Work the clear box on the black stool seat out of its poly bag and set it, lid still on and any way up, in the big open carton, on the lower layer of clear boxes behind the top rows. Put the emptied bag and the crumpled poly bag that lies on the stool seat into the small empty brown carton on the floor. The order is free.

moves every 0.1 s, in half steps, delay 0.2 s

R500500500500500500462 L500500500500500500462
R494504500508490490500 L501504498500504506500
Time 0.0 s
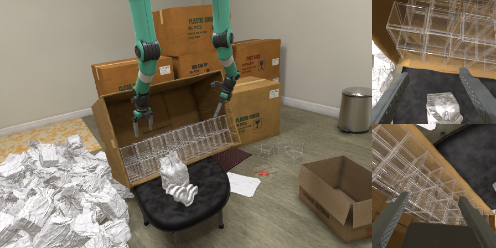C521 R532627602461591514472503404080e541520564 L432627557486596525571492570080e460519510

R482512502521476474500 L504508495498512516500
R475514499533462463500 L505508498502520524500
R474506496543452461500 L505502504506524528500
R479492494548448465500 L507496515516528525500
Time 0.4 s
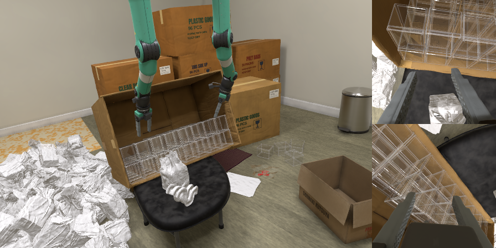C521 R531628602468593517480511403052e541519561 L432628556482595525574496567047e460519510

R483478494550444470500 L510488525519530522500
R482466491552442477500 L515482529523534517500
R480458490549440482500 L519478529525536514500
R476452489548438486500 L527476525524536511500
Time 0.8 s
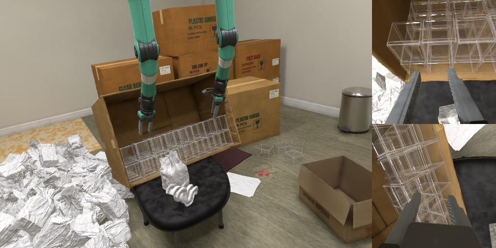C521 R527627601480592534514537408042e545518550 L433627559473589536584503555042e460519508

R473448486547436490500 L533474521522536509500
R468444483544434491500 L535472520521536508500
R464444478543432493500 L537472514518538505500
R459444472541430494500e559482490 L539472510515538506500e531494482
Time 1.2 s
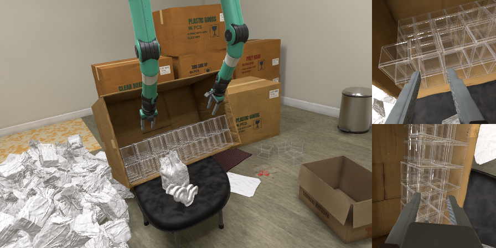C521 R523619599471582549547557433042e554515543 L437623563477582553593503536042e461519504

R455444466538428495500e547484484 L538470506513538505500e538496480
R452446458538428495500e535488470 L540472500511536504500e545500477
R449448449536428495500e529486475 L539472493507536505500
R448452446536426495500e526486482 L536472495504536506500
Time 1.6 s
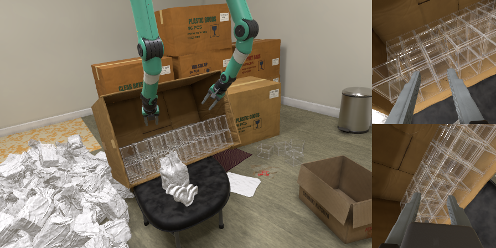C521 R517610595453571552570566472042e564512542 L443618565487576564599504516042e465517501

R447454443535426492500e524486488 L532472495503536508500
R447456443537426493500 L529474492503536510500
R447460442537428493500 L525474490501536509500
R447462443537428493500 L521474489499534508500
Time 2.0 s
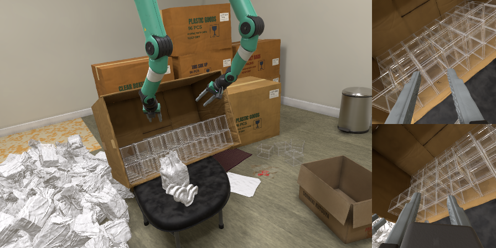C521 R509601586436563543575564517042e569509538 L449613564498573568600507496042e473516499

R448466444537428493500 L516474485497534507500
R450468447540426491500 L514474480496534509500
R453472450540426491500 L510474478495534507500
R453474454540428491500e507502511 L507472475493534506500
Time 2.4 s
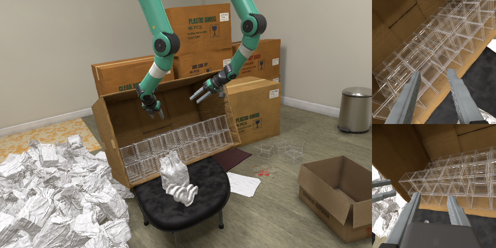C521 R500595577424559527561553559042e571508537 L452609562507574567596512476042e480515503

R455476455540428491500e505506515 L505472470492534503500
R459478461538426491500e473508492 L504470467492536503500
R466482466537426488500 L501468464491536501500
R474486473535426486500 L500466461490538498500
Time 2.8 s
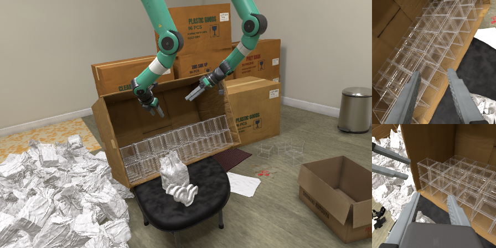C521 R492590569419558507531533589042e572508538 L454604557518577562589514457042e484514508

R483488478534424483500 L498462461491538496500
R488486487532424482500 L498460461489540496500
R494482493531424480500 L497454463488542493500
R501476498528426476500 L496452466486546492500
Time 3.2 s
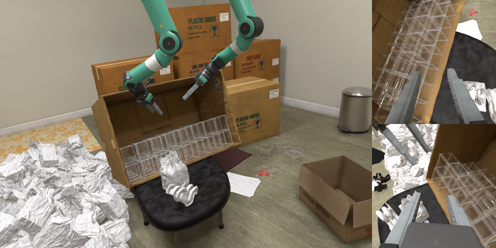C521 R488588564426565485491512599042e569510539 L454598551530580552578511438042e484515511

R507468503527426474500 L494448472486550492500
R511470504520440476500 L494456481488544493500
R509480504513462483500 L495470490
hold
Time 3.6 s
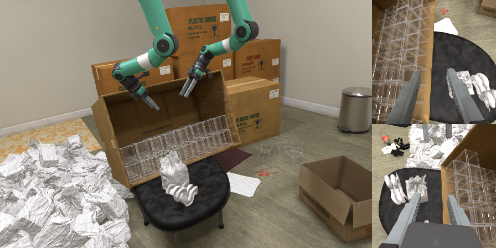C521 R488583564445578469451500587042e565513546 L453590546545582536559503419042e479516510

R503498499 L503496497498504499500
hold
hold
hold
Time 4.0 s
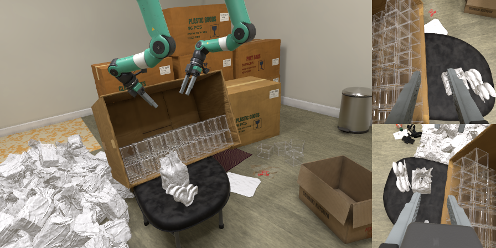C521 R489581564454582466441500581042e563515549 L453587545549582530552500414042e476517509

B500500499
B497503492
B491508479
B485513464
L498500495 B480518451
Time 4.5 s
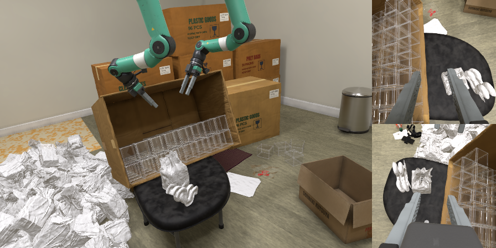C521 R489581564453582467442500582042e563515548 L453587545549582529551500414042e475517509

B476523441
B472526433
B471527428
B471528427
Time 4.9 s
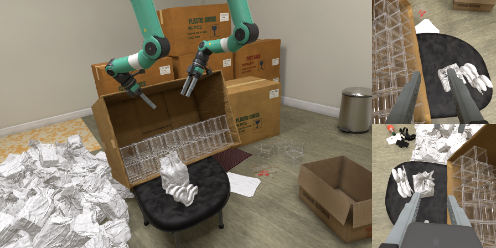C521 R490581555449582473454500589042e561515529 L452587541553582522538500408042e468517502

B472527430
B474524436
B478521444
B483517456
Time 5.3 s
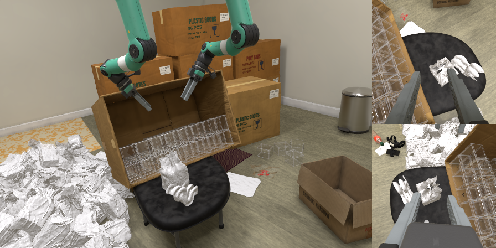C521 R488581539444582485474500597042e553515499 L448587534556582510517500402042e456517493

B488511469
B494505484
hold
hold
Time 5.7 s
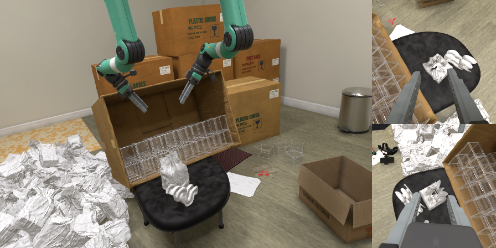C521 R485581530443582493488500599042e544515482 L444587530557582502504500400042e448517488

hold
hold
hold
hold
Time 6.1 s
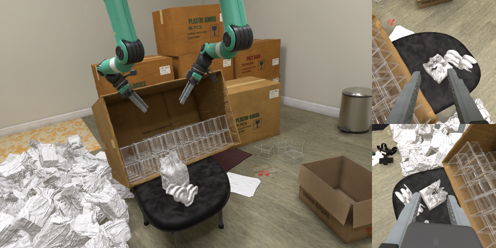C521 R486581530443582493489500599042e544515481 L445587531557582502503500400042e447517488

hold
R500506500 L500506500
R500514500e500514500 L500514500e500514500
R500524500e500526500 L500524500e500526500
R500536500e501540498 L500536500e501540498
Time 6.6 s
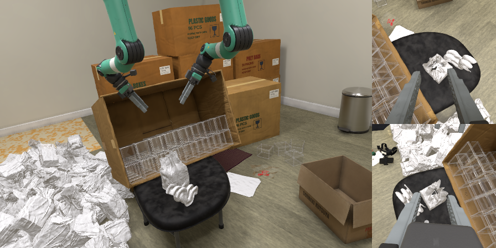C521 R486582530443582493489500599042e544515481 L445588531557582502503500400042e447517488

R500546500e500548500 L500546500e500548500
R500556500e500552500 L500556500e499552502
R500566500e499554504 L500566500e497554503
R500562500e499554502 L500562500e497554501
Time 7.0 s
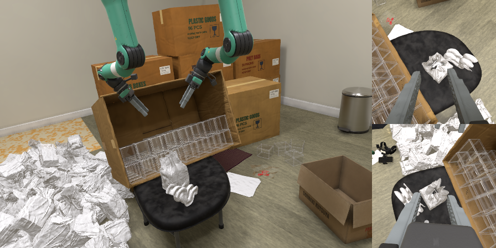C521 R486587530443582493489500599042e543520481 L445593531557582502503500400042e447522488

R500558500e499554502 L500558500e499554502
R500552500e500554500 L500552500e500554500
R500552500e500554500 L500554500e500554500
R500554500e500554500 L500554500e500554500
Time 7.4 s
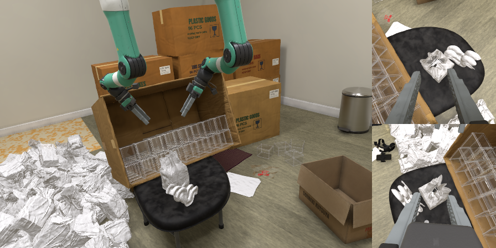C521 R486598530443582493489500599042e543529481 L445604531557582502503500400042e447532489

R500554500e500554500 L500552500e500554500
R500554500e500554500 L500554500e500554500
R500552500e500554500 L500552500e500554500
R500554500e500554500 L500554500e500554500
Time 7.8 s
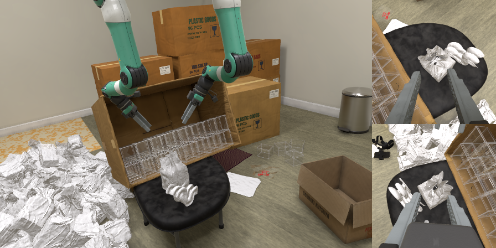C521 R486607530443582493489500599042e543538481 L445613531557582502503500400042e447541489

R500554500e500554500 L500552500e500554500
R500556500e500554500 L500554500e500554500
R500552500e500554500 L500554500e500554500
R500554500e500554500 L500554500e500554500
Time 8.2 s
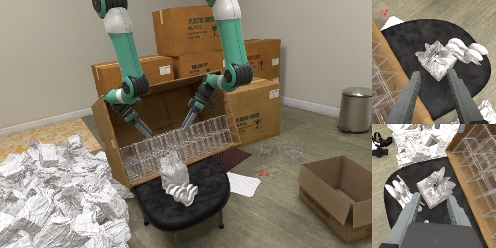C521 R486616530443582493489500599042e543547481 L445622531557582502503500400042e447550489

R500554500e500554500 L500554500e500554500
R500554500e500554500 L500554500e500554500
R500554500e500554500 L500554500e500554500
R500552500e500554500 L500552500e500554500
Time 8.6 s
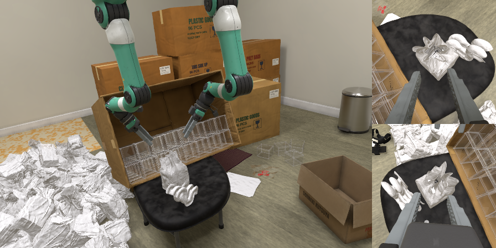C521 R486625530443582493489500599042e543556481 L445631531557582502503500400042e447559489

R500552500e500554500 L500554500e500554500
R500552500e500554500 L500552500e500554500
R500554500e500554500 L500554500e500554500
R500554500e500554500 L500552500e500554500
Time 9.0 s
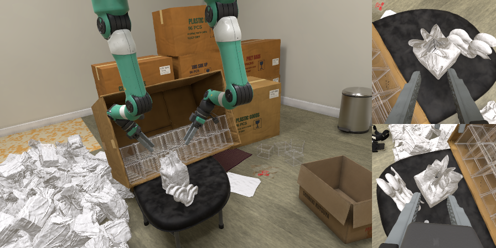C521 R486634530443582493489500599042e543566481 L445640531557582502503500400042e447568489

R500552500e500554500 L500552500e500554500
R500546500e501554498 L500546500e501554498
R500538500e501550496 L500538500e503550497
R500528500e501536498 L500528500e503536499
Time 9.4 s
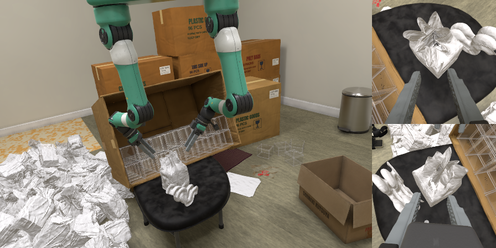C521 R486643530443582493489500599042e543575481 L445649531557582502503500400042e447577489

Re501520498 Le500520500
hold
hold
hold
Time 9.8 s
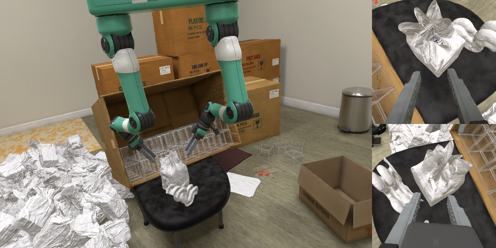C521 R486648530443582493489500599042e544581481 L445654531557582502503500400042e447584488

R482508502 L511516506500500500492
R464514504 L521530512
R449520504 L530538516
R445520505 L536538513
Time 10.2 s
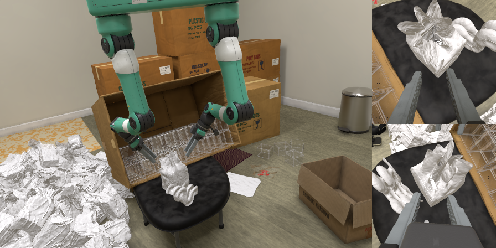C521 R485649530443582493489500599042e544582481 L446655531557582502503500400034e447584488

R443520504500498500500 L538532508
R447518504 L537526503500498500500
R463512503 L528516500
R478506500
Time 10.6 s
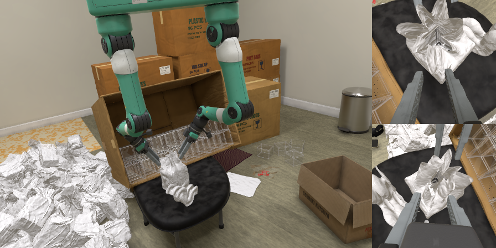C521 R475652531443582493488500599042e546583488 L452661533557582501503500400034e444584487

hold
hold
hold
hold
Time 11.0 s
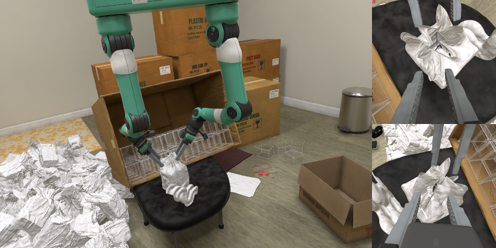C521 R472653531443582493488500599042e545584492 L454663533557582502504500400034e443584485

R500500500500500500460 L500500500500500500466
R502500501500500500460 L500500500
R502500501500500500460
R500500500500500500490
R500500500500500500493
hold
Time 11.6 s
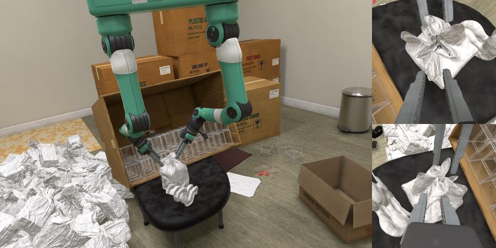C521 R472653531443582493488500599014e545584492 L454663533557582502504500400020e443584485

R500500500500500500495
hold
hold
hold
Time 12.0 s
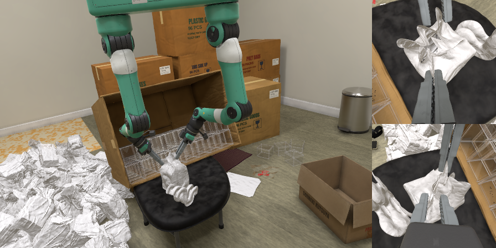C521 R472653531443582493488500599018e545584492 L454663533557582502504500400001e443584485

hold
hold
hold
hold
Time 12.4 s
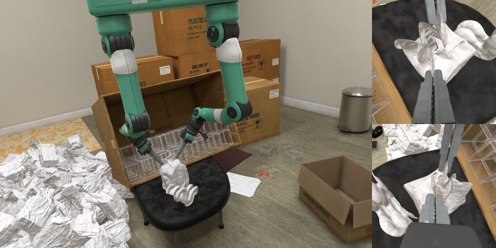C521 R472653531443582493488500599002e545584492 L454663533557582502504500400001e443584485

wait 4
R511504500 L490508498
R522508498 L480514497
R532512495 L474518495
R535512492 L472520494
R537512493 L471520491500502500500
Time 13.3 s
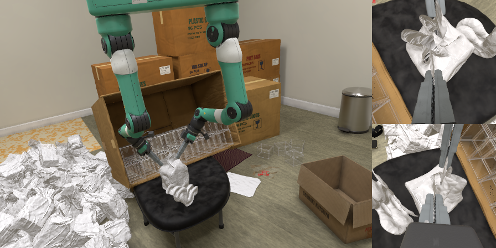C521 R474654531443582493488500599002e545584491 L452664533557582502504500400001e444584487

R534510494 L472518494
R523508496 L480514497
L488508498
R504502500
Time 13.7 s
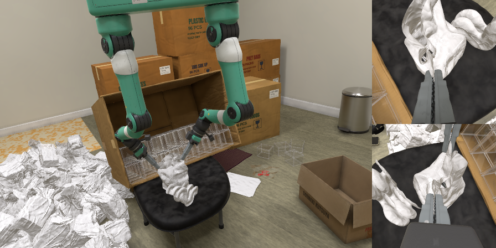C521 R480656530443582493488500599002e545583487 L448667532558582502503500400001e443585491

hold
hold
hold
hold
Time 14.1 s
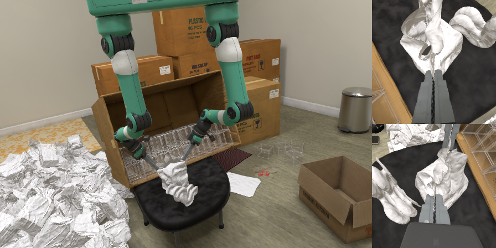C521 R480656530443582493488500599002e545583486 L447668531558582502503500400001e443585492

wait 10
R502510501 L498514499
R503522499500502500500 L498526499
R503530499 L496536499
R502532501 L496540499499498502500
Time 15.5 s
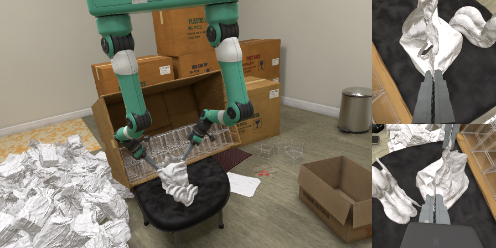C521 R480656530443582493488500599002e545583487 L447668531558582502503500400001e443585492

R502534501 L494542498
R502532501 L494540498
R503524499501500498500 L494530498
hold
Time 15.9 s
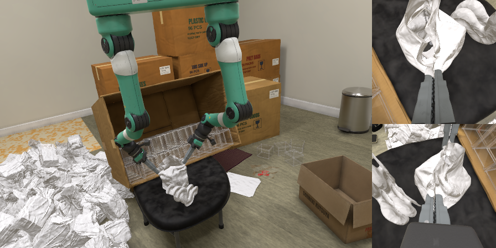C521 R481662530443582493488500599002e544583488 L447674531558581502503500400001e440586495

hold
L499504502501500503500
hold
L497502501
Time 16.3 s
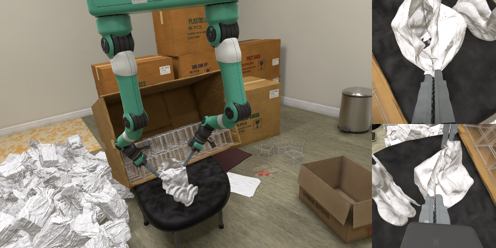C521 R480665530443582494489500599002e543584489 L447678531558581502504500400001e439586497

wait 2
R504498500 L499510497
R505498498 L500516496
L500522494500500504500
R506498496 L498526493
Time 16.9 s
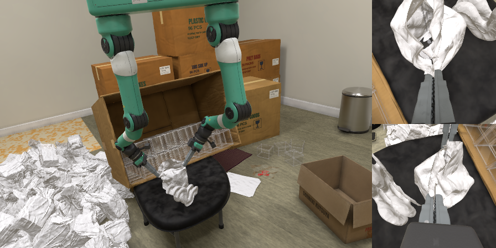C521 R480665530443582494489500599002e543584489 L447678531558581502504500400001e439586497

R506496496 L499528491
R508496497499498497500 L497528490
hold
hold
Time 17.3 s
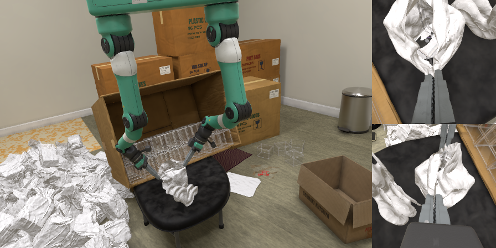C521 R481665529443582494489500599002e544584489 L448681529558581502504500400001e438586498

hold
R505500498501500498500
L494510500
hold
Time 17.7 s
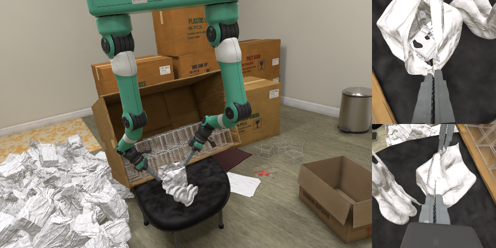C521 R481664529443582493488500599002e544584489 L448683529559581502504500400001e437586499

R503498497
L494508500
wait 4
R503498499 L498514495
R499498497 L501522492500502506500
R496496499 L504526489499502508500
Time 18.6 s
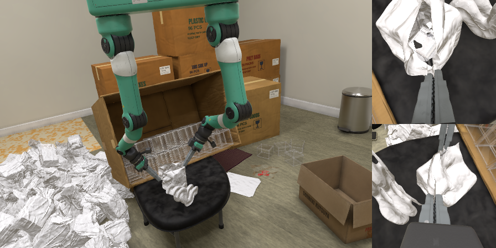C521 R481664529443582493488500599002e544584488 L448683529559581502504500400001e437586499

R494496498 L508530486
R496496499 L510532485
R496496499 L509530486
L511526487499500508500
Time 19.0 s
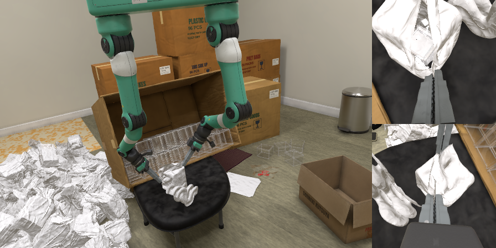C521 R480664529443582493488500599002e544584489 L449685527558581502503500400001e437586500

L509518488
hold
hold
hold
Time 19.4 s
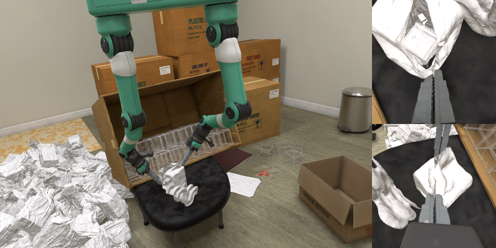C521 R478664529443582493488500599002e544584489 L449687527557582503504501400001e437586500

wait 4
L510506491499502504500
L510496491
L510486491
L508480490
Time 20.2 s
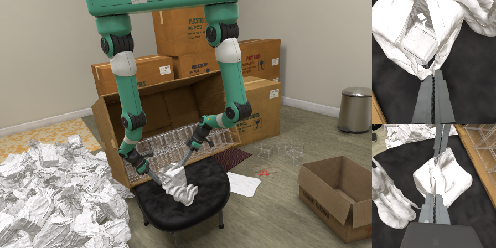C521 R478664529443582493488500599002e544584489 L449687527557582503504501400001e437586499

L507474492
L504472495
L501478498499500497500
hold
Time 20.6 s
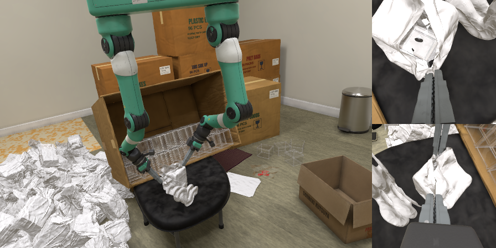C521 R479663529444582493488500599002e545584489 L450684525555583502503500400001e440586495

hold
hold
hold
R510500512499502502500 L506486513499502502500
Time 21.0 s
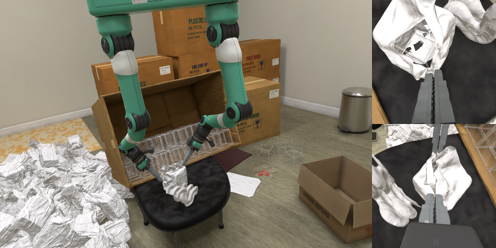C521 R479663529444582493488500599002e545584489 L451681525556583501503500400001e442585494

R522500527499504502500 L512472526501504503500
R532500540499506502500 L517462534501506503500
R535502543499506502500 L522462538501506503500
R538506542500508500500 L526464540501506503500
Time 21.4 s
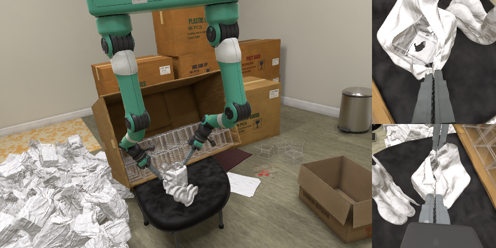C521 R481663531443582493489500599002e543584489 L451678528555584500501499400001e442585492

R536510539500508500500 L527466540501506503500
R539512538500508500500 L531468542501506503500
R539516538502508501500 L533472543500506504500
R540520535500508500500 L535476543500506504500
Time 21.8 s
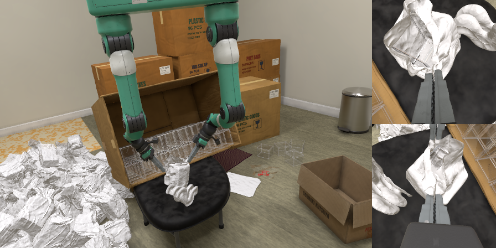C521 R487664538442581496493500600002e538585490 L455672534553585499498500400001e440585489

R539522532500508500500 L538480542500506504500
R539526528499508502500 L540484541500506504500
R539528526501508503500 L542486542500506504500
R539532521500508500500 L543490540500508504500
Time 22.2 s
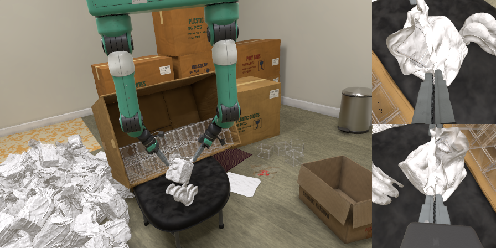C521 R494667544441581498498500600002e535585494 L461668541550587497494500400001e436585491

R538534519500508500500 L545492539
R537538514500508500500 L547498535501506503500
R536540512500510500500 L549500534500506504500
R536540505500510500500 L550504532500508504500
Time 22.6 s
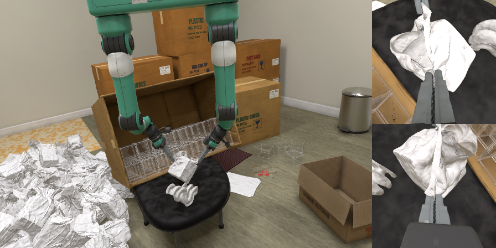C521 R500673548440580501502500600002e533586499 L468667548547588495490500400001e434586497

R536542501500510500500 L551508530500506504500
R535542498499510502500 L551510530500506504500
R532542495499510502500 L548510527500506504500
R522528493500508500500 L533508519
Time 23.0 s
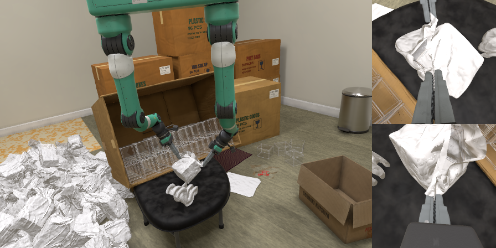C521 R506680549439579505508500600002e534586505 L477668553545589493486500401001e434586504

hold
hold
hold
R500502500
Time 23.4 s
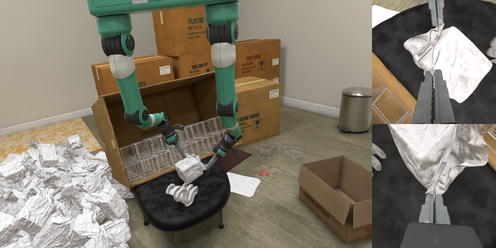C521 R510684548439579507512500599002e536586511 L482669557543590493484500401001e437586511

hold
hold
hold
hold
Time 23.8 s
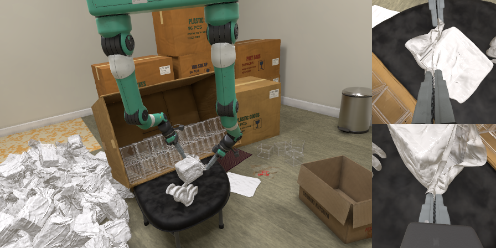C521 R510684548439579507512500599002e536586511 L482669557543590493484500401001e437586511

R506504507499504497500 L502502501
R512508513500510496500 L505504504
R516512519498514493500 L505504504
R518514520498516493500 L505506504
R517514522498516493500 L505506504
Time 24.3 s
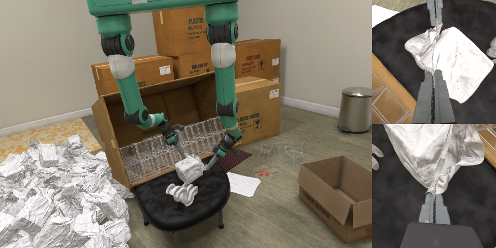C521 R511685549440580509515500599002e536586511 L482669557543590493484499401001e437586511

R519514522499516491500 L505506504
R519514522499514491500 L507506505
R518514520499514491500 L505504504
R514512514
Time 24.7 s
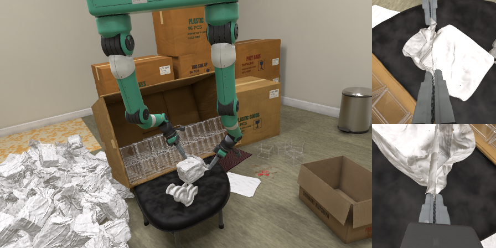C521 R514687553444582514524500597002e537586513 L483671557543590493484500401001e438585513

hold
L499500502
hold
hold
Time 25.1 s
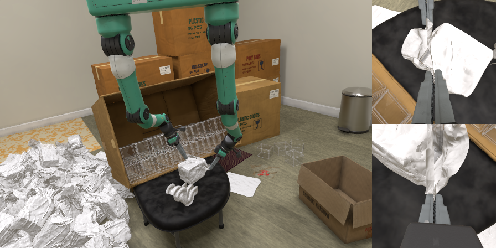C521 R515689555447583516529500596002e537586515 L484671558543590493484500401001e438585514

hold
R502500501
hold
R500500500500500500500
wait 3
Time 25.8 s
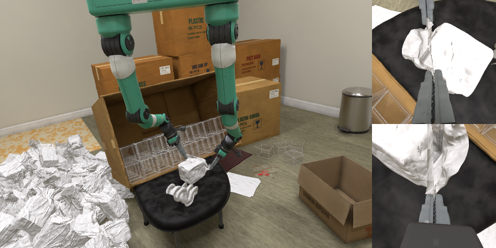C521 R515689555447583516529500596002e537586515 L484671558543590493484500401001e438585514

R502500501500500500516
hold
hold
hold
hold
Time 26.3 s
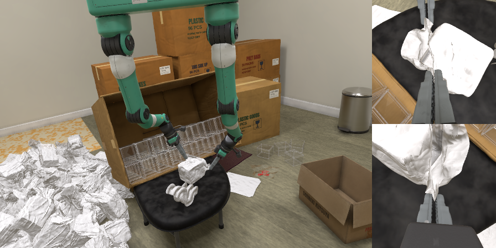C521 R516688555447583516529500596013e538586515 L484671558543590493484499401001e438585514

hold
hold
R505488498
R515468495
R521446489501496503500
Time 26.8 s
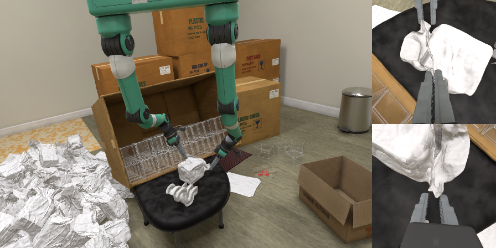C521 R516688555447583516529500596018e538586515 L484671558543590493484500401001e438585514

R522430483502490507500
R515422478503482514500
R504420472504476523500 L500500500
R487428465504470529500
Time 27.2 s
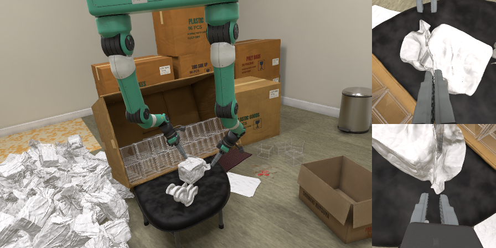C521 R519680553445582515526500597018e535586507 L484671558543590493484499401001e438585514

R468440460502468533500
R448456457504466536500
R432470453504466536500
R440482462502474529500
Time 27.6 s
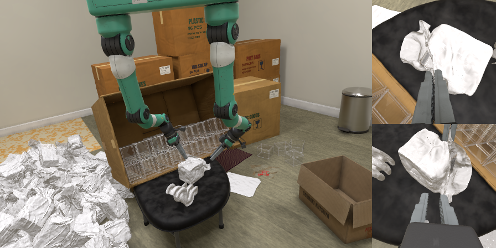C521 R516668548431572506510501600018e533586505 L484671558543590493484500401001e438585514

R462490477500484517500
hold
hold
hold
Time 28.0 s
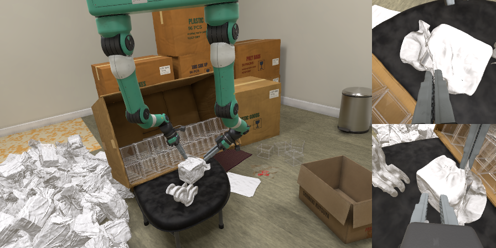C521 R508665542421561497496500600018e535586507 L484671558543590493484500401001e438585514

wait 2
B500500501
L500500500502502501500 B500499503
L501500498 B501498505
L503500497500504500500 B501498506
L503500499500504500500 B501498508
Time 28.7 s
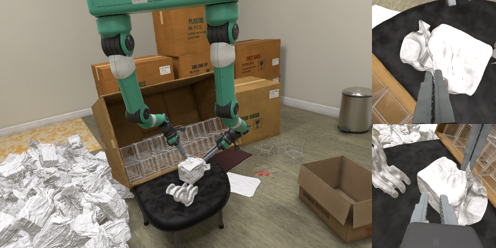C521 R507665542421561496495500600018e535586507 L483671558543590493484500401001e438585514

L503500499500506500500 B501498509
L501500496 B501497510
L503500497500506500500 B501497512
L506500496500506500500 B502497513
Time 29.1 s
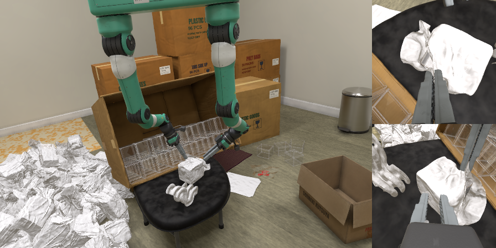C521 R507665543421561494493500600018e536586509 L484671558543590493484500401001e439585513

L504500495500508500500 B502496514
L504498495500508500500 B502495515
L505500493500508500500 B502495517
L507500494500508500500 B502495518
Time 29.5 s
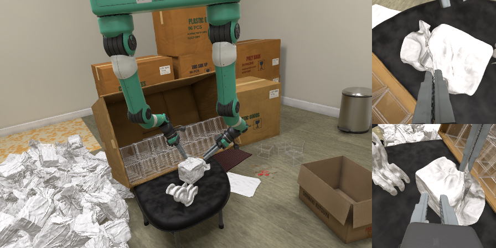C521 R507665545421561491489500599018e537586512 L483671558543590494485500401001e441585513

L504500495500510500500 B502495519
L504500495498510499500 B502495520
L505500493498512499500 B502495521
L505500493500512500500 B503494521
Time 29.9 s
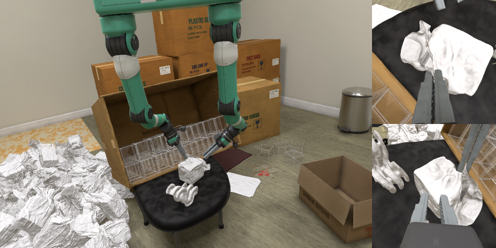C521 R507665547422561487484500599018e539586516 L484671558543590494485500401001e443585512

L505500493500512500500 B503494522
L507500494500512500500 B503494523
L507498492500512500500 B503494523
L505498491500512500500 B503493524
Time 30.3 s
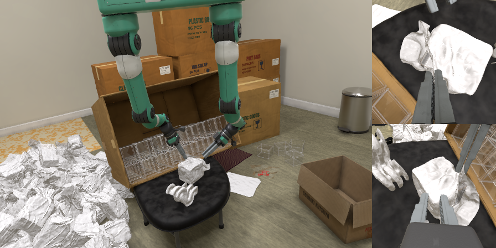C521 R507665549423561482477500597018e540586520 L483671558543590493485500401001e445585512

L507500492500512500500 B502493524
L507500492500512500500 B502493524
L507500492500512500500 B503494525
L505500491500512500500 B503494525
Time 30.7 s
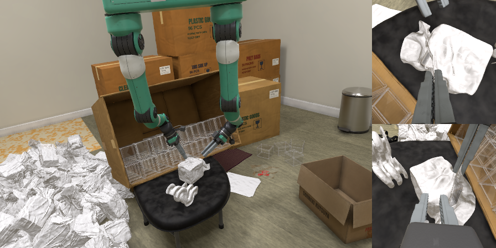C521 R506665552424561476470500595018e542586526 L483671558543590493485500401001e448585511

L505500493500514500500 B503493525
L507500492500514500500 B503493524
L509500493500514500500 B503493524
L507500494500512500500 B503493524
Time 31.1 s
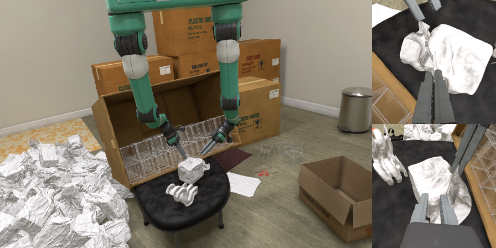C521 R505665555426561471463500593018e543586531 L483671558543590494485500401001e451584511

L503500493500512500500 B503493524
L505500491500512500500 B503494524
L505500491500512500500 B503494523
L505500491500512500500 B503494522
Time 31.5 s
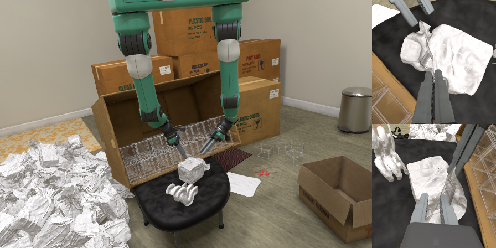C521 R505665558429561465456500590018e544586537 L484671558543590494485500401001e454584511

L505500493500512500500 B502494521
L507500494500510500500 B502495521
L505500493500510500500 B502495520
L505500493500510500500 B503495519
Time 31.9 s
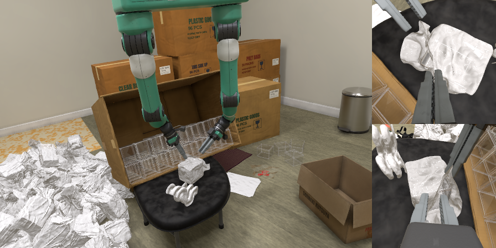C521 R503665561431561461450500587018e544586542 L483671558543590494485500401001e456584511

R500500500 L504498495500510500500 B502495518
L505498498500510500500 B502495517
L504500495500508500500 B502495516
L505500493500508500500 B502496514
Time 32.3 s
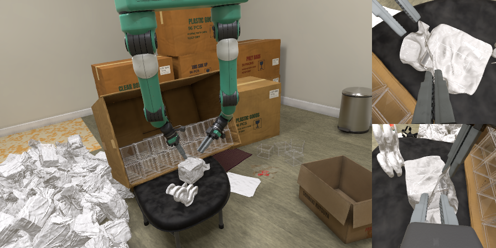C521 R502665563434561457445500584018e543586547 L483671558543590494485500401001e458584511

L504500495500506500500 B501497513
L502500494500506500500 B501497512
L502500494498506499500 B501497510
L503500497 B501497509
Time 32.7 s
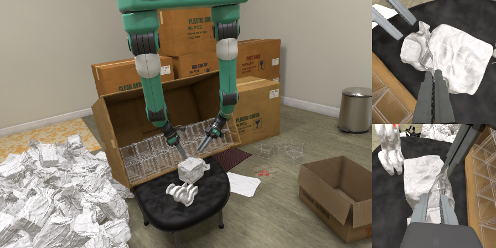C521 R501665564436561454442500581018e543586550 L483671558542590494485500401001e460584511

L503500499500504500500 B501498508
L501500498500504500500 B501498506
R499500497499500502500 B501499504
L501500498 B500499503
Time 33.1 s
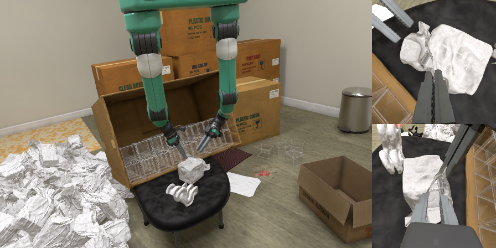C521 R501665565437561452440500580018e543586552 L484671558543590493485500401001e461583511

hold
hold
hold
hold
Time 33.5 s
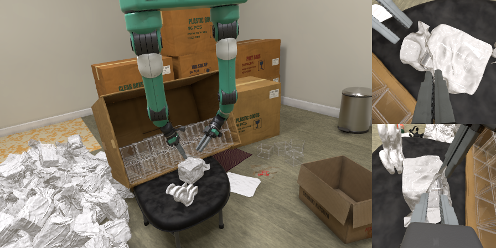C521 R501665565437560451439500579018e543586553 L483671558543590493485500401001e461583511

R499500502
hold
hold
R488506493500498500482
R476512489500496500500
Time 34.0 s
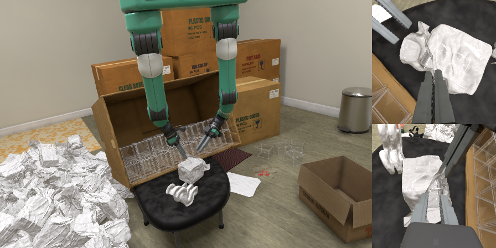C521 R501665566437560451439500579018e543586553 L484671558543590493485500401001e461583511

R467516485500496500500
R464518487500496500500
R467516485500496500500
R472516485
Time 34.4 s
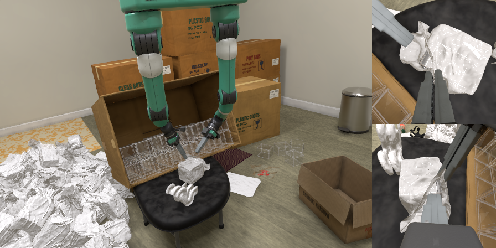C521 R497667564438560450437500578000e543586555 L484671558543590493485500401001e461583511

R478512485
R483512483
R485508484
R487506482
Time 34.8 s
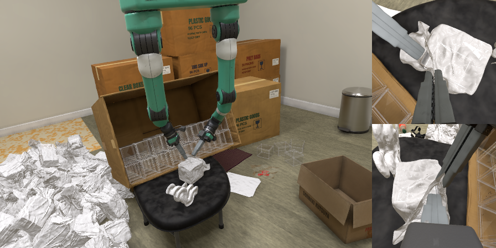C521 R492670561439560449436500577000e542586557 L484671558543590493485500401001e461583511

R489504485
R490504486
R493502491
hold
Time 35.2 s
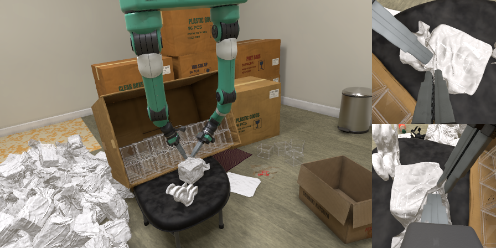C521 R490671559439560449436500577000e541586556 L484671558543590493485500401001e461583511

hold
hold
hold
hold
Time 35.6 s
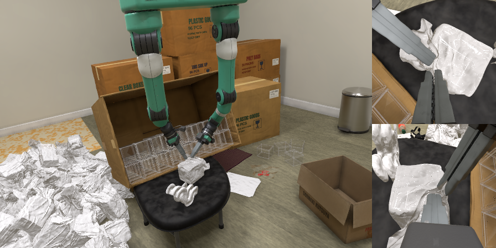C521 R489671558439560449436500577000e542586555 L484671558543590493484500401001e461583511

hold
hold
hold
hold
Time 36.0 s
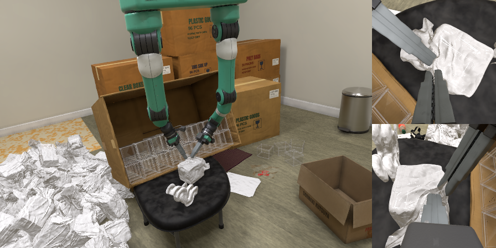C521 R489671558439560449436500577000e542586555 L484671558543590493484500401001e461583511

hold
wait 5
R500502500
R500504500
hold
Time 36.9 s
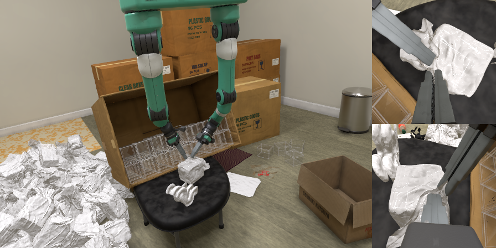C521 R489671558439560449436500577000e542586555 L484671558543590493485500401001e461583511

hold
R501502498
R499504497
hold
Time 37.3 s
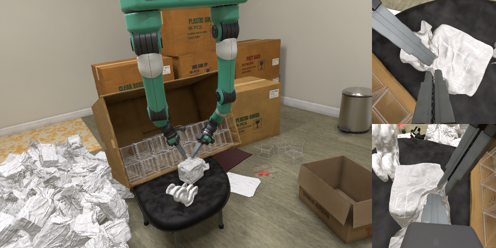C521 R489671558439560449436500577000e541586556 L484671558543590493485500401001e461583511

hold
hold
hold
R500502500
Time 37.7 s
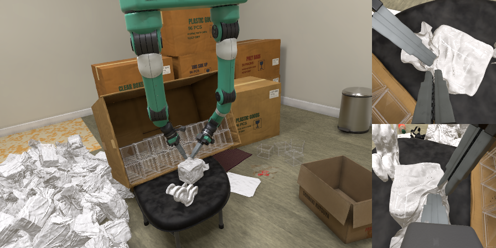C521 R489672558439560449436500577000e541586557 L484671558543590493484500401001e461583511

R500504500
hold
R500504500
R500504500
hold
R500504500
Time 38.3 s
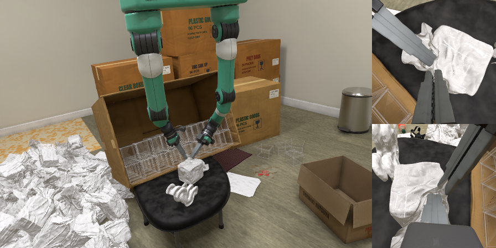C521 R489672558439560449436500577000e541586557 L484671558542590493484500401001e461583511

hold
R501504498 L500498496
L497494492
R501504498 L496494488
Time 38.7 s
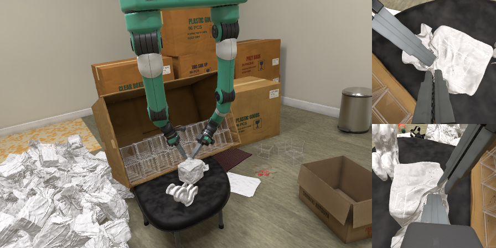C521 R489673558439560449436500577000e541586558 L484671558542590493485500401001e461583511

L495492485
R499504497 L495492485
L495492485
L497492486
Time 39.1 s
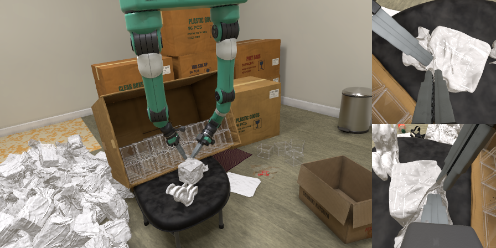C521 R489673558439560449436500577000e540586559 L483671556542590493485500401001e461584509

R501504498 L496492488
L497492486
L495492485
L494492487
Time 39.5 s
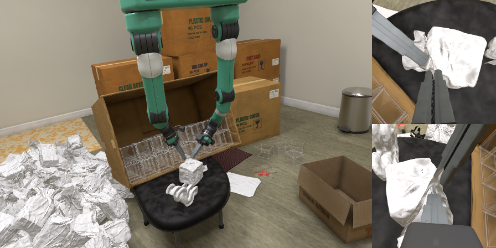C521 R489673558438560449436500577000e540586559 L482670554542590493485500401001e462585506

R500504500 L494494487
hold
hold
hold
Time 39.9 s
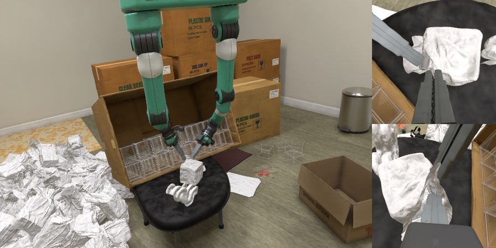C521 R489673558438560449436500577000e540586559 L482669552542590493485500401001e462585503

R501504503 L498496499
hold
R499504502
R499504502
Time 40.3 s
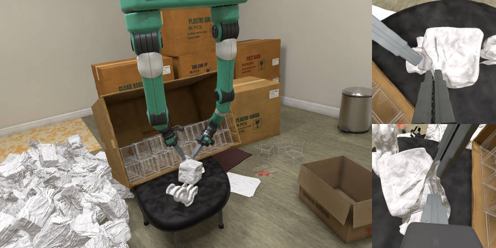C521 R489673557439560449436500577000e540586560 L482669551543590493485500401001e462585503

hold
R500502500
R500504500
hold
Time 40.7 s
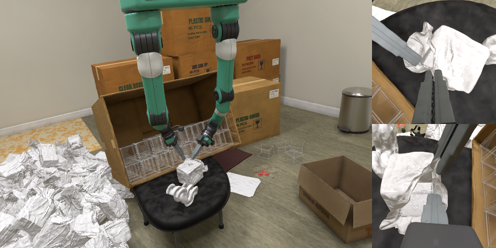C521 R489674558439560449436500577000e540586560 L481668551543590493485500401001e462585503

R500504500
R500504500
hold
R500504500
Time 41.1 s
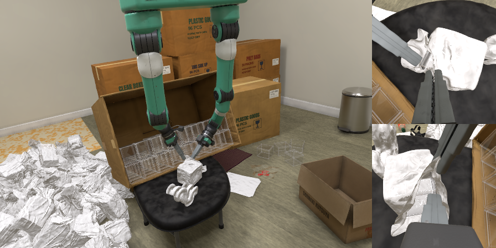C521 R489674558439560449436500577000e539585561 L481668551543590493485500401001e462585503

hold
R500504500
R500504500
hold
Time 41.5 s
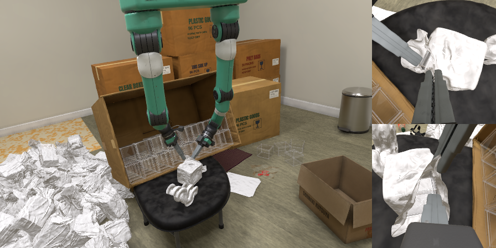C521 R489675558439560449436500577000e539585562 L481668551543590493485500401001e462585503

hold
hold
hold
R506488496500492500500
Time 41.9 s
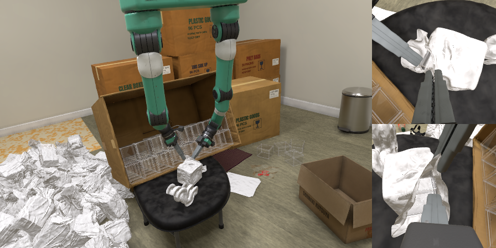C521 R489676558439560449436500577000e538585564 L481668551543590493485500401001e462585503

R512476492500484500500
R511472483500480500500
R505476476500480500500
R497486475
R490494475
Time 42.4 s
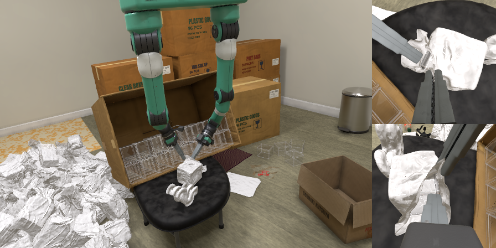C521 R491673557442560445431500572000e540586560 L482668551543590493485500401001e462585503

R489498479
R488500481
R489502483
R489502485
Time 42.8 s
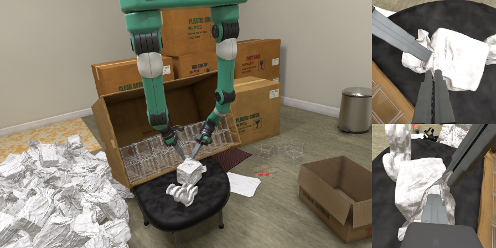C521 R490671553446560442427500568000e541586556 L481668551543590493485500401001e462585503

R489502485
R489502485
hold
hold
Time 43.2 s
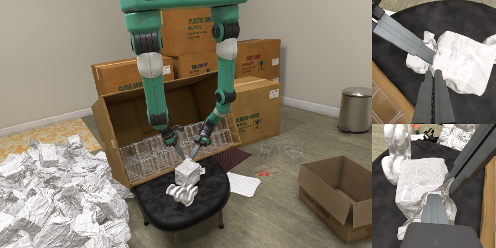C521 R488671550446560442427500568000e541586555 L481668551543590493484500401001e462585503

hold
hold
hold
L500500500500500500520
hold
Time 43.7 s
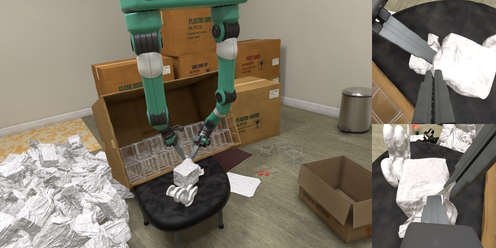C521 R487671549445560442427500568000e541586555 L481668551543590493484500401001e462585503

hold
hold
hold
hold
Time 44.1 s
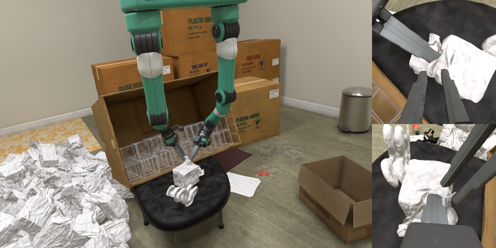C521 R487672548445560442427500568000e541586555 L481668551543590493484500401021e462585503

L492492499500498500500
L480480497500494500500
L462472492501486498500
L446476486501478498500
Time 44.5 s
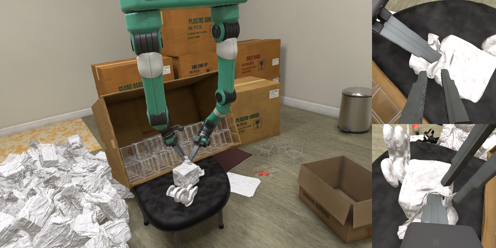C521 R487672549445560442427500568000e541586555 L481667551543590493485500401021e462585503

L434486477500470496500
L429498467500462496500
L433510457500456496500
L438520449501454498500
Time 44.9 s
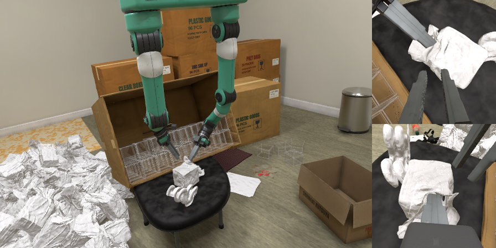C521 R487671549445560442427500568000e541586555 L472664549545589499498500400021e461586497

L448530444501456498500
L459536446500458500500
L470544450500466500500
L478552455500474500500
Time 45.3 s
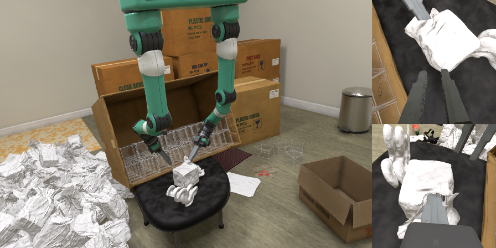C521 R487671548445560442427500568000e541586555 L462667540546588512524500403021e464586490

L488560463500482500500
L495564473
L500556483
L502536490
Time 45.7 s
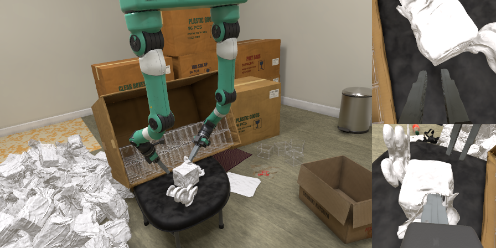C521 R487672548445560442427500568000e541586555 L458676533544588519538500408021e467586488

hold
hold
hold
hold
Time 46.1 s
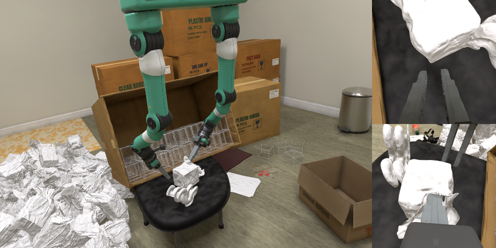C521 R487672549445560442427500568000e541586555 L459682532544588519539500408021e464586490

L508510507498510499510
L513520516498520499500
L517526522499526502500
L519526522499524502500
L520524514500518500500
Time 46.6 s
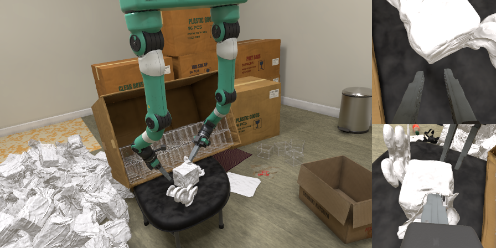C521 R487672548445560442427500568000e541586555 L460683532544588516535500406031e462586492

L520522510500512500500
L518518505
L516516502
L513510501
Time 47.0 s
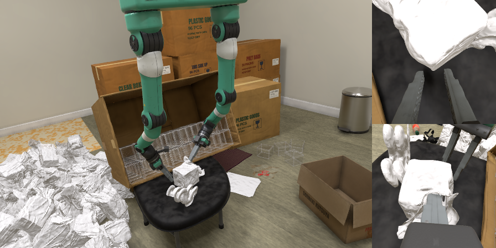C521 R487672549445560442427500568000e541586555 L463688535546588511524500403031e457586499

hold
hold
hold
L500500500500500500490
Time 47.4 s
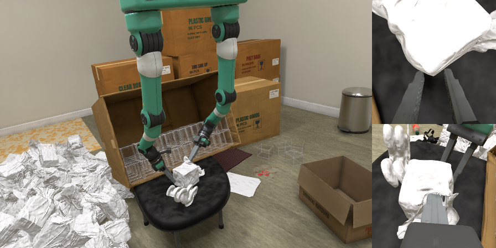C521 R487672549445560442427500568000e541586555 L465690536546588510522500403031e457585500

L502500501500500500468
hold
L503500499
L503500499
hold
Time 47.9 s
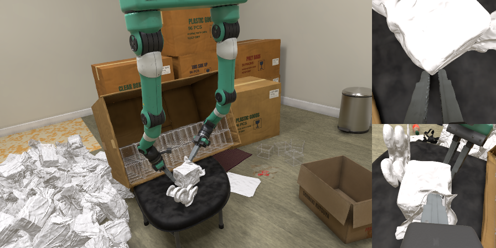C521 R487672548445560442427500568000e541586555 L465690536545588510522500403007e457585500

hold
hold
hold
hold
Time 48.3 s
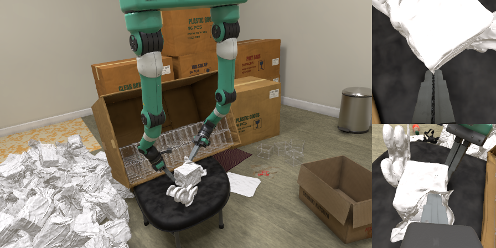C521 R487672549445560442427500568000e541586555 L466690535546588510522500403001e457585500

hold
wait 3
R499502497
R495502496499504502500
R492504493499506502500
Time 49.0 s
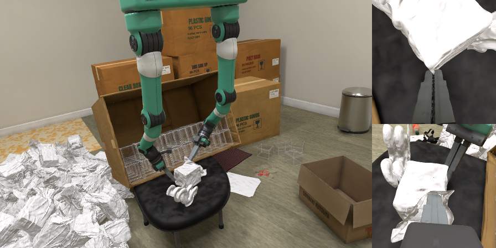C521 R487672549445560442427500568000e541586555 L466690535546588510522500403001e457585500

R491504490497508503500
R491504490
R489502489
R489502489500502500500
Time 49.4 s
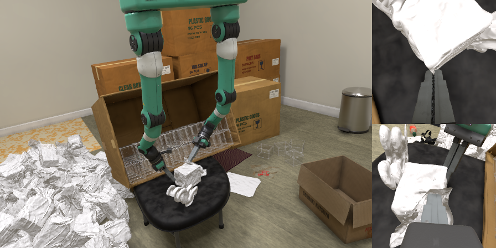C521 R485672547443559443429500571000e541586555 L466690535546588510522500403001e457585500

R489500489
R489500489
R489500489
R489500489
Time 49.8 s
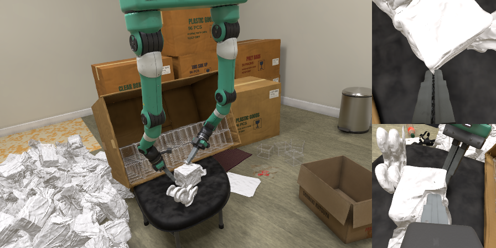C521 R484672546442559444430500572000e541586554 L466690535546588510522500403001e457585500

R491500490
R491500490
R489502489
R489502489
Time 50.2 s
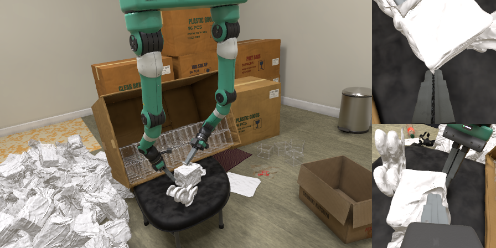C521 R482672544442559444430500572000e541586554 L466690535545588510522500403001e457585500

R491502490
R492500493
hold
hold
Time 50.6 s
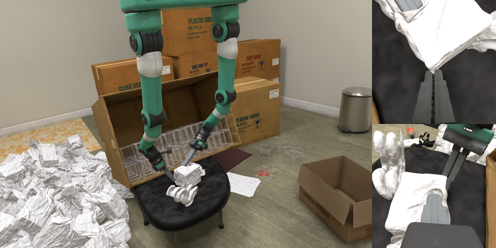C521 R480672542442559444430500572000e540586554 L466690535545589510522500403001e457585500

hold
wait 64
R503502503
R508500507
R510500508
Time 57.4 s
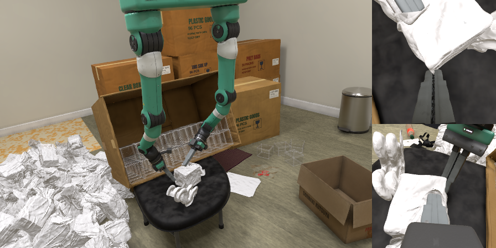C521 R480672542442559444430500572000e541586554 L466690535545589510522500403001e457585500

R510502508500502500500
R507504505
R503506503
R501506503
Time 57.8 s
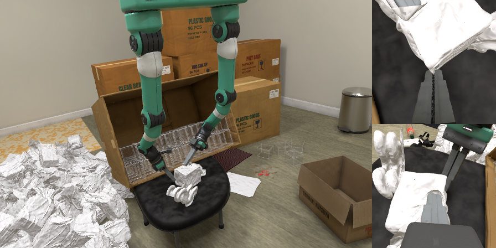C521 R481672543442559444430500572000e541586554 L466690535546588510522500403001e457585500

R500508500
L500500500
hold
hold
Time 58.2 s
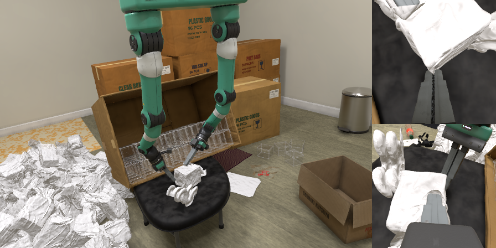C521 R482673544441558444431500572000e540586555 L466690535545588510523500403001e457585500

hold
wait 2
R503502499
R504496501
R509496505
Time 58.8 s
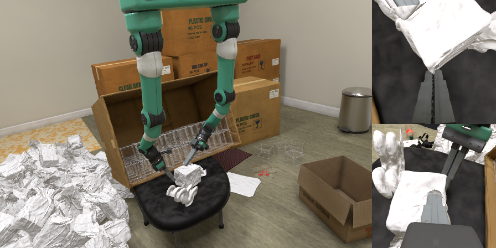C521 R481673544441558444431500572000e540586555 L466690536545589510522500403001e457585500

R512496509
R509502510
R506504507
hold
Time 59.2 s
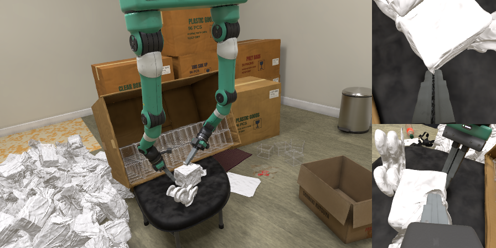C521 R483672545441559444431500572000e541586554 L466690535546588510522500403001e457585500

hold
R500502500
hold
hold
hold
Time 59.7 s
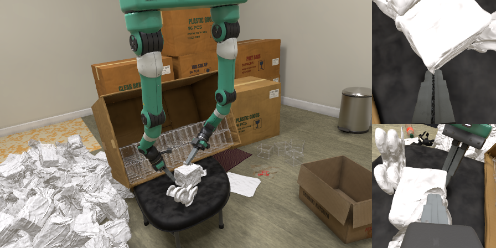C521 R483673545441559444431500572000e541586554 L466690536546588510522500403001e457585500

hold
R500506500
R500508500
hold
hold
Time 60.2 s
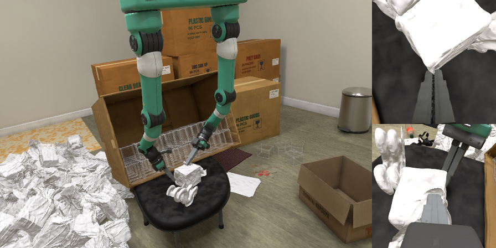C521 R483673545441558444431500572000e540586555 L466690536545588510523500403001e457585500

L495500496
L491502495
L488502491
R501508498 L485502490
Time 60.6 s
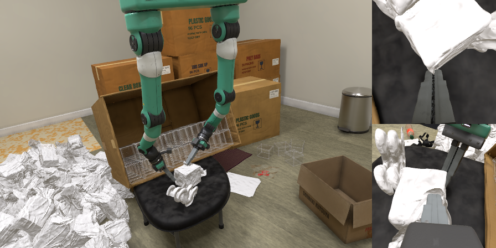C521 R483673545441558443431500572000e540586556 L466690535546588510523500403001e457585500

L481502488
L478502490
L476502489
L476502489
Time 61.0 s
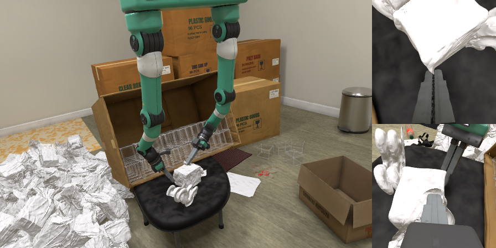C521 R484673546441558444431500572000e540586556 L465690534546588511523500403001e456585501

L480502490
hold
hold
hold
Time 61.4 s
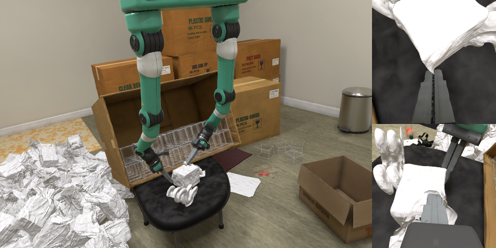C521 R483673546441558444431500572000e540586556 L463690533547588511523500403001e455585501

R500502496
R500496496
R498494499
R498494506
hold
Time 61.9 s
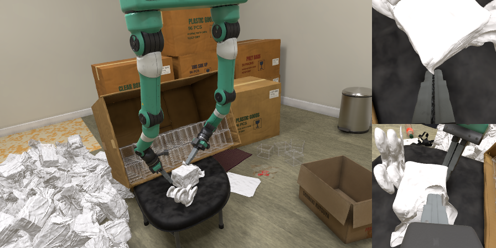C521 R483673545441558444431500572000e540586555 L462690533546588510522500403001e454585501

hold
hold
R498500499
L500500500
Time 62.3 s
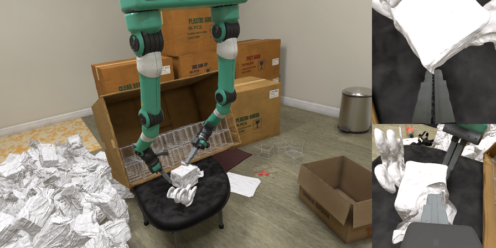C521 R483672546442559444431500572000e541586554 L461690533546588510522500403001e454585501

R499500502
R499502502
R499504502
R499506502
R499506502
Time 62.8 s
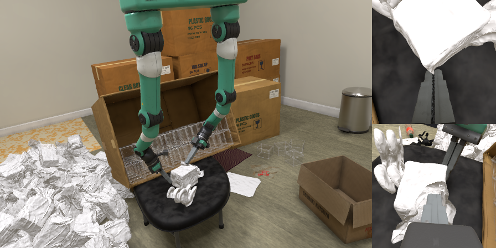C521 R483672546442559444431500572000e541586555 L461690533546588510522500403001e455585501

R496504499
R492504493
R489502489
R485502488
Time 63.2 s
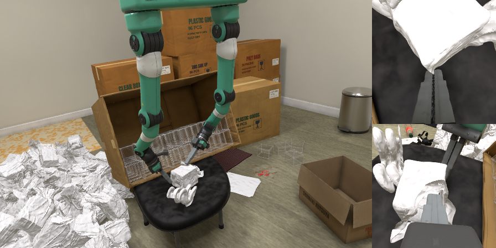C521 R483673546441559444431500572000e539586556 L461690533546588510522500403001e455585501

R485502488
R486502486
R486502486
R484502485
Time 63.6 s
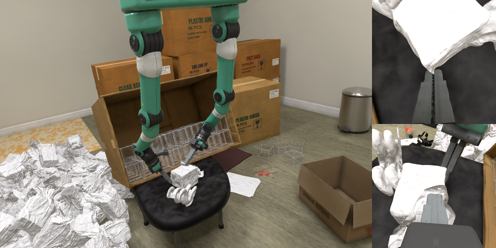C521 R481673545441559444431500572000e539586556 L461690533546588510522500403001e454585501

R483502487
R483502487
R483502487
R484502485
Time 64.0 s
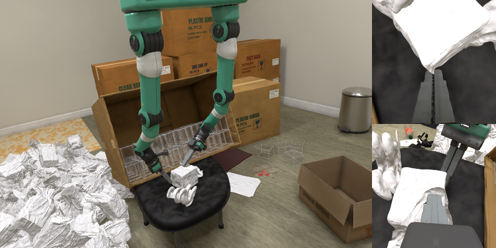C521 R478673542441559444431500572000e538586556 L461690533546588510522500403001e454585501

R486502486
R489502489
hold
hold
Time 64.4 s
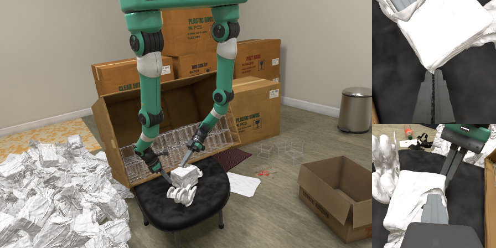C521 R476673541442559444431500572000e538586555 L461690533545589510522500403001e454585501

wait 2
R499506497
R500510500 L499500497
L494500493
L487500489
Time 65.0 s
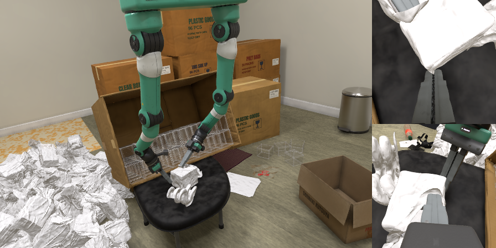C521 R476673540442559444431500572000e538586555 L461690533545589510522500403001e454585501

L482502487
L478500485
L474500484
L472500483
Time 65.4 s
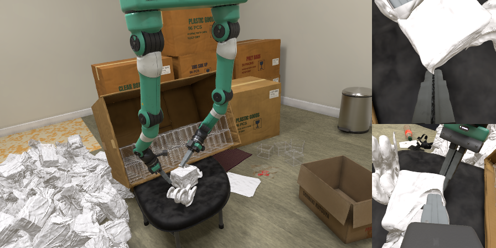C521 R476673541441558444431500572000e537586557 L460691532546588511523500403001e454585501

L472500483
L472500483
L472500483
L472502483
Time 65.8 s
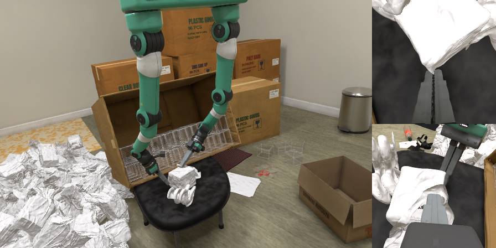C521 R476673541441558444431500572000e536586557 L457691530546588511523500403001e452585501

L472502483
L472500485
L470500482
L472500483
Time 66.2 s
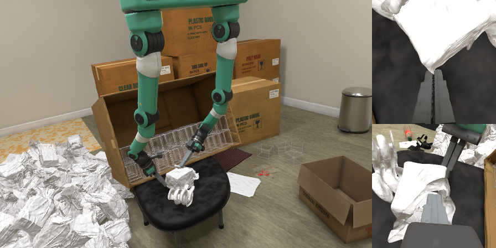C521 R476673541441558444431500572000e536586557 L454691527546588511523500403001e449584502

L477502487
hold
hold
R499508497
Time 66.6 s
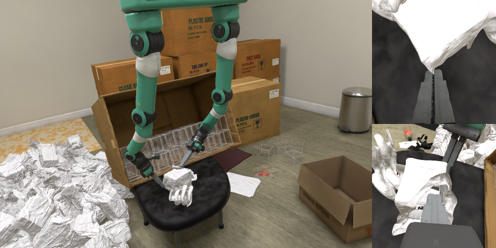C521 R476673541441558444431500572000e536586557 L452691525547588511523500403001e447584502

hold
L489500496
hold
hold
hold
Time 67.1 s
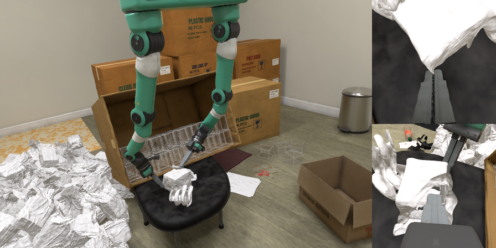C521 R476673541441558443431500572000e536586557 L451691525547588511523500403001e446583502

hold
R510490508503500499540
R524476520503500499540
R554468544501500498540
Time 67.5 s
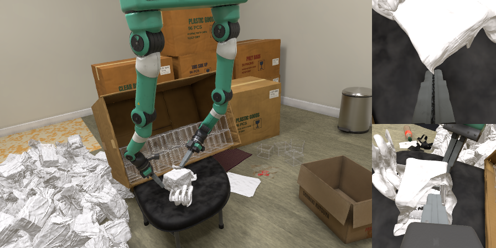C521 R476673541441558444431500572000e536586557 L451691525547588511523500403001e447584502

R579472562506496502540 L502500501
R569484554526474523540 L510500508
R540492530551450547540 L517500513
R514498509569430565528 L522500515
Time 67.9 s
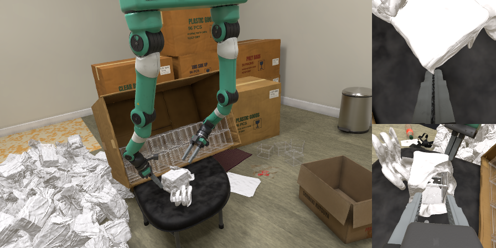C521 R485669548441559444430497571045e543586552 L450691525546588510523500403001e447584502

R504500501577422572500 L524500516
R502502501579420575500 L525500518
R502500501579420575500 L525500518
R500500500578420577500 L525500518
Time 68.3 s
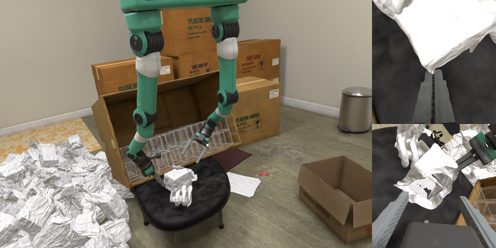C521 R488668550442559444419449531080e543586551 L453691527545589510522499403001e449584502

R500504500576426571500 L525500518
R500522500560450544500 L526500516
R500544500542478514500 L524500516
R501560498528500489500 L517500511
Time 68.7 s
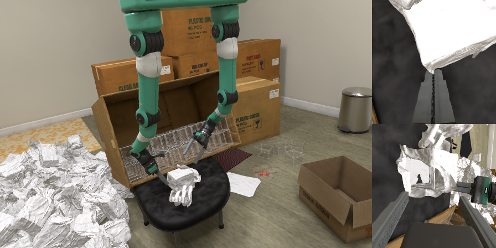C521 R488669550442559444448420470080e543586552 L457691530545589510522499403001e452585502

R499562497522510483500
R501546498515510484500
hold
hold
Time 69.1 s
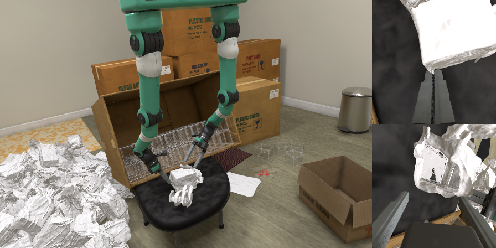C521 R487678550445569454447428455080e543586551 L460691532545588510522500403001e453585502

hold
hold
hold
R502500484499514502500
R504502467499528504500
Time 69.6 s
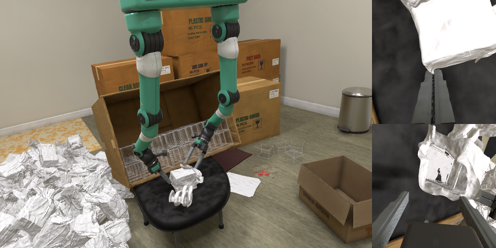C521 R488680550446572456444430455080e544586550 L460691532546588510522500403001e453585502

R504502455496538505500
R504504455496538505500
R499506468499528504500
R495510479499516502500
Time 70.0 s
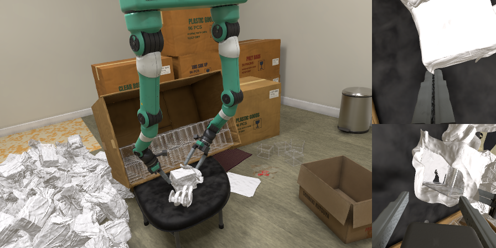C521 R488680546440571462440429462080e548586545 L460691532546588510522500403001e453585502

R493510489
R492510493
R493508495500502500500
R497508497
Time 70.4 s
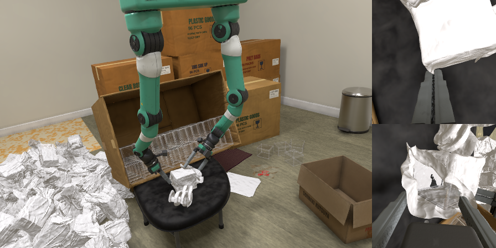C521 R487681541435569469437428470080e553585544 L460691532546588510522500403001e453585502

R498506499
hold
R500504500
hold
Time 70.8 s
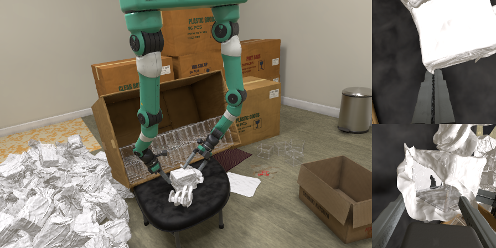C521 R486682541434569470437428471080e552586546 L460691532546588510522500403001e453585502

hold
R496504499
R493504497
R489504496
R486504497
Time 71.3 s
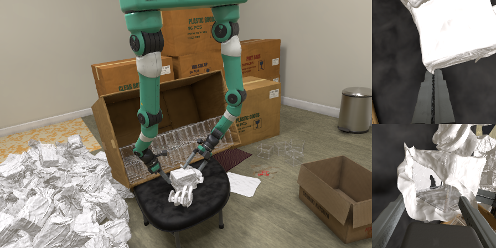C521 R486682541434569470438427471080e552586546 L460691532546588510522500403001e453585502

R486504497
R490504498
R492504499
hold
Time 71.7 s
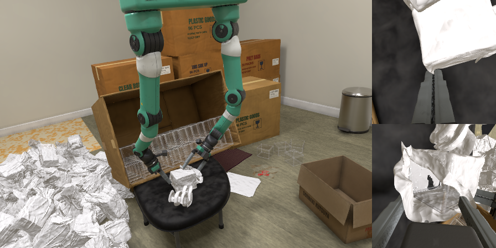C521 R484682540434569470438427471080e551586547 L460691532546588510522500403001e453585502

hold
R498504499
hold
hold
R499510502
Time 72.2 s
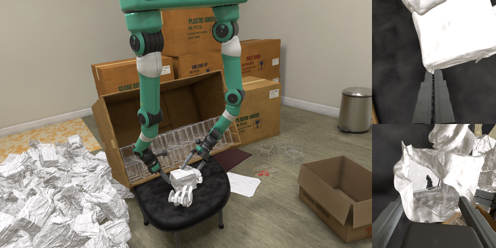C521 R484682540434569470438427471080e551586547 L460691532546588510522500403001e453585502

R501514503 L498500499
R501514503 L493500497
L484502496
L481502495
L477500493
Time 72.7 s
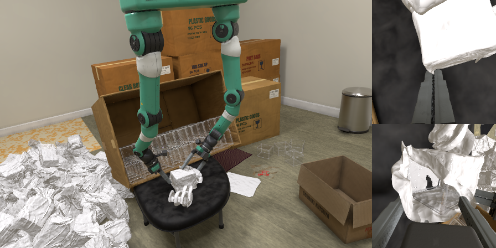C521 R484682540433568469439426472080e550586548 L460691532546588510522500403001e453585502

L472500494
L469500492
L466500494
L464500493
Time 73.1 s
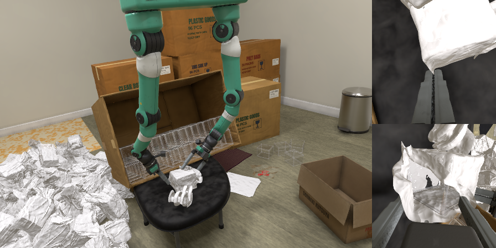C521 R484682540433567469439426472080e549586548 L458691531547588511523500403001e451584503

L462500492
L464500493
hold
hold
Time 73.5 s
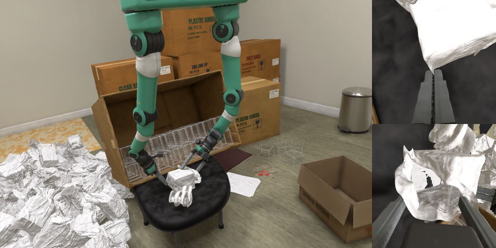C521 R484682540433567469439426472080e549586548 L455691530547588510523500403001e448583504

hold
hold
hold
R503488497503498493460
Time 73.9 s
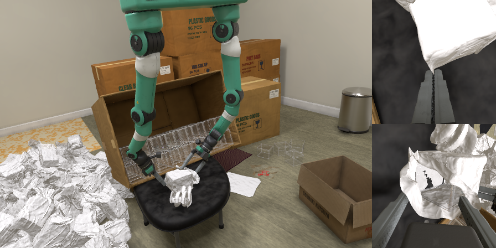C521 R483682540433567469439426472080e549586548 L453691529547588510522499403001e446583505

R503460497504498489460
R496434494506498485460
R487418495510500480500
R476420491510500480460
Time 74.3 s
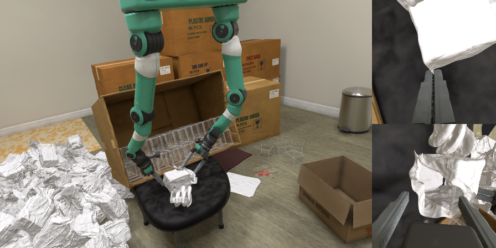C521 R484679540436570469436429470072e553586546 L451691529546588510522500403001e446583505

R461430485510502480460
R442454478508502486464 L498500499
R429478473
R421496470501502496500
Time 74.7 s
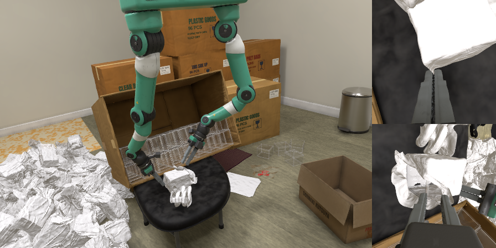C521 R480667537445579473429438466014e564583547 L452691529546588510522500403001e446583505

R420506468
R419510465
R421512466
R441508475
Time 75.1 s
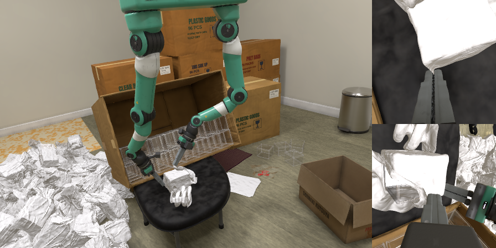C521 R467666532446581475427441466000e555585551 L452691529545588510522500403001e446583505

hold
hold
hold
R500500500
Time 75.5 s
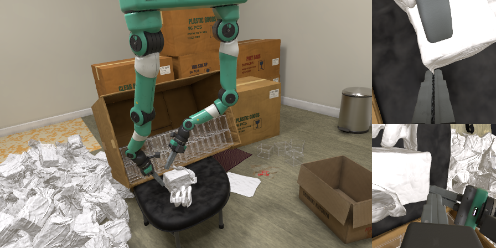C521 R457667528446581475427441466000e543586551 L451691529546588510522500403001e446583505

hold
R493506497500498500500
R481520493500492500500
R472530489500488500500
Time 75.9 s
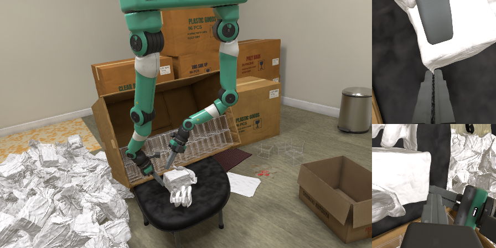C521 R457667528446581474427441466000e543586551 L451691529546588510522500403001e446583505

R468532488500488500500
R472532489502490501500
R480530490
R488524493 L499500497
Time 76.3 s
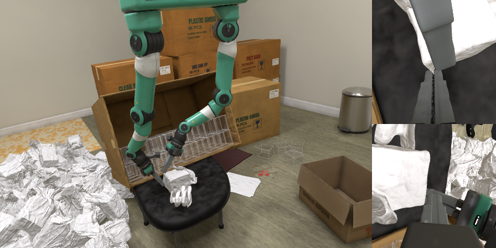C521 R453671526448580471429441462000e536586550 L451691529545588510522500403001e446583505

L492498493
R496508499 L487496489
R496506499 L483496487
R494508498 L482496487
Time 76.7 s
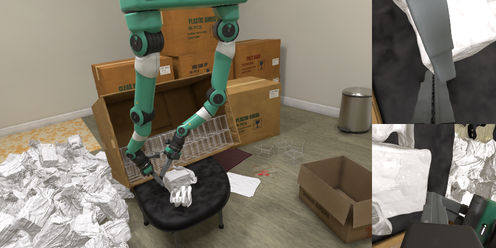C521 R451675525448580471430441460000e529585549 L451691528546588510523500403001e446583504

R496510499501500498500 L480496486
R498512499 L480494486
R503512499 L478490485
L478486485
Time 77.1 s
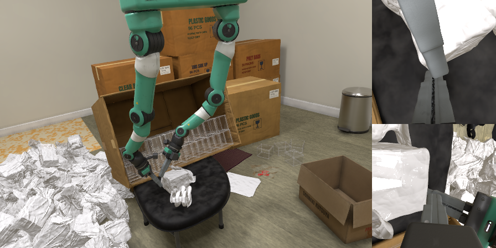C521 R449675525448580471431440460000e526584549 L449690526546588511523500403001e445583503

L475484486
L475482486
L475484486
L475484488
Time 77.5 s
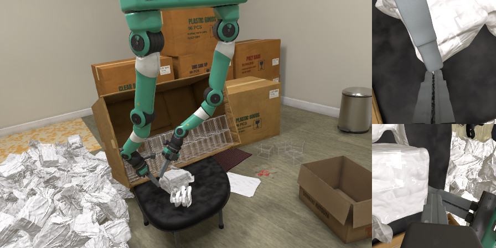C521 R448675524448580471431440460000e525584549 L446689524546588511523500403001e446584501

hold
hold
hold
hold
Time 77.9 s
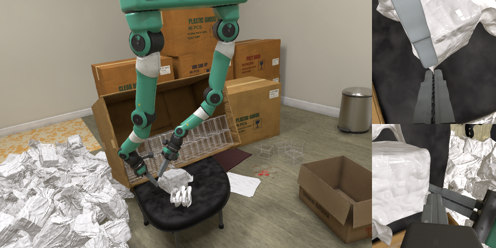C521 R448675525447579471431439460000e525584549 L445687523546588511523500403001e447584499

R527494508500492496500 L497504503
R540472513498482499500 L507512511
R561454521498480499500 L516520519
R579446530497482501500 L521526523
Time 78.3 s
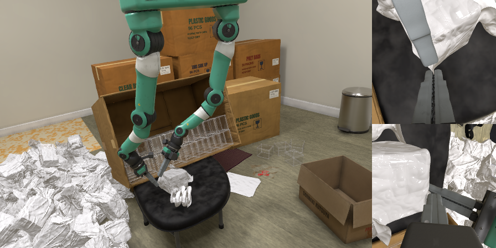C521 R448674525448579469432439459000e526584549 L445687523547588511523500403001e447584500

R601452538 L519520518
R609464539
R617488540
R621512542500498500500
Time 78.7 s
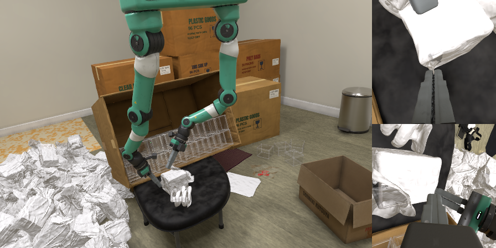C521 R462666530450579464437438453000e542586551 L448691527546588510522500403001e443582504

R613534541
R595550536 L502500501
R573564528
R554570521
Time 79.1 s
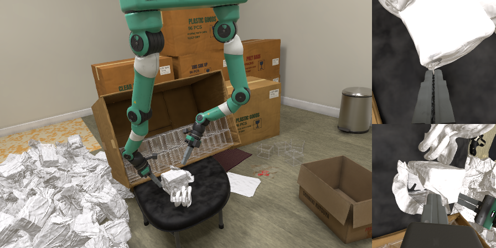C521 R481668537451579463437438453000e558585547 L448691527546588510522500403001e442582505

R534552513
R517528506
R507510503
hold
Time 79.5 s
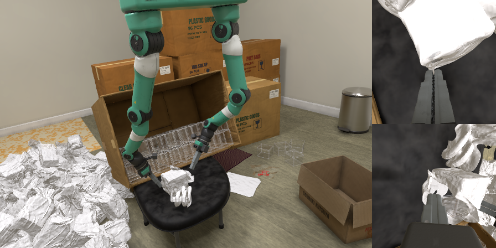C521 R489678541450578463437438453000e556585543 L448691527546588510522500403001e443582505

hold
hold
R485518505504506495526
R470536510505514491500
R462548511507516488500
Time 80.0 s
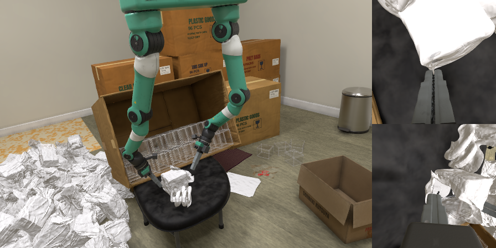C521 R490679541451579463437438453000e556585543 L448691527546588510522500403001e443582505

R460548510506516489500
R467542502505510491500
R475536497
R481532493
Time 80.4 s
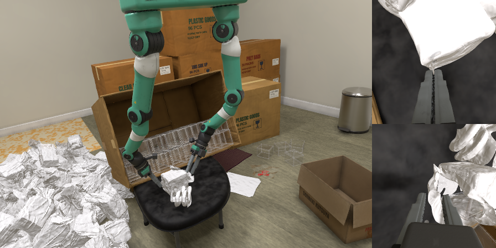C521 R485686542452582469430443456026e549586549 L448691527545588510522500403001e443582505

R486528492
R491520496
hold
hold
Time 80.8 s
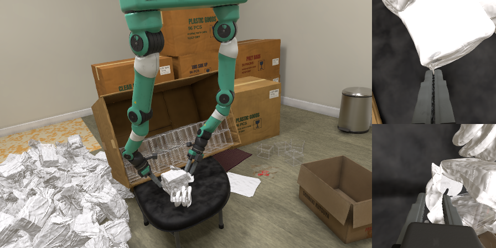C521 R481691541453584472428445457026e539586552 L448691527545588510522500403001e443582505

hold
R501500498500502500500
hold
hold
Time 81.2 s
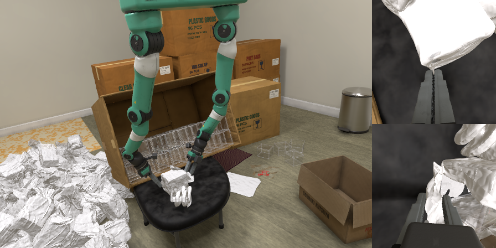C521 R480693541453584472428446457026e535586553 L448691527546588510522500403001e443582505

R500500500
hold
R499500502500500500474 L500500500500500500513
hold
R500500500
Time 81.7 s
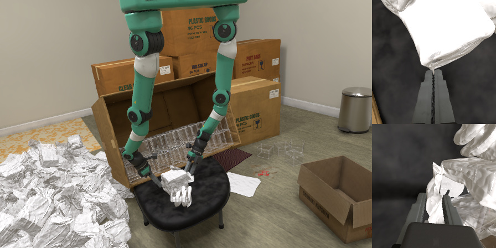C521 R480693541453584472428446457026e535586553 L448691527546588510522500403001e443582505

hold
hold
hold
hold
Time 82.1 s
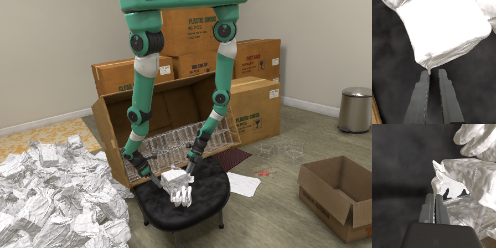C521 R480693541453584472428446457002e535586553 L448691527546588510522500403014e443582505

R500502500
R498504499 L493492497
L479476494
L470460489
R499502497 L474438490
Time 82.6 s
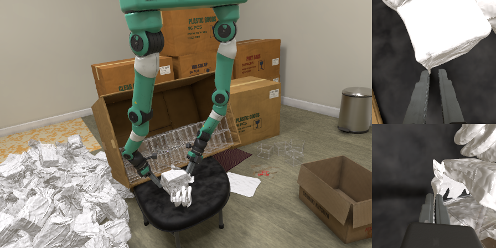C521 R480693541453584472428445457002e535586553 L448690526546588510522500403014e443582504

L486420492
L495424496
L501450498
hold
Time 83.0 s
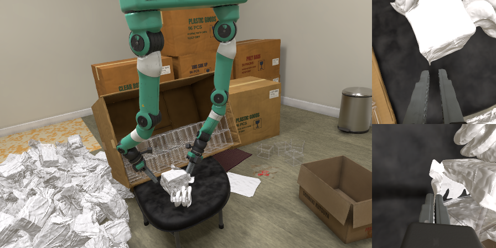C521 R480693541453584472428445457002e533586553 L443680525545589510523500403014e453585497

hold
L500498500
hold
hold
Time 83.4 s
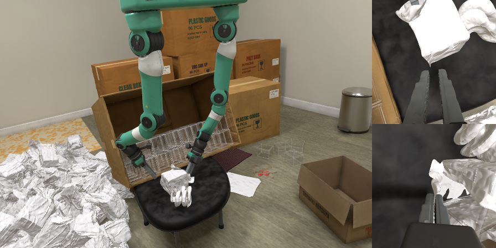C521 R480693541453584472428446457002e533586553 L443675525545589510522500403014e458586494

hold
R513482511 L504494501501498498500
R526466523 L507488503501494498500
R544454536 L511484504501492498500
R554452544 L514482503501492498500
R558454550 L509482504501492498500
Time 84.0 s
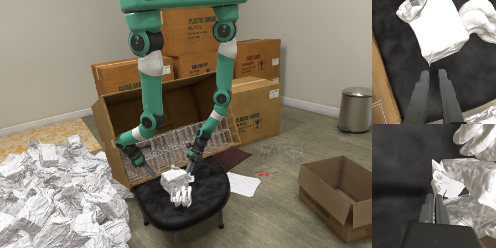C521 R481691542453584472428445457002e539586552 L444674525546588511524500403014e458586494

R556460555 L507482505501490498500
R560462557 L507482505501490498500
R560464557 L509480505501490496500
R550462549 L511480504501490496500
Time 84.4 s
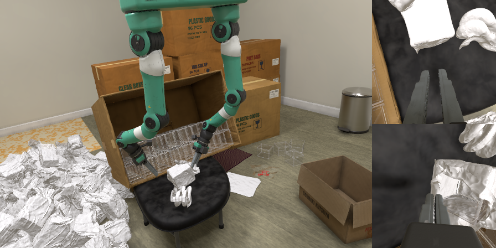C521 R490683550453584472428445457002e552585544 L446672526546588514528500404014e461586492

R535462537 L511480504501490496500
R511458521 L509482504501490498500
R492458505 L509482504501492498500
R479462494 L509482504501492498500
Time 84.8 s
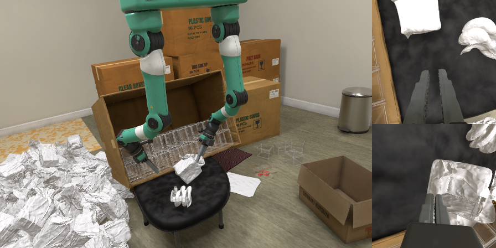C521 R499677559453584472428446458002e551585537 L447668526547587517534500406014e464586491

R473468486 L511480504501490496500
R470476482 L511480504501490496500
R468484482 L509482504501490498500
R468490482 L509482505501492498500
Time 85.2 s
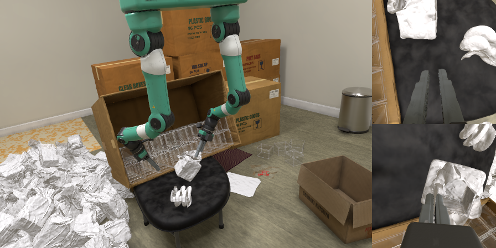C521 R497671559454584472427446457002e554584535 L449665527547586520539500408014e467586489

R470494482 L509482504501490498500
R470496482 L509480504501490496500
R472498483 L509482504501490496500
R479500488 L507486503
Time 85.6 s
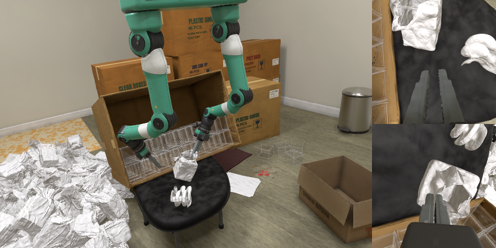C521 R492668556454584472428446457002e557584537 L450662528547586523544500410014e470586488

R488500493
hold
hold
hold
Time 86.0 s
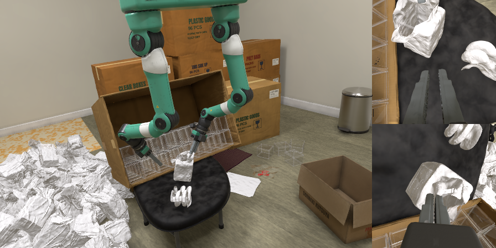C521 R488668553453584472428446457002e558584539 L452659528547585525548500412014e472586487

hold
hold
hold
hold
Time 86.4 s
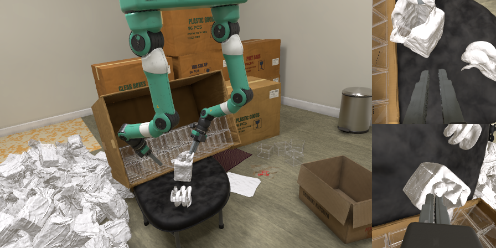C521 R488668553453584472428446457002e558584539 L452659528547585525548500412014e472586487

hold
hold
hold
hold
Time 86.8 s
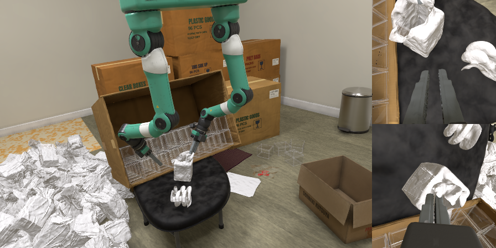C521 R488668553453584472428446457002e558584539 L452659528547585525548500412014e472586487

L524500526499496502485
L546500554499492504500
L567500572499490504500
L573500579499488502500
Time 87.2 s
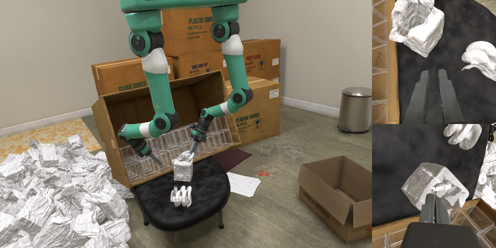C521 R488668553453584472428446457002e558584539 L452659529546585525548500412014e472586487

L572502576499488502500
L567504570499488502500
L563510560
L556518551502492501500
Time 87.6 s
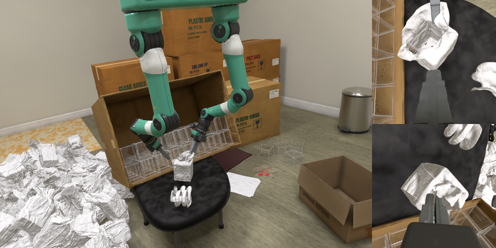C521 R488668553453584472428446457002e558584539 L463660542543586527553500415000e471585481

L547526539
L539530528
L526524516
hold
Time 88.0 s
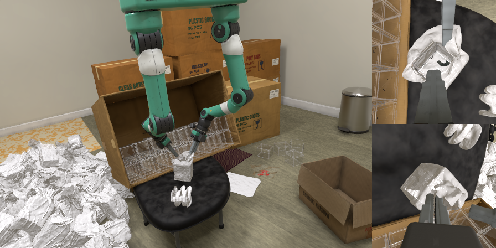C521 R488668553453584472428446457002e558584539 L472662551540587528557500418000e467586481

hold
hold
hold
L507510498
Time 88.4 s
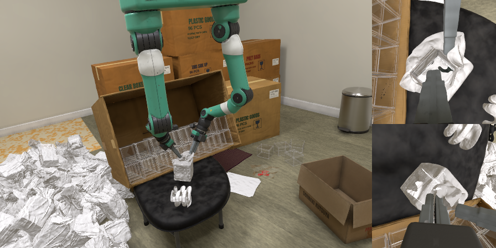C521 R488668553453584472428446457002e558584539 L476665553541587529558500418000e466586483

L511520498
L512526496
L510524497
L505520498
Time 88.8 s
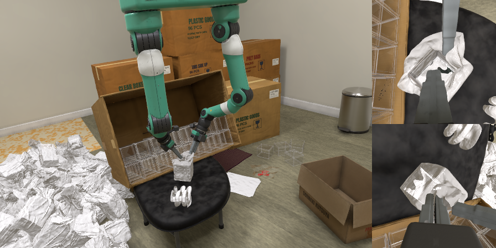C521 R488668553453584472428446457002e558584539 L477667553541587529558500418000e466586483

R502500501 L503514499
R514502503 L500510500
R529502507
R540502509
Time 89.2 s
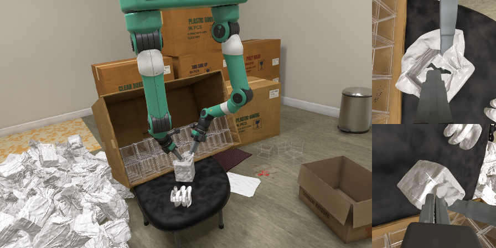C521 R488668553453584472428446457002e558584539 L478670552541587529558501418000e465586484

R543504510
R541510511
R538516512
R531522514
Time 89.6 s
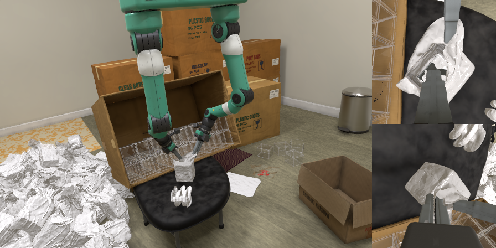C521 R494669555453584472428445458002e557583536 L478670553541586529558500418000e465586484

R524528511
R515532510
R512534507
R509536505
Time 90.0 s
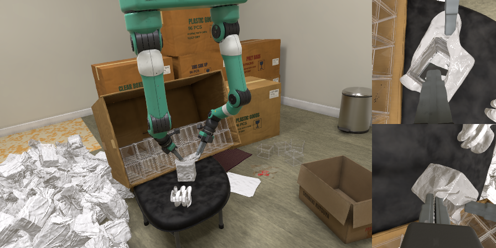C521 R498672557452583472428445458002e554584534 L477670552541586529558500418000e465586484

R507536505
R507530505
hold
hold
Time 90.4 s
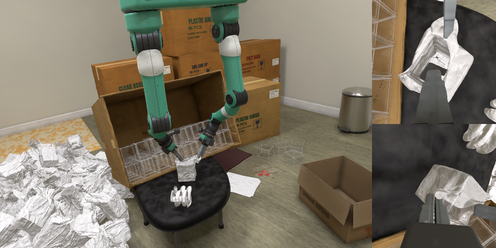C521 R498677557452583471428444458002e551584537 L478670552541586529558500418000e465586484

hold
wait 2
R503504503 L498502495
R501502503 L495502485
R497500501 L493504478
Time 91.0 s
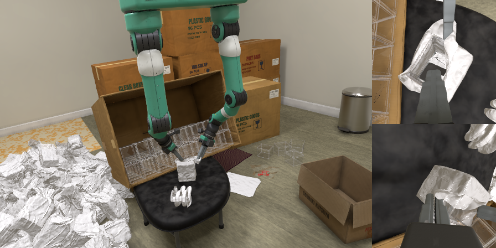C521 R498678557452583471428444458002e550585538 L478670552541586529557500418000e465586484

R496498500 L494504476
R494496498 L490504475
R494496498 L488504474
R497496497 L485502473
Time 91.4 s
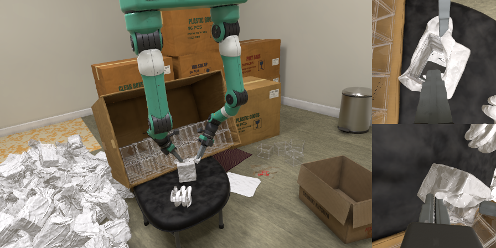C521 R497678558453584472428445458002e551585538 L477670550541586530558501418000e466586482

L485502473
L485504473
L483504477
L488504481
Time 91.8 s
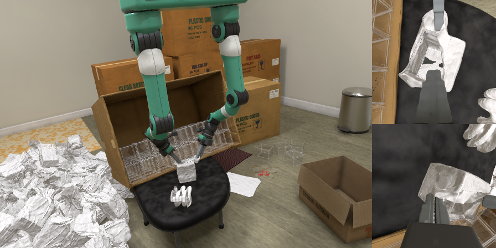C521 R497677557453584472428445457002e552585538 L474670546541586530558501418000e468585480

hold
hold
hold
hold
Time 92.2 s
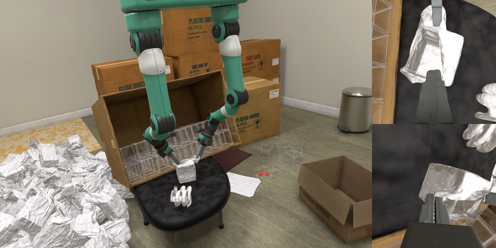C521 R496677557453583472428445458002e552585538 L473670544541586530558501418000e469585479

R501500498500500500500
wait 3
R501502498501500498510 L507500503
L518494513
L532494529
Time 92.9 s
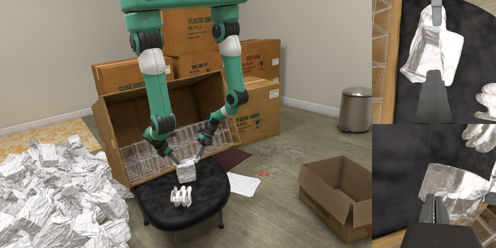C521 R496677557452583472428444458002e552585538 L473670544541586530558501418000e469585479

R502500501 L539496538
L534502534
L521508523
R500502500 L511510511
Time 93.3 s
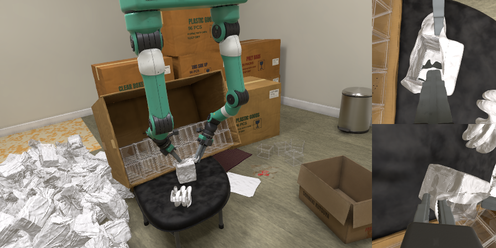C521 R496677557453584472428445458012e552585538 L477670548540587529558500418000e467585480

R503504499 L503510503
R502506501 L502510501
L503512499
R502504501503500499500 L503512499
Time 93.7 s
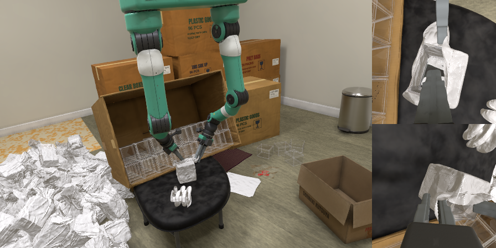C521 R496677557453584472428445458012e552585538 L479670551541587529558500418000e465586482

hold
hold
R502500501500500500500
hold
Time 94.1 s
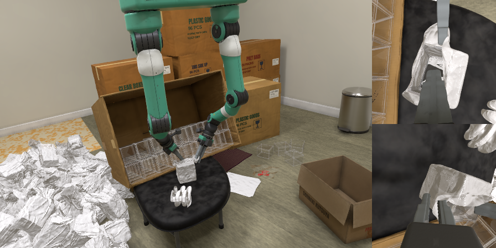C521 R497678557453584472428446457012e552585538 L479671551541586529558501418000e465586482

L503512499
hold
R503500499
R502500494500502500500
R504500491500504500500
R504500489500506500500
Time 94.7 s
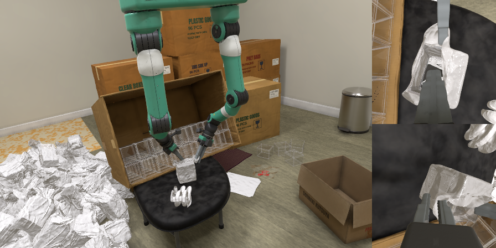C521 R497678557453584472428446457012e552585538 L479671551541586529558501418000e465586482

R505500487500506500500
R505500487500506500500
R506500485
R506502485498504499500
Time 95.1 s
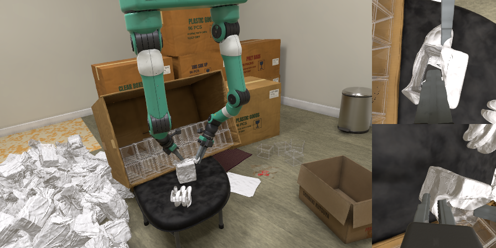C521 R497678555452584474427446459012e554584537 L479671551541586529557500418000e465586482

R506502483498506499500
R508500486
R508500486500504500500
R508500484500504500500
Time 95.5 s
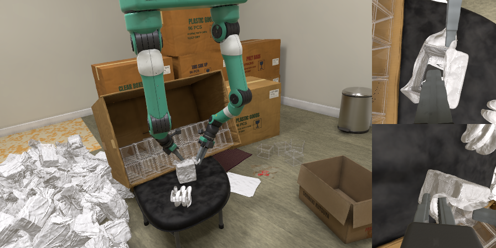C521 R497678553452584475425446462012e556584536 L479671551541586529557500418000e465586482

R507502481500504500500
R507502481500504500500
R509502482
R510502480498502499500
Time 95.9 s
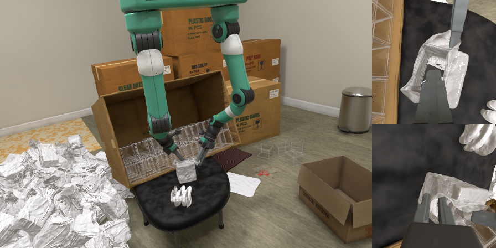C521 R498678551451584477424445464012e558583535 L479671551541586529557500418000e465586482

R510502480498502499500
R510502478498502499500
R510500480498502499500
R510500480498502499500
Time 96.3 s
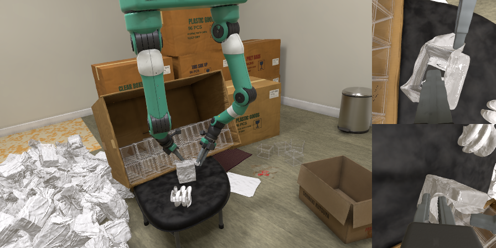C521 R498678549450584478424445465012e561582534 L479671551541586529557500418000e465586482

R510502480
R510502478
R510502478499500497500
R510502478 L501512498499500502500
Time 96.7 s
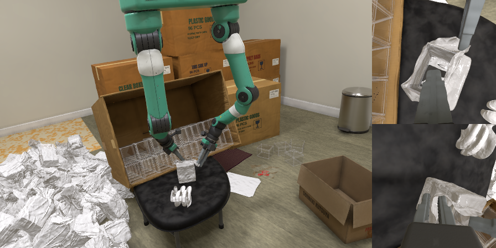C521 R499678547449583479423445467012e564582535 L479671551541586529557500418000e465586482

R509502482
hold
hold
hold
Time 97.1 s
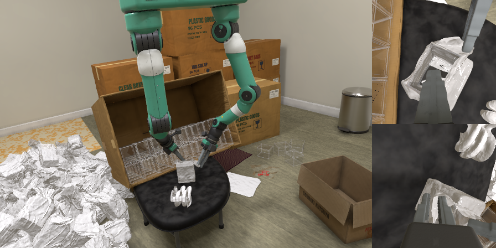C521 R499678545449584479423445468012e567581537 L480671551542586529557500418000e465586482

hold
R504508491 L498514499
R502512490
R499516491 L498516499
R499516491
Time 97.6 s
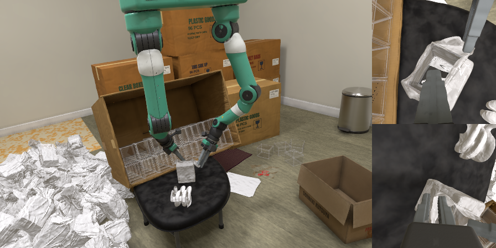C521 R499678544449584479423445468012e567581537 L480671551542586529557500418000e465586483

hold
R503510493 L498518499
hold
hold
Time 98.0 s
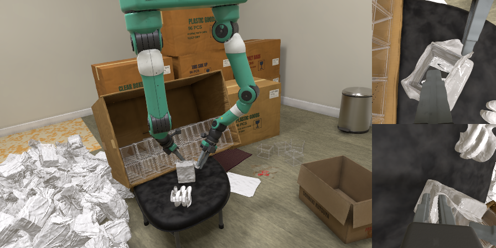C521 R498679544449583479423445468012e566582539 L480671551542586529557499418000e465586483

hold
hold
R507506494499498497488
R507506494
hold
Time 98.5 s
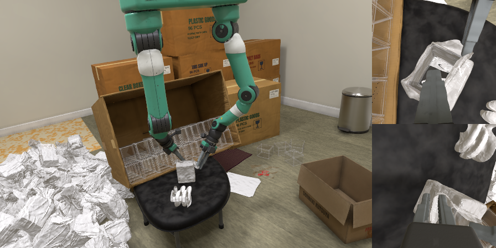C521 R498680544449583479423444468012e566582540 L480671551542586529557499418000e465586483

R501500498500500500500 L501500498500500500510
L501500498500500500505
hold
hold
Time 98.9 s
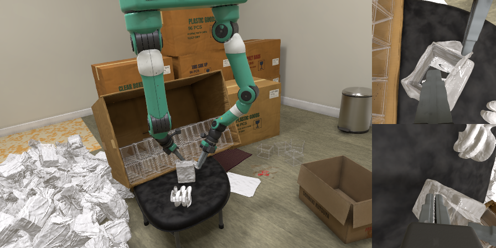C521 R497679544448583479424444468002e566582539 L480670551542586529557499418000e465586483

hold
hold
hold
R504506495
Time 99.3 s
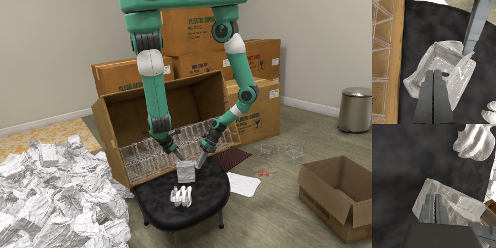C521 R497679544448583479424444468002e566582539 L479670551542586529557500418000e465586483

R504506491
R505508487
R506508483
R507510481
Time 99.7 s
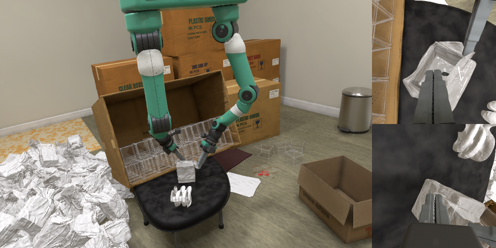C521 R497679544448583479424444468002e566582540 L479670551542586529557500418000e465586483

R508512479
R509512478
R509514478500498496500
R509512478
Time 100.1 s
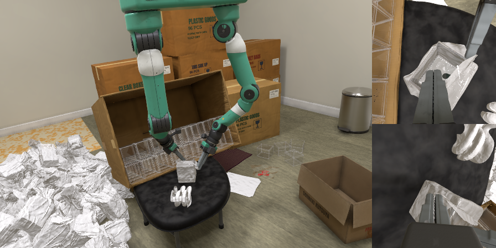C521 R497679542447582480424443469002e568582544 L480670551543586529557499418000e465586483

R509512478
R507512475
R505514476
R503512475
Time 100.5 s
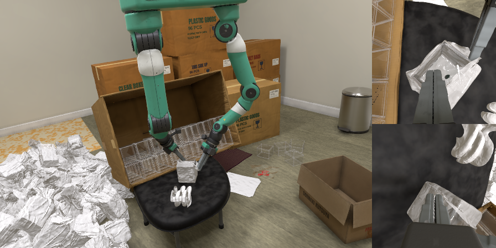C521 R498680540447582480424443469002e569582548 L480670552543586529557499418000e466586483

R503514475
R502512473
R501514475
R499514474
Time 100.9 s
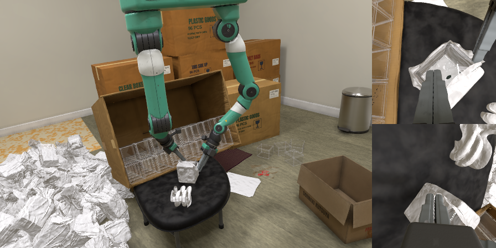C521 R497680538447582480424443469002e569582553 L480670552543585529557499418000e466586483

R498514476
R500500496500500500500 L498500493500500500500
R501500498
hold
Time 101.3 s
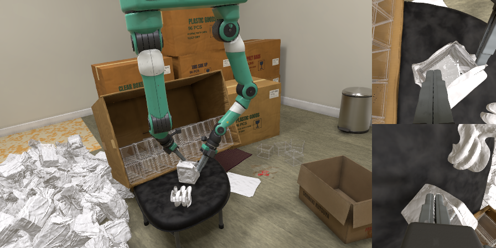C521 R497680536446582480424443469002e567582557 L480670552543585529557499418000e466586483

hold
hold
hold
hold
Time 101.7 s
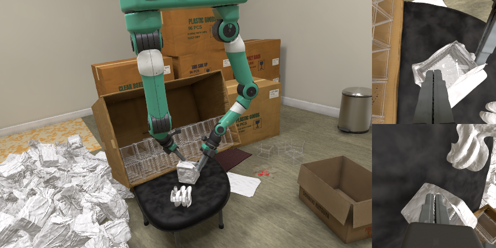C521 R497680536446582480424442470002e568582556 L480670551543585529557499418000e466586482

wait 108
R501500498500500500500
hold
hold
hold
R501500498500500500500
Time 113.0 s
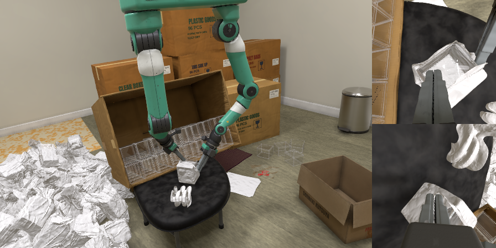C521 R497679536445581480424442470002e569582556 L480670551543585529557499418000e466586482

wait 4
R499502497500500500510
hold
hold
R498500499
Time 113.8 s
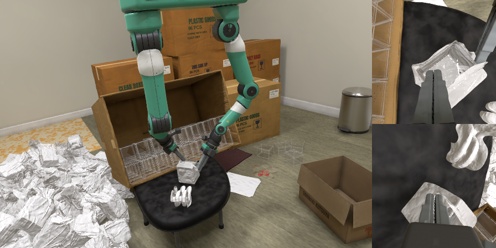C521 R497679536445581480424442470007e569582556 L480670551543585529557499418000e466586482

R501494503501498498500
R509478505501496496500
R512464509500494496500
R510454514500490496500
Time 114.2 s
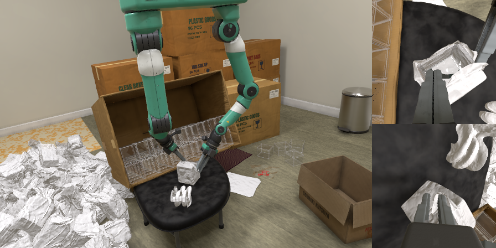C521 R497679536445581480424442470012e569582556 L480670551543585529557499418000e466586482

R498448516500486496500
R485446518500480496500
R481454516500480496500
R486472514
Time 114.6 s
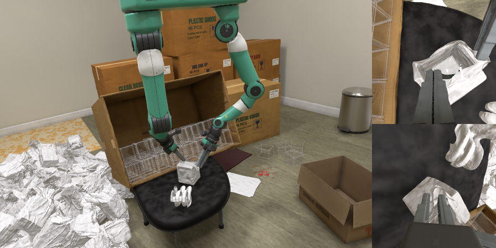C521 R498673538449583478424444466012e574580547 L480670551543585529557499418000e466586483

hold
hold
R500498500500498500500
hold
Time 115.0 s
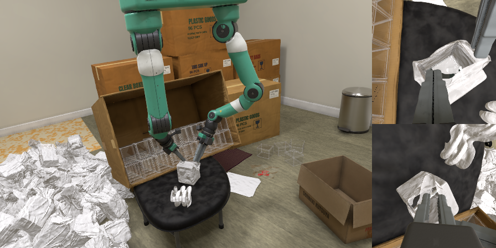C521 R496667541453584474426446460012e572580540 L480670551543585529557499418000e466586483

hold
hold
R486502514500500500488 L498500495
R470502529 L497500490
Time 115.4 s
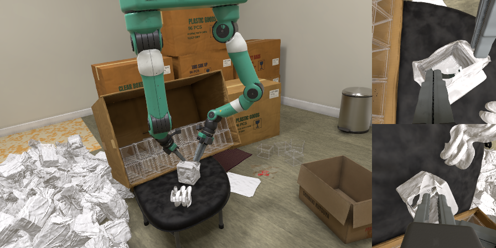C521 R496667541453584473427446459012e572580540 L480670551543585529557499418000e466586482

R457500539500502500500 L494500487
R454500542 L492498486
R460504538 L494498487
R463508531 L495500485
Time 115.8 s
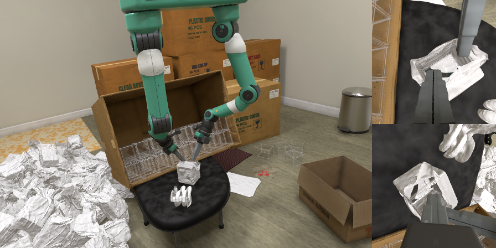C521 R491667545453584473427446459000e567581539 L480670549543585529557499418000e466586482

R469514518 L495500485
R475516510 L495500485
R484512503
hold
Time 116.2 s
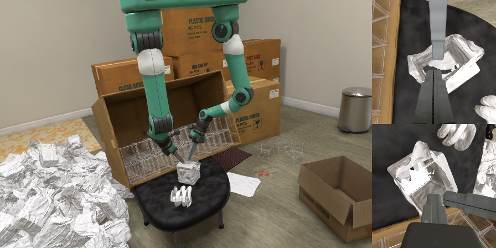C521 R485668550453584473426446460000e560584541 L479670547543585529557499418000e467585480

hold
hold
R500504500 L500502500
R500508500 L498506499
R500512500 L500508500
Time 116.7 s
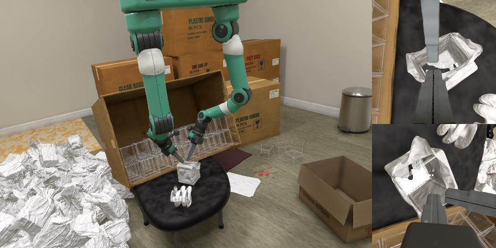C521 R484669550453584473426446460000e558584543 L478670546543585529557499418000e467585479

R500512500 L498508499
L494506493
L491506490
L487506484
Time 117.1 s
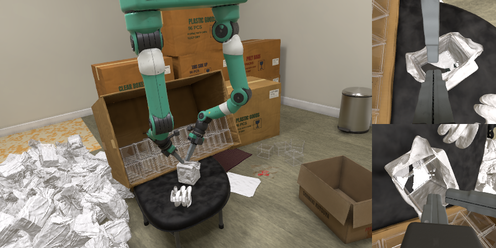C521 R484670550453584474426446460000e558584543 L478670546543585529557499418000e467585479

L486506482
L484506481
L484506481
L484506479
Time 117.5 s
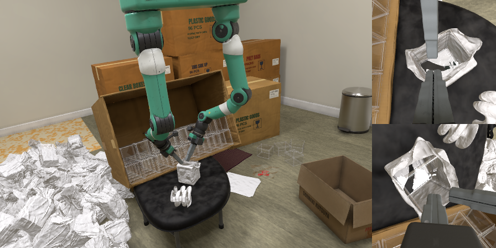C521 R484670550452584473427445460000e558584543 L477670545544585530557499418000e468585479

L484506479
hold
L489506485
hold
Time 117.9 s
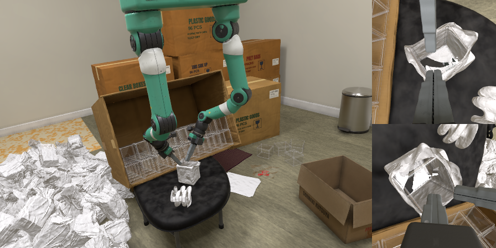C521 R484670550452584473427445460000e557585543 L475670543544585530557500418000e470585479

hold
hold
L497506492
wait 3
R500510500 L491506490
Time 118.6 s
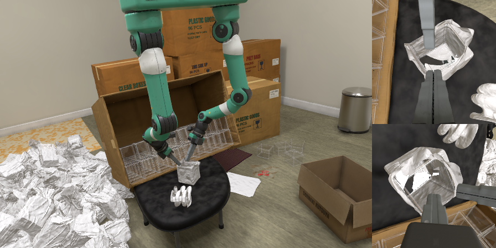C521 R484670550452584473427445460000e557584543 L474670542544585530557499418000e470585478

L485506488
R500512500 L482510487
L482512487
L484512492
L485510494
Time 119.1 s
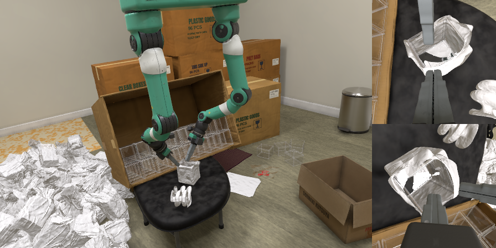C521 R484670550452584473427445460000e557585543 L472671540544585529557499418000e471585479

L485508494
L485510494
L489512496
L494514498
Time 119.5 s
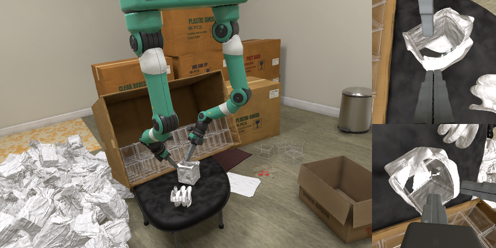C521 R484670550452584473427445460000e557585543 L470673539543585529557499418000e471585480

L496516500
L497516501
hold
hold
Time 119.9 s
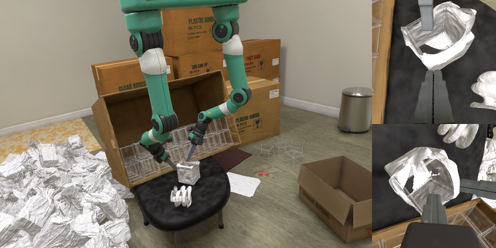C521 R484670550452584473427445460000e557585543 L469675538543585529557499418000e470585482

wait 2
L500500500
L498488499499506502540
L495466496499516504540
L496454494500528504540
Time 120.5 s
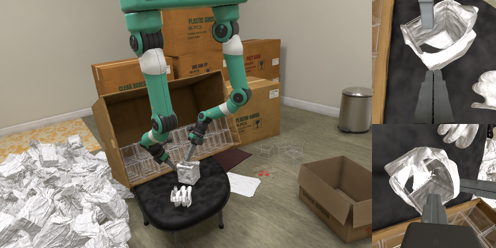C521 R484670550452584473427445460000e557585543 L469676539543585529557499418000e470585483

L502458494500536504534
L510470495499540504500
L518480498499542504500
L522488500499544504500
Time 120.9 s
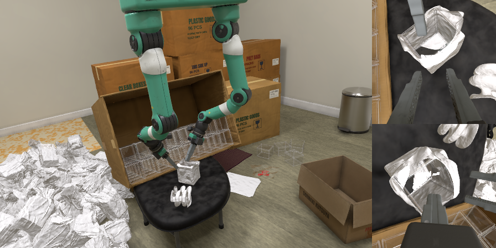C521 R484670550452584473427445460000e557585543 L469669538545587522544500410043e470585481

L523492500499546502500
L522492500499546502500
L522492500499546502500
L520494499499546502500
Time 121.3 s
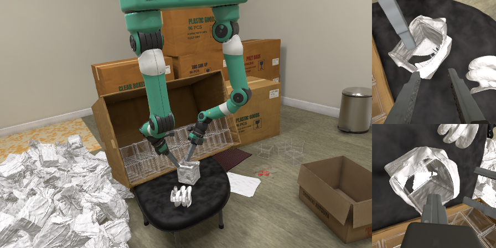C521 R484670550452584473427445460000e557585543 L473667537547588509519500402043e468586483

L516496502499544502500
L509502504499544502500
L505506508501542503500
L501512509501536503500
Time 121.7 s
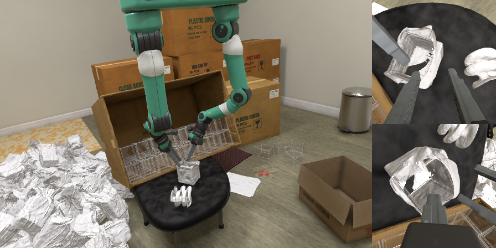C521 R484670550452584473427445460000e557585543 L476666537546588496493500400043e465586488

L500516506501528503500
L499520504500518500500
L499524504
L497520501
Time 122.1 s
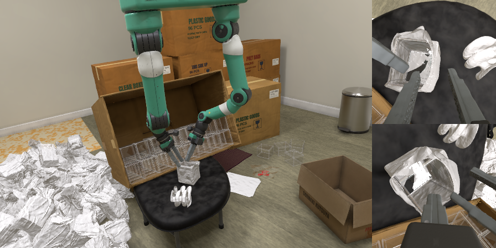C521 R484670550452584473427445460000e557585543 L477668538544589488473500404043e463586494

L497512501
hold
hold
hold
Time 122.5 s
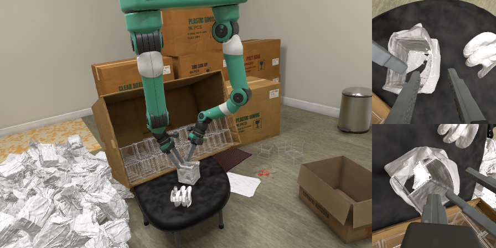C521 R484670550452584473427445460000e557584543 L477671539544589487470500405043e462586497

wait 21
L496506494
R501512498 L491506490
L489506485
L486506480
L484506475
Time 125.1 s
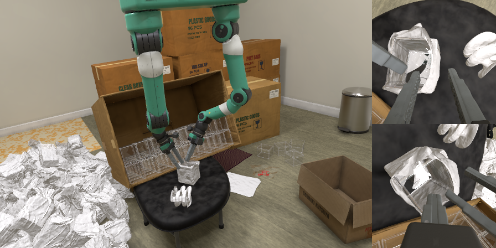C521 R484670550452584473427445460000e557585543 L476671538545589487470501405044e462586496

L485506473
L485506473
L487506473
L487506473
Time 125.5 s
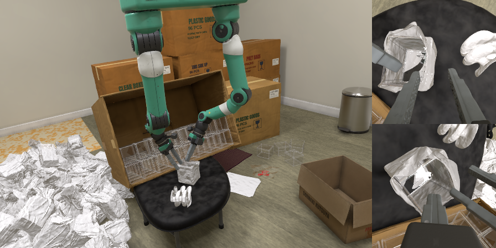C521 R484670550452584473427445460000e557585543 L475671536545589488470502404044e462586494

L487506473
L488506474
L491506477494500504500
hold
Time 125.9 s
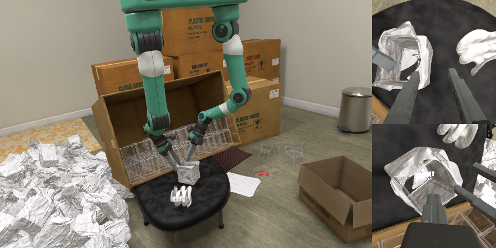C521 R483670550452583473427445460000e557585543 L473671534545589489471503404045e463586492

hold
hold
hold
hold
L494504483
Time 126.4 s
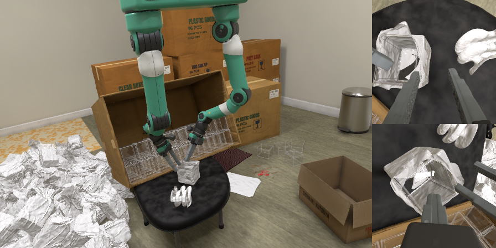C521 R483670550452583473427445460000e557585543 L473671534544589489471502404045e463586492

hold
L491504484
hold
L493502485
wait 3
R503514499 L494504487
R503516499 L494506487
L492506486
L489506485
L487504484
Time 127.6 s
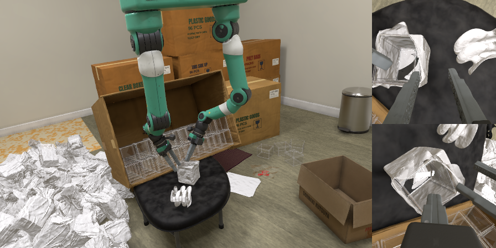C521 R483671550452583473427445460000e557585543 L472671533544589488471502404045e463586492

L485504484
L482504485
L482506485
hold
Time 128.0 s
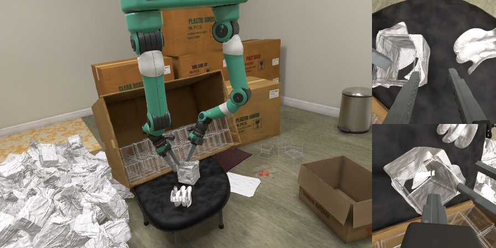C521 R483671550452583473427444460000e557585543 L472671533545589488470502405046e463586492

R503516499503500497500
hold
hold
hold
L485504484
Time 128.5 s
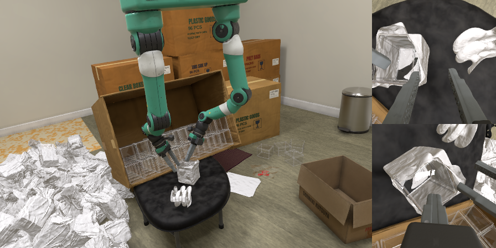C521 R483671550451583473427444460000e557585543 L472671533545588488470503405046e463586492

L486504482
L486504480
L486506480
L487506478
L486506475
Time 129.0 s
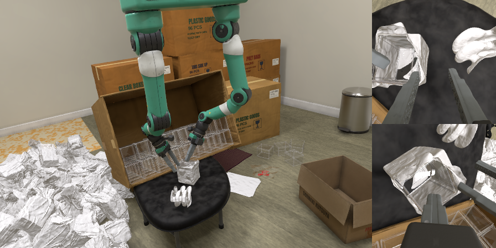C521 R483671550451583473427444460000e557585543 L471671533545589488470503405046e463586492

L487506473
L487506473
hold
R494500493500500500510 L495498496500500500500
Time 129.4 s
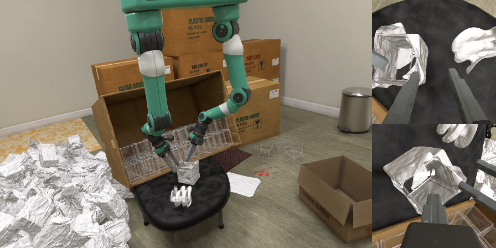C521 R483670550451583473428444460000e557585543 L471671532545589489470503405046e463586491

R496500494500500500505 L495498496
hold
hold
hold
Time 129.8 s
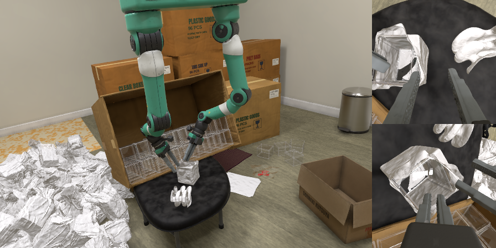C521 R482669549450582472428443460009e557585543 L471671532546588490470505405045e464586491

hold
R503506499
R502510501
R502512501
R503514499
R503514499
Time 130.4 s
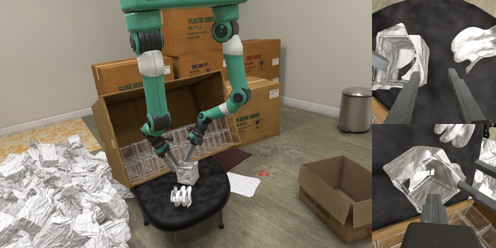C521 R482670550450582472428443460000e557585543 L471671532546588490470504405044e463586491

hold
hold
hold
L497504497504498500500
L497508497513496499500
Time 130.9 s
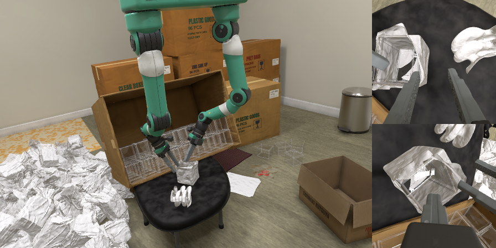C521 R482670550450582472428443460000e557585543 L471671532545588490470504405044e463586491

L499510497524492498500
L499512497532488499500
L499512497535486498500
L499512497537486499500
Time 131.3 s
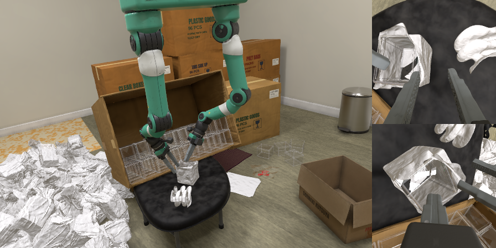C521 R482670550450582472428443460000e557585543 L471672532547588499473513405044e465586488

L499512497535488498500
L499512497530488499500
L498512495519492501500
L498514493508494501500
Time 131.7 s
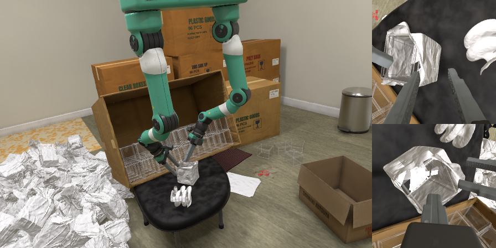C521 R482670550450582472428443460000e557585543 L472673532548585521480534408044e471585481

L497516492
L497520490
L497524490
L497528490
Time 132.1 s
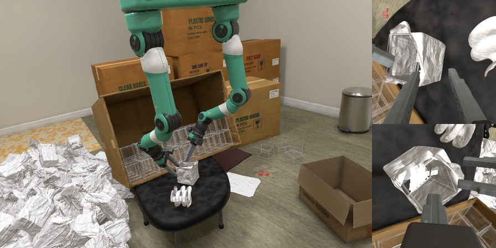C521 R482670550450582472428443460000e557585543 L472674532548583529483542411045e474585481

L497532490
R501512498 L495534490
R499500497500500500500 L499500497500500500500
hold
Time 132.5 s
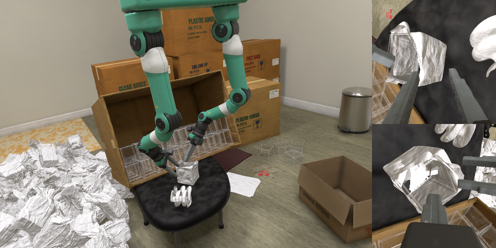C521 R482670550450582472428443460000e557584543 L472674532549581532483545412047e474585481

hold
hold
hold
R499506497 L498496495495500502500
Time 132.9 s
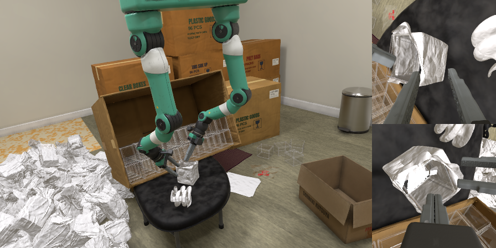C521 R482670550450582472429443460000e557585543 L472674533550580533483546413044e474585482

L497492497
R499508497 L499488504497500501503
R499510497 L499486513
L501484520498498499503
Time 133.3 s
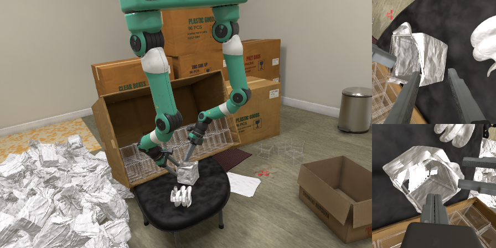C521 R482670550450582472429443460000e557585543 L472673533549581531483545412044e475585481

L502486522
L502490518500500500500
hold
hold
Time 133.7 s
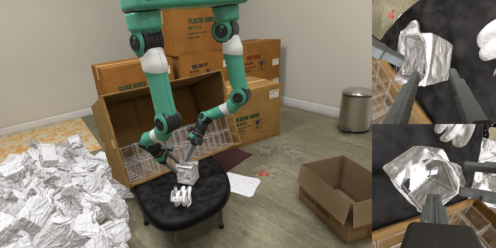C521 R482670550450582472429443460000e557585543 L472671536549581531483544412047e474585480

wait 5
L497500497
hold
hold
hold
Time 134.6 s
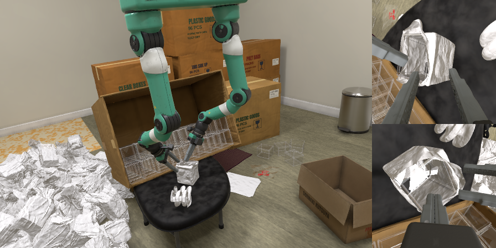C521 R482670550450582472429443460000e557585543 L473670536549581531483544412047e473585480

L501500503
R499510497 L504498506
L507496509
L507496509
R499510497 L506496507
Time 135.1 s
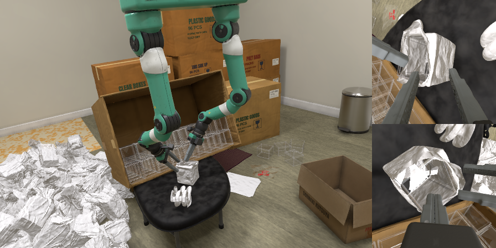C521 R482670550450582472429443460000e557585543 L473670537549581531483544412047e473585480

L503498503
hold
hold
L498500499500500500460
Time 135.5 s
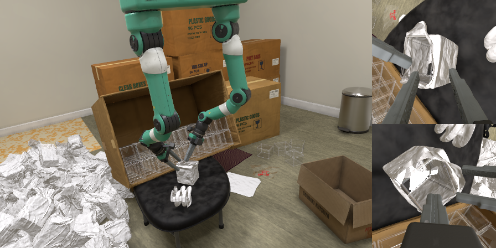C521 R482670550450582472429443460000e557585543 L474670538549581531483544412047e473585479

L498500499500500500460
L498500499500500500460
L498500499500500500460
L498500499500500500471
hold
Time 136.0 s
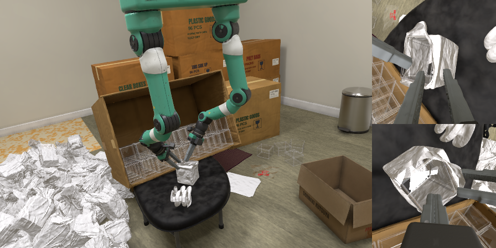C521 R482670550450582472429443460000e557585543 L474670538549581531483544412021e473585479

hold
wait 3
L496500494
L493500491
L490500488
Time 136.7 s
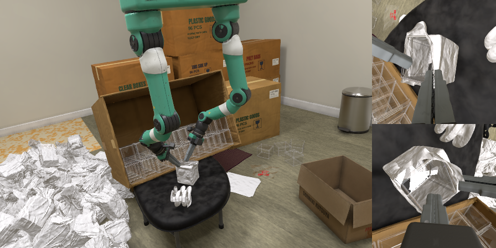C521 R482670550450582472429442460000e557585543 L474670538549581531483544412001e473585479

L489500485
L489500485
L490502486
L490504486
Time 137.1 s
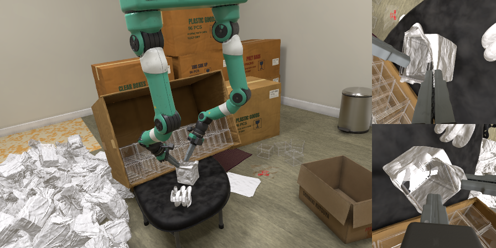C521 R482670550450582472429442460000e557585543 L473670537550581532483545412001e473585479

L490504486
L492504488
hold
hold
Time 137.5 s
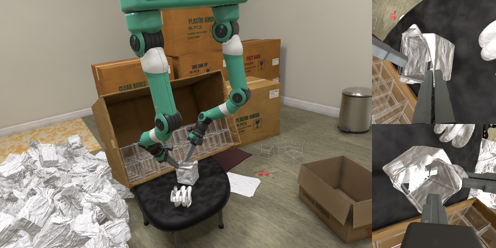C521 R482670550450582471429442460000e557585543 L472670536550581532483545412001e474585480

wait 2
L493502489
L492504486
L489506483
L489510483
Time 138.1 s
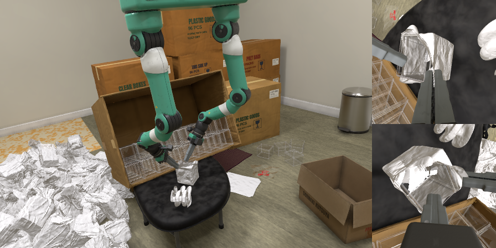C521 R482670550450581471429442460000e556585543 L472670535550581532483545412001e474585480

L490512488
L491514490
L492516493
L492516493
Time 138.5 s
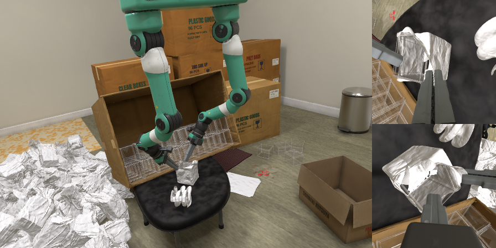C521 R482670550449581471429442460000e556585543 L472672534550580532483545412001e474585481

L489516494
L489516494
L489518494
L489520494
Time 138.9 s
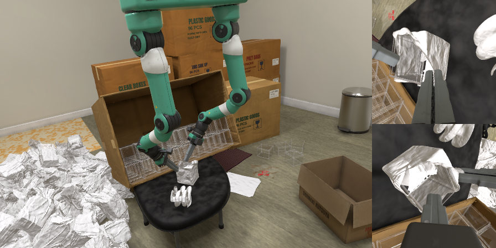C521 R482670550449581471429442460000e556585543 L472674534551580532483546413001e473585482

L489520494
L489520496
L489518496
L491514496
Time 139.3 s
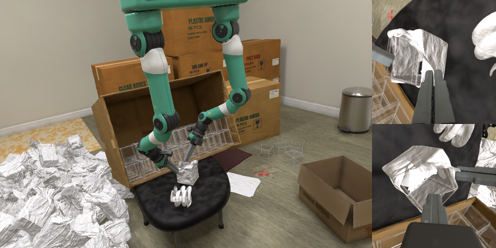C521 R482670550449581472429442460000e556585543 L472677534551580532483545412001e472585484

hold
hold
hold
L496500499500500500500
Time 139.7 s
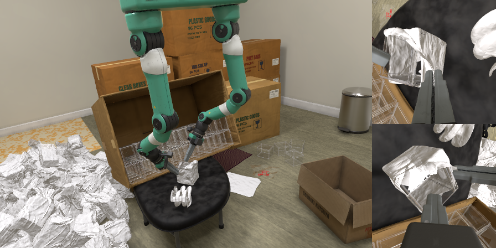C521 R482670550449581472429442460000e556585543 L472678533551580532483545412001e471586485

hold
hold
hold
L498500499500500500500
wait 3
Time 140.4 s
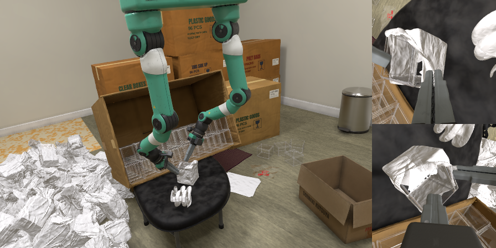C521 R482670550449581472429442460000e557585543 L472678534552579532484546413001e470586485

L498500499500500500500
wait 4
L496500499500500500510
hold
hold
hold
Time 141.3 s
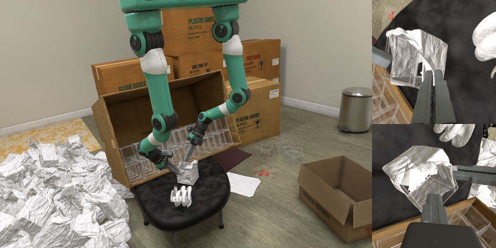C521 R482670550450582472429442460000e557585543 L472678534552579532484546413009e470586485

L494494500499498504500
L486482497496494505500
L487470495493486502500
L494464498493480497500
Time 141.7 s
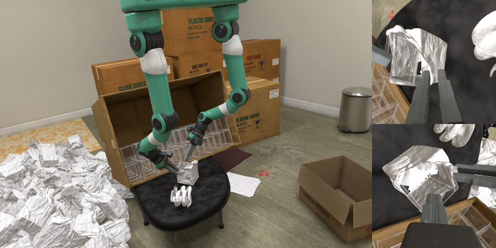C521 R482670550450582472429442460000e557585543 L471677534551580532484545412011e471586485

L506464500490472492500
L514468503489466489500
L520472503487462489500
L520474503487460489500
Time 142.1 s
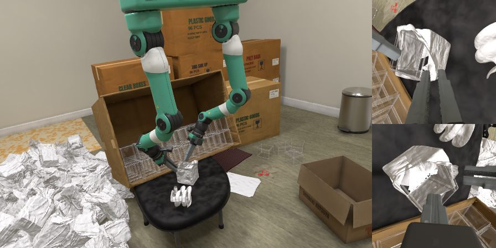C521 R482670550450582472429442460000e557585543 L471671533548581534496541409011e475585481

L522474504488462487500
L524474505488462487500
L530478505487466489500
L537482503485472488500
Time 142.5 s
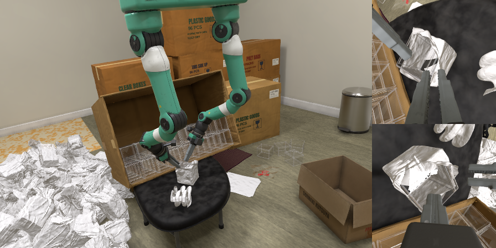C521 R482670550450582472429442460000e557585543 L474667534546580539519533408011e480583475

L544486504483480489500
L552490503483486489500
L548494503484492492500
L532496501
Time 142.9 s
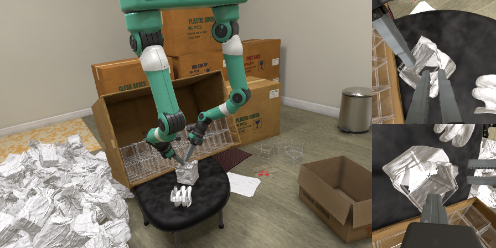C521 R482670550450582472429442460000e557585543 L481664535544581538535523409011e478581468

hold
hold
hold
hold
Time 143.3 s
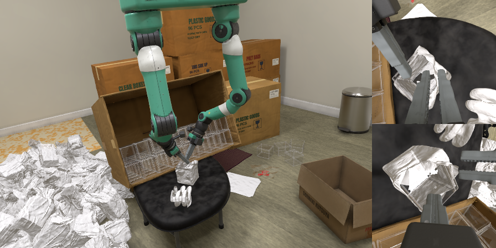C521 R482670550450582472429442460000e557585543 L486663535546582535538517409011e472581464

L506510502488500504514
L509518505477500510500
L512522509472500511500
L510524508477500510500
L507524505485500507500
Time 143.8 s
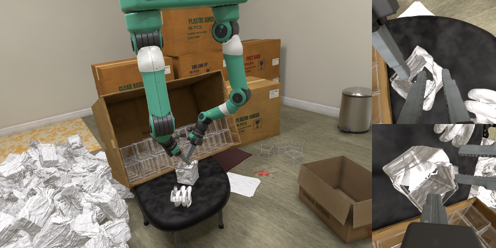C521 R482670550450582472429442460000e557585543 L487665535544584530538513408025e469582466

L504524501490500505500
L500518500
hold
hold
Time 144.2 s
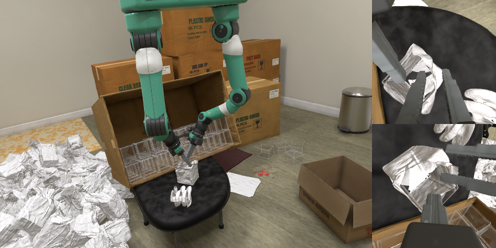C521 R482670550450582472429442460000e557585543 L488669536540589520537504407025e464584471

L500500500
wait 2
L500500500500500500474
hold
R503512499
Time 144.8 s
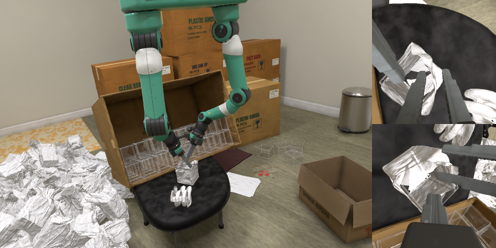C521 R482670550450582472429442460000e557585543 L488670536540590519537503407025e464584472

hold
hold
hold
hold
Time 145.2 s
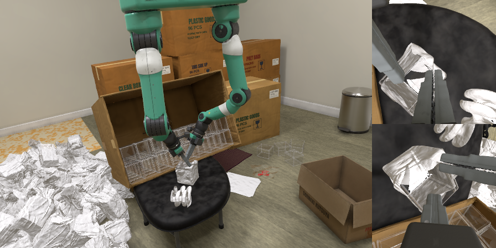C521 R482670550449582472429442460000e557585543 L488670536540590519537503407001e464584472

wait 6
L501500503
hold
hold
L500500500
hold
hold
L501500498
L502500494
L504500489
L505500487
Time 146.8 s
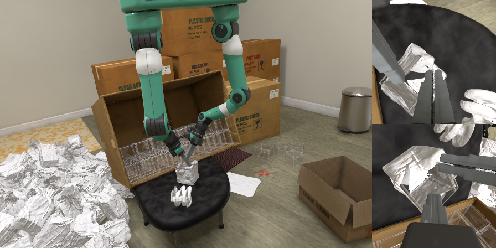C521 R482670550449582472429442460000e557585543 L488670536540590519537503407001e464584472

L506498485
L506498485
L506498485
L506500485
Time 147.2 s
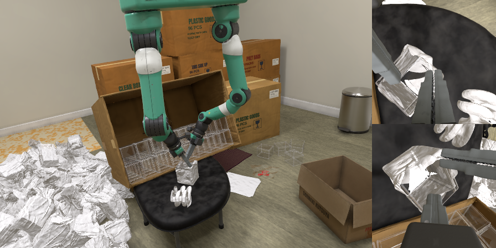C521 R482670550449582472429442460000e557585543 L489670534540590520537504407001e463583470

L506500483
L506500483
L507500481
L507500481
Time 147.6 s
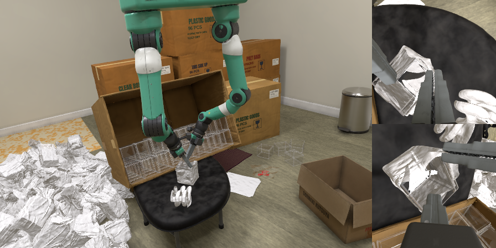C521 R482670550450582472429442460000e557585543 L489670533539590520537504407001e462583468

hold
hold
hold
hold
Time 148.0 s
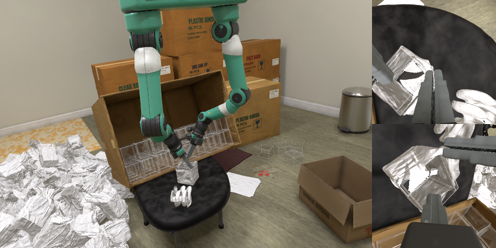C521 R482670550450582471429442460000e557585543 L490670531539590521537505407001e462582467

hold
L507500488
L509500482
L510502478
L509502476
L510502474
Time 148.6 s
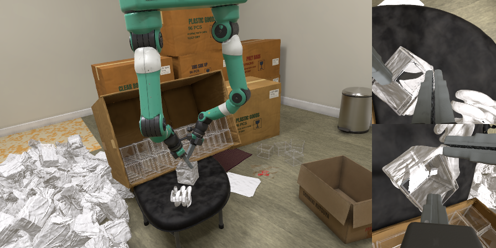C521 R482670550450582471429442460000e557585543 L490670531539590521538505407002e461582467

L511502472
L511502470
R501512503 L511502472
L507502475
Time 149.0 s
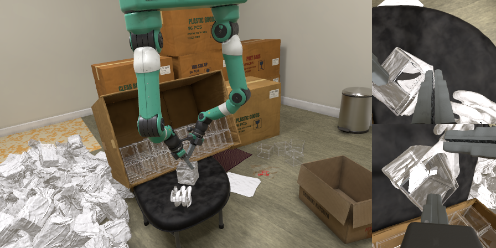C521 R482670549450581470429442460000e557585543 L491670529539590522538506408001e460582465

L507502477
hold
hold
hold
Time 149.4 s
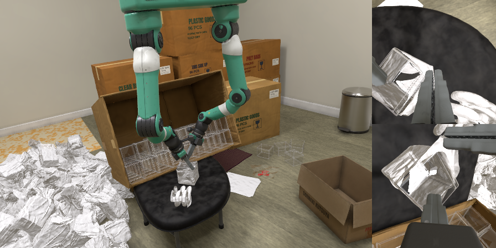C521 R482670549450581470429442460000e556585543 L492670528539589522538506408002e459581464

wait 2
L505504481
L505508481
L505514481
L505516481
L505516481
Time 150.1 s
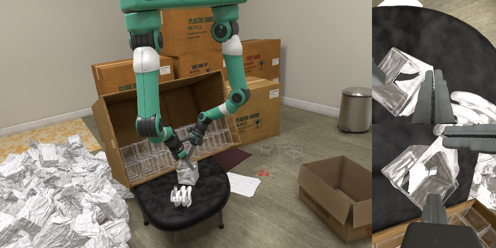C521 R482670549450581470429442461000e556585543 L492670528539589522538506408001e459581464

L505518481
L503520480
R503500497500500500500 L503500497500500500500
hold
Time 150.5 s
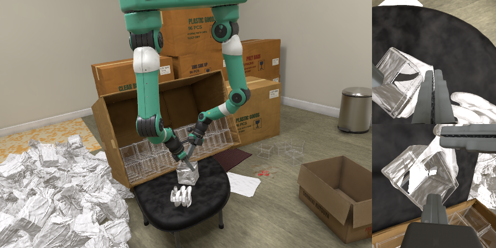C521 R482670549450581470429442461000e556585543 L492672528539589523538507408001e459581465

L503500497
hold
hold
hold
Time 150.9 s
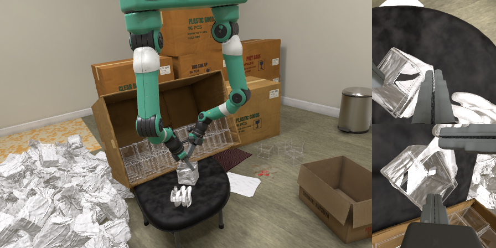C521 R482670549450581470429441461000e557585543 L492671528539589523538508408001e459581465

R504508500 L503506493
R504510501 L504510491
L504518489
R503510499 L504528489
L504538491
L504546489
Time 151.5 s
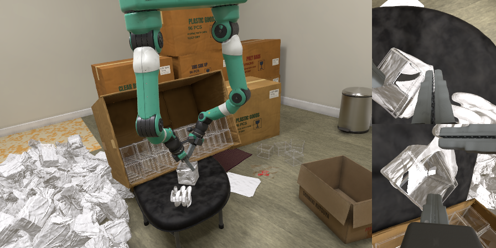C521 R482670549450581470429441461000e556585543 L492672528539589524538508408001e459581465

R504500500500500500500 L504500500500500500500
hold
hold
L504500501497500501500
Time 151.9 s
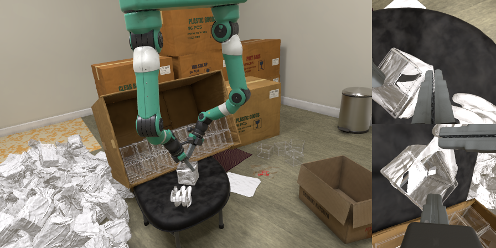C521 R482670549450581470429441461000e556584543 L492672528540587527538510408001e459581464

hold
hold
hold
R502506501 L503496499
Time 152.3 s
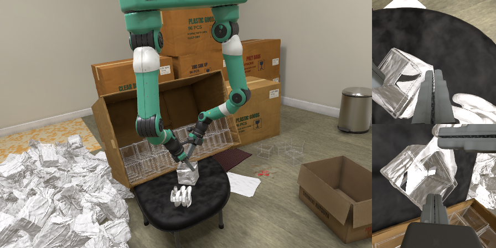C521 R482670549449581470430441461000e557585543 L492672528540588526538510408001e459581464

R502510501 L503490497
L505490491
L507494488
L506498483
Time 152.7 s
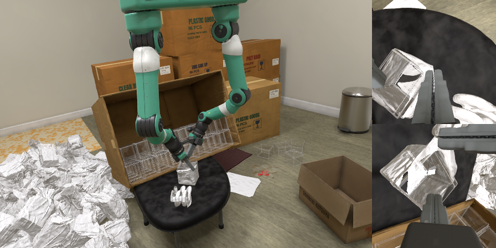C521 R482670549449581469430441461000e556585543 L492671528540588526538510408001e458581464

L507500481
L507502481
hold
hold
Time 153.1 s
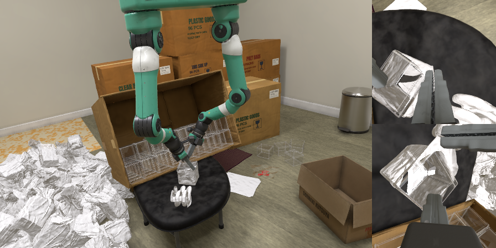C521 R482670549450581469430441461000e556585543 L493670528539588527538511408001e457580463

hold
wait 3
L503504486
L503510486
L503514486
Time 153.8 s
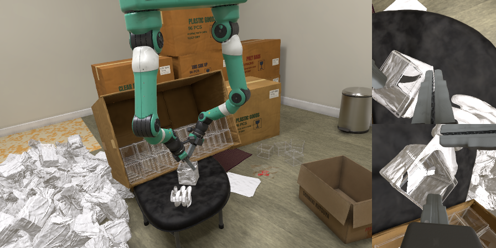C521 R482670548450580468430441461000e556585543 L493670527539588528539511408001e456580463

L504516484
L503518486
L501520485
R501500498500500500500 L501500498500500500500
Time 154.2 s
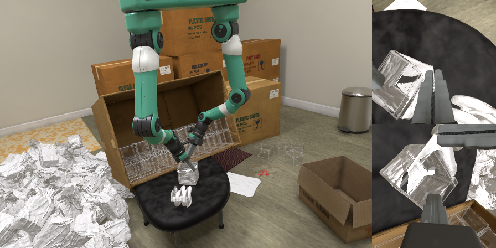C521 R482670548450580468430441461000e556585543 L493671527540587528539511408001e456580463

hold
hold
R503502499
hold
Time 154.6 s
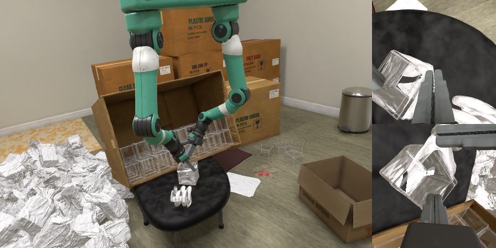C521 R482670548450580468430440461000e556585543 L493672528540587529539512409001e456581463

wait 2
R503508499 L502500494494500498500
R503512499 L503498493489500494500
R503512499 L505498491482500491500
R503512499 L506498489477500487500
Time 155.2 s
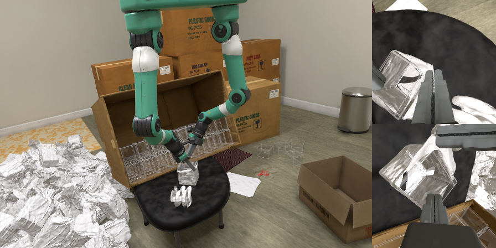C521 R482670548449580468430440461000e556585543 L493671528540587528539512409001e456581463

L507498488470500482500
L508498484467500479500
L511498483464502478500
L510498480464502478500
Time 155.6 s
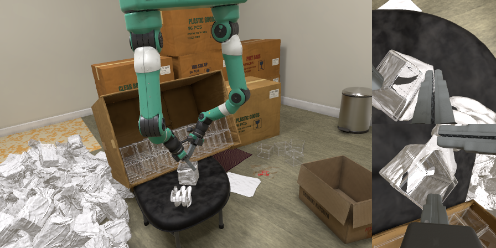C521 R482670548449580468430440461000e556585543 L493671528545587520539500408001e462582466

L510498480472502483500
hold
L510500480489502496500
hold
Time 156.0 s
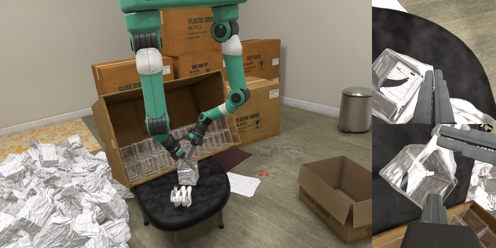C521 R482670548450580467430440461000e556585543 L494670527554584506539481410001e465584474

hold
hold
L510502480
R502512501 L510502478
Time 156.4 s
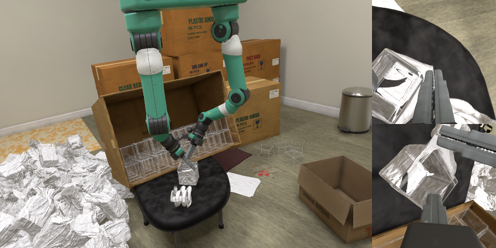C521 R482670548450580467430440461000e556585543 L494670527555583504538479410001e465584475

L512502475
L512502475
L513504473
L512506475
L512508475
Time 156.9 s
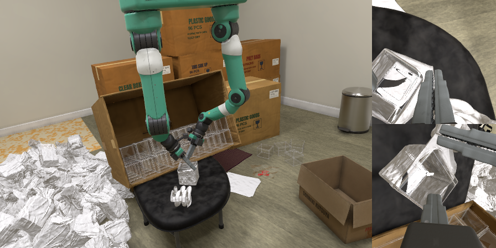C521 R482670548450580467430440461000e556585543 L494670527555584504539479410002e465584475

L512510475
L513512473
L513514473
hold
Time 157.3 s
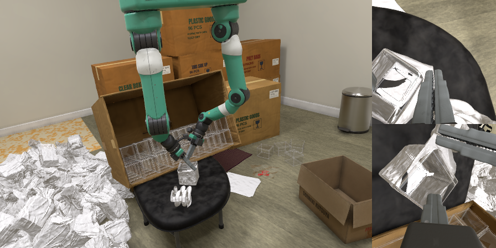C521 R482670548450580467430440461000e556585543 L494671527555583505538480410002e465584475

hold
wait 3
L513512473496502500500
L513516473501502503500
L511518472504502506500
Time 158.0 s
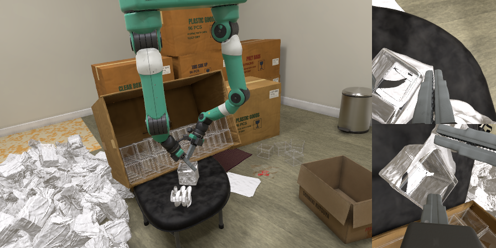C521 R482670548450580467430440462000e556585543 L494672527555583505539480410002e465584475

L511518472506502507500
L511520472508502507500
L511520472508502507500
L511520472508502507500
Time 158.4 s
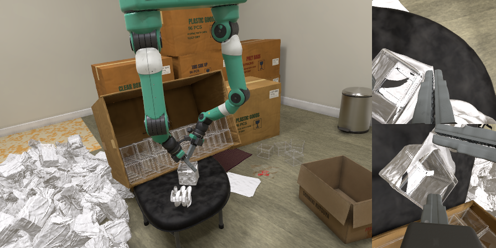C521 R482670548450580467430440462000e556585543 L494673527552585510539487409002e464584472

L510520474506502507500
L509522471506502507500
L508522473506502507500
hold
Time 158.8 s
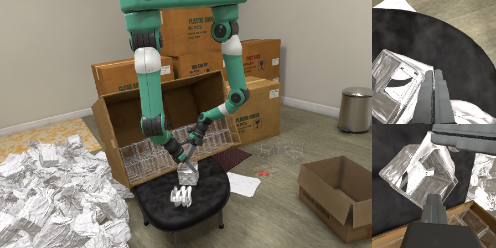C521 R482670548450580467430440462000e556585543 L495674527548586518540497408002e462582468

L508520473497502503500
hold
hold
hold
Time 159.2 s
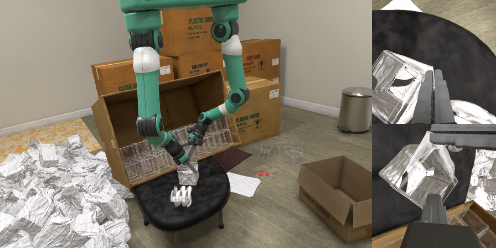C521 R482670548449580467430440462000e556585543 L495674527545586524540505408002e459582466

hold
L507508475
L507498475
L506490479
L505484482
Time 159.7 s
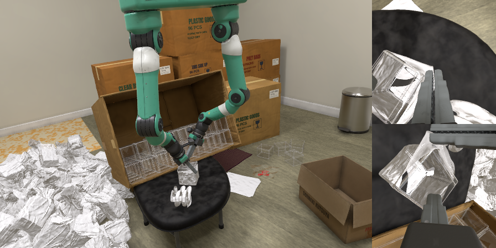C521 R482670548449580467430440462000e556585543 L495674527544586525540506408002e458582466

L502486488
L500488494
L498492499
L497492501
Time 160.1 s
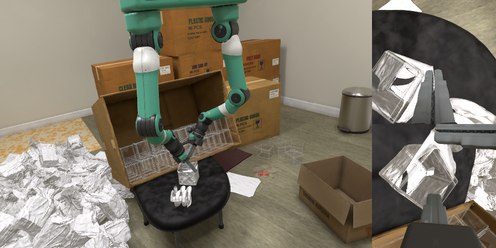C521 R482670548449580467430440461000e556585543 L494672526544587523540504408001e459581465

L497496501
L500498500
R502512501
hold
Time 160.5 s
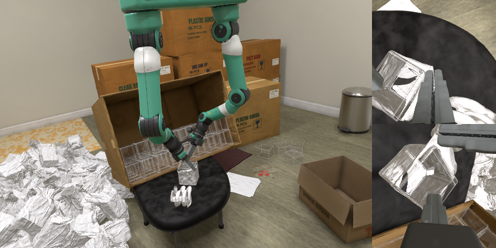C521 R482670548449580468430440461000e556585543 L494671527544587521539502408001e461581465

hold
hold
hold
L501500496498500499534
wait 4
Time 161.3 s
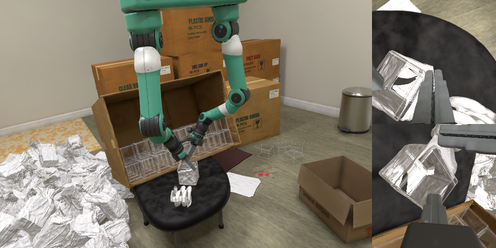C521 R482670548449580468430440461000e556585543 L494670527545587520539502408007e461582465

R499502502500500500500 L498500506500500500500
hold
hold
hold
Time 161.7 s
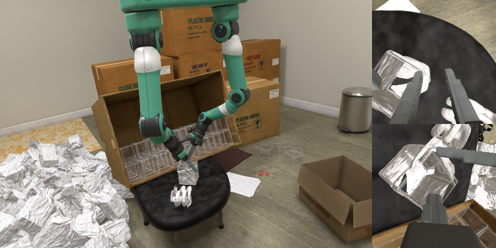C521 R482670548449580468430440461000e556585543 L494670527545587520539501408035e461582465

hold
L500502500
L499500502499498502500
R500504500 L499496508500492504500
R500506500 L501494515500486504500
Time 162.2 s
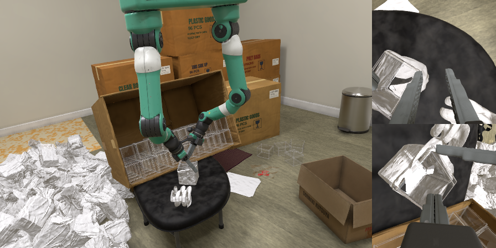C521 R482670548448579468431439461000e556585543 L494670526545587519539501408035e461581465

R500508500 L501496520500480506500
L504498519500476506500
R499508502 L504502519501476509500
L504506517502480507500
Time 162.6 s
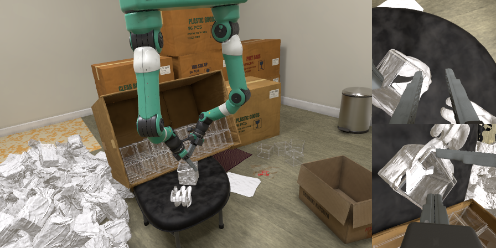C521 R482670548448579468431439461000e556585543 L494670528541588522545501411035e459581465

R500508500 L504512512
L502512507
L499510502500498500500
L499508502
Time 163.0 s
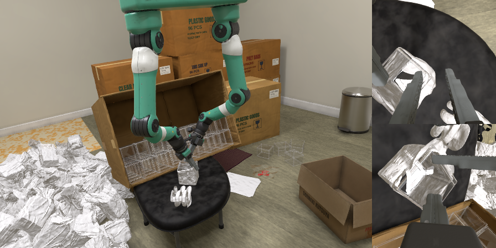C521 R482670548448579468431439461000e556585543 L495671531535590527555504416035e454582467

hold
hold
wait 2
L503506497
L505506491
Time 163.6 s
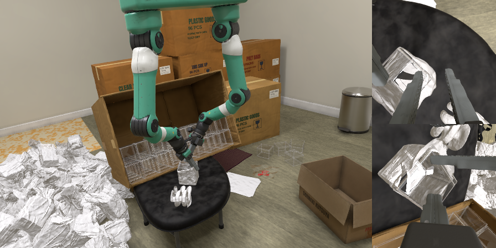C521 R482670548448579468431439461000e556585543 L495671531535590528556504417035e453582467

L509506488
L510508485
L512508481
L510508480
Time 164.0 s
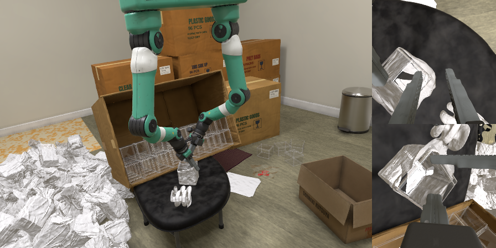C521 R482670548448579468431439461000e556585543 L495671530534590528556505417036e452581467

L507508481494502498500
hold
hold
hold
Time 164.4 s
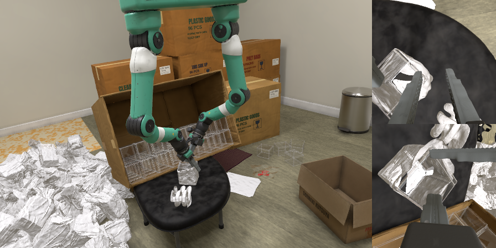C521 R482670548448579467431439462000e556585543 L496671529535589529555505417037e450581468

L502508488496500499500
hold
hold
hold
L501508485499508491500
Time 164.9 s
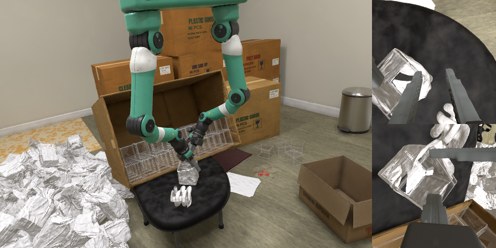C521 R482670548448579467431439462000e556585543 L496671529535589529556505417037e450581467

L501506485502514484500
L500506483505516481500
L502506484505514482500
L505506482503510486500
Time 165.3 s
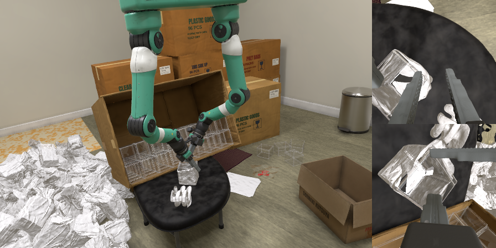C521 R482670548448579467431439462000e556585543 L496671529539587529553505415037e452581466

L508506479501508492500
L509506478
L511506476
L511506476
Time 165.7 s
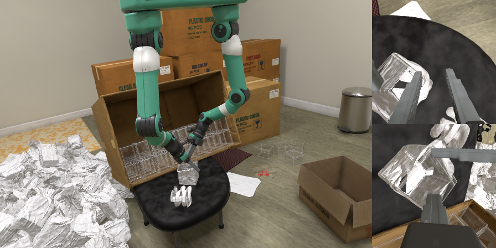C521 R482670548448579467431439462000e556585543 L496671528547582531548505413037e459581463

hold
hold
L508506479
hold
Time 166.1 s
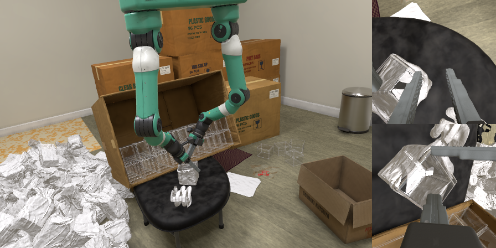C521 R482670548449579467431439462000e556585543 L496671528548582532548506412037e458580463

hold
R499508502
R499510502 L508508479
L509508478
L509508476
L510508474
L511508472
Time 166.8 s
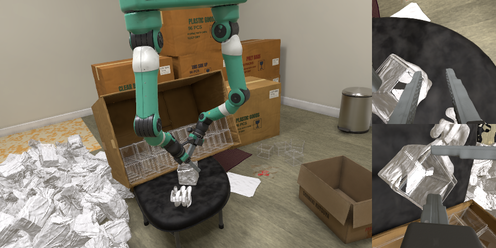C521 R482670548449579467431439462000e556585543 L497671528548582532548506412038e457580463

L513508473
L513508471
hold
hold
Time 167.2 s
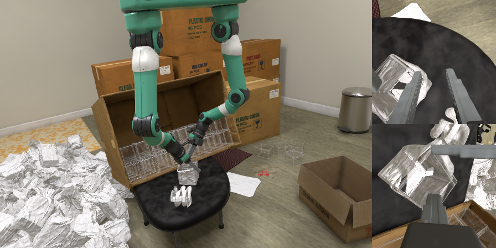C521 R482670548449579467431439462000e556585543 L497671527547582532548507413038e456580462

L511508472491504496507
hold
hold
hold
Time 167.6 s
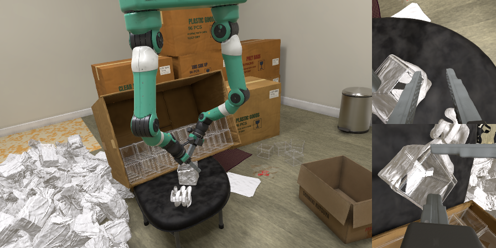C521 R482670548449579466431439462000e556585543 L497671527547582532548507413039e455580462

hold
hold
L509510471498512499500
R499510504 L509510469506522502500
L508512469511530506500
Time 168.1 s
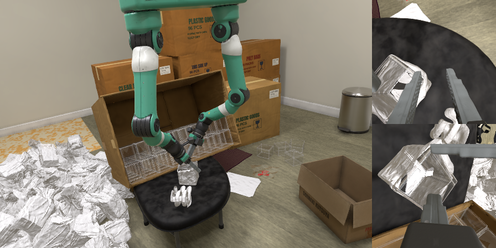C521 R482670548449579466431439462000e556585543 L497671527548582532548507412039e456580462

L508512469512532507500
L508514469512534507500
L508514469512534507500
L500508489519532507500
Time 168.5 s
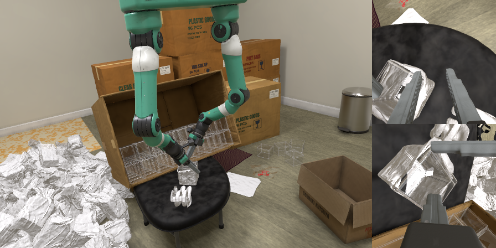C521 R482670548449579467431439462000e556585543 L497671525549581533534517407036e457580462

L494504498519528507500
L499502497513520505500
hold
hold
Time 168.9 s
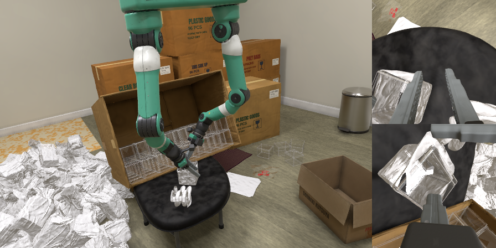C521 R482670548448579467431439461000e555585543 L497673522551580531516527405035e460580461

hold
hold
R502490501495512492500 L497490501498496499500
R504472501488524487500 L497478501494492498500
R507464498483534483500 L498470499493488497500
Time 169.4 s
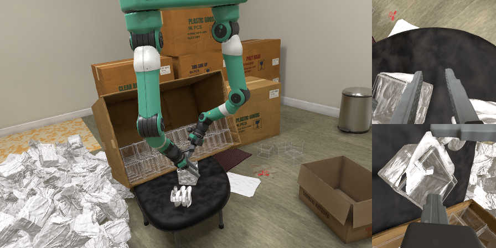C521 R482670548448579468431439461000e555585543 L498673522552580531513528405035e460580461

R514466497481538482500 L499468497493486497500
R520480497481538482500 L498472499493486497500
R525492497481538482500 L493476502493486497500
R527498497480538484500 L490480503493484497500
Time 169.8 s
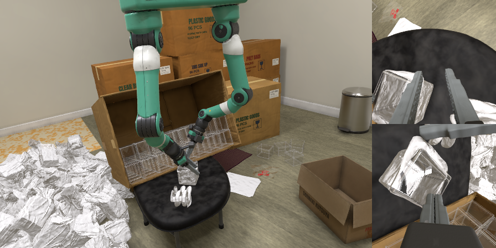C521 R483665548450581469421443478000e559584541 L497669522551580531519525405035e459579458

R529500496480538484500 L488484504493484497500
R529502496480538484500 L484490503490484498500
R528502494481536482500 L479492505490484498500
R527502495479536481500 L476496506490484498500
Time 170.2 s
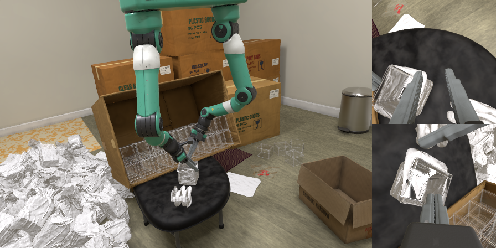C521 R487664548451582471414450503000e563583539 L496665522549581532528520406035e460577455

R530502494479536481500 L474498507493484497500
R530502494481538482500 L474500507493484497500
R530502494481538482500 L474500505491484496500
R529502496481538482500 L474500505491484496500
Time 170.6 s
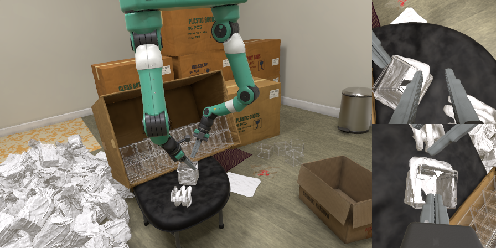C521 R492664547454584472412461527000e565582537 L492664523547582532537515408035e468577455

R527502495480538484500 L473500505490484498500
R527502495480536484500 L473500505490484498500
R528502494480536484500 L473500503490484498500
R530500494481536482500 L473500505491484496500
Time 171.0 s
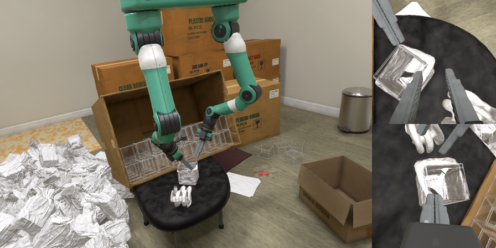C521 R497665546456585472417474550000e567580534 L488664524546583532545509411035e476577458

R530500494479538481500 L473500505493484497500
R529500496479538481500 L474500507492484499500
R527502495480536484500 L474500505492484499500
R519502494487524489500
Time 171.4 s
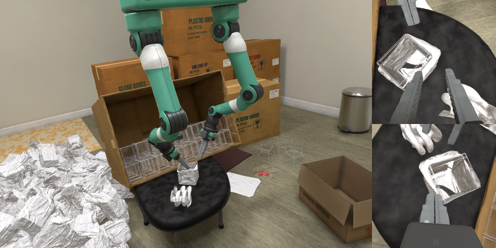C521 R502665545459586472428488569000e568579531 L483664525545584532554504416035e482578463

L489500500496494499500
R503500499
hold
hold
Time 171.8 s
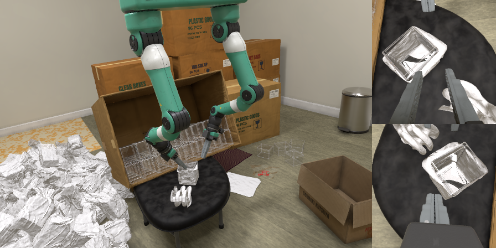C521 R506665544460587471440500580000e567578527 L480664525543584532559500420035e483579465

R500500500500500500500
B500500503
B501498511
B503496523
B504495536
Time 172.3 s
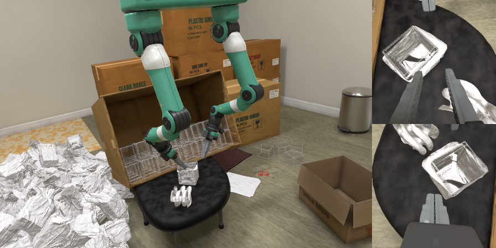C521 R506665544461587470440500580000e567579528 L480664525543584532560500420035e484579465

B506494547
B507492557
B508491565
B508491571
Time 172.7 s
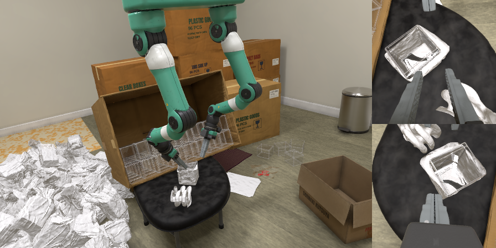C521 R504665547464587467432500574000e566578537 L480664526540584536567500426035e490579466

B509490574
B509490576
B509490577
B509490575
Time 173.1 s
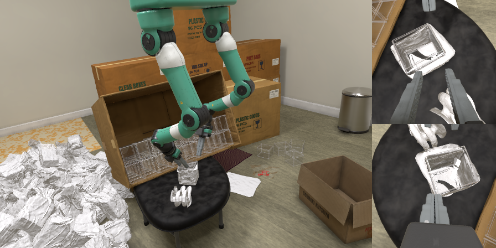C521 R499665552472587460418500558000e563579555 L481664526531584544581500442035e502579470

B508490570
B507491563
B506493555
B506494546
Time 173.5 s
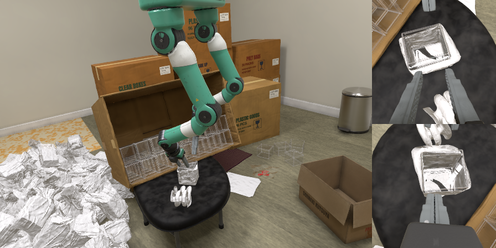C521 R493665556481587454408500538000e555579573 L481664527521584549592500461035e515579477

B504495535
B503497523
B501499510
hold
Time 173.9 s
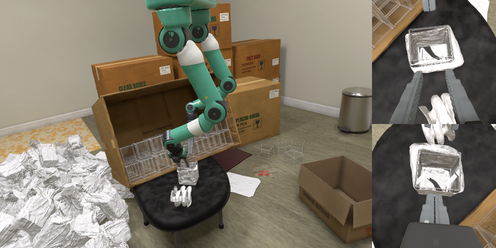C521 R489665558488587452403500524000e547579583 L481664527513584552597500475035e522579482

hold
hold
hold
hold
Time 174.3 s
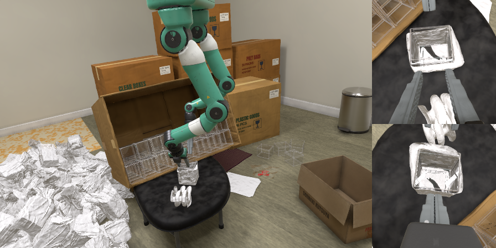C521 R489665558489587452403500523000e546579584 L481664527512584552597500477035e523579483

hold
R499508497500500500540 L499510502500500500522
R499518497500500500540 L500520504
R497524497500500500540 L499528508
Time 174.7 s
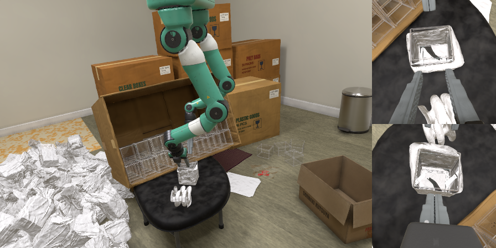C521 R489665558489587452403500523000e546578584 L481664527512584552597500477035e523579483

R495526496498500499540 L499530508
R495526496498500499535 L502532507498498499500
R497526497 L502530507
R497518497 L500520504
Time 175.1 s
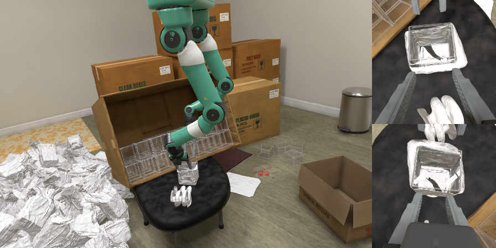C521 R488669557489587452403500523044e544579585 L481668528513584552597500477057e520580482

hold
hold
L500502500
hold
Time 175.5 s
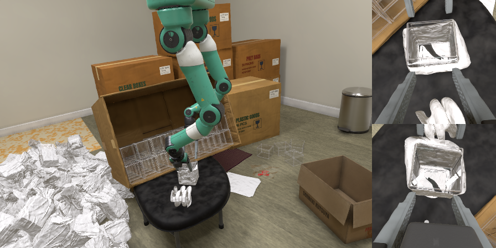C521 R488672557489587451403501523058e542581586 L481672529512585552597500478057e517581481

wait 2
R500504496 L500504504
R498508493499500502500 L503506510499502502500
R497510490 L502508511
R497508490 L501506513
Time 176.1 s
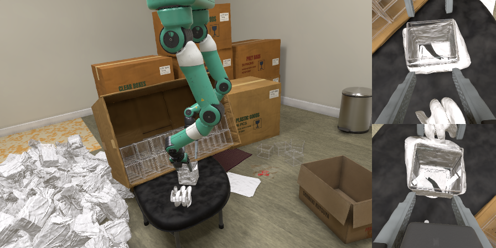C521 R488672557489587451403501523058e542581586 L481672529512585552597500478057e517581481

R497506490 L502506511
R497504490 L502504511
L502502507
hold
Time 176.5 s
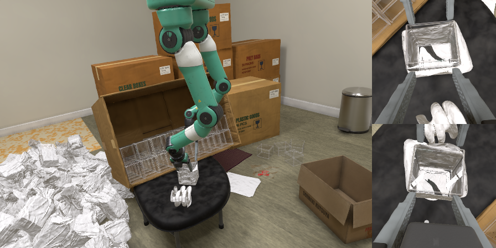C521 R487673555488586451403500523058e541581588 L482673531512585551597500477057e515581478

hold
hold
hold
R498502495 L500504504
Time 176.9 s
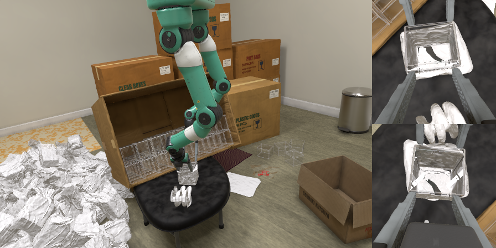C521 R487674555489587452403500522058e541581589 L482673531512585551597500476057e514581477

R497506497 L501508503
R497510497 L500512504
R497512497 L500514504
R499514497 L500516504
R500514496 L499516504
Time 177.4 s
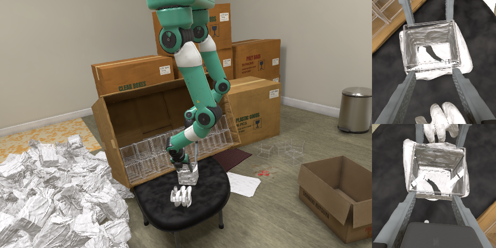C521 R487675555489587452403500522058e540581589 L482675531512585551597500476057e514581477

R500516496 L499516504
R497514497 L499516504
R497516497 L499518504
R497516497 L499518504
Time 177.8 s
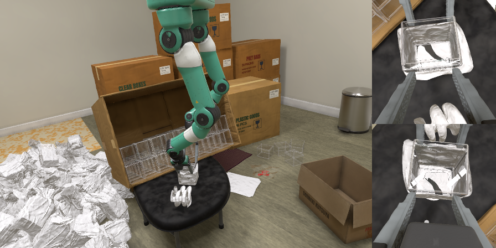C521 R488677555489587451403500523058e539582589 L482677531512585551597500476057e512582478

R497516497 L499516504
R497514497 L499514504
L499512504
hold
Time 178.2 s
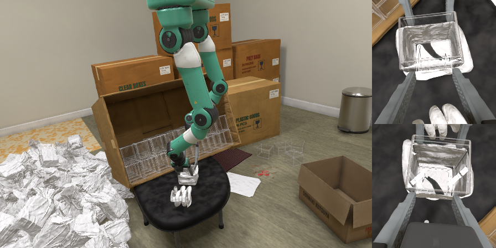C521 R487680555489587451403500522058e537582589 L482680531512585551597500476057e510583479

hold
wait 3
R498496495 L499496504
R498492495 L500492504
R498490495 L500490504
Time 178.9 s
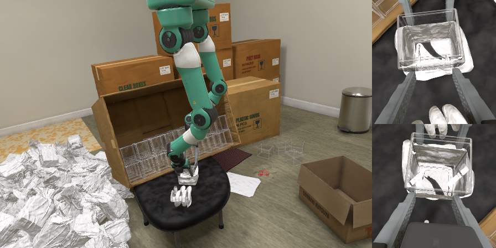C521 R487681555489587451403500522058e536583589 L482681531512585551597500476057e509583480

R498490495 L500488504
R498492495
hold
hold
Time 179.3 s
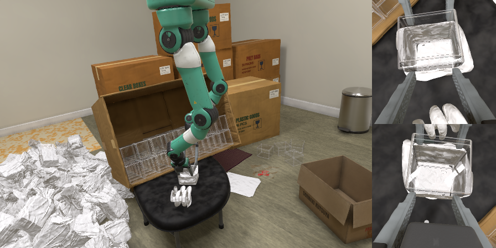C521 R487679555489587452403500522058e537582589 L482680531512586550597500476057e510583479

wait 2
B500500499
B500501496
B500501494
B501501491
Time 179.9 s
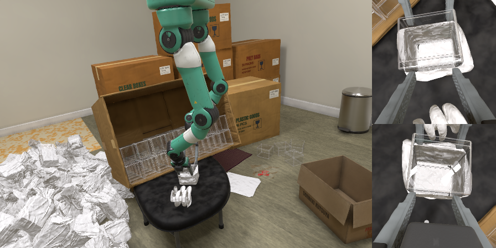C521 R487679555489587452403500522058e537582589 L482679531512586550597500476057e511583479

B501501489
B501502488
B501502486
B501502485
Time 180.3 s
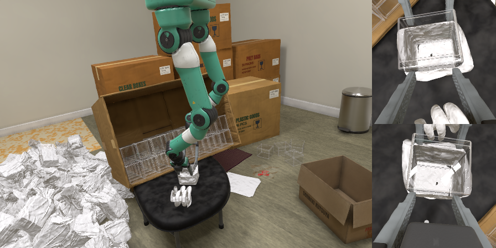C521 R487679555487587452403500525058e538582588 L481679531513586550597500474057e509583478

B501502484
B501502483
B501502483
B501502483
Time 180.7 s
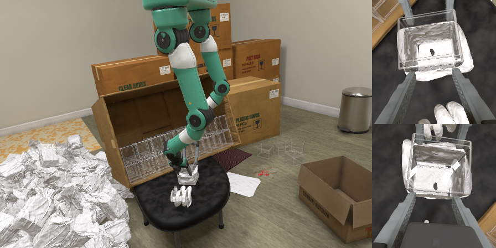C521 R487679555485587453404500529058e540582585 L480679531516586549595500470057e506583477

B501502484
B501502485
B500502487
B500502488
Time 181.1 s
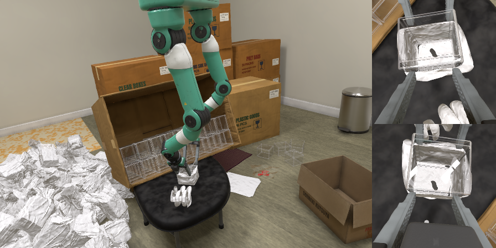C521 R488679554483587453406500534058e541582583 L479679532518586549594500465057e502583476

B501502490
B501501492
R495498496499502502500 B500500495
B500500497
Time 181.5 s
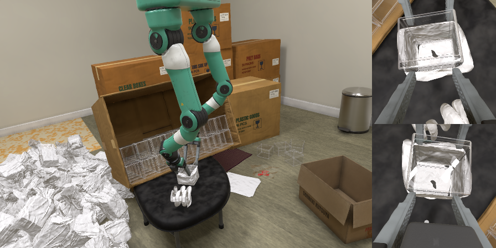C521 R488679554481587454407500537058e542582580 L479679532520586548592500461057e499583476

hold
R498500495 B500501498
R495500496 B500501496
B500501493
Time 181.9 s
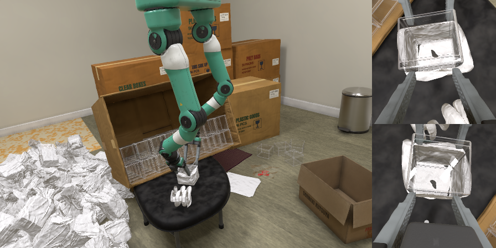C521 R488679554480587455408499539058e543582580 L479679532520586548592500460057e498583476

B501501491
B501501489
B501501487
B501502486
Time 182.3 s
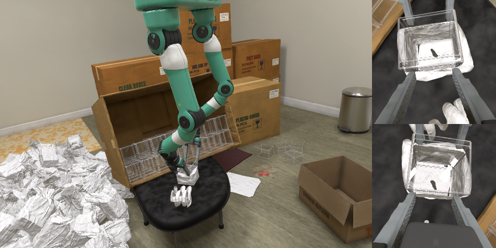C521 R488679554479587455409499541058e544582579 L478679532521586547591500458057e497583475

B501502485
B501502484
B501502483
B501503483
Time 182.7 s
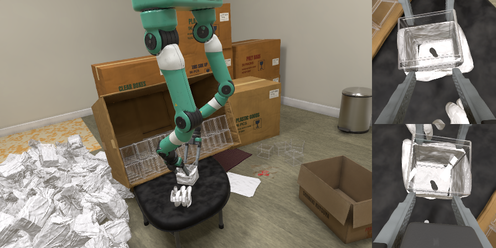C521 R488679554477587456410499544058e545582577 L477679532523586546589500455057e494583475

B501503483
B501502483
B501502484
B501502485
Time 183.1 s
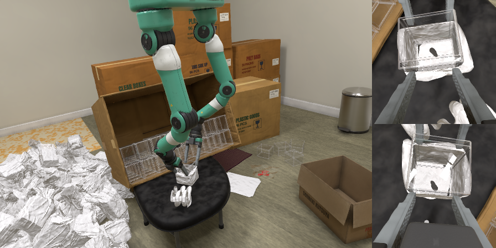C521 R488679554475587457413499549058e546582573 L476679533526586545587500450057e490583474

B500502487
B500501488
B501501490
B501501492
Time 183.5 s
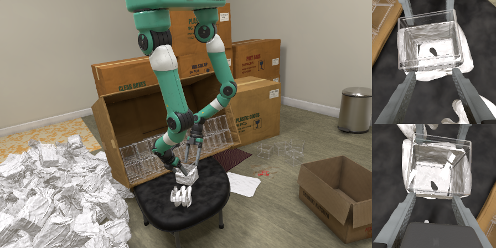C521 R488679554473587458415499553058e547582571 L475679533528586544584500446057e486583474

B500501494
B500501496
hold
B500500498
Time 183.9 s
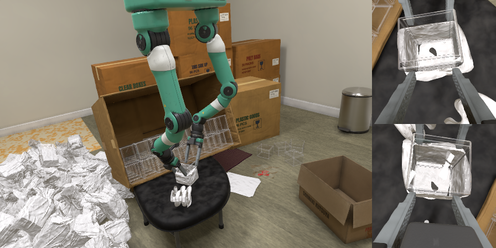C521 R488679554472587459416499555058e548582569 L475679534529586543583500444057e484583474

B500500496
B501501494
B501501491
B501502488
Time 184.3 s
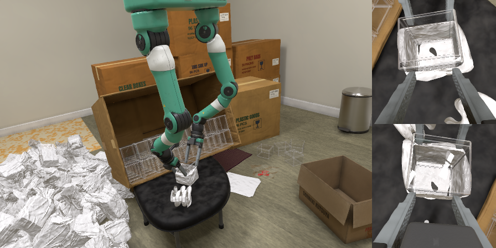C521 R489679554472587459417499556058e548582569 L475679534529586543582500443057e484583474

B500502486
B501502485
B501502485
B501502484
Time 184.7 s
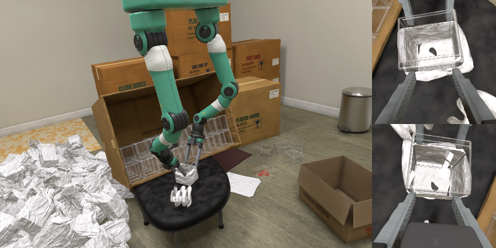C521 R489679554471587460419499558058e548582566 L474679534530586542581500441057e481583474

B501502483
B501502483
B501502484
B501502486
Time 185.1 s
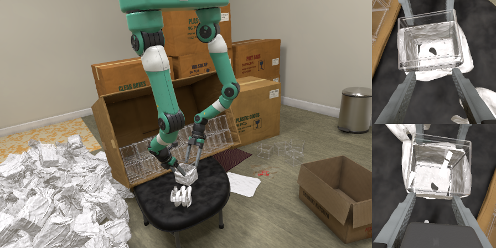C521 R489679553469587462422499562058e549582563 L474679534533586540578500437057e477583475

B501502487
B500502489
B500501491
B500501494
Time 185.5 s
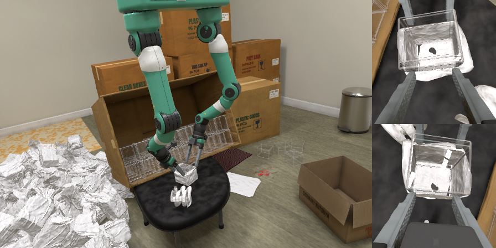C521 R489679553467587463425499566058e549582561 L473679535534586539575500433057e474583475

B501500497
hold
B500500498
B500501496
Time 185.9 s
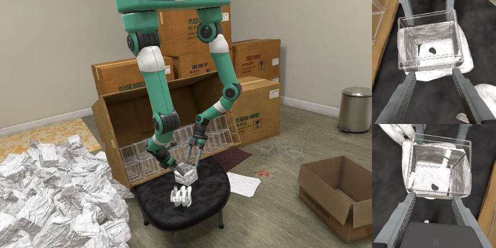C521 R489679553466587464426499567058e550582559 L473679535535586538573500432057e472583475

B500501493
B500501491
B501501489
B501502488
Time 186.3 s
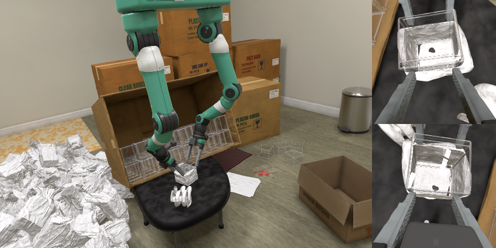C521 R489679553466587464427499568058e550582559 L472679535535586538573500431057e472583476

B501502486
B501502485
B501502484
B501502483
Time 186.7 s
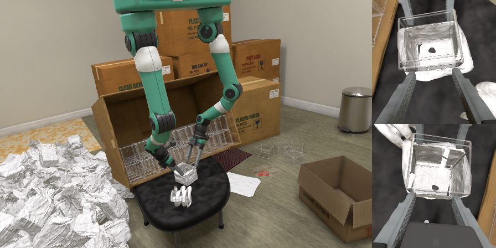C521 R489679553465587466429499571058e550582556 L472679536537586536570500429057e469583476

B501502483
B501503483
B501503484
B501502484
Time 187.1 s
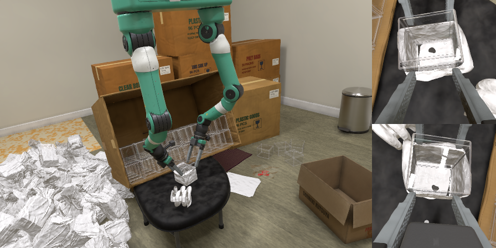C521 R489679553463587467433499574058e550582553 L471679537539586535566500425057e465583477

B501502485
B500502487
B500501489
B501501491
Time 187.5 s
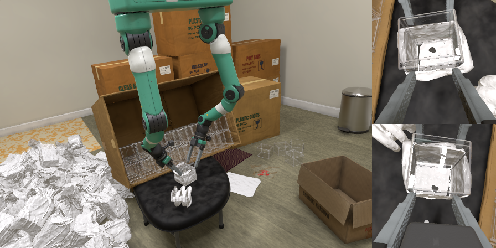C521 R489679553461587469437499577058e550582550 L470679537540586533563500422057e461583478

B501501493
B500501495
hold
B500500499
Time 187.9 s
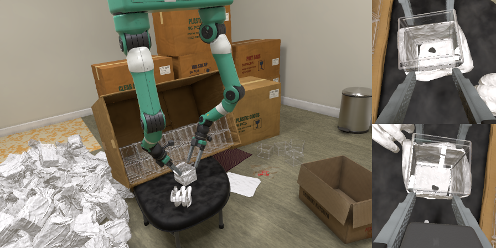C521 R489679552461587470439499579058e550582548 L470679538541586531560500420057e459583479

B500500497
B501501493
B501501490
B501502488
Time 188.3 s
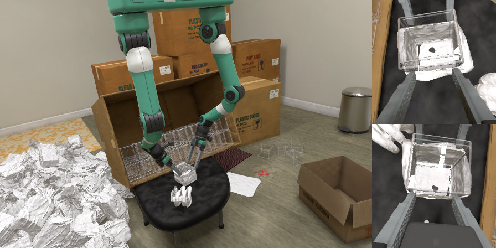C521 R489679552460587471439499580058e550582547 L470679538541586531560500420057e459583479

B501502486
B501502484
B501502484
B501502484
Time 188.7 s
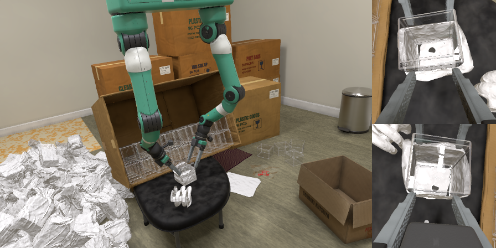C521 R489679552459587472442499582058e550582545 L469679538542586530557500418057e456583480

B501502485
B500502487
B500501489
B501501491
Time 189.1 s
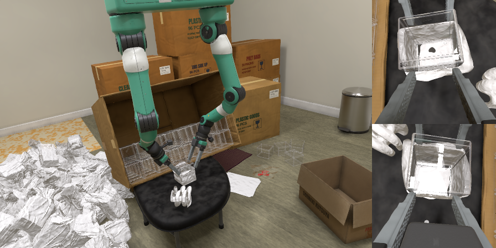C521 R489679552458587474446499584058e549582542 L469679539544586528553500415057e453583481

B501501494
hold
hold
hold
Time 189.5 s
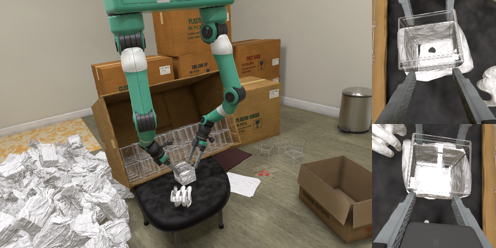C521 R489679552457587475449499586058e549582540 L469679540545586526551500414057e451583482

hold
hold
hold
hold
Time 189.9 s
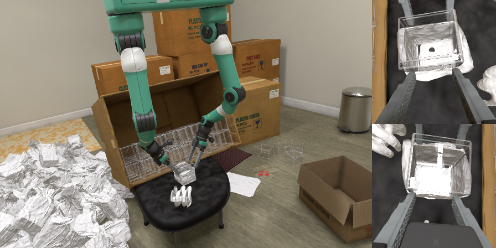C521 R489679552457587475449499586058e549582540 L469679540545586526551500414057e451583482

hold
R496506499 L503506503
R496514499 L503514503
R496520500 L503518503
R496520500 L502518505
R496518500 L502518505
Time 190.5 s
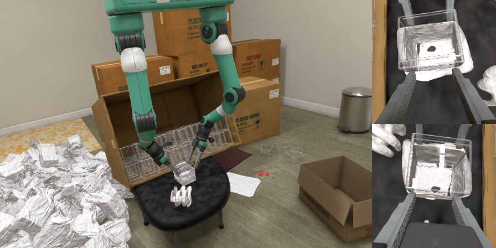C521 R489680552457587475449499586058e549582541 L469680539545585526551500414058e451583483

R496518500 L502520505
R496518500 L502520505
R496518500 L502520505
R496518500 L502520505
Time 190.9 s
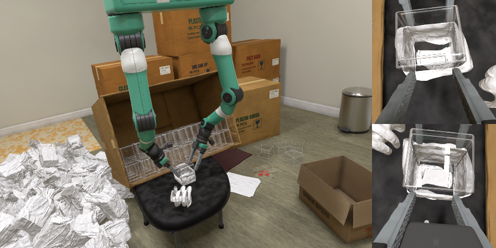C521 R489683552457587475449499586058e547583542 L469683539545585526550500414058e450583486

R496518500 L502520505
R496516500 L502520505
R496516500 L502520505
R496518500 L502518505
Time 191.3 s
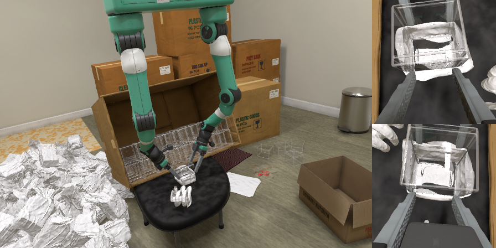C521 R489686552457587475449499586058e544584544 L469686539545585526550500414058e450584488

R496518500 L502518505
hold
R496506500
L502504505
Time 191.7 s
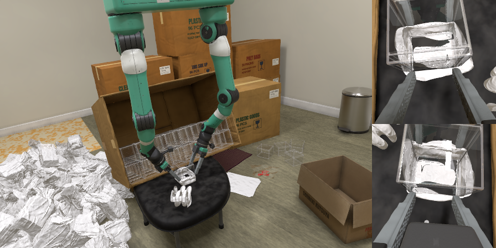C521 R489689552457587475449499586058e542585546 L469689539545585526550500414058e449585491

hold
hold
hold
R495500502497500501500 L490496503503498499500
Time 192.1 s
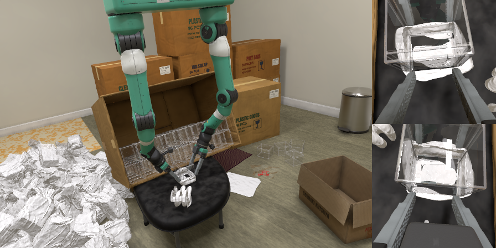C521 R489690552457587475449499586058e541585547 L469690539545585526550500414058e448585492

L484488498503496497500
R495500502 L482470495
L486454492
L494444493
L499442497
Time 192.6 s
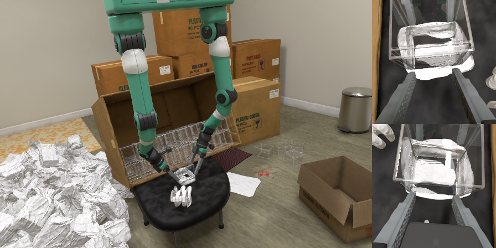C521 R489690552457586474449500586058e540585547 L467688539546584528552500414057e451585491

L505452504
L510466508
R502500501 L516478508
L518484509500500500500
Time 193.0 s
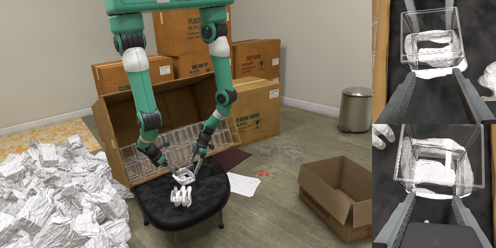C521 R489690552457586474449500586058e540585547 L466679539545584528552501415057e455582484

R506502502 L518484509
R505502504 L519482512
R507502505 L522480515500500500500
R507502505 L526480516499500502500
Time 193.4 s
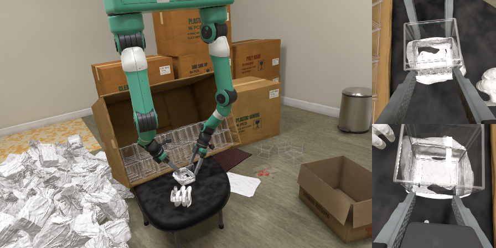C521 R489690552457586474449500586058e540585547 L469675540545585528552500415057e452582480

R509502505 L530480518
R509502505 L532480518499500502500
R511502506 L533482519
R512504507 L535484520
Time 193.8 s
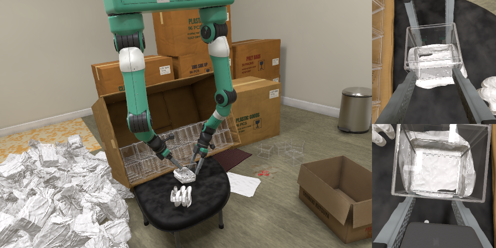C521 R490690553457586474449500586058e539585546 L473672543544585527552501414057e446581478

R519504512 L536486522500500500500
R524506516 L536488522499500502500
R530506518501500498500 L537490521
R530508518 L535494520
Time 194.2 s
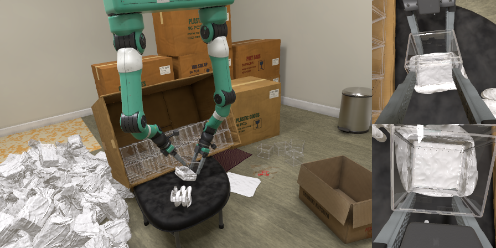C521 R492691554457586474449500586058e538585546 L478669546544586527552501414057e440582480

R530508518501500496500 L533496519498500499500
R528508517 L532498518497500501500
R525508514 L530500518
R523508513 L527502514
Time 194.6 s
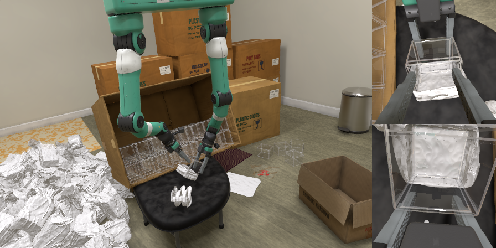C521 R497692557457587475449500586058e534585545 L484668550543586527552501415057e437583485

R514506508501500498500 L517502511
hold
L504500501
hold
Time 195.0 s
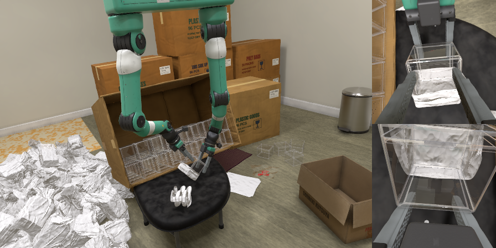C521 R501693560458587475449500586058e532586547 L488668552542587526552500415057e437584490

hold
R502500501
hold
hold
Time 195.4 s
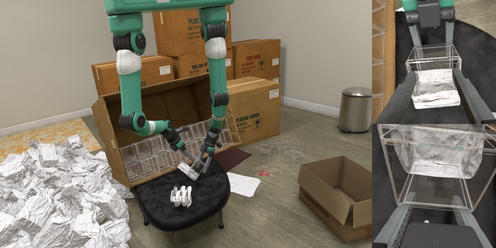C521 R501693560459587475449500586058e532586547 L489668553542587526552500415057e437584490

hold
R506502502503500499500 L493496495
R513506505 L488494491
R518508509 L483492487
R521508512501500498500 L482494487
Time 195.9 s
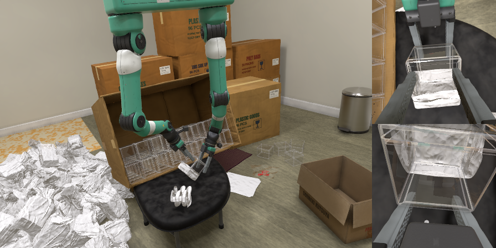C521 R502693560459588475449500586058e532586547 L489668553542587526552500415057e437584490

R522506515 L479496488501500498500
R524504516 L481498488
R523502513 L480500486501500498500
R522500510 L480502486501500498500
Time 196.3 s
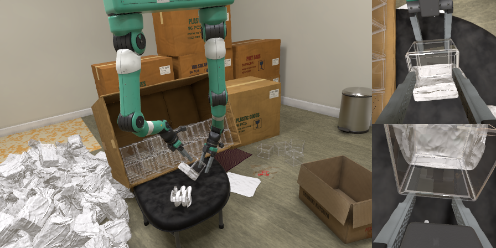C521 R505695562459588476449500586058e531586549 L486667550543587526552500414057e437583487

R522500510 L479502488
R521500512 L479504488501500496500
R519502512 L479504488
R519502512 L479506488
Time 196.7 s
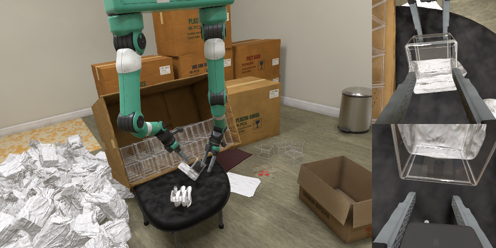C521 R509695564459588476449500586058e530586552 L482667548544586526552500414057e437583483

R518500509 L481506488503500499500
R515492510 L481508488503500497500
R512470509 L483510489
R507446505 L483510489501500496500
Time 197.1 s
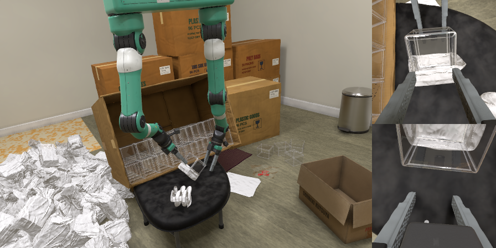C521 R512695566460588476449500586058e530586554 L479668546545585527552500414057e440582480

R501420498499500502500 L483512489
R492402493499500504500 L483514489501500498500
R482400487498500506500 L484514492501500498500
R470410482496500505500 L486516492503500497500
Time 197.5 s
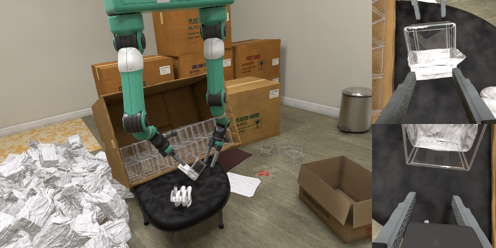C521 R513688567460588476449500586058e527585546 L476670544547584528552500414057e444581478

R464436478 L486518492
R462460477 L488518493501500496500
R471482480 L491512496501500498500
hold
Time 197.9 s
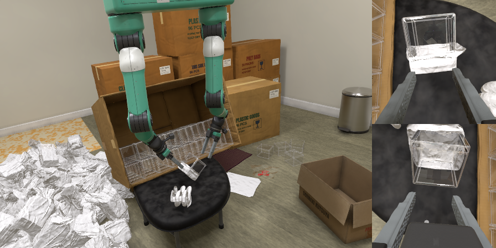C521 R510673565458587475449500586058e525582533 L474672543548583529552500414057e448582479

L498502499
hold
hold
hold
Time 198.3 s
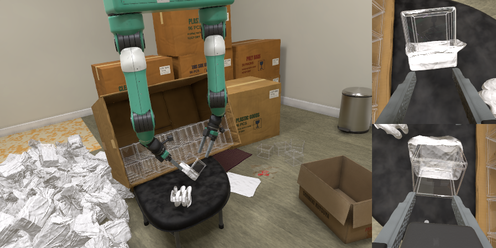C521 R506670562458587474449500586058e528581530 L472674542549582529552500414057e450582480

R480474490
R461452479
R444446466
R438456461
R436474461
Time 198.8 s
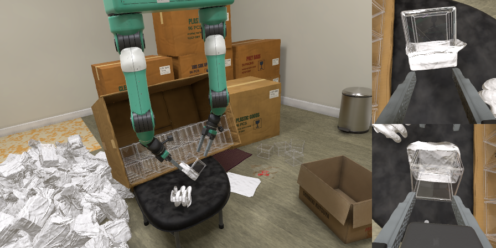C521 R503667561458587475449500586058e531580527 L472674542549582529552500414057e450582480

R439494464
R448510467
R464524478
R482528487
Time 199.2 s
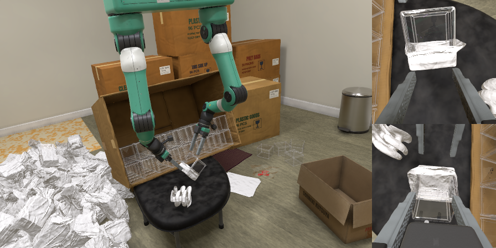C521 R493662555458587475448500586058e550578528 L473674542549582529552500414057e450582480

R497526497
R506518502
R512512507
R517508511
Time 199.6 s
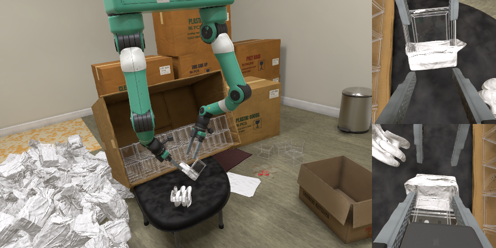C521 R489666552457587474449500586058e554579535 L472674542549582529552500414057e450582480

R521506512
R524508516
R526510516
R528514517
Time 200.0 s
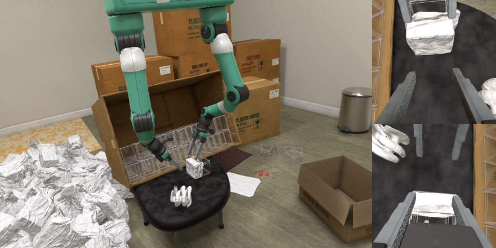C521 R491667554457587474449500586058e551579532 L472674542549582529552500414057e450582480

R528514517
R528516517
R528518517
R527520514
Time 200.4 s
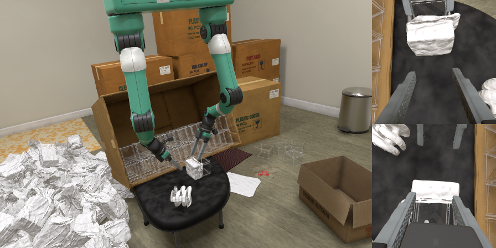C521 R496670556457587474449500586058e543580528 L472674542549582529552500414057e450582480

R523520513
R521518512
R517514511
R514510508
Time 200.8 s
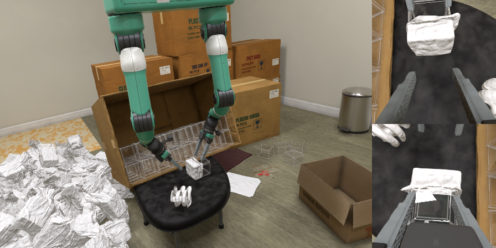C521 R500673559457587474449500586058e535581529 L472674542549582529552500414057e450582480

R511508506
hold
hold
hold
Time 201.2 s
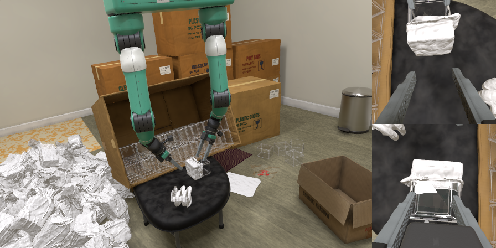C521 R503675560457587474449500586058e531582531 L472674542549582529552500414057e450582480

hold
R507500503 L507512505500500500494
R514500508 L515522510
R515500510 L520532514
R514502509 L522534515
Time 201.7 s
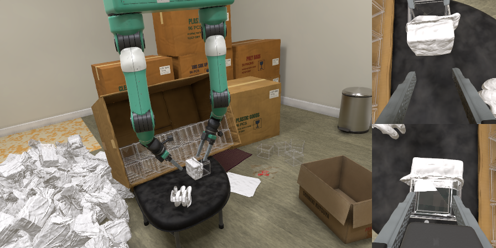C521 R503675561457587474449500586058e531582531 L473674542549582529551500414057e449582480

R509504505500498500500 L523532513
R506506502 L523530513
R502508501 L523528513501500498500
R500508500 L523526513
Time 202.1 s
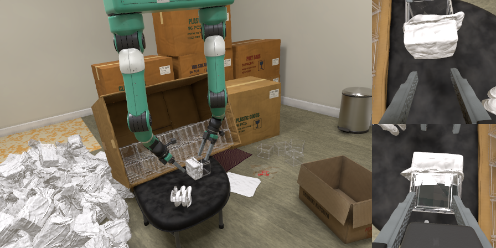C521 R506675562457587474449500586058e528582533 L476680545549582529551500414051e445584486

L520522514
R500506500 L519520512
L519516512
L519514512
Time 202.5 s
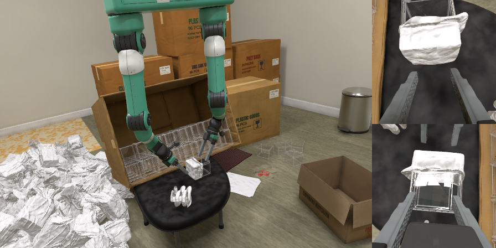C521 R506676562457587474448500585058e528583533 L480684547549582530552500414051e443585492

R500506500 L514510508
hold
hold
hold
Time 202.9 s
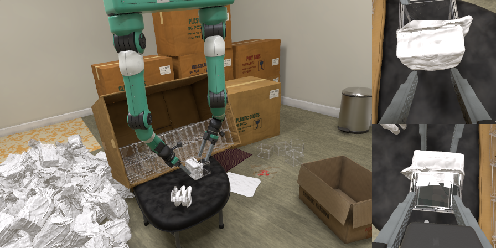C521 R506676562457586474448500585058e528583534 L483687549549582530552500414051e443586497

hold
R500508500 L505500504
R500510500 L510500508
L512500509
L510500508
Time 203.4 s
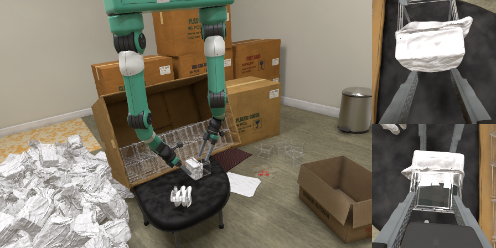C521 R506676562457586474448500585058e528583534 L484687549549582530552500414051e443586498

L509500505
L507498505
L505498504
hold
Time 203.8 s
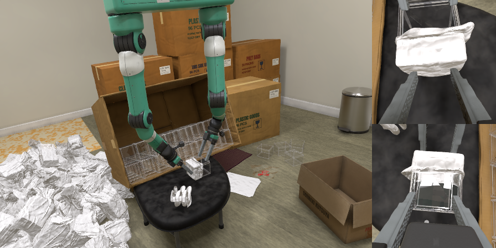C521 R506676562457586474448500585058e528583534 L486687550550582530552500414051e443586500

hold
hold
hold
L503500503
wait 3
L505500504500500500490
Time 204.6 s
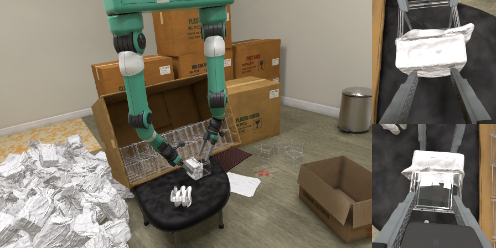C521 R506676562457586474448500585058e528583534 L486687550549582530552500414051e443586500

L505500504500500500490
L505498504500500500490
hold
L505498504501500498490
L503500503501500498490
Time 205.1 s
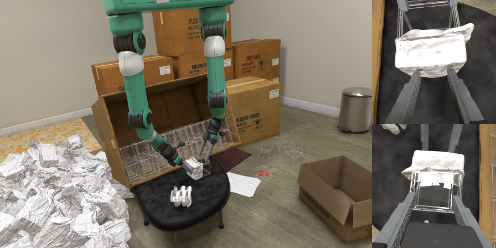C521 R506676562457586474448500585058e528583534 L486687550549582529552500414042e443586500

L502500505503500499490
L502500505502500501490
L504500506500500500490
L505498504500500500490
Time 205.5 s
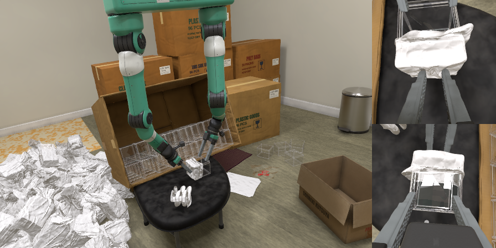C521 R506676562457586474448500585058e528583534 L486687550549582530551500414023e443586500

L505498504501500498493
L506500502501500498493
L506500502
hold
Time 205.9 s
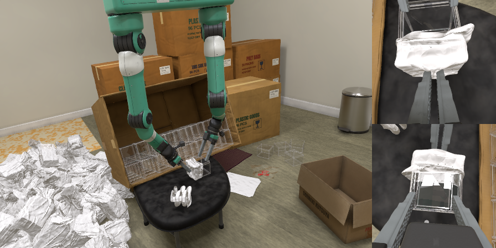C521 R506676562457586474448500585058e528583534 L486687551549582530551500414006e443586500

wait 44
L504500501500500500497
hold
hold
hold
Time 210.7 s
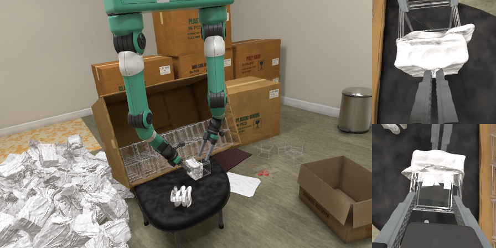C521 R506676562457586474448500585058e528583534 L486687551549582530552500414005e443586500

L498498499
L491498496501500498497
L484500492
L481500488
L479500488
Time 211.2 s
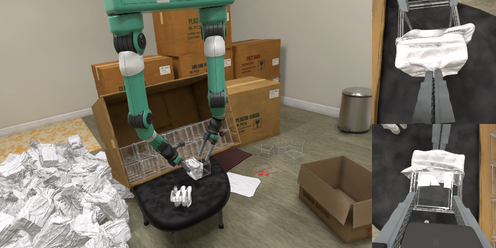C521 R506676562457586474448500585058e528583534 L486687551549582530552500414001e443586500

L479500488
L479500488
L479500488
L485502490
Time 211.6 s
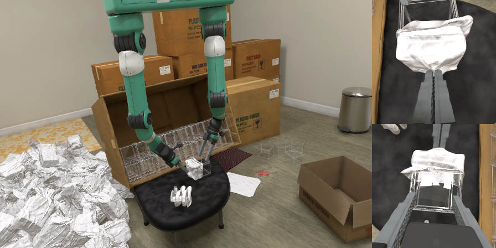C521 R506676562457586474448500585058e528583534 L483687549550581530552500414001e443586497

hold
hold
hold
L488500493
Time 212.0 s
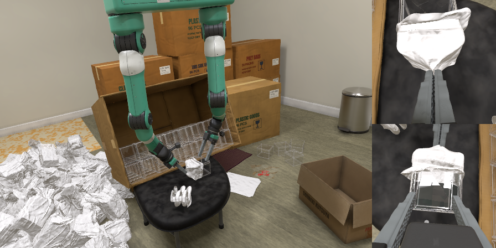C521 R506676562457586474448500585058e528583534 L481687547550581530552500414001e444586496

L480500490
L475500486
L474500484
L472502483
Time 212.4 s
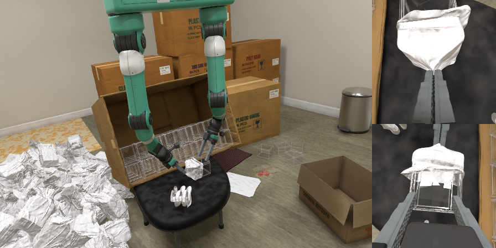C521 R506676562457586474448500585058e528583534 L479687547550581530552500414001e444585495

L473502481
L472502483
L472500483
L472500483
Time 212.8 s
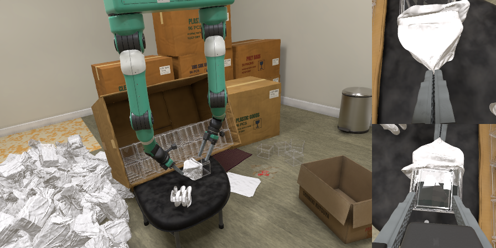C521 R506676562456586474448500585058e528583534 L476687545550581531552500414001e446585493

L472500483
L472502483
L475502482
L482502487
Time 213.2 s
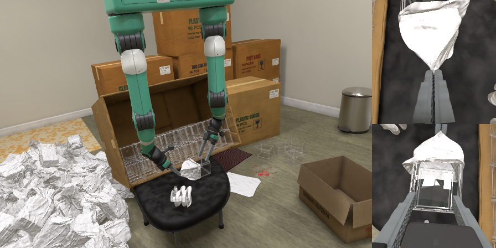C521 R506676562456586474448500585058e528583534 L472687543550581531552500414001e448585492

L488500491
hold
hold
hold
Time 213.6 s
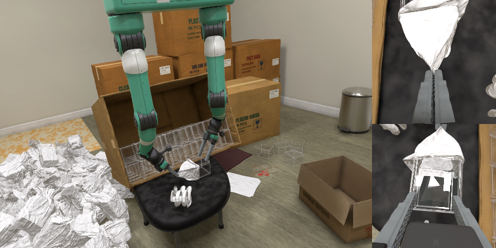C521 R506676562456586474448500585058e528583534 L470687541550581530552500414001e450585492

L486500492
L477500487
L470500482
L469502480
L467502481
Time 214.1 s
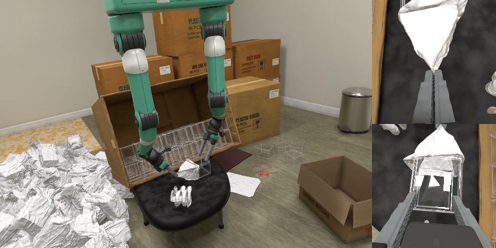C521 R506676562456586474448500585058e528583534 L468687540550581531552500414001e452585493

L467500481
L468500482
L468500482
L467496481
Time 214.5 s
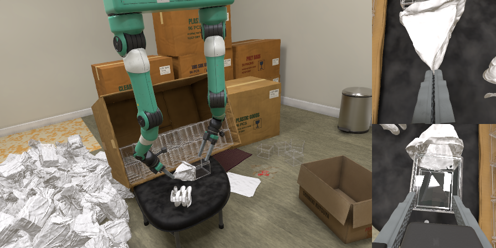C521 R506676562457586474448500585058e528583534 L463687537550581530552500414001e454585495

L465490478
L464486478
L465486478
L476490484
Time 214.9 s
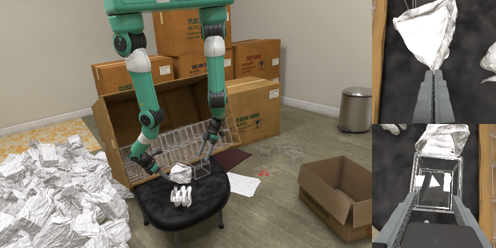C521 R506676562457586474448500585058e528583534 L458686534550581530552501414001e456585499

L486496491
hold
hold
hold
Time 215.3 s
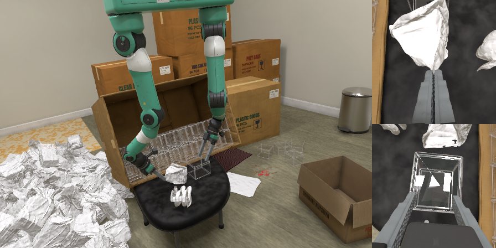C521 R506676562457586474448500585058e528583534 L453684531550581530552500414001e456585501

R503486499501494498500 L494478504499496502500
R503464497501488498500 L492454505499492502500
R502450490500482500500 L491434507500488500500
R499452480500476500500 L491430507500486500500
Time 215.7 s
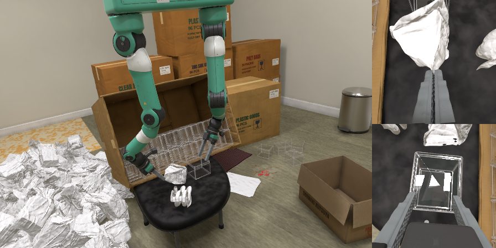C521 R506675562457586473447500585058e528583534 L452682531549582530553500415001e457585501

R496470466499470502500 L488428510501484498500
R494486455499462502500 L486428514501482498500
R493498446497458501500 L485426518501480498500
R492506441497456501500 L485426522500478500500
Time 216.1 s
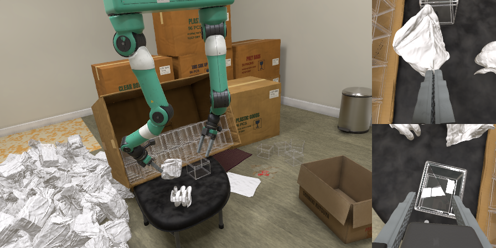C521 R506668559462587468435500576058e531581529 L450671532546582534559500419001e466583499

R493510440497456501500 L485426528500474500500
R494512438499456502500 L483426532500472500500
R494510438499456502500 L483426534503470499500
R494510438497456501500 L483424534503470499500
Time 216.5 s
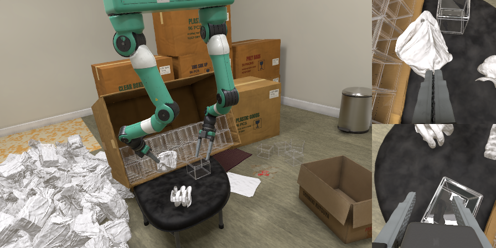C521 R504669549471586458418501557058e540581530 L448658536541583539569500428001e473581497

R495510440497454501500 L483424534503468499500
R494510442497454501500 L483424534500470500500
R493510440497456501500 L483426534500470500500
R492510441497458501500 L483430532500470500500
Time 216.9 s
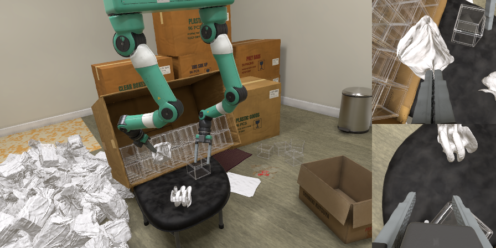C521 R503671539483586451406501534058e550581537 L445646541533582546581500441001e477578494

R495508457500470500500 L489450524503478499500
hold
L498490506
hold
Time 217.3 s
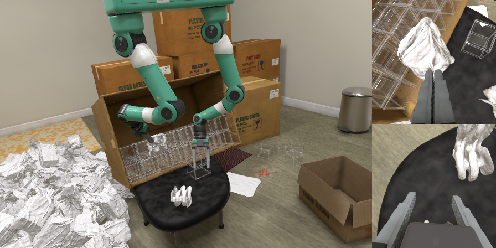C521 R502672530494585448401501512058e552583549 L442635546526582550589500453001e478576488

hold
hold
hold
B500504500
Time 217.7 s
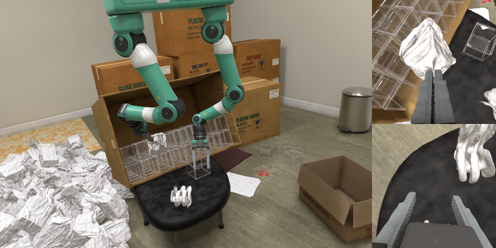C521 R502672529495585448401501511058e552583550 L442635546526582551589500454001e479576489

B499516500
B497532500
R488500491 B496545500
B496551500
B496550500
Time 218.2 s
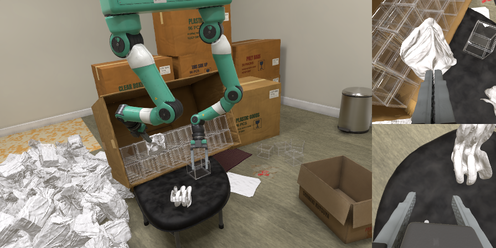C521 R499672527495585448401501511058e547583546 L438635544526582551589500454001e473576485

B496541500
B498525500
B499509500
R512500509500500500500
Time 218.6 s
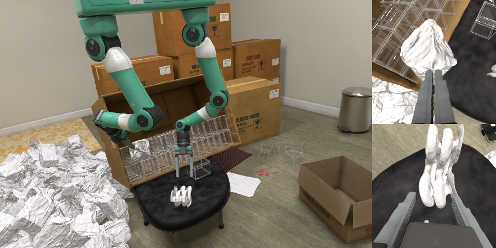C521 R479672513494585448401500511058e530583534 L419635530526582551589500454001e457576473

hold
hold
R493500495
hold
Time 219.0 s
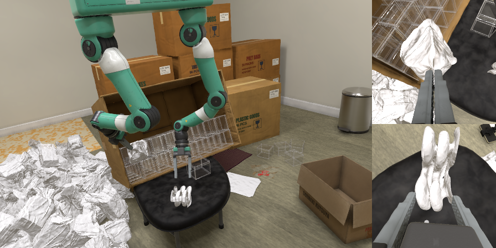C521 R479672513495585448401501511058e528583533 L419635530526582551589500454001e455576471

hold
hold
hold
hold
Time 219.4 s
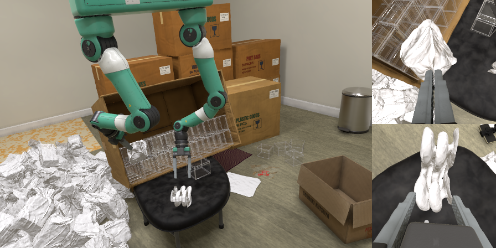C521 R479672512494585448401500511058e528583533 L418635529526582551589500454001e455576471

hold
hold
R504518489500500500514
R509538478
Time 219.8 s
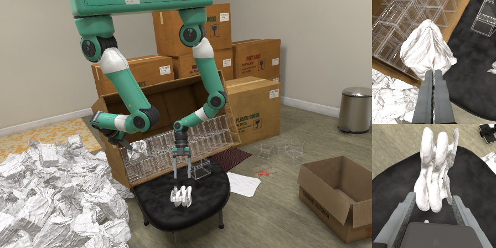C521 R478672512494585448401500511058e528583533 L418635529526582551589500454001e455576471

R511552470497498501500
R509556469
R506556468
R502556467
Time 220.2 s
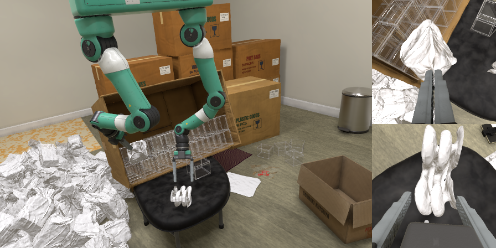C521 R479677509495585448401500511072e527583535 L418635529526582551589500454001e455576471

R499554468
R499552470
R497544473
R498536478
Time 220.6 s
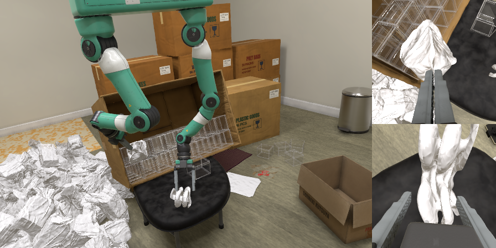C521 R480687503494585447401500510072e519585539 L418635529526582551589500454001e455576471

R499524487
hold
hold
hold
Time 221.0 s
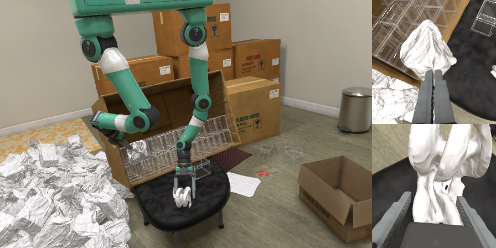C521 R480693499494585447401500511072e509586539 L418635529526582551589500454001e455576471

hold
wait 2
R500500500500500500493
hold
hold
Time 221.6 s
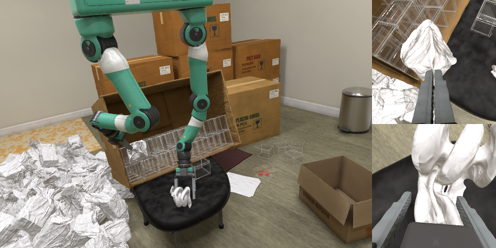C521 R480694499494585447401500510072e508586539 L418635529526582551589500454001e455576471

hold
R500500500500500500493
hold
R500500500500500500493
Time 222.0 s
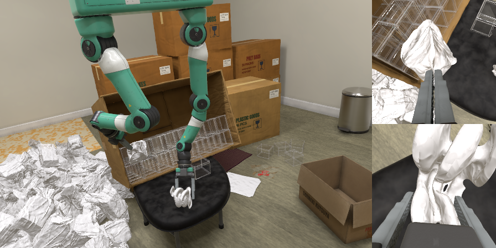C521 R480694499494585447401500510065e508586539 L418635529526582551589500454001e455576471

hold
R500500500500500500493
hold
R500500500500500500493
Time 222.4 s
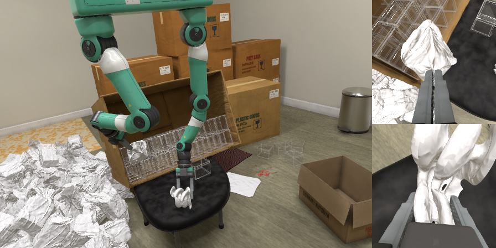C521 R480694499494585447401500510051e508586539 L418635529526582551589500454001e455576471

hold
R500500500500500500493
hold
R500500500500500500493
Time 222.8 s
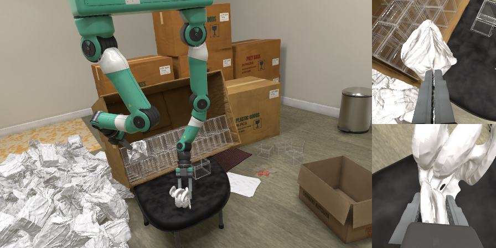C521 R480694499494585447401500510037e508586539 L418635529526582551589500454001e455576471

hold
R500500500500500500493
hold
R500500500500500500494
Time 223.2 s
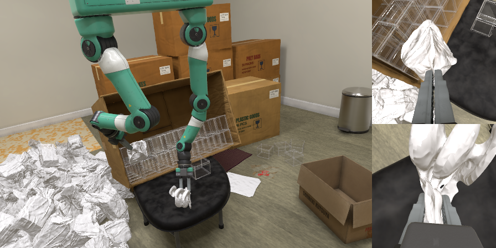C521 R480694499494585447401500510023e508586539 L418635529526582551589500454001e455576471

hold
R500500500500500500497
hold
R500500500500500500497
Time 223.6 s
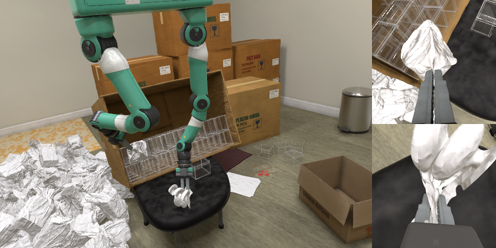C521 R480694499494585447401500510010e508586539 L418635529526582551589500454001e455576471

hold
hold
hold
hold
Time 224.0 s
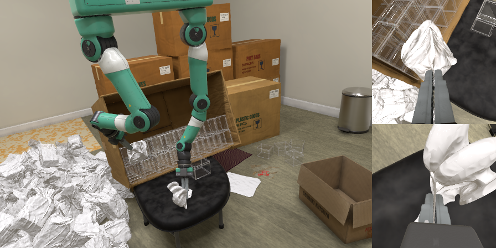C521 R480694499494585447401500510002e508586539 L418635529526582551589500454001e455576471

R500500500500500500504
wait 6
R499474504500510500500
R497448507500522500500
R498424512500530500500
R497410514499536502500
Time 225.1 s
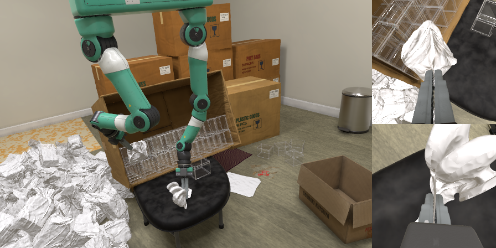C521 R479693499494585447401500512002e509586539 L418635529526582551589500454001e455576471

R491406518499538502500
R487408523497540501500
R482414530497542501500
R479422539497544503500
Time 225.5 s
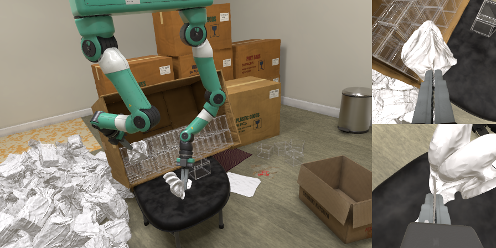C521 R479680502484585450405500530002e529583544 L418635529526582551589500454001e455576471

R473430548499546504500
R470436557499548502500
R466440562499548502500
R466442566499548502500
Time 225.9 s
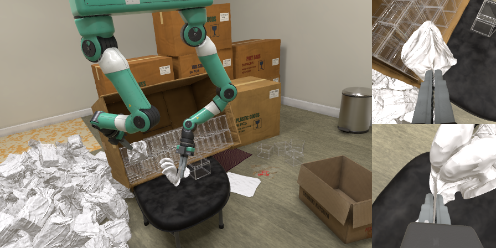C521 R476666508471584454415499552002e542577542 L418635529526582551589500454001e455576471

R466444566499548502500
R468444567499548502500
R468444567499548502500
R468442567497548501500
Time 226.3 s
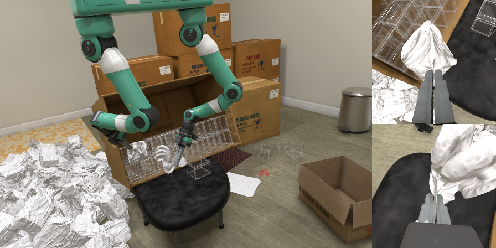C521 R470656518459583463432499574002e546574526 L418635529526582551589500454001e455576471

R468442567497548501500
R470442568499548502500
R470444568499548502500
R470444568499548502500
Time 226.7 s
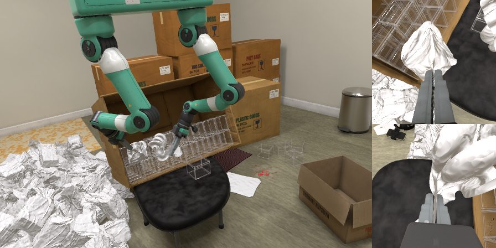C521 R465646530450583475455500589002e542572514 L418635529526582551589500454001e455576471

R477454555499538502500
R485472533
hold
hold
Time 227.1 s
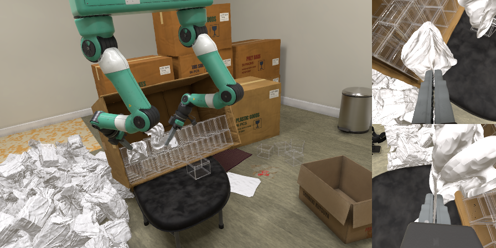C521 R460637540444582489480500598002e541572511 L418635529526582551589500454001e455576471

R499500502500502500500
hold
hold
hold
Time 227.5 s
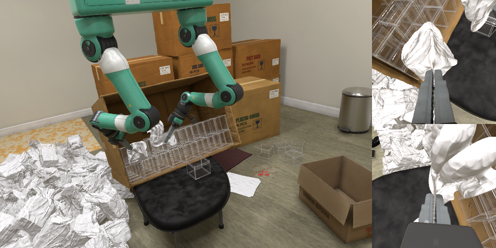C521 R459636542443582491484500599002e541572511 L418635529526582551589500454001e455576471

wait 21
B500498498
B497491489
B494479475
B490467461
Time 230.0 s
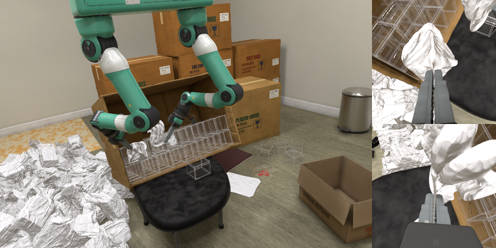C521 R459636542443582492485500599002e541572512 L418635529526582551589500454001e455576471

B486457448
B483449438
B481444431
B479441428
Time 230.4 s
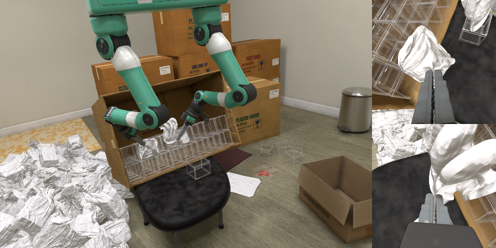C521 R479636546443582499498500600002e553572506 L436635539533582547582500443001e463576476

B479440428
B480442430
B482447435
B484455444
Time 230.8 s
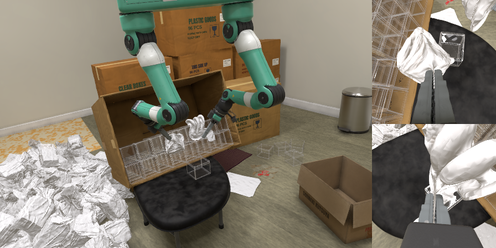C521 R513636547444582511520500598002e576572492 L470635548542582539568500427001e482576481

B488464456
B492475469
B496487483
B500495493
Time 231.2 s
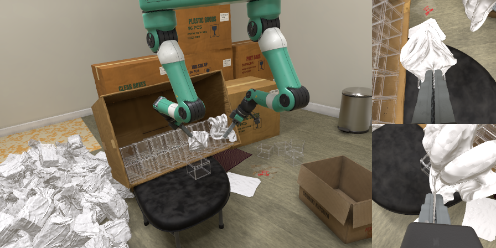C521 R537636542446582520535500594002e592572476 L495635550547582532556500417001e497576482

B503496493
B505491486
B507485476
B509479467
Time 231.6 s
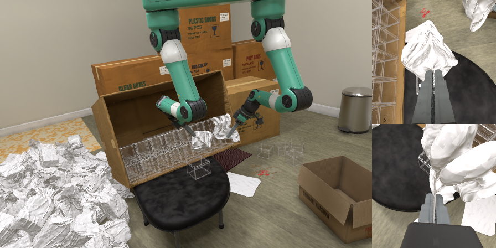C521 R540636542447582522538500593002e595572473 L498635551548582531553500415001e500576483

B511474459
B513469452
B514465446
B515461440
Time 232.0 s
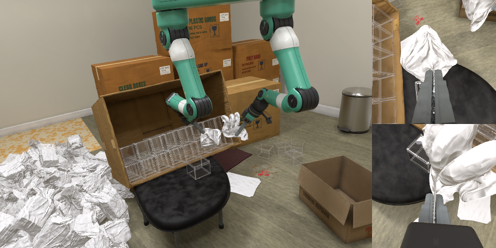C521 R552636544450582527547500588002e599572471 L512635559551582525544500410001e506576489

B517458434
B518455429
B519452425
B520450422
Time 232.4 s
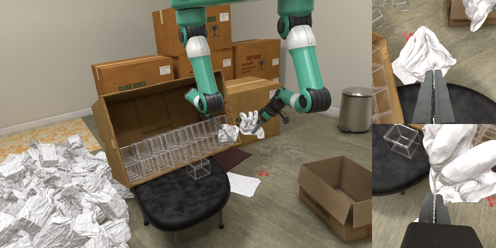C521 R576636546456582536563500578002e607572465 L538635567555582515526500403001e518576500

B520448419
B520447418
B521447417
B521447417
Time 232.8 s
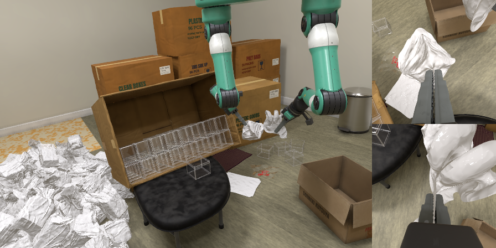C521 R604636542466582546580500560002e615572456 L573635572557582502502500400001e537576510

B520447418
B520448420
B519451423
B519453427
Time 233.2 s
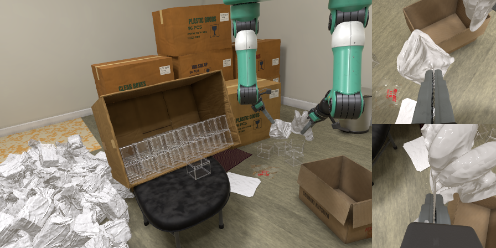C521 R633636530478582553592500539002e622572444 L610635567556582487477500403001e560576516

B518456431
R498500499 B517459436
B515463441
B514467448
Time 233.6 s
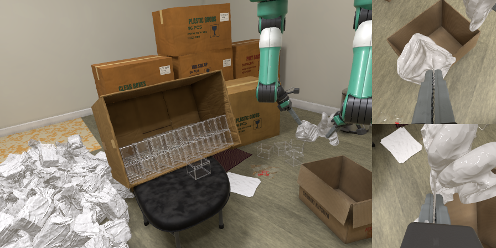C521 R654636514490582556598500518002e625572433 L640635555552582476457500410001e580576517

B512471455
B510476462
B506481470
B503486478
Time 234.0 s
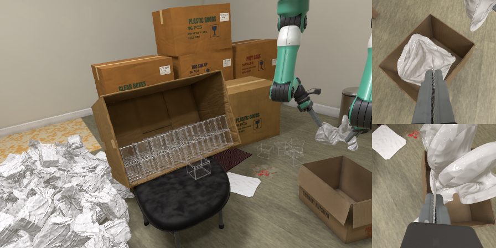C521 R667636501499582557600500503002e626572424 L659635543547582468444500417001e595576514

B501491486
hold
hold
hold
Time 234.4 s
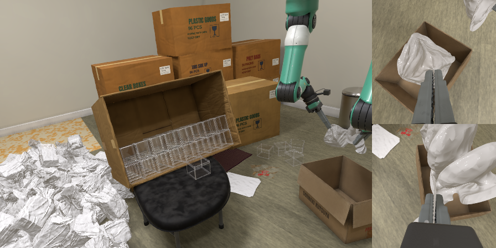C521 R670636494502582557600500497002e624572420 L664635537545582465439500421001e600576512

hold
hold
R520534514496500500500 L523534513501494503500
R540568535494500500500 L546570530502488505500
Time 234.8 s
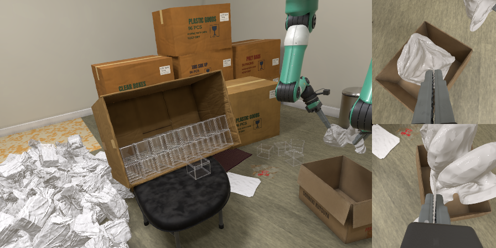C521 R669636495502582557600500497002e624572420 L664635537546582465439500421001e600576512

R556592549491500501500 L565596542503482508500
R564600552489500500500 L574602547505480508500
R561602547489500500500 L571604544507480509500
R555602542490500498500 L564606539505480508500
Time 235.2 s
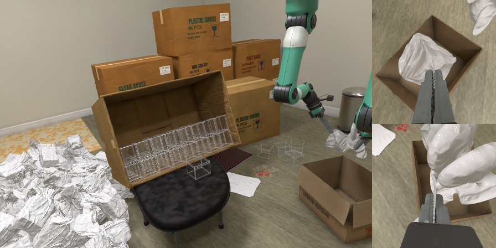C521 R676647500501584554600500497002e632577424 L671646542545584469444499417001e601579519

R548602537492500499500 L555606536506482507500
R540604530492500499500 L546606532506482507500
R529604520491500501500 L533606525506484507500
R521602512 L523606517504486506500
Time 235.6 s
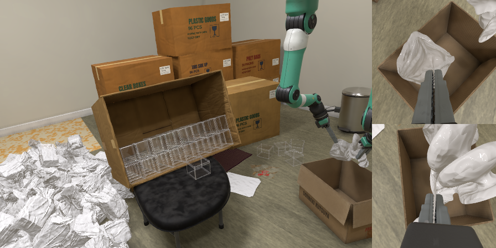C521 R685664508501587550600500497002e645584436 L682664549544587476454499411001e608584532

R513596505494500500500 L515600512502488505500
R509590504 L510592508502490505500
R504580500496500500500 L505582504
R503570499 L501570503
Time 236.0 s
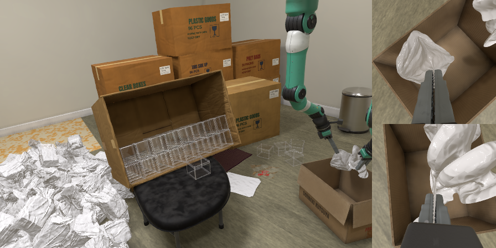C521 R689681510501588547600500498002e655586446 L686681552543588481461500408001e619586540

R501546496 L497548501501498503500
R500524496
hold
hold
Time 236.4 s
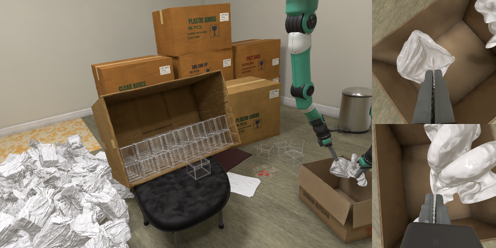C521 R689691511501589546600500498002e665585457 L687692552543589483463500407001e631585547

hold
hold
hold
R501500498500500500540 L500500500500500500538
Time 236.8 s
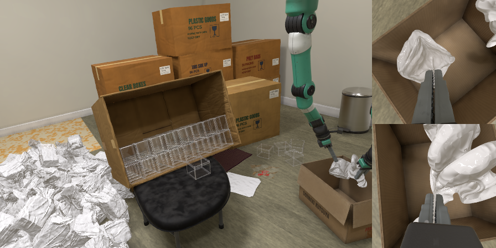C521 R689692510501589546600500498002e667585458 L687693552542589483463500407001e633585548

R501500498500500500540
R500500500500502500540
R500500500500500500540
R500500500500500500536
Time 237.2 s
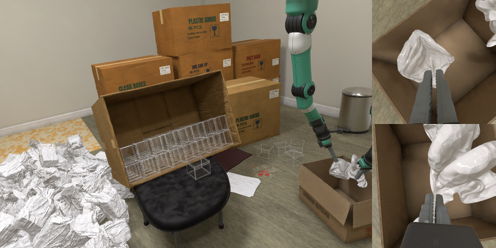C521 R689692510501589546600500498009e667585458 L687693552542589483463500407013e633585548

hold
hold
hold
hold
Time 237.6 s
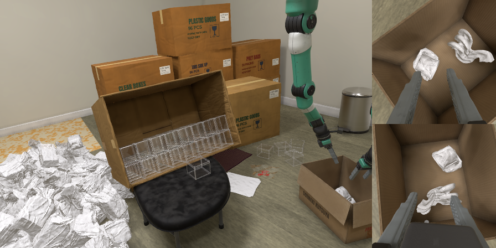C521 R689692510501589546600500497052e667585458 L687693552542589483463500407039e633585548

hold
hold
hold
hold
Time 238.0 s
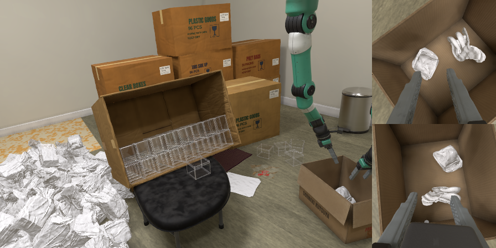C521 R689692510501589546600500497052e667585458 L687693552542589483463500407039e633585548

hold
hold
hold
hold
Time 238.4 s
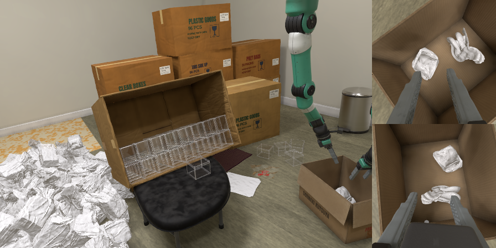C521 R689692510501589546600500497052e667585458 L687693552542589483463500407039e633585548

hold
hold
hold
R501478498500496494470 L498474495505512493482
R500456494502490488500 L496446488509526488500
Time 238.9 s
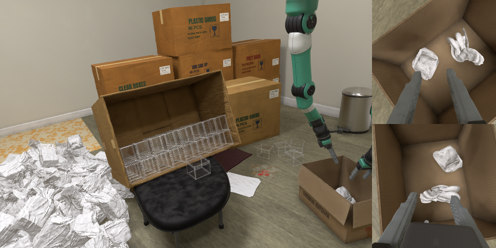C521 R689692510501589546600500497052e667585458 L687693552542589483463500407039e633585548

R499440485504486484500 L488428481512536485500
R500436478505484482500 L486426475513540483500
R504438478505482481500 L489432472513540482500
R508442479506482479500 L490442470513542482500
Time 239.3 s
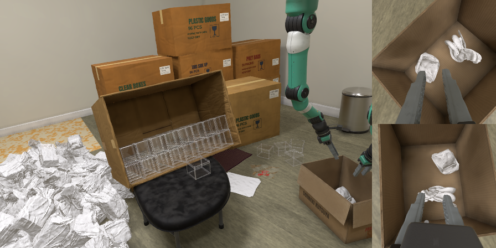C521 R689685509504588547600494503023e659586451 L686684550545587481451507413021e623586543

R505450474506482479500 L486452465513542482500
R503456469506480479500 L481462461513542482500
R505464465508480479500 L480468458512540481500
R507468464509480478500 L482472457513540482500
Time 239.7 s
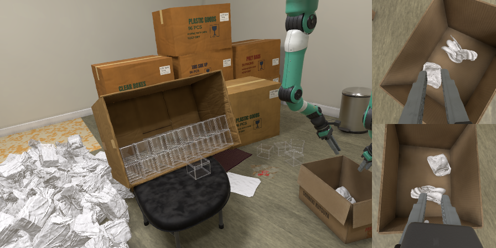C521 R690676505509586550598482513022e650585442 L684675545549584477433519428021e613585536

R507470464507480477500 L482472457513542482500
R506472462507480477500 L482472457513542482500
R504472461507480477500 L480474458512542481500
R505472464506480479500 L481474459511540483500
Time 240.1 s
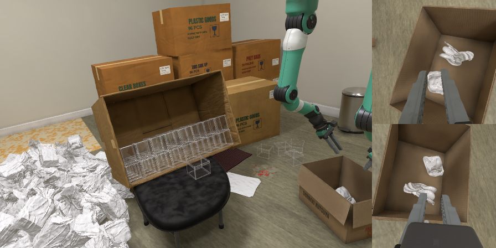C521 R691670498513582555592469523022e642584439 L680670538551581472421532448021e606584533

R503480475505486482500 L486480469509528488500
L492488482505516493500
R501496496 L498496495
hold
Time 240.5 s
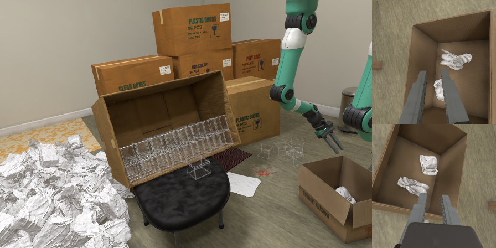C521 R692666493517579559586459531022e634582442 L678666532552579466415542467021e601582531

hold
hold
B500501501
B499503505
B499506511
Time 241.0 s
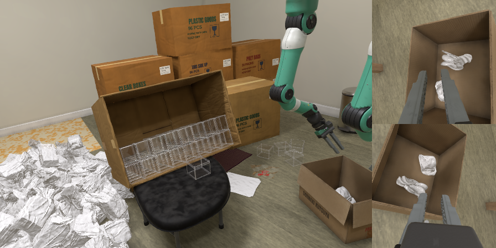C521 R692666493517579559585458531022e634582442 L677666532552578466415542468021e601582531

B498509518
B498512524
B497516530
B496519536
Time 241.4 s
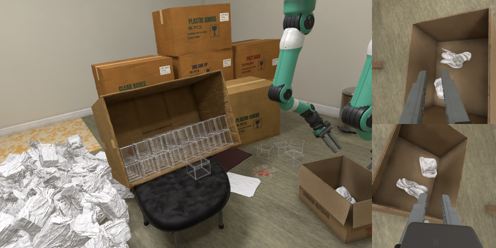C521 R691666496516579560584458534022e634582444 L675666534553578467416542466021e599582532

B496522541
B495524546
B494527552
B494530557
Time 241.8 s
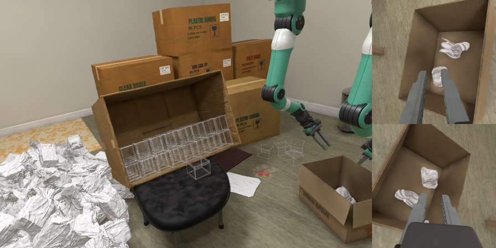C521 R686666508509579561580458543022e635582450 L666666545556578473420542457021e591582534

B493532561
B492534565
B492536570
B491538573
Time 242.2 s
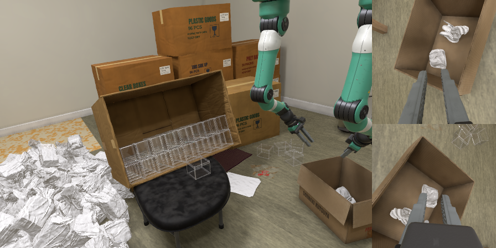C521 R676666527499579562572458555022e635582461 L651666559560578483429542444021e578582536

B491539576
B490540579
B490542581
B490543582
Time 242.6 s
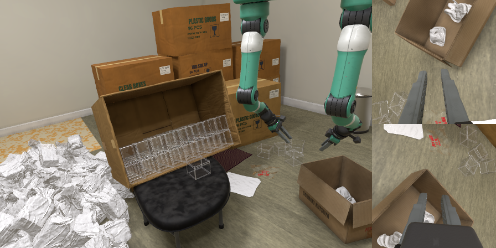C521 R659666548485579560558458570022e633582474 L627666574562578496442542430021e561582535

B489544584
B489544585
B489544585
B489544585
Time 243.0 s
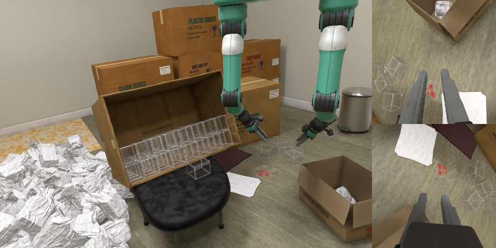C521 R634666566471579555539458582022e627582489 L596666584561578512461542418021e542582529

R501500498 B489544585
B490543584
B490542583
B490541581
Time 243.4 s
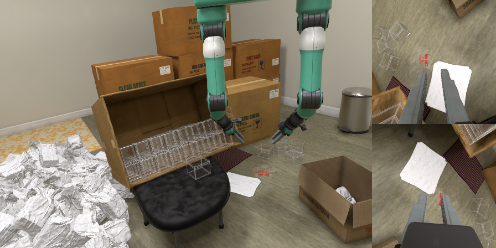C521 R604666578458579545517458589022e617582501 L563666585556578527484542411021e524582519

B490541578
B491539575
B491537572
B492536568
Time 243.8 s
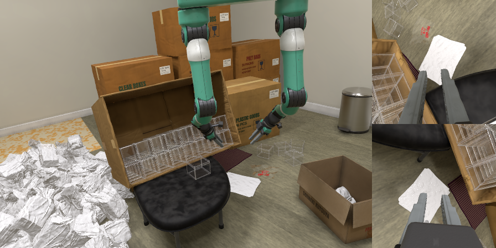C521 R574666581448579534494458590022e605582511 L532666578548578540506542410021e511582505

B493534565
B493531561
B493529556
B494526550
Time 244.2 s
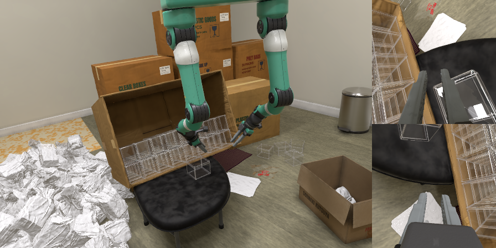C521 R548666578442579522476458587022e594582516 L508666567538578549525542413021e502582491

B495524545
B496521540
B497518535
R502500501 B498515529
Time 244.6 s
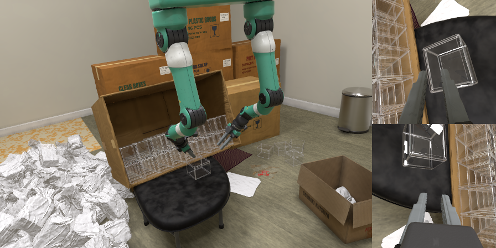C521 R529666573440579513462458582022e584582518 L492666555530578554538542418021e498582479

B498512522
B498508516
B499505510
hold
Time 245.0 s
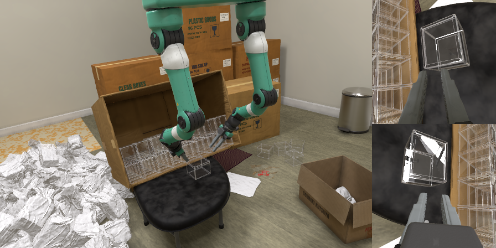C521 R519666568439579507455458579022e579582519 L483666548525578557545542422021e496582473

hold
hold
hold
hold
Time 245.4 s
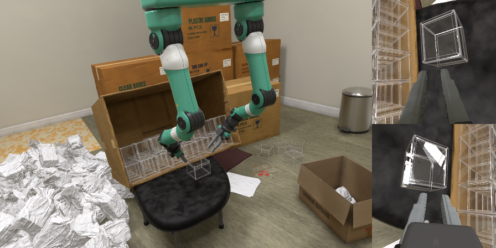C521 R517666567438579506454458578022e577582519 L481666546524578557547542422021e496582471

hold
hold
R498528499 L504528501
R493558495 L507558505
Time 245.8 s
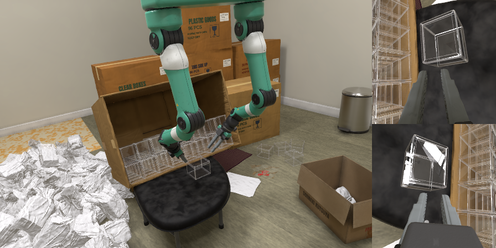C521 R517666567438579506454458578022e578582519 L482666546524578557547542422021e496582471

R489578494 L510578508
R487578495 L512578509
R486566492 L514566508
R487552489 L517552506
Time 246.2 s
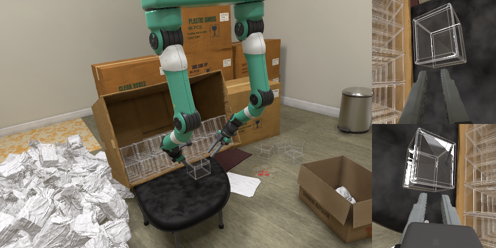C521 R516675567438578506454457578022e576584524 L483675547524578558547543422021e493584474

R485534488 L517534506
R487520489 L516520508
R486508492 L514508508
R490504492 L512502507
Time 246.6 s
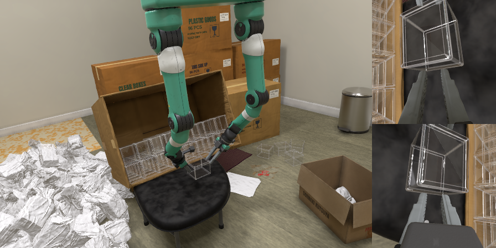C521 R513683565438578506454457578022e574585532 L485683548524578557547543422021e487585480

R493500495
hold
L505500504
hold
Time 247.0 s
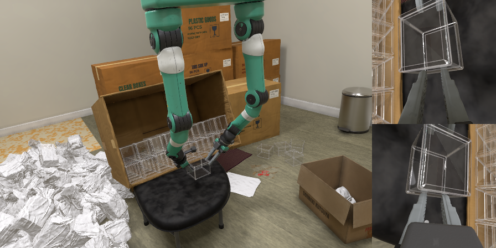C521 R512684564439579507454457578022e574585534 L487684549524579557547543422021e485585481

hold
hold
R493498495
R493496497 L507496505
R493486497499498504500 L507486505
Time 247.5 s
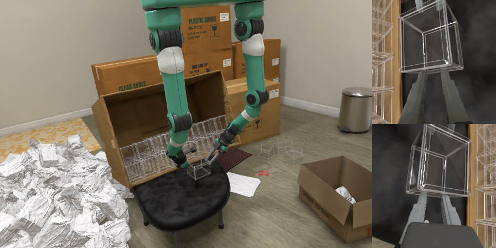C521 R512684564439579507454457578022e574585534 L487684549523579557547543422021e485585481

R493476497 L507476505503502497500
R493464495498496506500 L507464503506504496500
R493456495499496508500 L507456503508504495500
R493448497500494511500 L507448505508504495500
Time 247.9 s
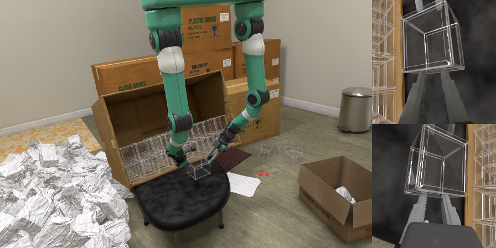C521 R512682565439579507454457578022e575585532 L487682549523578557546543423021e486585479

R490444498499494513500 L505444508511504493500
R489440500501494515500 L505440508511506493500
R489438500501494515500 L503436508514508492500
R489434502500492517500 L503434510515508493500
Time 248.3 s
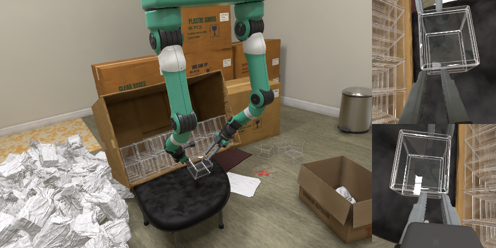C521 R512673565435576506454454576022e577584527 L487674550526575561546546424021e489584474

R489434502500492517500 L503436510516508491500
R491452501501494515500 L503452510
R494472500
hold
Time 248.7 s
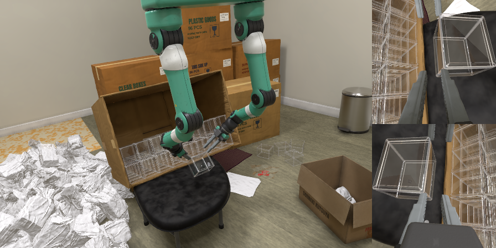C521 R511663566429570504455450574022e577583521 L486663551530570565544550425021e495583472

L506496502503500497500
hold
hold
hold
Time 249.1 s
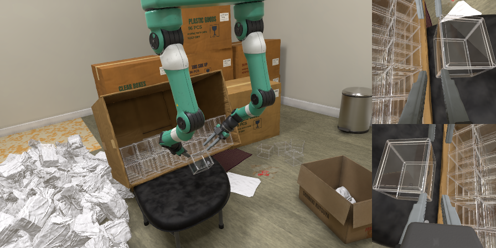C521 R511661566427568504455448573023e577582520 L486661551531568566544551426021e496582472

R495506496496500500500 L506506502499500497500
R494512498494500500500 L506512502498500495500
R494520500491500496500 L502520505492500493500
R492526503487500495500 L501526509489500489500
R492532503481500493500 L500532511485500488500
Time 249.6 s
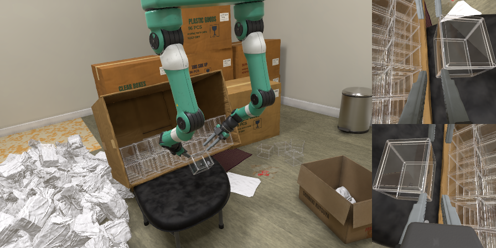C521 R511662566428569503455449574023e576582520 L486662551532569565544551426021e496583472

R489534507479500492500 L500534511482500487500
R489532507478500490500 L499532513480500486500
R488530508476500489500 L499530513480500486500
R488526510478500490500 L496526516482498487500
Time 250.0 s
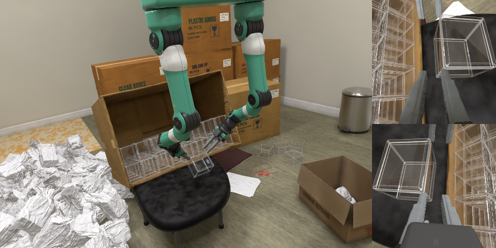C521 R510667567431572498453457577023e574584526 L485667552535572560546543422021e491584477

R486522514480502490500 L495522519483498487500
R488522515484502492500 L496522522485500488500
R490524515486500492500 L498520523487500489500
R487526517488500493500 L498522523488500491500
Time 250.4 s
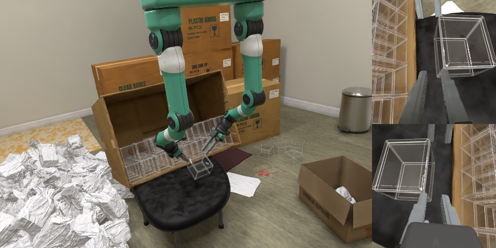C521 R508671570435575489451469581022e570586535 L483671555540576552548531418021e486586484

R482526519488500493500 L492522527490498492500
R479524522 L489522530492498493500
R480524518493500497500 L489522528494498493500
R484522515 L493520523
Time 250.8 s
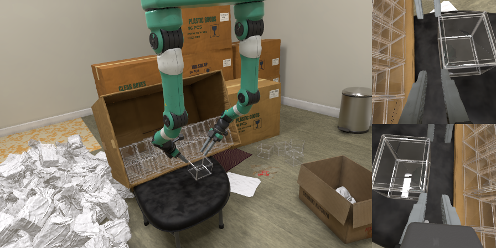C521 R506674574439577484450477583022e566586544 L482675558543577546549523416021e480586493

R485520511 L495518518
R488516508497502501500 L497512514
R490510505 L500510511
R494506500
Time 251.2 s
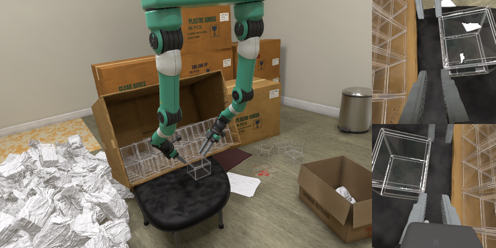C521 R504678577440578481449481584022e561585553 L479678562545578544550519416021e474585501

hold
L505500504
R496502499
hold
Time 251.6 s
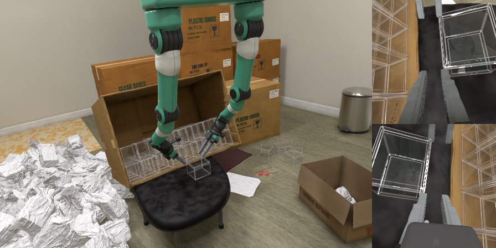C521 R503679578440578481449481584022e559584556 L479680563544578544550519416021e472584504

hold
hold
R505500504500500500504 L497498497501500498504
R515500506502502501500 L491498490
R522506493510502502500 L496504477506498507500
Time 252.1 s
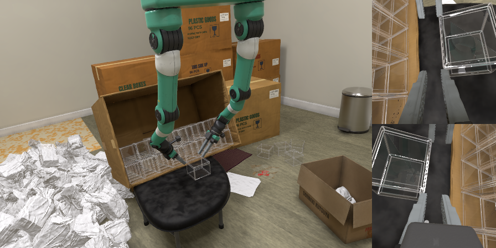C521 R503679578440578481449481584023e559584557 L479680564544578544550519416021e471584505

R527512474519504501500 L507510464510496514500
R530518454527504502500 L524518449514494525500
R534522444533506502500 L533520442517494528500
R533520446533506502500 L531520446519494529500
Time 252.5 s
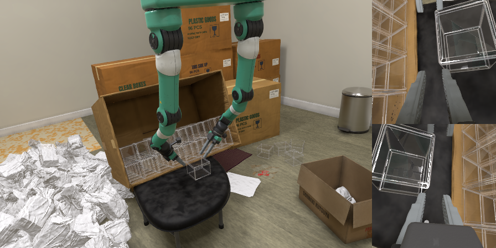C521 R506681577439578487450476583027e562585552 L478681560541578547550524417025e474585500

R530518456532506501500 L526516454518496526500
R521510472 L514512469
R511506487513502501500 L506506483505498510500
R503502497
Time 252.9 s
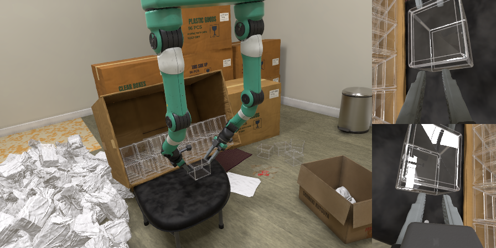C521 R512684568439579503453460579027e569586538 L484684551527578556547540421025e484586486

R499500502502500501500
hold
hold
hold
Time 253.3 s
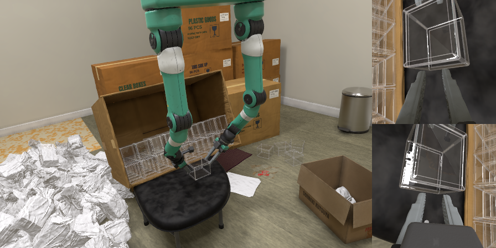C521 R513684567438578506453457578027e571586535 L484684550524579557547542422025e485586483

R498500495 L507500498
R495500490 L511500498
R492500486 L515500499
R492500488 L515500501
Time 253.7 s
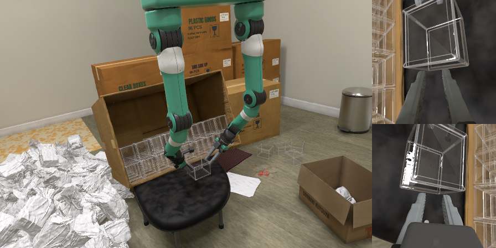C521 R512684567438578506453458578027e572586535 L485684550524579557547542422025e485586483

R490500492 L511500504
L509500505
hold
R491498495
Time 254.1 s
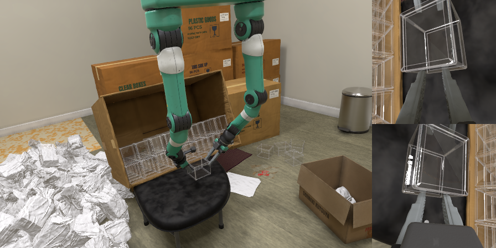C521 R512684565439579506454458578027e573586535 L486684550523579557547542422025e485586482

hold
R491498496
hold
hold
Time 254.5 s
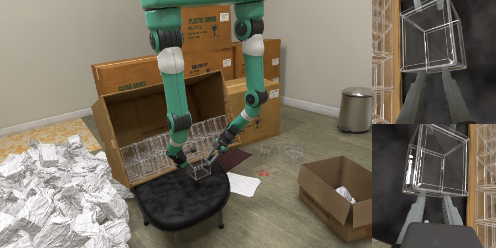C521 R512684565439579507454458578027e573586534 L486685550523579557547542422025e485586482

R491496496 L507494505
R493492497 L507492505
R493490495 L507488505
R493488495 L509488505
R493486497 L507486505
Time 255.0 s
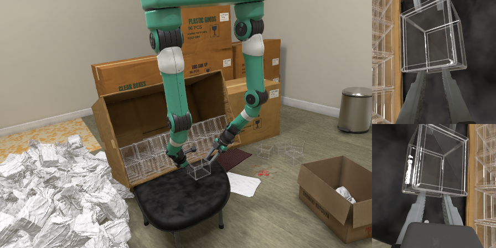C521 R512684565439579507454458578027e573586534 L486684550523579557547542422025e485586481

R493486497 L507486505
R493488497 L507488505
hold
hold
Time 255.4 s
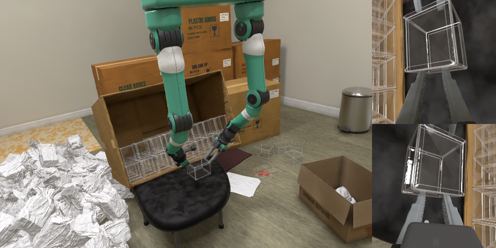C521 R512682565439579507454458578027e575585533 L486682550523579557547542422025e486585479

hold
R493502497 L506502507
R493506497 L507506505
R493510497 L506510507
R491510496 L507510505
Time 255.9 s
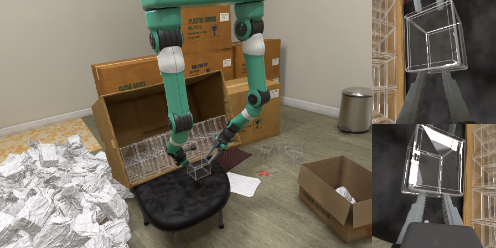C521 R512682565439579507454458578027e575585532 L486682550523579557547542422025e486585479

R493510497 L506510507
R493508497 L507508505
hold
L507502505
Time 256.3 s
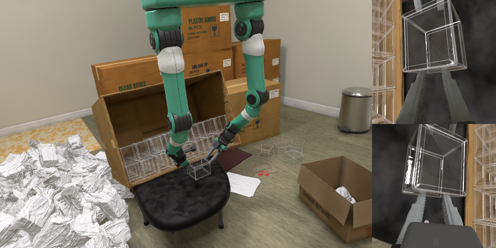C521 R512683565439579507454457578027e574585534 L486683550523579557547542422025e485585481

hold
hold
hold
R504492501499498502516 L496490499503502497517
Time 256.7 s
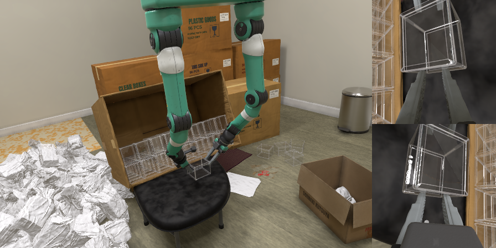C521 R512684565439579507454457578027e573586534 L486684550523579557547542422025e485586481

R512478507500498504500 L488476491505502498500
R521444508503496508500 L484444485511502500500
R519416501507496511500 L491416484515504501500
R496416481510496514500 L519418496516504502500
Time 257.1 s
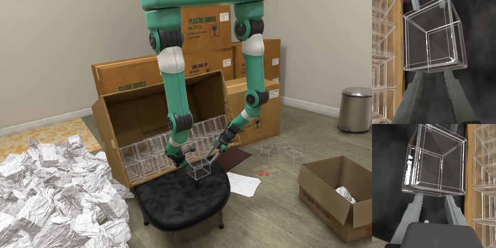C521 R513682566438578506454457577042e574585533 L485682549524578558546543423039e486585481

R470438467514492514500 L543438512514498497500
R464466471536466507500 L540464517502470473500
R475484486561436497500 L525482514486440446500
R489494496580414492500 L509494505473416424500
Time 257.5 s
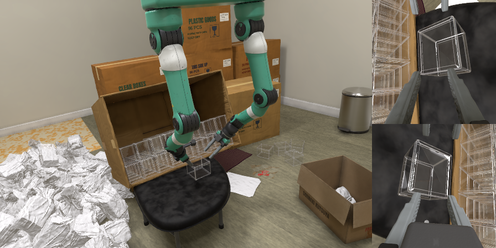C521 R512670563433573509454449572043e580583523 L488670549524573564546549426042e492583470

R496498499590406489500 L504498501468406415500
R499498497592404490500 L502500501467404413500
R500498500594402489500 L500500500467402413500
R500500500594402489500 L500500500468402411500
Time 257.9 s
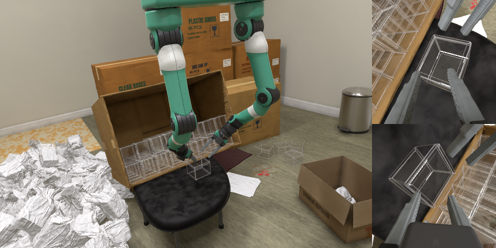C521 R509669562431572509429431516043e583582524 L490669550524572565588511454042e490582468

R500504500588406488500 L500502500468408415500
R500518500563434492500 L500518500476434440500
R498534499534464494500 L501534503487464467500
R496542499513486499500 L503542503
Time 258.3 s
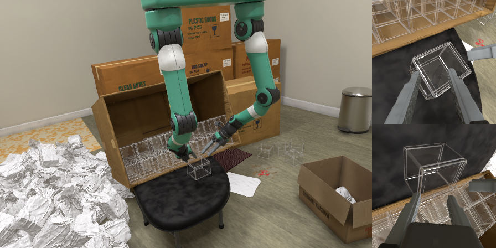C521 R510669561431572509437446444043e583582524 L490669550525572565592461508042e490582468

R495540496 L505540504
R495528496 L506528502
R495516496 L506516502
hold
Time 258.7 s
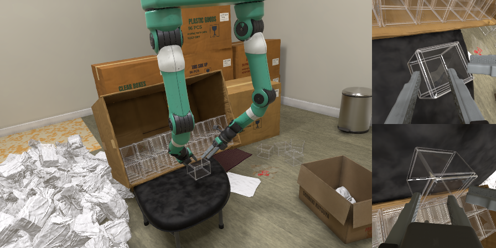C521 R509675561431572509443453433043e580584528 L491675551525572565586453519042e487584472

hold
hold
R496500499 L503500503
R493500497 L506500507
R491500496 L508500507
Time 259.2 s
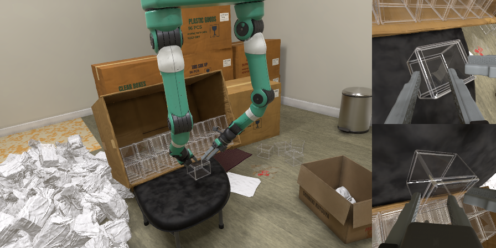C521 R508677561431572509443453433043e579584530 L492677551525572565586453519042e486584474

R491500496 L509500505
R493500497 L507500505
R493500497 L507500503
R493500497500500500500
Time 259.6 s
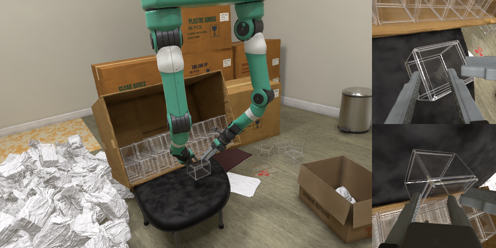C521 R507677560431572509443453433043e580584531 L492677552524572565586453519043e485584474

hold
hold
hold
hold
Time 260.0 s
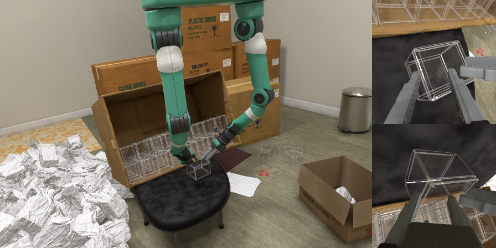C521 R507677560432572510442454433043e580584531 L493677552523572565587454520043e484584474

R493498495 L507498503
R491496495 L509498505
R491492495 L509494505
R491488496 L509488505
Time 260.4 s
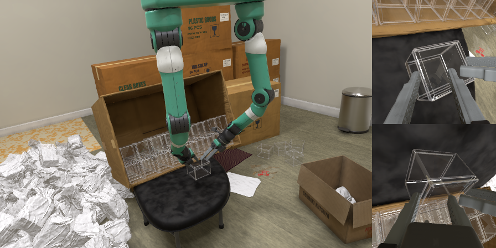C521 R507677560432572510441455433044e580584531 L493677552523572565587454520044e484584474

R491480496 L509480505
R491478496 L507478505
R491482495 L507482503
hold
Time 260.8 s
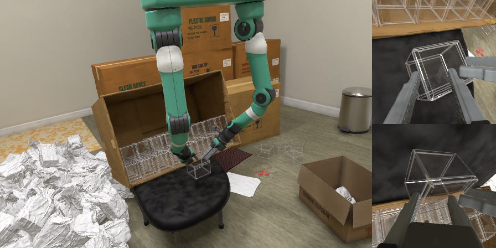C521 R507675560432573511441455433044e582584531 L493675552523573565587455520044e484584472

hold
hold
hold
R495498496493494506500 L507498503503506493500
R495496496492492510500 L507496503506508489500
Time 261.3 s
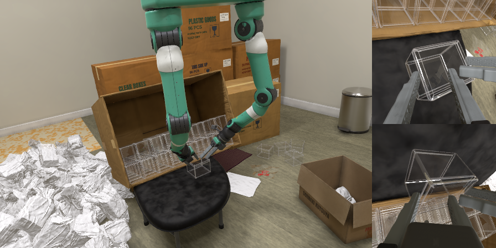C521 R507674560432573510441455433044e583584530 L493673552523572565587454520044e485584471

R493492495489488517500 L507494505509512482500
R493490497487486523500 L505492504512514479500
R493488497486484525500 L503490503516516476500
R494488498486482527500 L503488503516518474500
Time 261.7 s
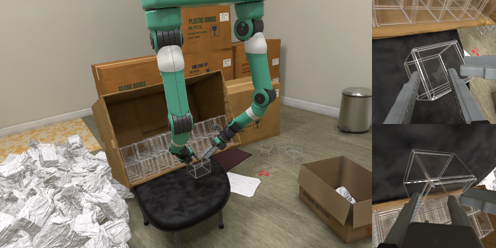C521 R507674560430571506445451433044e580584528 L493674551528571565585451517044e487584472

R494488498486482525500 L506490502516518476500
R495488496487484523500 L506488502515516478500
R496490494490488520500 L508490501511512483500
R495494492492492514500 L509492499509510486500
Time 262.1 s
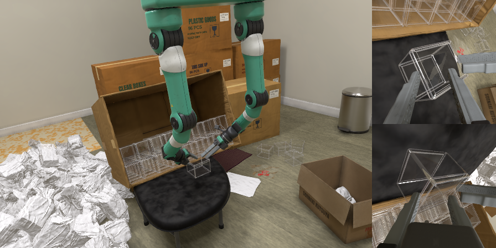C521 R508672560421562495457440432044e571585531 L492672551541561567580440506044e489585482

R495496492
hold
hold
hold
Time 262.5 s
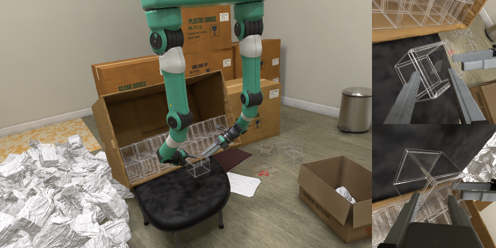C521 R508672561417556490464435433044e568586536 L492671551548555568576435499044e485586487

R495486492502496507500 L510486502505502498500
R495474492507496509500 L511474500510502502500
R495458490510496512500 L513460499515502506500
R496450488514498514500 L514450497519502507500
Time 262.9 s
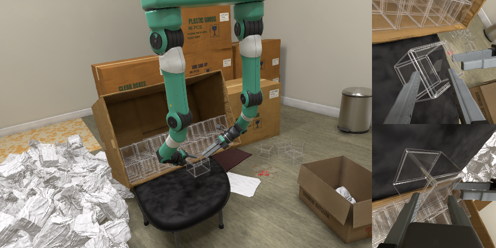C521 R508671561417555490465435432044e568586536 L492670551548555569576435498044e485586487

R496440488518498515500 L513440499521504508500
R493434491520498516500 L511434500522504509500
R492428493520496516500 L510428502524504509500
R491424495520496516500 L509424504525504507500
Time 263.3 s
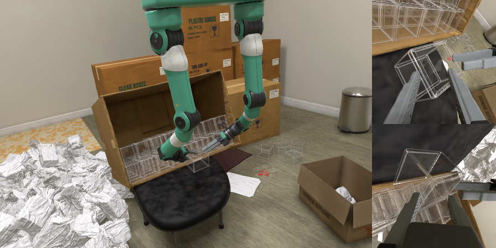C521 R508662560414551495469441426044e570585527 L492662551545551573580441493044e493585481

R491420495517496517500 L509420505523502507500
R491416496517498517500 L508418507521502506500
R490416498516498515500 L507416509519504507500
R489416500514496514500 L507416509519504507500
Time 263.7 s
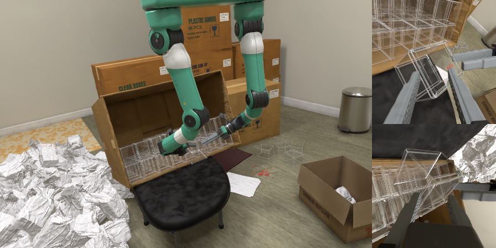C521 R508650561411545501473448419044e570582517 L492650551541545579584447486044e501582477

R489416500510496512500 L505416508518504505500
R489418500509496510500 L508418507514504503500
R490420498507496509500 L508422507513504501500
R491424496505496508500 L508426507511504500500
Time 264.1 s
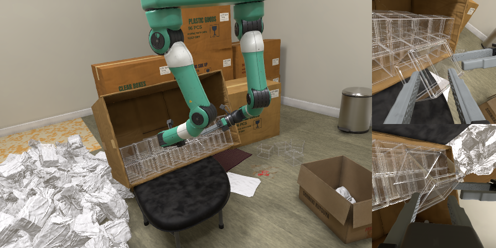C521 R507636562408540505475454415044e569579510 L491636552539540583587454482044e508579474

R491430496 L506432507507504498500
R490438498 L506436507
R490446498 L509444505
R491454496 L509454505
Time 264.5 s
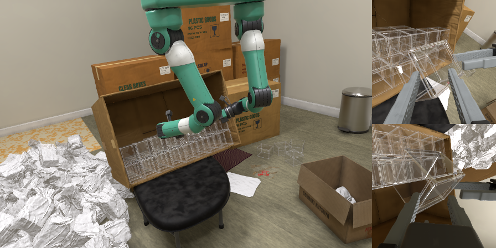C521 R507624563408538506476456413044e570577505 L491624553538537584588456480044e512577472

R491470495 L509470504
R492484493
hold
hold
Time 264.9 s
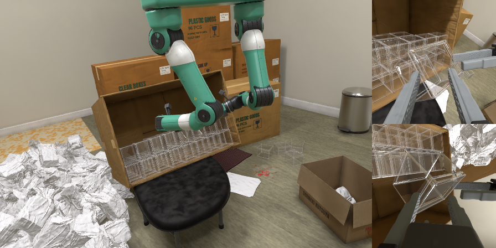C521 R506618563407537506477456413044e570576503 L490617554538537585588456480044e514576470

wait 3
B501500500
B502500500
B503500500
B504500500
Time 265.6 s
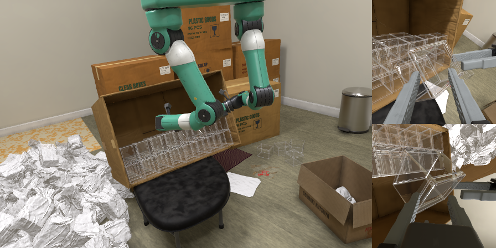C521 R506617563407537506477456413044e570576503 L490617554538537585588456480044e514576470

B505500500
B506500500
B506500500
B507500500
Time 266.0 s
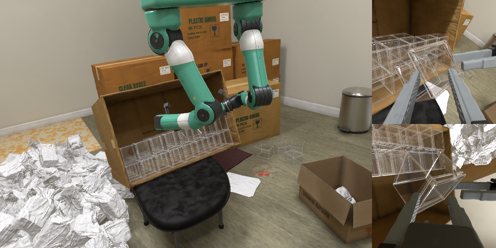C521 R505617565407537506477456413044e570576504 L489617555538537585588456480044e513576472

B508500500
B508500500
B508500500
B509500500
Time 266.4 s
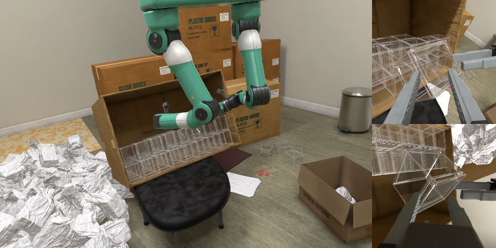C521 R504617568407537506477456413044e568576507 L487617558538537585588456480044e512576474

R495500492 B510500500
B510500500
B511500500
B511500500
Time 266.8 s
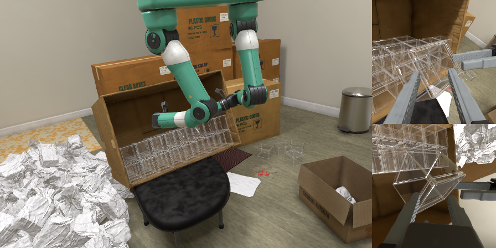C521 R502617571407537506477456413044e566576510 L485617561538537585588456480044e510576478

B511500500
B510500500
B511500500
B511500500
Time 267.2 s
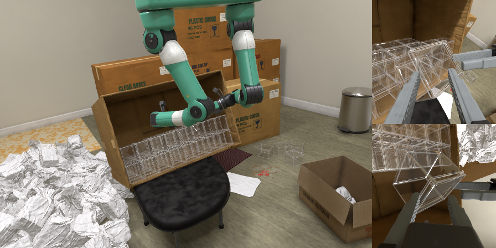C521 R499617575407537506477456413044e563576514 L483617566538537585588456480044e507576482

B511500500
B510500500
B510500500
B510500500
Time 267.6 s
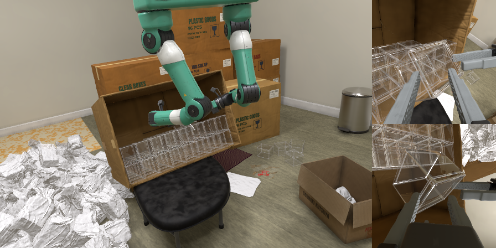C521 R497617579407537506477456413044e561576518 L481617570538537585588456480044e505576486

B510500500
B509500500
B508500500
B508500500
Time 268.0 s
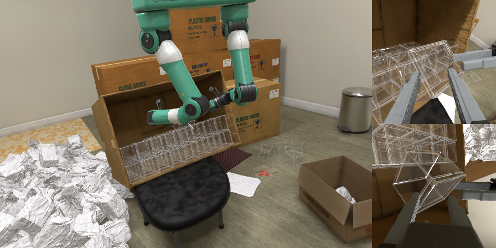C521 R494617583407537506477456413044e559576522 L478617573538537585588456480044e503576489

B507500500
B506500500
B506500500
B505500500
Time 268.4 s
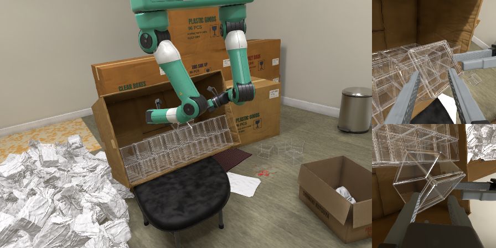C521 R493617586407537506477456413044e557576525 L477617576538537585588456480044e501576492

B504500500
B504500500
hold
B502500500
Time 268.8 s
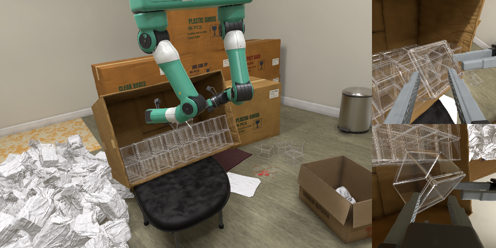C521 R492617588407537506477456413044e556576527 L476617578538537585588456480044e500576494

hold
hold
hold
B502500500
B503500500
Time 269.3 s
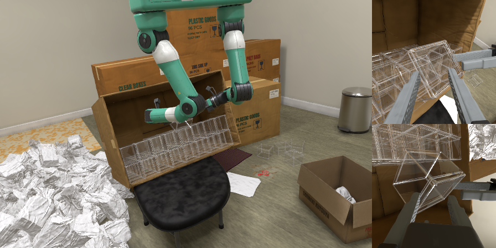C521 R491617588407537506477456413044e555576528 L475617579538537585588456480044e499576495

B504500500
B504500499
B505500499
B506500500
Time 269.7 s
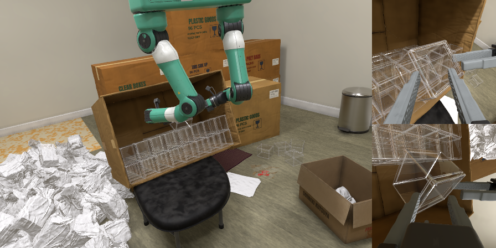C521 R491617589407537506477456413044e555576529 L475617579538537585588456480044e499576496

B507500501
B508500500
B508500500
B509500500
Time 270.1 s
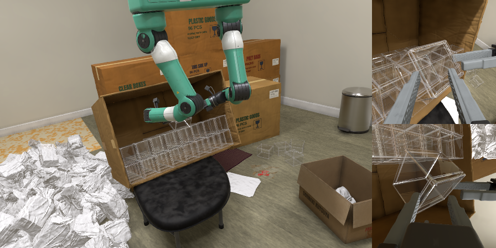C521 R490617591407537506477456413044e554576531 L473617582538537585588456480044e497576498

B509500500
B510500500
B510500500
B510500500
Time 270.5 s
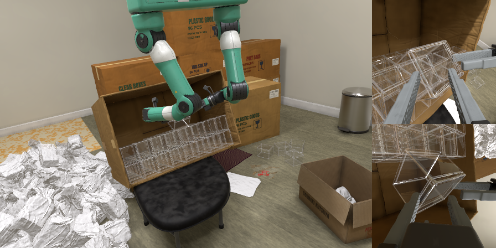C521 R488617594407537506477456413044e552576534 L472617585538537585588456480044e495576501

B510500500
B511500500
B511500500
B511500500
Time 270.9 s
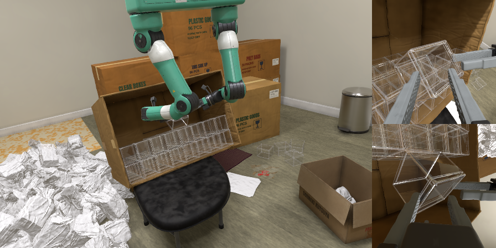C521 R485617598407537506477456413044e549576538 L469617589538537585588456480044e493576505

B511500500
B511500500
B510500500
B510500500
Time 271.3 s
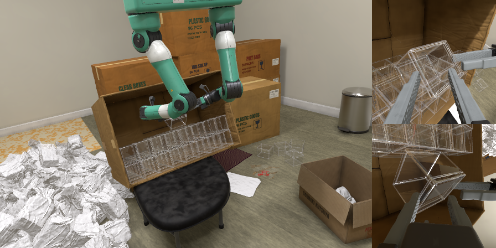C521 R483617602407537506477456413044e547576542 L467617593538537585588456480044e491576509

B510500500
B510500500
B509500500
B508500500
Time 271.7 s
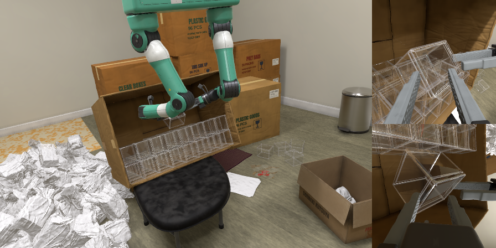C521 R481617606407537506477456413044e545576546 L465617596538537585588456480044e488576513

B508500500
B507500500
B507500500
B506500500
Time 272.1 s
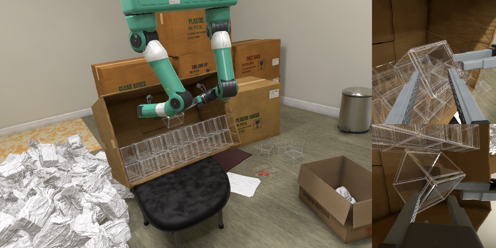C521 R479617609407537506477456413044e543576549 L463617600538537585588456480044e486576516

B505500500
B504500500
B503500500
B503500500
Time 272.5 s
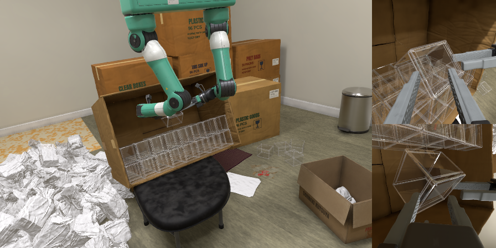C521 R477617612407537506477456413044e541576551 L461617602538537585588456480044e485576518

hold
hold
hold
B502500500
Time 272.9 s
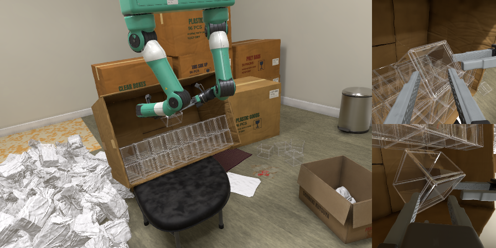C521 R477617613407537506477456413044e541576552 L461617603538537585588456480044e484576519

B503500500
B505500500
B506500500
B507500500
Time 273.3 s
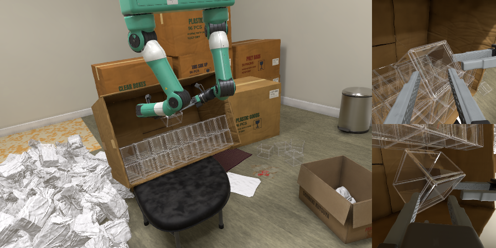C521 R477617613407537506477456413044e540576553 L460617603538537585588456480044e484576520

B508500500
B509500500
B510500500
B510500499
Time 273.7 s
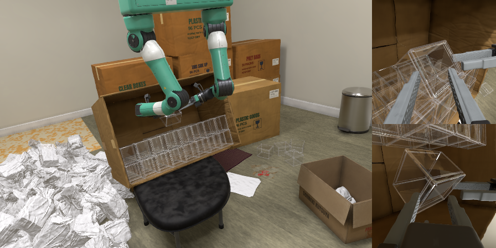C521 R475617616407537506477456413044e539576555 L459617606538537585588456480044e483576523

B510500499
B510500500
B510500501
B510500500
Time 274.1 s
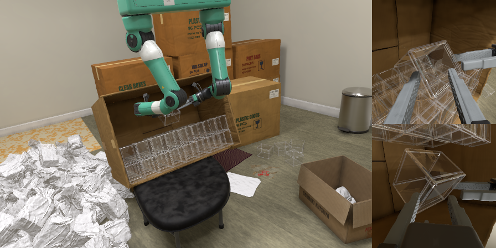C521 R473617620407537507476456413044e537576559 L457617610538537585587456480044e480576526

B510500500
B509500500
B507500500
B506500500
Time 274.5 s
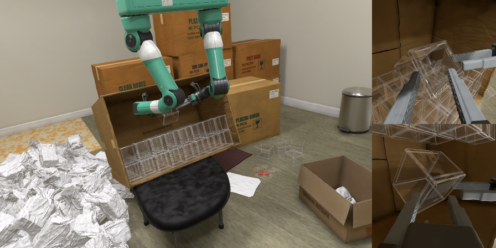C521 R471617623407537506476456413044e534576563 L454617614538537585588456480044e478576530

B505500500
B504500500
hold
B501500500
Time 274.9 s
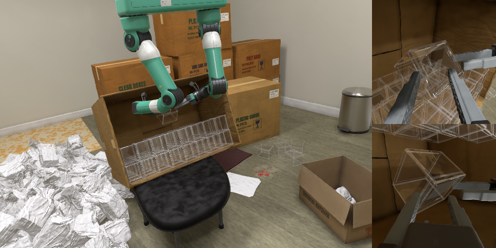C521 R469617626407537506476456413044e533576565 L453617616538537585588456480044e477576532

hold
hold
hold
R490504498 L505506508
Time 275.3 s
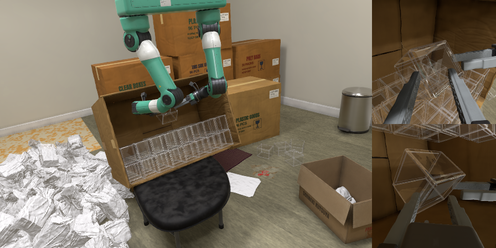C521 R469617626407537506476456413044e533576566 L453617616538537585587456480044e476576533

R485510505 L503510516
R480514514 L498516523
R478518519 L496518528
R476520523 L492522531
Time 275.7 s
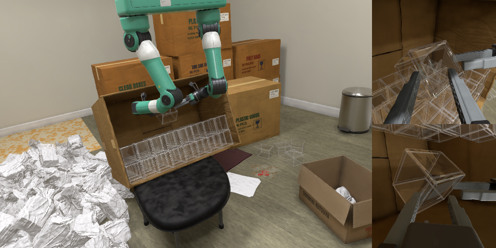C521 R468618627407537506477456413044e533576567 L452618617538537585588456480044e475576533

R473524526 L491524535
R471526532 L487526540
R468528535 L486526544
R466530538 L484530547
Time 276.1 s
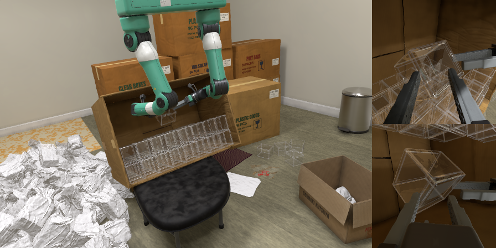C521 R466621631407537506477456413044e536579572 L449621622538537585587456479044e469579533

R465532540 L483532551
R465534542 L482536553
R462536543498498499500 L479538554499502497500
R462540543496498499500 L479540554497502497500
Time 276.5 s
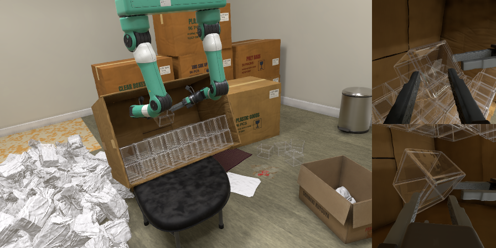C521 R461626639407537506477456413044e536582581 L445626629539537585587456479044e461582537

R461542545495500496500 L479542556494500498500
R461544547491500495500 L479544556491500496500
R458544548490502492500 L478544558489498496500
R459546546489504489500 L480546559484496496500
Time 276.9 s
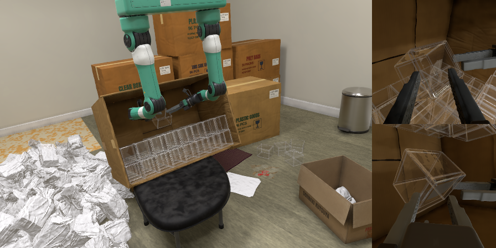C521 R456632647408538507475456414044e534585591 L440632637538538584587455481044e453585543

R460546543487506484500 L481546557480494497500
R464550538484508481500 L485550550475492497500
R467552530483510477500 L490552543472490496500
R472552524482512474500 L495552536468490494500
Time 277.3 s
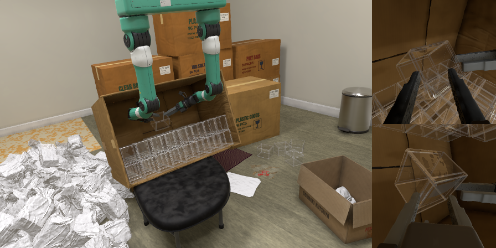C521 R451640656411545508469453417044e530586602 L435640647535545582588453488044e445586551

R477550515478512473500 L500550528466490494500
R482548508478510473500 L503548520464490495500
R485546501478508473500 L506546513465492495500
R489544494478506474500 L511544506466492494500
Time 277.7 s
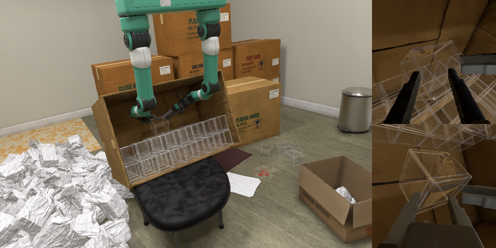C521 R447649661420558510455452425044e527586609 L432648652529558576587451504044e441586558

R494542487478506474500 L513544499467494492500
R498538482477504476500 L517540494469496491500
R500536478478502479500 L519536490471498491500
R500532477477502481500 L519532488474500490500
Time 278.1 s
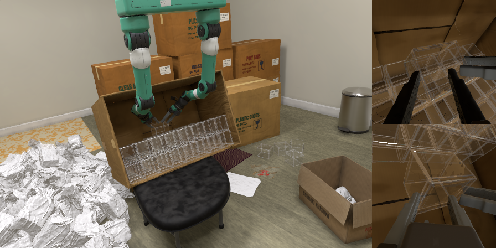C521 R446656662431572508443452434044e522585614 L432656653526572564586452519044e439585564

R500530477479502483500 L520530486476500491500
R500528477480500486500 L519528488476500489500
R500526478482500487500 L519526488478500490500
R499522480483500489500 L519524490480500490500
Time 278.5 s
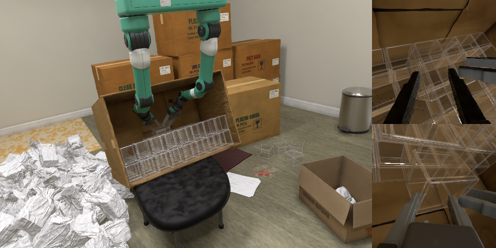C521 R448662659441581501434453441045e519584617 L434662651527581552583453529044e437584569

R498520482485500490500 L518522492484500492500
R498520482488500493500 L517520494488500491500
R497518484489498496500 L515518495492500493500
R497512486 L514512497
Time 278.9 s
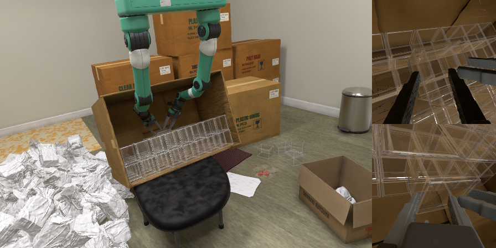C521 R449666657449586494430454445045e515583621 L435666649529586542582454536044e436583573

hold
hold
L509500504
hold
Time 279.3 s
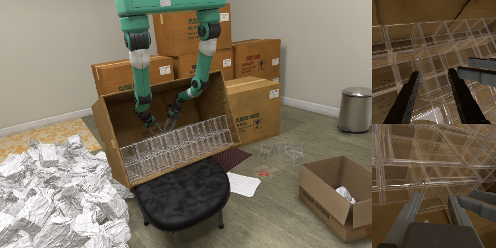C521 R450669656452587491428455447045e513582623 L436669647530587539581455538044e435582576

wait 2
R492504493 L509502504
R493508491 L510506502
R493510489 L513510501
R495510490 L513510501
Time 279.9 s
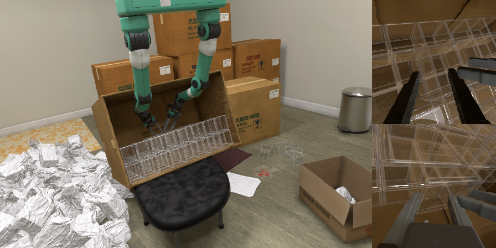C521 R450669655452587491428455447045e513582623 L436669647530587539581455538044e435582576

R495508492 L513510501
R493508491 L510508502
R492506493 L510506502
L510504502
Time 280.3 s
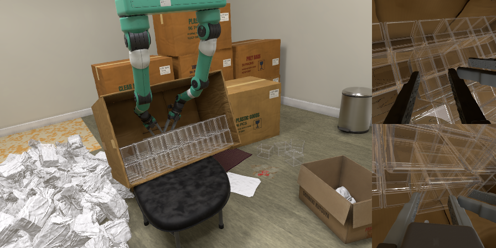C521 R450671655452587491428455447045e513582623 L436671647530587538581455538044e435582576

R492500493
hold
hold
R491498495
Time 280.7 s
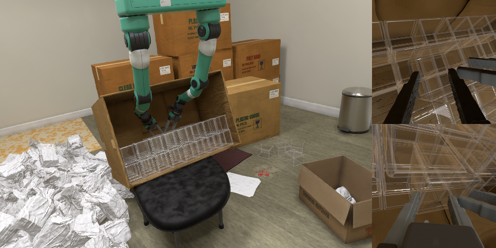C521 R450672654452587491428455447045e512582624 L437672646530587539581455538044e435582577

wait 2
R491500495 L509500504
R492502493 L509502504
R492502493 L509502504
L511502504
hold
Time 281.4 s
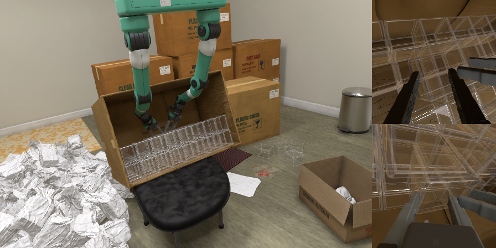C521 R450672654452587491428455447044e512581624 L436672646530587539581455538044e434582577

L512500502
L512500502502502494500
hold
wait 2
R497500492 L508500501
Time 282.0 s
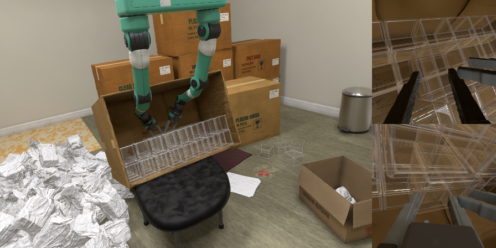C521 R450673655452587491428455447044e512581624 L436673646530587539581455538044e434581577

R500500496 L507498498
R503498497 L503498497
R506498500 L498496495
R511496504 L491494495
R514492509 L483492494
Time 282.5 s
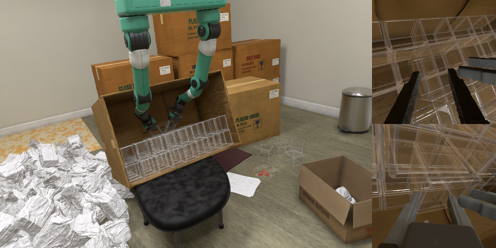C521 R451672655451587490429454447043e512581624 L436673646531587539581454538043e434582577

R511484515499500502500 L480484497
R508474518501500503500 L479476499503500499500
R503466520505500508500 L481466506508500501500
R499460521510500512500 L483460511516502504500
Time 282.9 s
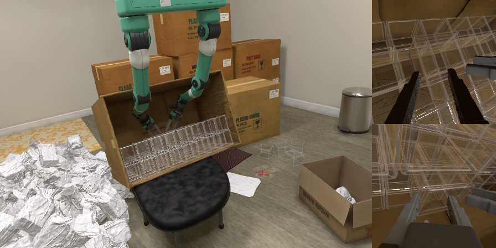C521 R452671656450586490429453447043e514582624 L434671645532586539580453537042e433582576

R494460521515498516500 L485458516521502506500
R491462522519498518500 L487462518525502507500
R492474516 L490474515519500507500
R496486509508500507500 L493486508511500504500
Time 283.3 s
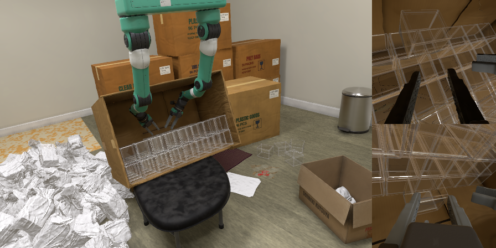C521 R452664660444583495433452444043e517583621 L431664647531583546581452532042e434583571

hold
R499498502 L499498502
hold
hold
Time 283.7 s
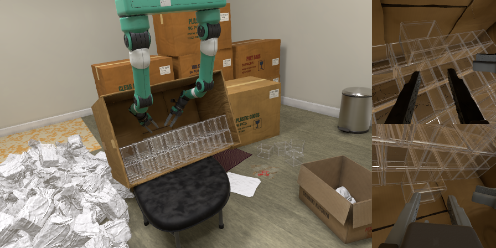C521 R451662661441581499435451441043e519584619 L430662649529580552583451529042e436584568

R498500499500500500536 L495488507510502502500
R498502499500502500500 L492474510522504504500
R497502501501502498500 L492462510532506506500
R497502501501504498500 L494456504538506508500
R497502501499506497500 L497452501540508507500
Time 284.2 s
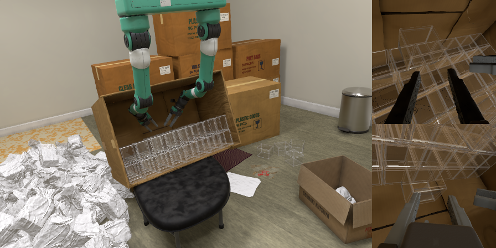C521 R451662662441581499435451441051e519584618 L429659650529577557584451524042e436584567

R495502502499506497500 L502446494543510506500
R495502502500508496500 L507440481544514504500
R494502504500508496500 L514434469544516502500
R495504502500508496500 L525434452542518501500
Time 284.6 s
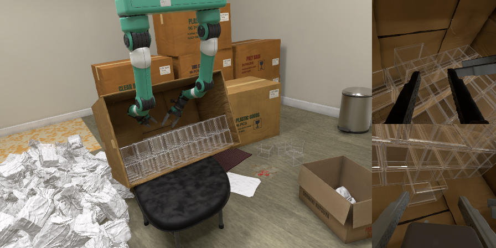C521 R450662662442581500433452444079e519584618 L429651650529563572586450508042e439586560

R495504502497508497500 L533436440538516502500
R495504502498508495500 L542438428533514502500
R493502502498508495500 L547442422526512504500
R493502502500508496500 L548444418521510501500
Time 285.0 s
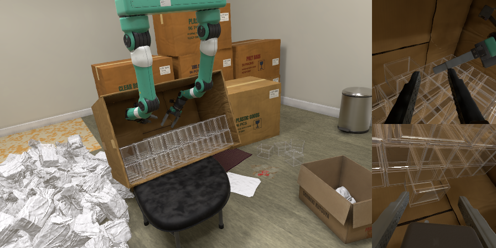C521 R449663662444583502429453447079e518584618 L433640642536546581587452489042e445586551

R495502502499508497500 L549446416515508501500
R497502503499506497500 L550448419
R497502503499506497500 L549450422
R497502503 L547452428
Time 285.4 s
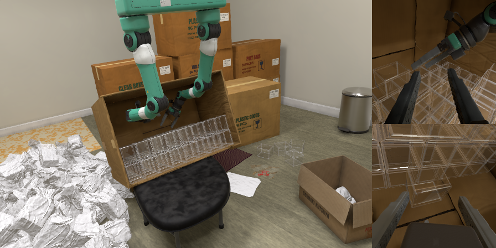C521 R448663663446584504425455451079e517584619 L441630628539537584587456479042e457584542

L539456436
L529470458
hold
L507496492
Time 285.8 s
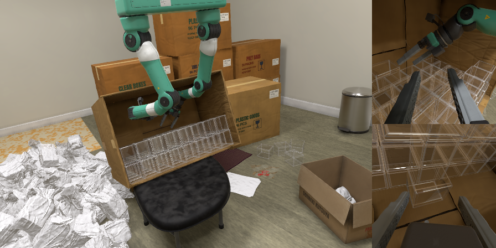C521 R448663663447585505424455453079e517584619 L448622616539536585587456478042e472579539

hold
hold
hold
R502500501 L500500500
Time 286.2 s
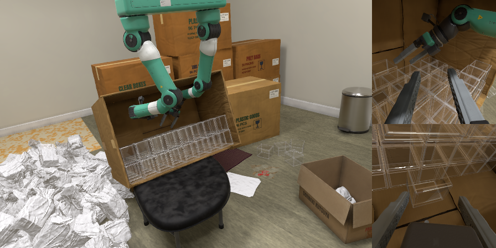C521 R448663663447585505424455453079e517584619 L449621615540536584587455478042e476578541

R504500501500502500500 B500501502
R507500503 B500501503
R509500504500504500500 B500502505
R514500508 B500503507
R518500509500504500500 B500503509
R522500510500504500500 B501504510
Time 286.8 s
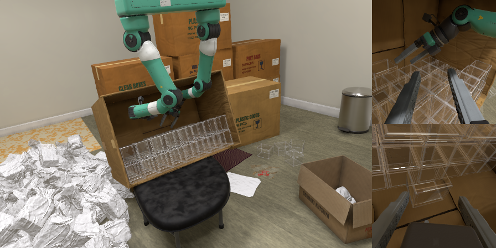C521 R448663663447585505424455453079e516584619 L448621614539536585587455479042e475578540

R527500513500506500500 B501505511
R531500514500506500500 B500505513
R533500515500508500500 B500505514
R539500515501508498500 B500506516
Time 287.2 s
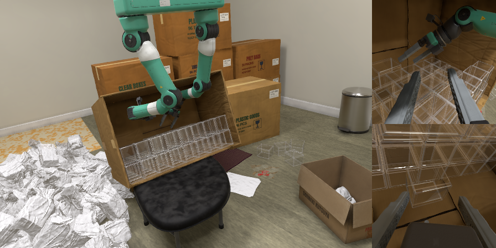C521 R447663663447585505424455453079e515584618 L446621612537536586587455481042e475578539

R542500518501510498500 B501507517
R542500520500510500500 B501507518
R545500521500510500500 B501508519
R549500523500510500500 B500508521
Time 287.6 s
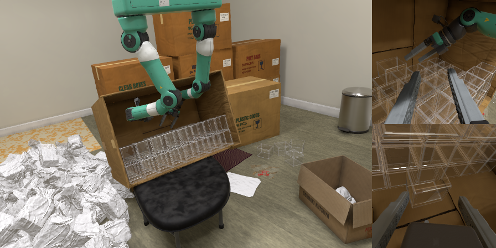C521 R447663662447585505424456452079e514585617 L442621609533536587588455485042e475578538

R552502522500510500500 B500509522
R554502522500512500500 B500509522
R555500525500512500500 B501509522
R557500526501512498500 B501509523
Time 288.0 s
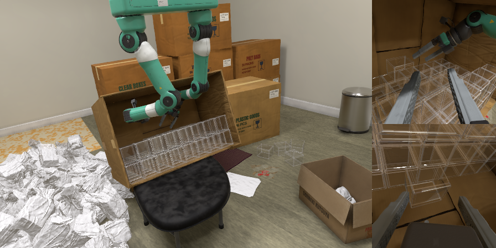C521 R447663662447585504424455452079e512585615 L437621604527536589589455491042e474578535

R558500526501512498500 B501509524
R559500525500512500500 B500509524
R561500525500512500500 B500510524
R560500527500512500500 B501510525
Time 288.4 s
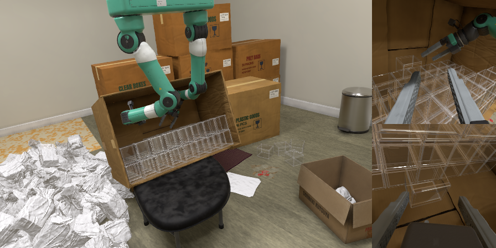C521 R447663663447585505424456452079e508586613 L432621599521536591589455497042e473578533

R558502526500514500500 B501510525
R558500528501514498500 B501509524
R560500527501512498500 B501509524
R561500525501512498500 B500509524
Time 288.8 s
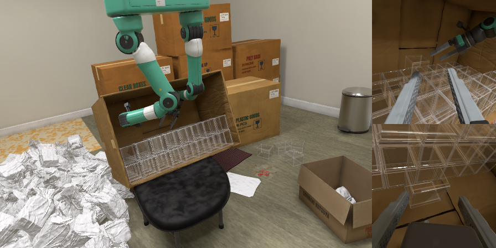C521 R446663662447585504425455452079e504586611 L427621593514536592589455504042e473578530

R557502524500512500500 B500510523
R555502523500512500500 B501509522
R553500524500512500500 B501509522
R552498526500512500500 B500508521
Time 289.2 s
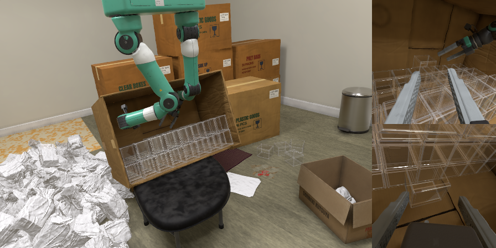C521 R447663662447585504424455452079e500586608 L422621587507536593589455510042e473578527

R551500524501510498500 B500508520
R550500519501510498500 B501507519
R544500519501510498500 B501507518
R539500521500510500500 B500507517
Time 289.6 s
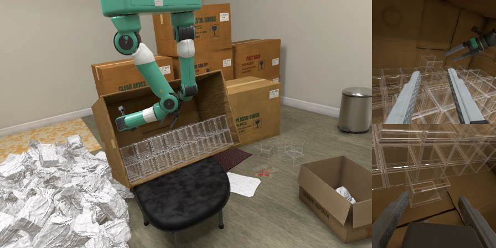C521 R447663663447585505424455452079e495586607 L419621581502536593588455516042e473578525

R538500519500508500500 B500506515
R537502514500506500500 B500505514
R532500517500506500500 B501505512
R526500516500506500500 B501505511
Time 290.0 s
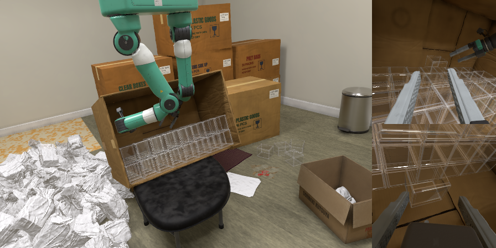C521 R447663662447585505424455453079e492586606 L416621576497536593587455520042e474578523

R522500510500506500500 B500504509
R521500508 B500503508
R519500507501504498500 B500502506
R512500507 B500501504
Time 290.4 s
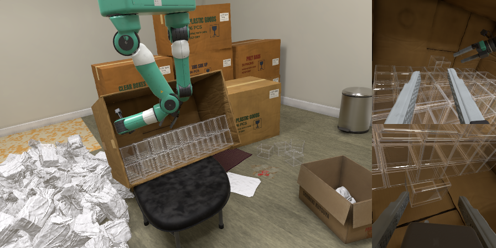C521 R447663663447585505424455453079e489586606 L414621573494536593586455523042e474578521

R506500507 B500501502
R506500502
hold
hold
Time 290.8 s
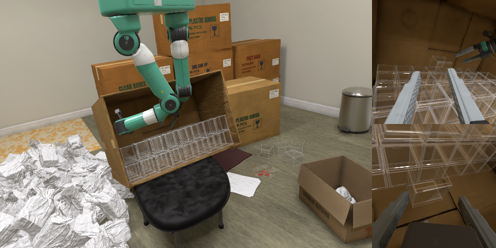C521 R448663663447585505424456453079e488586605 L414621572492536593586455524042e474578521

hold
hold
R497504501503502499500
R486522514510508497500
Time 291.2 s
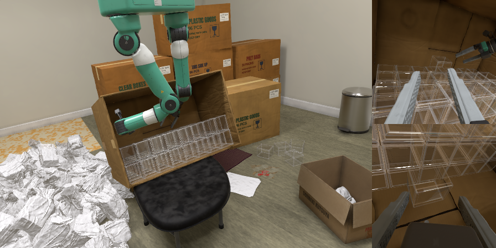C521 R448663663448585505424456453079e488586605 L414621571492536593586455524042e474578521

R470542527518516492500
R461554534523522490500
R459556536525524490500
R465552531524522492500
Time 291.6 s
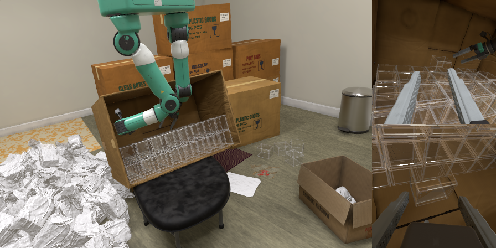C521 R445668666450586513420461454079e488586605 L414621571492536593586455525042e474578521

R469546527520518493500
R473540520517516494500
R477532515512512496500
R484522509510508497500
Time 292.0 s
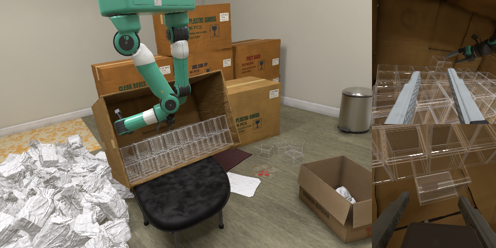C521 R439676671457585530413470460079e486586608 L414621571492536593586455525042e474578521

hold
hold
hold
hold
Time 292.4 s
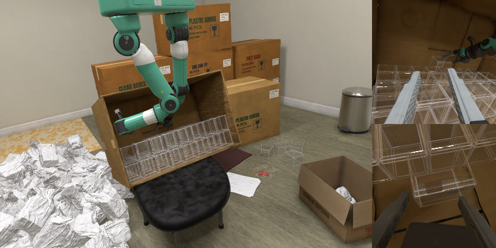C521 R437680672460584536411474463079e483585612 L414621571492536593586455525042e474578521

R493500497
R487502495
R484500492497498501500
R486498486496498500500
R488494481493496502500
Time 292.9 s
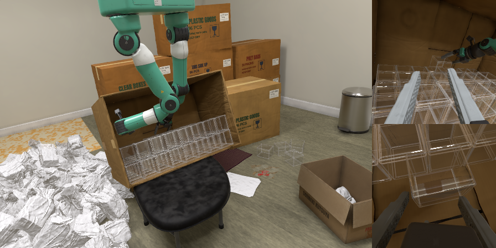C521 R436680672460584536411474463079e483585612 L414621571492536593586455524042e474578521

R489492472492494503500
R485490466490492505500
R483490461490492505500
R478488455488494504500
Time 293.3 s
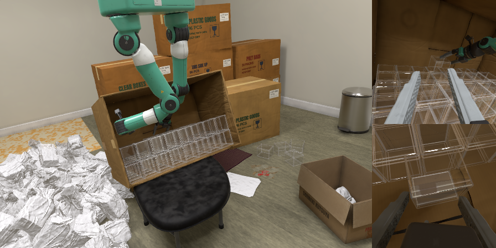C521 R434679669459585533412472462079e483586611 L414621571492536593586455524042e474578521

R477488455488494504500
R475488454487496506500
R472488455487498506500
R471488459485502505500
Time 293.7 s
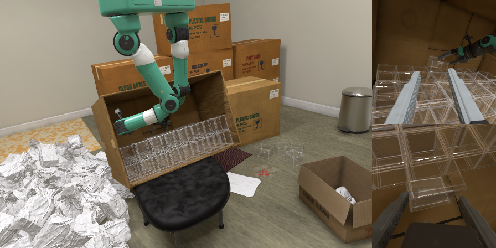C521 R430677662456586526414468460079e485586608 L414621571492536593586455524042e474578521

R469488463481504504500
R468490466480506503500
R470492472480506503500
R472494479480508501500
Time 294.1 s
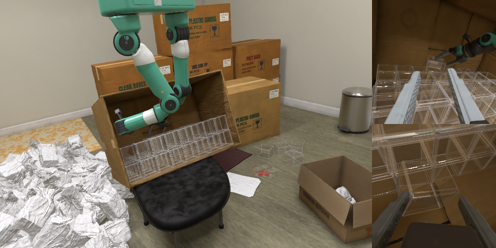C521 R426675655454587518415462464079e486586606 L414621571492536593586455525042e474578521

R475494482482508502500
R477496487485508501500
R482498491487508501500
hold
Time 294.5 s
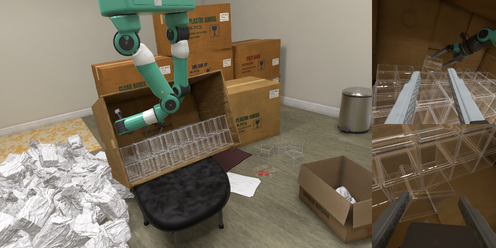C521 R421674651454588510414458472079e484586607 L414621571492536593586455525042e474578521

R494498498
R505494498
R512488496
R522476498
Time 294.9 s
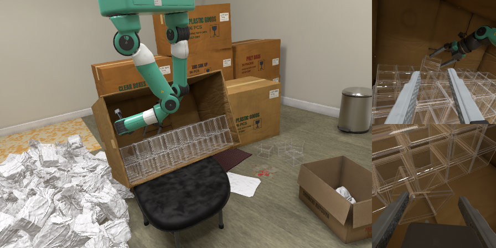C521 R419674650454588507413456478079e483586609 L414621571492536593586455524042e474578521

R525462501
R524452505
R519450507
R511462506
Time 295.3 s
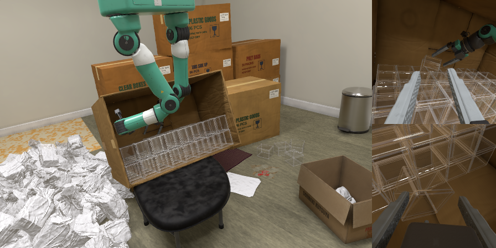C521 R422670650454588507413456478079e486586606 L414621571492536593586455524042e474578521

R506480502
hold
hold
hold
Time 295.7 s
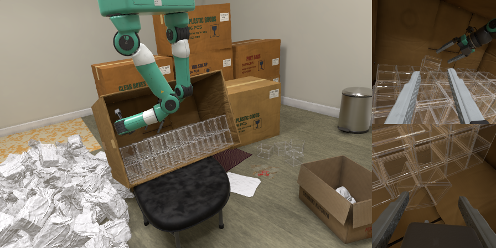C521 R424664650454588507413456478079e489586603 L414621571492536593586455524042e474578521

R502488490498508510500
R503476480499516521500
R506464472498522527500
R509456471498524529500
R510450474497524531500
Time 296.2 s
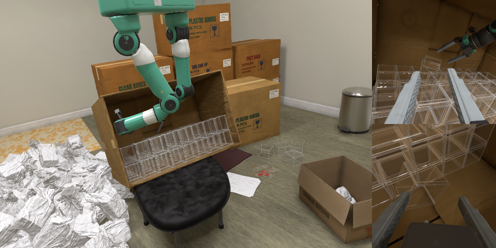C521 R425662649450586508414452481079e491586600 L414621572492536593586455524042e474578521

R509446476499524532500
R510442478499526532500
R514438480499526530500
R515432482499528530500
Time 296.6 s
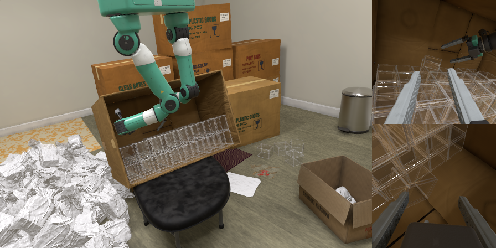C521 R426654645437577515422438493079e498584589 L414621571492536593586455524042e474578521

R519430484499528530500
R520426486498528529500
R522424487498528529500
R523420490498530527500
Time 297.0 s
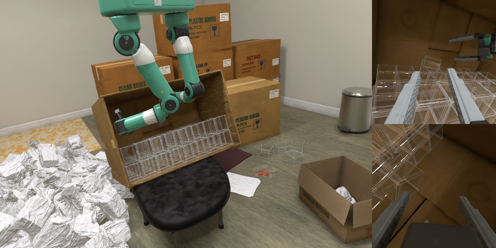C521 R429643641429565525434425505079e504580578 L414621571492536593586455524042e474578521

R524422492499528525500
R519444494499520519500
R510470497
hold
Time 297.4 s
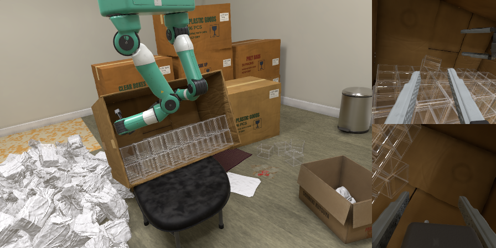C521 R433630639424554537448416516079e508574567 L414621571492536593586455524042e474578521

hold
hold
hold
R500500500 B497501500
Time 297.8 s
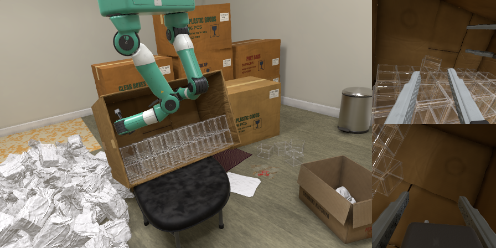C521 R434626639424551540453414519079e508573564 L414621571492536593586455524042e474578521

B490506500
B479513500
B468519500
B459524500
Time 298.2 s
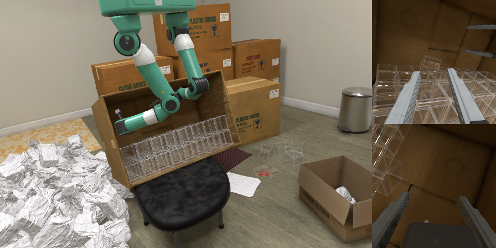C521 R435626638424550540453414518079e509573563 L415621570492536593586455524042e475578519

B452528500
B447531500
B445532500
B446532500
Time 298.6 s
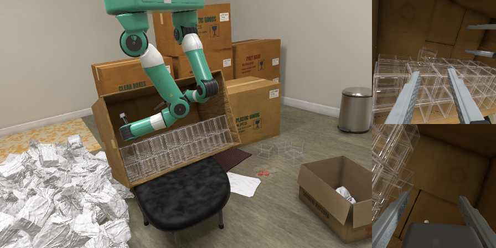C521 R447626618424551540453414518079e519573546 L426621551492536593586455524042e485578503

B449530500
B454527500
B461523500
B470518500
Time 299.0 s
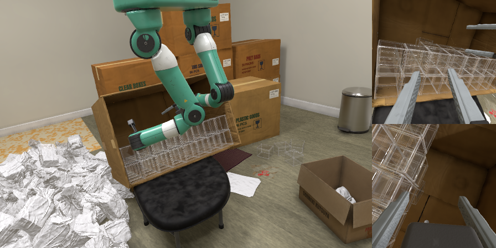C521 R461626595424551540453414519079e533573523 L440621527492536593586455525042e498578479

B481511500
B492504500
hold
hold
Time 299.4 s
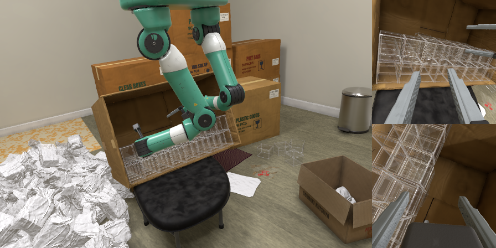C521 R468626582424551540453414519079e541573509 L447621515492536593586455525042e507578466

hold
hold
hold
hold
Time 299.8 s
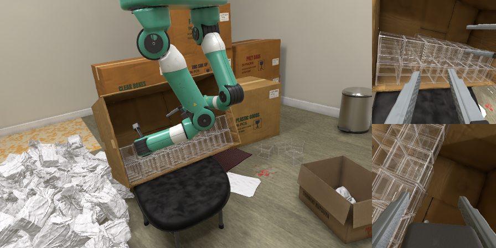C521 R467626584424551540453414519079e541573509 L447621516492536593586455524042e507578465

hold
hold
hold
hold
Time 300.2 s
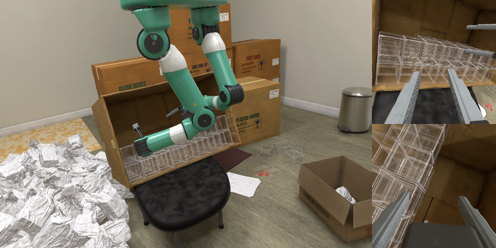C521 R467626584424551540453414519079e541573509 L447621516492536593586455524042e507578465

hold
hold
hold
hold
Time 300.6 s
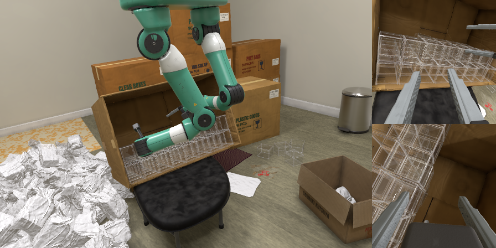C521 R467626584424551540453414519079e541573509 L447621516492536593586455524042e507578465

hold
hold
hold
hold
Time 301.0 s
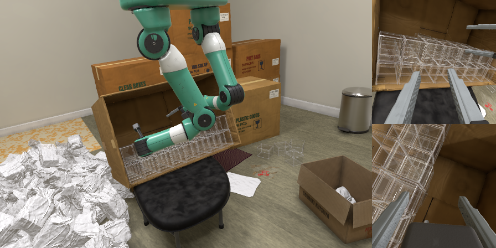C521 R467626584424551540453414519079e541573509 L447621516492536593586455524042e507578465

done
